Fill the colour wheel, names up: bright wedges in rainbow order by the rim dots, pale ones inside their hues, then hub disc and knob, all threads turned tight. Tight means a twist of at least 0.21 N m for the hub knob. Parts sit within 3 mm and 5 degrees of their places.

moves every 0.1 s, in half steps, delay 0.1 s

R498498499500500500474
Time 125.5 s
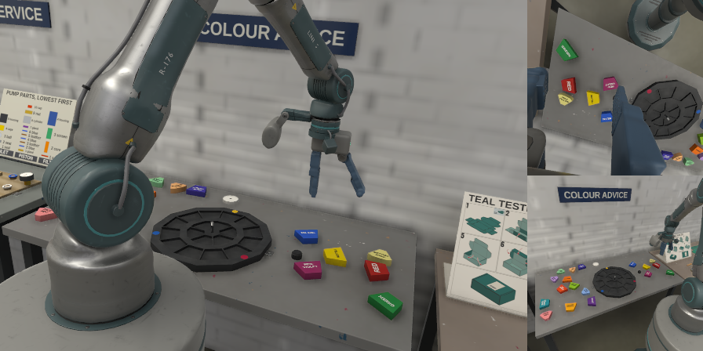C520 R537592468500600500403500524090e480472415

R504500501
R514504507500498500500
R535516518500494502500
R557528529501490504500
R579540537501488504500
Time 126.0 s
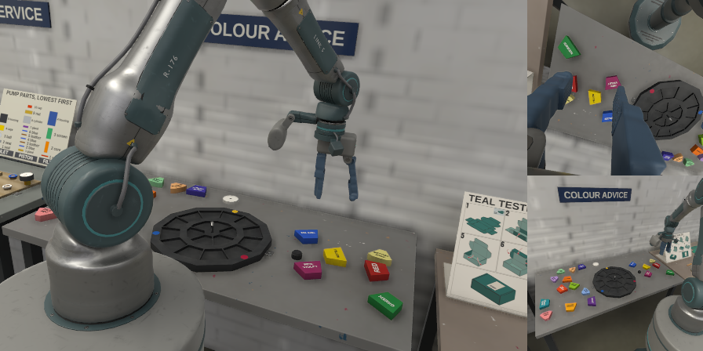C520 R544595472498600500402498521064e487477419

R591548544501486504500
R597554546501486504500
R597558548503486504500
R594558547502486502500
R590560543502488502500
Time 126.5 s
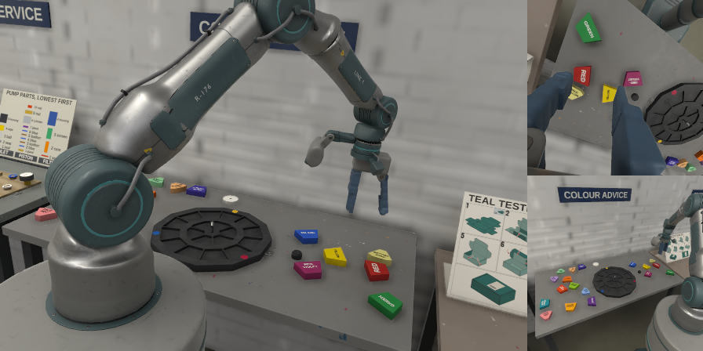C520 R566607483494600500401494510064e503493429

R576556537500490502500
R559552529500492502500
R537540520502494500500
R519528509502496498500
R506514502
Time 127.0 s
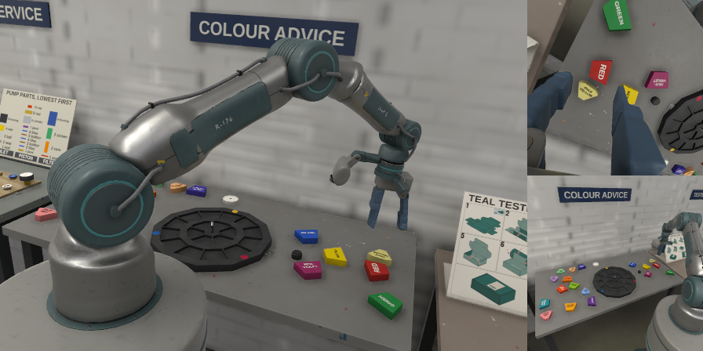C520 R582621490491600500400491502064e517517437

hold
hold
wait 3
R496494498
hold
R496494498
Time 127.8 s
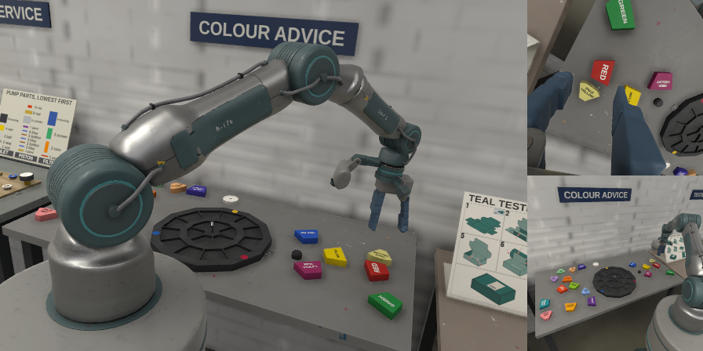C520 R582622491492600500400492502064e518519438

hold
hold
R496500498
R496510498e502520502
R498526498e502538502
R498544496e504554502
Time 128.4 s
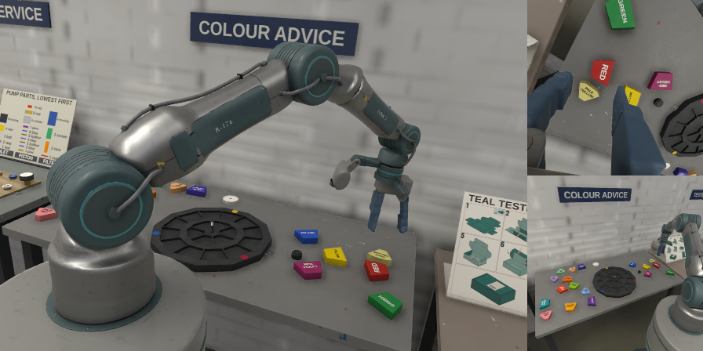C520 R582624491492600500400492502064e518519438

R498554498e504560504
R496548498e504556504
R496542498e502552502
R498540498e502552502
R498540498e504552502
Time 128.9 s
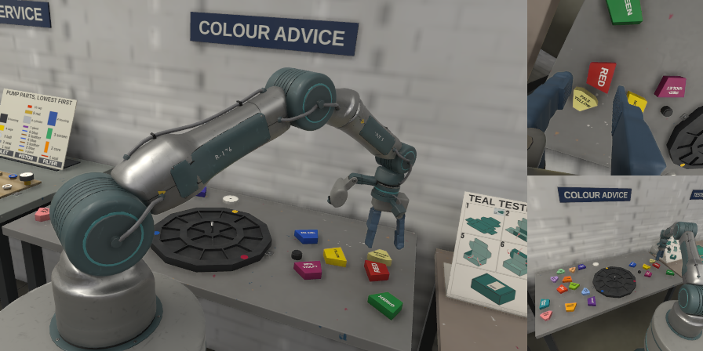C520 R582637490492600500400492502064e518533438

R498538498e502550502
R496534498e502548502
R496528498e500546500
hold
hold
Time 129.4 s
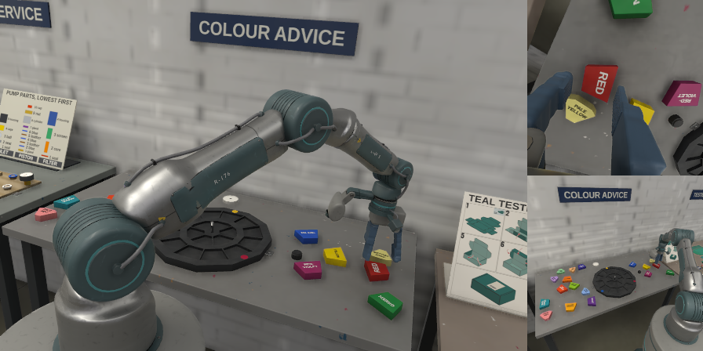C520 R582646490492600500400492502064e518542437

hold
hold
hold
hold
R498508498
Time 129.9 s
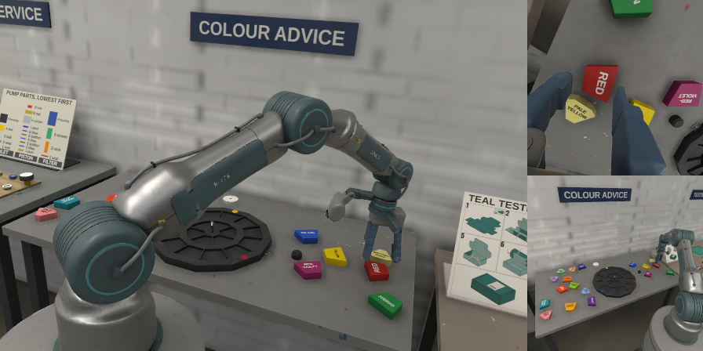C520 R582645491492600500400492502064e518542437

R498522496
R498534496
R498536496
R498532498
R498522498
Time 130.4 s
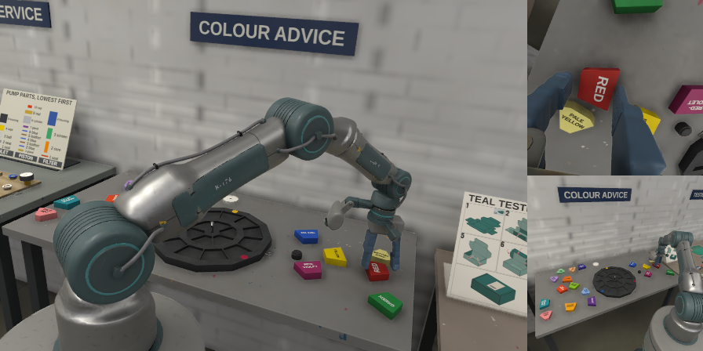C520 R582653490492600500400492502064e519546438

R498512498
R498506498500500500480
hold
hold
hold
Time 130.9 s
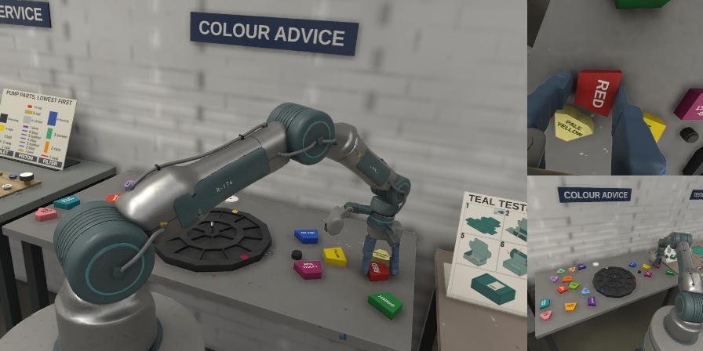C520 R582656490492600500400492502059e520547439

hold
hold
R496494498
R496484498
R498470498
R498452498
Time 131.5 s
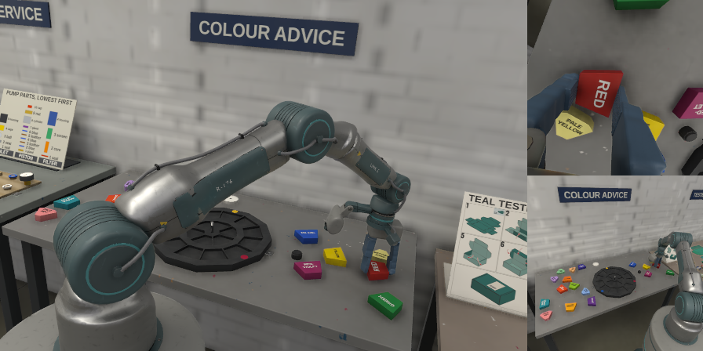C520 R582653490492600500400492502054e519546438

R494440498500496500500
R476436501502482500500
R450444501500466500500
R420456503500446500500
R401468504500430500500
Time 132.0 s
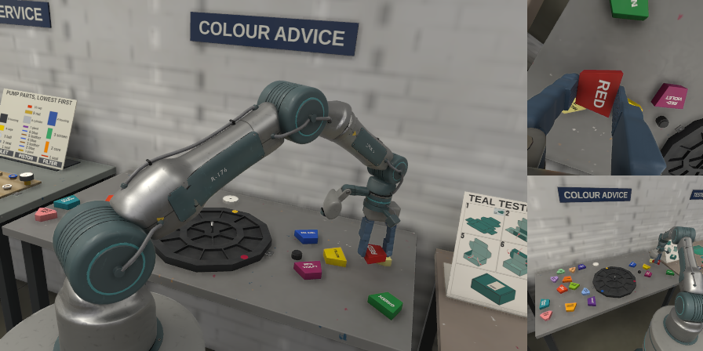C520 R576641490492600499401492486054e515537437

R391478504500420500500
R389482503499420502500
R390488505499420502500
R390490504499420502500
R390494505499420501500
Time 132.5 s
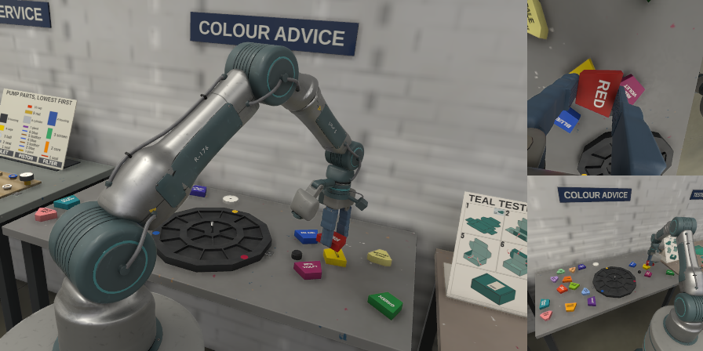C520 R550637492495600495433493426054e500521438

R390494505498420501500
R391498505500420500500
R391500505500420500500
R391502504501420502500
R392504505500422502500
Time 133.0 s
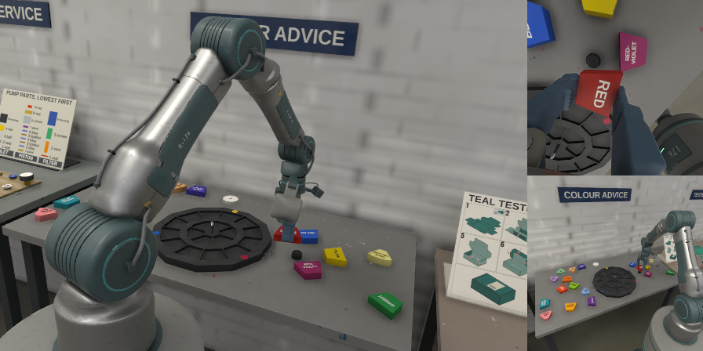C520 R520637494501600492504492400054e481509439

R394508504500424502500
R400512504500428500500
R415516504500438500500
R433518503500450500500
R458518501501468503500
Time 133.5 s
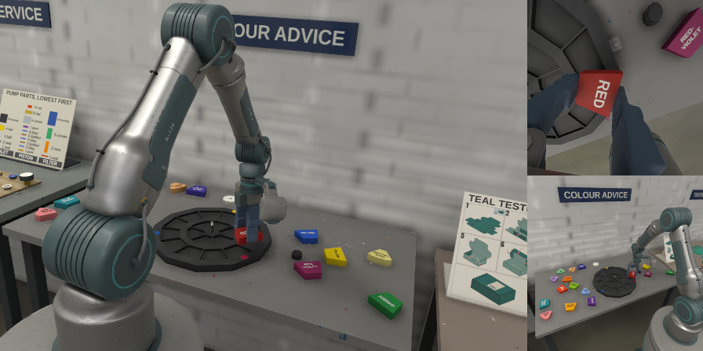C520 R497641495505600493558491419054e469506441

R476514500501484503500
R491508498
hold
hold
hold
hold
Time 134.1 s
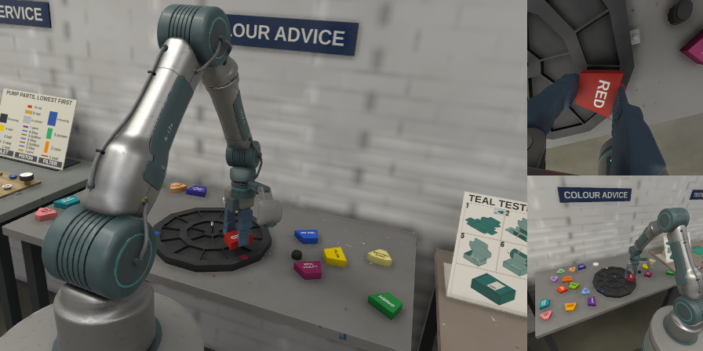C520 R494644495504600494564492423054e469507442

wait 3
R500508497501500498500
R498518496
R498524496
R497522497503500500500
R498520499
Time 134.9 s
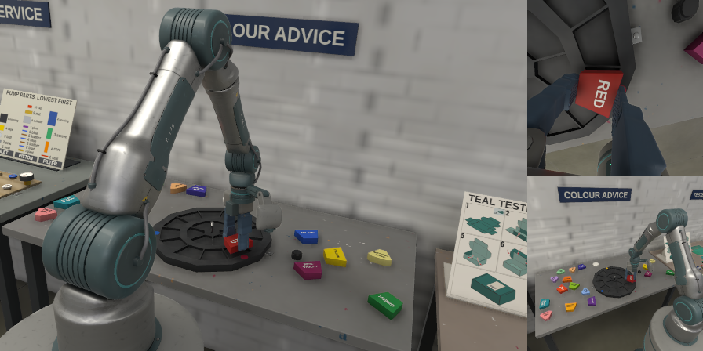C520 R494648495505600494564492423054e469508444

R498516499
R498514499
R498512499
R500508497
R498504499
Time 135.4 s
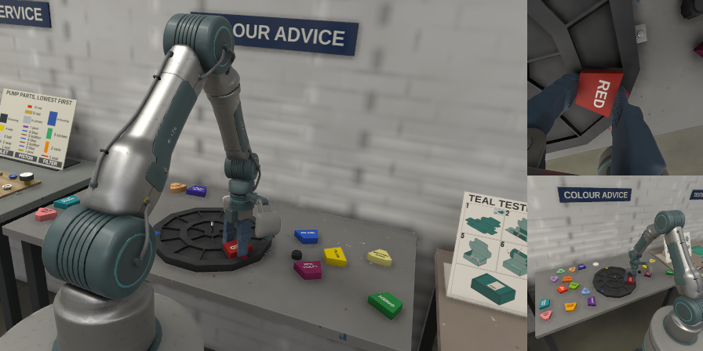C520 R494652495505600495564493423054e470510446

hold
R498502499
hold
hold
R498498499
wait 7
R498498499500500500510
R498498499500500500509
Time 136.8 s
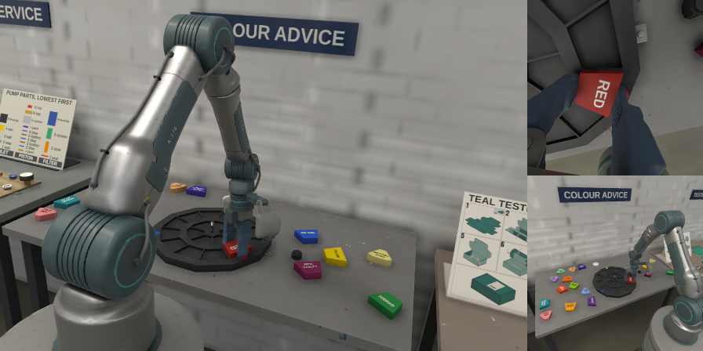C520 R494652495505600495564493423056e470511446

hold
hold
R500496497
R501488496
R502474494
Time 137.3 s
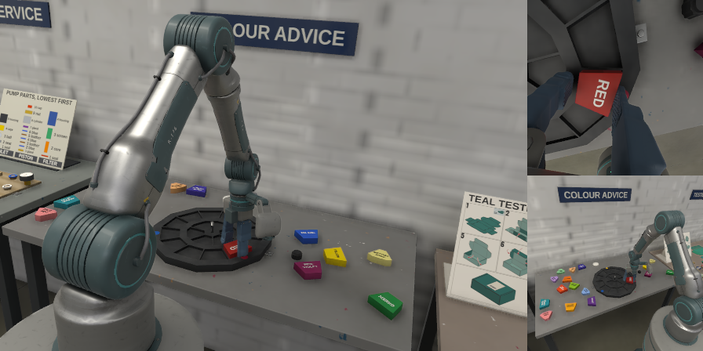C520 R494652495505600495564493423063e470510446

R502458494
R505446494500502500500
R524444486500512500500
R547452473498526499500
R574464458498542499500
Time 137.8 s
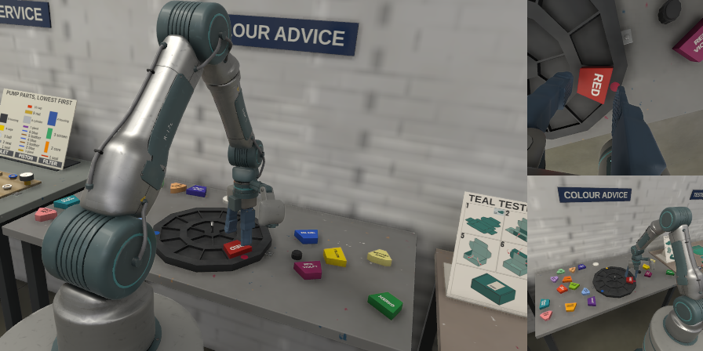C520 R498641493505600495560493420063e469505440

R594474450500554500500
R605484445500560500500
R606490444500560500500
R602496442498558499500
R603498444498558500500
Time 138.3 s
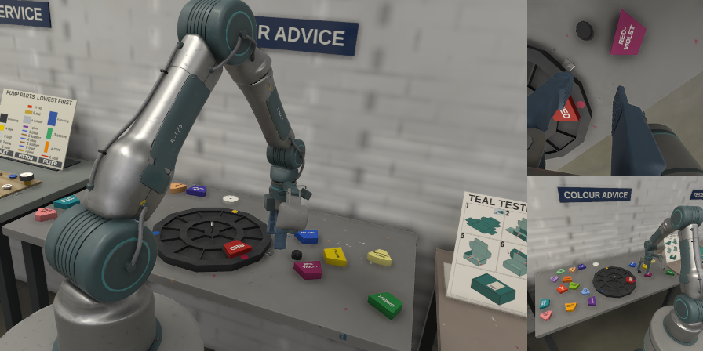C520 R525636479501600493512493401063e483504431

R604502444498558498500
R604502444500560498500
R603504443500560498500
R603506445500558498500
R602510445497558499500
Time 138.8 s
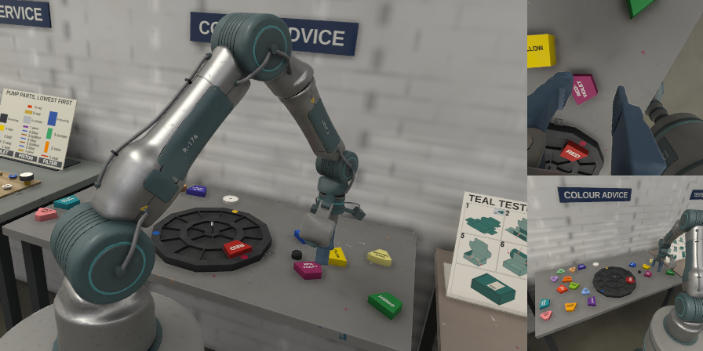C520 R549637467497600493465493406063e495508426

R601512446499558498500
R599514447499556498500
R592518450499552498500
R576522459500544500500
R557522468501534499500
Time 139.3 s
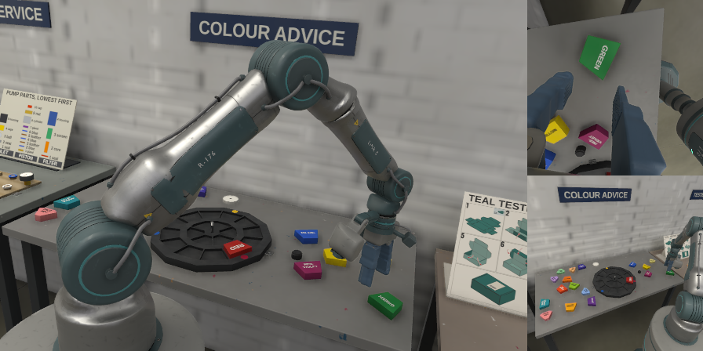C520 R574642454494600494426491434063e511518421

R535518479500520497500
R518514488500510497500
R505506496
hold
hold
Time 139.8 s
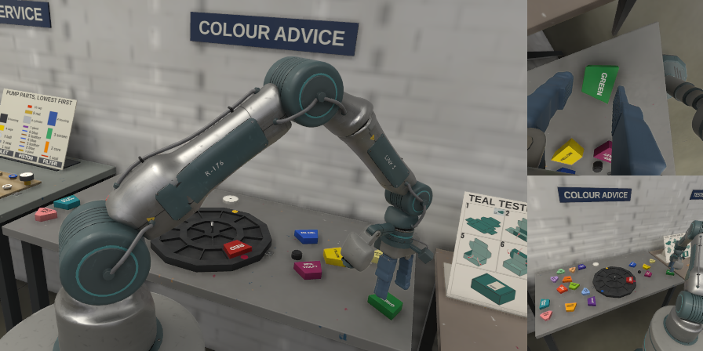C520 R581646450493600496417492444063e517524419

hold
hold
hold
R496496499
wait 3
R499508497
R499520497
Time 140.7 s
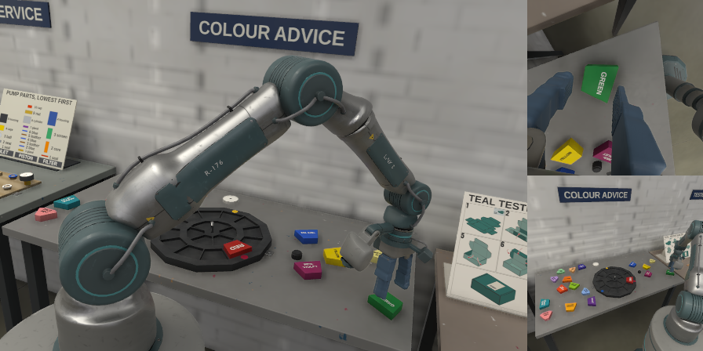C520 R581646450494600495418492444063e517524419

R499532497
R499534497
R498528499
R498520499
R498510499
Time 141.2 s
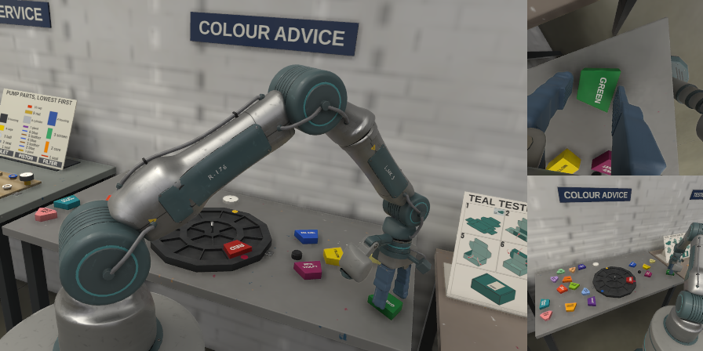C520 R581654450494600495418492444063e520529420

R497506498500500500481
hold
hold
hold
hold
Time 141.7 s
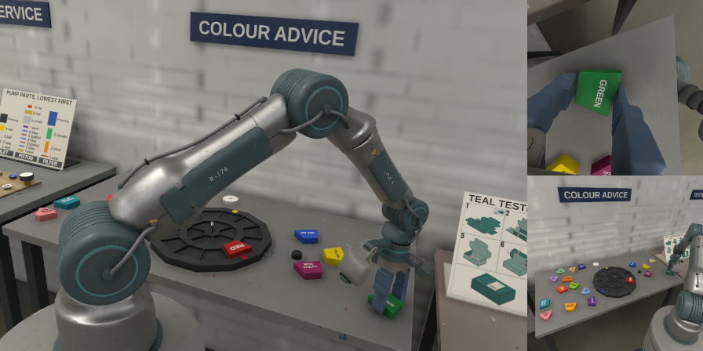C520 R581655450493600495418492444055e520529420

hold
R498494499
R498484499
R498470499
R497452498
R494438501500502500500
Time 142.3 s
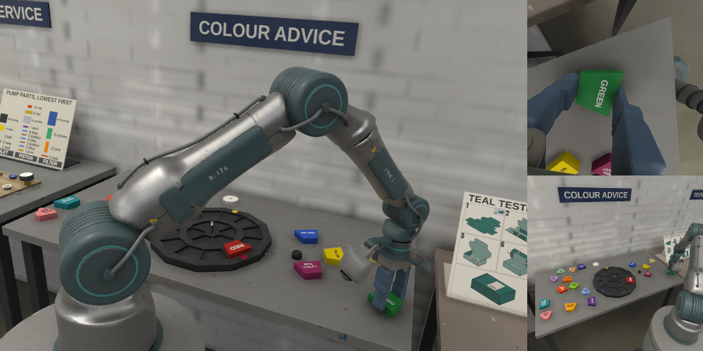C520 R581652450493600495418492444054e519527419

R480434513500506500500
R459436530500512500500
R429446552500520500500
R409456567500528500500
R397466576500532500500
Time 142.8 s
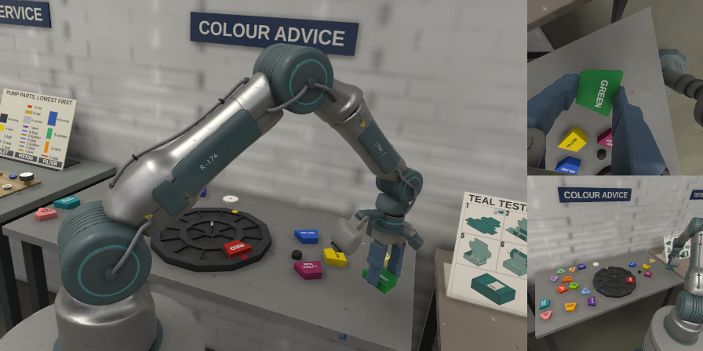C520 R571638458494600496412492453054e508516421

R394474578502532501500
R392480579501532503500
R392482579501532503500
R392486580502532501500
R394488579502532500500
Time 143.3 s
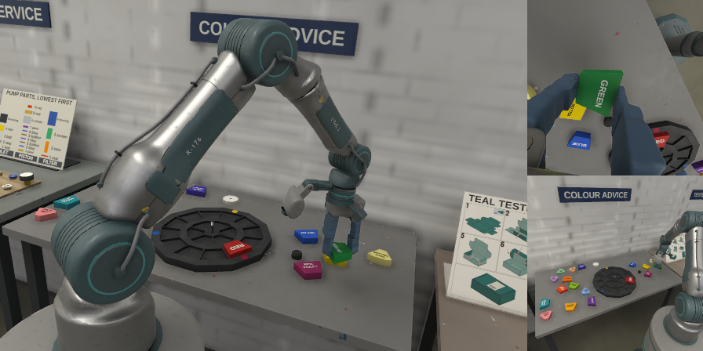C520 R548633475493600497403492477054e496510427

R394490578502532500500
R393492579500532502500
R392494581500532502500
R392496581502532500500
R395496581502532500500
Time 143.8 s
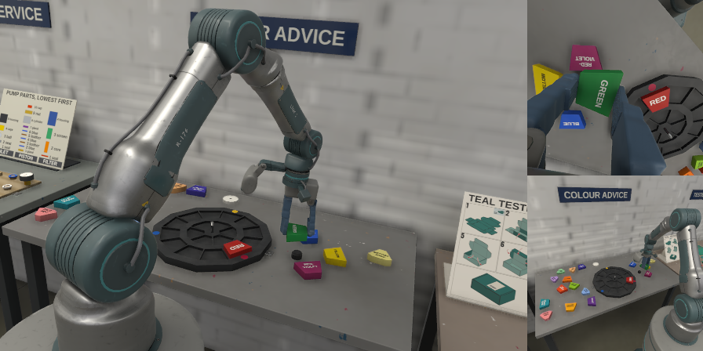C520 R521631496492600499400493505054e483507435

R395498579502532500500
R394500580502532502500
R393502579502532501500
R392502580502534501500
R393504581502534499500
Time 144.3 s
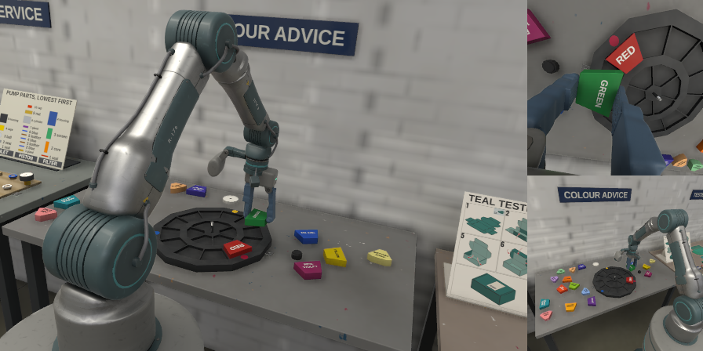C520 R495632516493600502406493532054e470509444

R395508580502532499500
R395510580503532501500
R396512580501532502500
R397514579501532502500
R400520577503530500500
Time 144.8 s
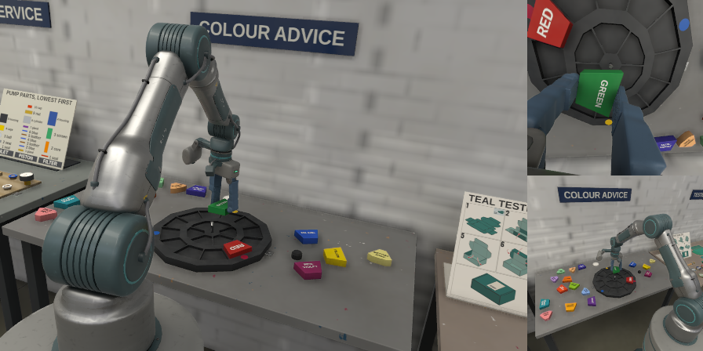C520 R466634538494600503421493560054e456519458

R407524569503528500500
R423528558503524500500
R442530544501518501500
R465526527501512501500
R485520511
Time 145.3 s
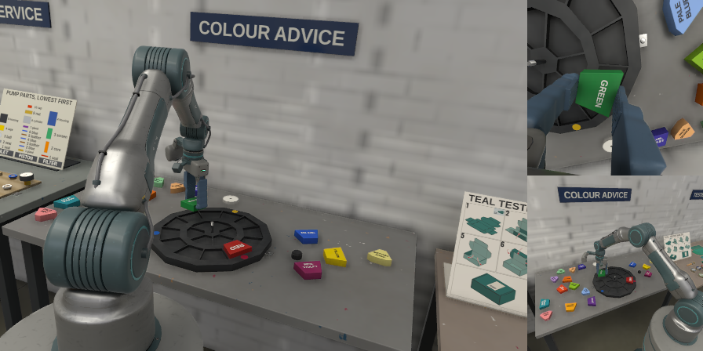C520 R447641552495600505434493575054e447528466

R496510502
R501502498
hold
hold
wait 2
R505496497
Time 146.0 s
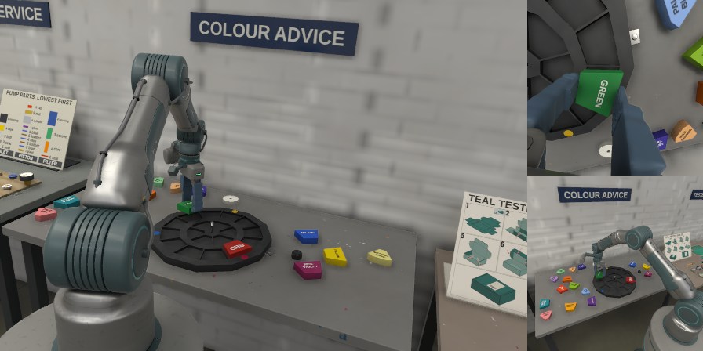C520 R444644554495600506436492576054e446531468

hold
hold
hold
R500504497
R500512497501500498500
R500520497
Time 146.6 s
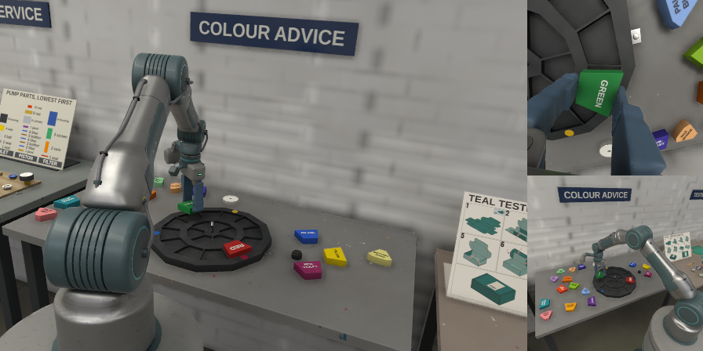C520 R445645554495600506436492576054e446531469

R498520499
R500520497502500501500
R500516497
R503514497
R501510498
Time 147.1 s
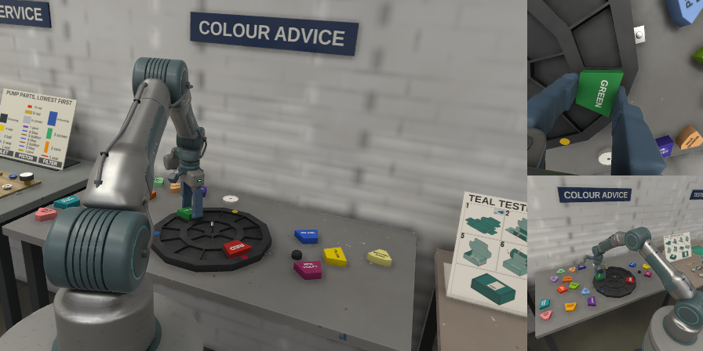C520 R445650554495600506436492576054e446533470

R501508498
R501504498
hold
hold
R500498497500500500510
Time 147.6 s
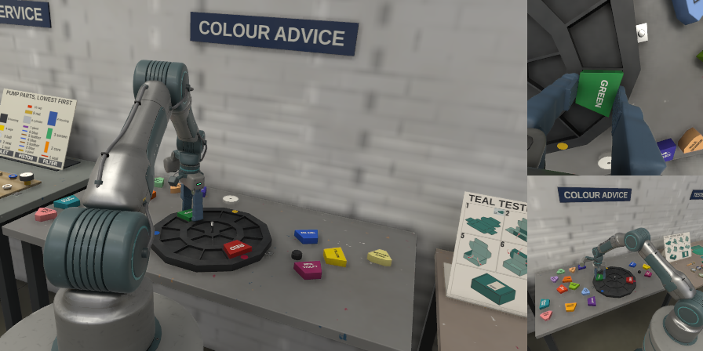C520 R445652554495600506436492576054e446535470

R500498497500500500509
hold
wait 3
R501492498
R499482502
R499464502
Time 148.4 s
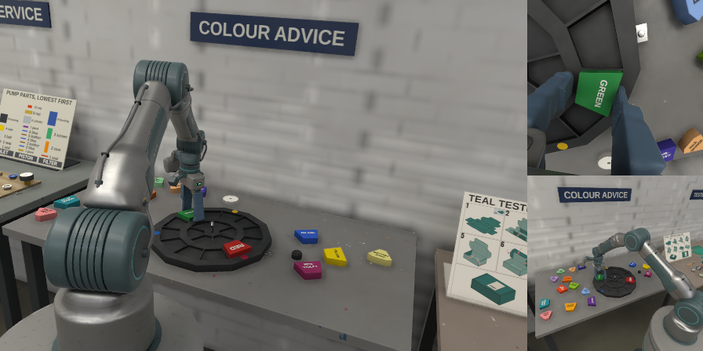C520 R445652554495600506436492576063e446534470

R497448500
R490440502500512500497
R475442508500532500500
R457452517500556500500
R437466526501578498500
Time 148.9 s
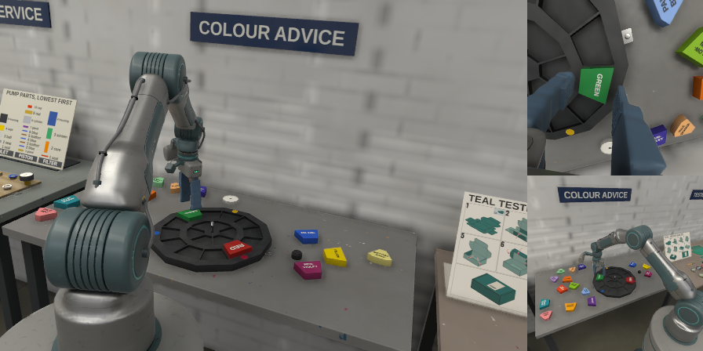C520 R441639556496600507447492585060e443529467

R424482528501594498500
R419494531500600500500
R422502530500600500500
R424508529500598500500
R424514529502598500500
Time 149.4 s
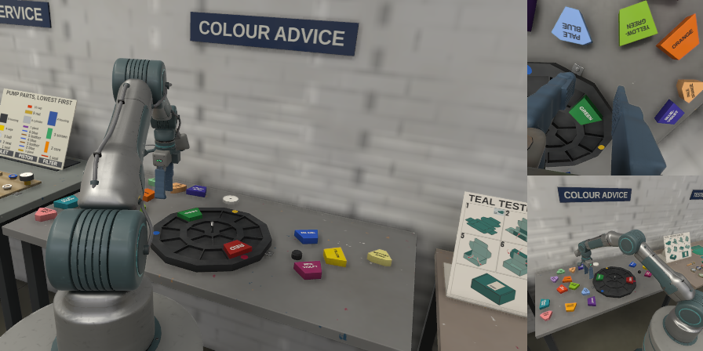C520 R424637563502600507517493598060e434536471

R425518528502596499500
R432524523502584499500
R446528519500570500500
R465526512500550500500
R479524505502528501500
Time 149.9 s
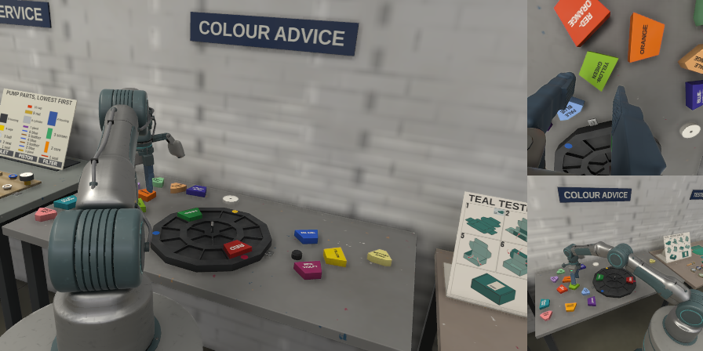C520 R406642570507600504580492559060e423555477

R491514499502512501500
hold
hold
hold
R503508495
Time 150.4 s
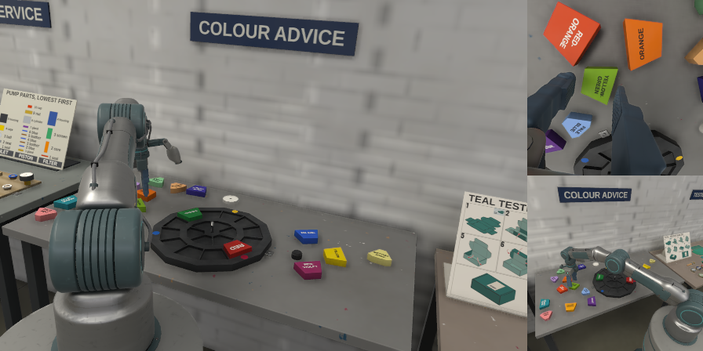C520 R403646571507600503587492548060e421561478

R503520495
R504532493
R503534495
R503528495
R502518496
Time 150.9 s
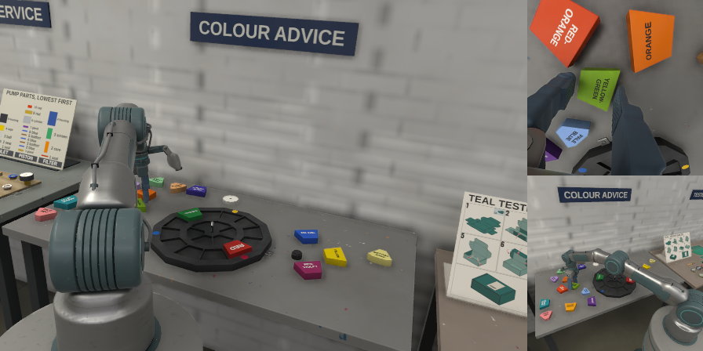C520 R403653571507600503587492548060e421563479

R502508496
R502504496503500499484
hold
hold
hold
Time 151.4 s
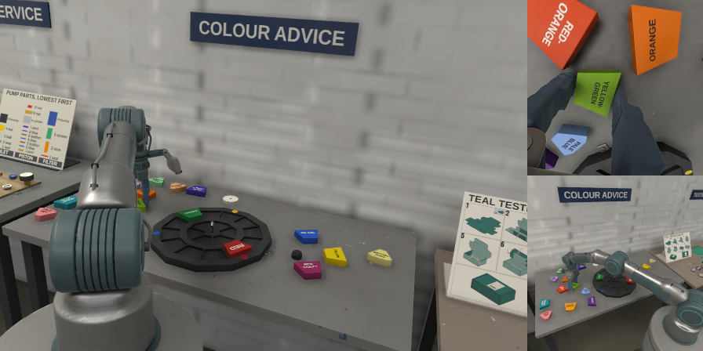C520 R403655571507600504587491548055e421564479

hold
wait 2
R502484496
R500470496
R500450496
R505438496499496502500
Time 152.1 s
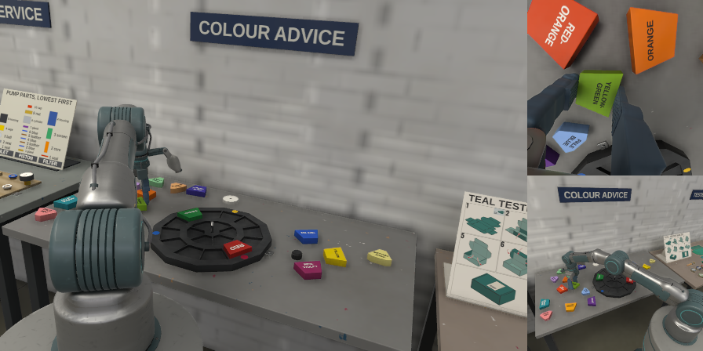C520 R403653571507600504587491548054e421562479

R523434494499486502500
R550438491500472500500
R582452485500454500500
R605464483500440500500
R617478481499432502500
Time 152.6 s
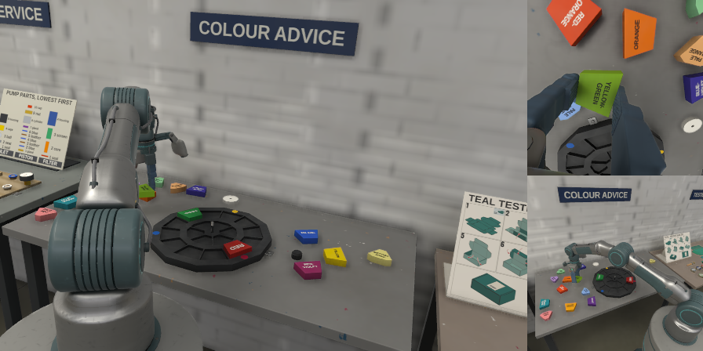C520 R415639569506600506573492567054e429545475

R619486480500430500500
R619496480500430500500
R619500480500430500500
R616506481500432500500
R607512482500436500500
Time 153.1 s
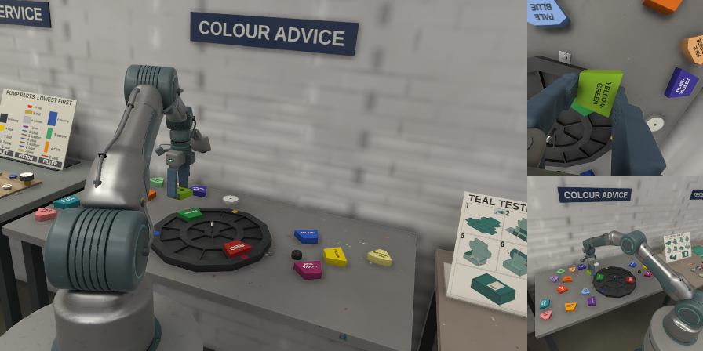C520 R444637565501600508522492597054e446536471

R591518486500446500500
R571522487500456500500
R544520491500472500500
R523516494500486500500
R506508497
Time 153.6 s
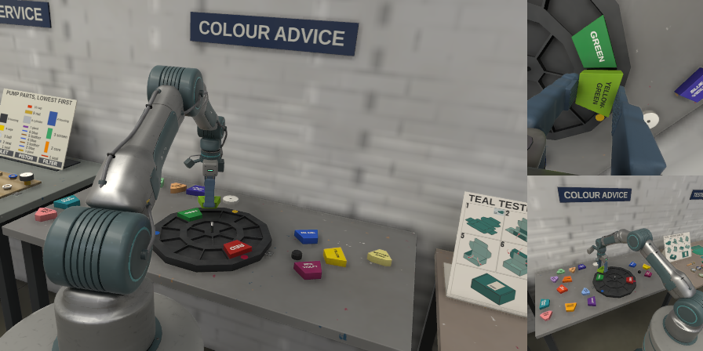C520 R462642563498600508485492598054e454537471

hold
R498498498500500498500
hold
hold
hold
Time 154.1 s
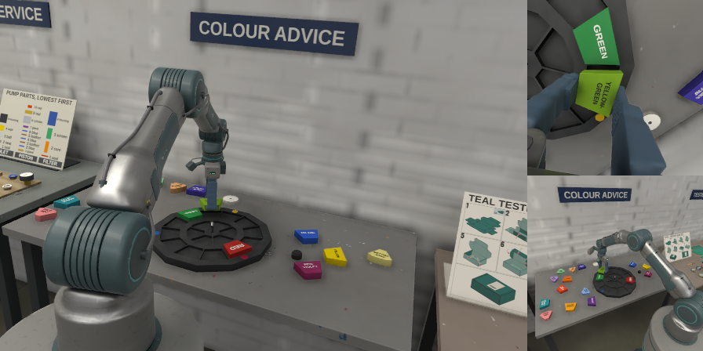C520 R463644563499600508483492598054e454538472

R501504496
R501510496502500502500
R501520496
R500522498
R498520498
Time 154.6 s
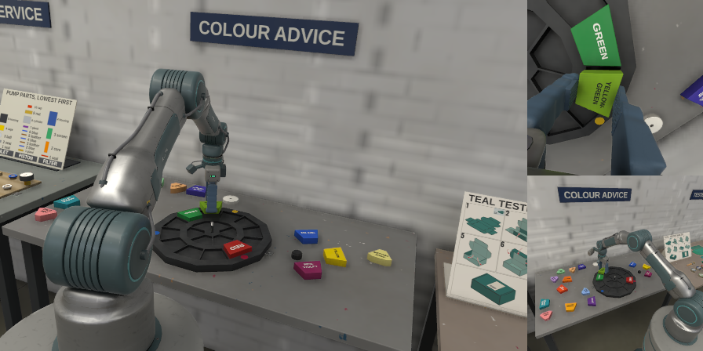C520 R463648562498600508483491598054e455540473

R498514498
R501512496
R500512498
R500508498
R500504498
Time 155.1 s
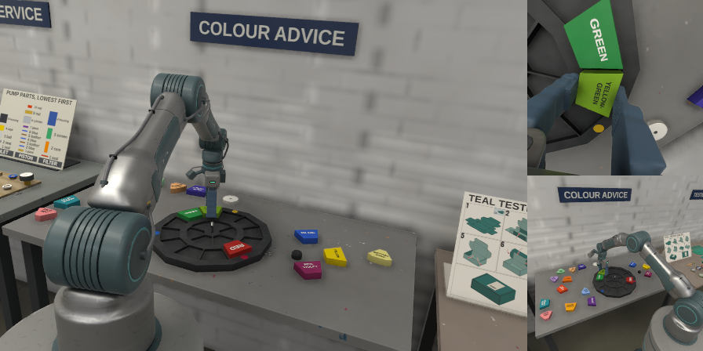C520 R463651563498600508483491598054e455541473

hold
hold
R500498498500500500510
R500498498500500500509
hold
hold
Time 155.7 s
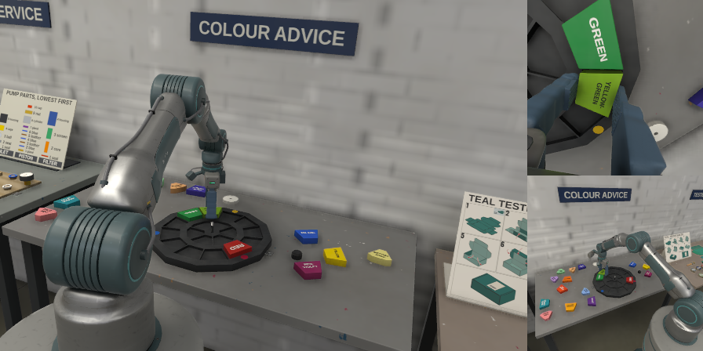C520 R463652563498600508483492598061e455542474

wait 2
R500492498
R500482502
R499464504
R500448502
R487442494500504500500
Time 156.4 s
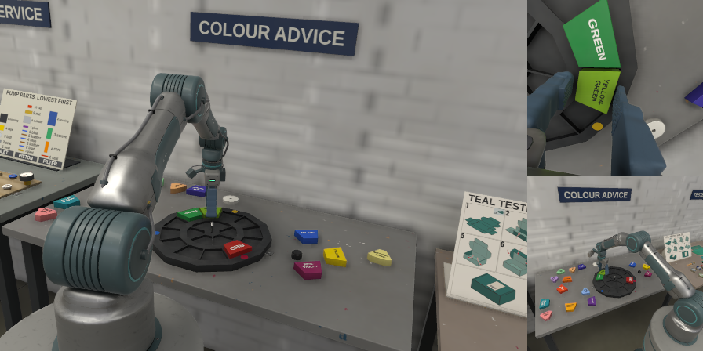C520 R463648563498600508483491598063e455540473

R460444484500510500500
R425454473500518500500
R396466465500526500500
R377480459500532500500
R372488459498534500500
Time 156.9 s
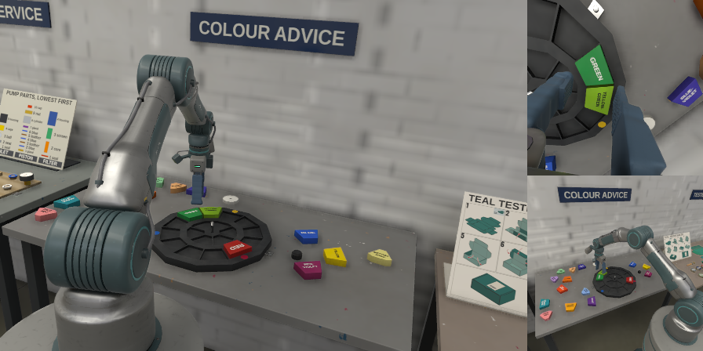C520 R450637559499600509494491599063e447530468

R371494457498532500500
R372498458500532500500
R373502457500532500500
R374504457500534500500
R373508456498534500500
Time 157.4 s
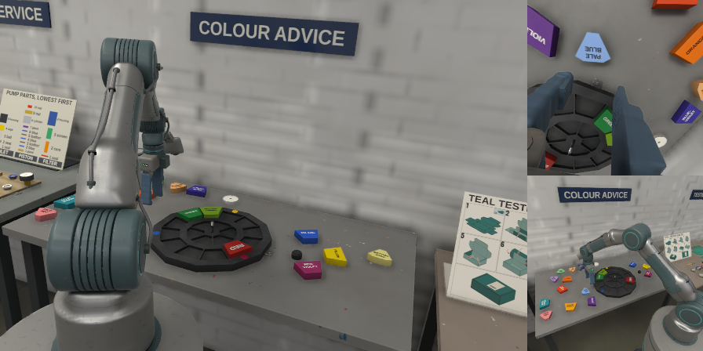C520 R414637548502600508526491596063e427524461

R375510456498534501500
R376514458501532502500
R381518460501530502500
R395522463500528500500
R414522470498522501500
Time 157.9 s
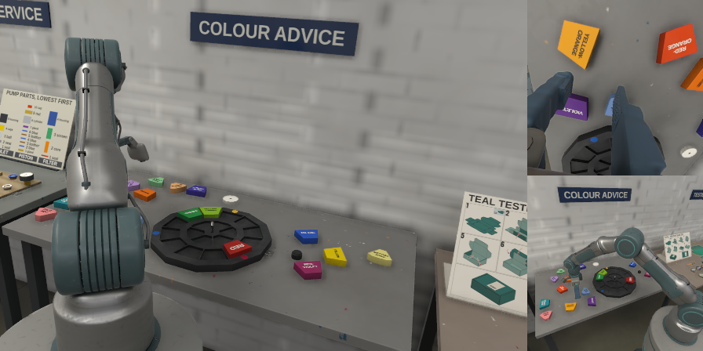C520 R386640539504600508549491586063e413525459

R440522478499516503500
R465518486500510503500
R486512491
R496504495
hold
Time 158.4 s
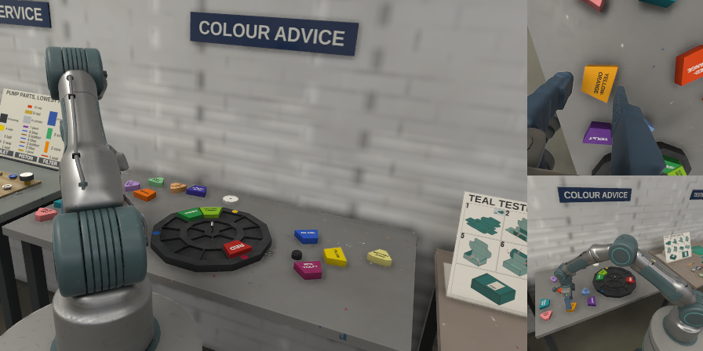C520 R371646534505600506561492579063e405530458

hold
R502506499
R502518499
R502530499
R502534499502500499500
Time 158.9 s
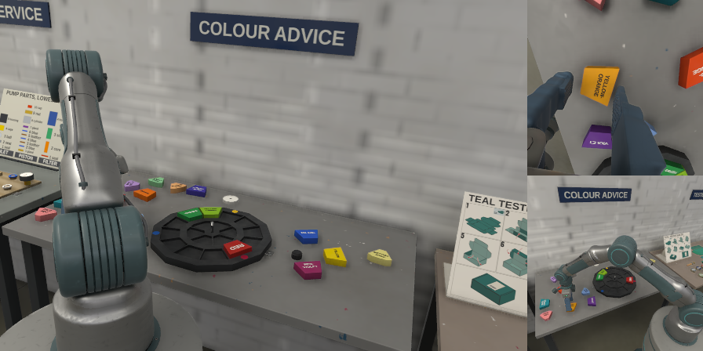C520 R371649534504600506560493579063e405531459

R502530496
R502520496
R502508499
R502504499500500500481
hold
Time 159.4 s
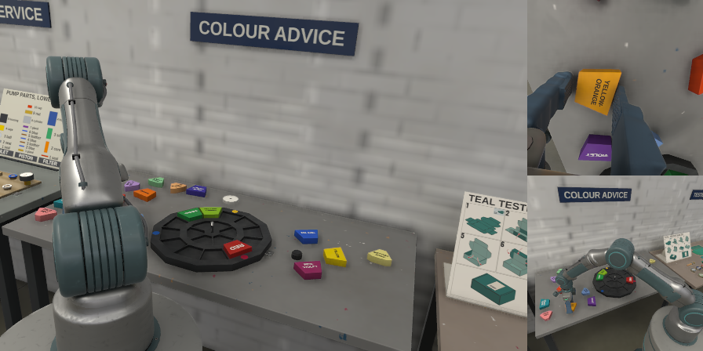C520 R371655534505600507560492579063e404535461

hold
hold
R502494496
R502484496
R500470497
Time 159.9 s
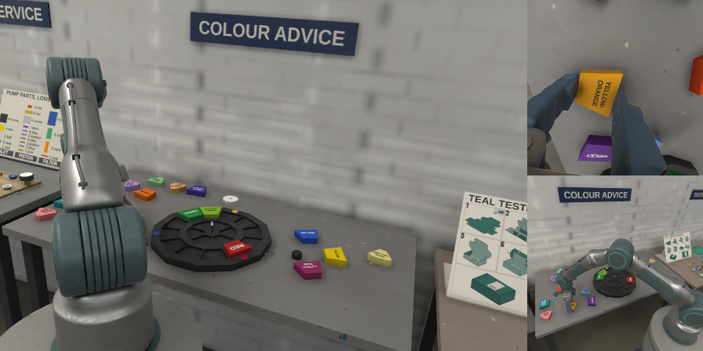C520 R371655534505600506560492579054e404535461

R502452499
R504440499
R526434500
R551438503500502500500
R586448509500504500500
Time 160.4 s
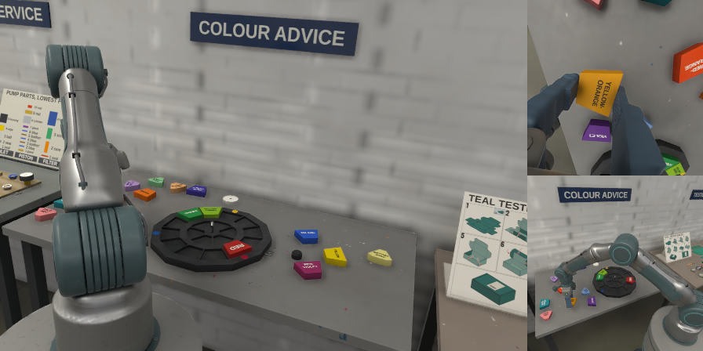C520 R376641535505600507561492579054e408526457

R611460511500506500500
R625470512500508500500
R628476511500508500500
R628482512500506500500
R628486513499506498500
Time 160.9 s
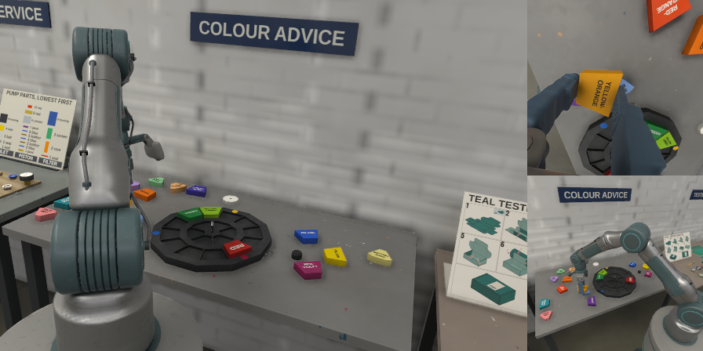C520 R402635538505600506565492576054e421520456

R630490511499506499500
R630490512501506499500
R628492512501506499500
R630496512501508499500
R628500512499508499500
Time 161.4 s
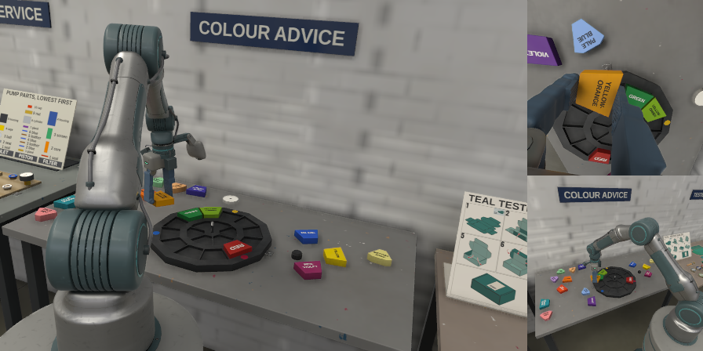C520 R437633542505600506569492572054e440517458

R630502512500506500500
R629502511500506500500
R630504512501506499500
R628508514501508499500
R626512514501506499500
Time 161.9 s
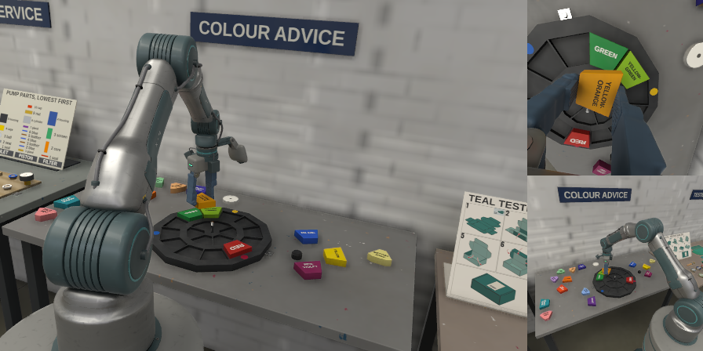C520 R470635546505600506573493568054e455522461

R622516511501506499500
R615520511500506497500
R596524509500506497500
R573526507
R544522503501502498500
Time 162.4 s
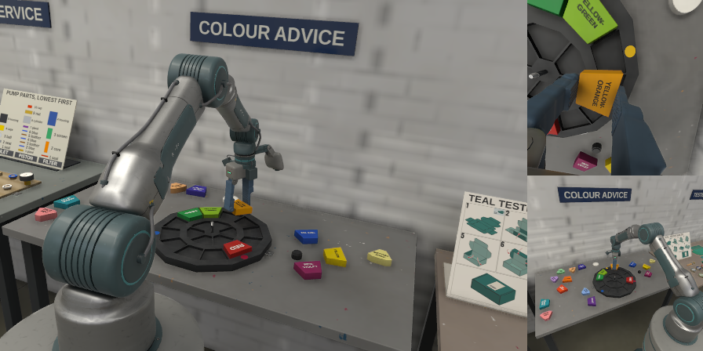C520 R495640549506600505576492565054e467529464

R521518499
R506508499
hold
hold
hold
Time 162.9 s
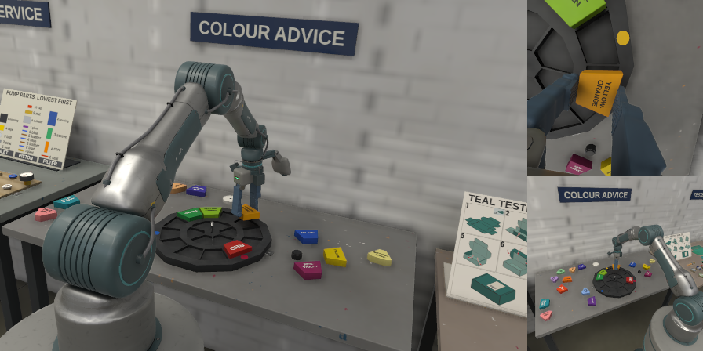C520 R499644549506600505576492564054e470533466

hold
hold
R497498497
hold
hold
R498496499
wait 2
R498504499
R498510499502500501500
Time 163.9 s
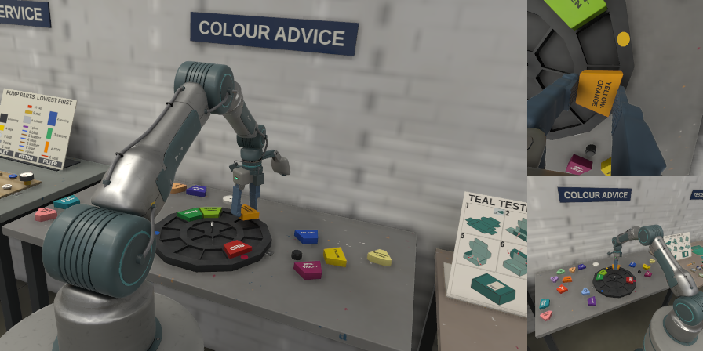C520 R499644549506600505576492564054e470533466

R498518499
R500520497
R500522497
R500518497
R500514497
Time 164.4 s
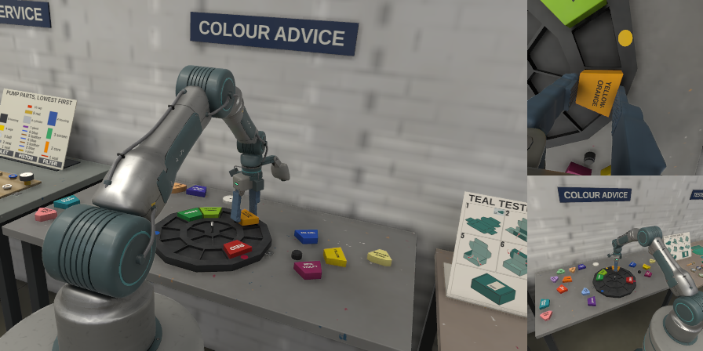C520 R499650550506600506576492564054e471536467

R500510497
R498506499
R498504499
hold
hold
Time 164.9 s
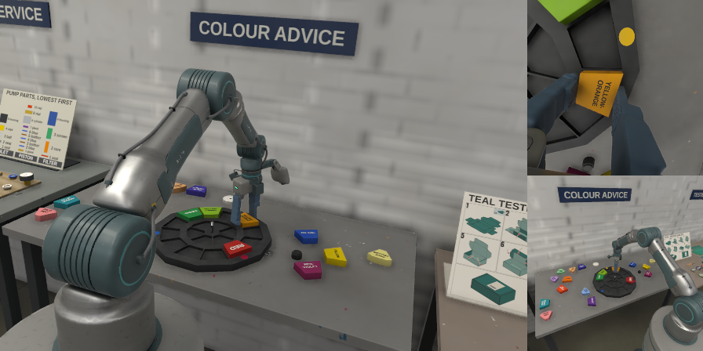C520 R499652550506600506576492564054e471537468

hold
R500498497500500500510
R500498497500500500509
hold
hold
R500490500
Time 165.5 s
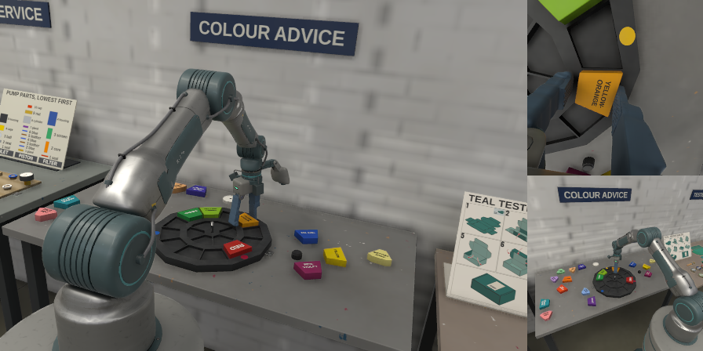C520 R499652549506600506576492564063e471537468

R502480501
R503464503
R501450498
R511440496500494500500
R530440491500480500500
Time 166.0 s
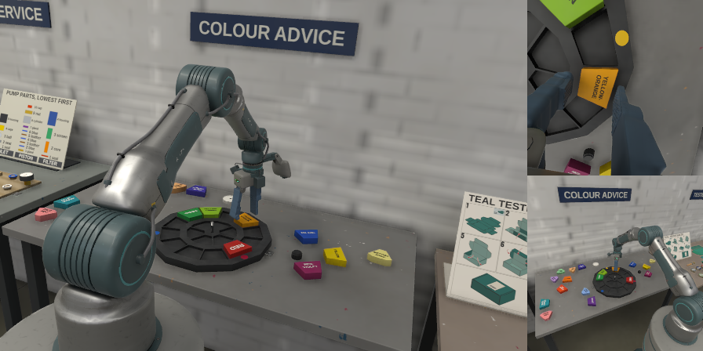C520 R500643550506600506575492565063e471533466

R560450487500460500500
R588468480500440500500
R606486475499428501500
R610502474498424501500
R607512475500424500500
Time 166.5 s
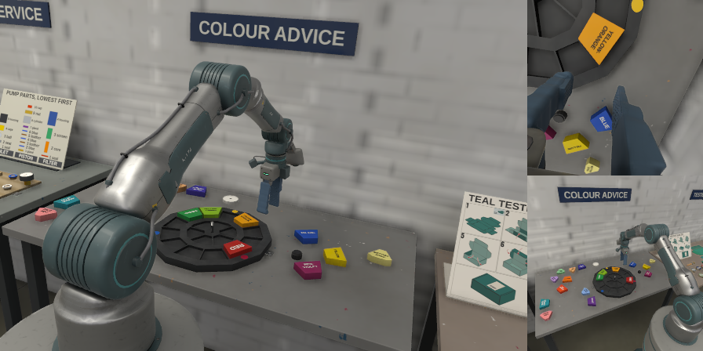C520 R521637546502600507535493593063e482534462

R603520477502428499500
R591526478502436500500
R573532484500448500500
R548530488500464498500
R525524494500480498500
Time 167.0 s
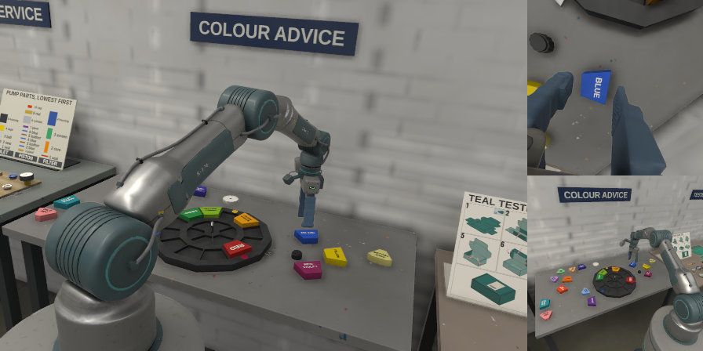C520 R543644541498600507485492599063e495546461

R509514495
hold
hold
hold
hold
hold
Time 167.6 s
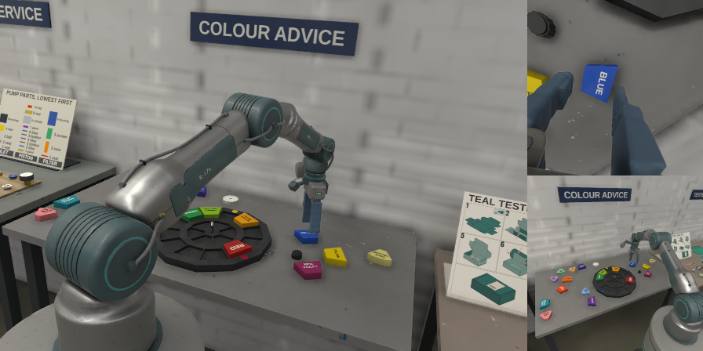C520 R544646541498600508482492598063e496548461

hold
R496508497
R494520497
R495530495500498500500
R496532497
R497528495
R496522497
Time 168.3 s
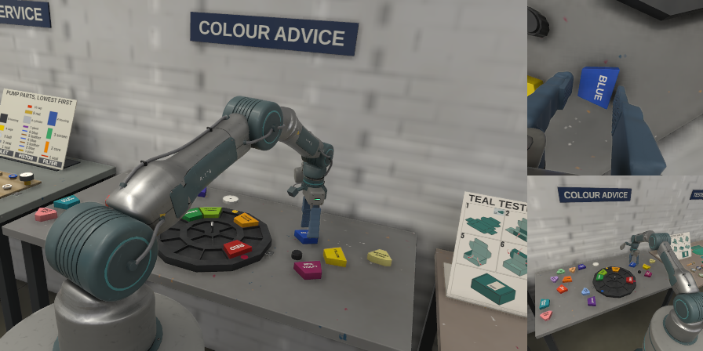C520 R544653541498600507481492598063e497551462

R496510497
R498504498500500500481
hold
R498498498
hold
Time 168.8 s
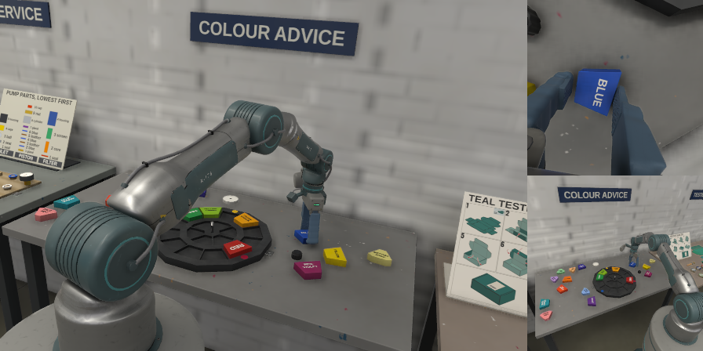C520 R544655541498600507481492598055e497552462

hold
hold
R496496499
R496484499
R496470499
R498450498
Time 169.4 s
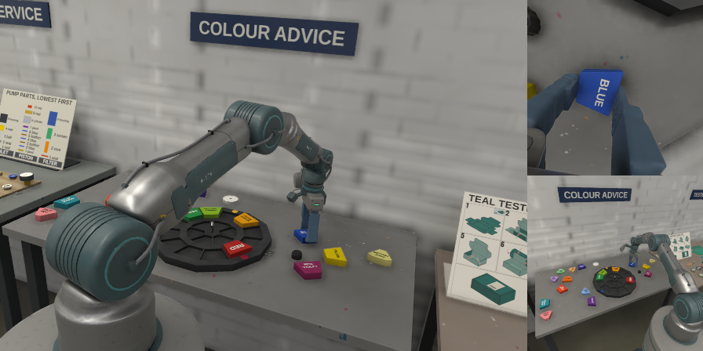C520 R544655541498600507481492598054e497552462

R494438497
R479432494500492500500
R453434490500482500500
R418442482500468500500
R390452476500458500500
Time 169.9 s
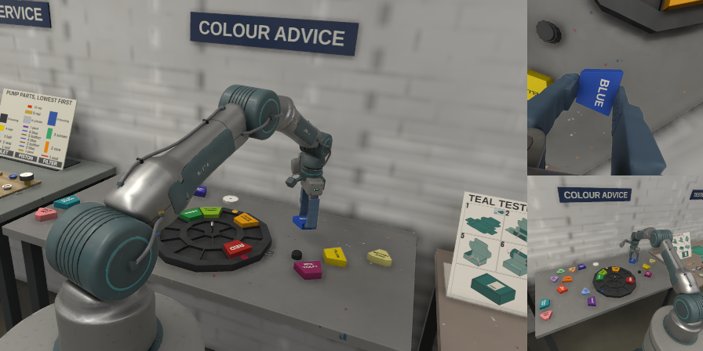C520 R538640540498600508473492596054e491537458

R374464475500452500500
R373474474499450502500
R373482473499450502500
R372486472499450502500
R370490474499450502500
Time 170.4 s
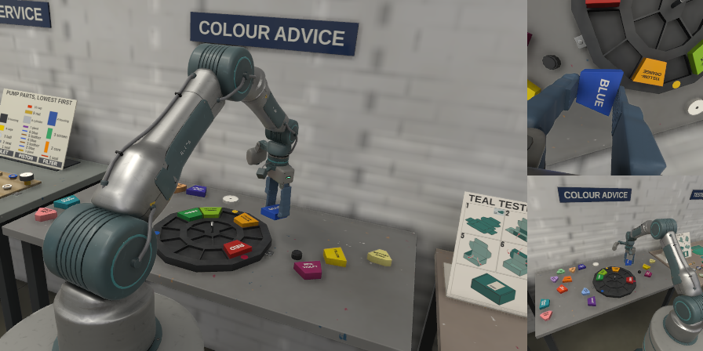C520 R511633534495600507440492579054e478522454

R371494475499450502500
R372496473499450501500
R372498472498450501500
R371502473498450501500
R372506474498450501500
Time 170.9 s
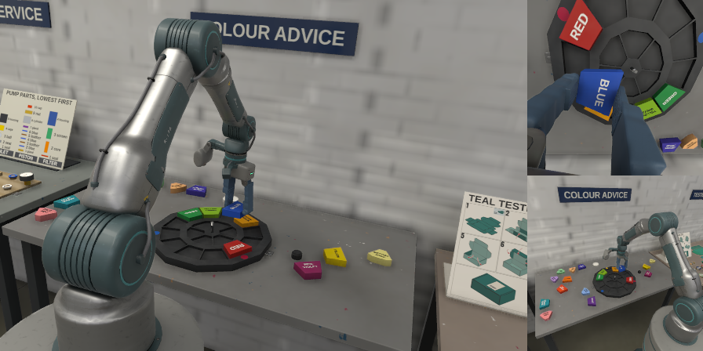C520 R475632527493600503410492542054e460511450

R373508474501450502500
R375512472501450502500
R380518473500452502500
R387524476498456502500
R407530480498464502500
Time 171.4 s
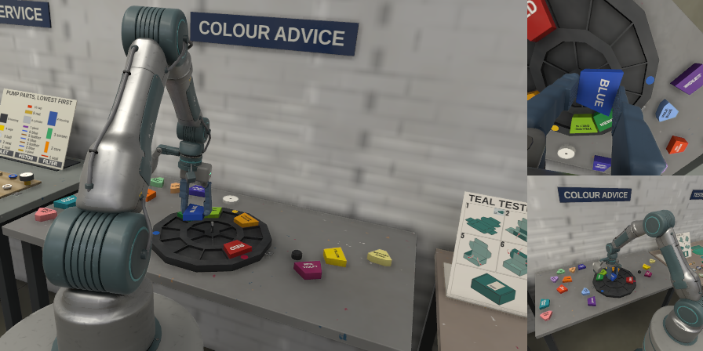C520 R447635521493600501400493504054e448508449

R430532485500472502500
R461528489500482502500
R483520492
R496510497500498500500
hold
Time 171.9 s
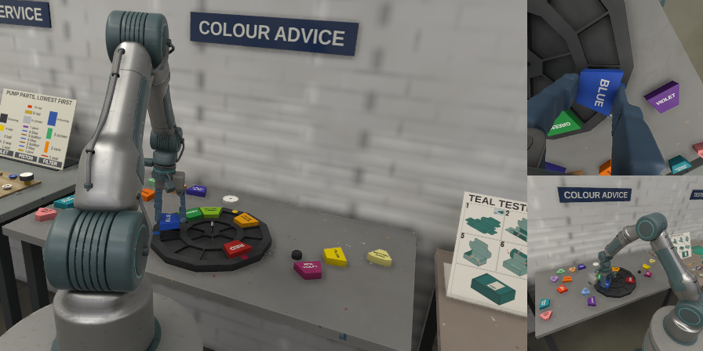C520 R431643518492600498402492483054e440511452

hold
hold
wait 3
R505496497
hold
hold
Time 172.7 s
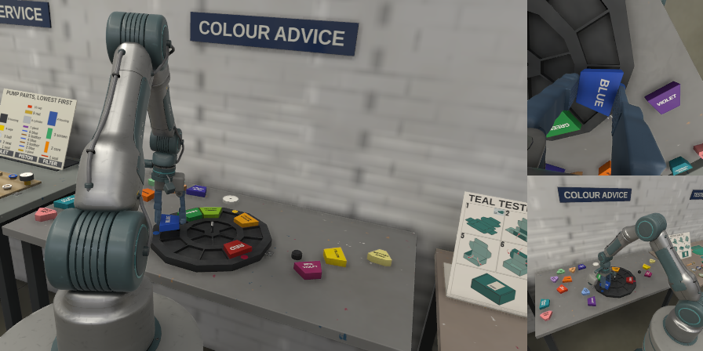C520 R431644518492600498402492483054e440511452

R500498498
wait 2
R500504500502500500500
R500512500
R498520500
R500522500
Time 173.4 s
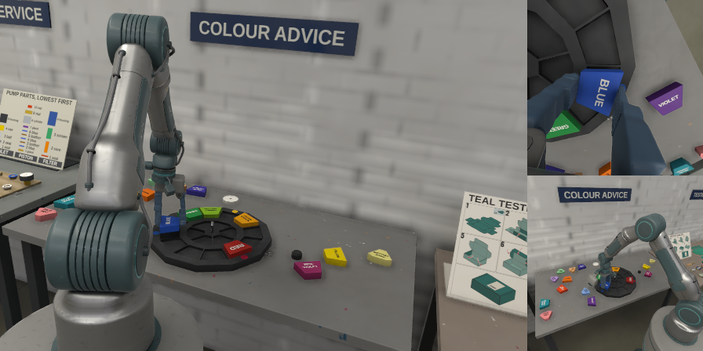C520 R431646518492600499402492483054e440512453

R500520498
R500514498
R501512496
R500510498
R502508498
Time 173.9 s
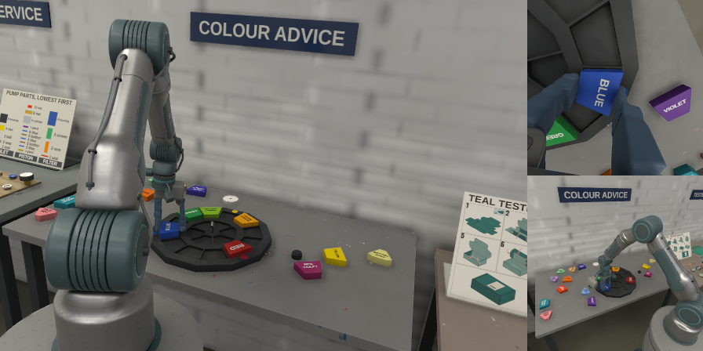C520 R431651518492600499402492483054e440515456

R500506498
hold
hold
R500498498500500500510
R500498498500500500509
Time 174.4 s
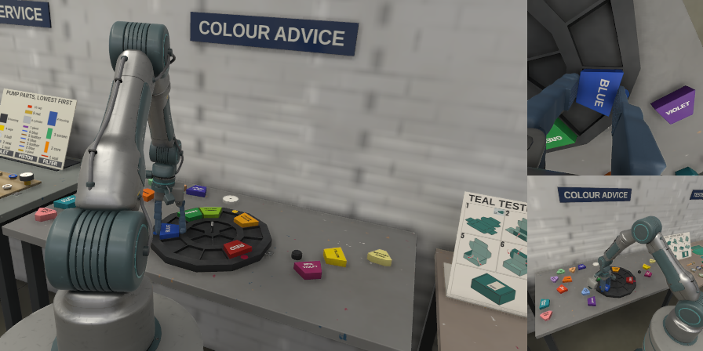C520 R431652518493600499402493483054e440516457

hold
hold
hold
R498486498
R496472497
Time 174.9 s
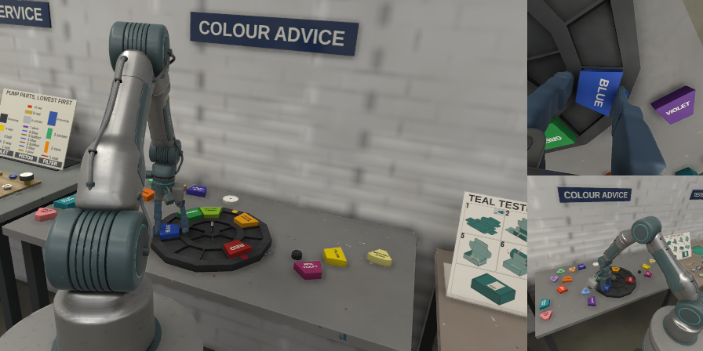C520 R431652518493600499402493483063e440516457

R496454497
R496444497500502500500
R478438497500514500500
R452440499500528500500
R414458497500546500500
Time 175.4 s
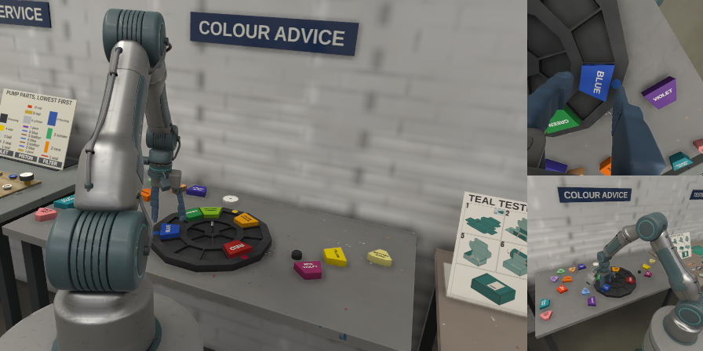C520 R426639518493600499401493492063e438509449

R388480499500562500500
R376506497500568502500
R381520498502566502500
R402530499502554501500
R428532498501542502500
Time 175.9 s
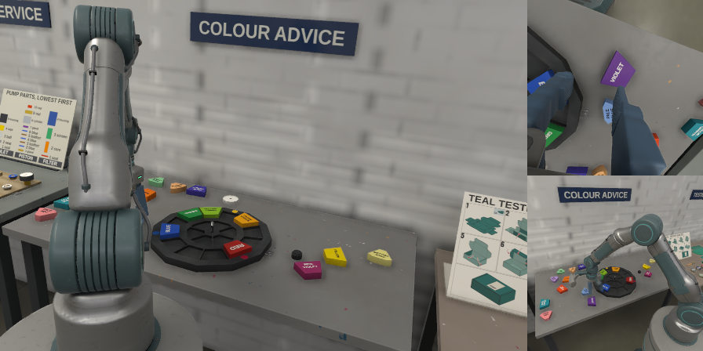C520 R398640518494600504410493543063e423511449

R461530497501526502500
R480524498501512502500
R493512497
hold
hold
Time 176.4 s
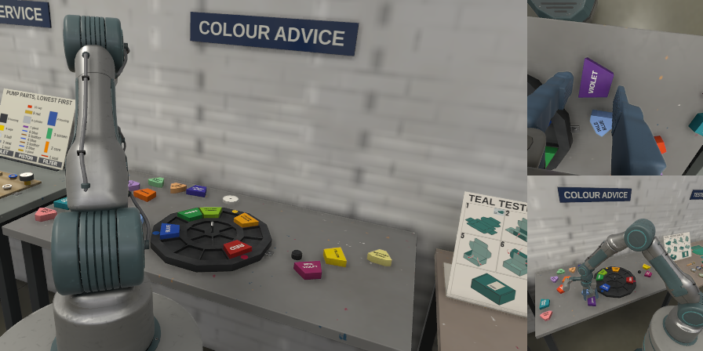C520 R392645518494600504416492553063e419514451

hold
R505508497
R508522497
R508534497
R505536497
R502530496
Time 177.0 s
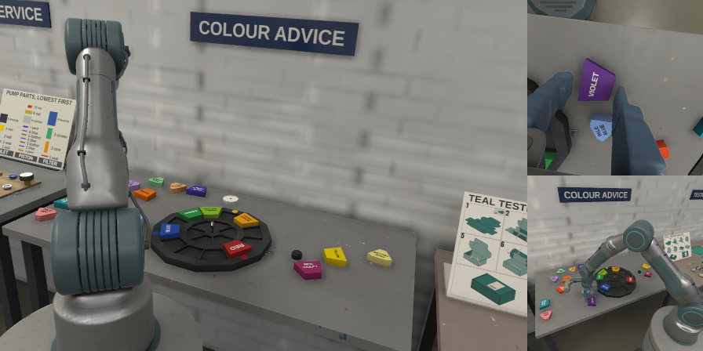C520 R393651518493600504416492553063e419517454

R502522496
R502512499
R502506499500500500481
hold
hold
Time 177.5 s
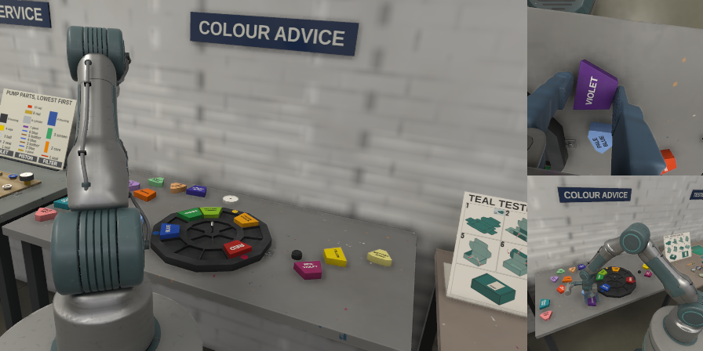C520 R393655518493600504416492553061e418519456

hold
R501494497
R501484497
R501470497
R502452496
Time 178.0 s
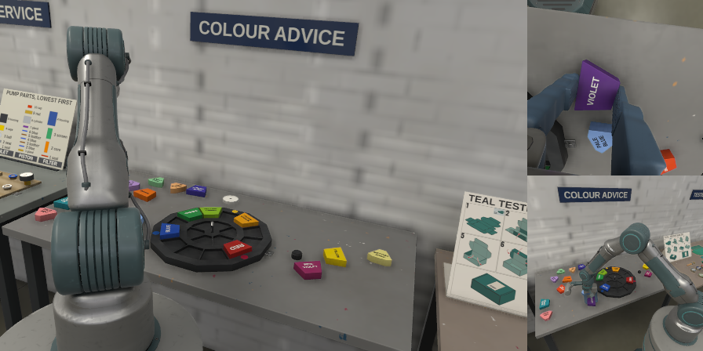C520 R393654518493600504416492553054e419518455

R505440497500502500500
R523436495500512500500
R546444489500526500500
R578456479500542500500
R599466474500556500500
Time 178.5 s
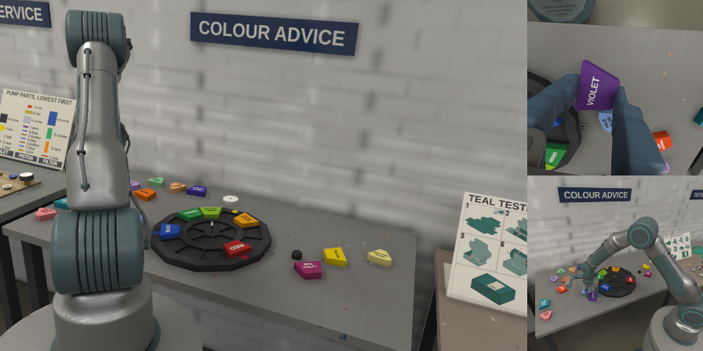C520 R398641517494600505423492563054e425509447

R612476471500562500500
R613484471498564499500
R614492469499564497500
R614496471499566497500
R613502470499564497500
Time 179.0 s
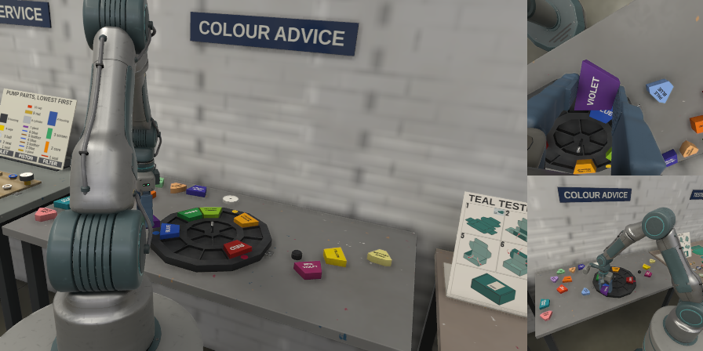C520 R426637510497600508466492594054e438502441

R614506471499564498500
R610510473500562498500
R605514473500560498500
R589518476500550498500
R568522481500538498500
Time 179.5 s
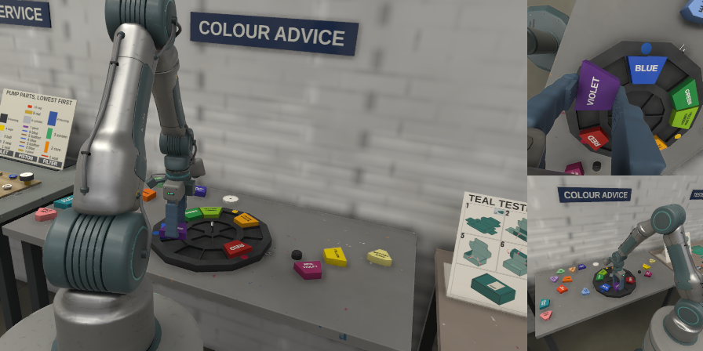C520 R451639504500600508515492599054e447501439

R543520489500524498500
R521518493499512498500
R508510497
hold
hold
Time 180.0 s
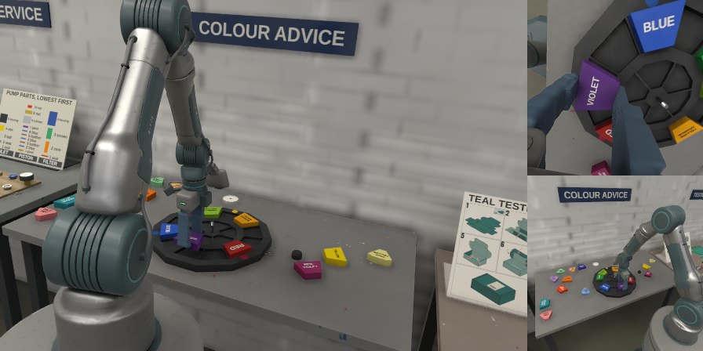C520 R461644502503600507534492594054e452503441

hold
hold
hold
R497498499
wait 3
R501502497
R503510497
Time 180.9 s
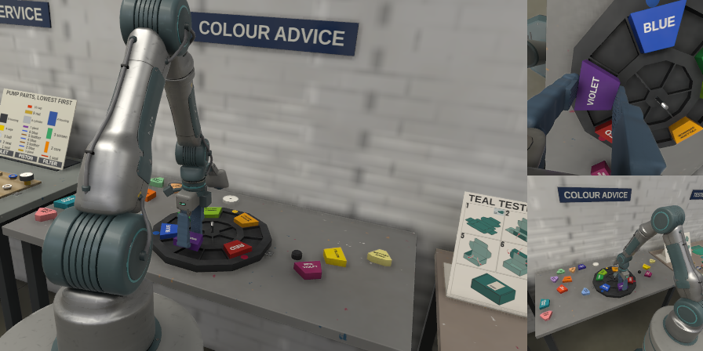C520 R461644502503600507534492594054e452503442

R503518497501500502500
R501522497
R501520497
R499518498
R499514498
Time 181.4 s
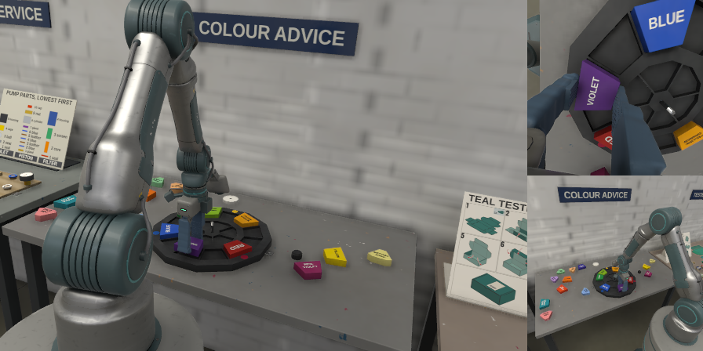C520 R461649502502600507534492594054e453506445

R499512498
R501508497
R501504497
hold
hold
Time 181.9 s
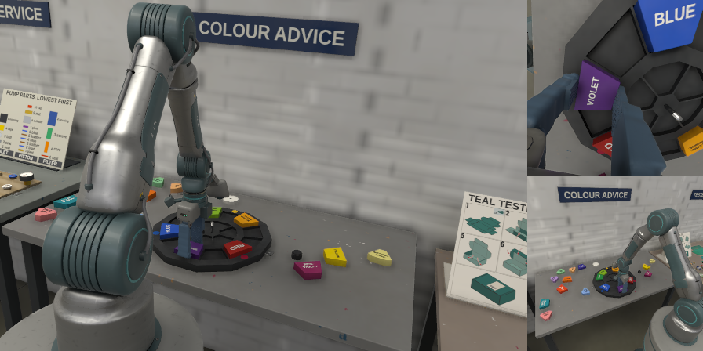C520 R461652502502600507534492594054e453507447

R499498498502500499510
R500498500502500499509
hold
hold
R499496498
R500486500
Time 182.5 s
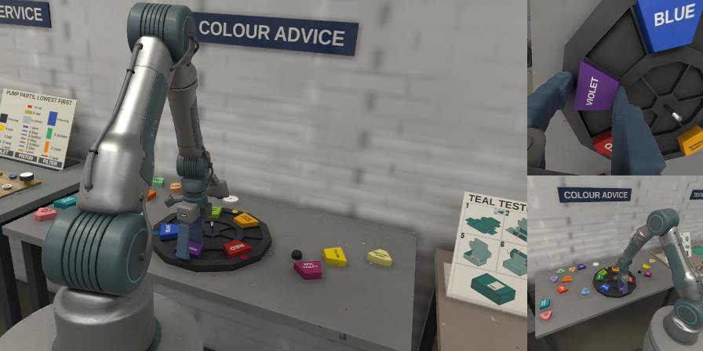C520 R461652502502600508534492594063e453507447

R501474502
R503456503
R506446500
R526442496500496500500
R554448490500488500500
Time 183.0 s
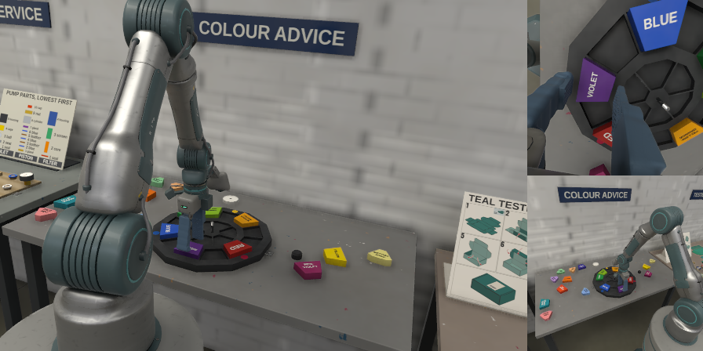C520 R462645503502600508534491594063e453503442

R591462487498482501500
R615474484498476501500
R628488482500474500500
R631494481500472498500
R631500480500472498500
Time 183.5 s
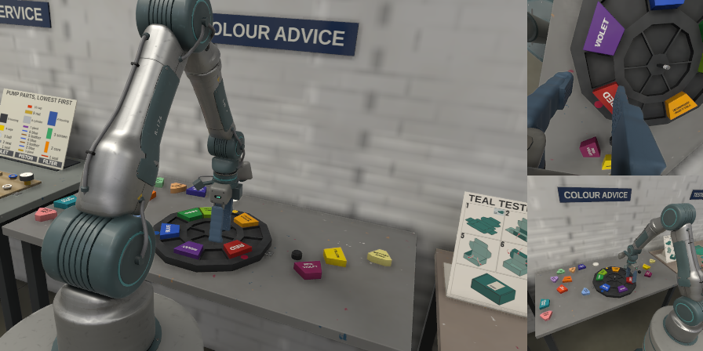C520 R484636500500600508518492598063e463500435

R631504482500474498500
R629510483500474498500
R629514483500474498500
R624518483500474498500
R617520484500476498500
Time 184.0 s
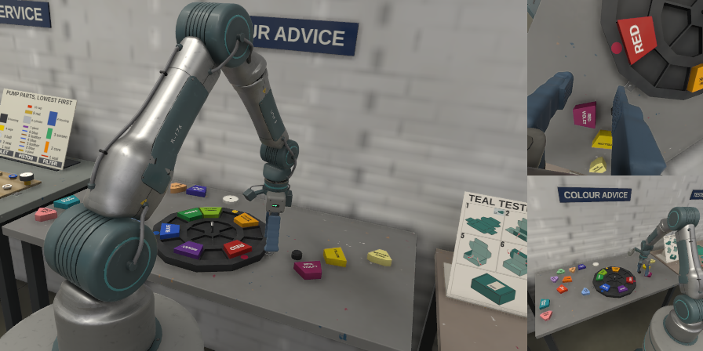C520 R517638496499600508495492600063e480506435

R597524488500478498500
R576526489500484498500
R546524493500490498500
R521518496
R504508499500498498500
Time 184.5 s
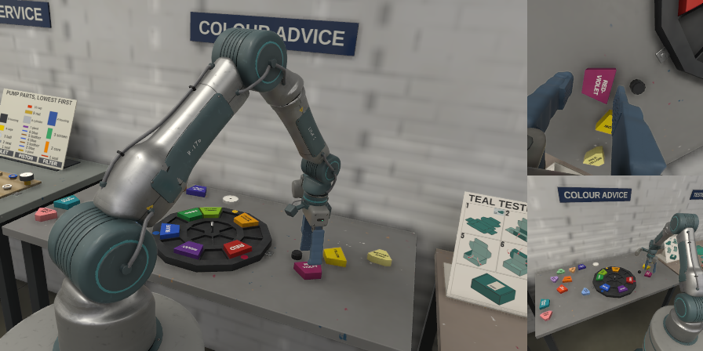C520 R540645493497600507479492597063e494515436

hold
hold
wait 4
R496496499
hold
hold
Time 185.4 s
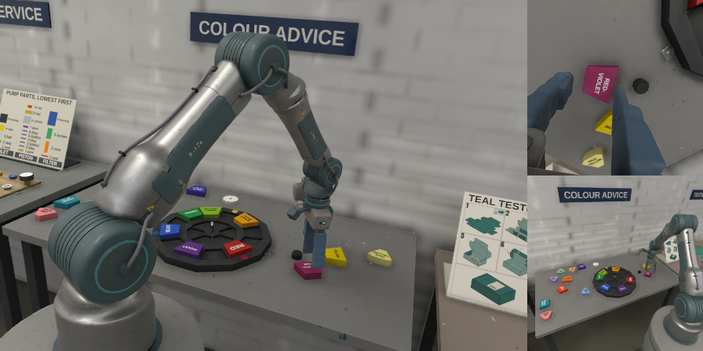C520 R541646493498600508478492597063e495516437

hold
R498508500
R498520500
R496532499
R496534499
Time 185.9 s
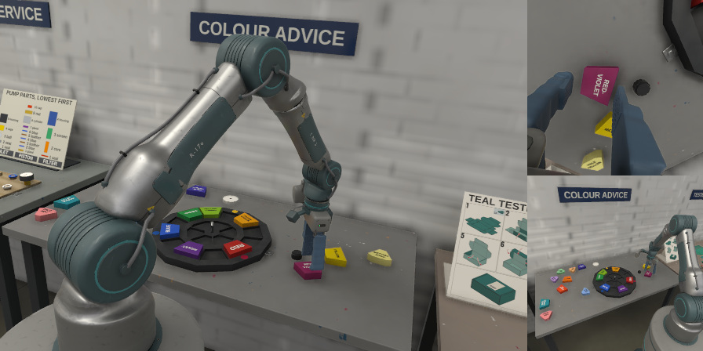C520 R541649493498600508478492597063e496517438

R496530499
R498522500
R498512498
R498504498500498498481
hold
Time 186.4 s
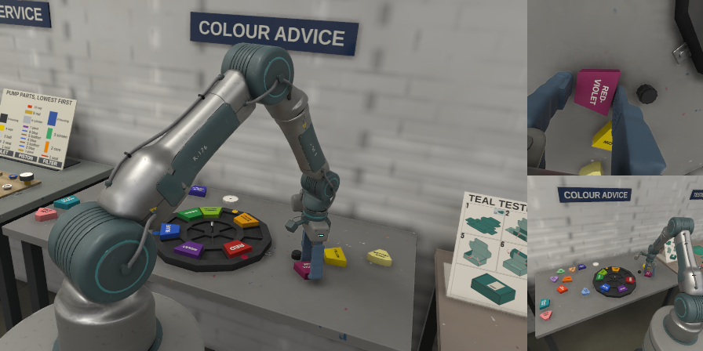C520 R540655493498600508478492597063e498521440

hold
R498496500
hold
hold
R498494498
R498484498
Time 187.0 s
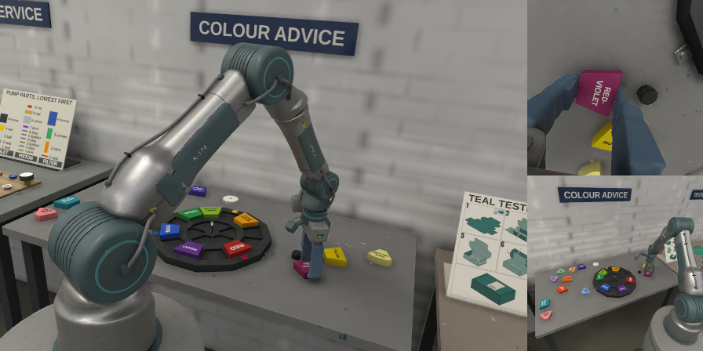C520 R540655493498600508477492597054e498521440

R498470498
R498452500
R496440499500498500500
R482440498500480500500
R464446496500456502500
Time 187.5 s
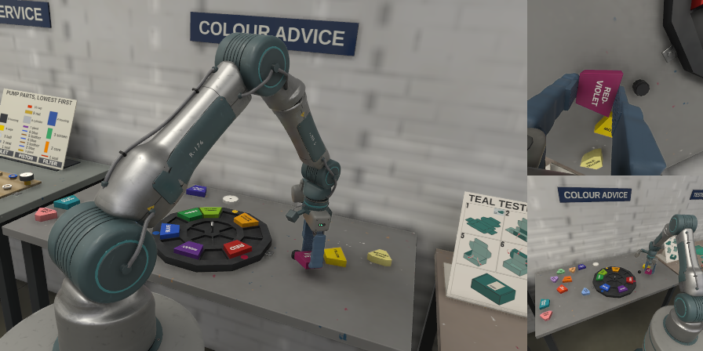C520 R540646493499600508476492597054e495517437

R445458496499430502500
R434470493499414502500
R428480491500406500500
R426484491500406500500
R427488492500404503500
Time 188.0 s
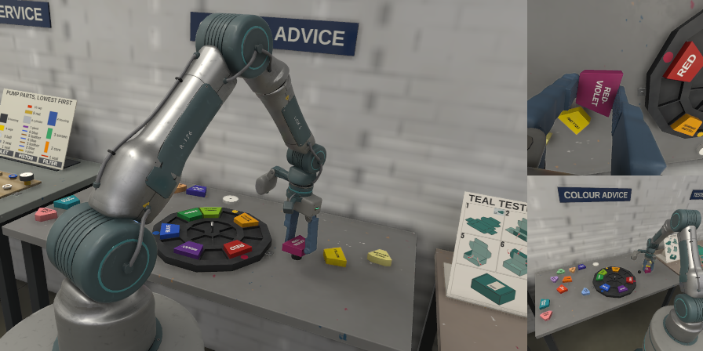C520 R526638492494600505421493561054e487509434

R427490491499404503500
R428494491499404503500
R427494490500404500500
R429496492500404500500
R428498492500404500500
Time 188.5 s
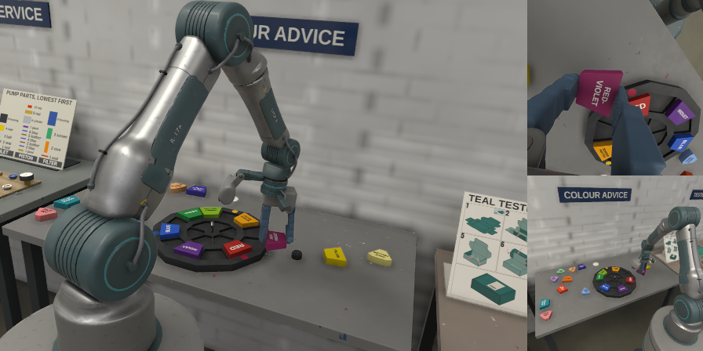C520 R508637490492600499402492481054e478505434

R428500492498404501500
R429502492499406502500
R431504492499406502500
R430506489500406500500
R431508492500406500500
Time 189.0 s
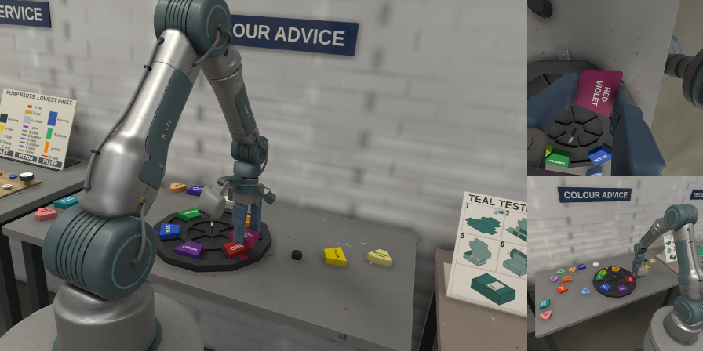C520 R491638488496600493448492415054e469502435

R435512493501412502500
R446516495501426502500
R457516495500442502500
R472516495500462500500
R484514497500478500500
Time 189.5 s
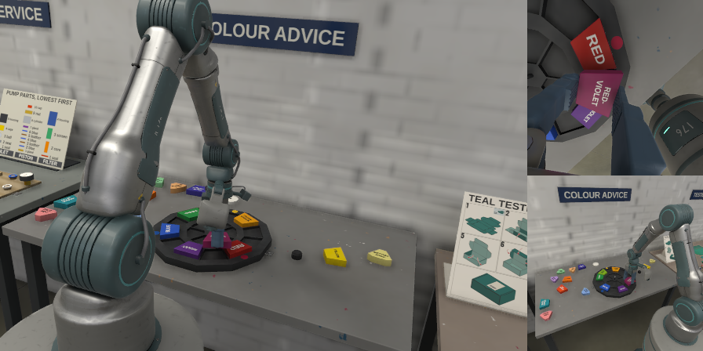C520 R476642487501600492513492401054e460501438

R494508497
hold
hold
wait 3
R500498498
hold
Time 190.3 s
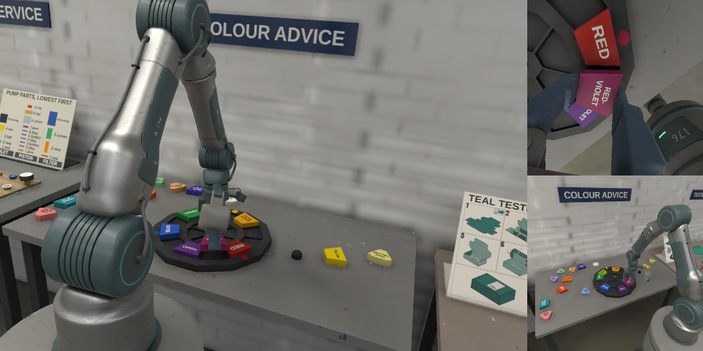C520 R476644487501600492516492402054e460502439

hold
R501506496502498500500
R501514496
R501522496
R500522498
R500520498
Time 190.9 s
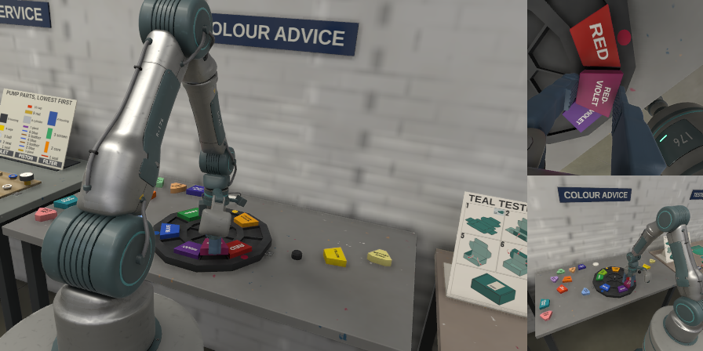C520 R476648486501600492517492402054e461504441

R500518500
R500514500
R498510500
R498508498
R498506498
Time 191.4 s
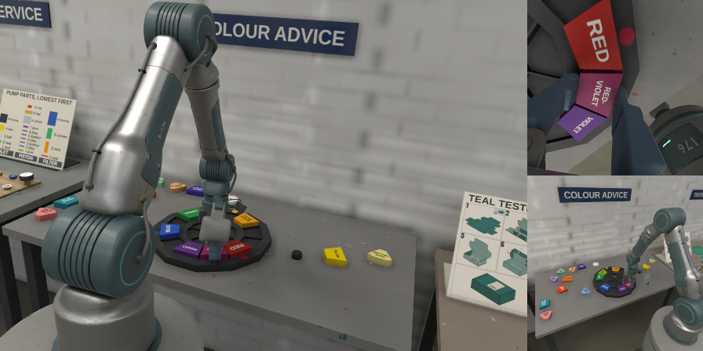C520 R476652487501600492517492402054e462506444

hold
R500500498
hold
hold
R500498498
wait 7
R500498498500500500510
R500498498500500500509
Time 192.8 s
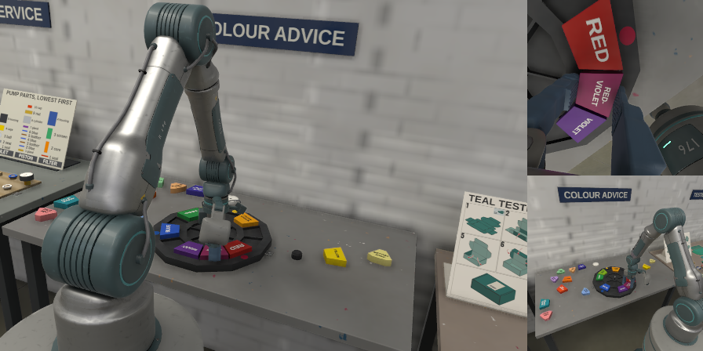C520 R476652487501600493517492402054e462506444

hold
hold
R498496498
R499486496
R499474492
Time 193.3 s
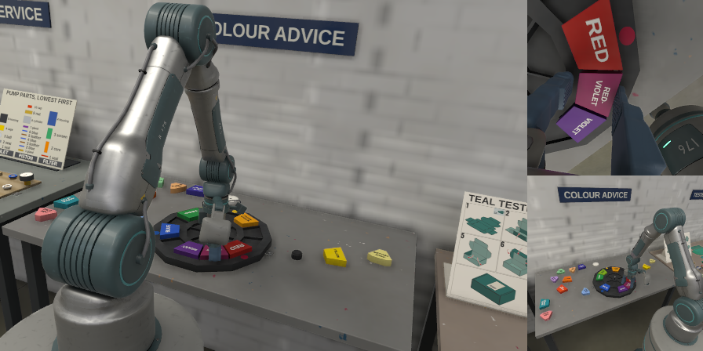C520 R476652487501600492517492402063e462506444

R501456494
R507446497502504500500
R524444504500516500500
R547452509500530500500
R578464519500548500500
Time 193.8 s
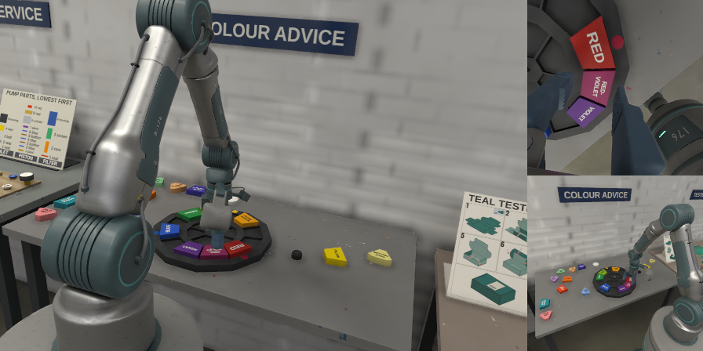C520 R481640487500600493507493401063e462500436

R599474524500560500500
R609486524500566500500
R609492524500568498500
R608498524499568498500
R609498525499568498500
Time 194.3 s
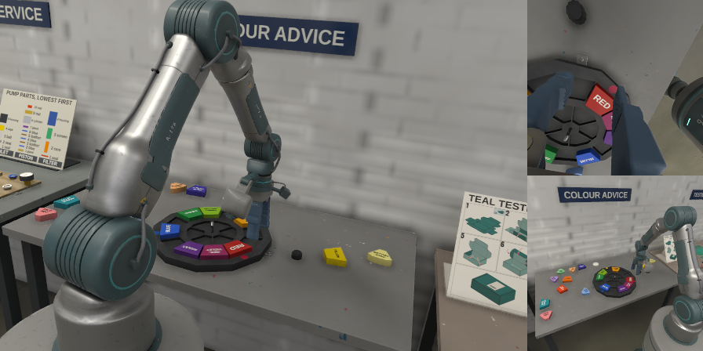C520 R504636493496600493458492409063e473504437

R610502526499568498500
R608506526500566497500
R607510527501566499500
R606512524501566498500
R604516524501566498500
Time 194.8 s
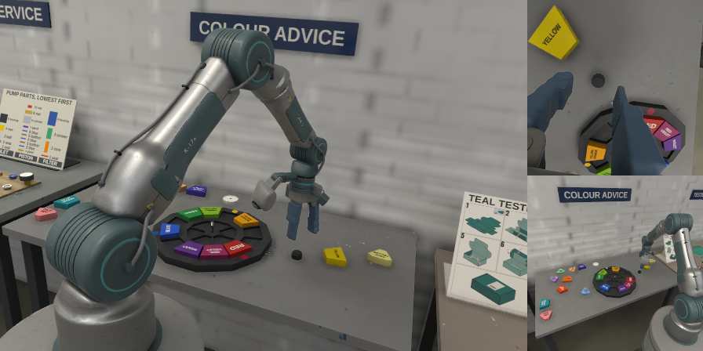C520 R532638499493600496415491448063e489515441

R596520522501560498500
R580522519501550498500
R560522515500538498500
R535520510500524498500
R516514504500512498500
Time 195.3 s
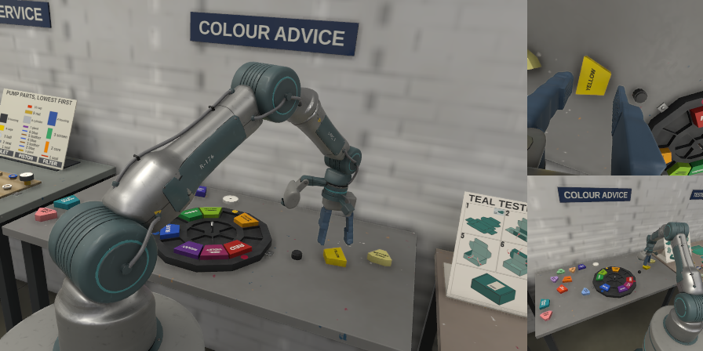C520 R554644505491600499401491492063e503531445

R504506500
hold
hold
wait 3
R494496500
hold
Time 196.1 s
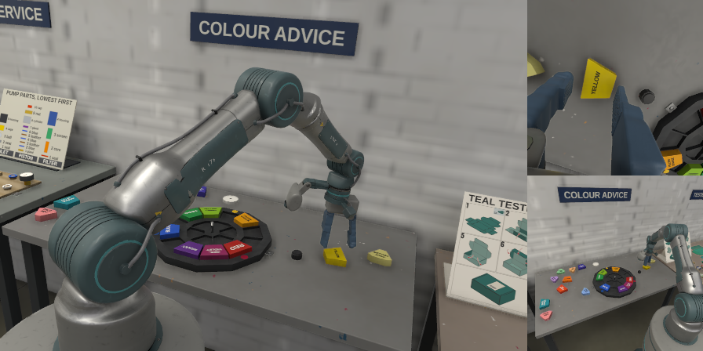C520 R554646505492600499401492493063e504532445

hold
hold
R498508498
R498520498
R498534498
R498536498502500498500
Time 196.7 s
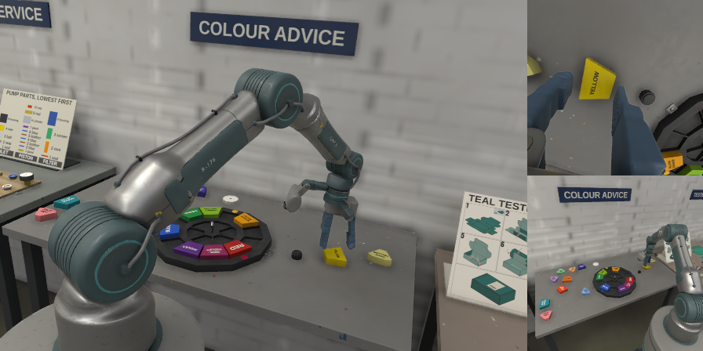C520 R554648505492600499401492493063e504533446

R498530498
R498520498
R498510500
R498504500500500500481
hold
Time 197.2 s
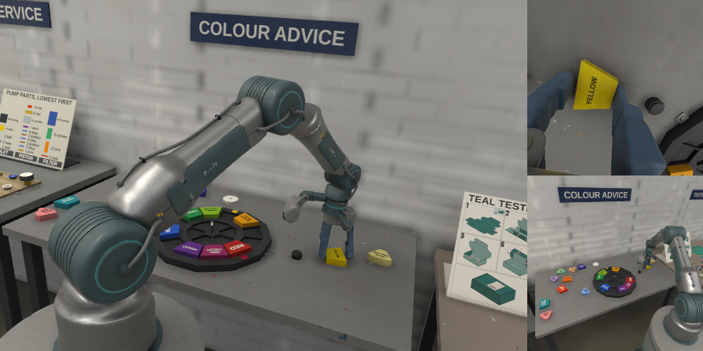C520 R554655505493600500401493493063e505537447

R498498498
hold
R498496498
R498486498
R498470498
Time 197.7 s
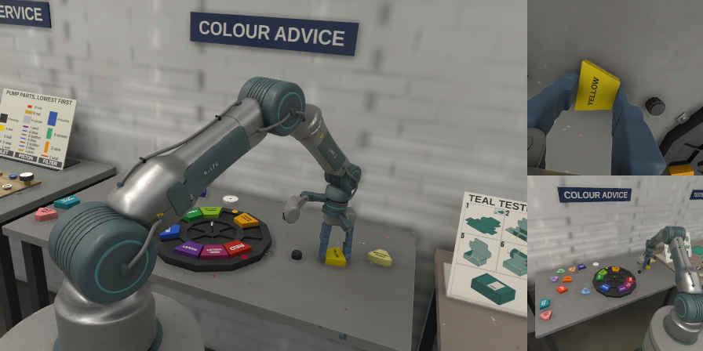C520 R554655505492600499401492493054e505537447

R498450498
R494438500
R475438511500492500500
R453444526500482500500
R423458541500468500500
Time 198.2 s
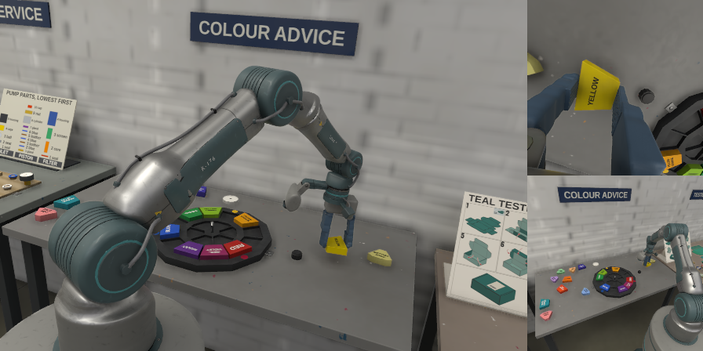C520 R553644506492600500401492491054e503531445

R404468550500458500500
R393478557500454500500
R390482559500454500500
R391488558499454502500
R389492559499454502500
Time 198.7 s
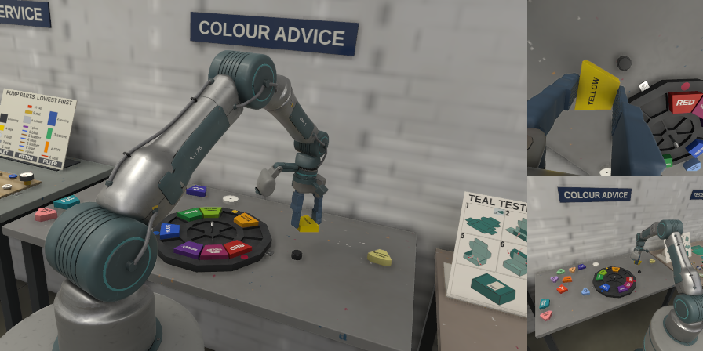C520 R530637518494600497409493459054e489525451

R391496559499454502500
R390500560502454501500
R392502558502454501500
R391506558501454501500
R395510557500454500500
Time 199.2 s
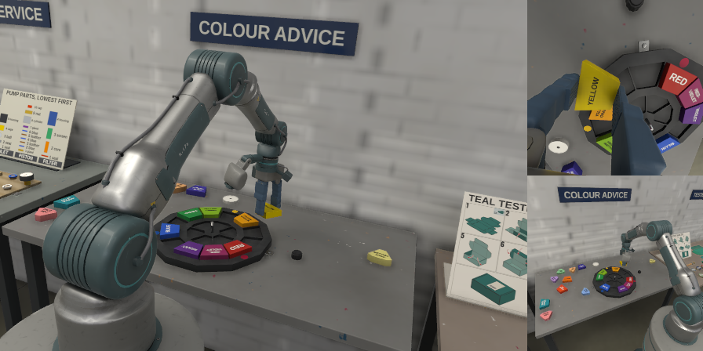C520 R503637533495600494433492426054e475527459

R400514554500458500500
R416516544501464502500
R435518535503472501500
R461518519503482501500
R480514509
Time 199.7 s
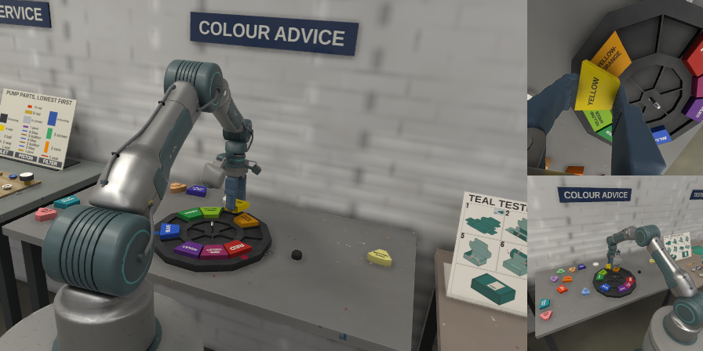C520 R479642547497600493464492407054e463534468

R494508500501498502500
hold
hold
hold
hold
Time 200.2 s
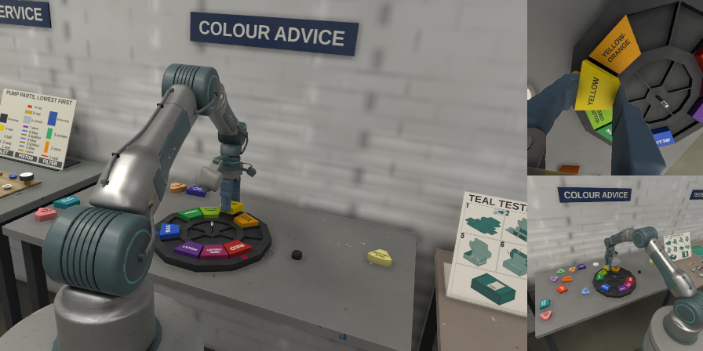C520 R478644547497600493465492406054e463535469

hold
hold
R501498497
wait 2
R501496497
hold
R501498497
R499504498499498498500
R497510499
R497516499
R499520498502500499500
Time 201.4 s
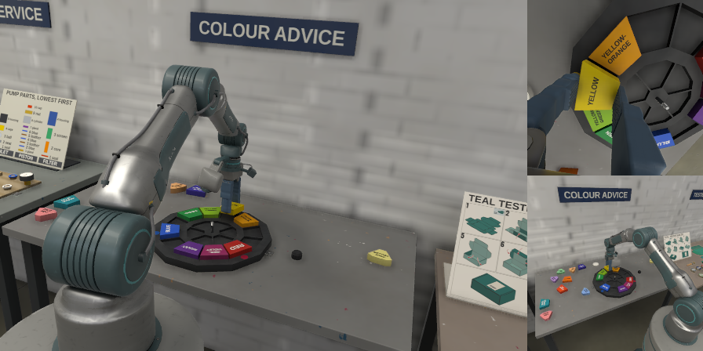C520 R478645547498600492466492406054e463536470

R499520498
R499518498
R499514498
R501512497
R501506497
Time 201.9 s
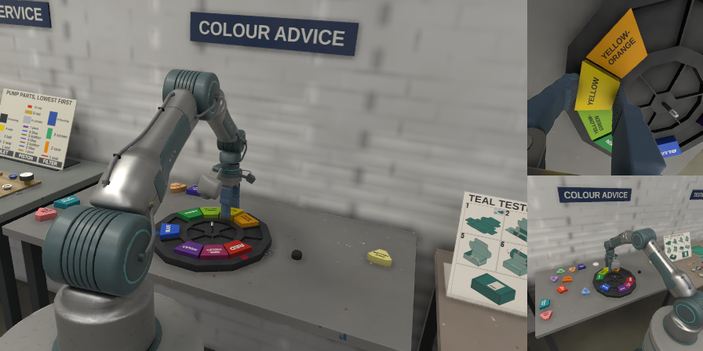C520 R478650548498600493466492406054e463539471

R499504498
hold
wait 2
R499498498500500500510
R499498498500500500509
hold
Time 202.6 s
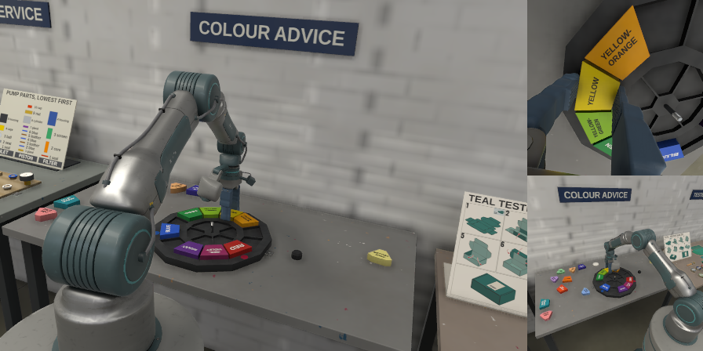C520 R478652548498600493466492406054e463539471

hold
R501498497
hold
R500490496
R498480494
R497464493
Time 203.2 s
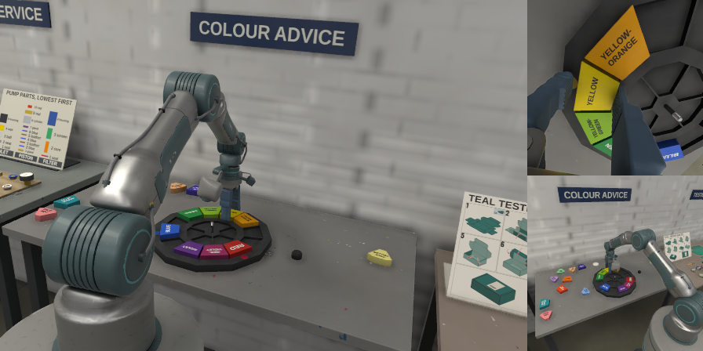C520 R478652547498600493466492406063e463539471

R498450494
R491442504500498500500
R476440516500496500500
R452450533500492500500
R431464549500488500500
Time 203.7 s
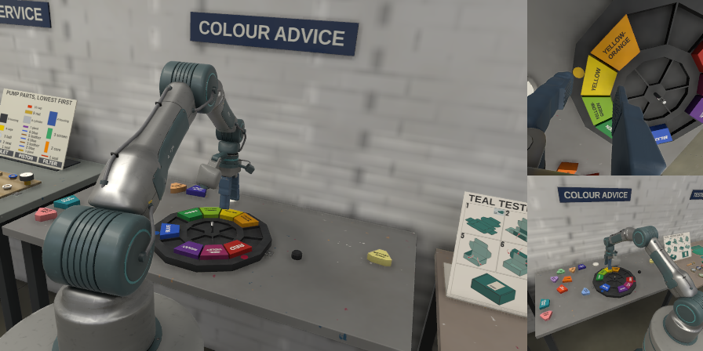C520 R475639549498600493468493406063e460534469

R423484552500486500500
R433502547500488500500
R453510532500492500500
R474514518
R489510505501498502500
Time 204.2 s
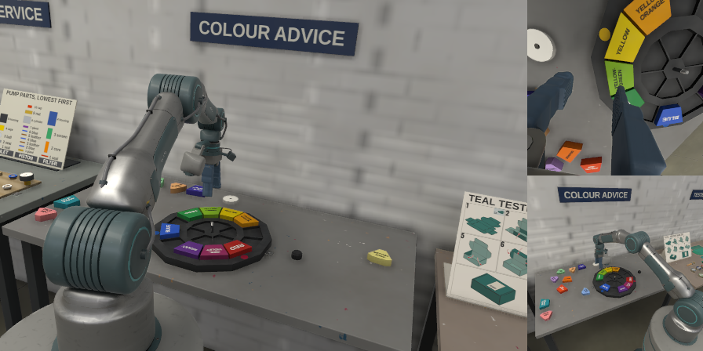C520 R460637560499600492477492403063e453543474

hold
R501498498
hold
hold
B503502500
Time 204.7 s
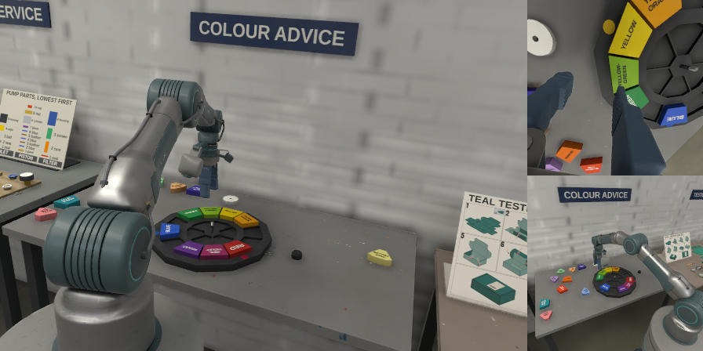C520 R458639561498600492478492403063e452545475

B512508500
B524517500
B537525500
B546532500
B551535500
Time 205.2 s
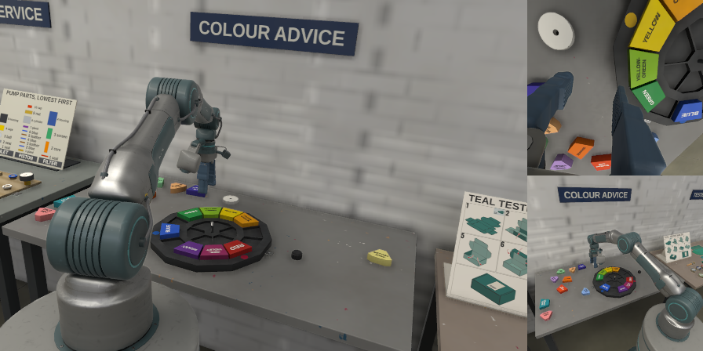C520 R454639573498600492478492403063e449545485

B552536500
B549533501
B542528501
B531521500
B517512500
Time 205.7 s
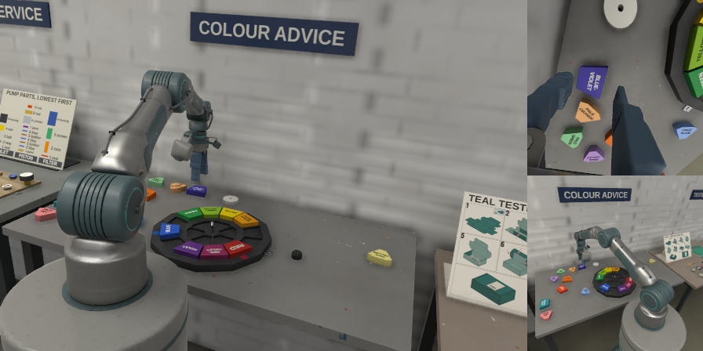C520 R443639600498600492478492403063e438544512

hold
hold
hold
hold
hold
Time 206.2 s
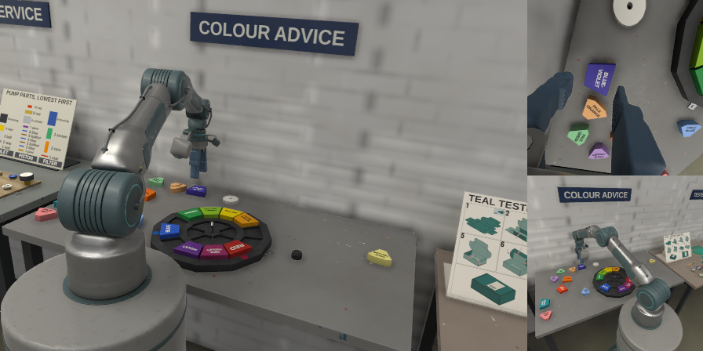C520 R443638602498600492478492403063e437544517

hold
hold
R501516496
R501538498
R501558496
R501560498
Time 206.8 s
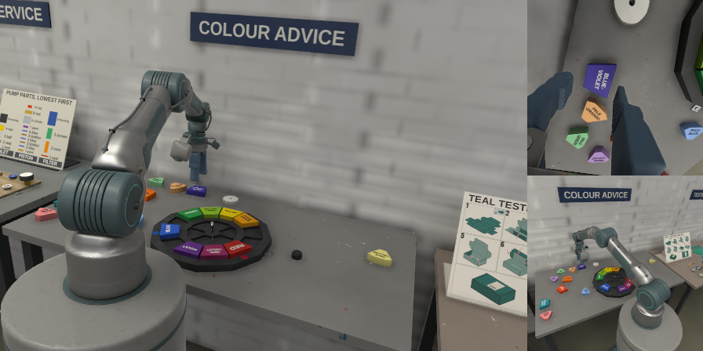C520 R443644603498600492478492403063e437548518

R501552496
R501538498
R501522498
R501510498502500500481
hold
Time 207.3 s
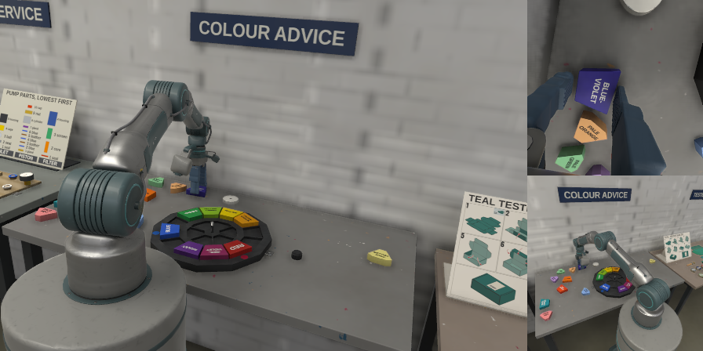C520 R443655603498600492478492403063e437552520

hold
R499498496
R499496496
R499484496
R501470498
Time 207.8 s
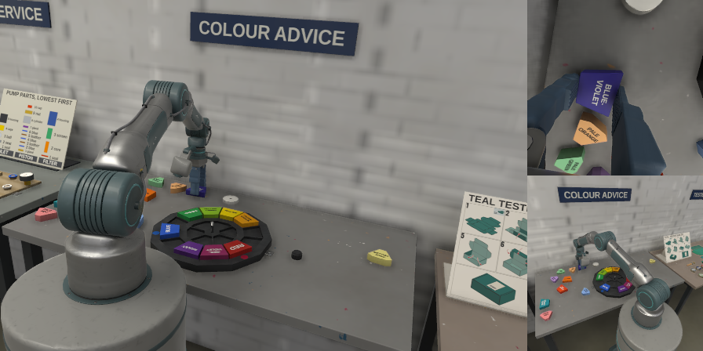C520 R443655603499600493478493403054e437552520

R501452498
R500440494500502500500
R499438471500506500500
R498444443500510500500
R499456409500514500500
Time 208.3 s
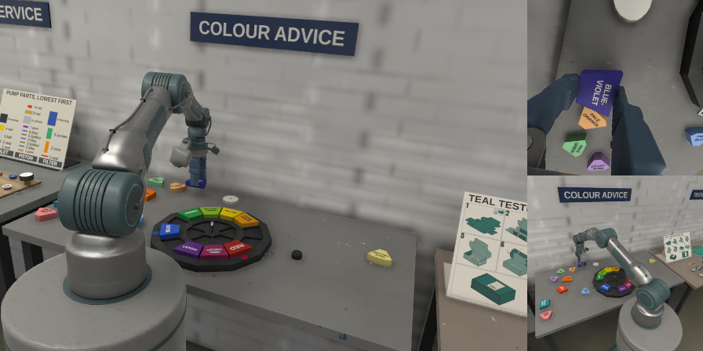C520 R443645601498600493476493403054e437544517

R498466386498520501500
R498478373498522501500
R497484372498522501500
R495488370498522501500
R495490371498524501500
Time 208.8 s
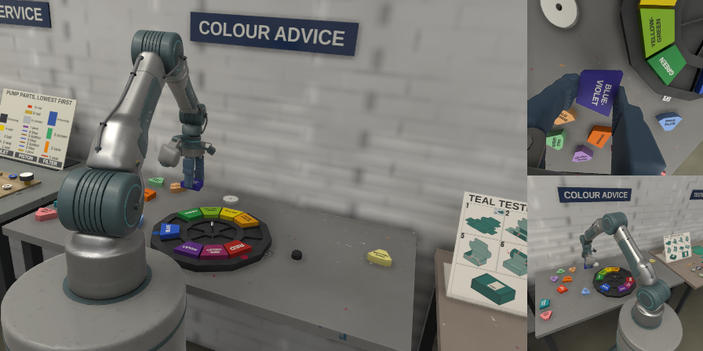C520 R442637574497600494461493408054e436518500

R496494370498524501500
R498496371498522501500
R497500371497522499500
R496500371497522499500
R496504370498524501500
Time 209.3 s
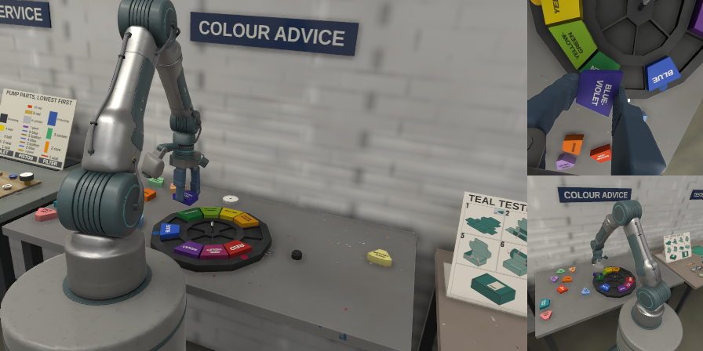C520 R441637539496600495441493419054e436500479

R496506371498524501500
R496510375498522501500
R496512384497520500500
R496516402497518500500
R497518424499514499500
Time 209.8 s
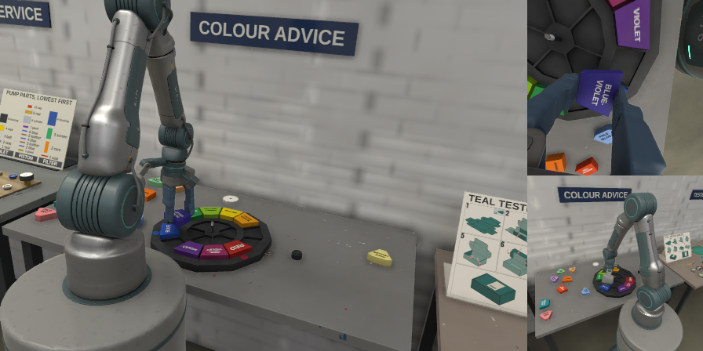C520 R440639511494600495428493431054e436493467

R498518451500508500500
R499514470500504500500
R500508487
hold
hold
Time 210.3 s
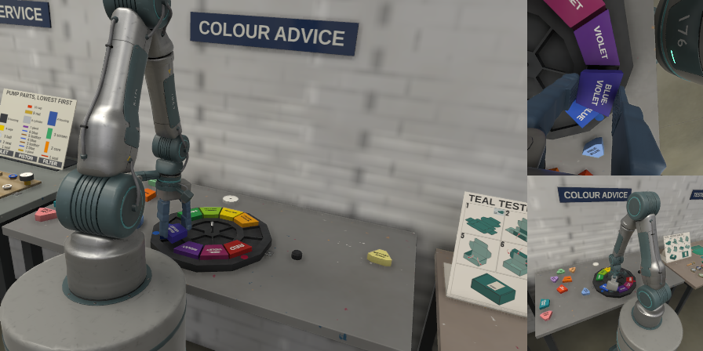C520 R440644500494600495423492436054e437492465

hold
R500506500
R499514502
R499522502
R500522500
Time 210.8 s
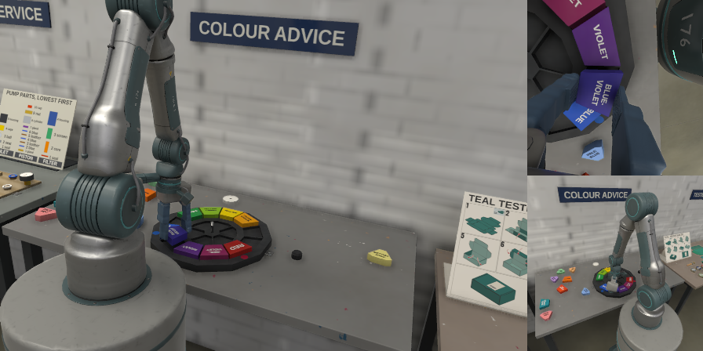C520 R440646500494600495423492436054e437493467

R500520497
R501516498
R498514499
R500512500
R498508499
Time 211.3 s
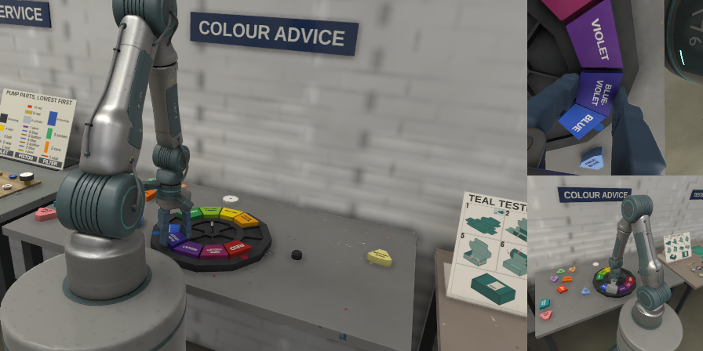C520 R440651500494600495423492436054e438497474

R500504497
hold
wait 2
R500500500500498500510
R500500500500498500509
hold
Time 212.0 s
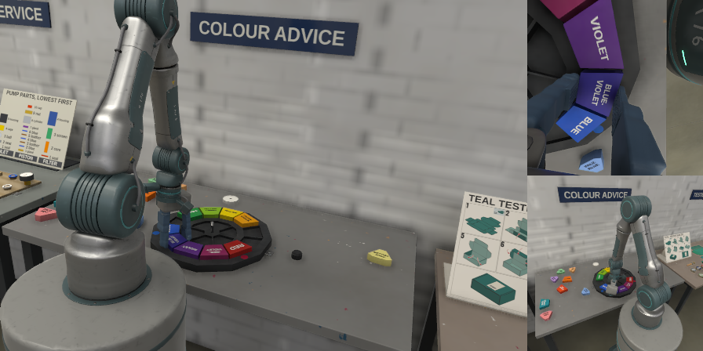C520 R440652500495600495424493436054e438497475

hold
R500498497
hold
R498492496
R497480495
R497464495
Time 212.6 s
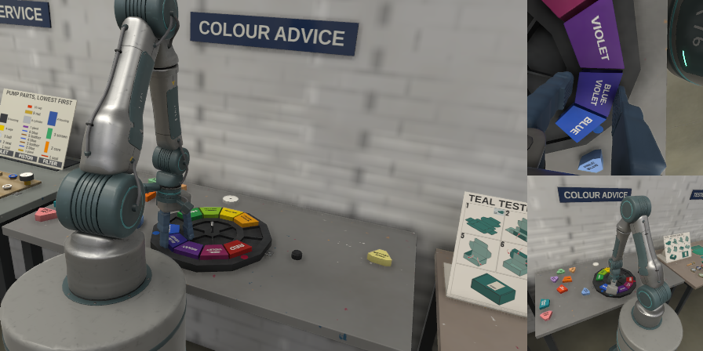C520 R440652500494600495424492435063e438497474

R498450496
R488446505500494500500
R468448520500482500500
R442458538500466500500
R419470553500452500500
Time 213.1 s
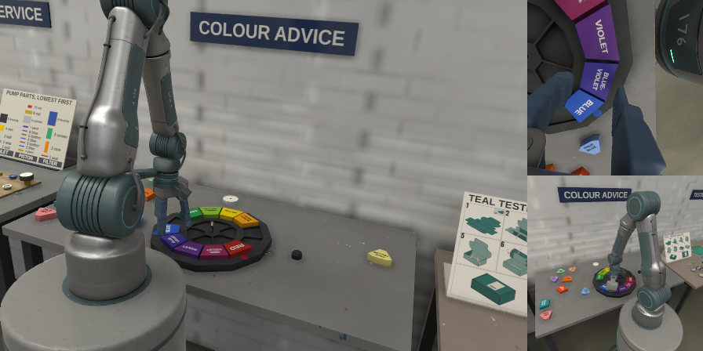C520 R437641501495600495427493432063e434491463

R405482560500442500500
R399488563498440501500
R399492565499440503500
R399494566501440502500
R401498565501438502500
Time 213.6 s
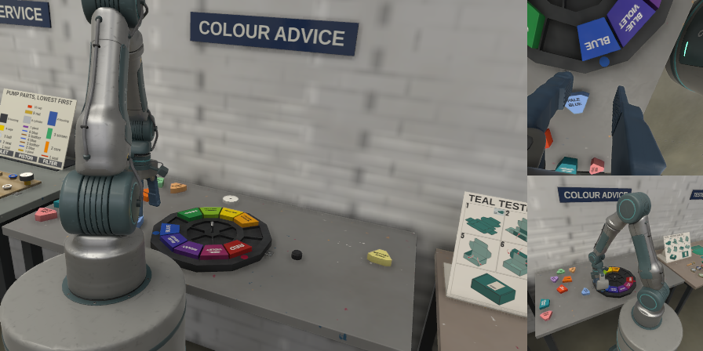C520 R412636518499600492471492405063e420495470

R399500564501438502500
R400502565500438502500
R400504566500440502500
R401506565500440502500
R401508566502440502500
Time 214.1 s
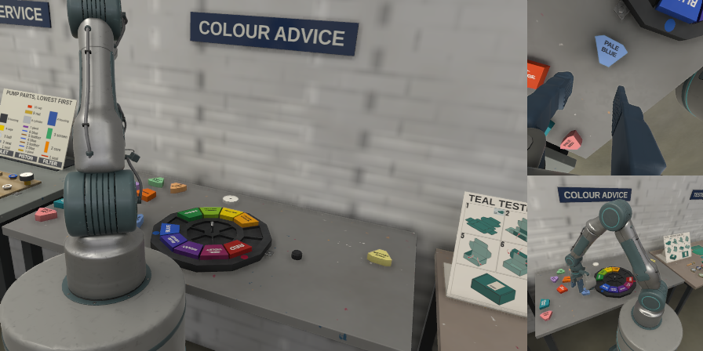C520 R389636533503600492519492402063e409501478

R402508566501440502500
R403510564501440503500
R404514564501442503500
R407518562501444503500
R417520555502450501500
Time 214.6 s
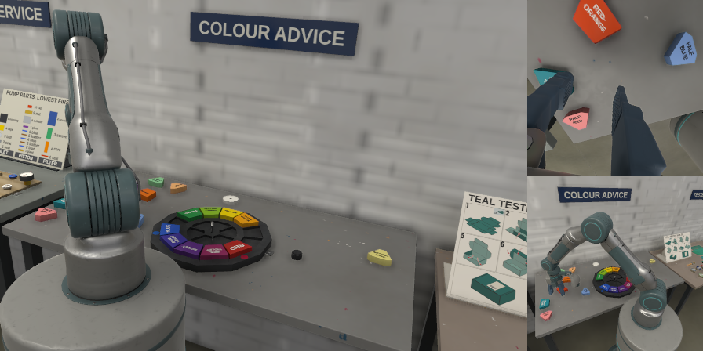C520 R361640551506600494569491428063e392518491

R432520544501458501500
R453518531503470503500
R474516516502482503500
R490510506503492501500
R498504501
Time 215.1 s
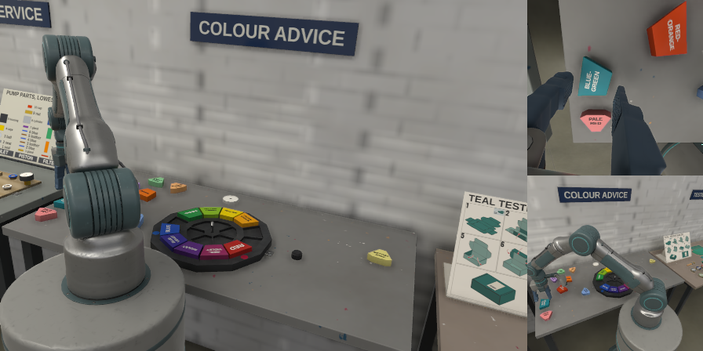C520 R348645560507600495586492450063e385527495

hold
hold
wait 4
R503496498
hold
hold
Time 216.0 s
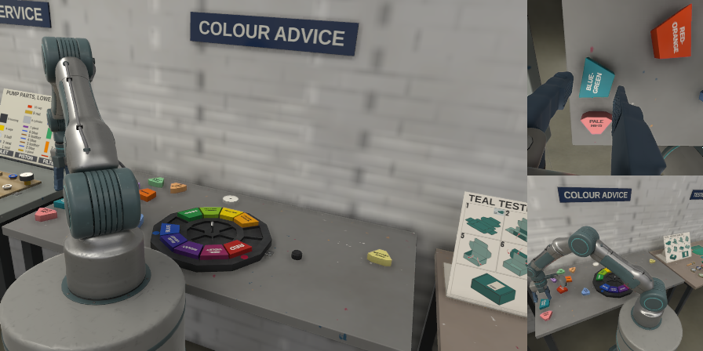C520 R347645560507600496587492451063e385527495

hold
R499508498
R497522499
R497534499
R497536499501500502500
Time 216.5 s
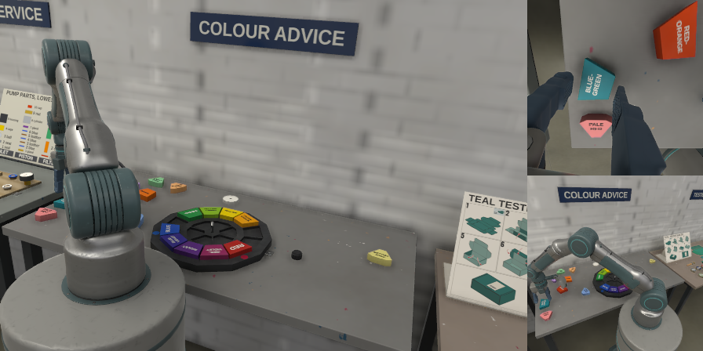C520 R347649560507600496587492451063e384529496

R501530497
R501520497
R501510497
R501506497500500500481
hold
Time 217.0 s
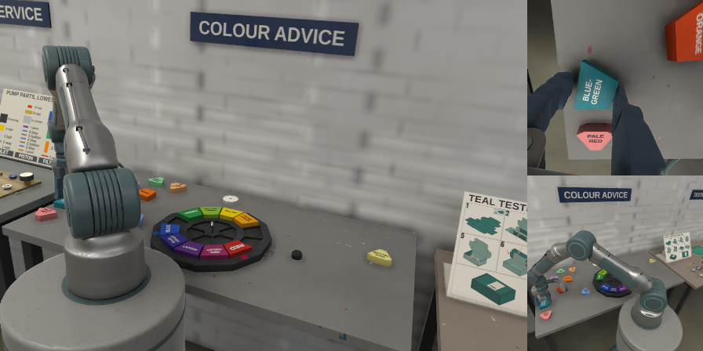C520 R347655560507600496587492451063e383532498

hold
hold
hold
hold
R501494497
R501484497
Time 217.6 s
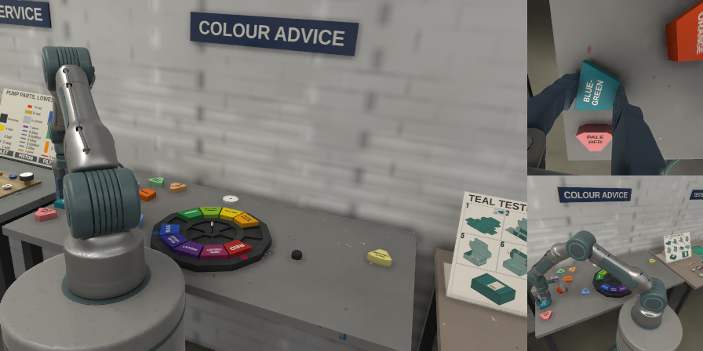C520 R347655560507600496587492451054e383533498

R501470497
R502452499
R505440497
R527438491
R553446483500498500500
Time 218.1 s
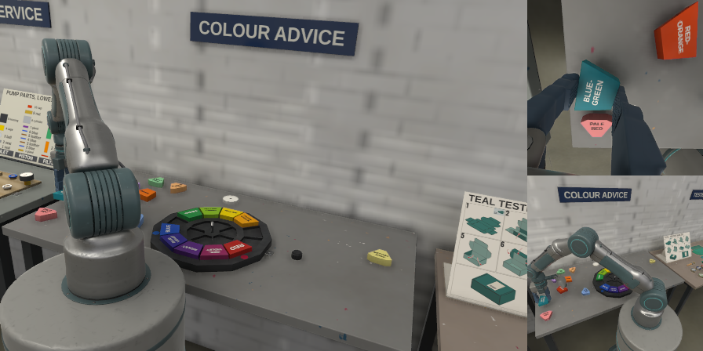C520 R347646560507600496587492451054e384528496

R587458475500496500500
R609468469500494500500
R623478465
R624482464499494498500
R623488463499494498500
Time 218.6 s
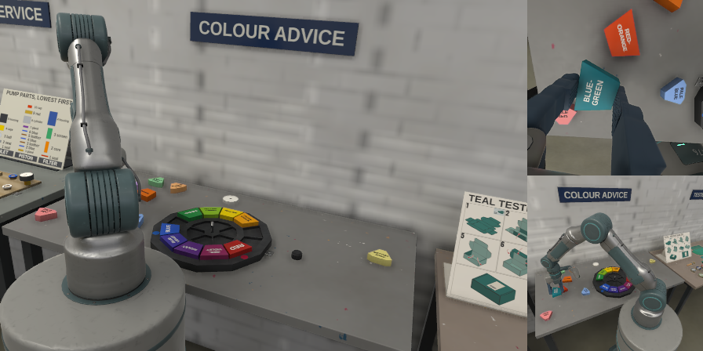C520 R374638553506600497589493455054e400512488

R624490464499494498500
R625494463499494498500
R625496464499494498500
R625500464499494498500
R622500464499494498500
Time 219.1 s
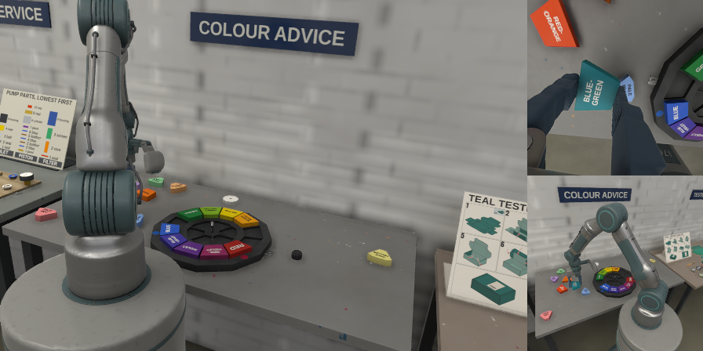C520 R402637545506600497591493459054e413504484

R622504464499494498500
R622506465
R620510465499496498500
R615512468499494498500
R597516472
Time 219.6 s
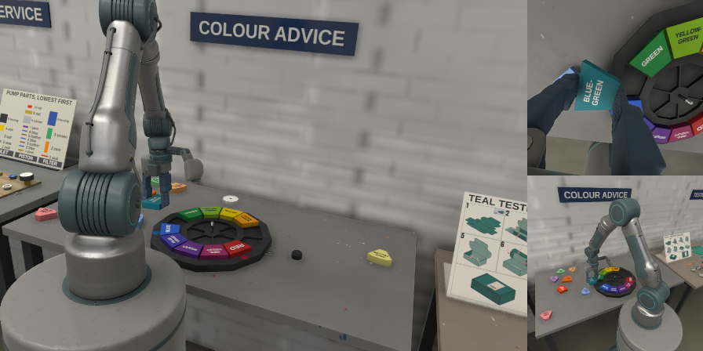C520 R435639536506600497593493464054e430500480

R575518478502496499500
R546518486
R525516492
R509508496499500498500
hold
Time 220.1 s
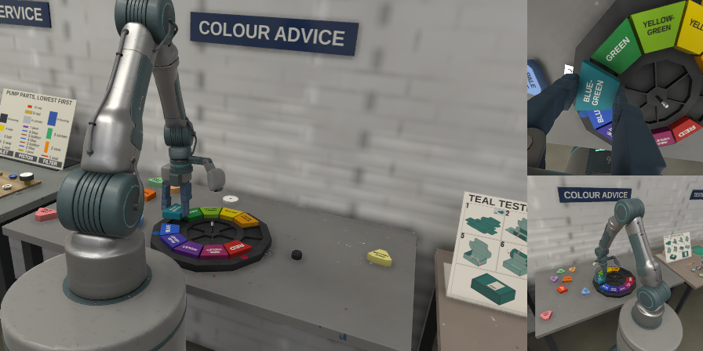C520 R447644533507600497594493466054e436501481

hold
R499498498
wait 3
R499498498
R497498499
hold
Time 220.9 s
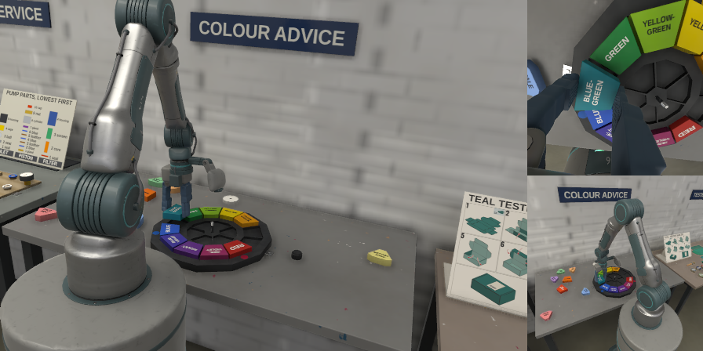C520 R447644533507600497594492466054e436501481

R499498498
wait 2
R501504497
R500512496
R500520496
R500522496502500499500
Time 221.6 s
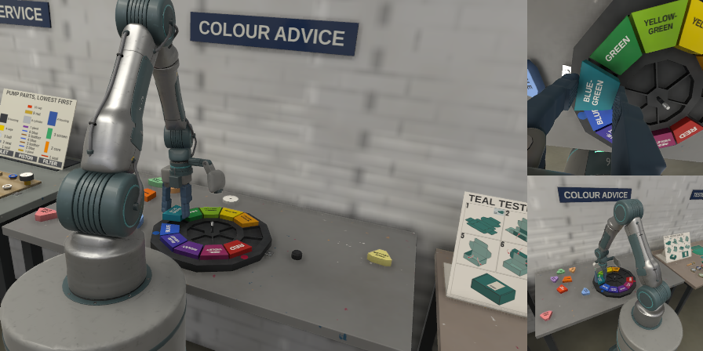C520 R446646533507600497594492466054e436502483

R501520497
R501516497
R499514498
R499512498
R500508500
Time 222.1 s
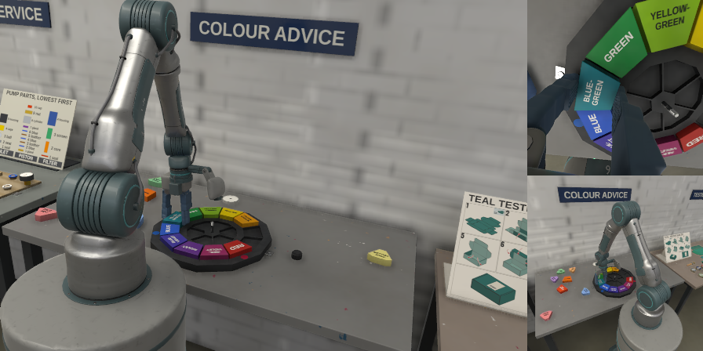C520 R447651533507600498594492466054e436505486

R500504500
hold
hold
R501500497500500500510
R501500497500500500509
hold
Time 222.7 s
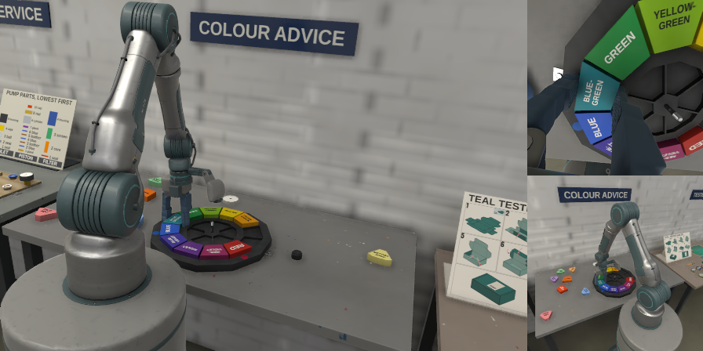C520 R447652533507600498594492466054e436505487

hold
R501498497
R503488497
R505474496
R503456497
R499446498500502500500
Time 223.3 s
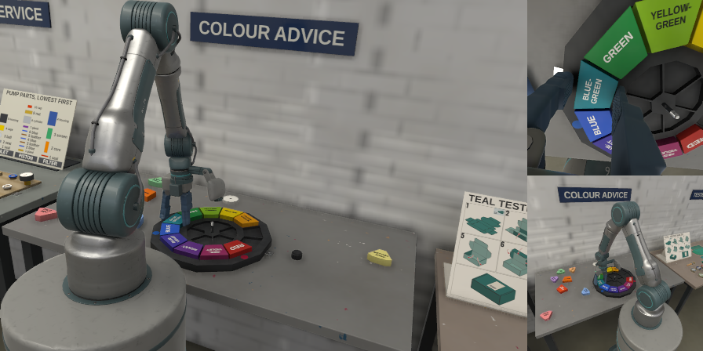C520 R447650533507600498594492466063e436504485

R481444507500518500500
R462452519500538500500
R439464531500558500500
R425476538500574500500
R414484541500582500500
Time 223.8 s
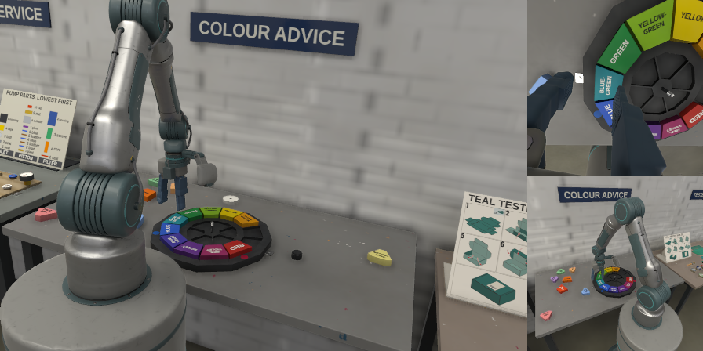C520 R439638537507600496580492440063e431500480

R413490541500584500500
R415494541499584502500
R414496542501584503500
R415498543501584503500
R415500543502584500500
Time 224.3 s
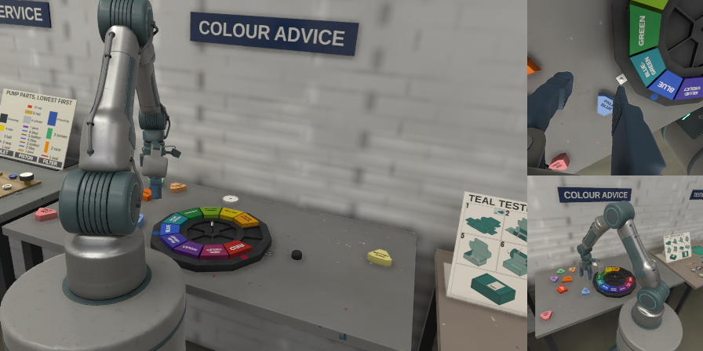C520 R419636547503600492526492404063e423504486

R415502544502584500500
R414504544500584502500
R415506543500584502500
R416508544503584501500
R417510544503584501500
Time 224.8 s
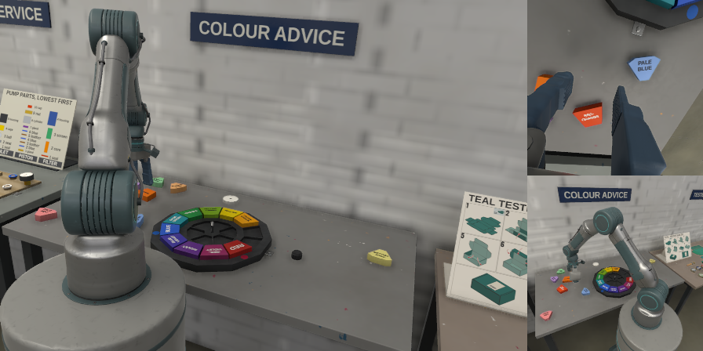C520 R395638560497600492449492415063e412513494

R417510543502584503500
R420514542503582503500
R424516541502576501500
R434518532502564501500
R449520525502552501500
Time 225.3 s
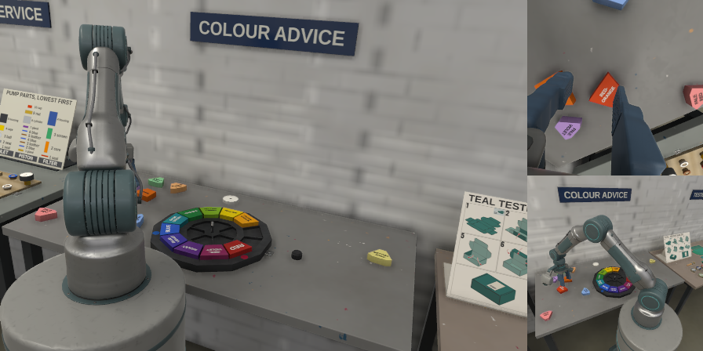C520 R376641570493600496408493462063e404520499

R469518516502534501500
R484514509502518502500
R496508501502506502500
R500500498
hold
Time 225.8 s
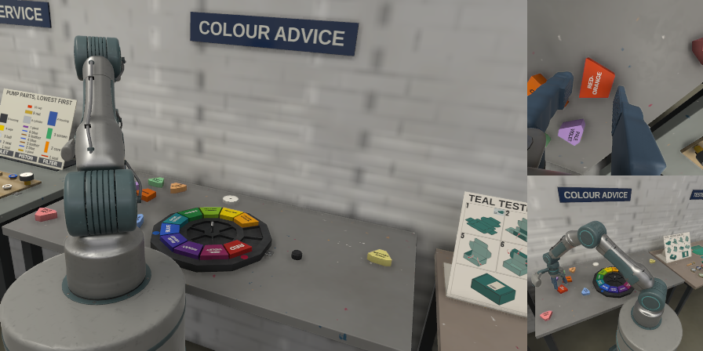C520 R368646574492600498401492489063e400526502

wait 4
R502496496
hold
hold
R502496498
hold
hold
R502508498
R504520498
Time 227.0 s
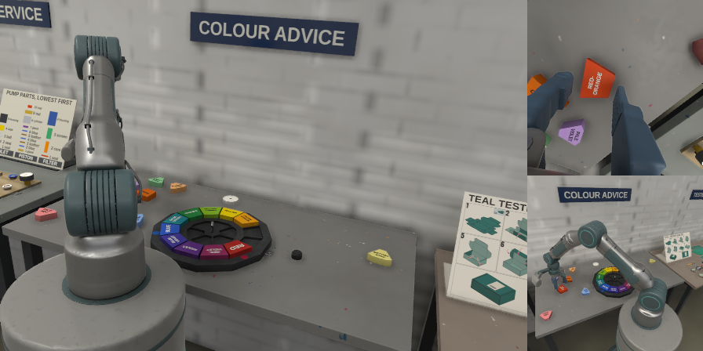C520 R368646574492600499401492488063e400526502

R504532498
R502536498
R502530498
R502520498
R502510498
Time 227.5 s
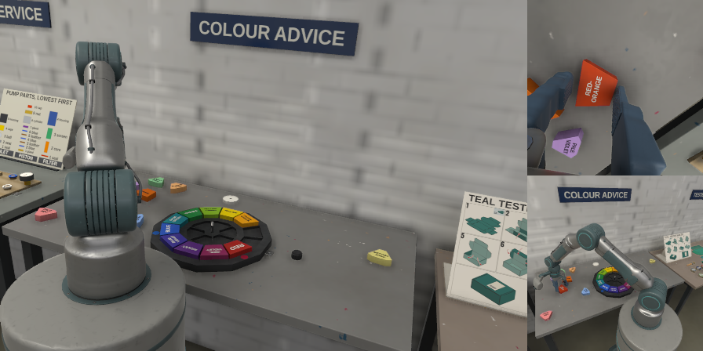C520 R369653574492600499401492488063e400530504

R500506496502502500481
R500500498
R500498498500500500500
hold
hold
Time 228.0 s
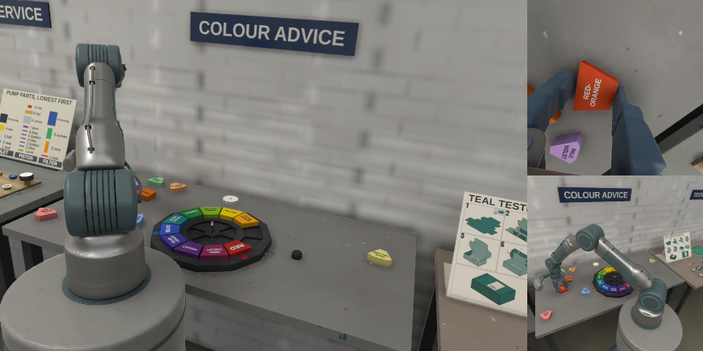C520 R369655574492600499401492489063e399531505

hold
hold
hold
R502494498
R502484498
R502470498
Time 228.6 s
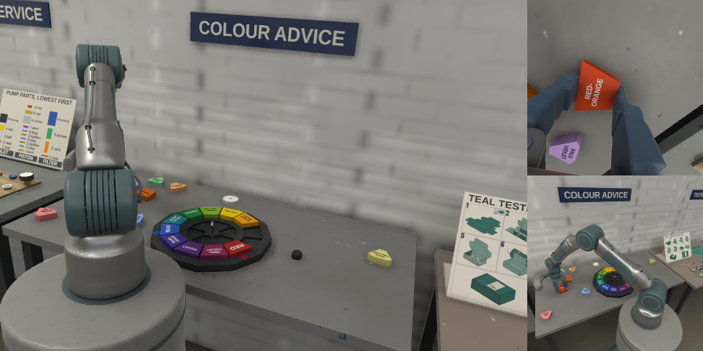C520 R369655574492600499401492489054e400530505

R500452496
R505438494
R521434488500502500500
R544438478500504500500
R574448465500508500500
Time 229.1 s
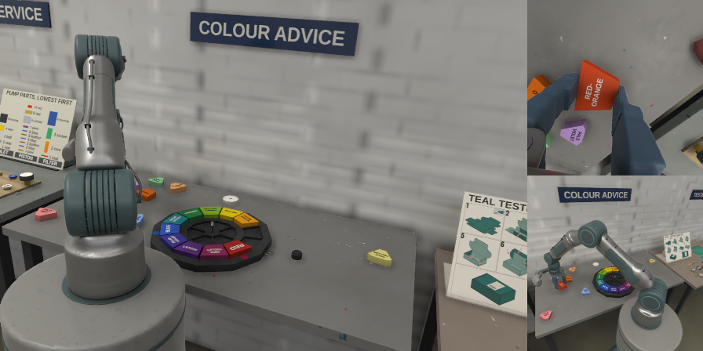C520 R370644573492600499401492489054e401524501

R596456454500510500500
R610466445498512498500
R613474445498512498500
R614482445498512498500
R614486445500512500500
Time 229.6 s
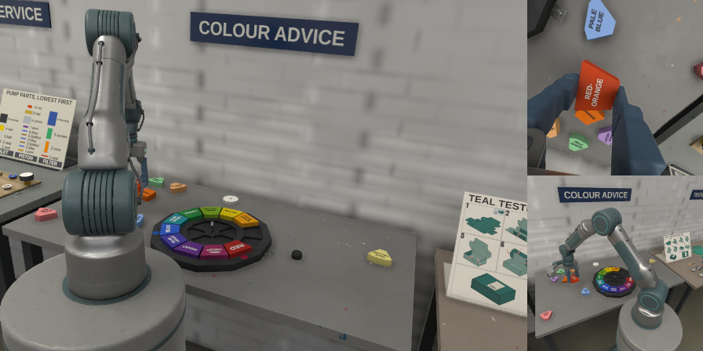C520 R396634562492600500400492499054e417508489

R615488442500512498500
R614490444500512498500
R613492443498512498500
R614494445498514498500
R615496444500514498500
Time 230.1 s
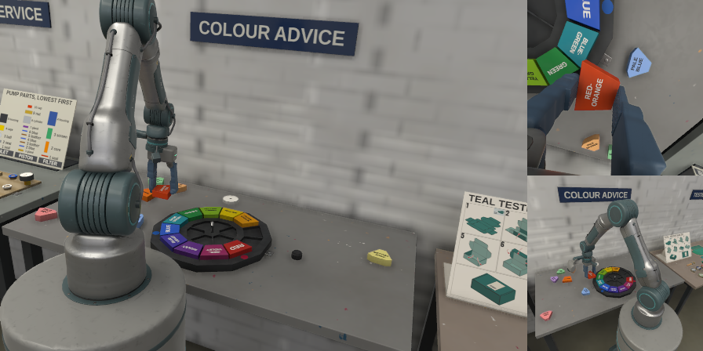C520 R421632549492600501401492508054e428501481

R616500443500512498500
R615502442500512498500
R614504444500512498500
R614506446500512498500
R615508445498512498500
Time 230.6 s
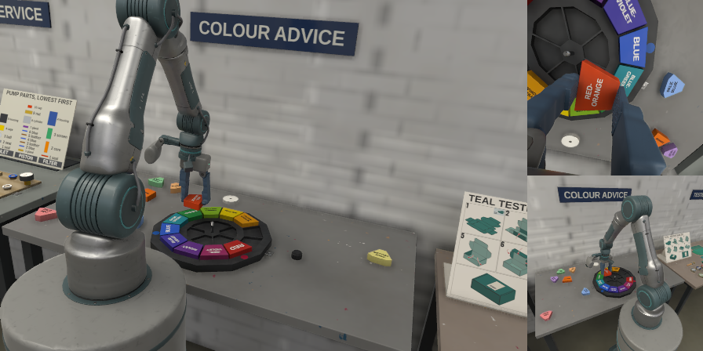C520 R450633536492600502402492519054e441497473

R615512446498512499500
R612514446500512498500
R608520449499512498500
R602524450499512498500
R586528460499510498500
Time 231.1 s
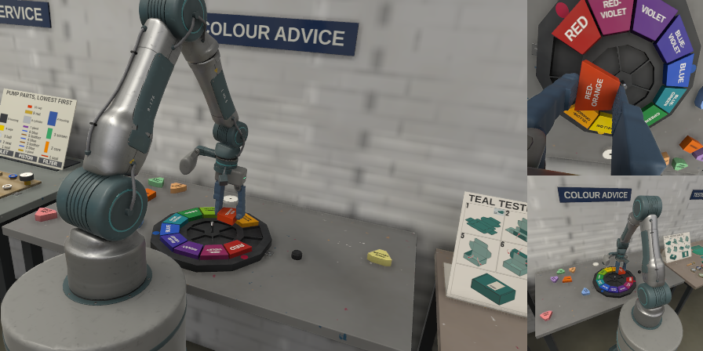C520 R481637522492600503405491530054e457498469

R565530469499506498500
R538526482499504496500
R518520491
R503510497
hold
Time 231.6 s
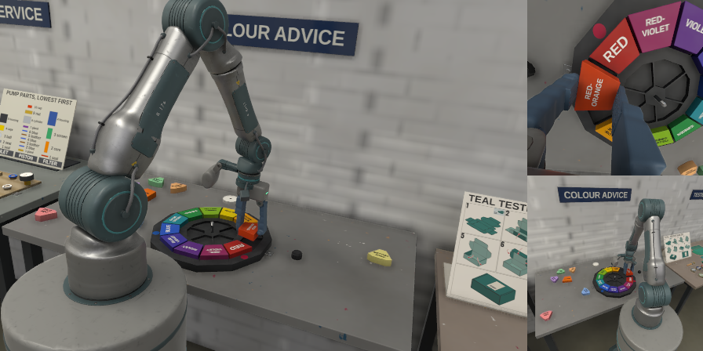C520 R493644516493600502406493534054e464502470

hold
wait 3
R496498500
hold
R496498500
hold
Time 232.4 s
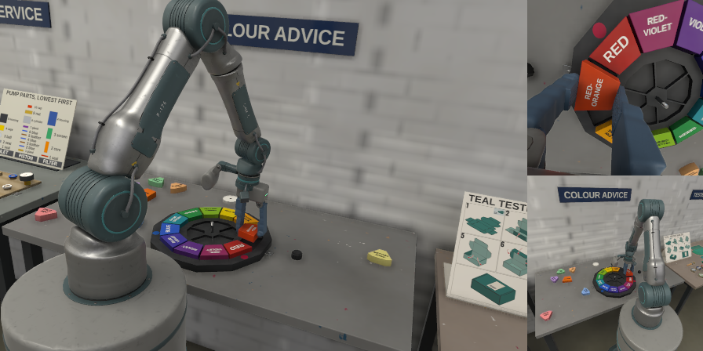C520 R492644516493600502406493534054e464502471

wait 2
R500504500
R500510500501500502500
R500518500
R499522498
R497520499
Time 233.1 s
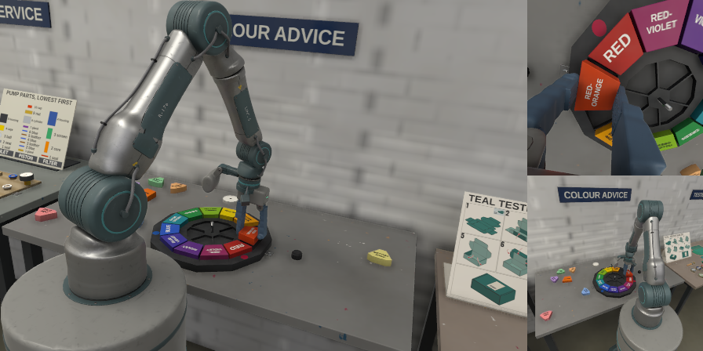C520 R493648516492600502406492534054e466504473

R497518499
R497512499
R497510499
R497508499
R497506499
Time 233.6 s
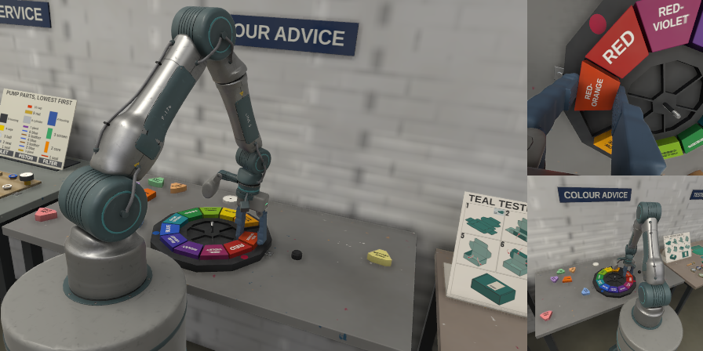C520 R493652517492600503406492534054e468506475

hold
hold
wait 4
R497498499500500500510
R497498499500500500509
hold
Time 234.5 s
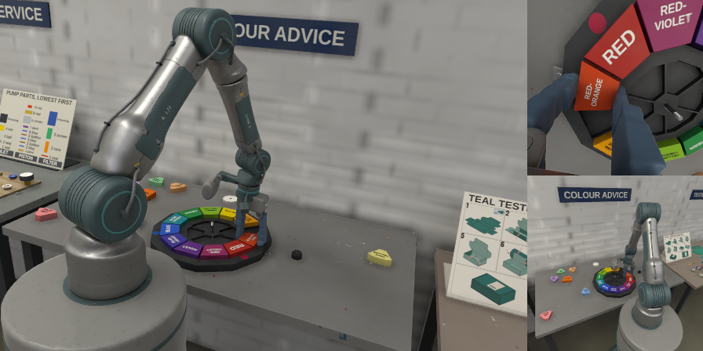C520 R493652517492600502406492534064e468506475

hold
R497494499
R496484500
R494468500
R494452500
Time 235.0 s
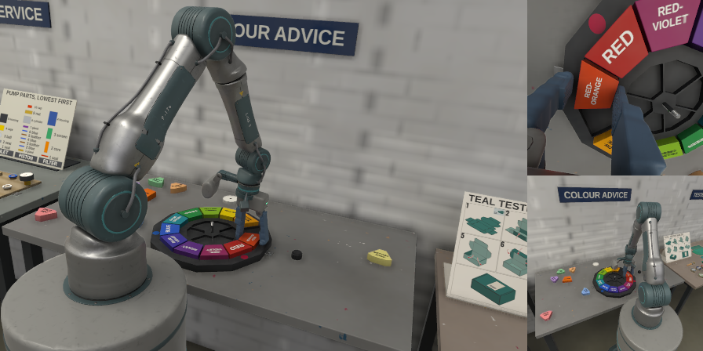C520 R493650517492600502406492534063e467506475

R488444507502504499500
R471446524502516499500
R447456547500530500500
R424468570500544500500
R408480583500552500500
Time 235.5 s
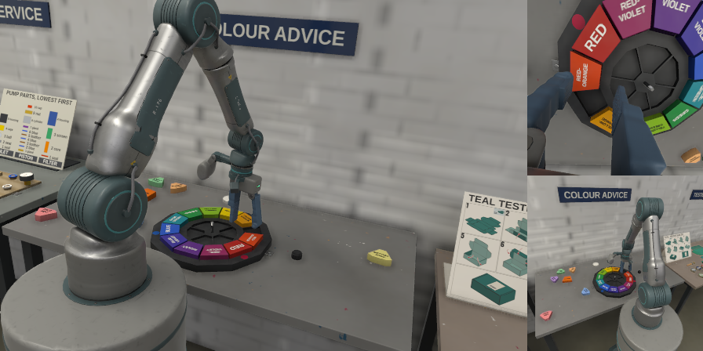C520 R485639523493600504412492547063e460500470

R401486590500556500500
R401490591500556500500
R400494590501556501500
R402498590501556501500
R403500590503556500500
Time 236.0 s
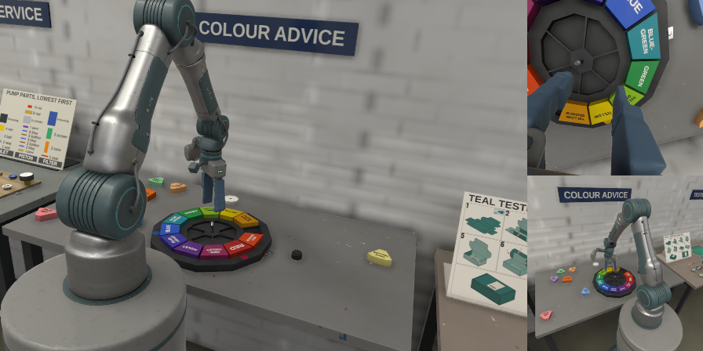C520 R461636546496600506444493583063e447501479

R401502590503556499500
R402504589502558501500
R403504589502558501500
R403508590502556500500
R402508590502556500500
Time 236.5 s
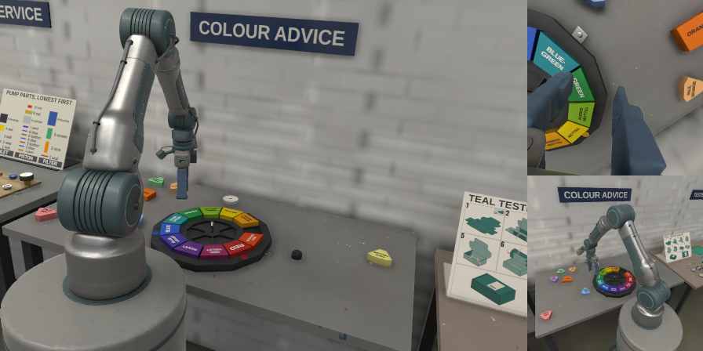C520 R434638571500600507495493600063e431511494

R403512589502556500500
R407514588502556500500
R408516584502554502500
R417518576502550501500
R432520564504542500500
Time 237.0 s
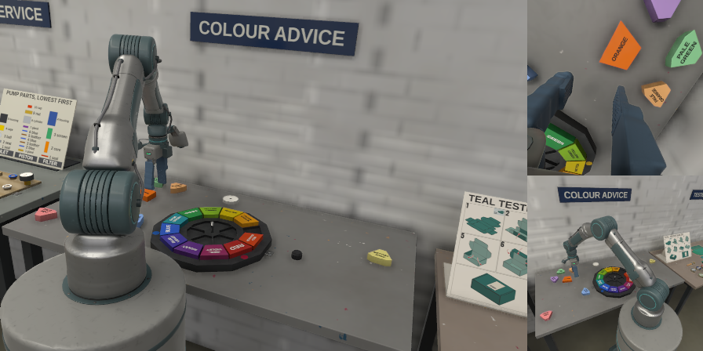C520 R412641590503600506537493592063e421524505

R451520547503530501500
R470516528503518501500
R487512513502510499500
R495506503
R499500498501500502500
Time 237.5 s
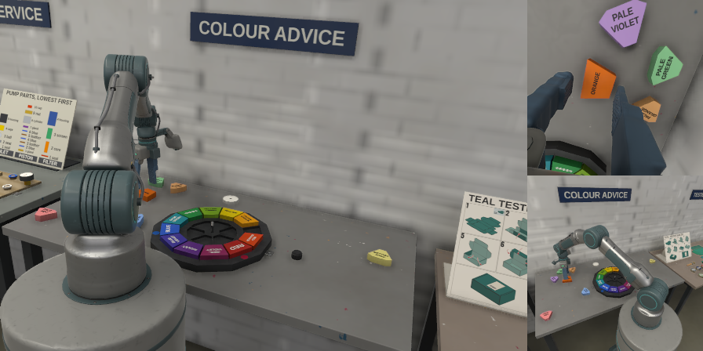C520 R402646600505600506555492583063e414537512

hold
hold
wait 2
R503496498
R505496497
hold
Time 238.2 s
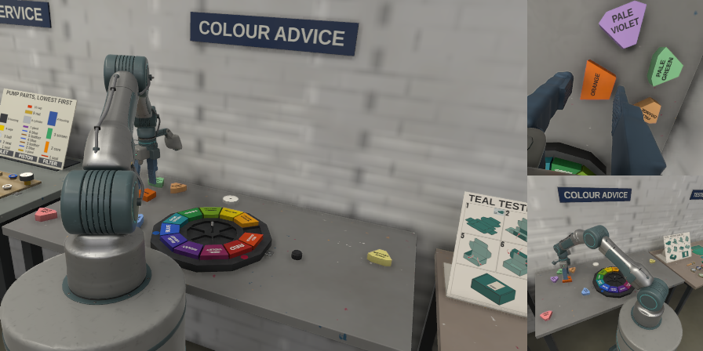C520 R402646600504600506555492583063e414536512

hold
hold
R502508496
R504518495
R504530495500502500500
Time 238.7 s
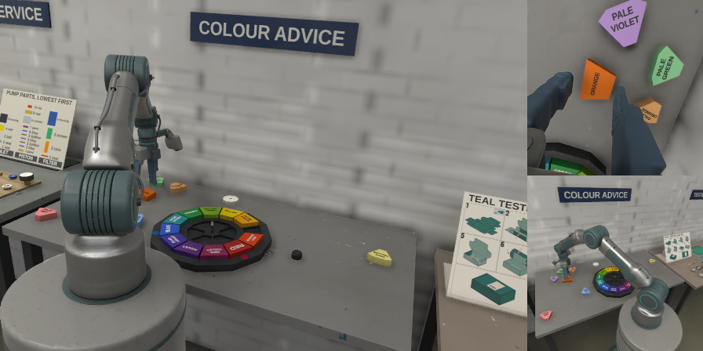C520 R403647599504600506555492583063e414536512

R502534496
R502530496
R500520497
R502510499
R502506499500500500481
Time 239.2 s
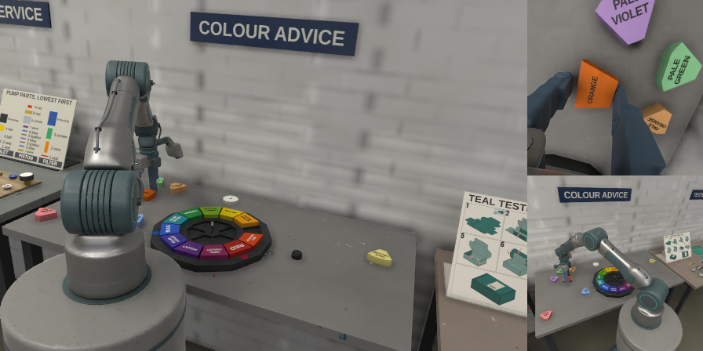C520 R403655599504600506556492583063e414541514

hold
hold
hold
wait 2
R500494497
R500484497
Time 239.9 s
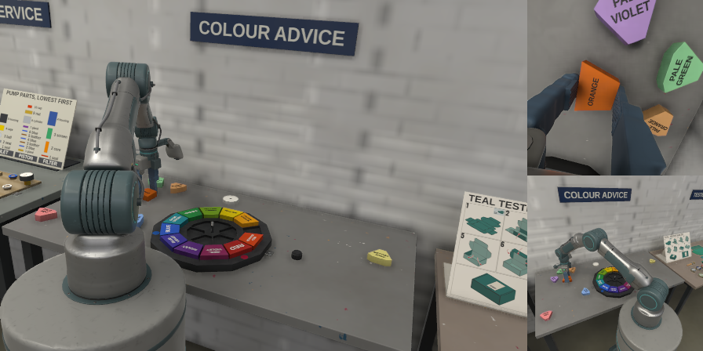C520 R403655599504600506556492583054e414541515

R500470497
R502452496
R505440494500498500500
R523438481500484500500
R545446464500468500500
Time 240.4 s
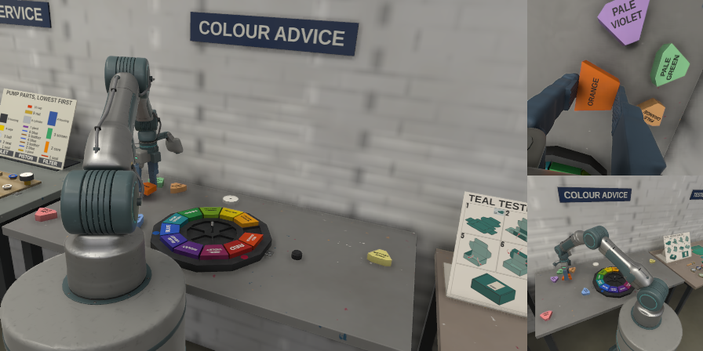C520 R403648599504600507555492583054e414536512

R571458445500448500500
R589468430500436500500
R598478423498430501500
R600482421498428501500
R599488421498426500500
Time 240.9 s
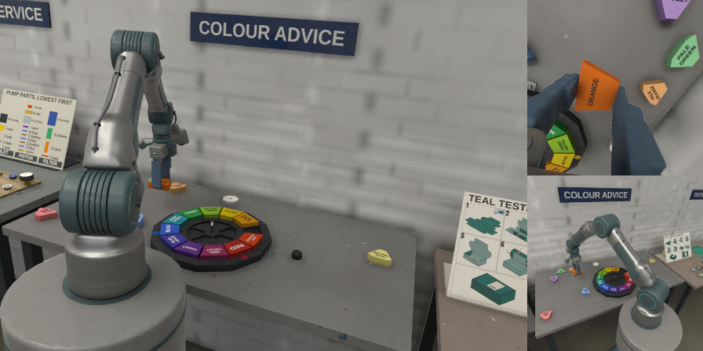C520 R423638584501600508508492599054e427517500

R599490420498426500500
R600492419498428500500
R600494420498428500500
R599496421498426499500
R599498420498426499500
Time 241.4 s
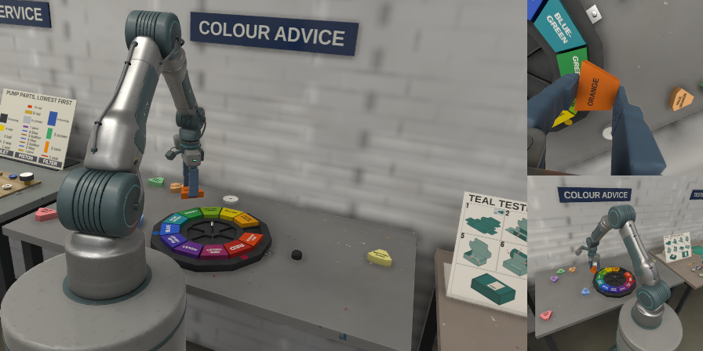C520 R446637567496600508453492588054e438509491

R599500420500426500500
R599502420500426500500
R598506421497426500500
R597508422497426499500
R594510425499428498500
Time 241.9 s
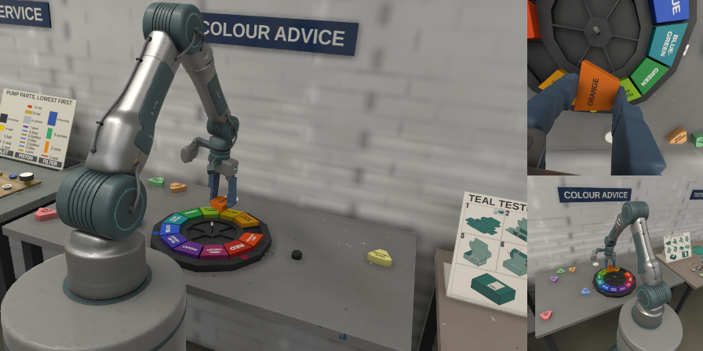C520 R471637547492600504410491542054e452505482

R589512427499432498500
R577514437500444498500
R560516451498454498500
R538518468498470498500
R519516483498484498500
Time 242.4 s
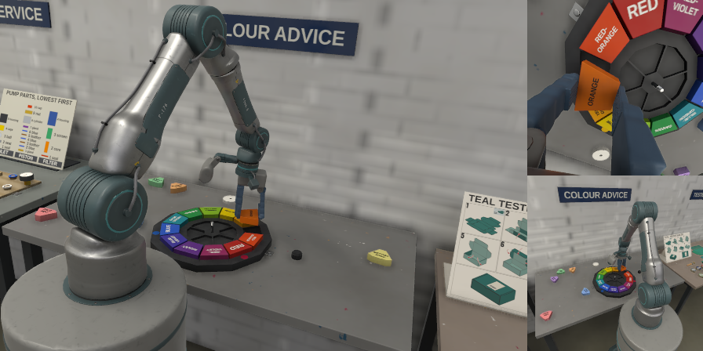C520 R493642530491600500401491487054e464506477

R507508495500494498500
R500500498
hold
hold
hold
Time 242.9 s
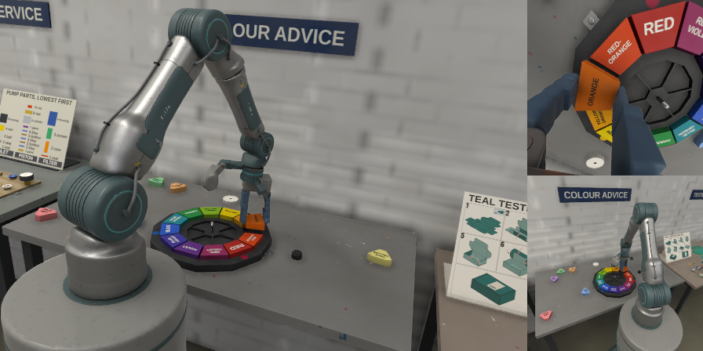C520 R495644529492600499402492483054e465507478

hold
hold
R494498501
hold
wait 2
R498504498
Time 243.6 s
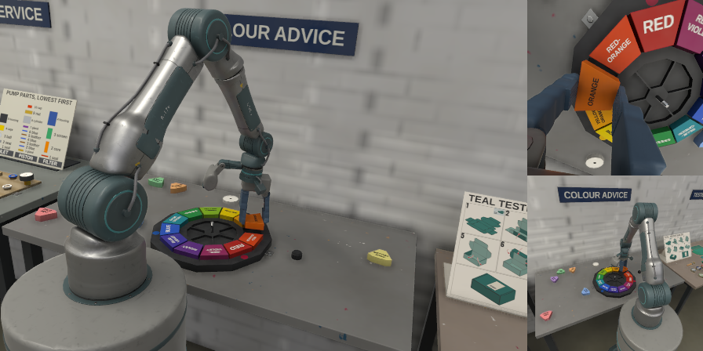C520 R494644529492600499402492483054e465507478

R496512497
R496520497
R498522498
R498520498
R498516500
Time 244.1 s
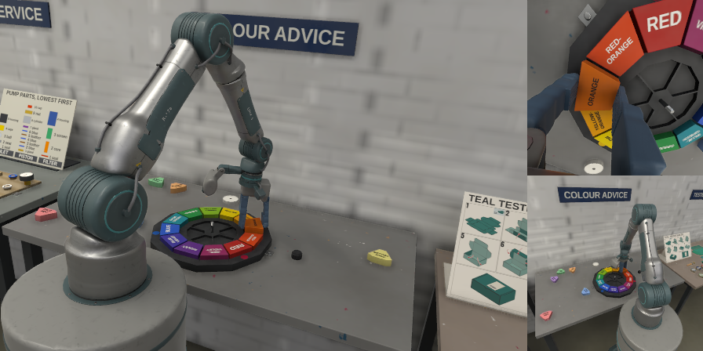C520 R494648529492600499402492483054e466509480

R498514500
R498512500
R498508498
R498504498
hold
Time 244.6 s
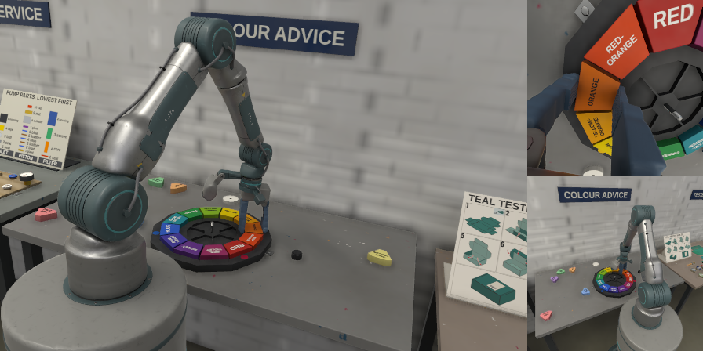C520 R494652529492600499402492483054e468511482

hold
hold
R496498499500500500510
R496498499500500500509
hold
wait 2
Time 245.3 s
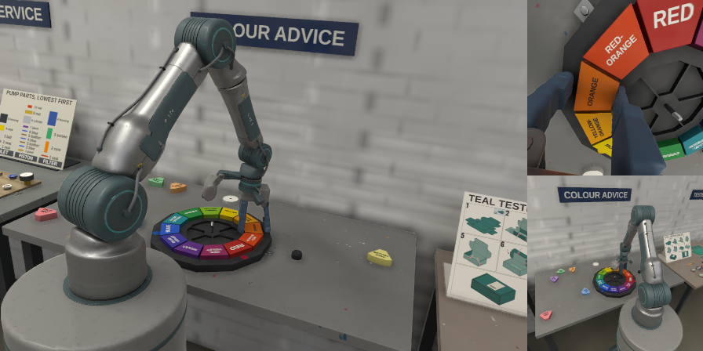C520 R494652529492600499402492483063e468511482

hold
R496492497
R494482497
R494464497
R494450499
R510444498500508500497
R535448495500522500500
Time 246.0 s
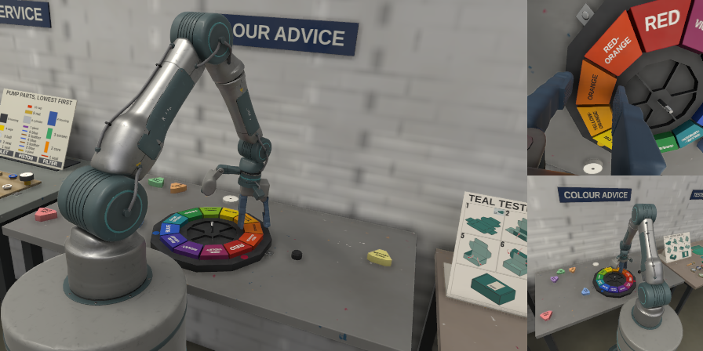C520 R493646529492600499402492483063e465508479

R566458491500540500500
R591470488500556500500
R608480487498564500500
R613486485498568500500
R614490486500570498500
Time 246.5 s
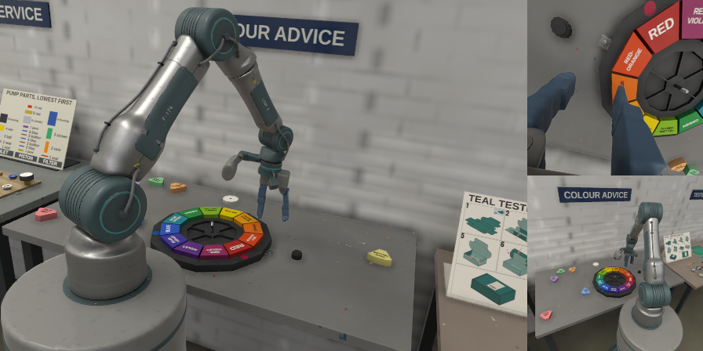C520 R513637527492600502404492525060e474508473

R613494484501570497500
R613496485501568497500
R613500486499568498500
R613502486499568498500
R614504486500570497500
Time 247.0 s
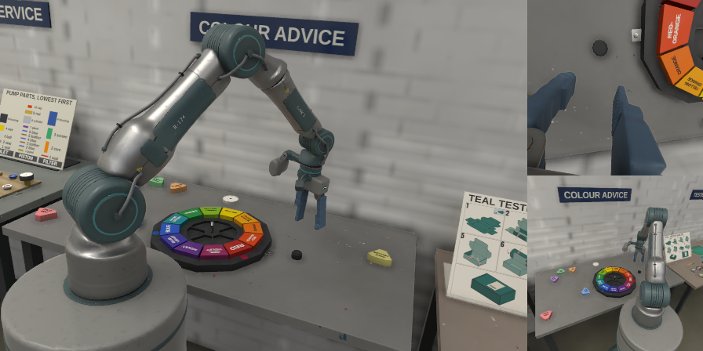C520 R542636523494600506435492576060e488517471

R615504485500570497500
R613504485501570498500
R614508486501568498500
R611510486501568496500
R611514488501568496500
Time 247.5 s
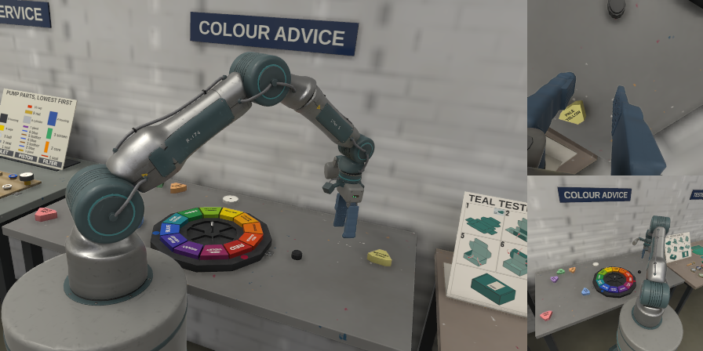C520 R569638520497600508484492598060e500528469

R608516487500566496500
R595518487500558498500
R578520489500548498500
R553518494501534497500
R531516496501520497500
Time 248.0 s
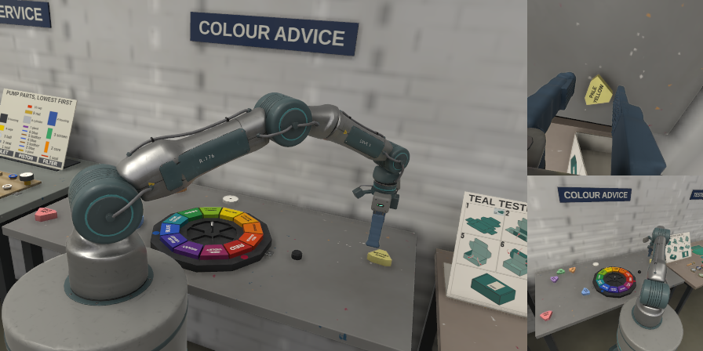C520 R594643517502600507537493593060e513550469

R513510496501508497500
hold
hold
hold
hold
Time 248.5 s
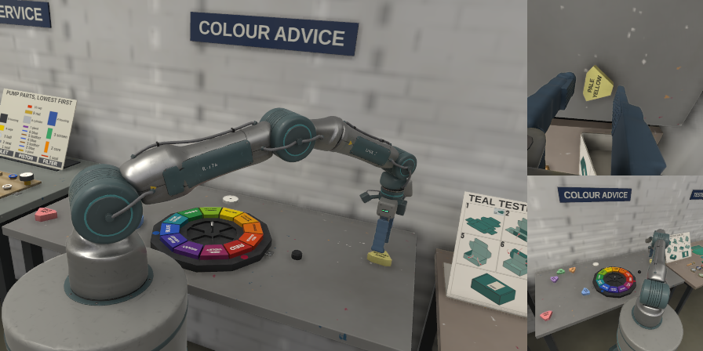C520 R599646517503600507545492589060e515556469

R497508499
R500520500
R499532498
R499534498
R496530497
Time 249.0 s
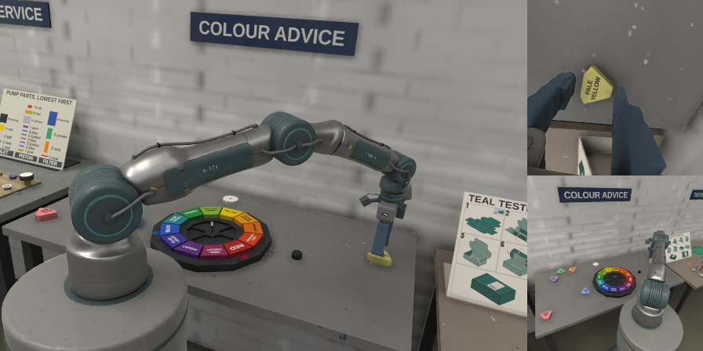C520 R599650517503600507545492589060e516559469

R497520499
R497510499
R496504497499500498481
R496500497
hold
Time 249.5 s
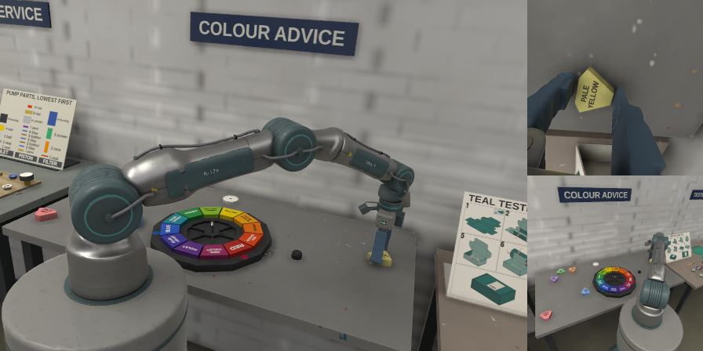C520 R600655517504600507545492589060e517562470

hold
R496494497
R496484497
R496470497
R497450499
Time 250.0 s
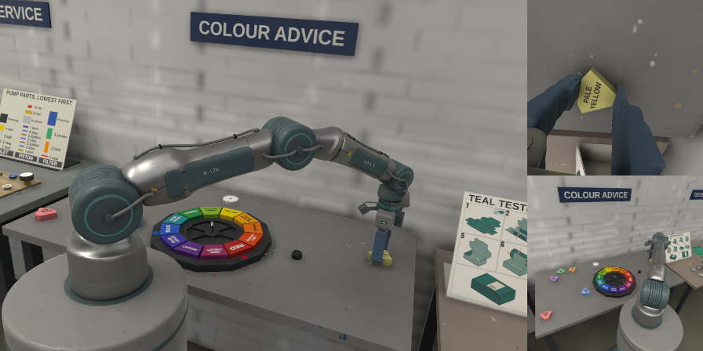C520 R599655517504600507545492589051e516561470

R493438499500496500500
R471438501500482500500
R444448504501462502500
R413458508501442502500
R397466509499426503500
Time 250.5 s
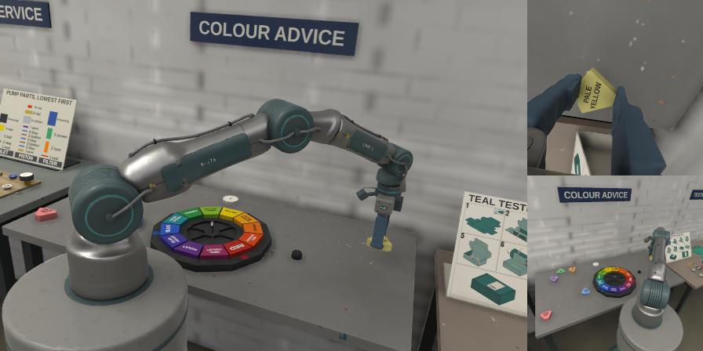C520 R595642517503600508533492594051e512549469

R385474511498418500500
R384480511498418502500
R383484511500418502500
R384486511500416502500
R384486512499416502500
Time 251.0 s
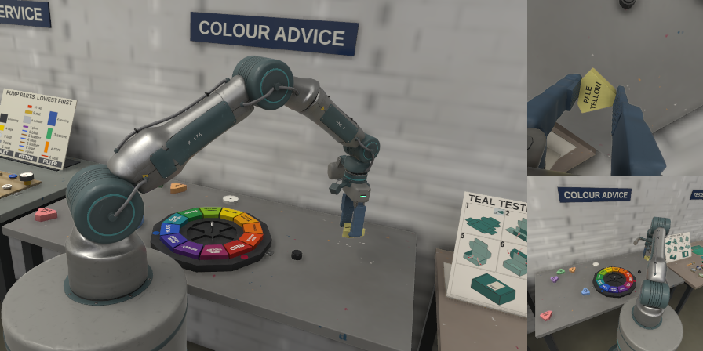C520 R565637521498600507460493591051e496524470

R385488510499418502500
R384490511500418503500
R384492511500416503500
R383494510500416503500
R386494509499416503500
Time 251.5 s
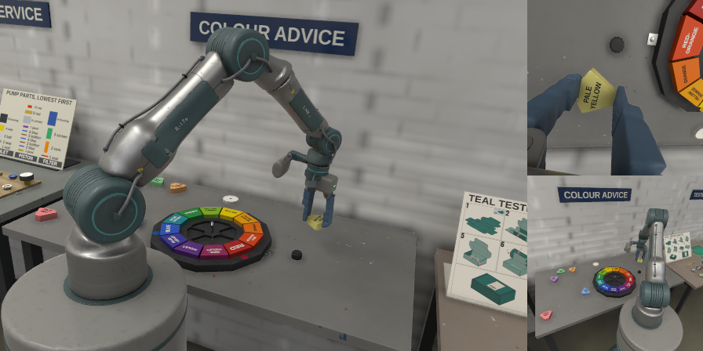C520 R536635524494600504409493541051e482512471

R386496510499418503500
R388496511500418502500
R384498511500416500500
R385498510500416500500
R385500510500418502500
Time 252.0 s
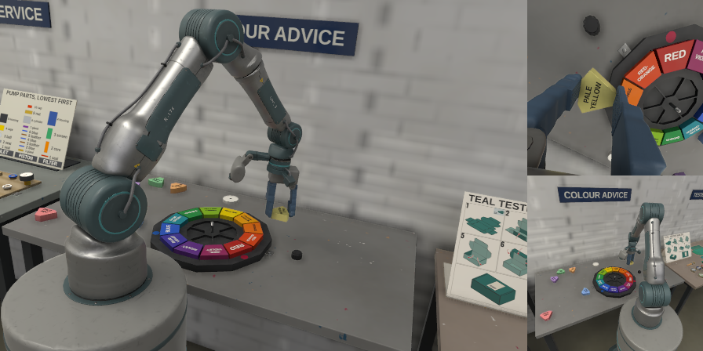C520 R511635526493600499403493477051e470506473

R389504509499418502500
R392506509499420502500
R396508508499424502500
R409510508500436503500
R429514506501448502500
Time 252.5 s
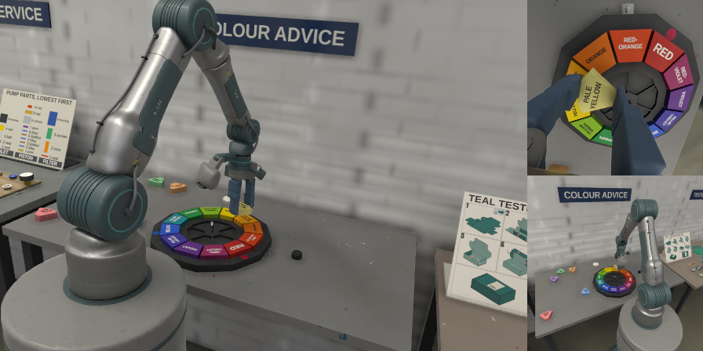C520 R481637529496600493446492416051e454502477

R455514503501468502500
R474512501500482500500
R489506500
hold
hold
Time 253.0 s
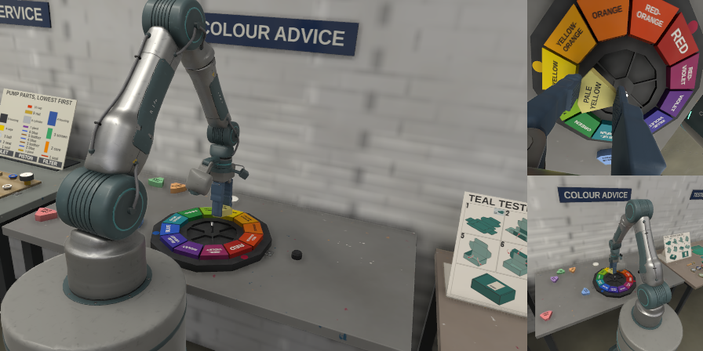C520 R473640530497600492466492406051e451502479

hold
hold
R499498498
R501498497
hold
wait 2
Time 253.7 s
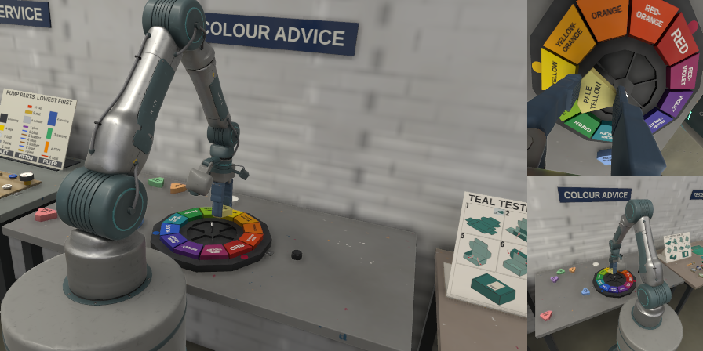C520 R473640530497600492465492407051e452502479

R499508498
R497520499502498499500
R497532499
R497534499
R499532496
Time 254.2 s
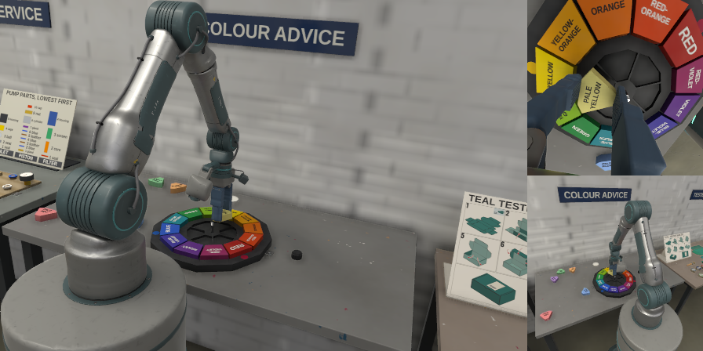C520 R473645530498600493466493406051e452504481

R499526498
R499520496
R499516498
R499510498
R499506498
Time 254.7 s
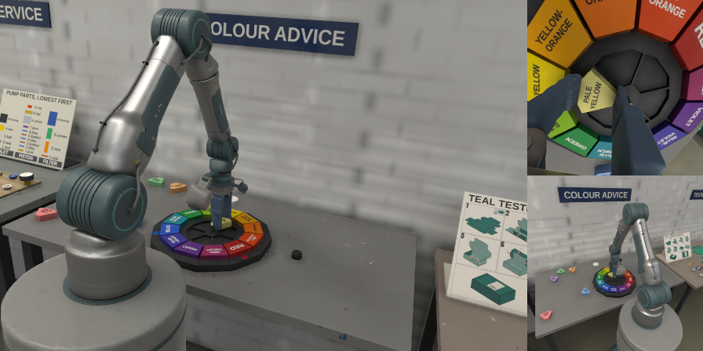C520 R473651530498600493466493406051e454508485

R497502499
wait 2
R499498498
hold
R499498498500500500510
R499498498500500500503
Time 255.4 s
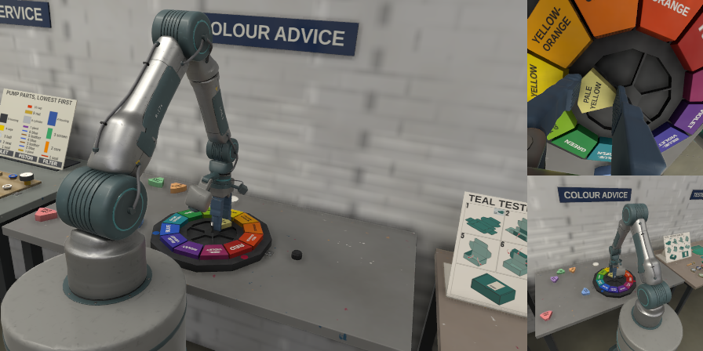C520 R473652530497600493466493406051e454508486

hold
hold
R501490502
R501474502
R501450502
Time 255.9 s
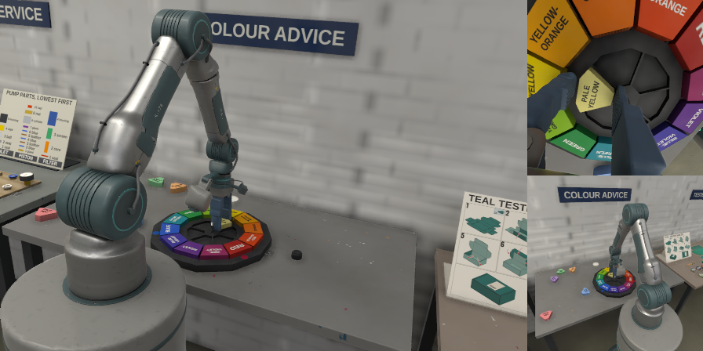C520 R473650529497600493466493406060e454507484

R500428500
R488424509500494500507
R469438527500480500500
R444458550500464500500
R424474570500450500500
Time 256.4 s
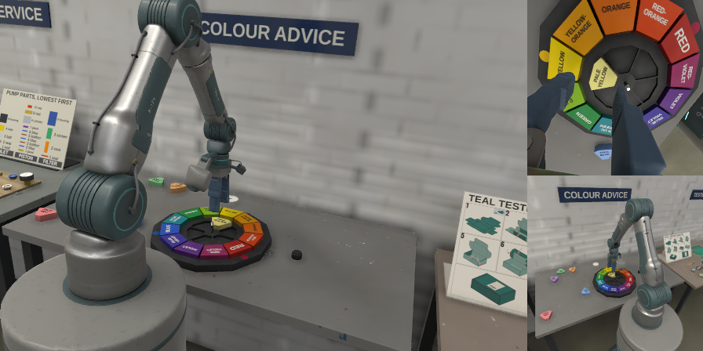C520 R469636533498600493474493404061e449501478

R411484581500442500500
R407490584500438500500
R407496586500438502500
R408498586500440502500
R407502587500440502500
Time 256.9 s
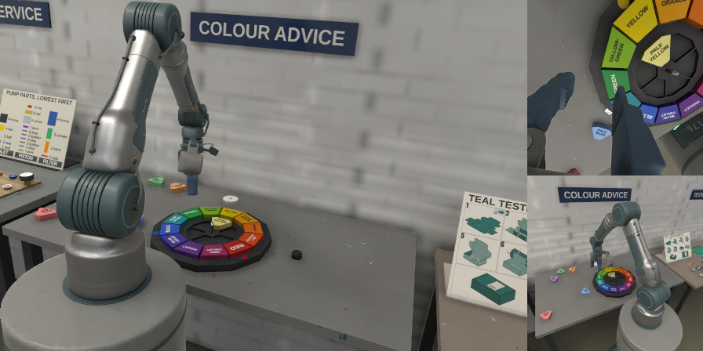C520 R445633556502600492530492405061e436507489

R406504585502438501500
R409506586502438501500
R410506585502440501500
R410508586502440501500
R410512586502440501500
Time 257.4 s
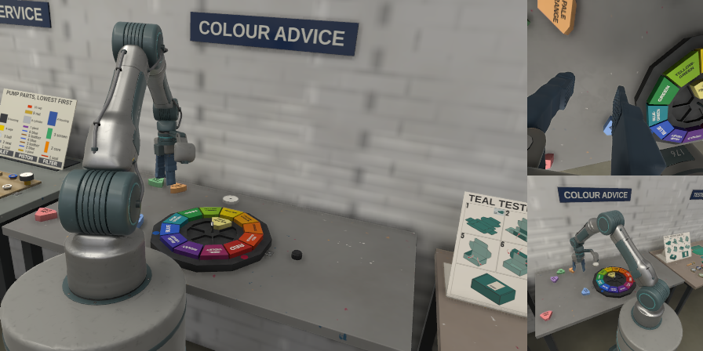C520 R421635578506600494574491434061e423519502

R408514586501440501500
R409516586502440503500
R413516585504440502500
R417518582503442501500
R425522572503448501500
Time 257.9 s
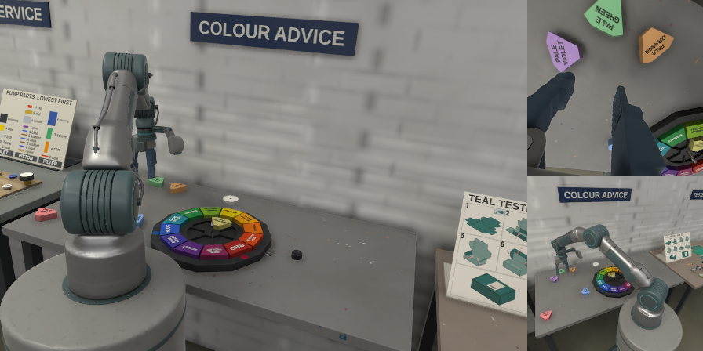C520 R398640599508600497598492480061e411540514

R438524559502458502500
R459522542502472502500
R475518524502484502500
R490512510502492502500
hold
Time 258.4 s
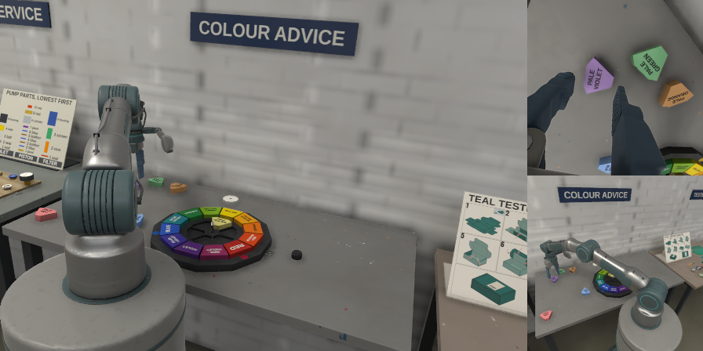C520 R388645609508600499600492503061e405557519

hold
hold
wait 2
R504496496
hold
R504496496
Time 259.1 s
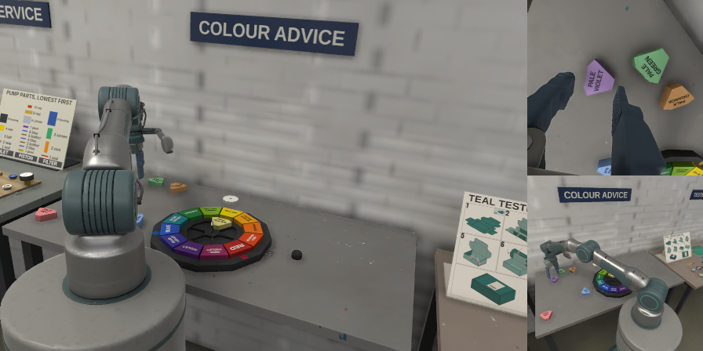C520 R388645609507600500600493504061e406558519

hold
hold
R500508496
R500520496
R500534494
R500536496500498498500
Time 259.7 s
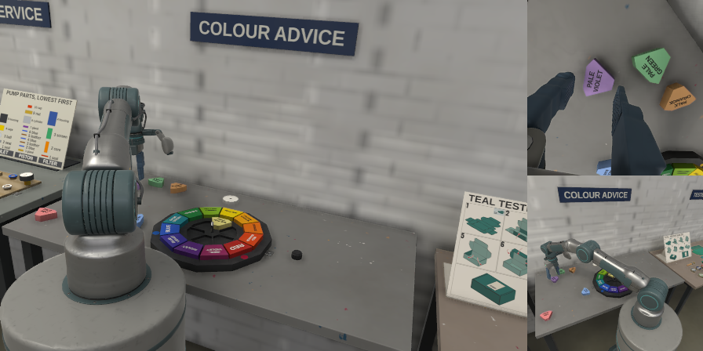C520 R388647609507600500600493504061e405559520

R500532496
R500522496
R502512496
R502504496502500502480
hold
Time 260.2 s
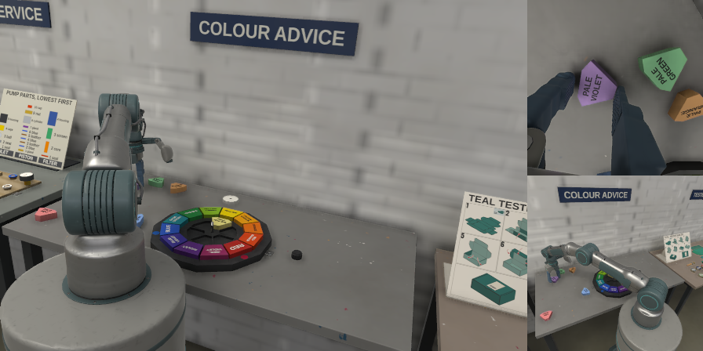C520 R388655609508600500600492505061e405563521

hold
hold
R502496496
R502484496
R502470496
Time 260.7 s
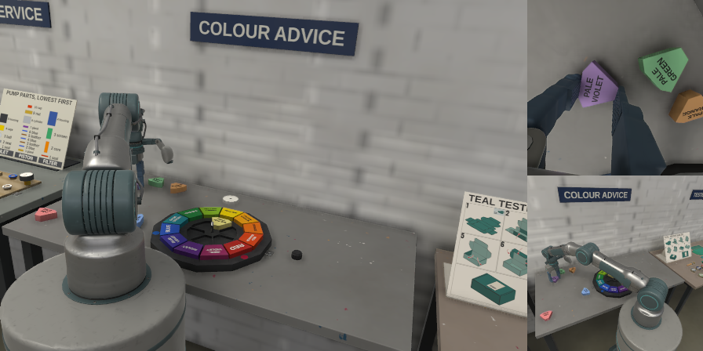C520 R388655609508600500600492505051e405562520

R502450496
R504440494500504500500
R512432486500520500500
R525436470500540500500
R539444453500566500500
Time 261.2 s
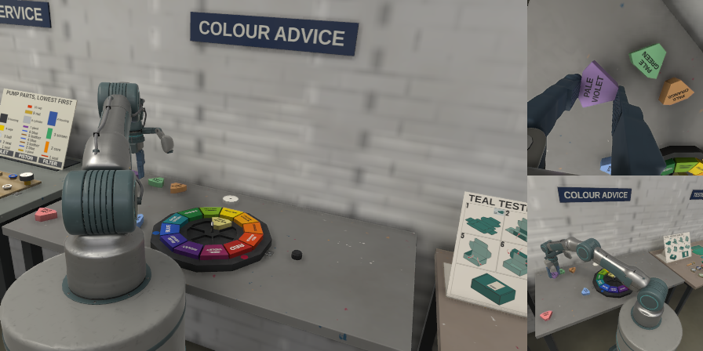C520 R389643608508600500600492496051e406555519

R548454441498584500500
R553466436498594500500
R554472437497596499500
R554478436499596498500
R552480435499596499500
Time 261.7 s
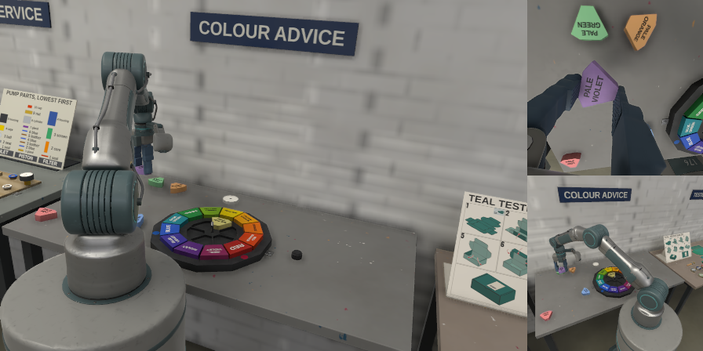C520 R401634594505600495570492429051e413535511

R554482436500598500500
R553484438500598500500
R554486436499596502500
R553488436498596500500
R554488438498596500500
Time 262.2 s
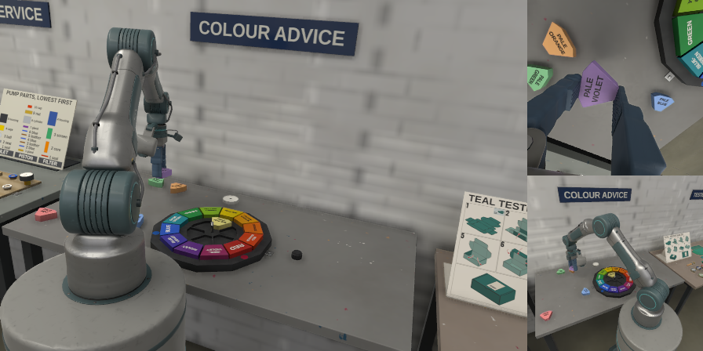C520 R414631579499600493493493401051e421520502

R552490438500596500500
R553492439500596500500
R554492437500598500500
R554494439500598500500
R554494438500596500500
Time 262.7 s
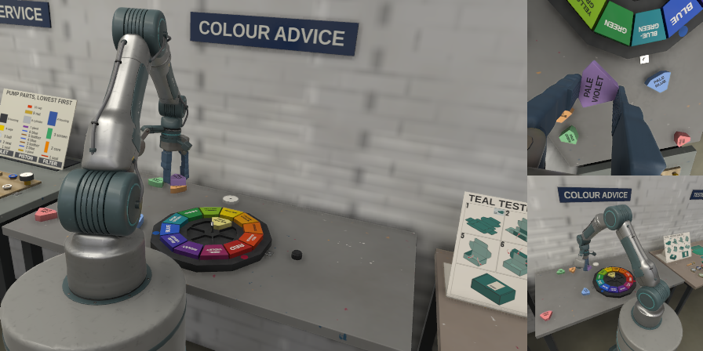C520 R428629564494600496421492440051e429509491

R553496439498596499500
R554498440498596499500
R554500440500596500500
R555500438500596498500
R553500439500598498500
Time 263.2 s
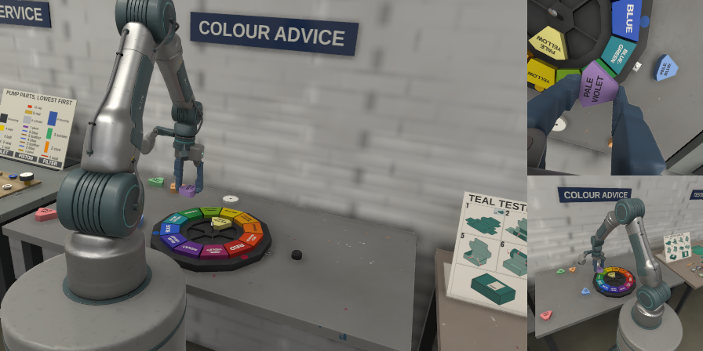C520 R443629548492600502404492527051e437499478

R553502440499598498500
R554504439499596498500
R555506439499596498500
R555510439500596497500
R553512439499596497500
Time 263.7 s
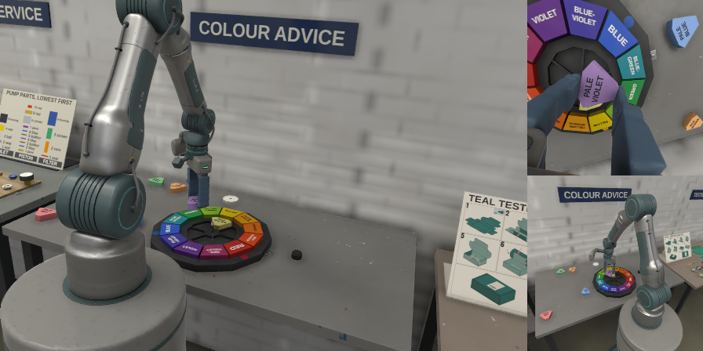C520 R456631533496600507457492590051e442495469

R551516440501594498500
R550518443501588498500
R543524452498574498500
R534524462498558498500
R518524476498538498500
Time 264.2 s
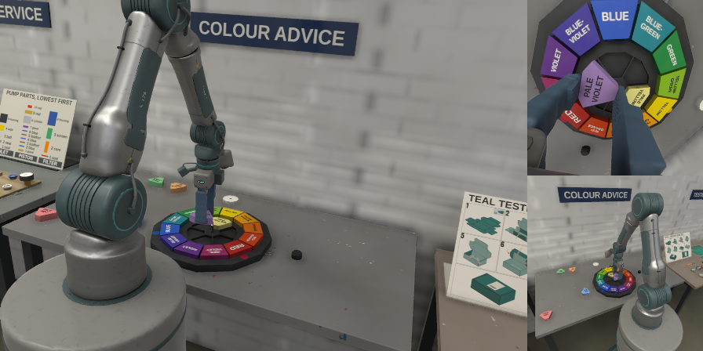C520 R468637520502600507526492596051e446494466

R509520487500520500500
R502512493
hold
hold
hold
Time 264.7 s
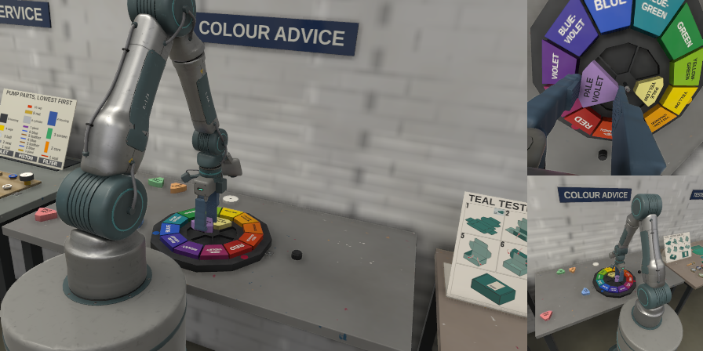C520 R469640519502600507534492594051e448495468

hold
hold
R497498499
R496498500
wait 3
R499508498502502499500
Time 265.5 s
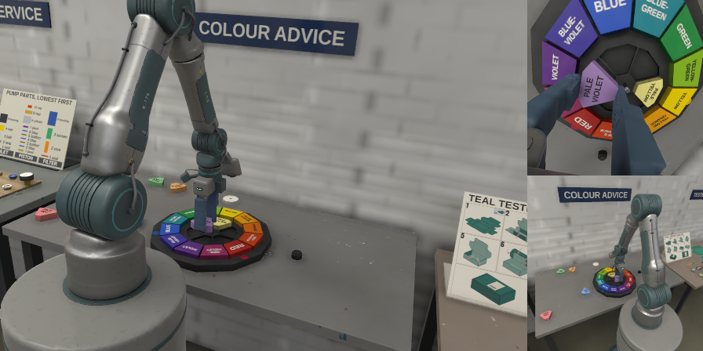C520 R469640519502600507534492594051e448495468

R499520498
R501532497
R502534499
R500532500
R499526498
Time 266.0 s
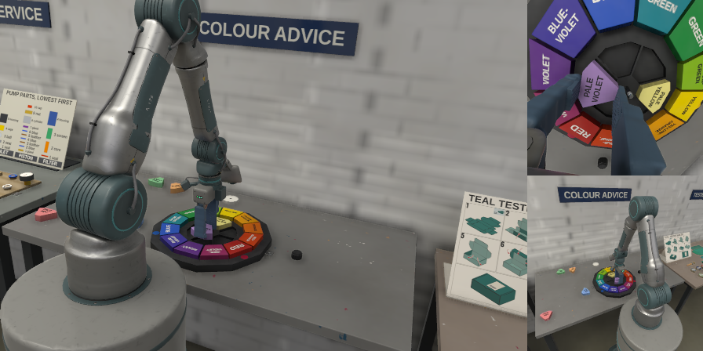C520 R469648519503600508535492593051e450499474

R499520498
R499516498
R499512498
R499508498
hold
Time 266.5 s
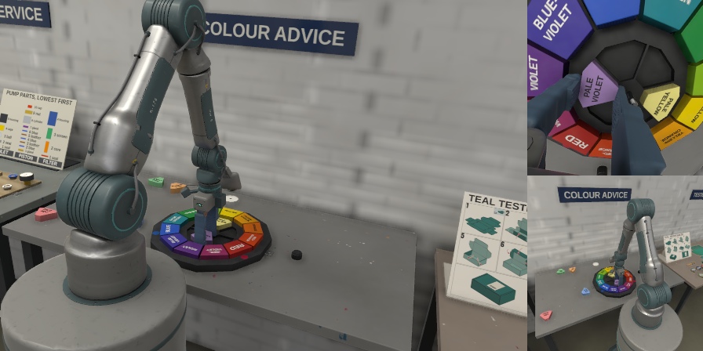C520 R469652519503600508535492593051e452501477

hold
R497500499500500500510
R497500499500500500503
hold
hold
R499496498
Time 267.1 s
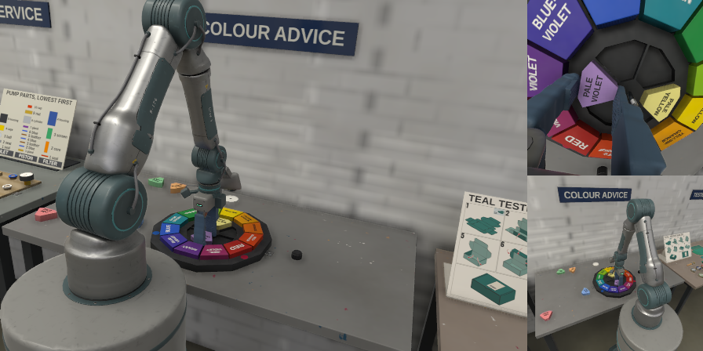C520 R469652519503600508535492593054e452501477

R500484500
R500464500
R500440500
R496424500500498500507
R478430504500484500500
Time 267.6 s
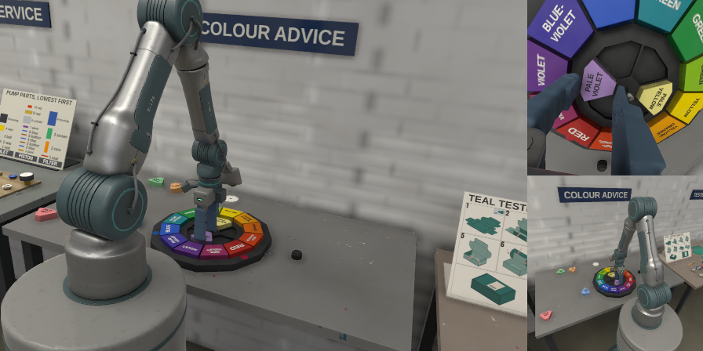C520 R469646519503600508535492593054e450498472

R453446512500466500500
R426466519500444500500
R407480525500430500500
R397490525500424500500
R395498525500422500500
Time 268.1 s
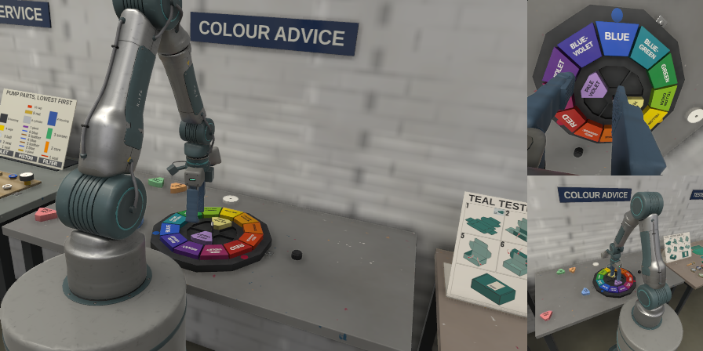C520 R457634523501600508501492600061e441492464

R395502525500420502500
R395508526500420502500
R395510525499422504500
R396512525501422503500
R398516525500422503500
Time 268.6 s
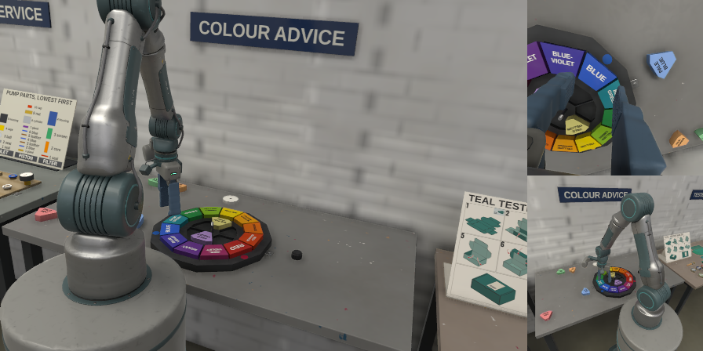C520 R430635529496600506438493578061e431494469

R398518525500422503500
R401524524500424503500
R407526522499428503500
R423528517501440502500
R439526514501454502500
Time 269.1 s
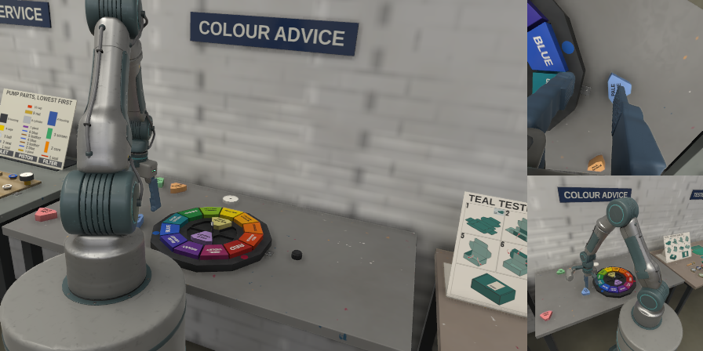C520 R405640536493600502403493523061e420500479

R463524508500470502500
R480518504500484502500
R494510500
hold
hold
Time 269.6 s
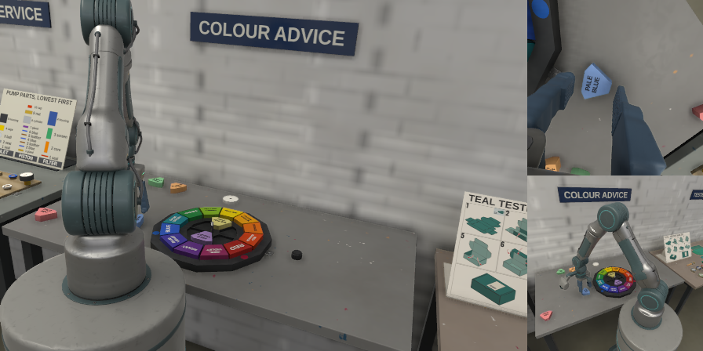C520 R396646538492600500400492499061e414504484

hold
hold
hold
R504498496
hold
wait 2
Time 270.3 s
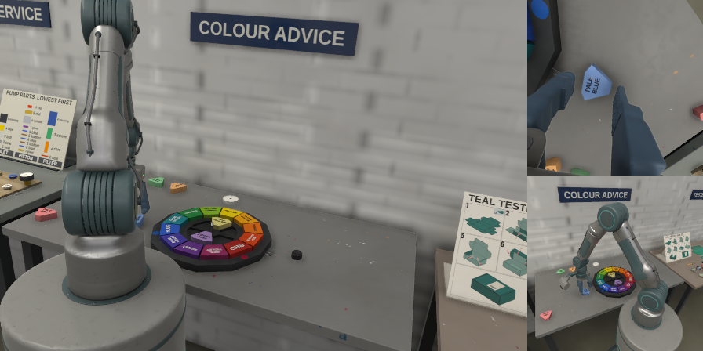C520 R396646538492600500400492499061e414504484

R502508498
R504518498
R504530498
R504534498
R502530496
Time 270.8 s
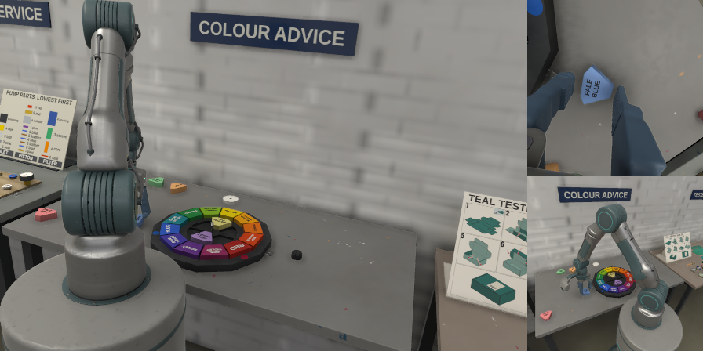C520 R397651538492600500400492499061e414506487

R502520498
R500510498
R500506498500500500480
hold
hold
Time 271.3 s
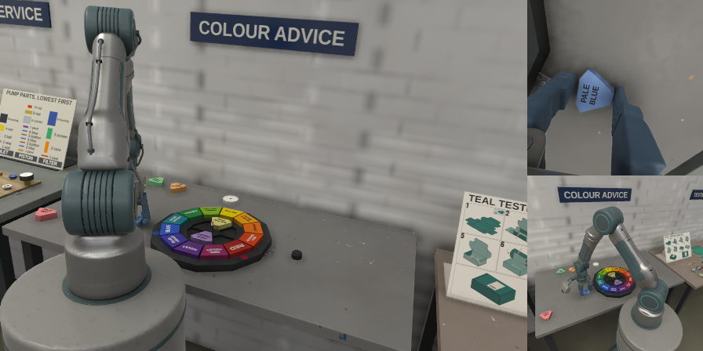C520 R397655538492600500400492499052e413509490

hold
R502494498
R502484498
R502470498
R502452498
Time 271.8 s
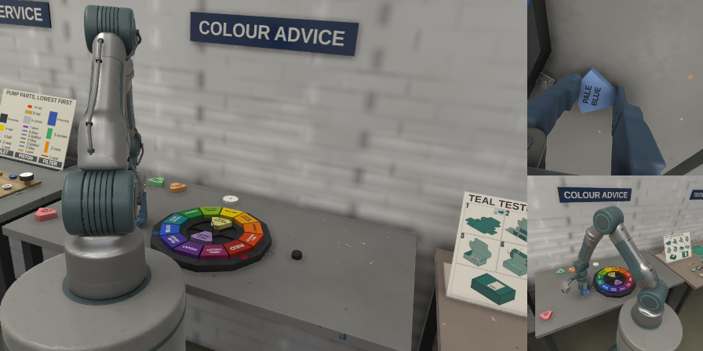C520 R397653538492600500400492499051e414508489

R504442496500502500500
R518440496500520500500
R534446492500542500500
R553456489500566500500
R565466486500582500500
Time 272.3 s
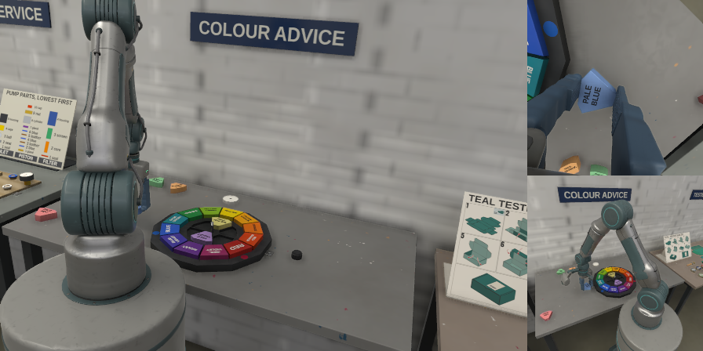C520 R401641537492600501402492518051e417501481

R572476484500590500500
R572480485501592497500
R574484485501592497500
R573488484500592497500
R575490485501592498500
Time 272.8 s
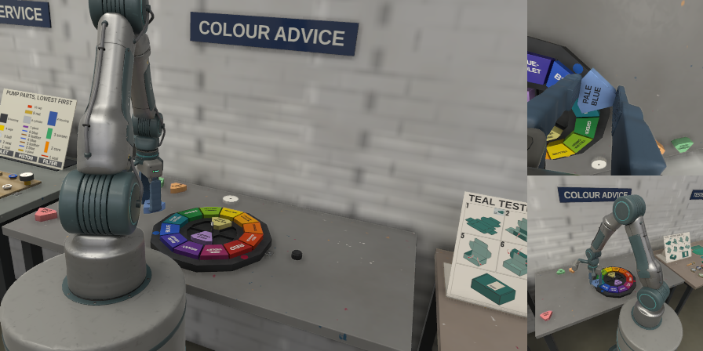C520 R421636534496600507451492587051e426495472

R574492486501592498500
R573492485501594498500
R572494484498594498500
R572496483498592498500
R574498483500592498500
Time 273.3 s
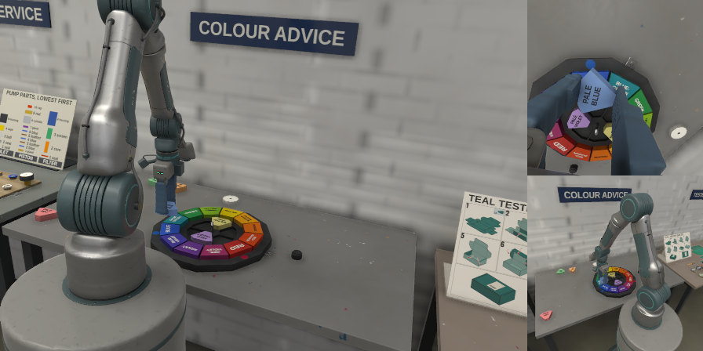C520 R437635531501600508521492597051e432494469

R574500482499592498500
R572504483499592498500
R570506483499590498500
R566510484500586497500
R557512486500574497500
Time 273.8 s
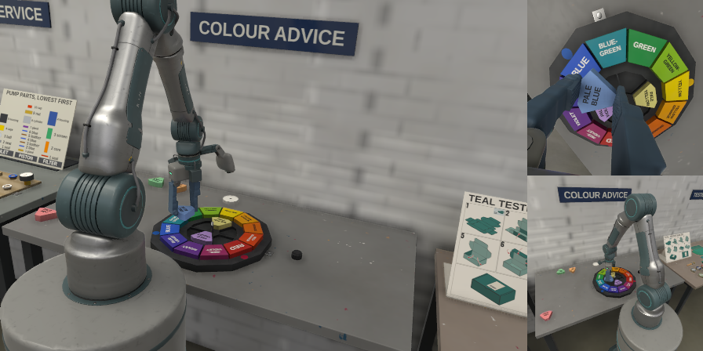C520 R457636526506600504588493547051e440495470

R544514489499558497500
R528514493499538497500
R514514495501522498500
R505508497
hold
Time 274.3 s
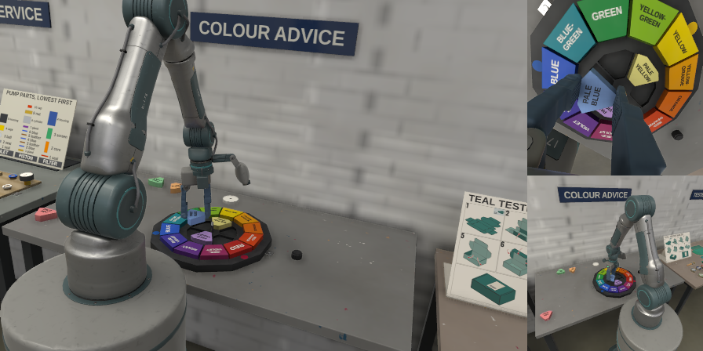C520 R464640525508600501598492517051e443497473

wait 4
R498498500
hold
hold
R498498498
hold
hold
R498508498
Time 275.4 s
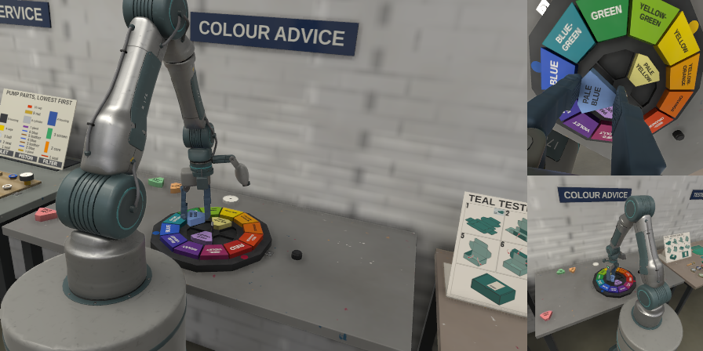C520 R464640525508600501598492517051e443497473

R498518498
R498530498
R498534498
R498532498502500502500
R498526498
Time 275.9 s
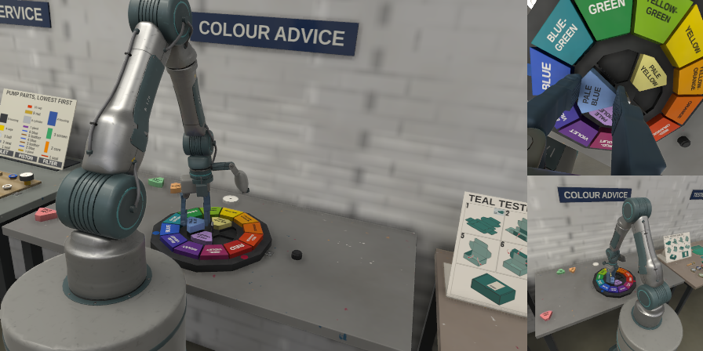C520 R464648525508600501598492517051e445501479

R500520498
R498516498
R498512498
R498508498
hold
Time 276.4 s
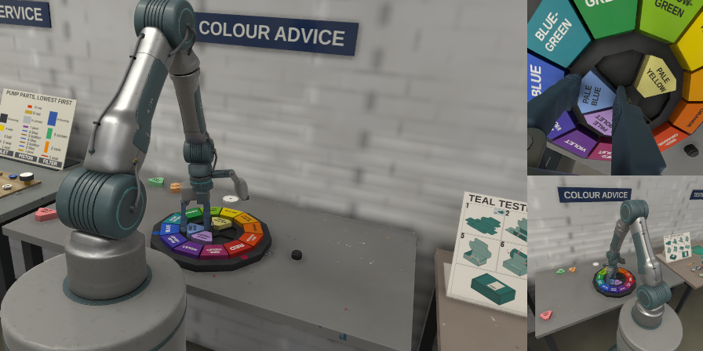C520 R464652525507600502598492517051e446503481

hold
R500498498500500498510
R500498498500500498504
hold
hold
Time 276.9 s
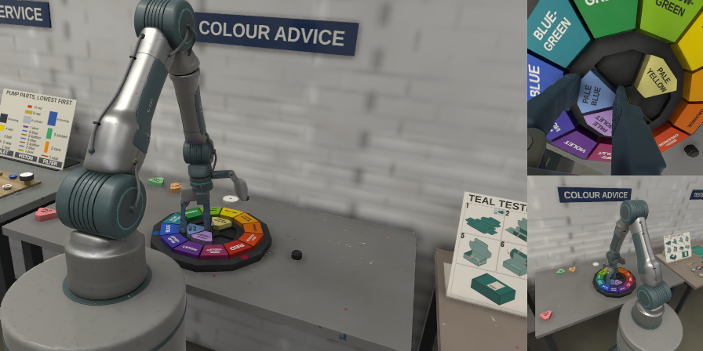C520 R464652525508600502598492517055e446503482

R498496498
R500482498
R500462498
R500438500
R498426502500498500504
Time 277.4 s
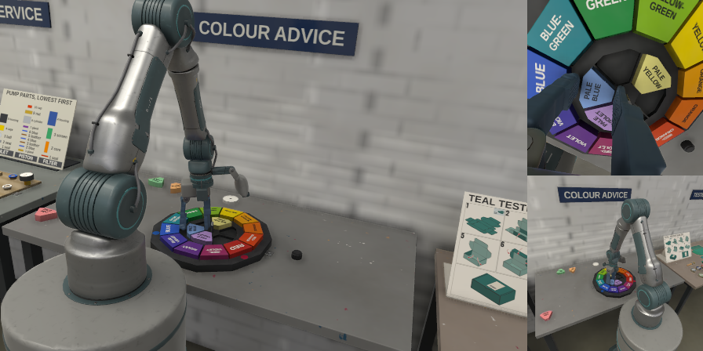C520 R464648525508600502598492517055e445501479

R489432520498486500500
R475448543498470500500
R460468570496450499500
R449478586496438499500
R445488595498432499500
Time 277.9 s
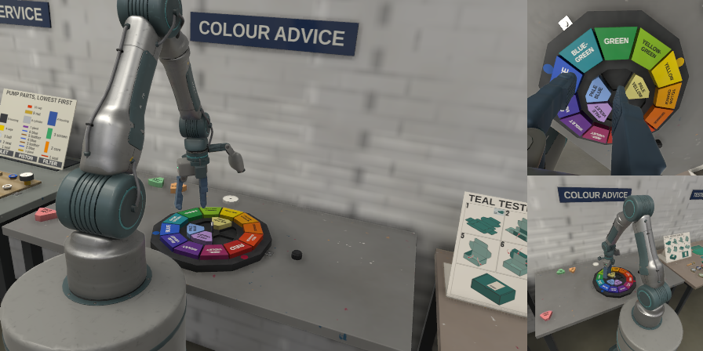C520 R458634535508600502591492541059e440497473

R445494597498432499500
R447498599498432499500
R447500599500434500500
R448504600500434500500
R449506599500434500500
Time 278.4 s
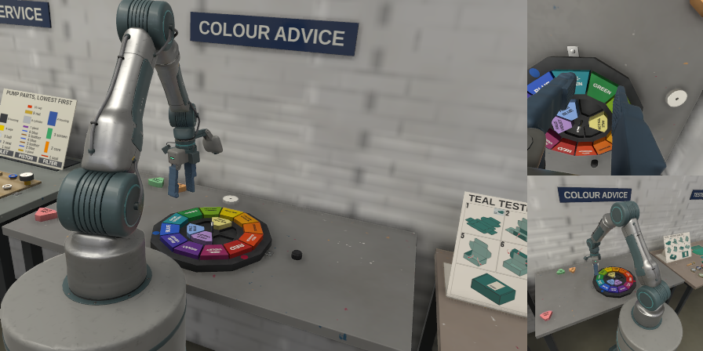C520 R443634563507600504548493588059e433506488

R450508602502434499500
R450508603502434499500
R452510601501436498500
R452512603502436498500
R455514602502436500500
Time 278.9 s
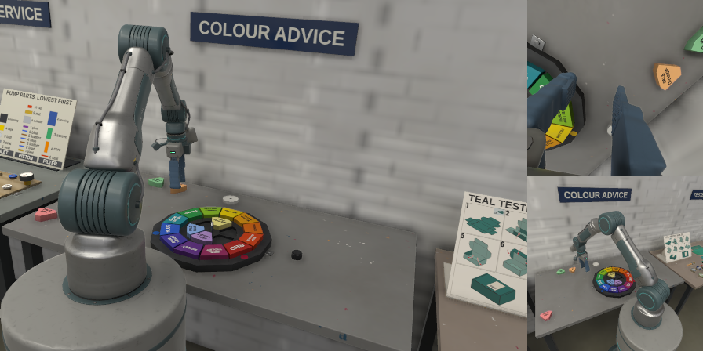C520 R432636586506600507498493600059e429518500

R456514603504436500500
R458518600504438499500
R459520596504442499500
R466522581503452499500
R476522562503464499500
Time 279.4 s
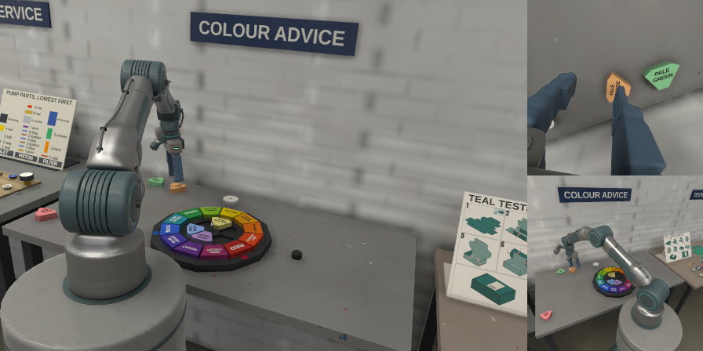C520 R420641611503599510447493584059e424539515

R487520539503476499500
R493514520503488502500
R498506506503496502500
hold
R503498497
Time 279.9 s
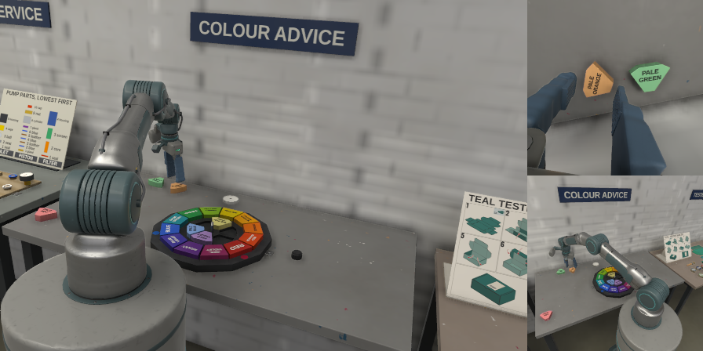C520 R417645619501599511435492575059e422553520

R503498497500500500500
hold
hold
R501508496
R501518496
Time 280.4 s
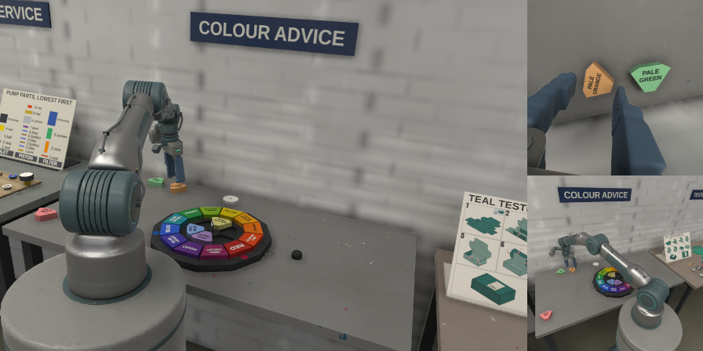C520 R417646619501599511435492575059e422553521

R501532496
R500534497
R501530496
R501520496
R503510497
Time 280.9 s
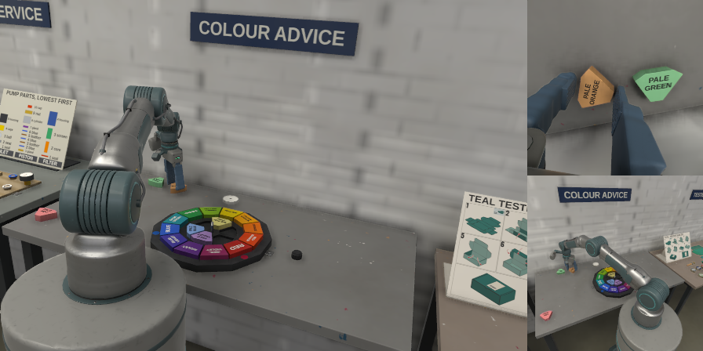C520 R417654619501599511435493575059e422557522

R503504497500500500482
hold
R500498497
hold
hold
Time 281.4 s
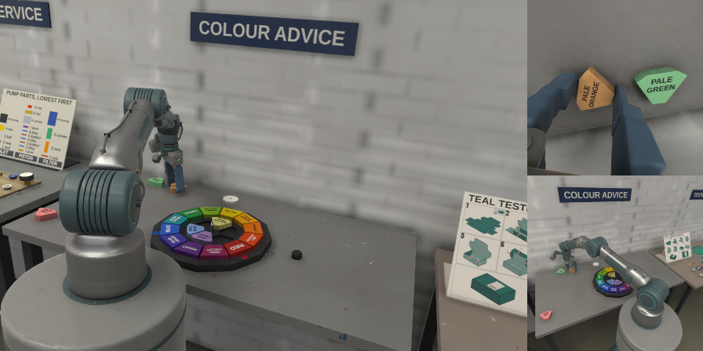C520 R417655619502599511435493575051e422558522

hold
R503494497
R503484497
R503470497
R501452496
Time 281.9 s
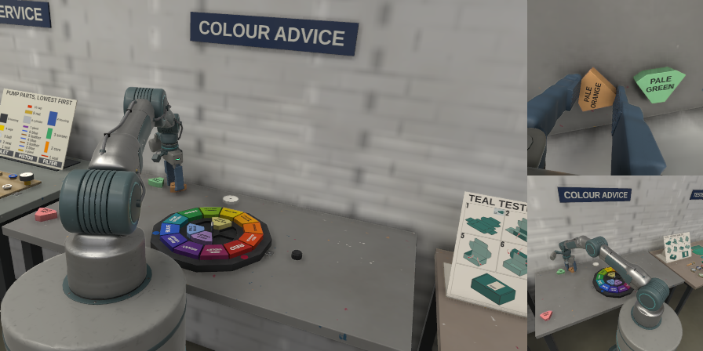C520 R417653619501599511435493575051e422557522

R502438494
R512432479500494500500
R524436458500488500500
R544444430500480500500
R556452408500474500500
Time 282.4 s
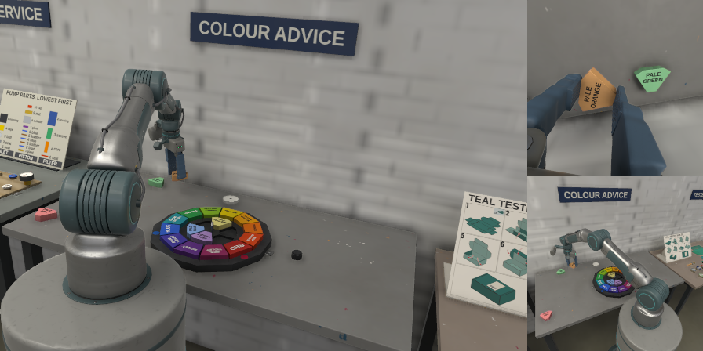C520 R421639612501599512429492570051e425539515

R565462396500468500500
R564472393497466500500
R566480392497466500500
R567484391497468500500
R567486390497468499500
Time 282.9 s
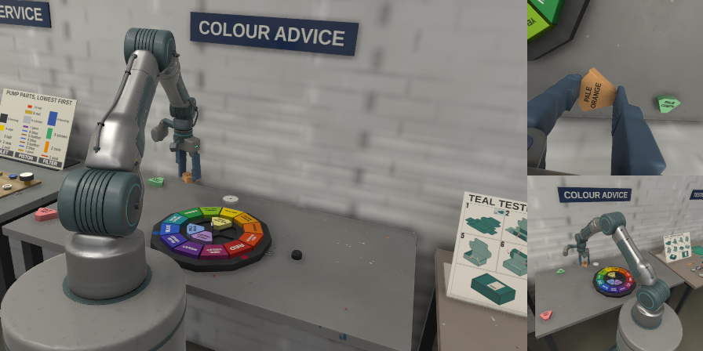C520 R437632586497599512412492547051e434516498

R565488392497468499500
R565492392498466501500
R567496391498466501500
R567498391498466501500
R566500391498468499500
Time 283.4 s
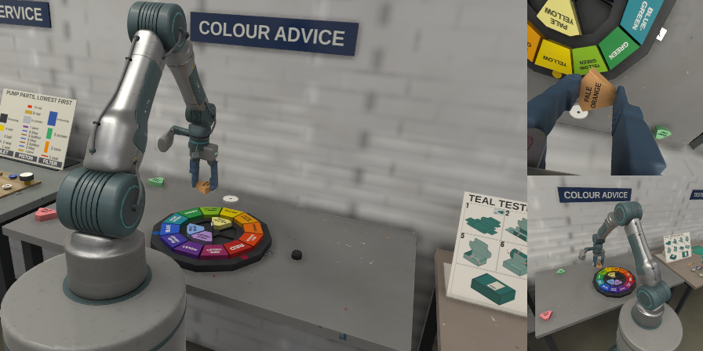C520 R452631562494599511403491523051e441505486

R566504393498468498500
R563508394498468498500
R563514396498468500500
R559518403498470500500
R550524418498474500500
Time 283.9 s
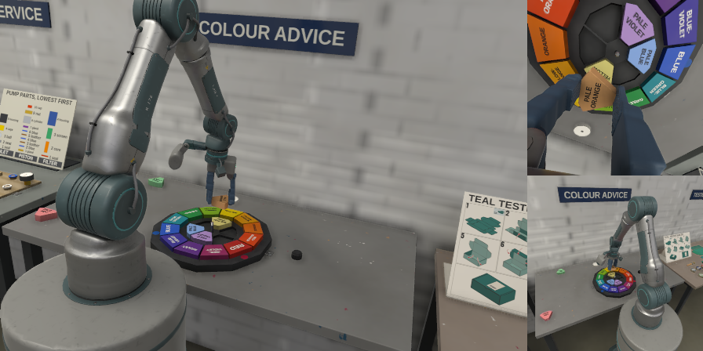C520 R468633536491599509401491495051e449498473

R537526438498480498500
R522524462498488498500
R510520481
R503510492
hold
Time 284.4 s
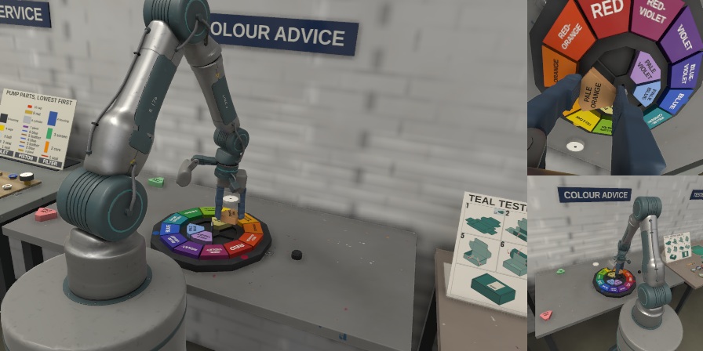C520 R476640525491599507402492483051e455498471

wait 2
R498498500
hold
R498500500
R498508500
R496520499502498500500
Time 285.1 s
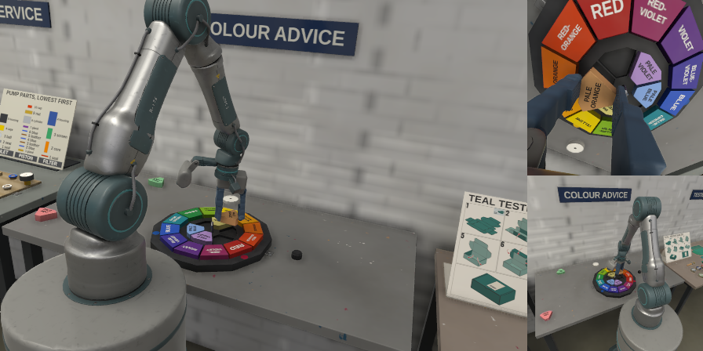C520 R476640524491599507402492483051e455499471

R496530499
R498534498
R498532498
R498526498
R498520500
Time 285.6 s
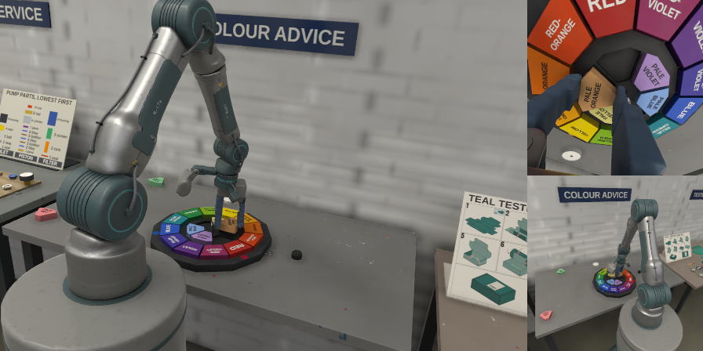C520 R476647525490599508402492482051e458502476

R498516500
R498512500
R498508498
hold
hold
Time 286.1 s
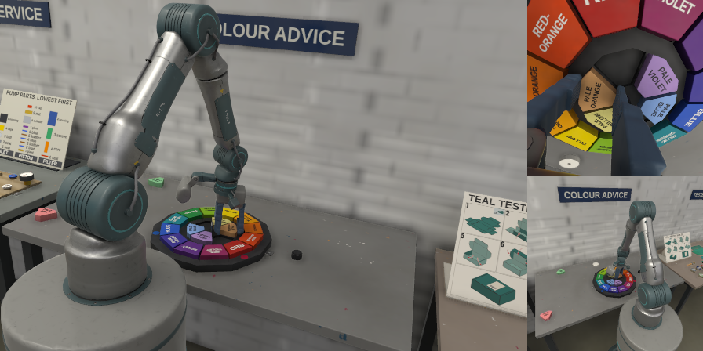C520 R476652525491599508402492482051e459505479

R498500500500500500510
R498500500500500500504
hold
hold
R500496498
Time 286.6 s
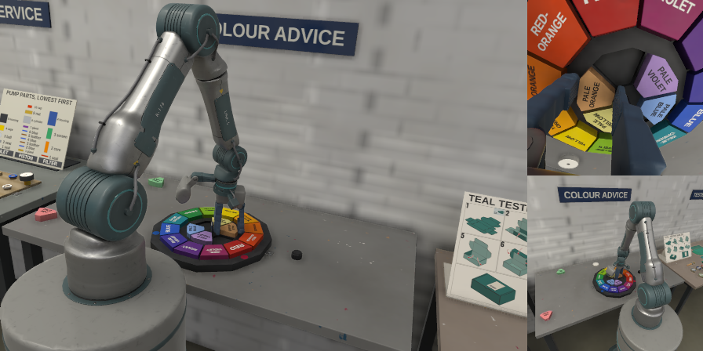C520 R475652525491599507402492482055e459505479

R498482498
R496464497
R496438497
R494426499500500500506
R471432502500494500500
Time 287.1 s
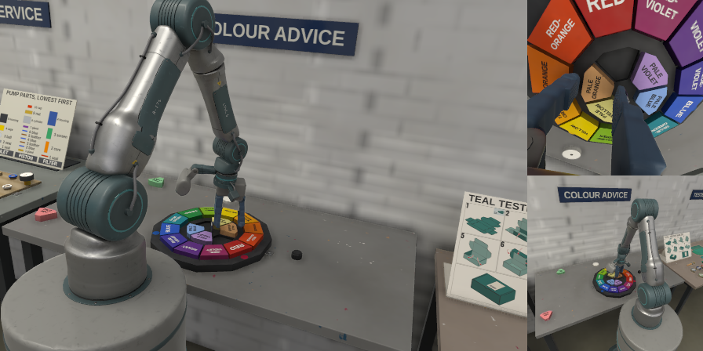C520 R475644525491599508402492482055e457501475

R439450502498488502500
R404466504498480502500
R381476505497474504500
R369484506497472503500
R367490506496472505500
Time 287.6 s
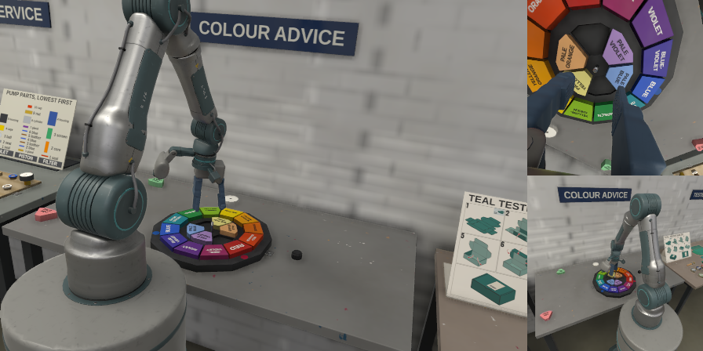C520 R455634526489599505406491468061e445495468

R369494506496470505500
R369498506496470505500
R368500506496472505500
R367500506495472504500
R368500505495472504500
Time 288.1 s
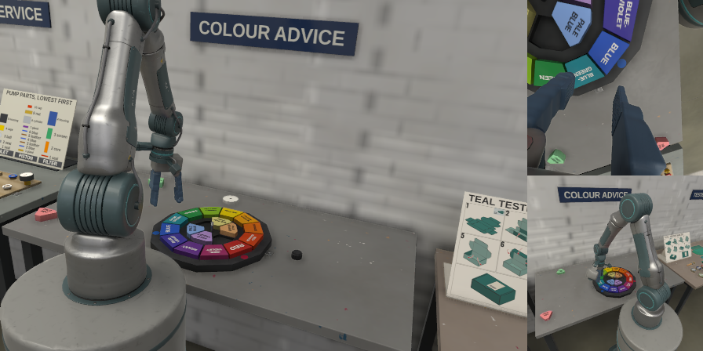C520 R422633527487599498417487446061e431494470

R368502506497470505500
R371504506497472505500
R371506506496472505500
R370506506495472503500
R370508506493470504500
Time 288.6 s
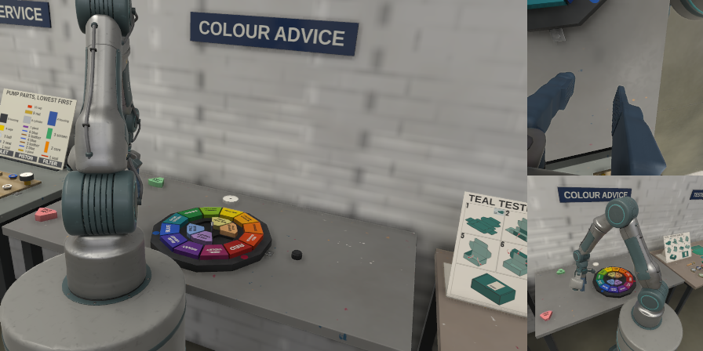C520 R386634529487599490435484426061e413499476

R370510506496472504500
R371510506495472504500
R370512506495472504500
R373514507495472503500
R377518508495472503500
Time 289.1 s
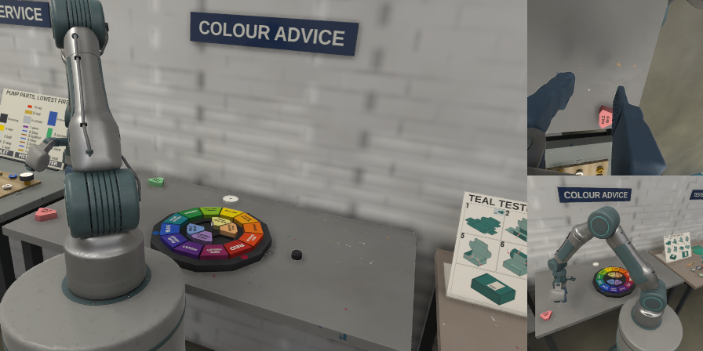C520 R354637531490598482455479413061e395509483

R383518505497474502500
R401520504496478502500
R422520503499484503500
R451518503499490503500
R475514501499494503500
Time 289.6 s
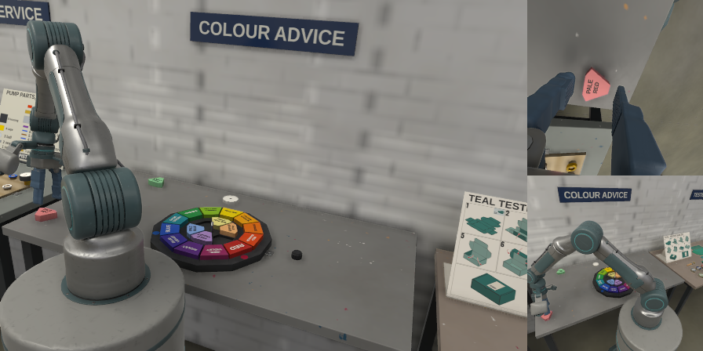C520 R332642532493597478470477408061e383519486

R492508501
hold
hold
R501498497
hold
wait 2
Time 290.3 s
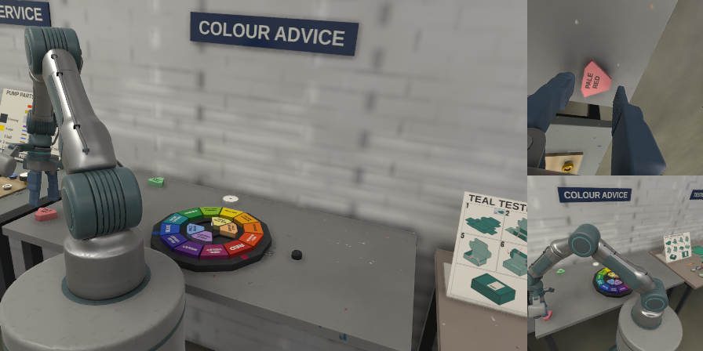C520 R330644532492597477472476407061e380522488

R503496497
hold
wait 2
R501508497
R501520496
R501532496499502498500
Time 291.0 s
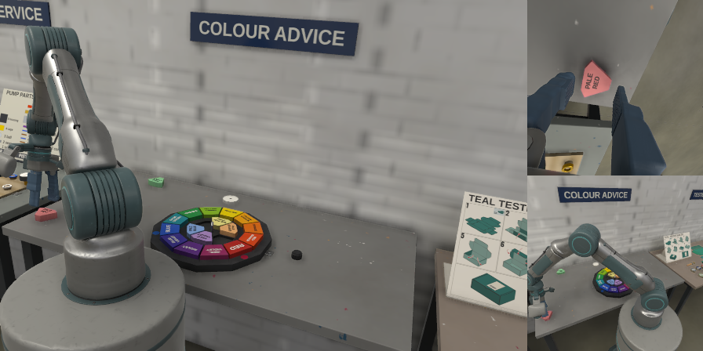C520 R330644532492597477472476407061e380522488

R501534496
R501528497
R501520497
R501510497
R501506497503500501480
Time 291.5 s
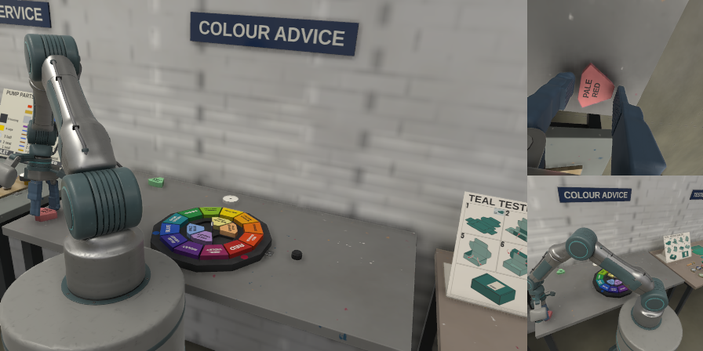C520 R330652532493597477471476408061e378527490

hold
R501498497500500500500
hold
R502494499
R502484499
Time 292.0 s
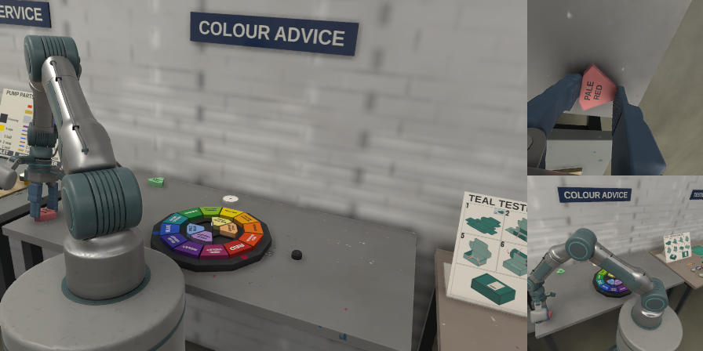C520 R330653532493597477471476408051e378527491

R501470497
R501452497
R505438496
R520432497500508500500
R540432494500516500500
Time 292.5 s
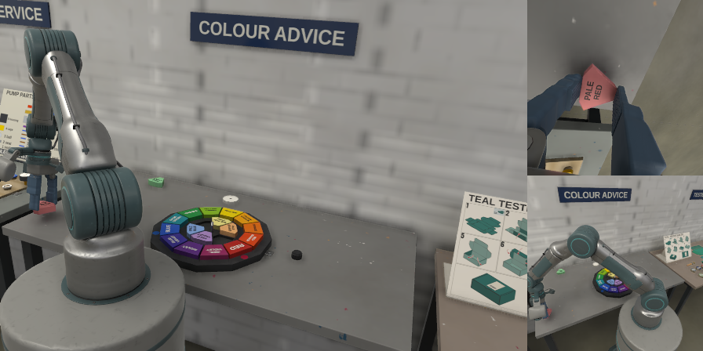C520 R330644532493597477470476408051e381520487

R572436492500530500500
R597444489500542500500
R615456488500548500500
R618464487499550498500
R619472487499550498500
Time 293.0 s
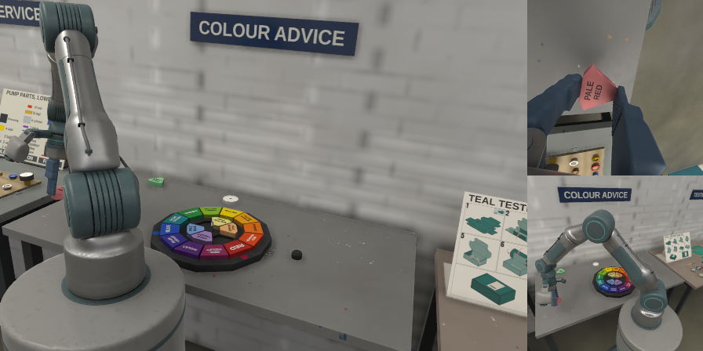C520 R351630530485597481443476421051e399505479

R620478488500552497500
R620482487501552499500
R622484487501552498500
R623486487499552497500
R624488488499552497500
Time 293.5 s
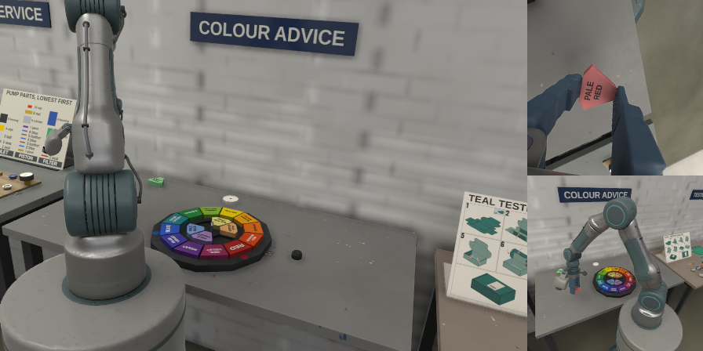C520 R381626527478597489414475455051e416495470

R622492488499552497500
R623494488501552498500
R623496487500552498500
R624498488500552498500
R624502489500552498500
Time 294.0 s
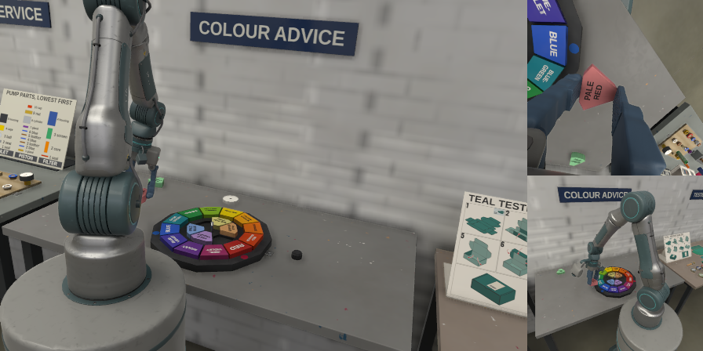C520 R409625525475597498403475493051e427491463

R626504490500552498500
R626506490499552496500
R626508491499552496500
R624512490499552496500
R623518490501552497500
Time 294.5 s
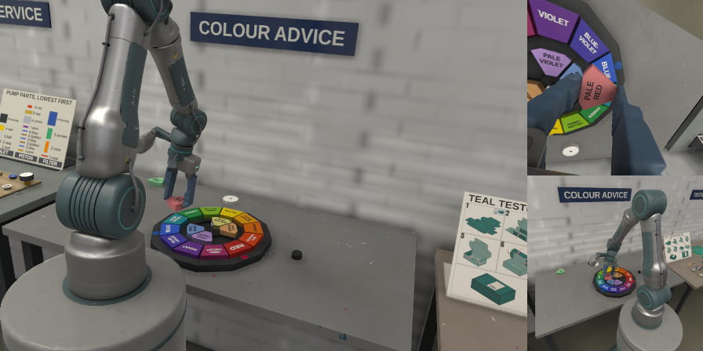C520 R443626523477597510412475541051e441490459

R619524489501550497500
R611530491500546497500
R590534492499538498500
R568536495500528497500
R540532498500516497500
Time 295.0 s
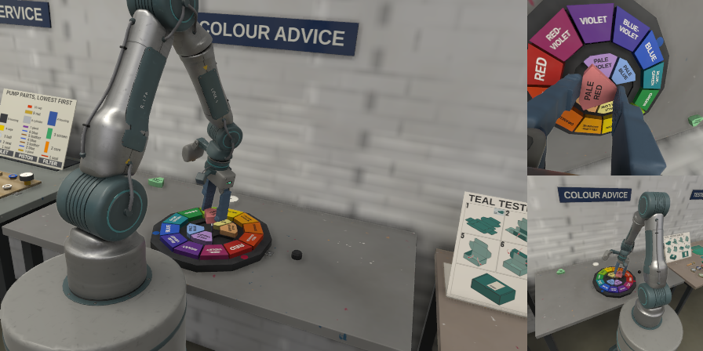C520 R468632520482597517432475569051e451493461

R517524498500508497500
R504512498
hold
hold
hold
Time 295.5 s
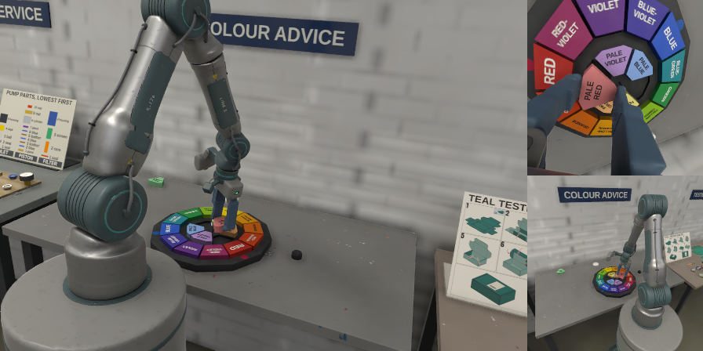C520 R474638520485597518438476575051e455496464

hold
hold
R497498500
R496498502
hold
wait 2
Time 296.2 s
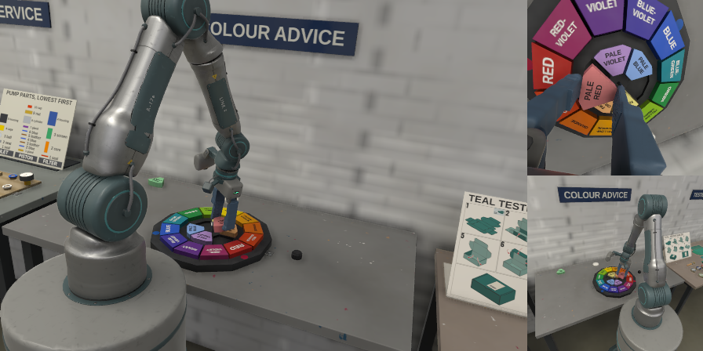C520 R473638521485597518438476575051e455496465

R498510496
R498522496
R500532497
R498534499
R498532499
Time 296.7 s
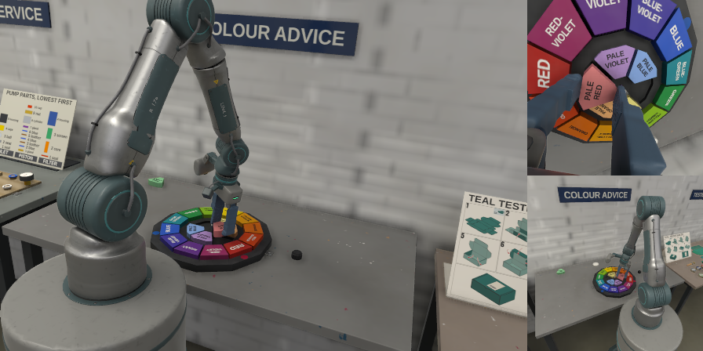C520 R474644520485597518438476575051e458499469

R497526498
R498518499
R500514497
R498510499
R498506499
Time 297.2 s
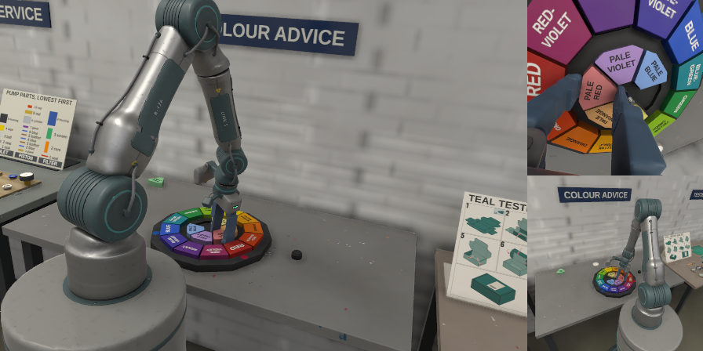C520 R474649520485597518438476575051e460501472

hold
hold
R498498499503500500510
R498498499501500498504
R498498499500500500500
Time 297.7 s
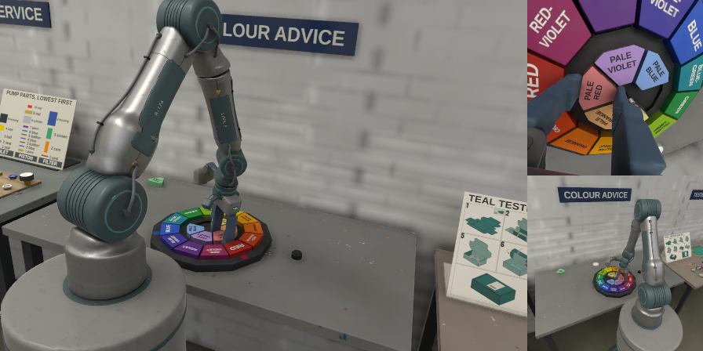C520 R473650520485597519438476574053e461502473

R500500497
R500496497
R498482499
R497464500
R497440500
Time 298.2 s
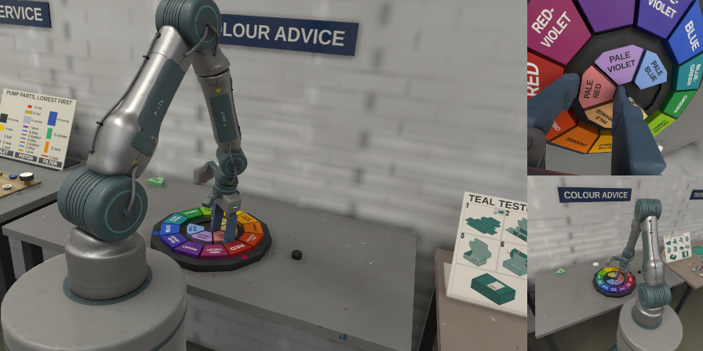C520 R473648521485597518438476575055e460501472

R496426502500496500506
R483430520500486500500
R465446542498472499500
R444466568497456497500
R432476586497442497500
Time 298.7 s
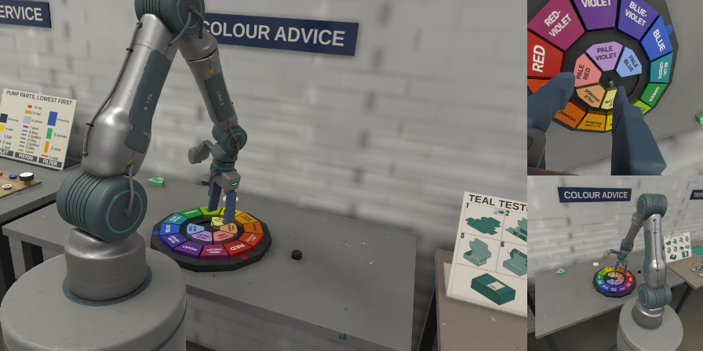C520 R467632528483597515425477563061e451495466

R424484594497436497500
R425490594498436497500
R424494594500436496500
R425496595500436496500
R424498596501436498500
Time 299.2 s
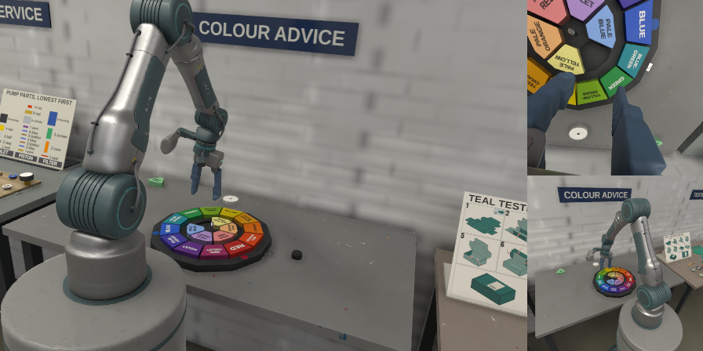C520 R449630552483598502402483514061e443503482

R425502594502436498500
R428504595502436496500
R427504594502438496500
R427506597503438496500
R429508596503438497500
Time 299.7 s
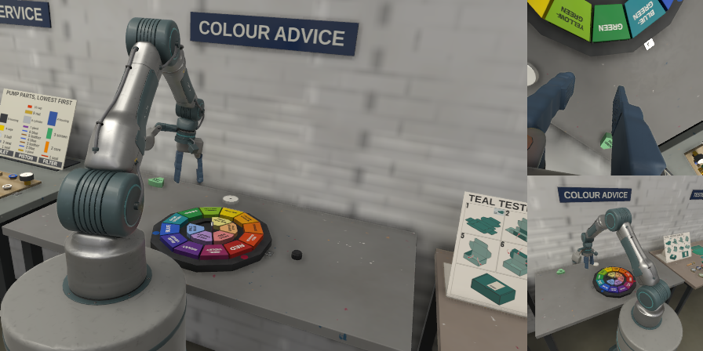C520 R430631577488599494409486460061e433517500

R430510597503436497500
R429512596504438497500
R431516593505440496500
R434518589507442498500
R445520574507450499500
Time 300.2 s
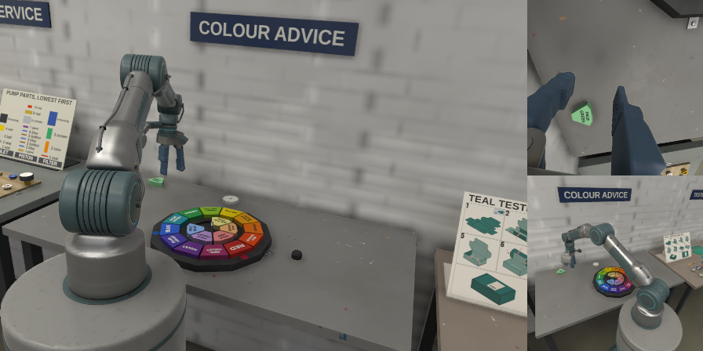C520 R414635598495599491439490422061e424535513

R458520558504462499500
R475518536504478500500
R487514518503488501500
R497506504
hold
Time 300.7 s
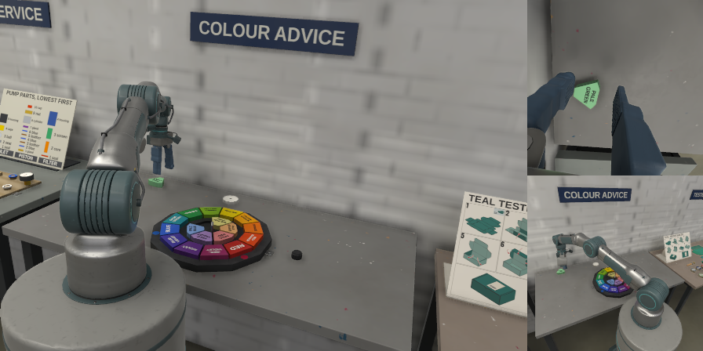C520 R405640610497600492461492408061e418556521

hold
hold
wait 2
R505496496
hold
hold
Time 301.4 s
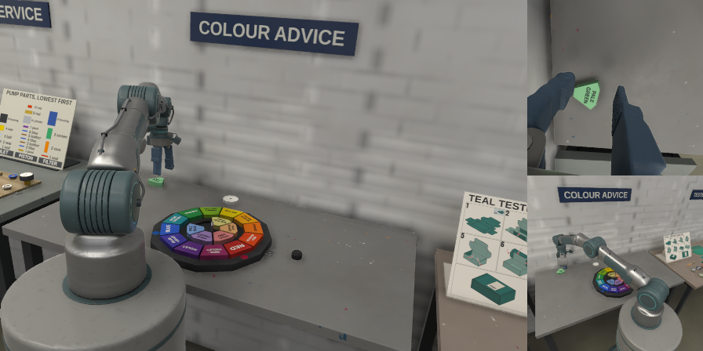C520 R406640610497600493460492409061e418557521

R502496495
hold
hold
B502502500
B507511500
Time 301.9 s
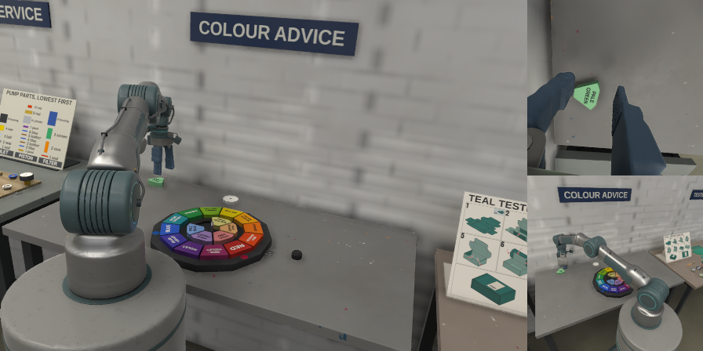C520 R406640609497600493460492409061e418556521

B514522500
B519528500
B517524500
hold
hold
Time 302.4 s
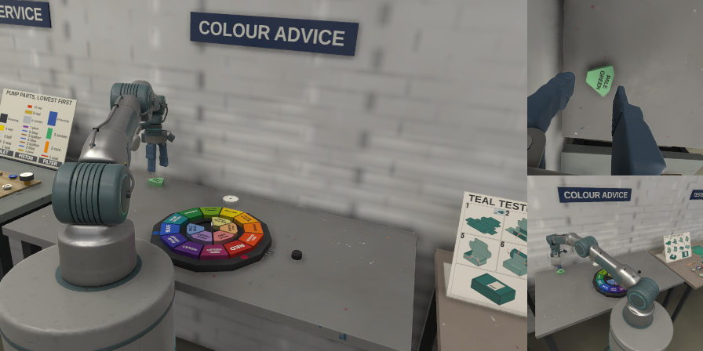C520 R397641620497600492460492409061e410556530

hold
hold
hold
hold
hold
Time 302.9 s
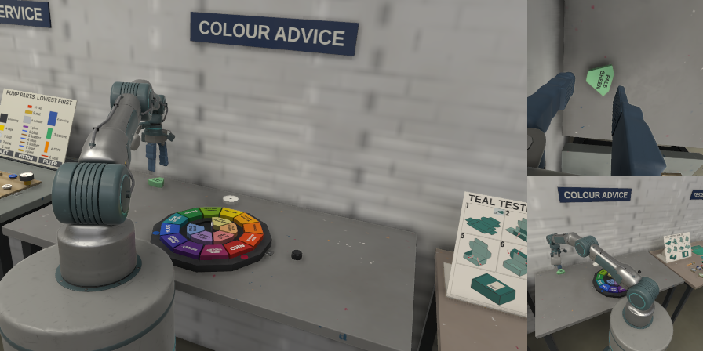C520 R398640618497600493460492409061e410556530

R502500495
R503516497
R501536497500502500500
R501554497
R500560496
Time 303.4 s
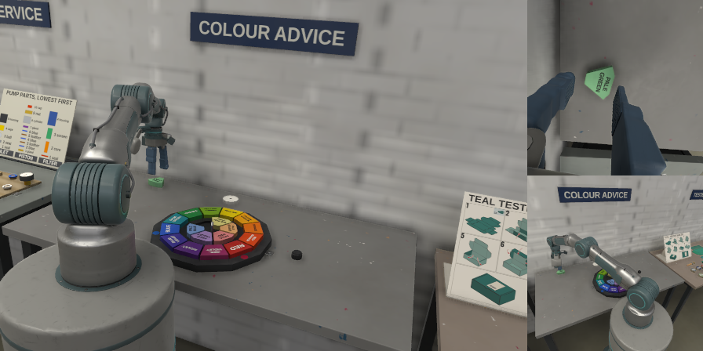C520 R398647619497600493459492409061e410560531

R502554495
R503538496
R503520496
R501508497502500499480
hold
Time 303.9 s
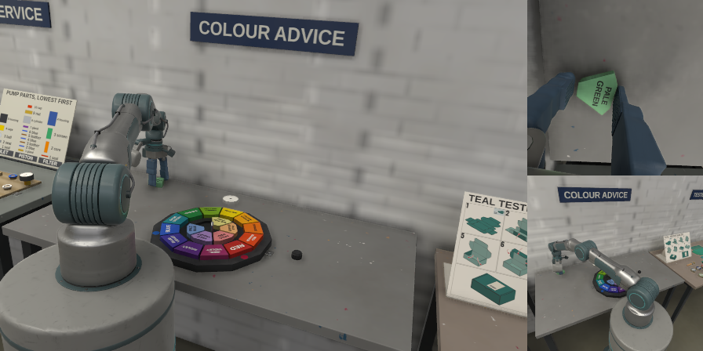C520 R398656619497600493459492409060e410564532

hold
hold
hold
R503484496
R502470495
R503450496
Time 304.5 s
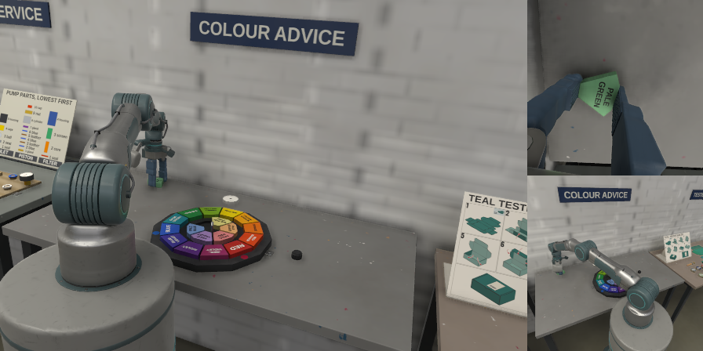C520 R398655619497600493459493409051e410562532

R503442492501504502500
R512448479500518500500
R524464458500538500500
R537480438500556500500
R545488425500568500500
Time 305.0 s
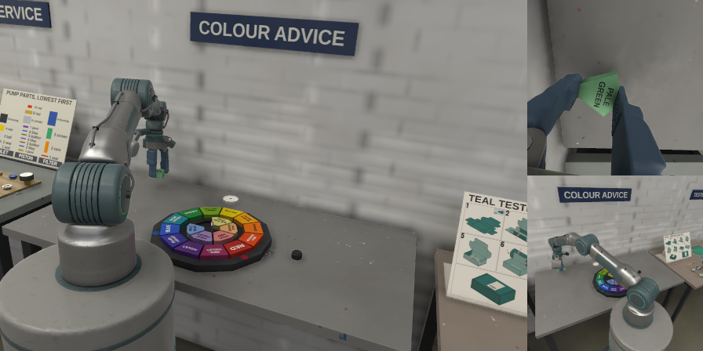C520 R401645613496600494444493417051e413545527

R551494419498574501500
R550500420499576501500
R549504422500576500500
R548504422500576500500
R548506422500574500500
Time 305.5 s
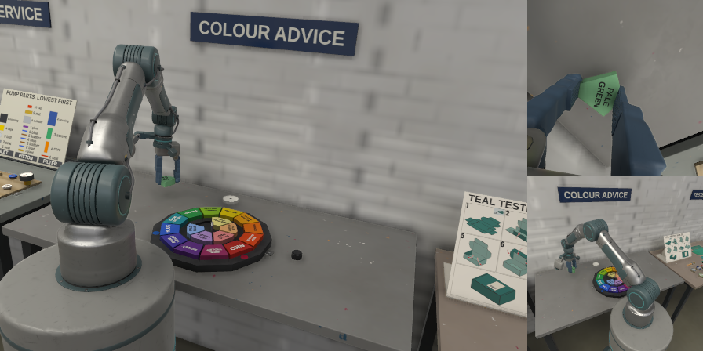C520 R413645595493600498406492468051e420525516

R547508427498570500500
R539512438498558500500
R529514450500546500500
R518514466500530498500
R511512480500518498500
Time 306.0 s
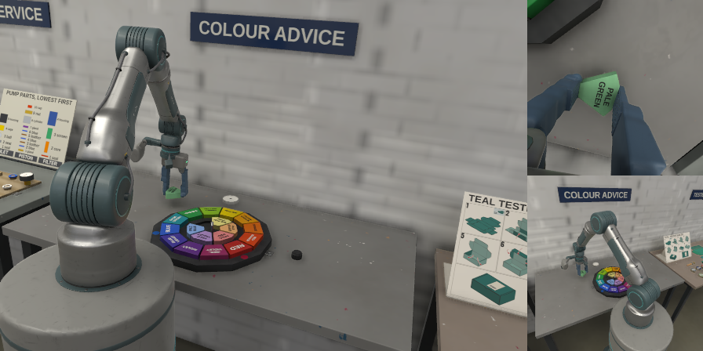C520 R423649579492600502402492519051e425518509

R504518493
R503526497
R501526498
R499522498
R499514498
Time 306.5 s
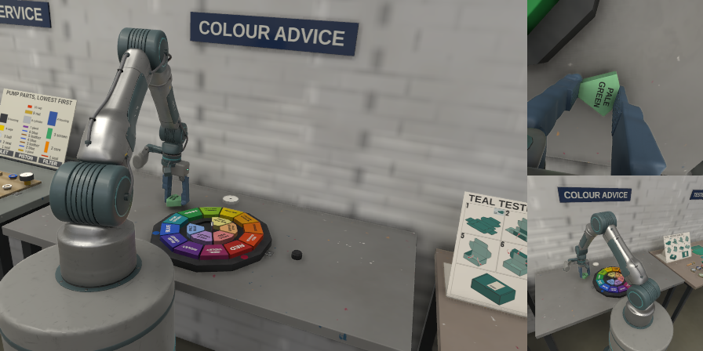C520 R424654578493600502403493524051e425520511

R499508498
hold
hold
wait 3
R500498500
hold
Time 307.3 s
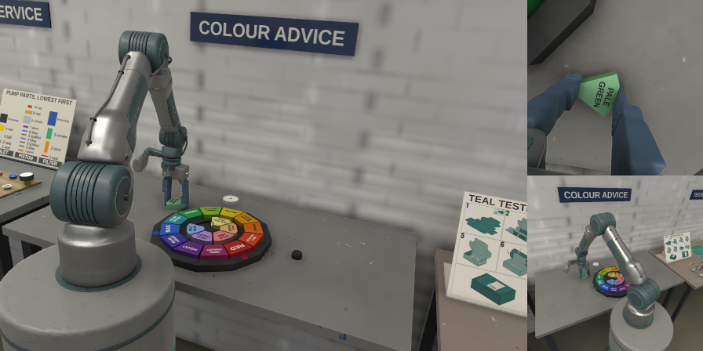C520 R424656578493600502403493524051e425522512

hold
hold
R499498496501500502510
hold
R501498498
hold
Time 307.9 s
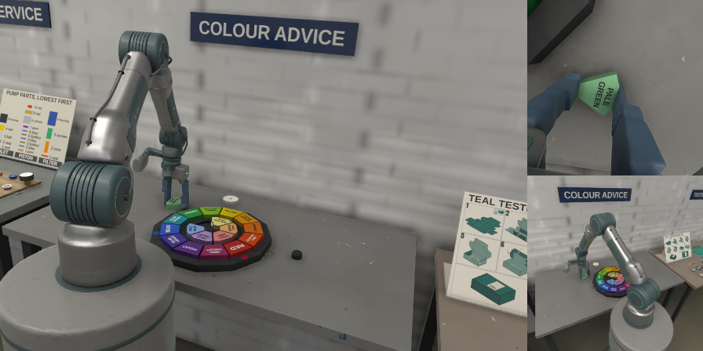C520 R423656578492600502403492524059e425522512

R501496498
R498486499
R494472500
R496454499
R499446498500496500500
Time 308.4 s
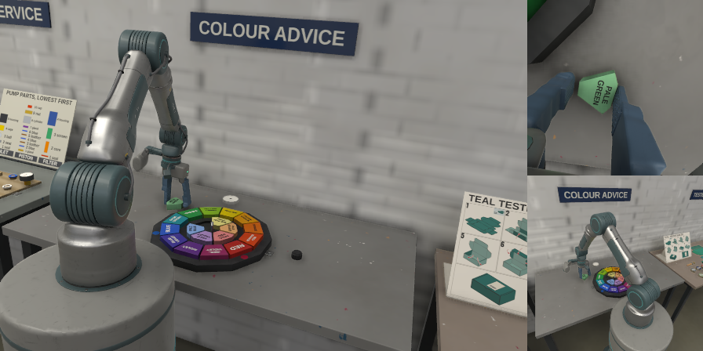C520 R423654578492600502403492524061e425520512

R503454497500476500500
R507470496500450502500
R511482494499426504500
R514486495499412506500
R514488493498406506500
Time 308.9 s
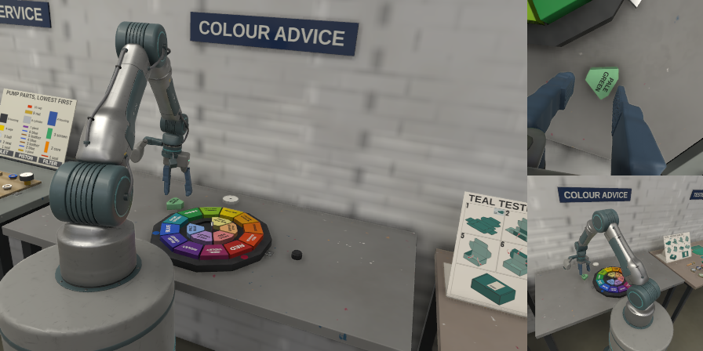C520 R424645578491600500401491494061e426516508

R514490493497404505500
R514490492496402505500
R514492492498402503500
R515492492497404503500
R516494491496404501500
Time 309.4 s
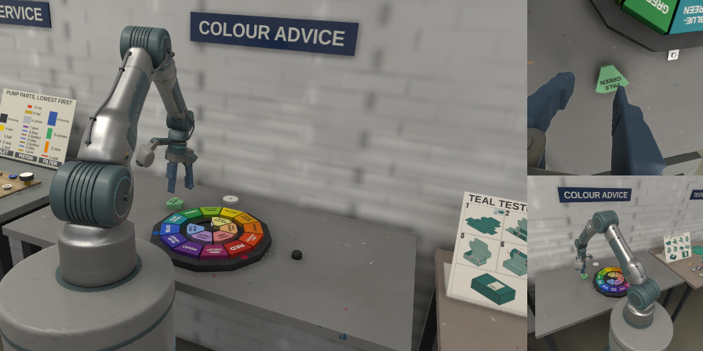C520 R427643577491599489438486423061e427519510

R516494493494404501500
R517496493494404500500
R517494494494404499500
R518494495496404498500
R517496494496404498500
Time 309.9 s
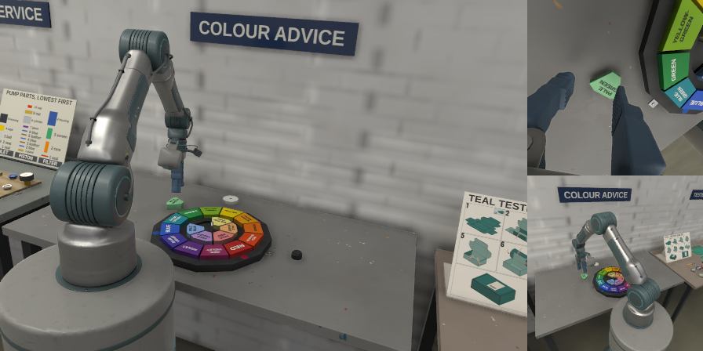C520 R432642575504598482524481405061e425520511

R516498495497404497500
R518498496496406496500
R517498497496412495500
R514500497497424497500
R510502497499440498500
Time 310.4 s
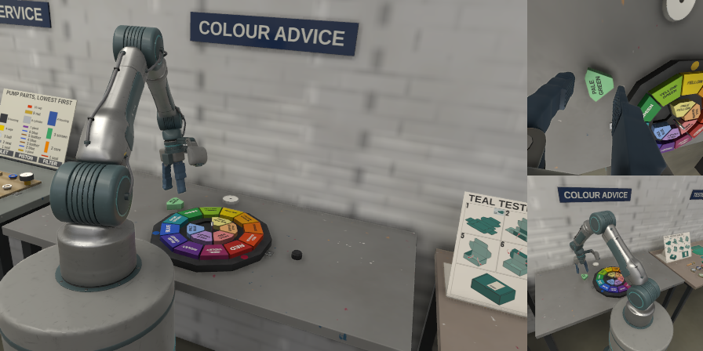C520 R436642575519597487581477446061e422518510

R508502498501460497500
R504502498501476497500
R501502497500488500500
R501500497500496500500
hold
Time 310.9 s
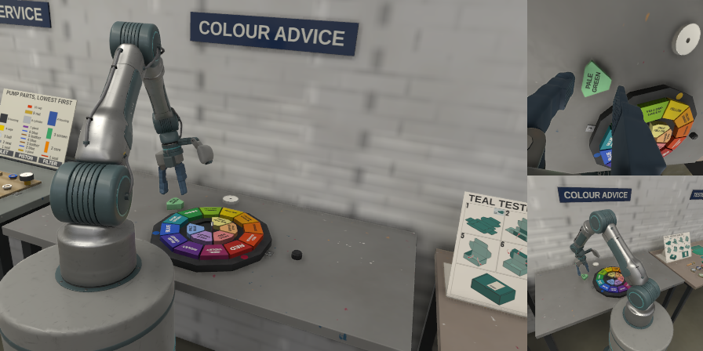C520 R437644575523597494594476477061e421517508

hold
R501508498
R503520497
R503532497
R501534498
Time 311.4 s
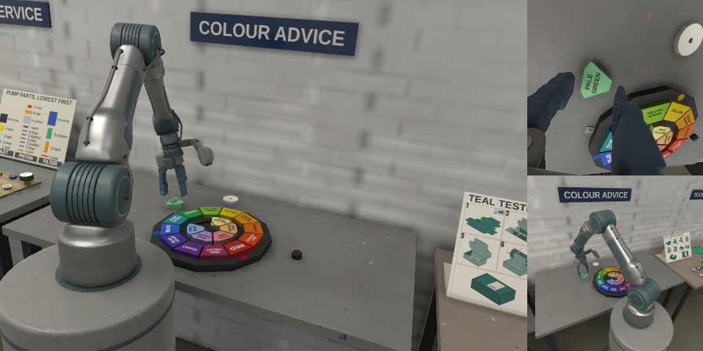C520 R437646575524597494594476477061e422518509

R501530498
R501522496
R501512498
R499506498502500499479
hold
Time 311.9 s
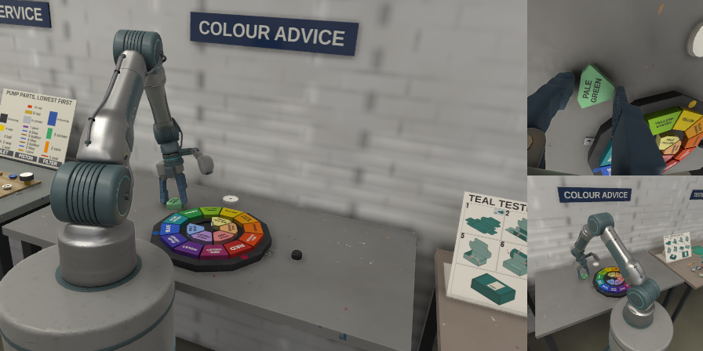C520 R437653574523597494594476477061e422521512

hold
hold
hold
hold
R501494498
R501484498
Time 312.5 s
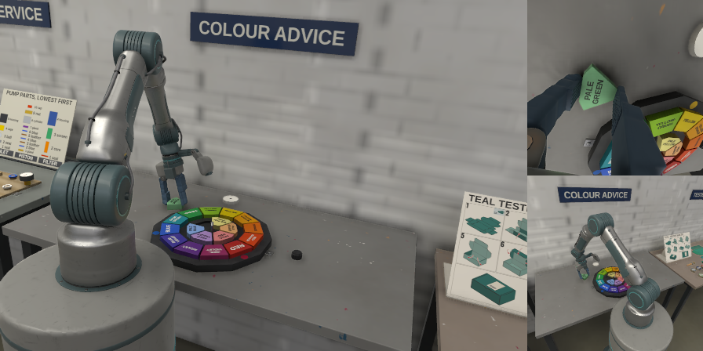C520 R437653575524597494594476477051e421521512

R501470498
R501452498
R503440495500502500500
R512434478500508500500
R527434456500518500500
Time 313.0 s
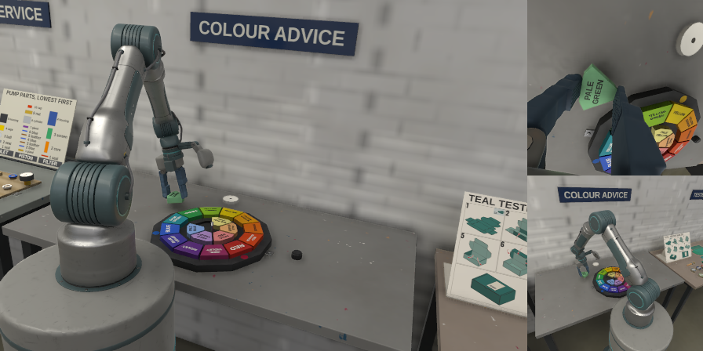C520 R437645574524597495594476476051e422517509

R548444426501530502500
R564456400498538501500
R573472384498544501500
R573482384497546499500
R569494387497546499500
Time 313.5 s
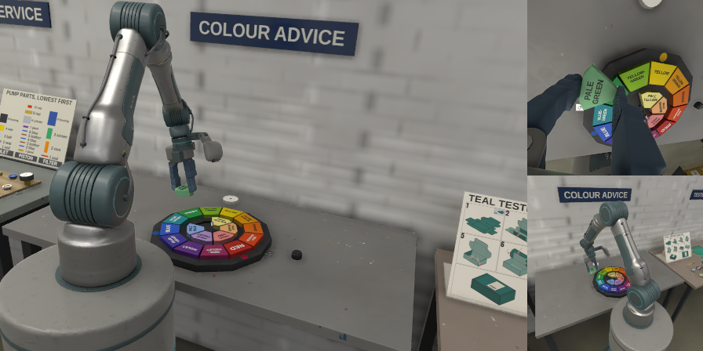C520 R449633556521597489585477453051e428504495

R565502393499542498500
R555512408499534498500
R544518428499528499500
R526520456499518499500
R512520479
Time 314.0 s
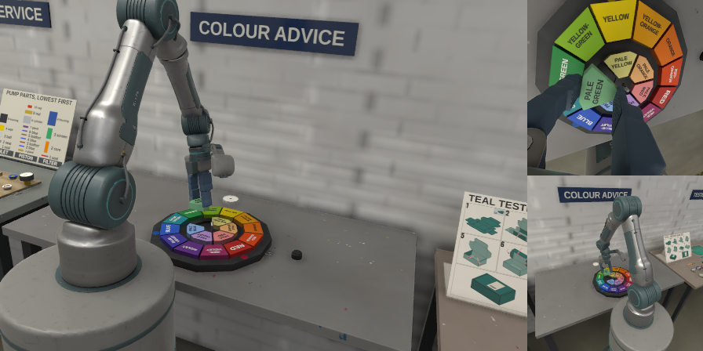C520 R465635531516597482563476426051e438499485

R502510491500502500500
hold
hold
hold
R500498500
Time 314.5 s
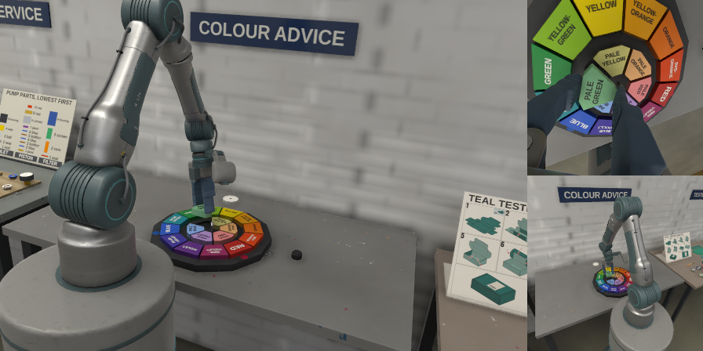C520 R466638529515597482562476425051e438500485

hold
hold
R498500499
hold
hold
hold
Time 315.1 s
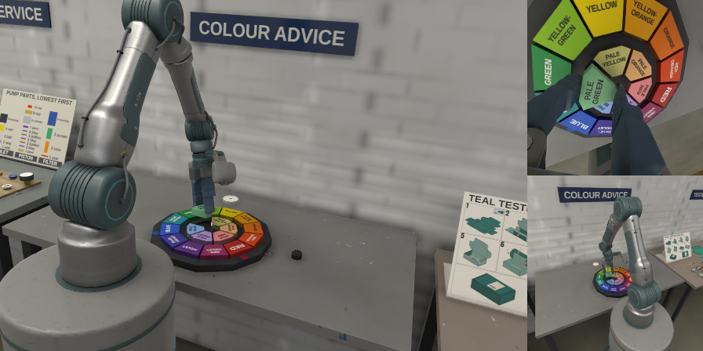C520 R466638529515597482562476425051e438500486

R498508499
R497520498
R497532498
R498534496
R500532497500500500500
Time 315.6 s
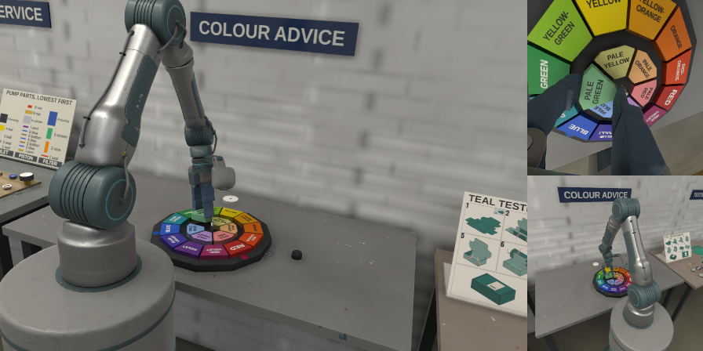C520 R466643529515597482562476425051e439502488

R500526497
R498520499
R498514499
R498508499
R498504499
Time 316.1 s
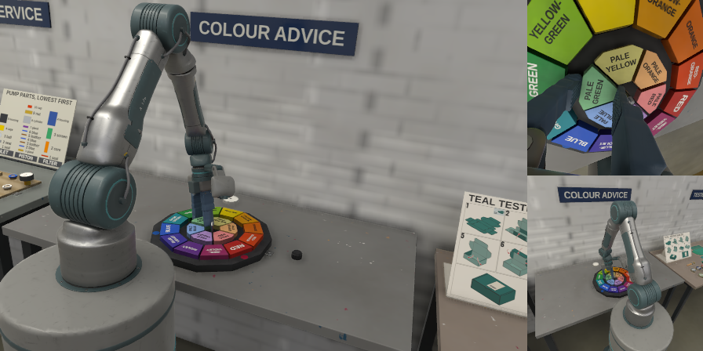C520 R466649529515597481562476425051e441506493

R498502499
hold
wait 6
R500498497500500500510
R500498497500500500504
hold
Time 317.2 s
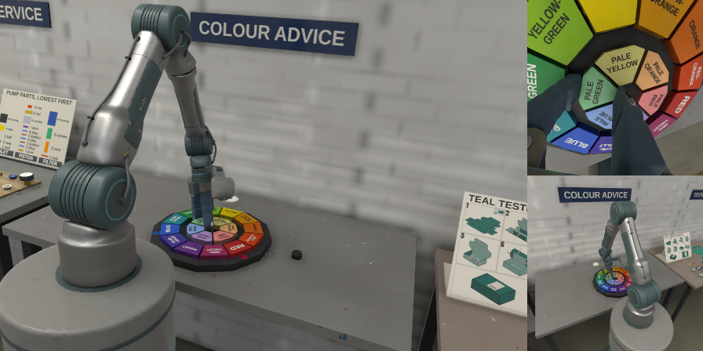C520 R466650529515597481562476425053e441506494

hold
R498490499
R500474497
R501450496
R500430497
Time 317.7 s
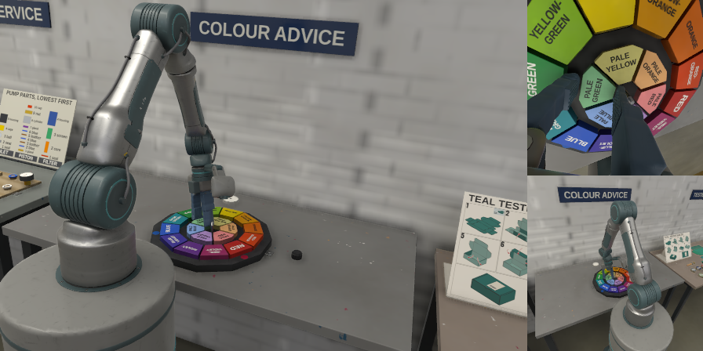C520 R466648529515597481562476425055e440505492

R502428511500502500512
R508442536502508501500
R516464569503514502500
R524484596505520504500
R527502613507524505500
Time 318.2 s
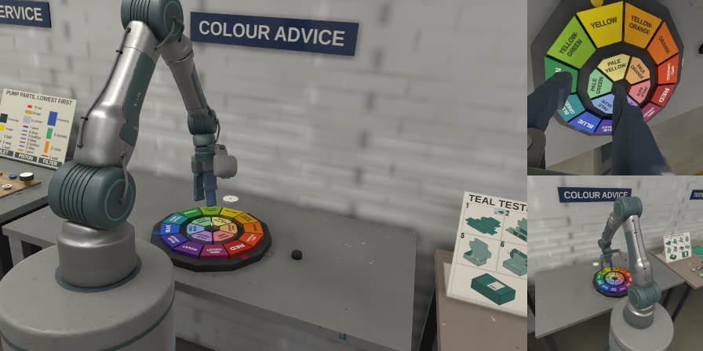C520 R468633536514597482558477422067e439500487

R528512617508524505500
R525518616509524505500
R525522615510524503500
R526528612510522502500
R525532609510522502500
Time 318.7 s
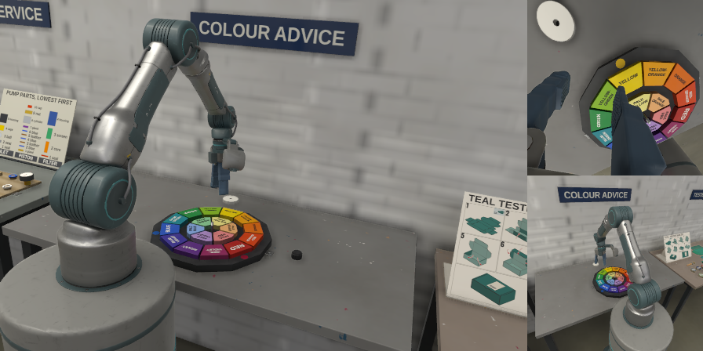C520 R475637568506599486540485410067e447519506

R521536596510520502500
R516536577508516501500
R511532552506510500500
R507526527
R502516509
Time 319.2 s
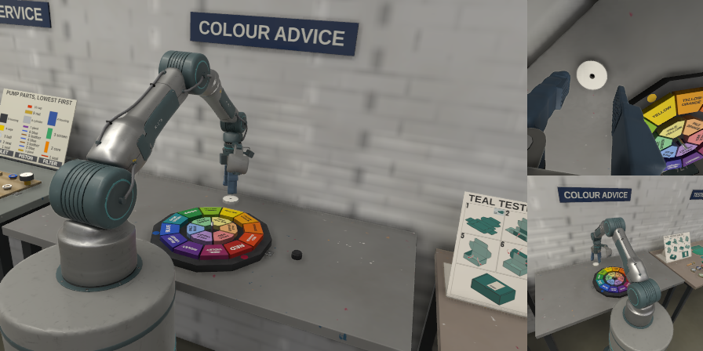C520 R479645587503599490528490405067e450533515

R499504502502502501500
hold
hold
hold
R498510500
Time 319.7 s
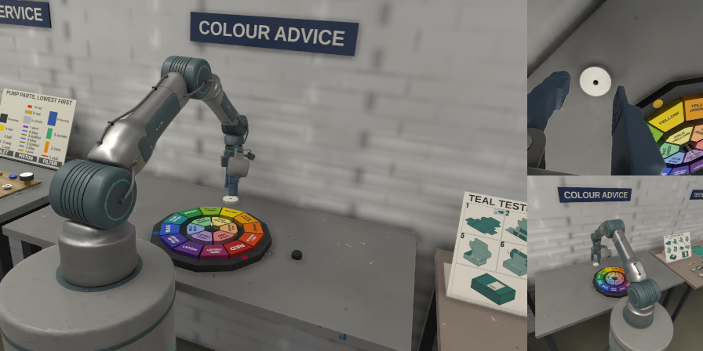C520 R480647588502600491527491404067e451535516

R498522501502498499500
R498534501
R498536501
R498532499500500500500
R498524499
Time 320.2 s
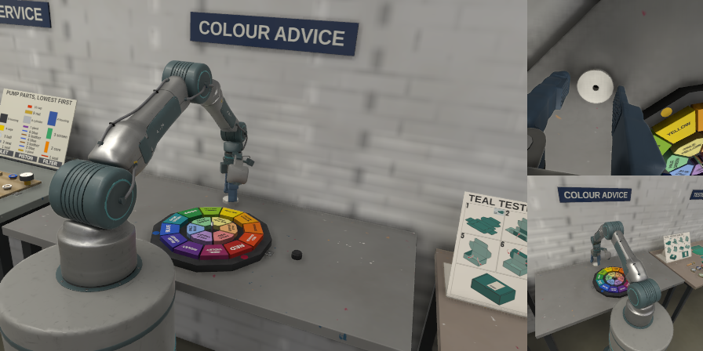C520 R480655589503600492527491404067e451538518

R499510498
R499504498
hold
hold
R501498498500500500480
hold
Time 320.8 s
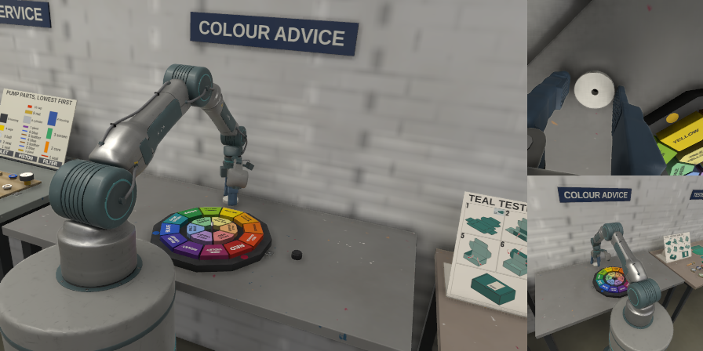C520 R480657589503600492527491404067e451541519

hold
R499498498
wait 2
R499498498
R499486498
R499472498
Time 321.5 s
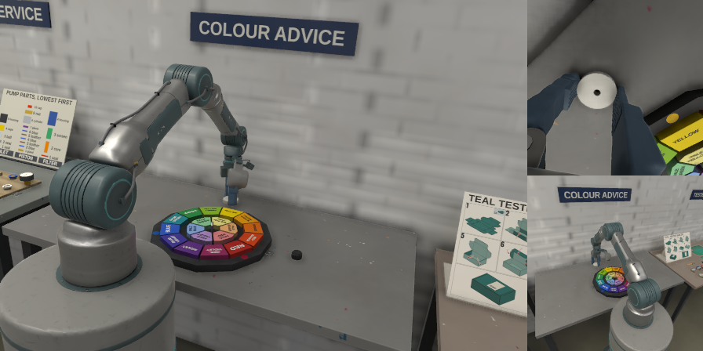C520 R480657589503600492527492404055e452540519

R498452499
R497440495
R495434478
R494438453
R492448421
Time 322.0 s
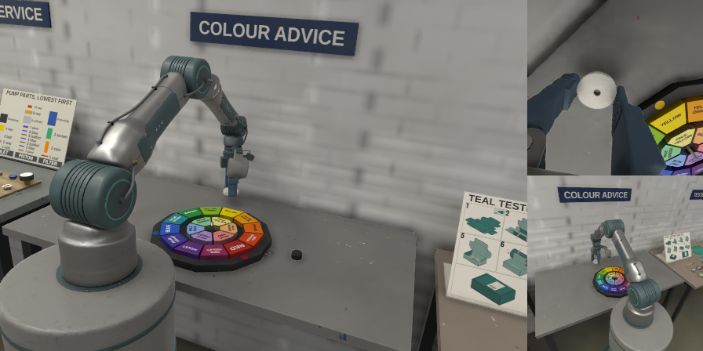C520 R479647588503600492527491404055e450534516

R488456397
R486468382
R484474380
R484482380
R485484378
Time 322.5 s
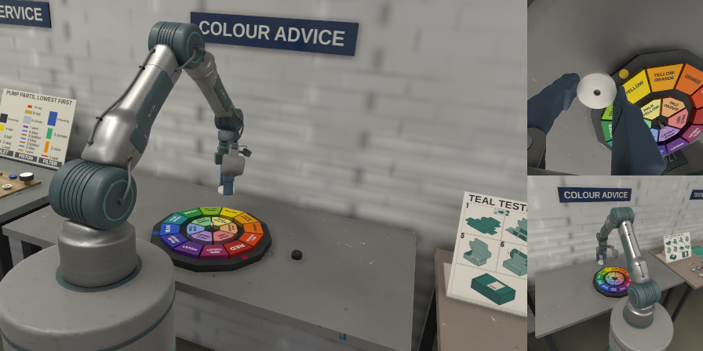C520 R476637561503600493527492404055e447510496

R487490377
R485492378
R486500382
R486504389
R488510406
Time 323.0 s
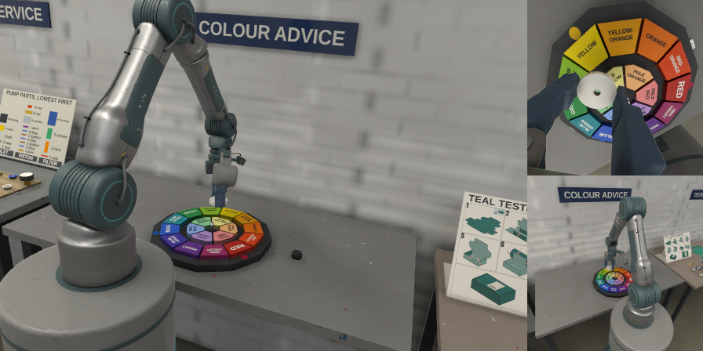C520 R473635534503600492527492404055e445499482

R488514427
R493516455
R496516476
R498508491
R497502495
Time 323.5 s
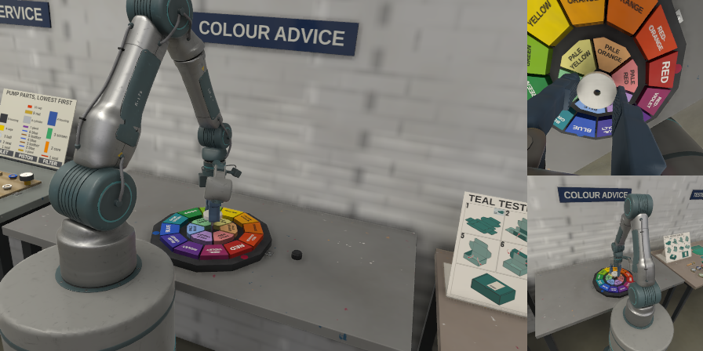C520 R472639518503600492527491404055e445496477

hold
hold
hold
R500502500
R500508500
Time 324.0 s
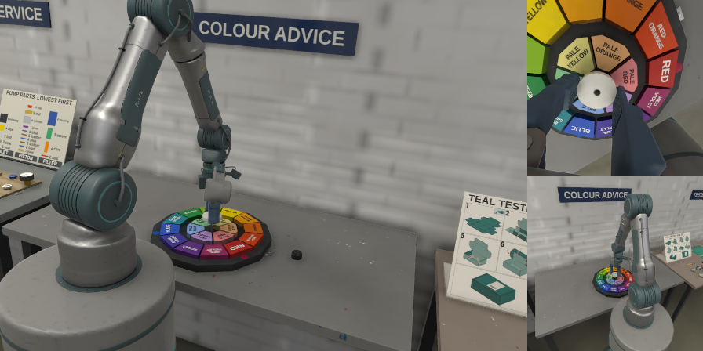C520 R472640517503600491527491404055e445496477

R499512502
R500512500
R498512499
R499512498502500501500
R499516498
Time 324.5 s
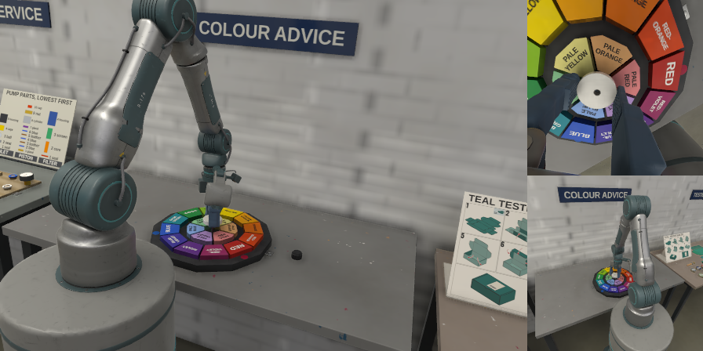C520 R472643518503600491527491404055e446498479

R499518498
R498518499
R498514499
R499508498
R499504498
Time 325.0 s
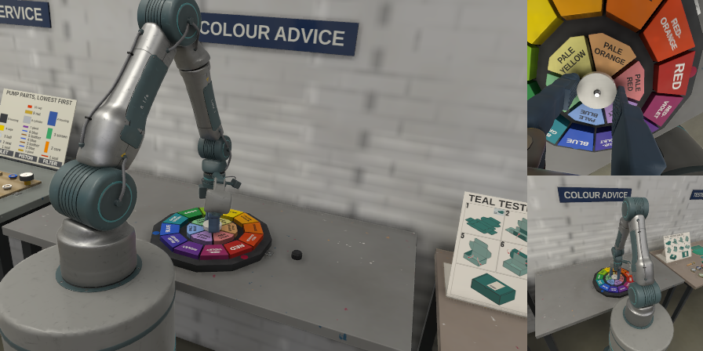C520 R472648518502600492527492404055e448500482

hold
hold
hold
R498498499500500500511
hold
hold
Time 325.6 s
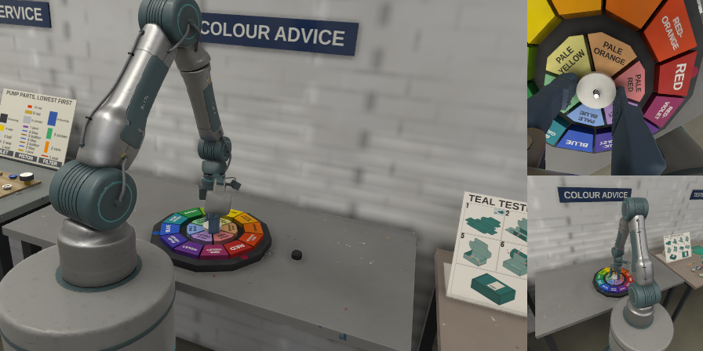C520 R472649518502600492527492404065e448501483

hold
R499490496
R500474492
R500450492
R500430494
R514428493500504500473
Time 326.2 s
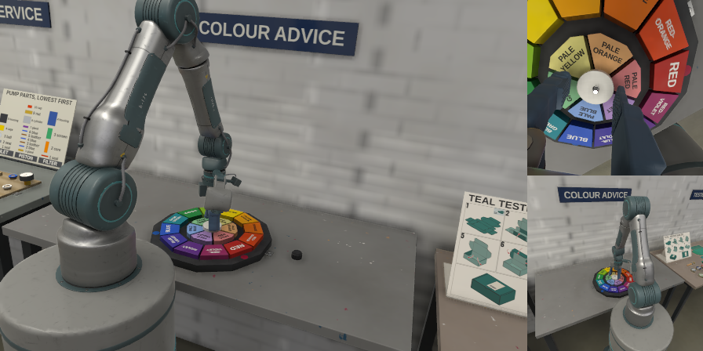C520 R472642517503600492527492404066e445496476

R539442487500510500500
R571466481498518500500
R601486474498524500500
R616504468500528500500
R622512466500530500500
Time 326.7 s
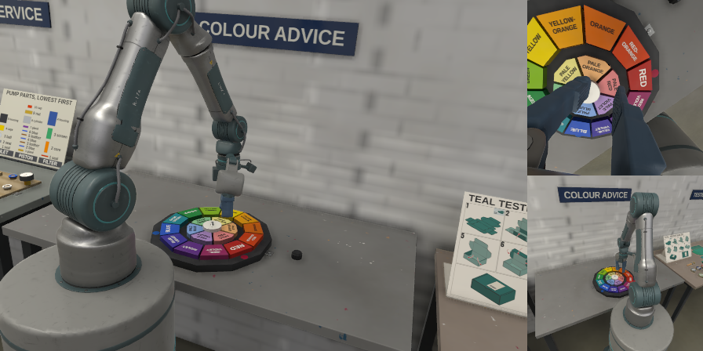C520 R485632514502600491517491402039e448495471

R620518466500530500500
R620522468500530498500
R616528467500528498500
R610532468498528498500
R598536474500524496500
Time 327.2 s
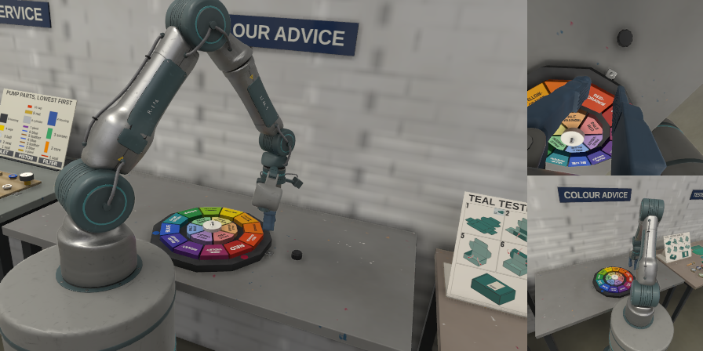C520 R515637506498600492491492401039e467503470

R578538478499520496500
R552532485500514498500
R529526491500508498500
R512516497
hold
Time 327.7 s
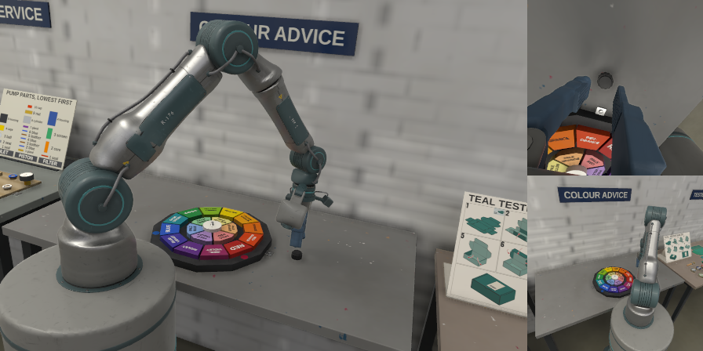C520 R533646501497600492476491403039e480512471

hold
hold
hold
hold
R496496499
hold
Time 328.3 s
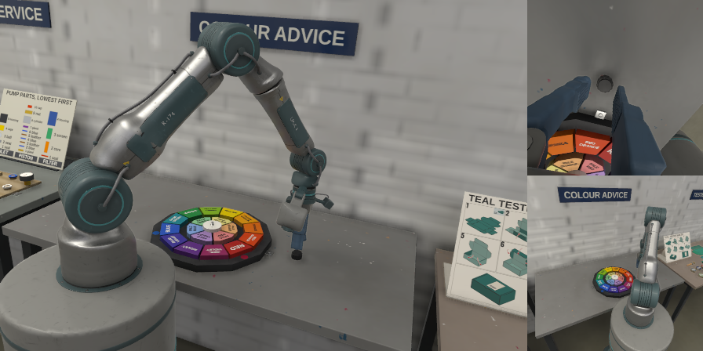C520 R534647501498600492476491403039e481513471

hold
hold
R496510499500520500500
R494522500500536500500
R494534500500538500500
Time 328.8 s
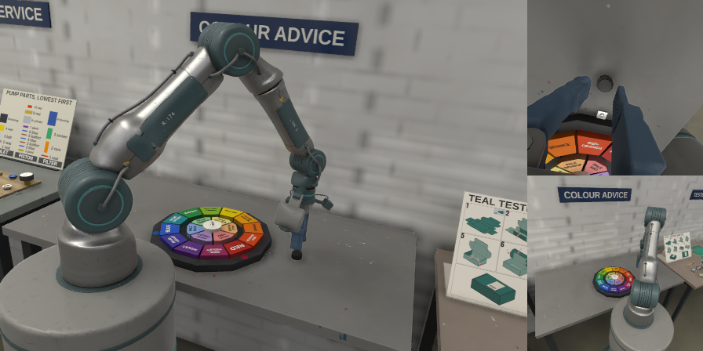C520 R533649501497600492464491407039e482514472

R496536500500526500500
R495532498500514500500
R497522499
R497512499
R497504499500500500480
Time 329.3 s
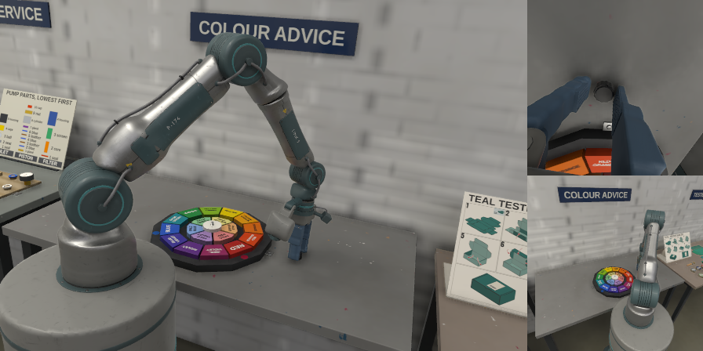C520 R533657501496600492453491412039e485518474

hold
R499498498
hold
R499496498
R497486499
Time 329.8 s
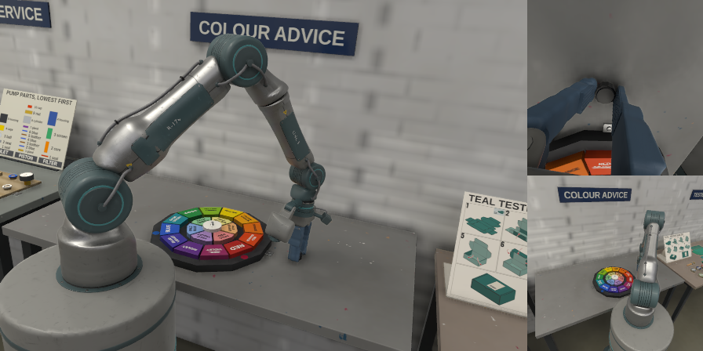C520 R533657501496600492453491412030e485518474

R497470499
R497452499
R495440498500498500500
R480436505500488500500
R461440512500472500500
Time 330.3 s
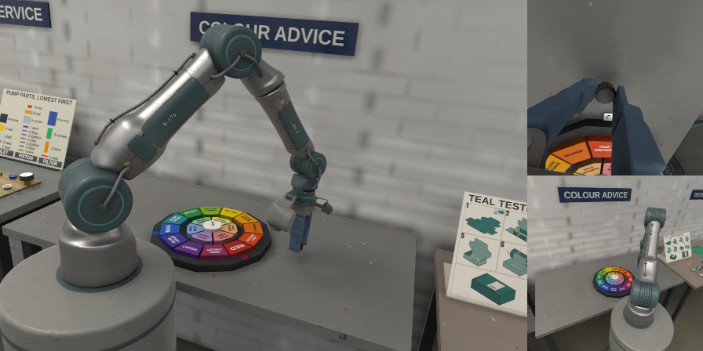C520 R532648502496600492454491412030e482514472

R433450524500454500500
R414458528500440500500
R403468532500432500500
R401474532500430502500
R401482534500428502500
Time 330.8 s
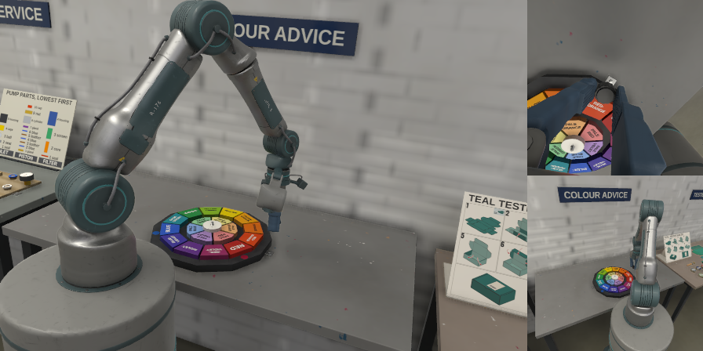C520 R514637508501600491498491400030e467503471

R401484533500428502500
R399490535502430500500
R401492534502430501500
R402500532501432503500
R407504532501434503500
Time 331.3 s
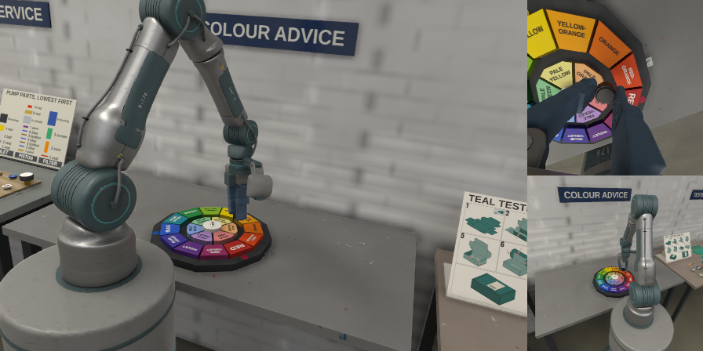C520 R487635518506600493562491422030e449496473

R421510528502444501500
R438514521501456501500
R462516511501474502500
R480516507501488502500
R493508500500496500500
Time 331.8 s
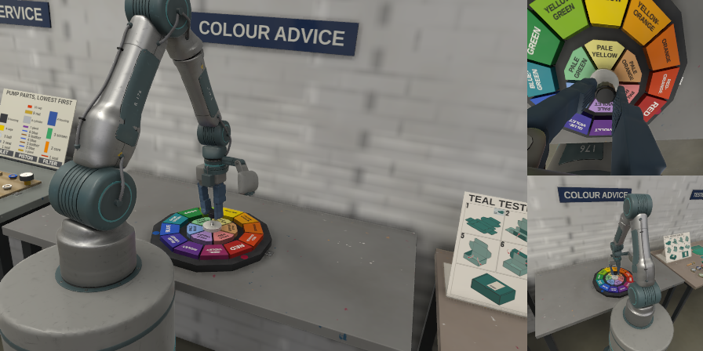C520 R473639523507600496584492447030e444496477

R497502499
R499498498
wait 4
R501498497
hold
hold
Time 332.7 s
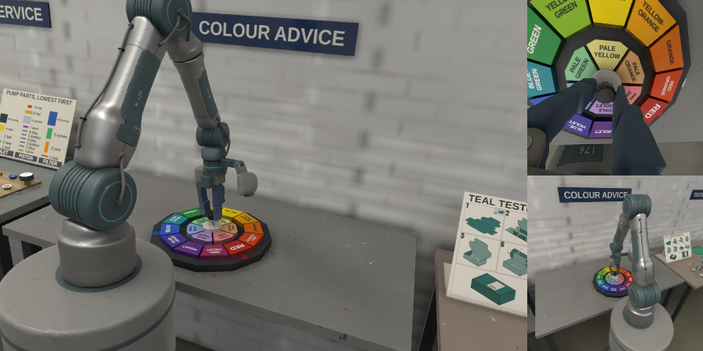C520 R473639523507600495584491447030e444497478

hold
R498506497
R498512497
R498514497
R497508499
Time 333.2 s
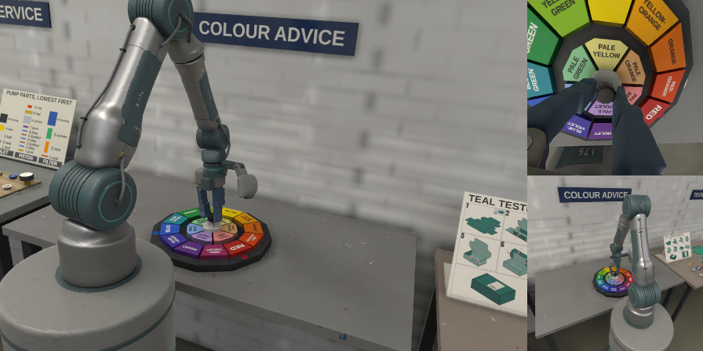C520 R473641522507600495584491447030e444497479

R497506499
R499504498
R499504498
R499502498
hold
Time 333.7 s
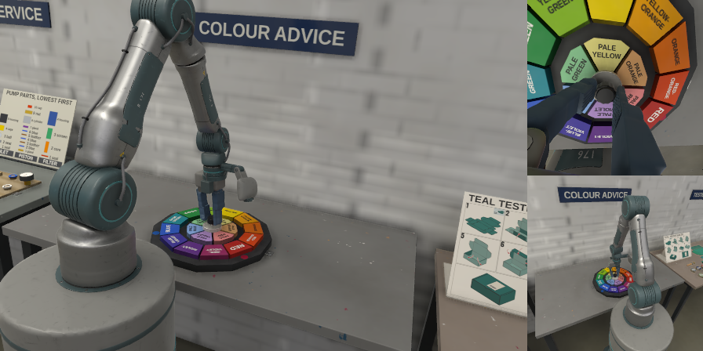C520 R473643522507600495584491447030e445498480

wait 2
R499502498
R498506497500504500500
R497504495500524500500
R493502493500552500500
R488502491500582500500
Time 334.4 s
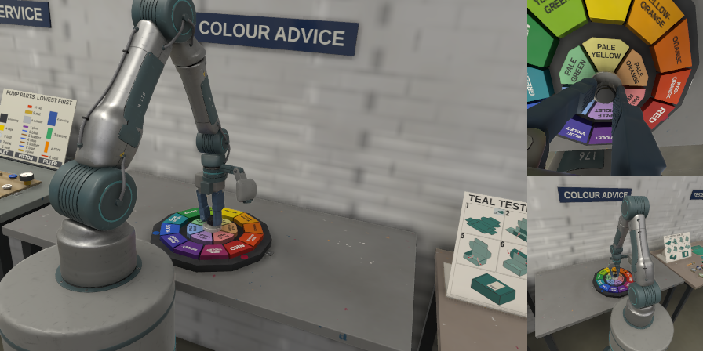C520 R473644522507600495578491439030e446499481

R486502491500604500500
R485502493500616500500
R482502495500620500500
R484502499500620500500
R484502503500618500500
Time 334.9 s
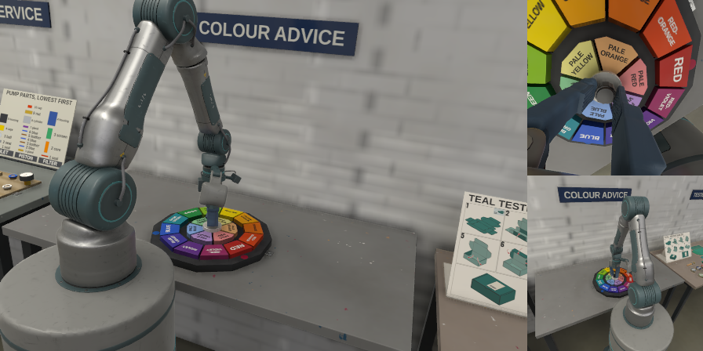C520 R470644521500600492499492400030e446499481

R485502506500618500500
R486502509500620500500
R488502512500620500500
R491502511500618500500
R495502514500618500500
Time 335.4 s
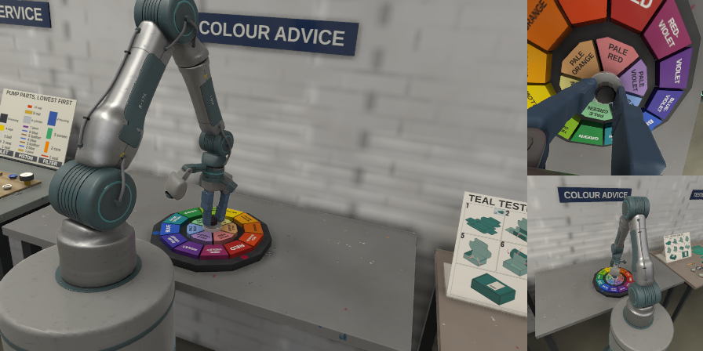C520 R466644522493600495420492440030e447499481

R498502514500620500500
R501502515500620500500
R504502514500618500500
R507500513500618500500
R511500511500620500500
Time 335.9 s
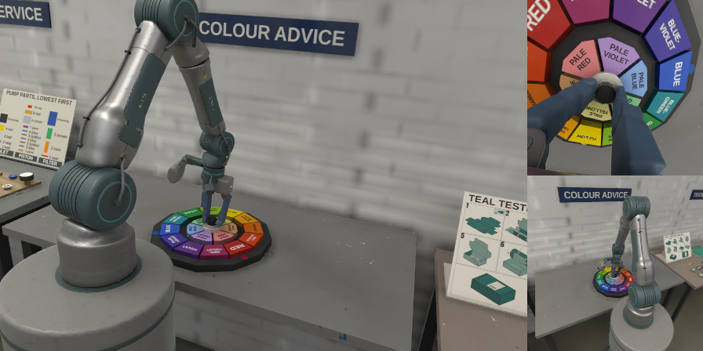C520 R466644526492600503407491537030e447499481

R513500508502620499500
R514500505500618497500
R515500502499618497500
R515500499501620498500
R515500494500620498500
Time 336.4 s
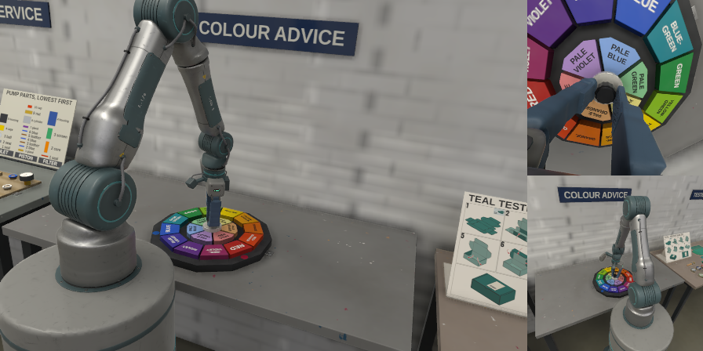C520 R469644529498600508483492598030e447499480

R514500491500618498500
R511500489499618498500
R511500486499618498500
R508500484499618498500
R506500484498616499500
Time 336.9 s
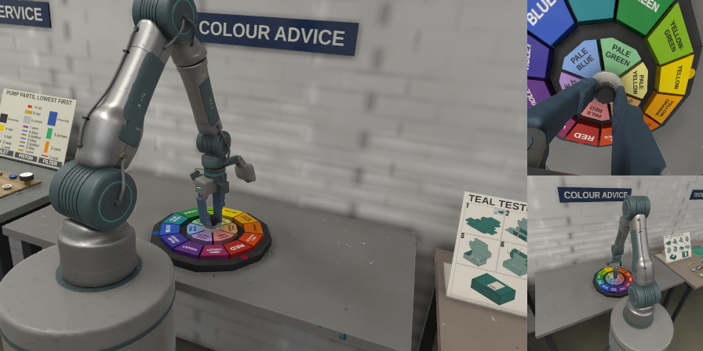C520 R473644527506600505581492558030e446498480

R501500485498598499500
R500500487499576497500
R499500492500544498500
hold
hold
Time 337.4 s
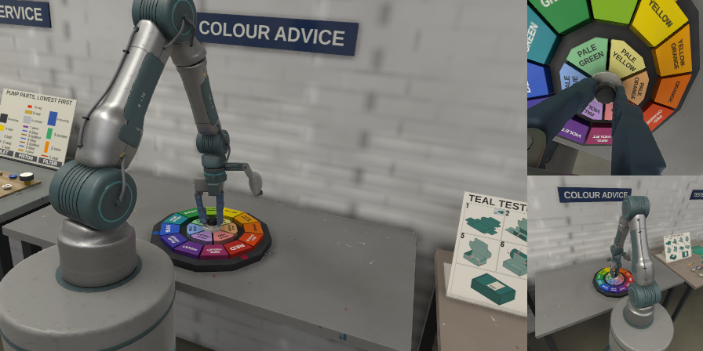C520 R474644524508600500600492497030e446499480

hold
R498498498500500500500
hold
hold
hold
R498498498500500500510
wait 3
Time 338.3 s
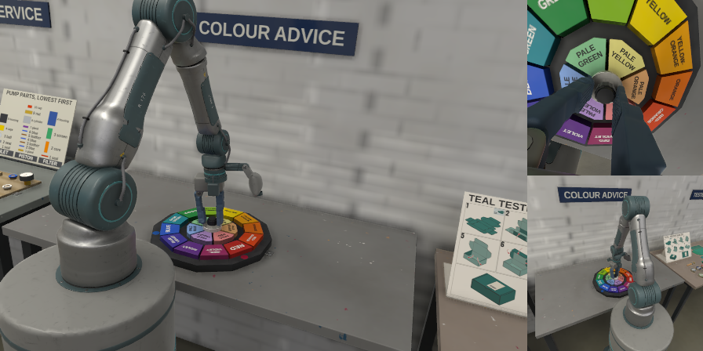C520 R474644524508600500600492496040e446499480

R500498498
R502498498
R506498502500490498500
R504498506500466498500
R500498510500434500500
R493496514500404500500
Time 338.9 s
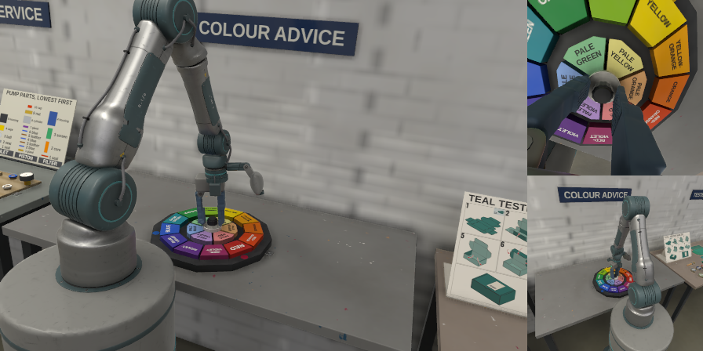C520 R475644525508600501599491511040e446499481

R491496517502386500500
R486498516502380501500
R483498513502380501500
R480498509500380500500
R480498506500386500500
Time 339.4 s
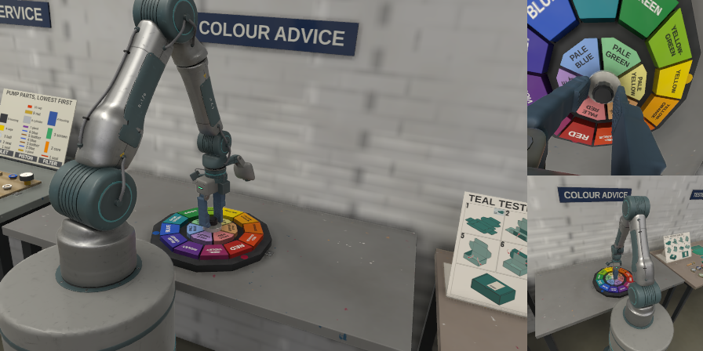C520 R472644529504600508546492589040e446499480

R484498502501412502500
R487498498500440502500
R492496496500456502500
R492498496500460500500
R492498497502460500500
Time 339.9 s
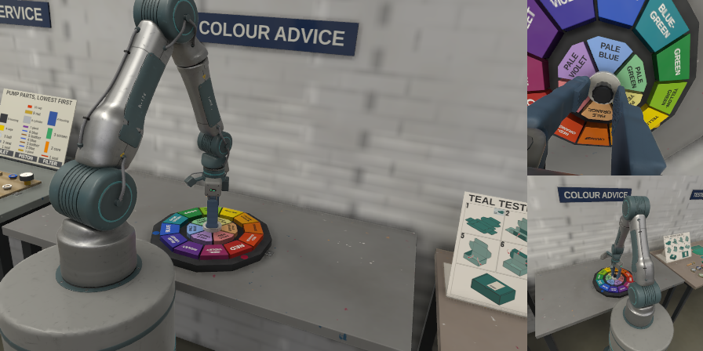C520 R469644530498600508484492598040e447499480

R491498496500454500500
R487496493500428500500
R482498490500398500500
R481498484501378503500
R486498482500374503500
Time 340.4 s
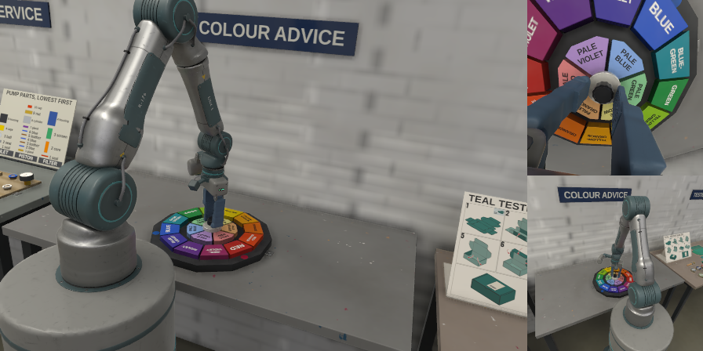C520 R466644528494600506429492570040e446499480

R492498478500374500500
R495498478500374500500
R498498476500376500500
R503498478500376500500
R508498479500374500500
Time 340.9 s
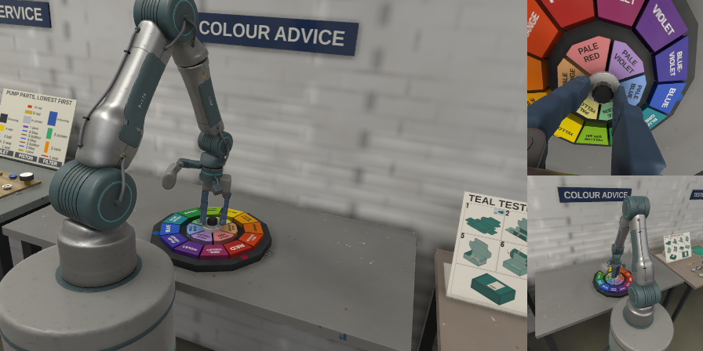C520 R465644523492600498405492469040e447499481

R512498481500374500500
R518498486500376500500
R519498488499376499500
R519498494499374498500
R518498499500374500500
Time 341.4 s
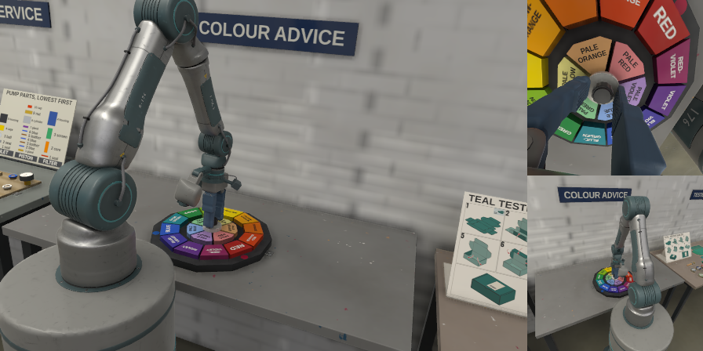C520 R469644520497600492473492404040e447499481

R520498503500376500500
R519496507500380500500
R514496509501398498500
R508496510501420498500
R502498507501450499500
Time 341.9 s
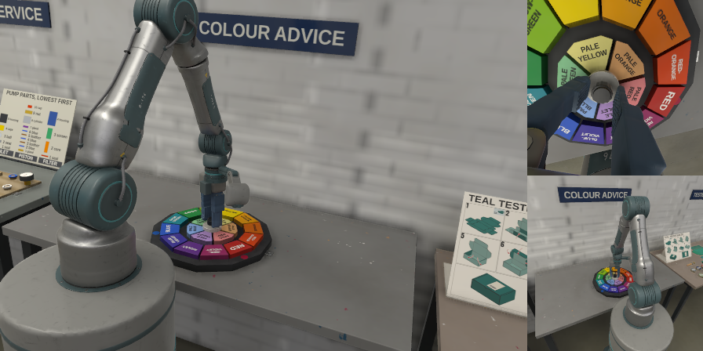C520 R473644521505600494569492428040e446499481

R495498504500472500500
R494498502
hold
hold
R499498498500500500480
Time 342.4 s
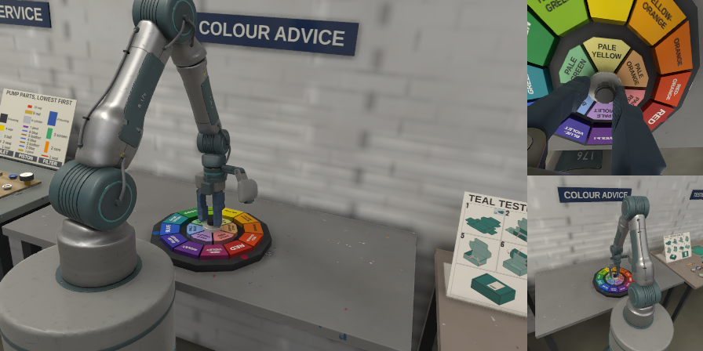C520 R473644522507600496584492447040e446499481

hold
hold
hold
hold
hold
R499498498502504499500
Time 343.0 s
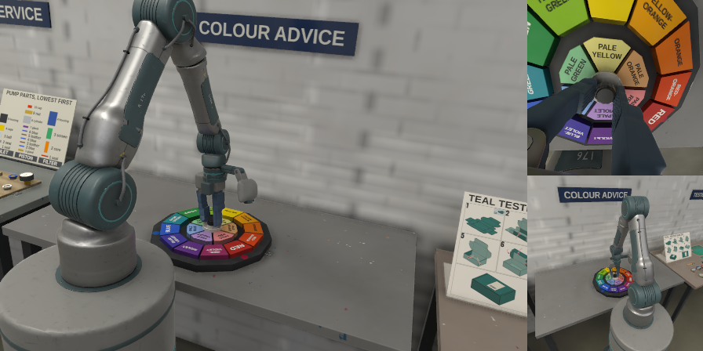C520 R473644522507600495585492447030e446499481

R497498495502526499500
R496498493500552500500
R491498492500582500500
R488498490500604500500
R485498493500616500500
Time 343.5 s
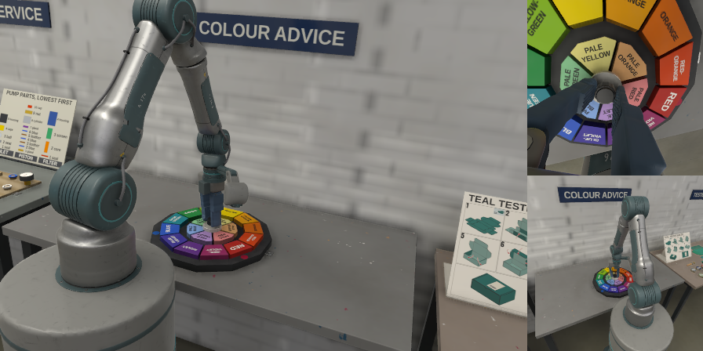C520 R472644521504600493547492412030e446499481

R483498494498618499500
R484498498500618500500
R484498501500616500500
R484498504498616500500
R486498507498612501500
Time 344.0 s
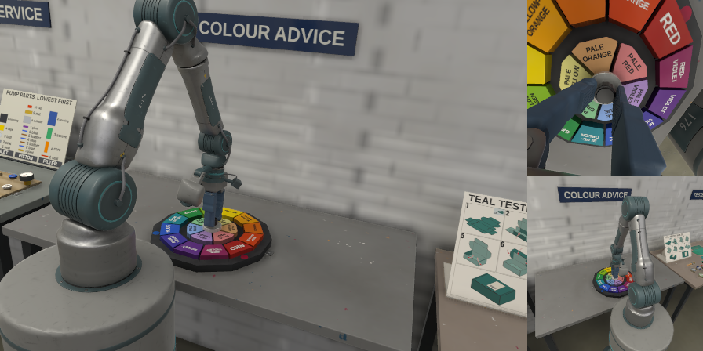C520 R468644521496600493450492414030e447499481

R490498506500588500500
R494498503500560500500
R496498502499542502500
R496498502500538500500
R496498502500538500500
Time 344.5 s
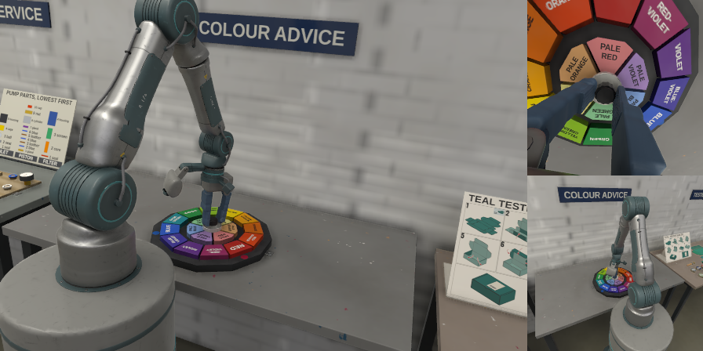C520 R466644523493600496413492451030e447499481

R496498503500544500500
R497498507500568500500
R499498510500596500500
R500498512500614500500
R502498512500618500500
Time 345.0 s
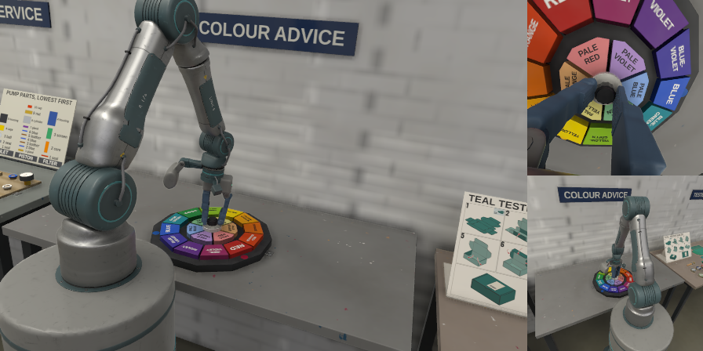C520 R466644525492600500401492508030e447499481

R506498511500618500500
R508498509500618500500
R510498508500618500500
R511498505500616500500
R513498501501616498500
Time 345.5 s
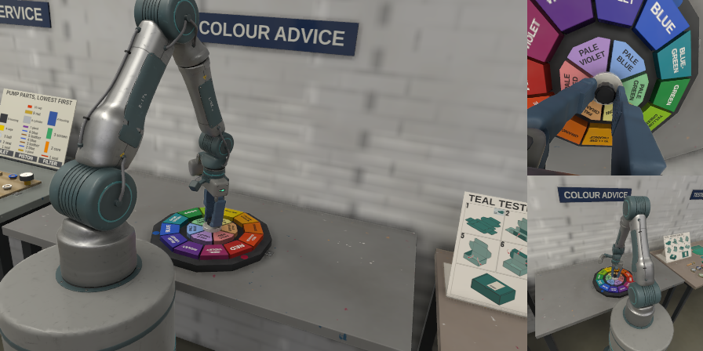C520 R468644529496600508464492593030e447499480

R515498499501618498500
R515498496500618498500
R514498493500618498500
R512498491499616498500
R510498488499616498500
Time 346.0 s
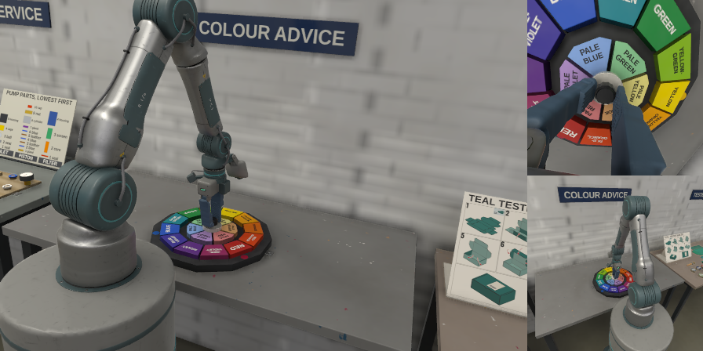C520 R472644528504600507552492585030e446499480

R509498485500618500500
R506498484500616500500
R503498486498598499500
R500498487498574499500
R499498492498542500500
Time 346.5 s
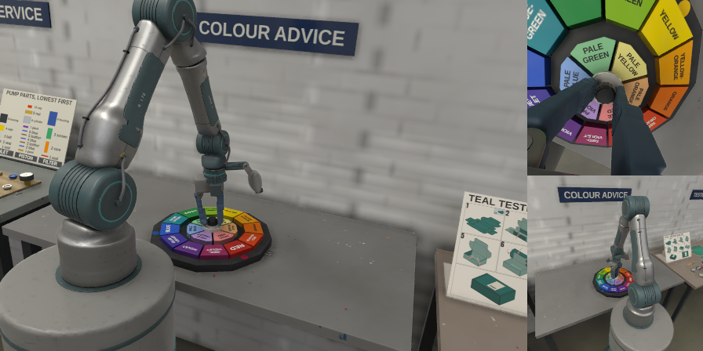C520 R474645525508600501599492509030e446499481

hold
hold
hold
R500498498500500500510
hold
hold
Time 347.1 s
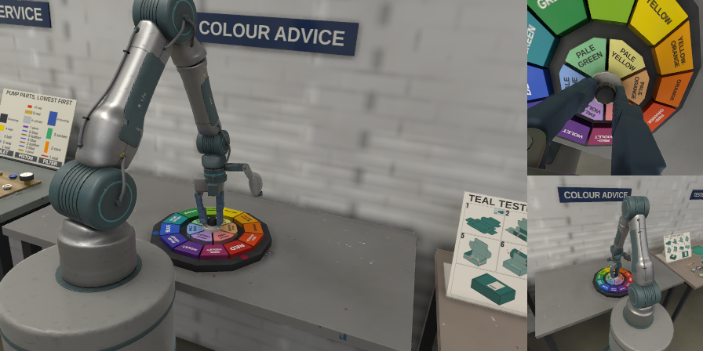C520 R474645524508600500600492496031e446499481

hold
hold
R502496500
R504496502500486498500
R504498506500460500500
R498498510500428500500
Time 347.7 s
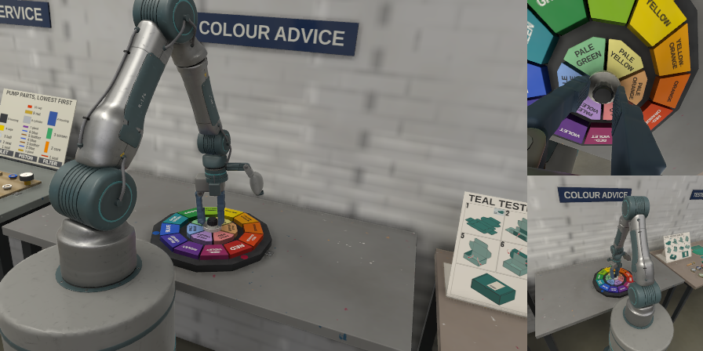C520 R475644525508600500599492508040e446499481

R493498514502400500500
R489498516502384500500
R485498515502378501500
R484498513502380501500
R480498508501380501500
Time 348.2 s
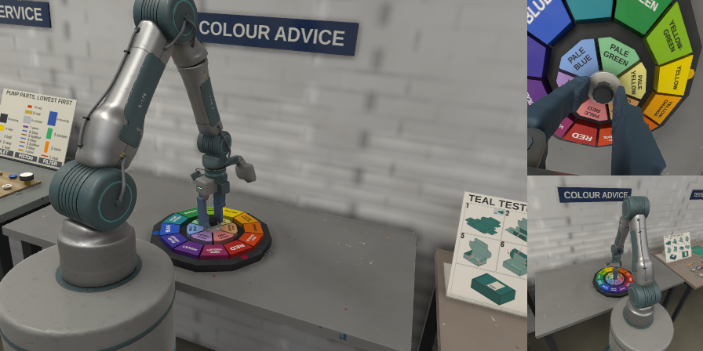C520 R473645529505600507559492580040e446499481

R479498504500380500500
R478498499500376500500
R477496495500374502500
R479496490502374502500
R481498488501374503500
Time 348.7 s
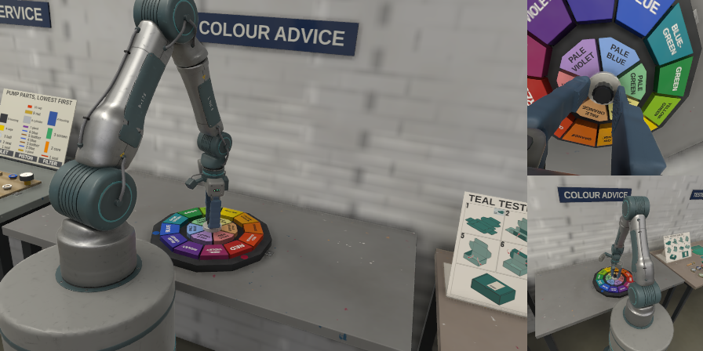C520 R468644529497600507459492591040e446499481

R483498481499374502500
R488498481500376500500
R492498479500376500500
R496498476501374502500
R501498475498374502500
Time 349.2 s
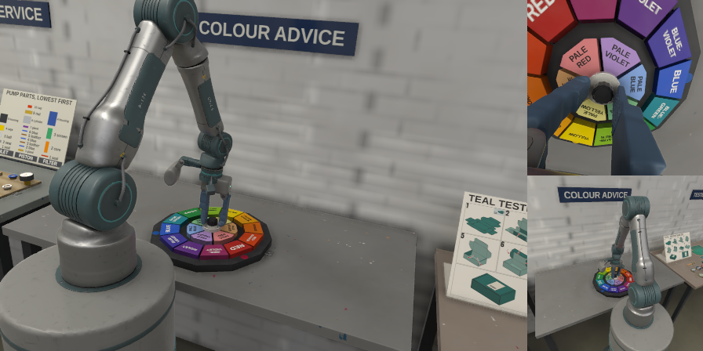C520 R465645525492600501401492506040e447499481

R505498478500374500500
R509498482500374500500
R513498484500376500500
R517498486500376500500
R520498490500376500500
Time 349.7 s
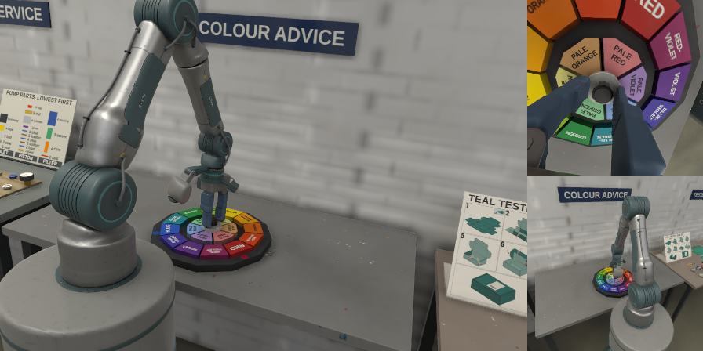C520 R467645520495600493449492415040e447499481

R520496495499374498500
R520498499500376498500
R518498506500376500500
R517498508500384500500
R514496508500402500500
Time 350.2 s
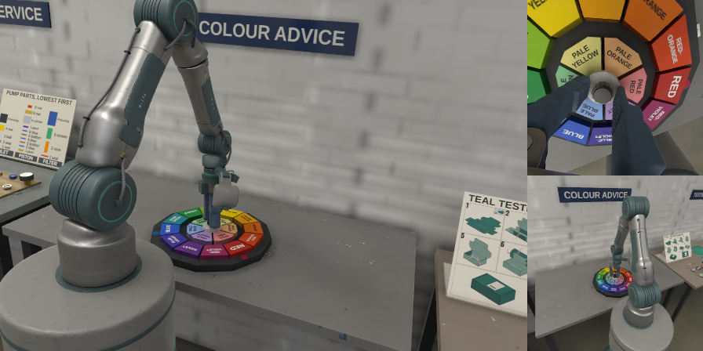C520 R473645521504600493560492420040e447499481

R507498507501430498500
R499498507501458499500
R494498505502478499500
hold
hold
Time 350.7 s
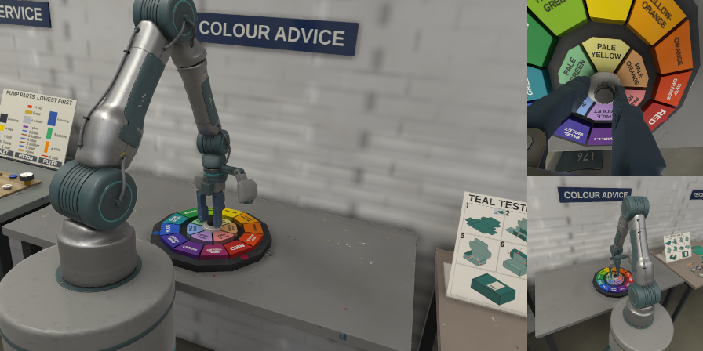C520 R473645522507600496585492448040e446499481

R499498498500502500480
hold
hold
hold
hold
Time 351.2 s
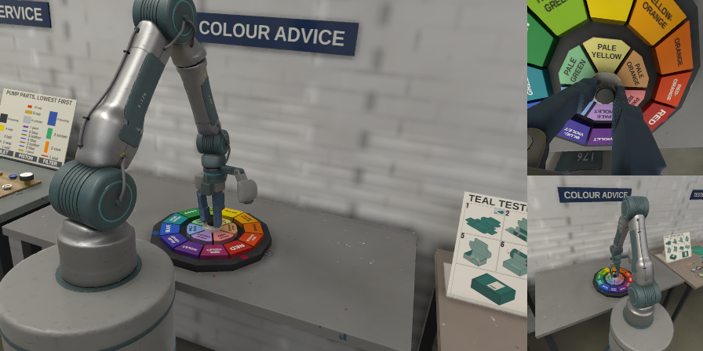C520 R473645523507600495584491447030e446499481

R498496497500520500500
R496496493500546500500
R491496491500578500500
R488496489500600500500
R484498491500614500500
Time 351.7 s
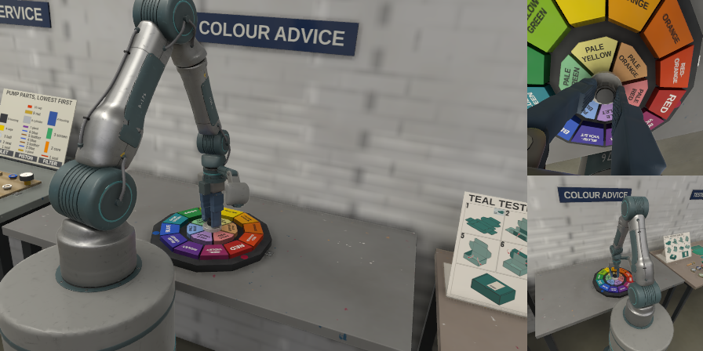C520 R472645521504600493551491414030e446499482

R482498495500616500500
R482498496500618500500
R484498500500618500500
R484496504500618500500
R485496507500616500500
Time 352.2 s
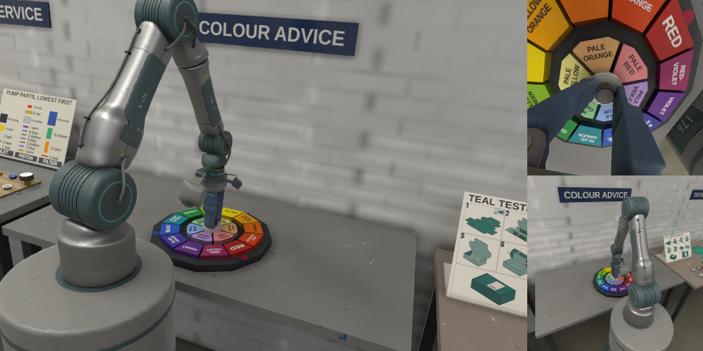C520 R468645521497600492462492408030e447500482

R487496510500616500500
R491496511500616500500
R493498512500618500500
R496498513500618500500
R498498514500618500500
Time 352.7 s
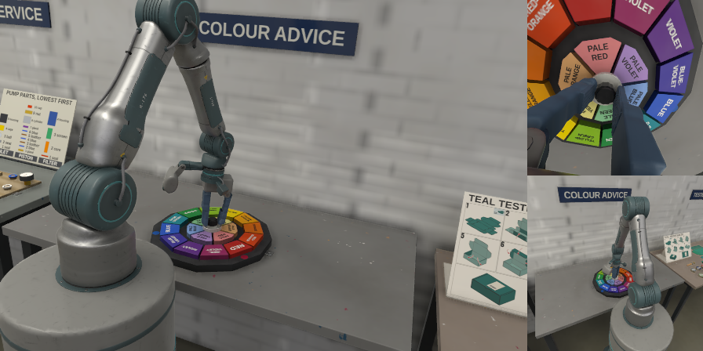C520 R466645524492600499402491484030e447499481

R501498514500616500500
R506498511500616500500
R508498510500618500500
R510498508499618498500
R511498506499618499500
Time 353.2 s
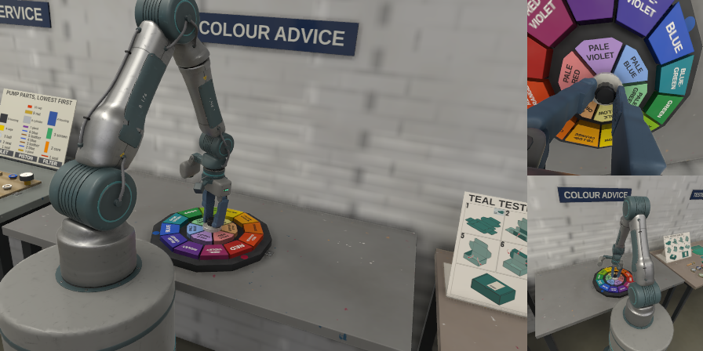C520 R467645528494600506435491575030e447499480

R513498502500616500500
R515498500501618498500
R515498497500618498500
R514498494500618498500
R512498491500616498500
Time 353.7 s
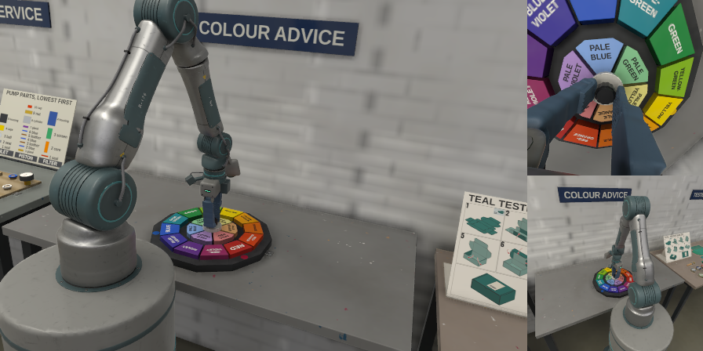C520 R471645528503600508540492591030e447499480

R512498488499616498500
R509498486499618498500
R506498484499616499500
R502496485498602499500
R500496487498580499500
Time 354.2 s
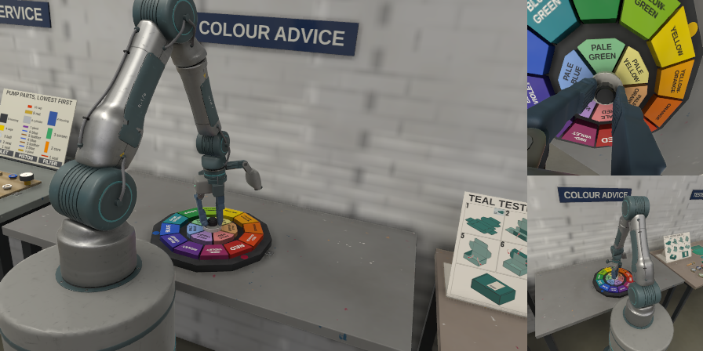C520 R474645525508600502598492518030e446499481

R499496492500548500500
R498496496500520500500
hold
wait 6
R498494498500500500510
hold
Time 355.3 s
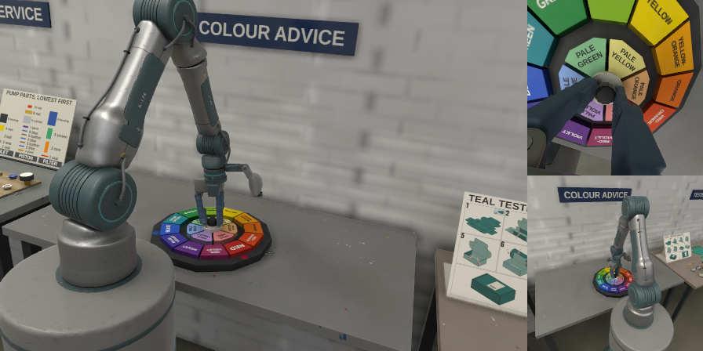C520 R474645525508600500600492497030e446499481

hold
hold
R498498498
R502498498
R504498500500490500500
R504498506500466500500
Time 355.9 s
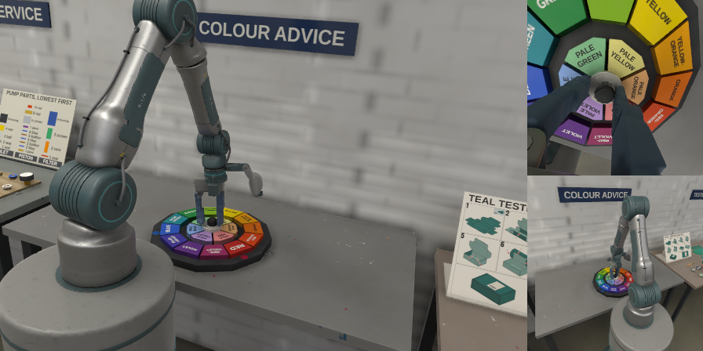C520 R474645525508600500600492497040e446499481

R500498510500436500500
R493498514500404500500
R489498516502386500500
R486498516502378501500
R484498511502380501500
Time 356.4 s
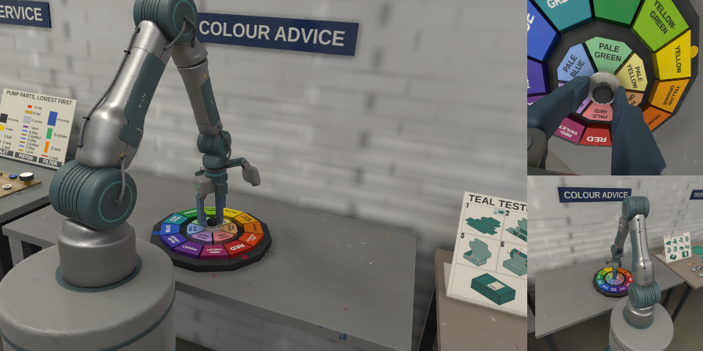C520 R473645528505600506570492571040e446499481

R480498509501380501500
R479496505503380501500
R479496502502378499500
R477498496500376500500
R478498491500374502500
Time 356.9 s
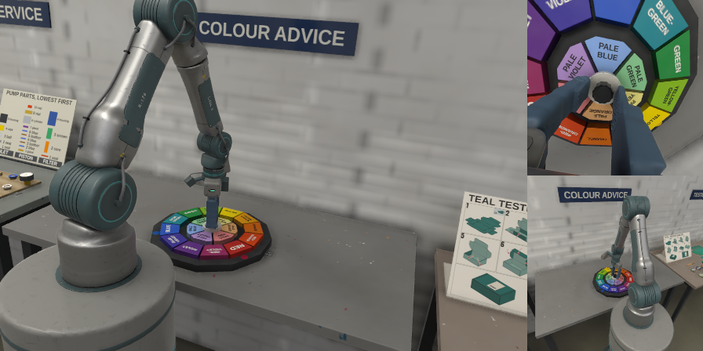C520 R469644530499600508484492598040e446499481

R481498487500374502500
R484498483501374503500
R485498480502374501500
R491498479500374500500
R496496478500374500500
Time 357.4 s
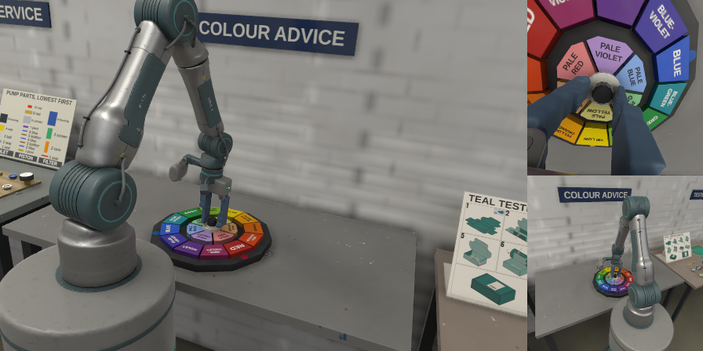C520 R465645526492600503405491531040e447499481

R499498478498376500500
R504498478500376500500
R508498479500374500500
R513498482500374500500
R516498485498376499500
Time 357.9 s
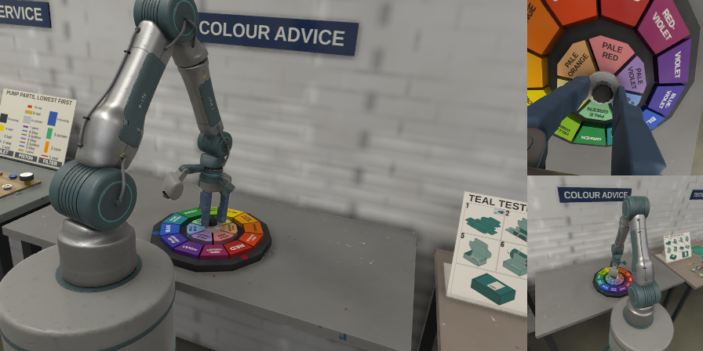C520 R466645521494600495429492430040e447499481

R519498489499376498500
R520498494500376500500
R520498498500374500500
R520498505500374500500
R517496507500380500500
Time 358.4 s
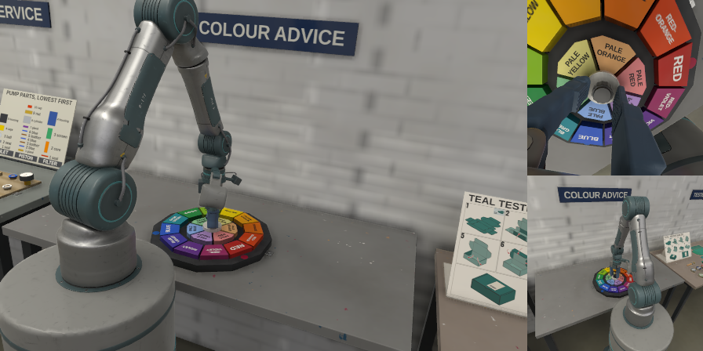C520 R472645520503600493539492408040e447499481

R511496509500400500500
R507498507501424498500
R502498507501452499500
R497498505502476499500
R495498503500492500500
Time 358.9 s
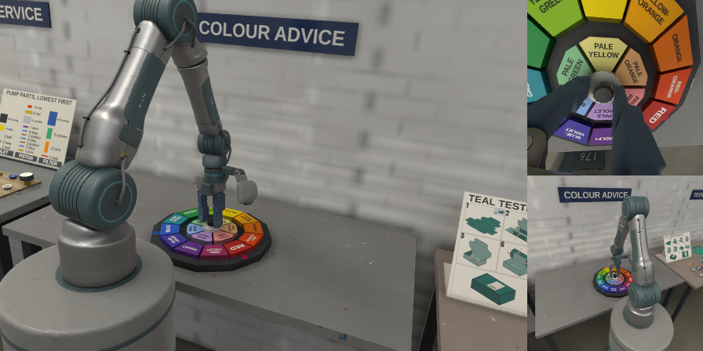C520 R474645522507600495583492445040e446499481

R496498501500498500500
hold
hold
R499498498500500500480
hold
hold
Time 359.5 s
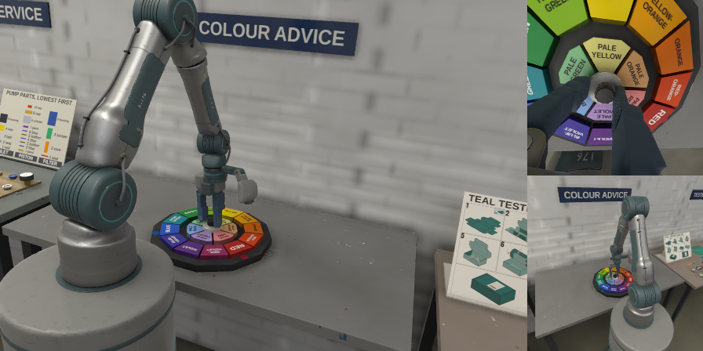C520 R473645523507600496585492447040e446499481

hold
R498498497500506500500
R495498496500528500500
R493498493500556500500
R488498491502586499500
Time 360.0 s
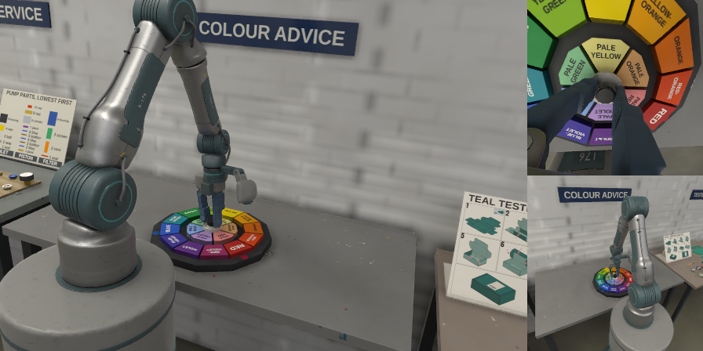C520 R473645522507600495581492442030e446499481

R486498491501606499500
R483498492500614500500
R482498496499616502500
R482498497498616500500
R482498501498618500500
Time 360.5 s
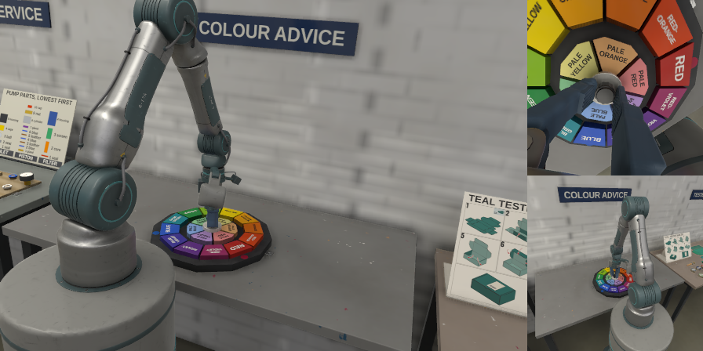C520 R470645521501600492507492401030e446499482

R483498505498618500500
R484498508500616500500
R488498510500616500500
R490498513500616500500
R493498514500618500500
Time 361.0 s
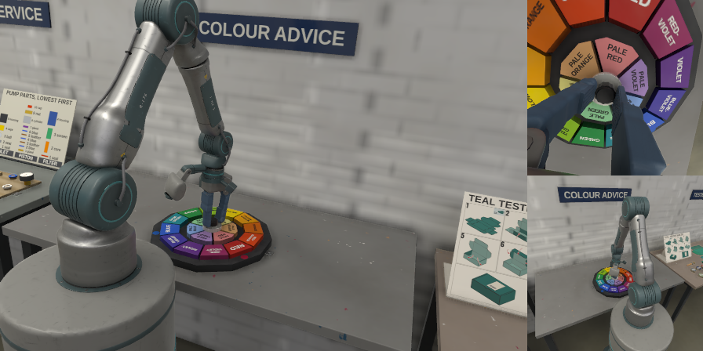C520 R467645522494600495419492443030e447500481

R496498516502618501500
R499498514502616500500
R502498514502616500500
R505498513500618500500
R508498512500618500500
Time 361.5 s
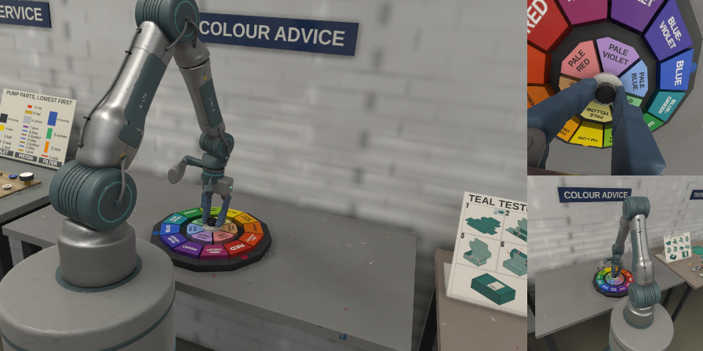C520 R466645527492600504413492549030e447499481

R510498507502616499500
R512498505501616499500
R512498503501618498500
R515498501501618498500
R515498496500618498500
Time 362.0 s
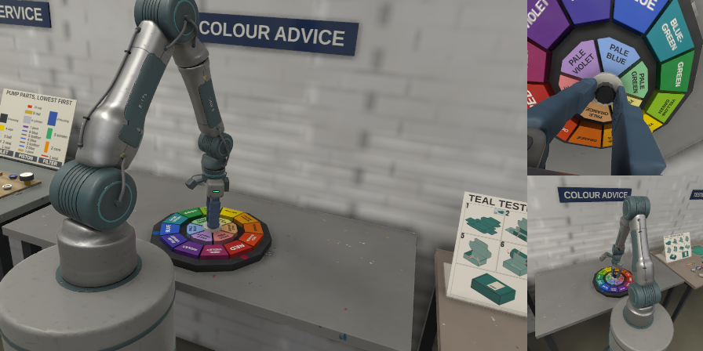C520 R469645529498600508486492599030e447499480

R513498493500618498500
R512498490499618498500
R510498488499616498500
R507498486499616498500
R505498484498614499500
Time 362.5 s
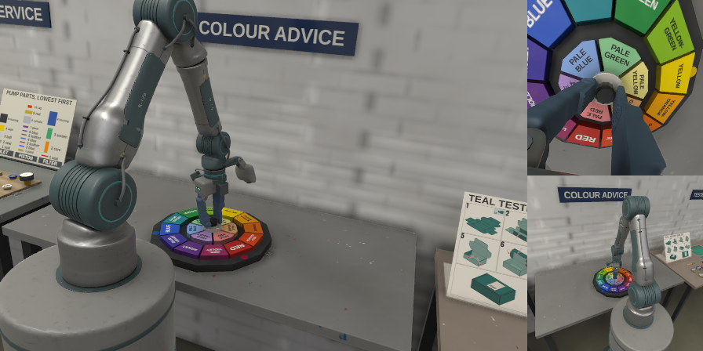C520 R473645527507600505582492556030e446499481

R501498485500596500500
R499498489500572500500
R499498494500538500500
R498498496498514500500
hold
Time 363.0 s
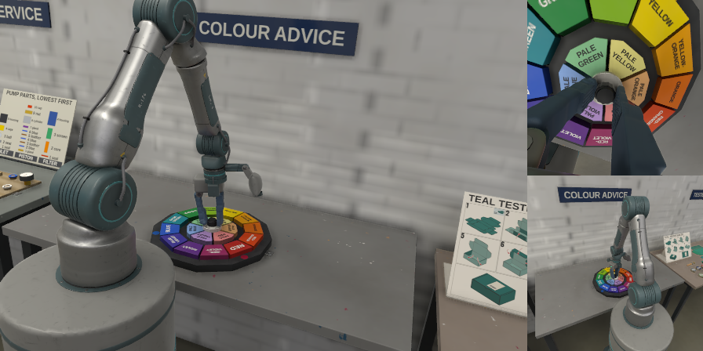C520 R474645525508600500600492497030e446499481

hold
R498496498500500500510
hold
hold
hold
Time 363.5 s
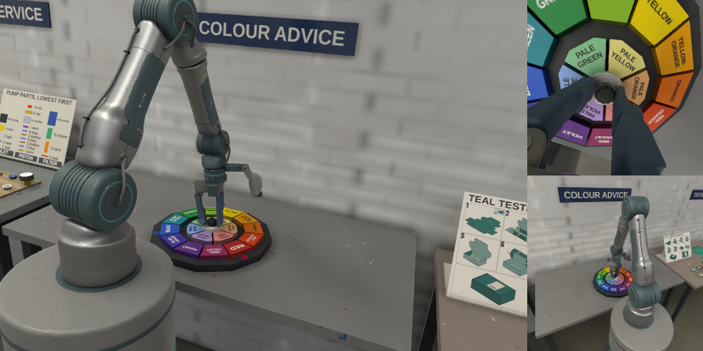C520 R474645525508600500600492496040e446499481

R498498498
R502498498
R504498500500494500500
R504498504500474500500
R500498508502448500500
R496498512502418500500
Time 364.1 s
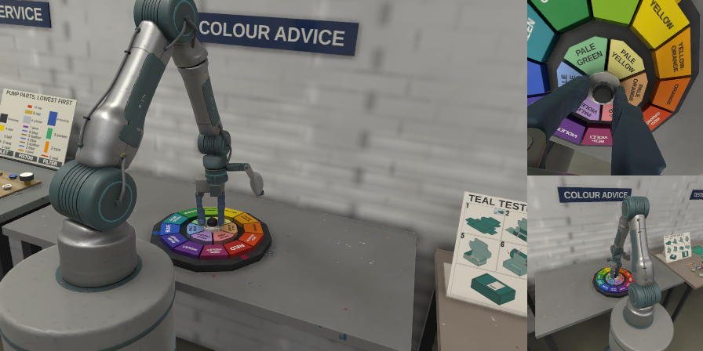C520 R475645525508600501599492514040e447499481

R492496515500396500500
R487496515500386500500
R484498514502384501500
R483498509502384501500
R482498507503384500500
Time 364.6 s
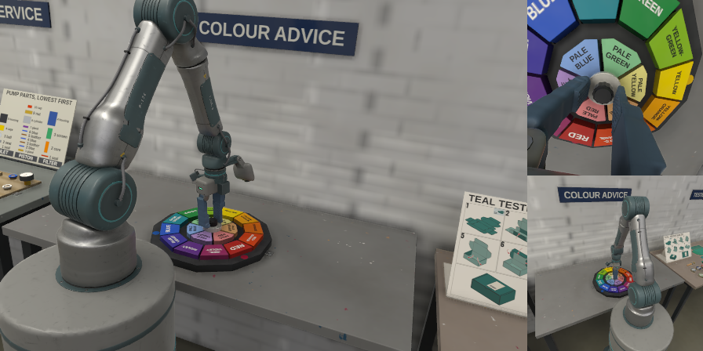C520 R472645529504600507555492583040e446499481

R480498504503384501500
R479498500501390502500
R482498498500408500500
R486498495500430500500
R492498490500454500500
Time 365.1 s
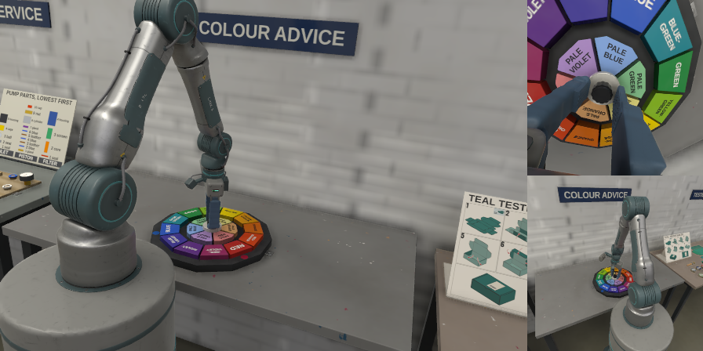C520 R468645530497600508464492593040e446499481

R499496491499474502480
R501496494
hold
hold
hold
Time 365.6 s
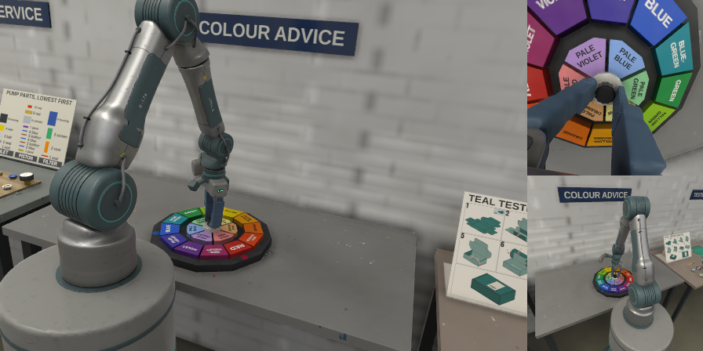C520 R468645528495600507453492588030e447499481

hold
R498498499501506498500
R500498500501524498500
R504498502500546500500
R508498501500572500500
R511498499500590500500
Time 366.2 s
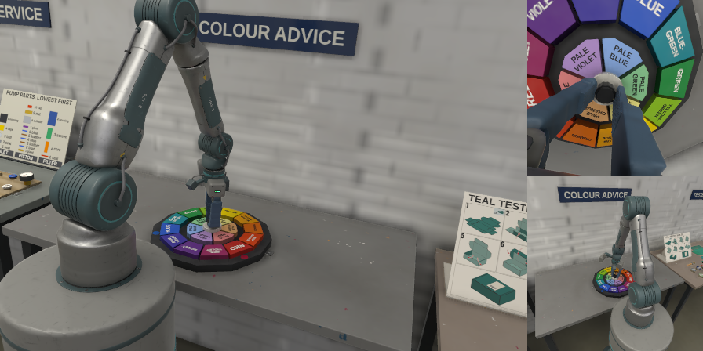C520 R469645529497600508473492596030e447499480

R511498498500600498500
R512498496500600498500
R511498494500600498500
R510498492499596498500
R507498492500586500500
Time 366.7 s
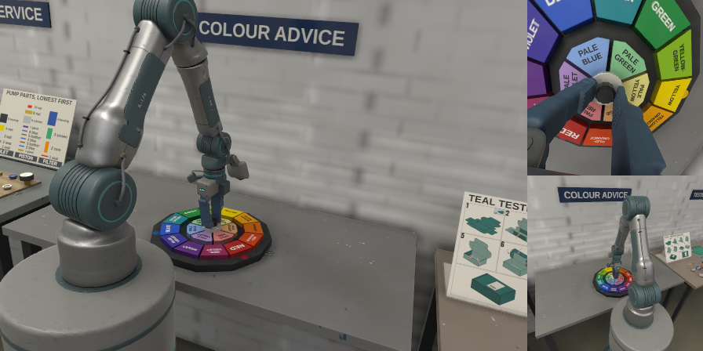C520 R472645528504600507554492584030e446499480

R505498491500574500500
R503498491500562500500
R502498494498550499500
R501498494498538499500
R500498496500530500500
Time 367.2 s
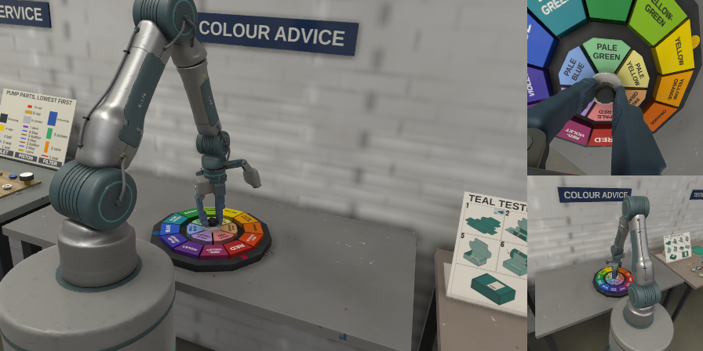C520 R473645526507600503590492543030e446499481

R500498496501522498500
R500498496501516498500
R499498497
hold
hold
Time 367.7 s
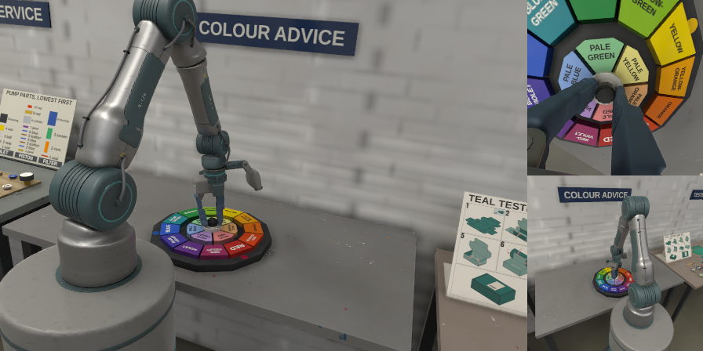C520 R474645526508600502595492531030e446499481

R499498497502502501510
R499498498502502501508
hold
hold
R498494499
R500480500
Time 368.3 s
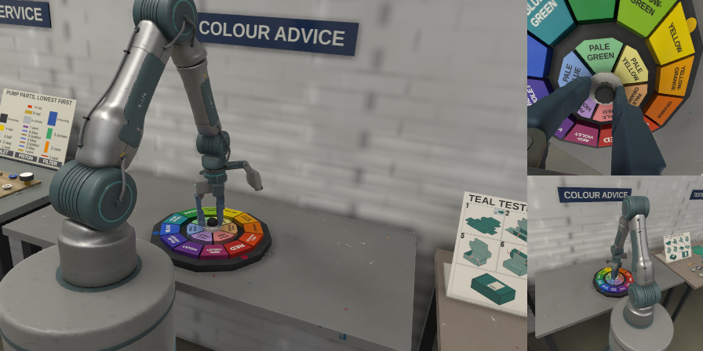C520 R474645526508600503595492530038e446499481

R502460501
R502436499
R501420498
R495412490
R489410482
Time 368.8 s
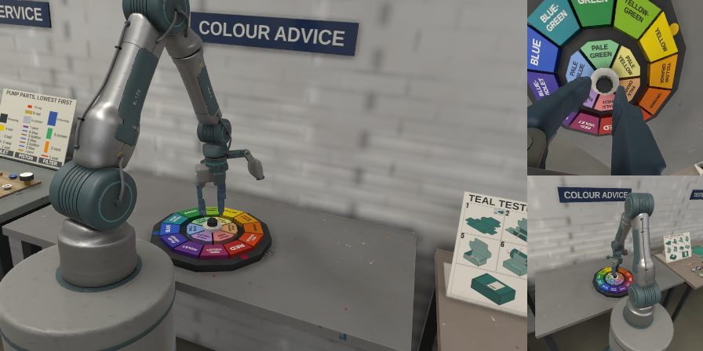C520 R474632526508600503595492530038e440492470

R486412477
R484420476498500499500
R489442482
R491466487
R496486493
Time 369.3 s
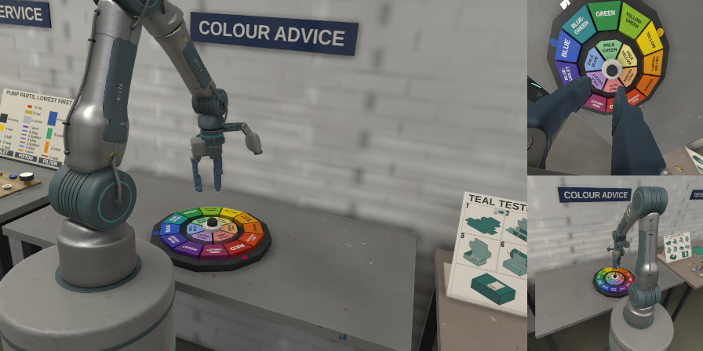C520 R471614521508600503595491530038e433487457

R499494498
hold
hold
R499498498
hold
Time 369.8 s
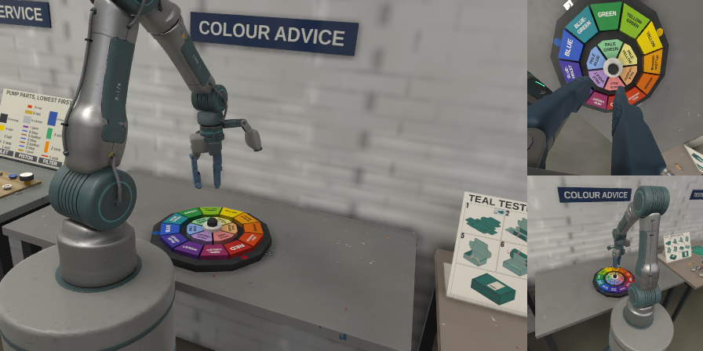C520 R471612521508600502595492530038e432486455

hold
R499498498
hold
hold
hold
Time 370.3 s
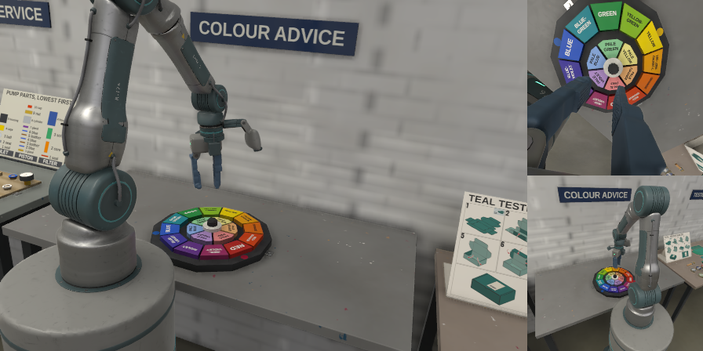C520 R471612521508600502595492530038e432486455

hold
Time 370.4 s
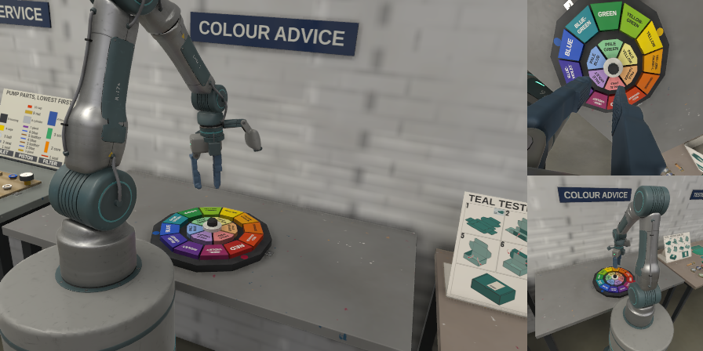C520 R471612521508600502595492530038e432486455

hold
hold
hold
hold
hold
hold
hold
hold
hold
hold
R499498498
done
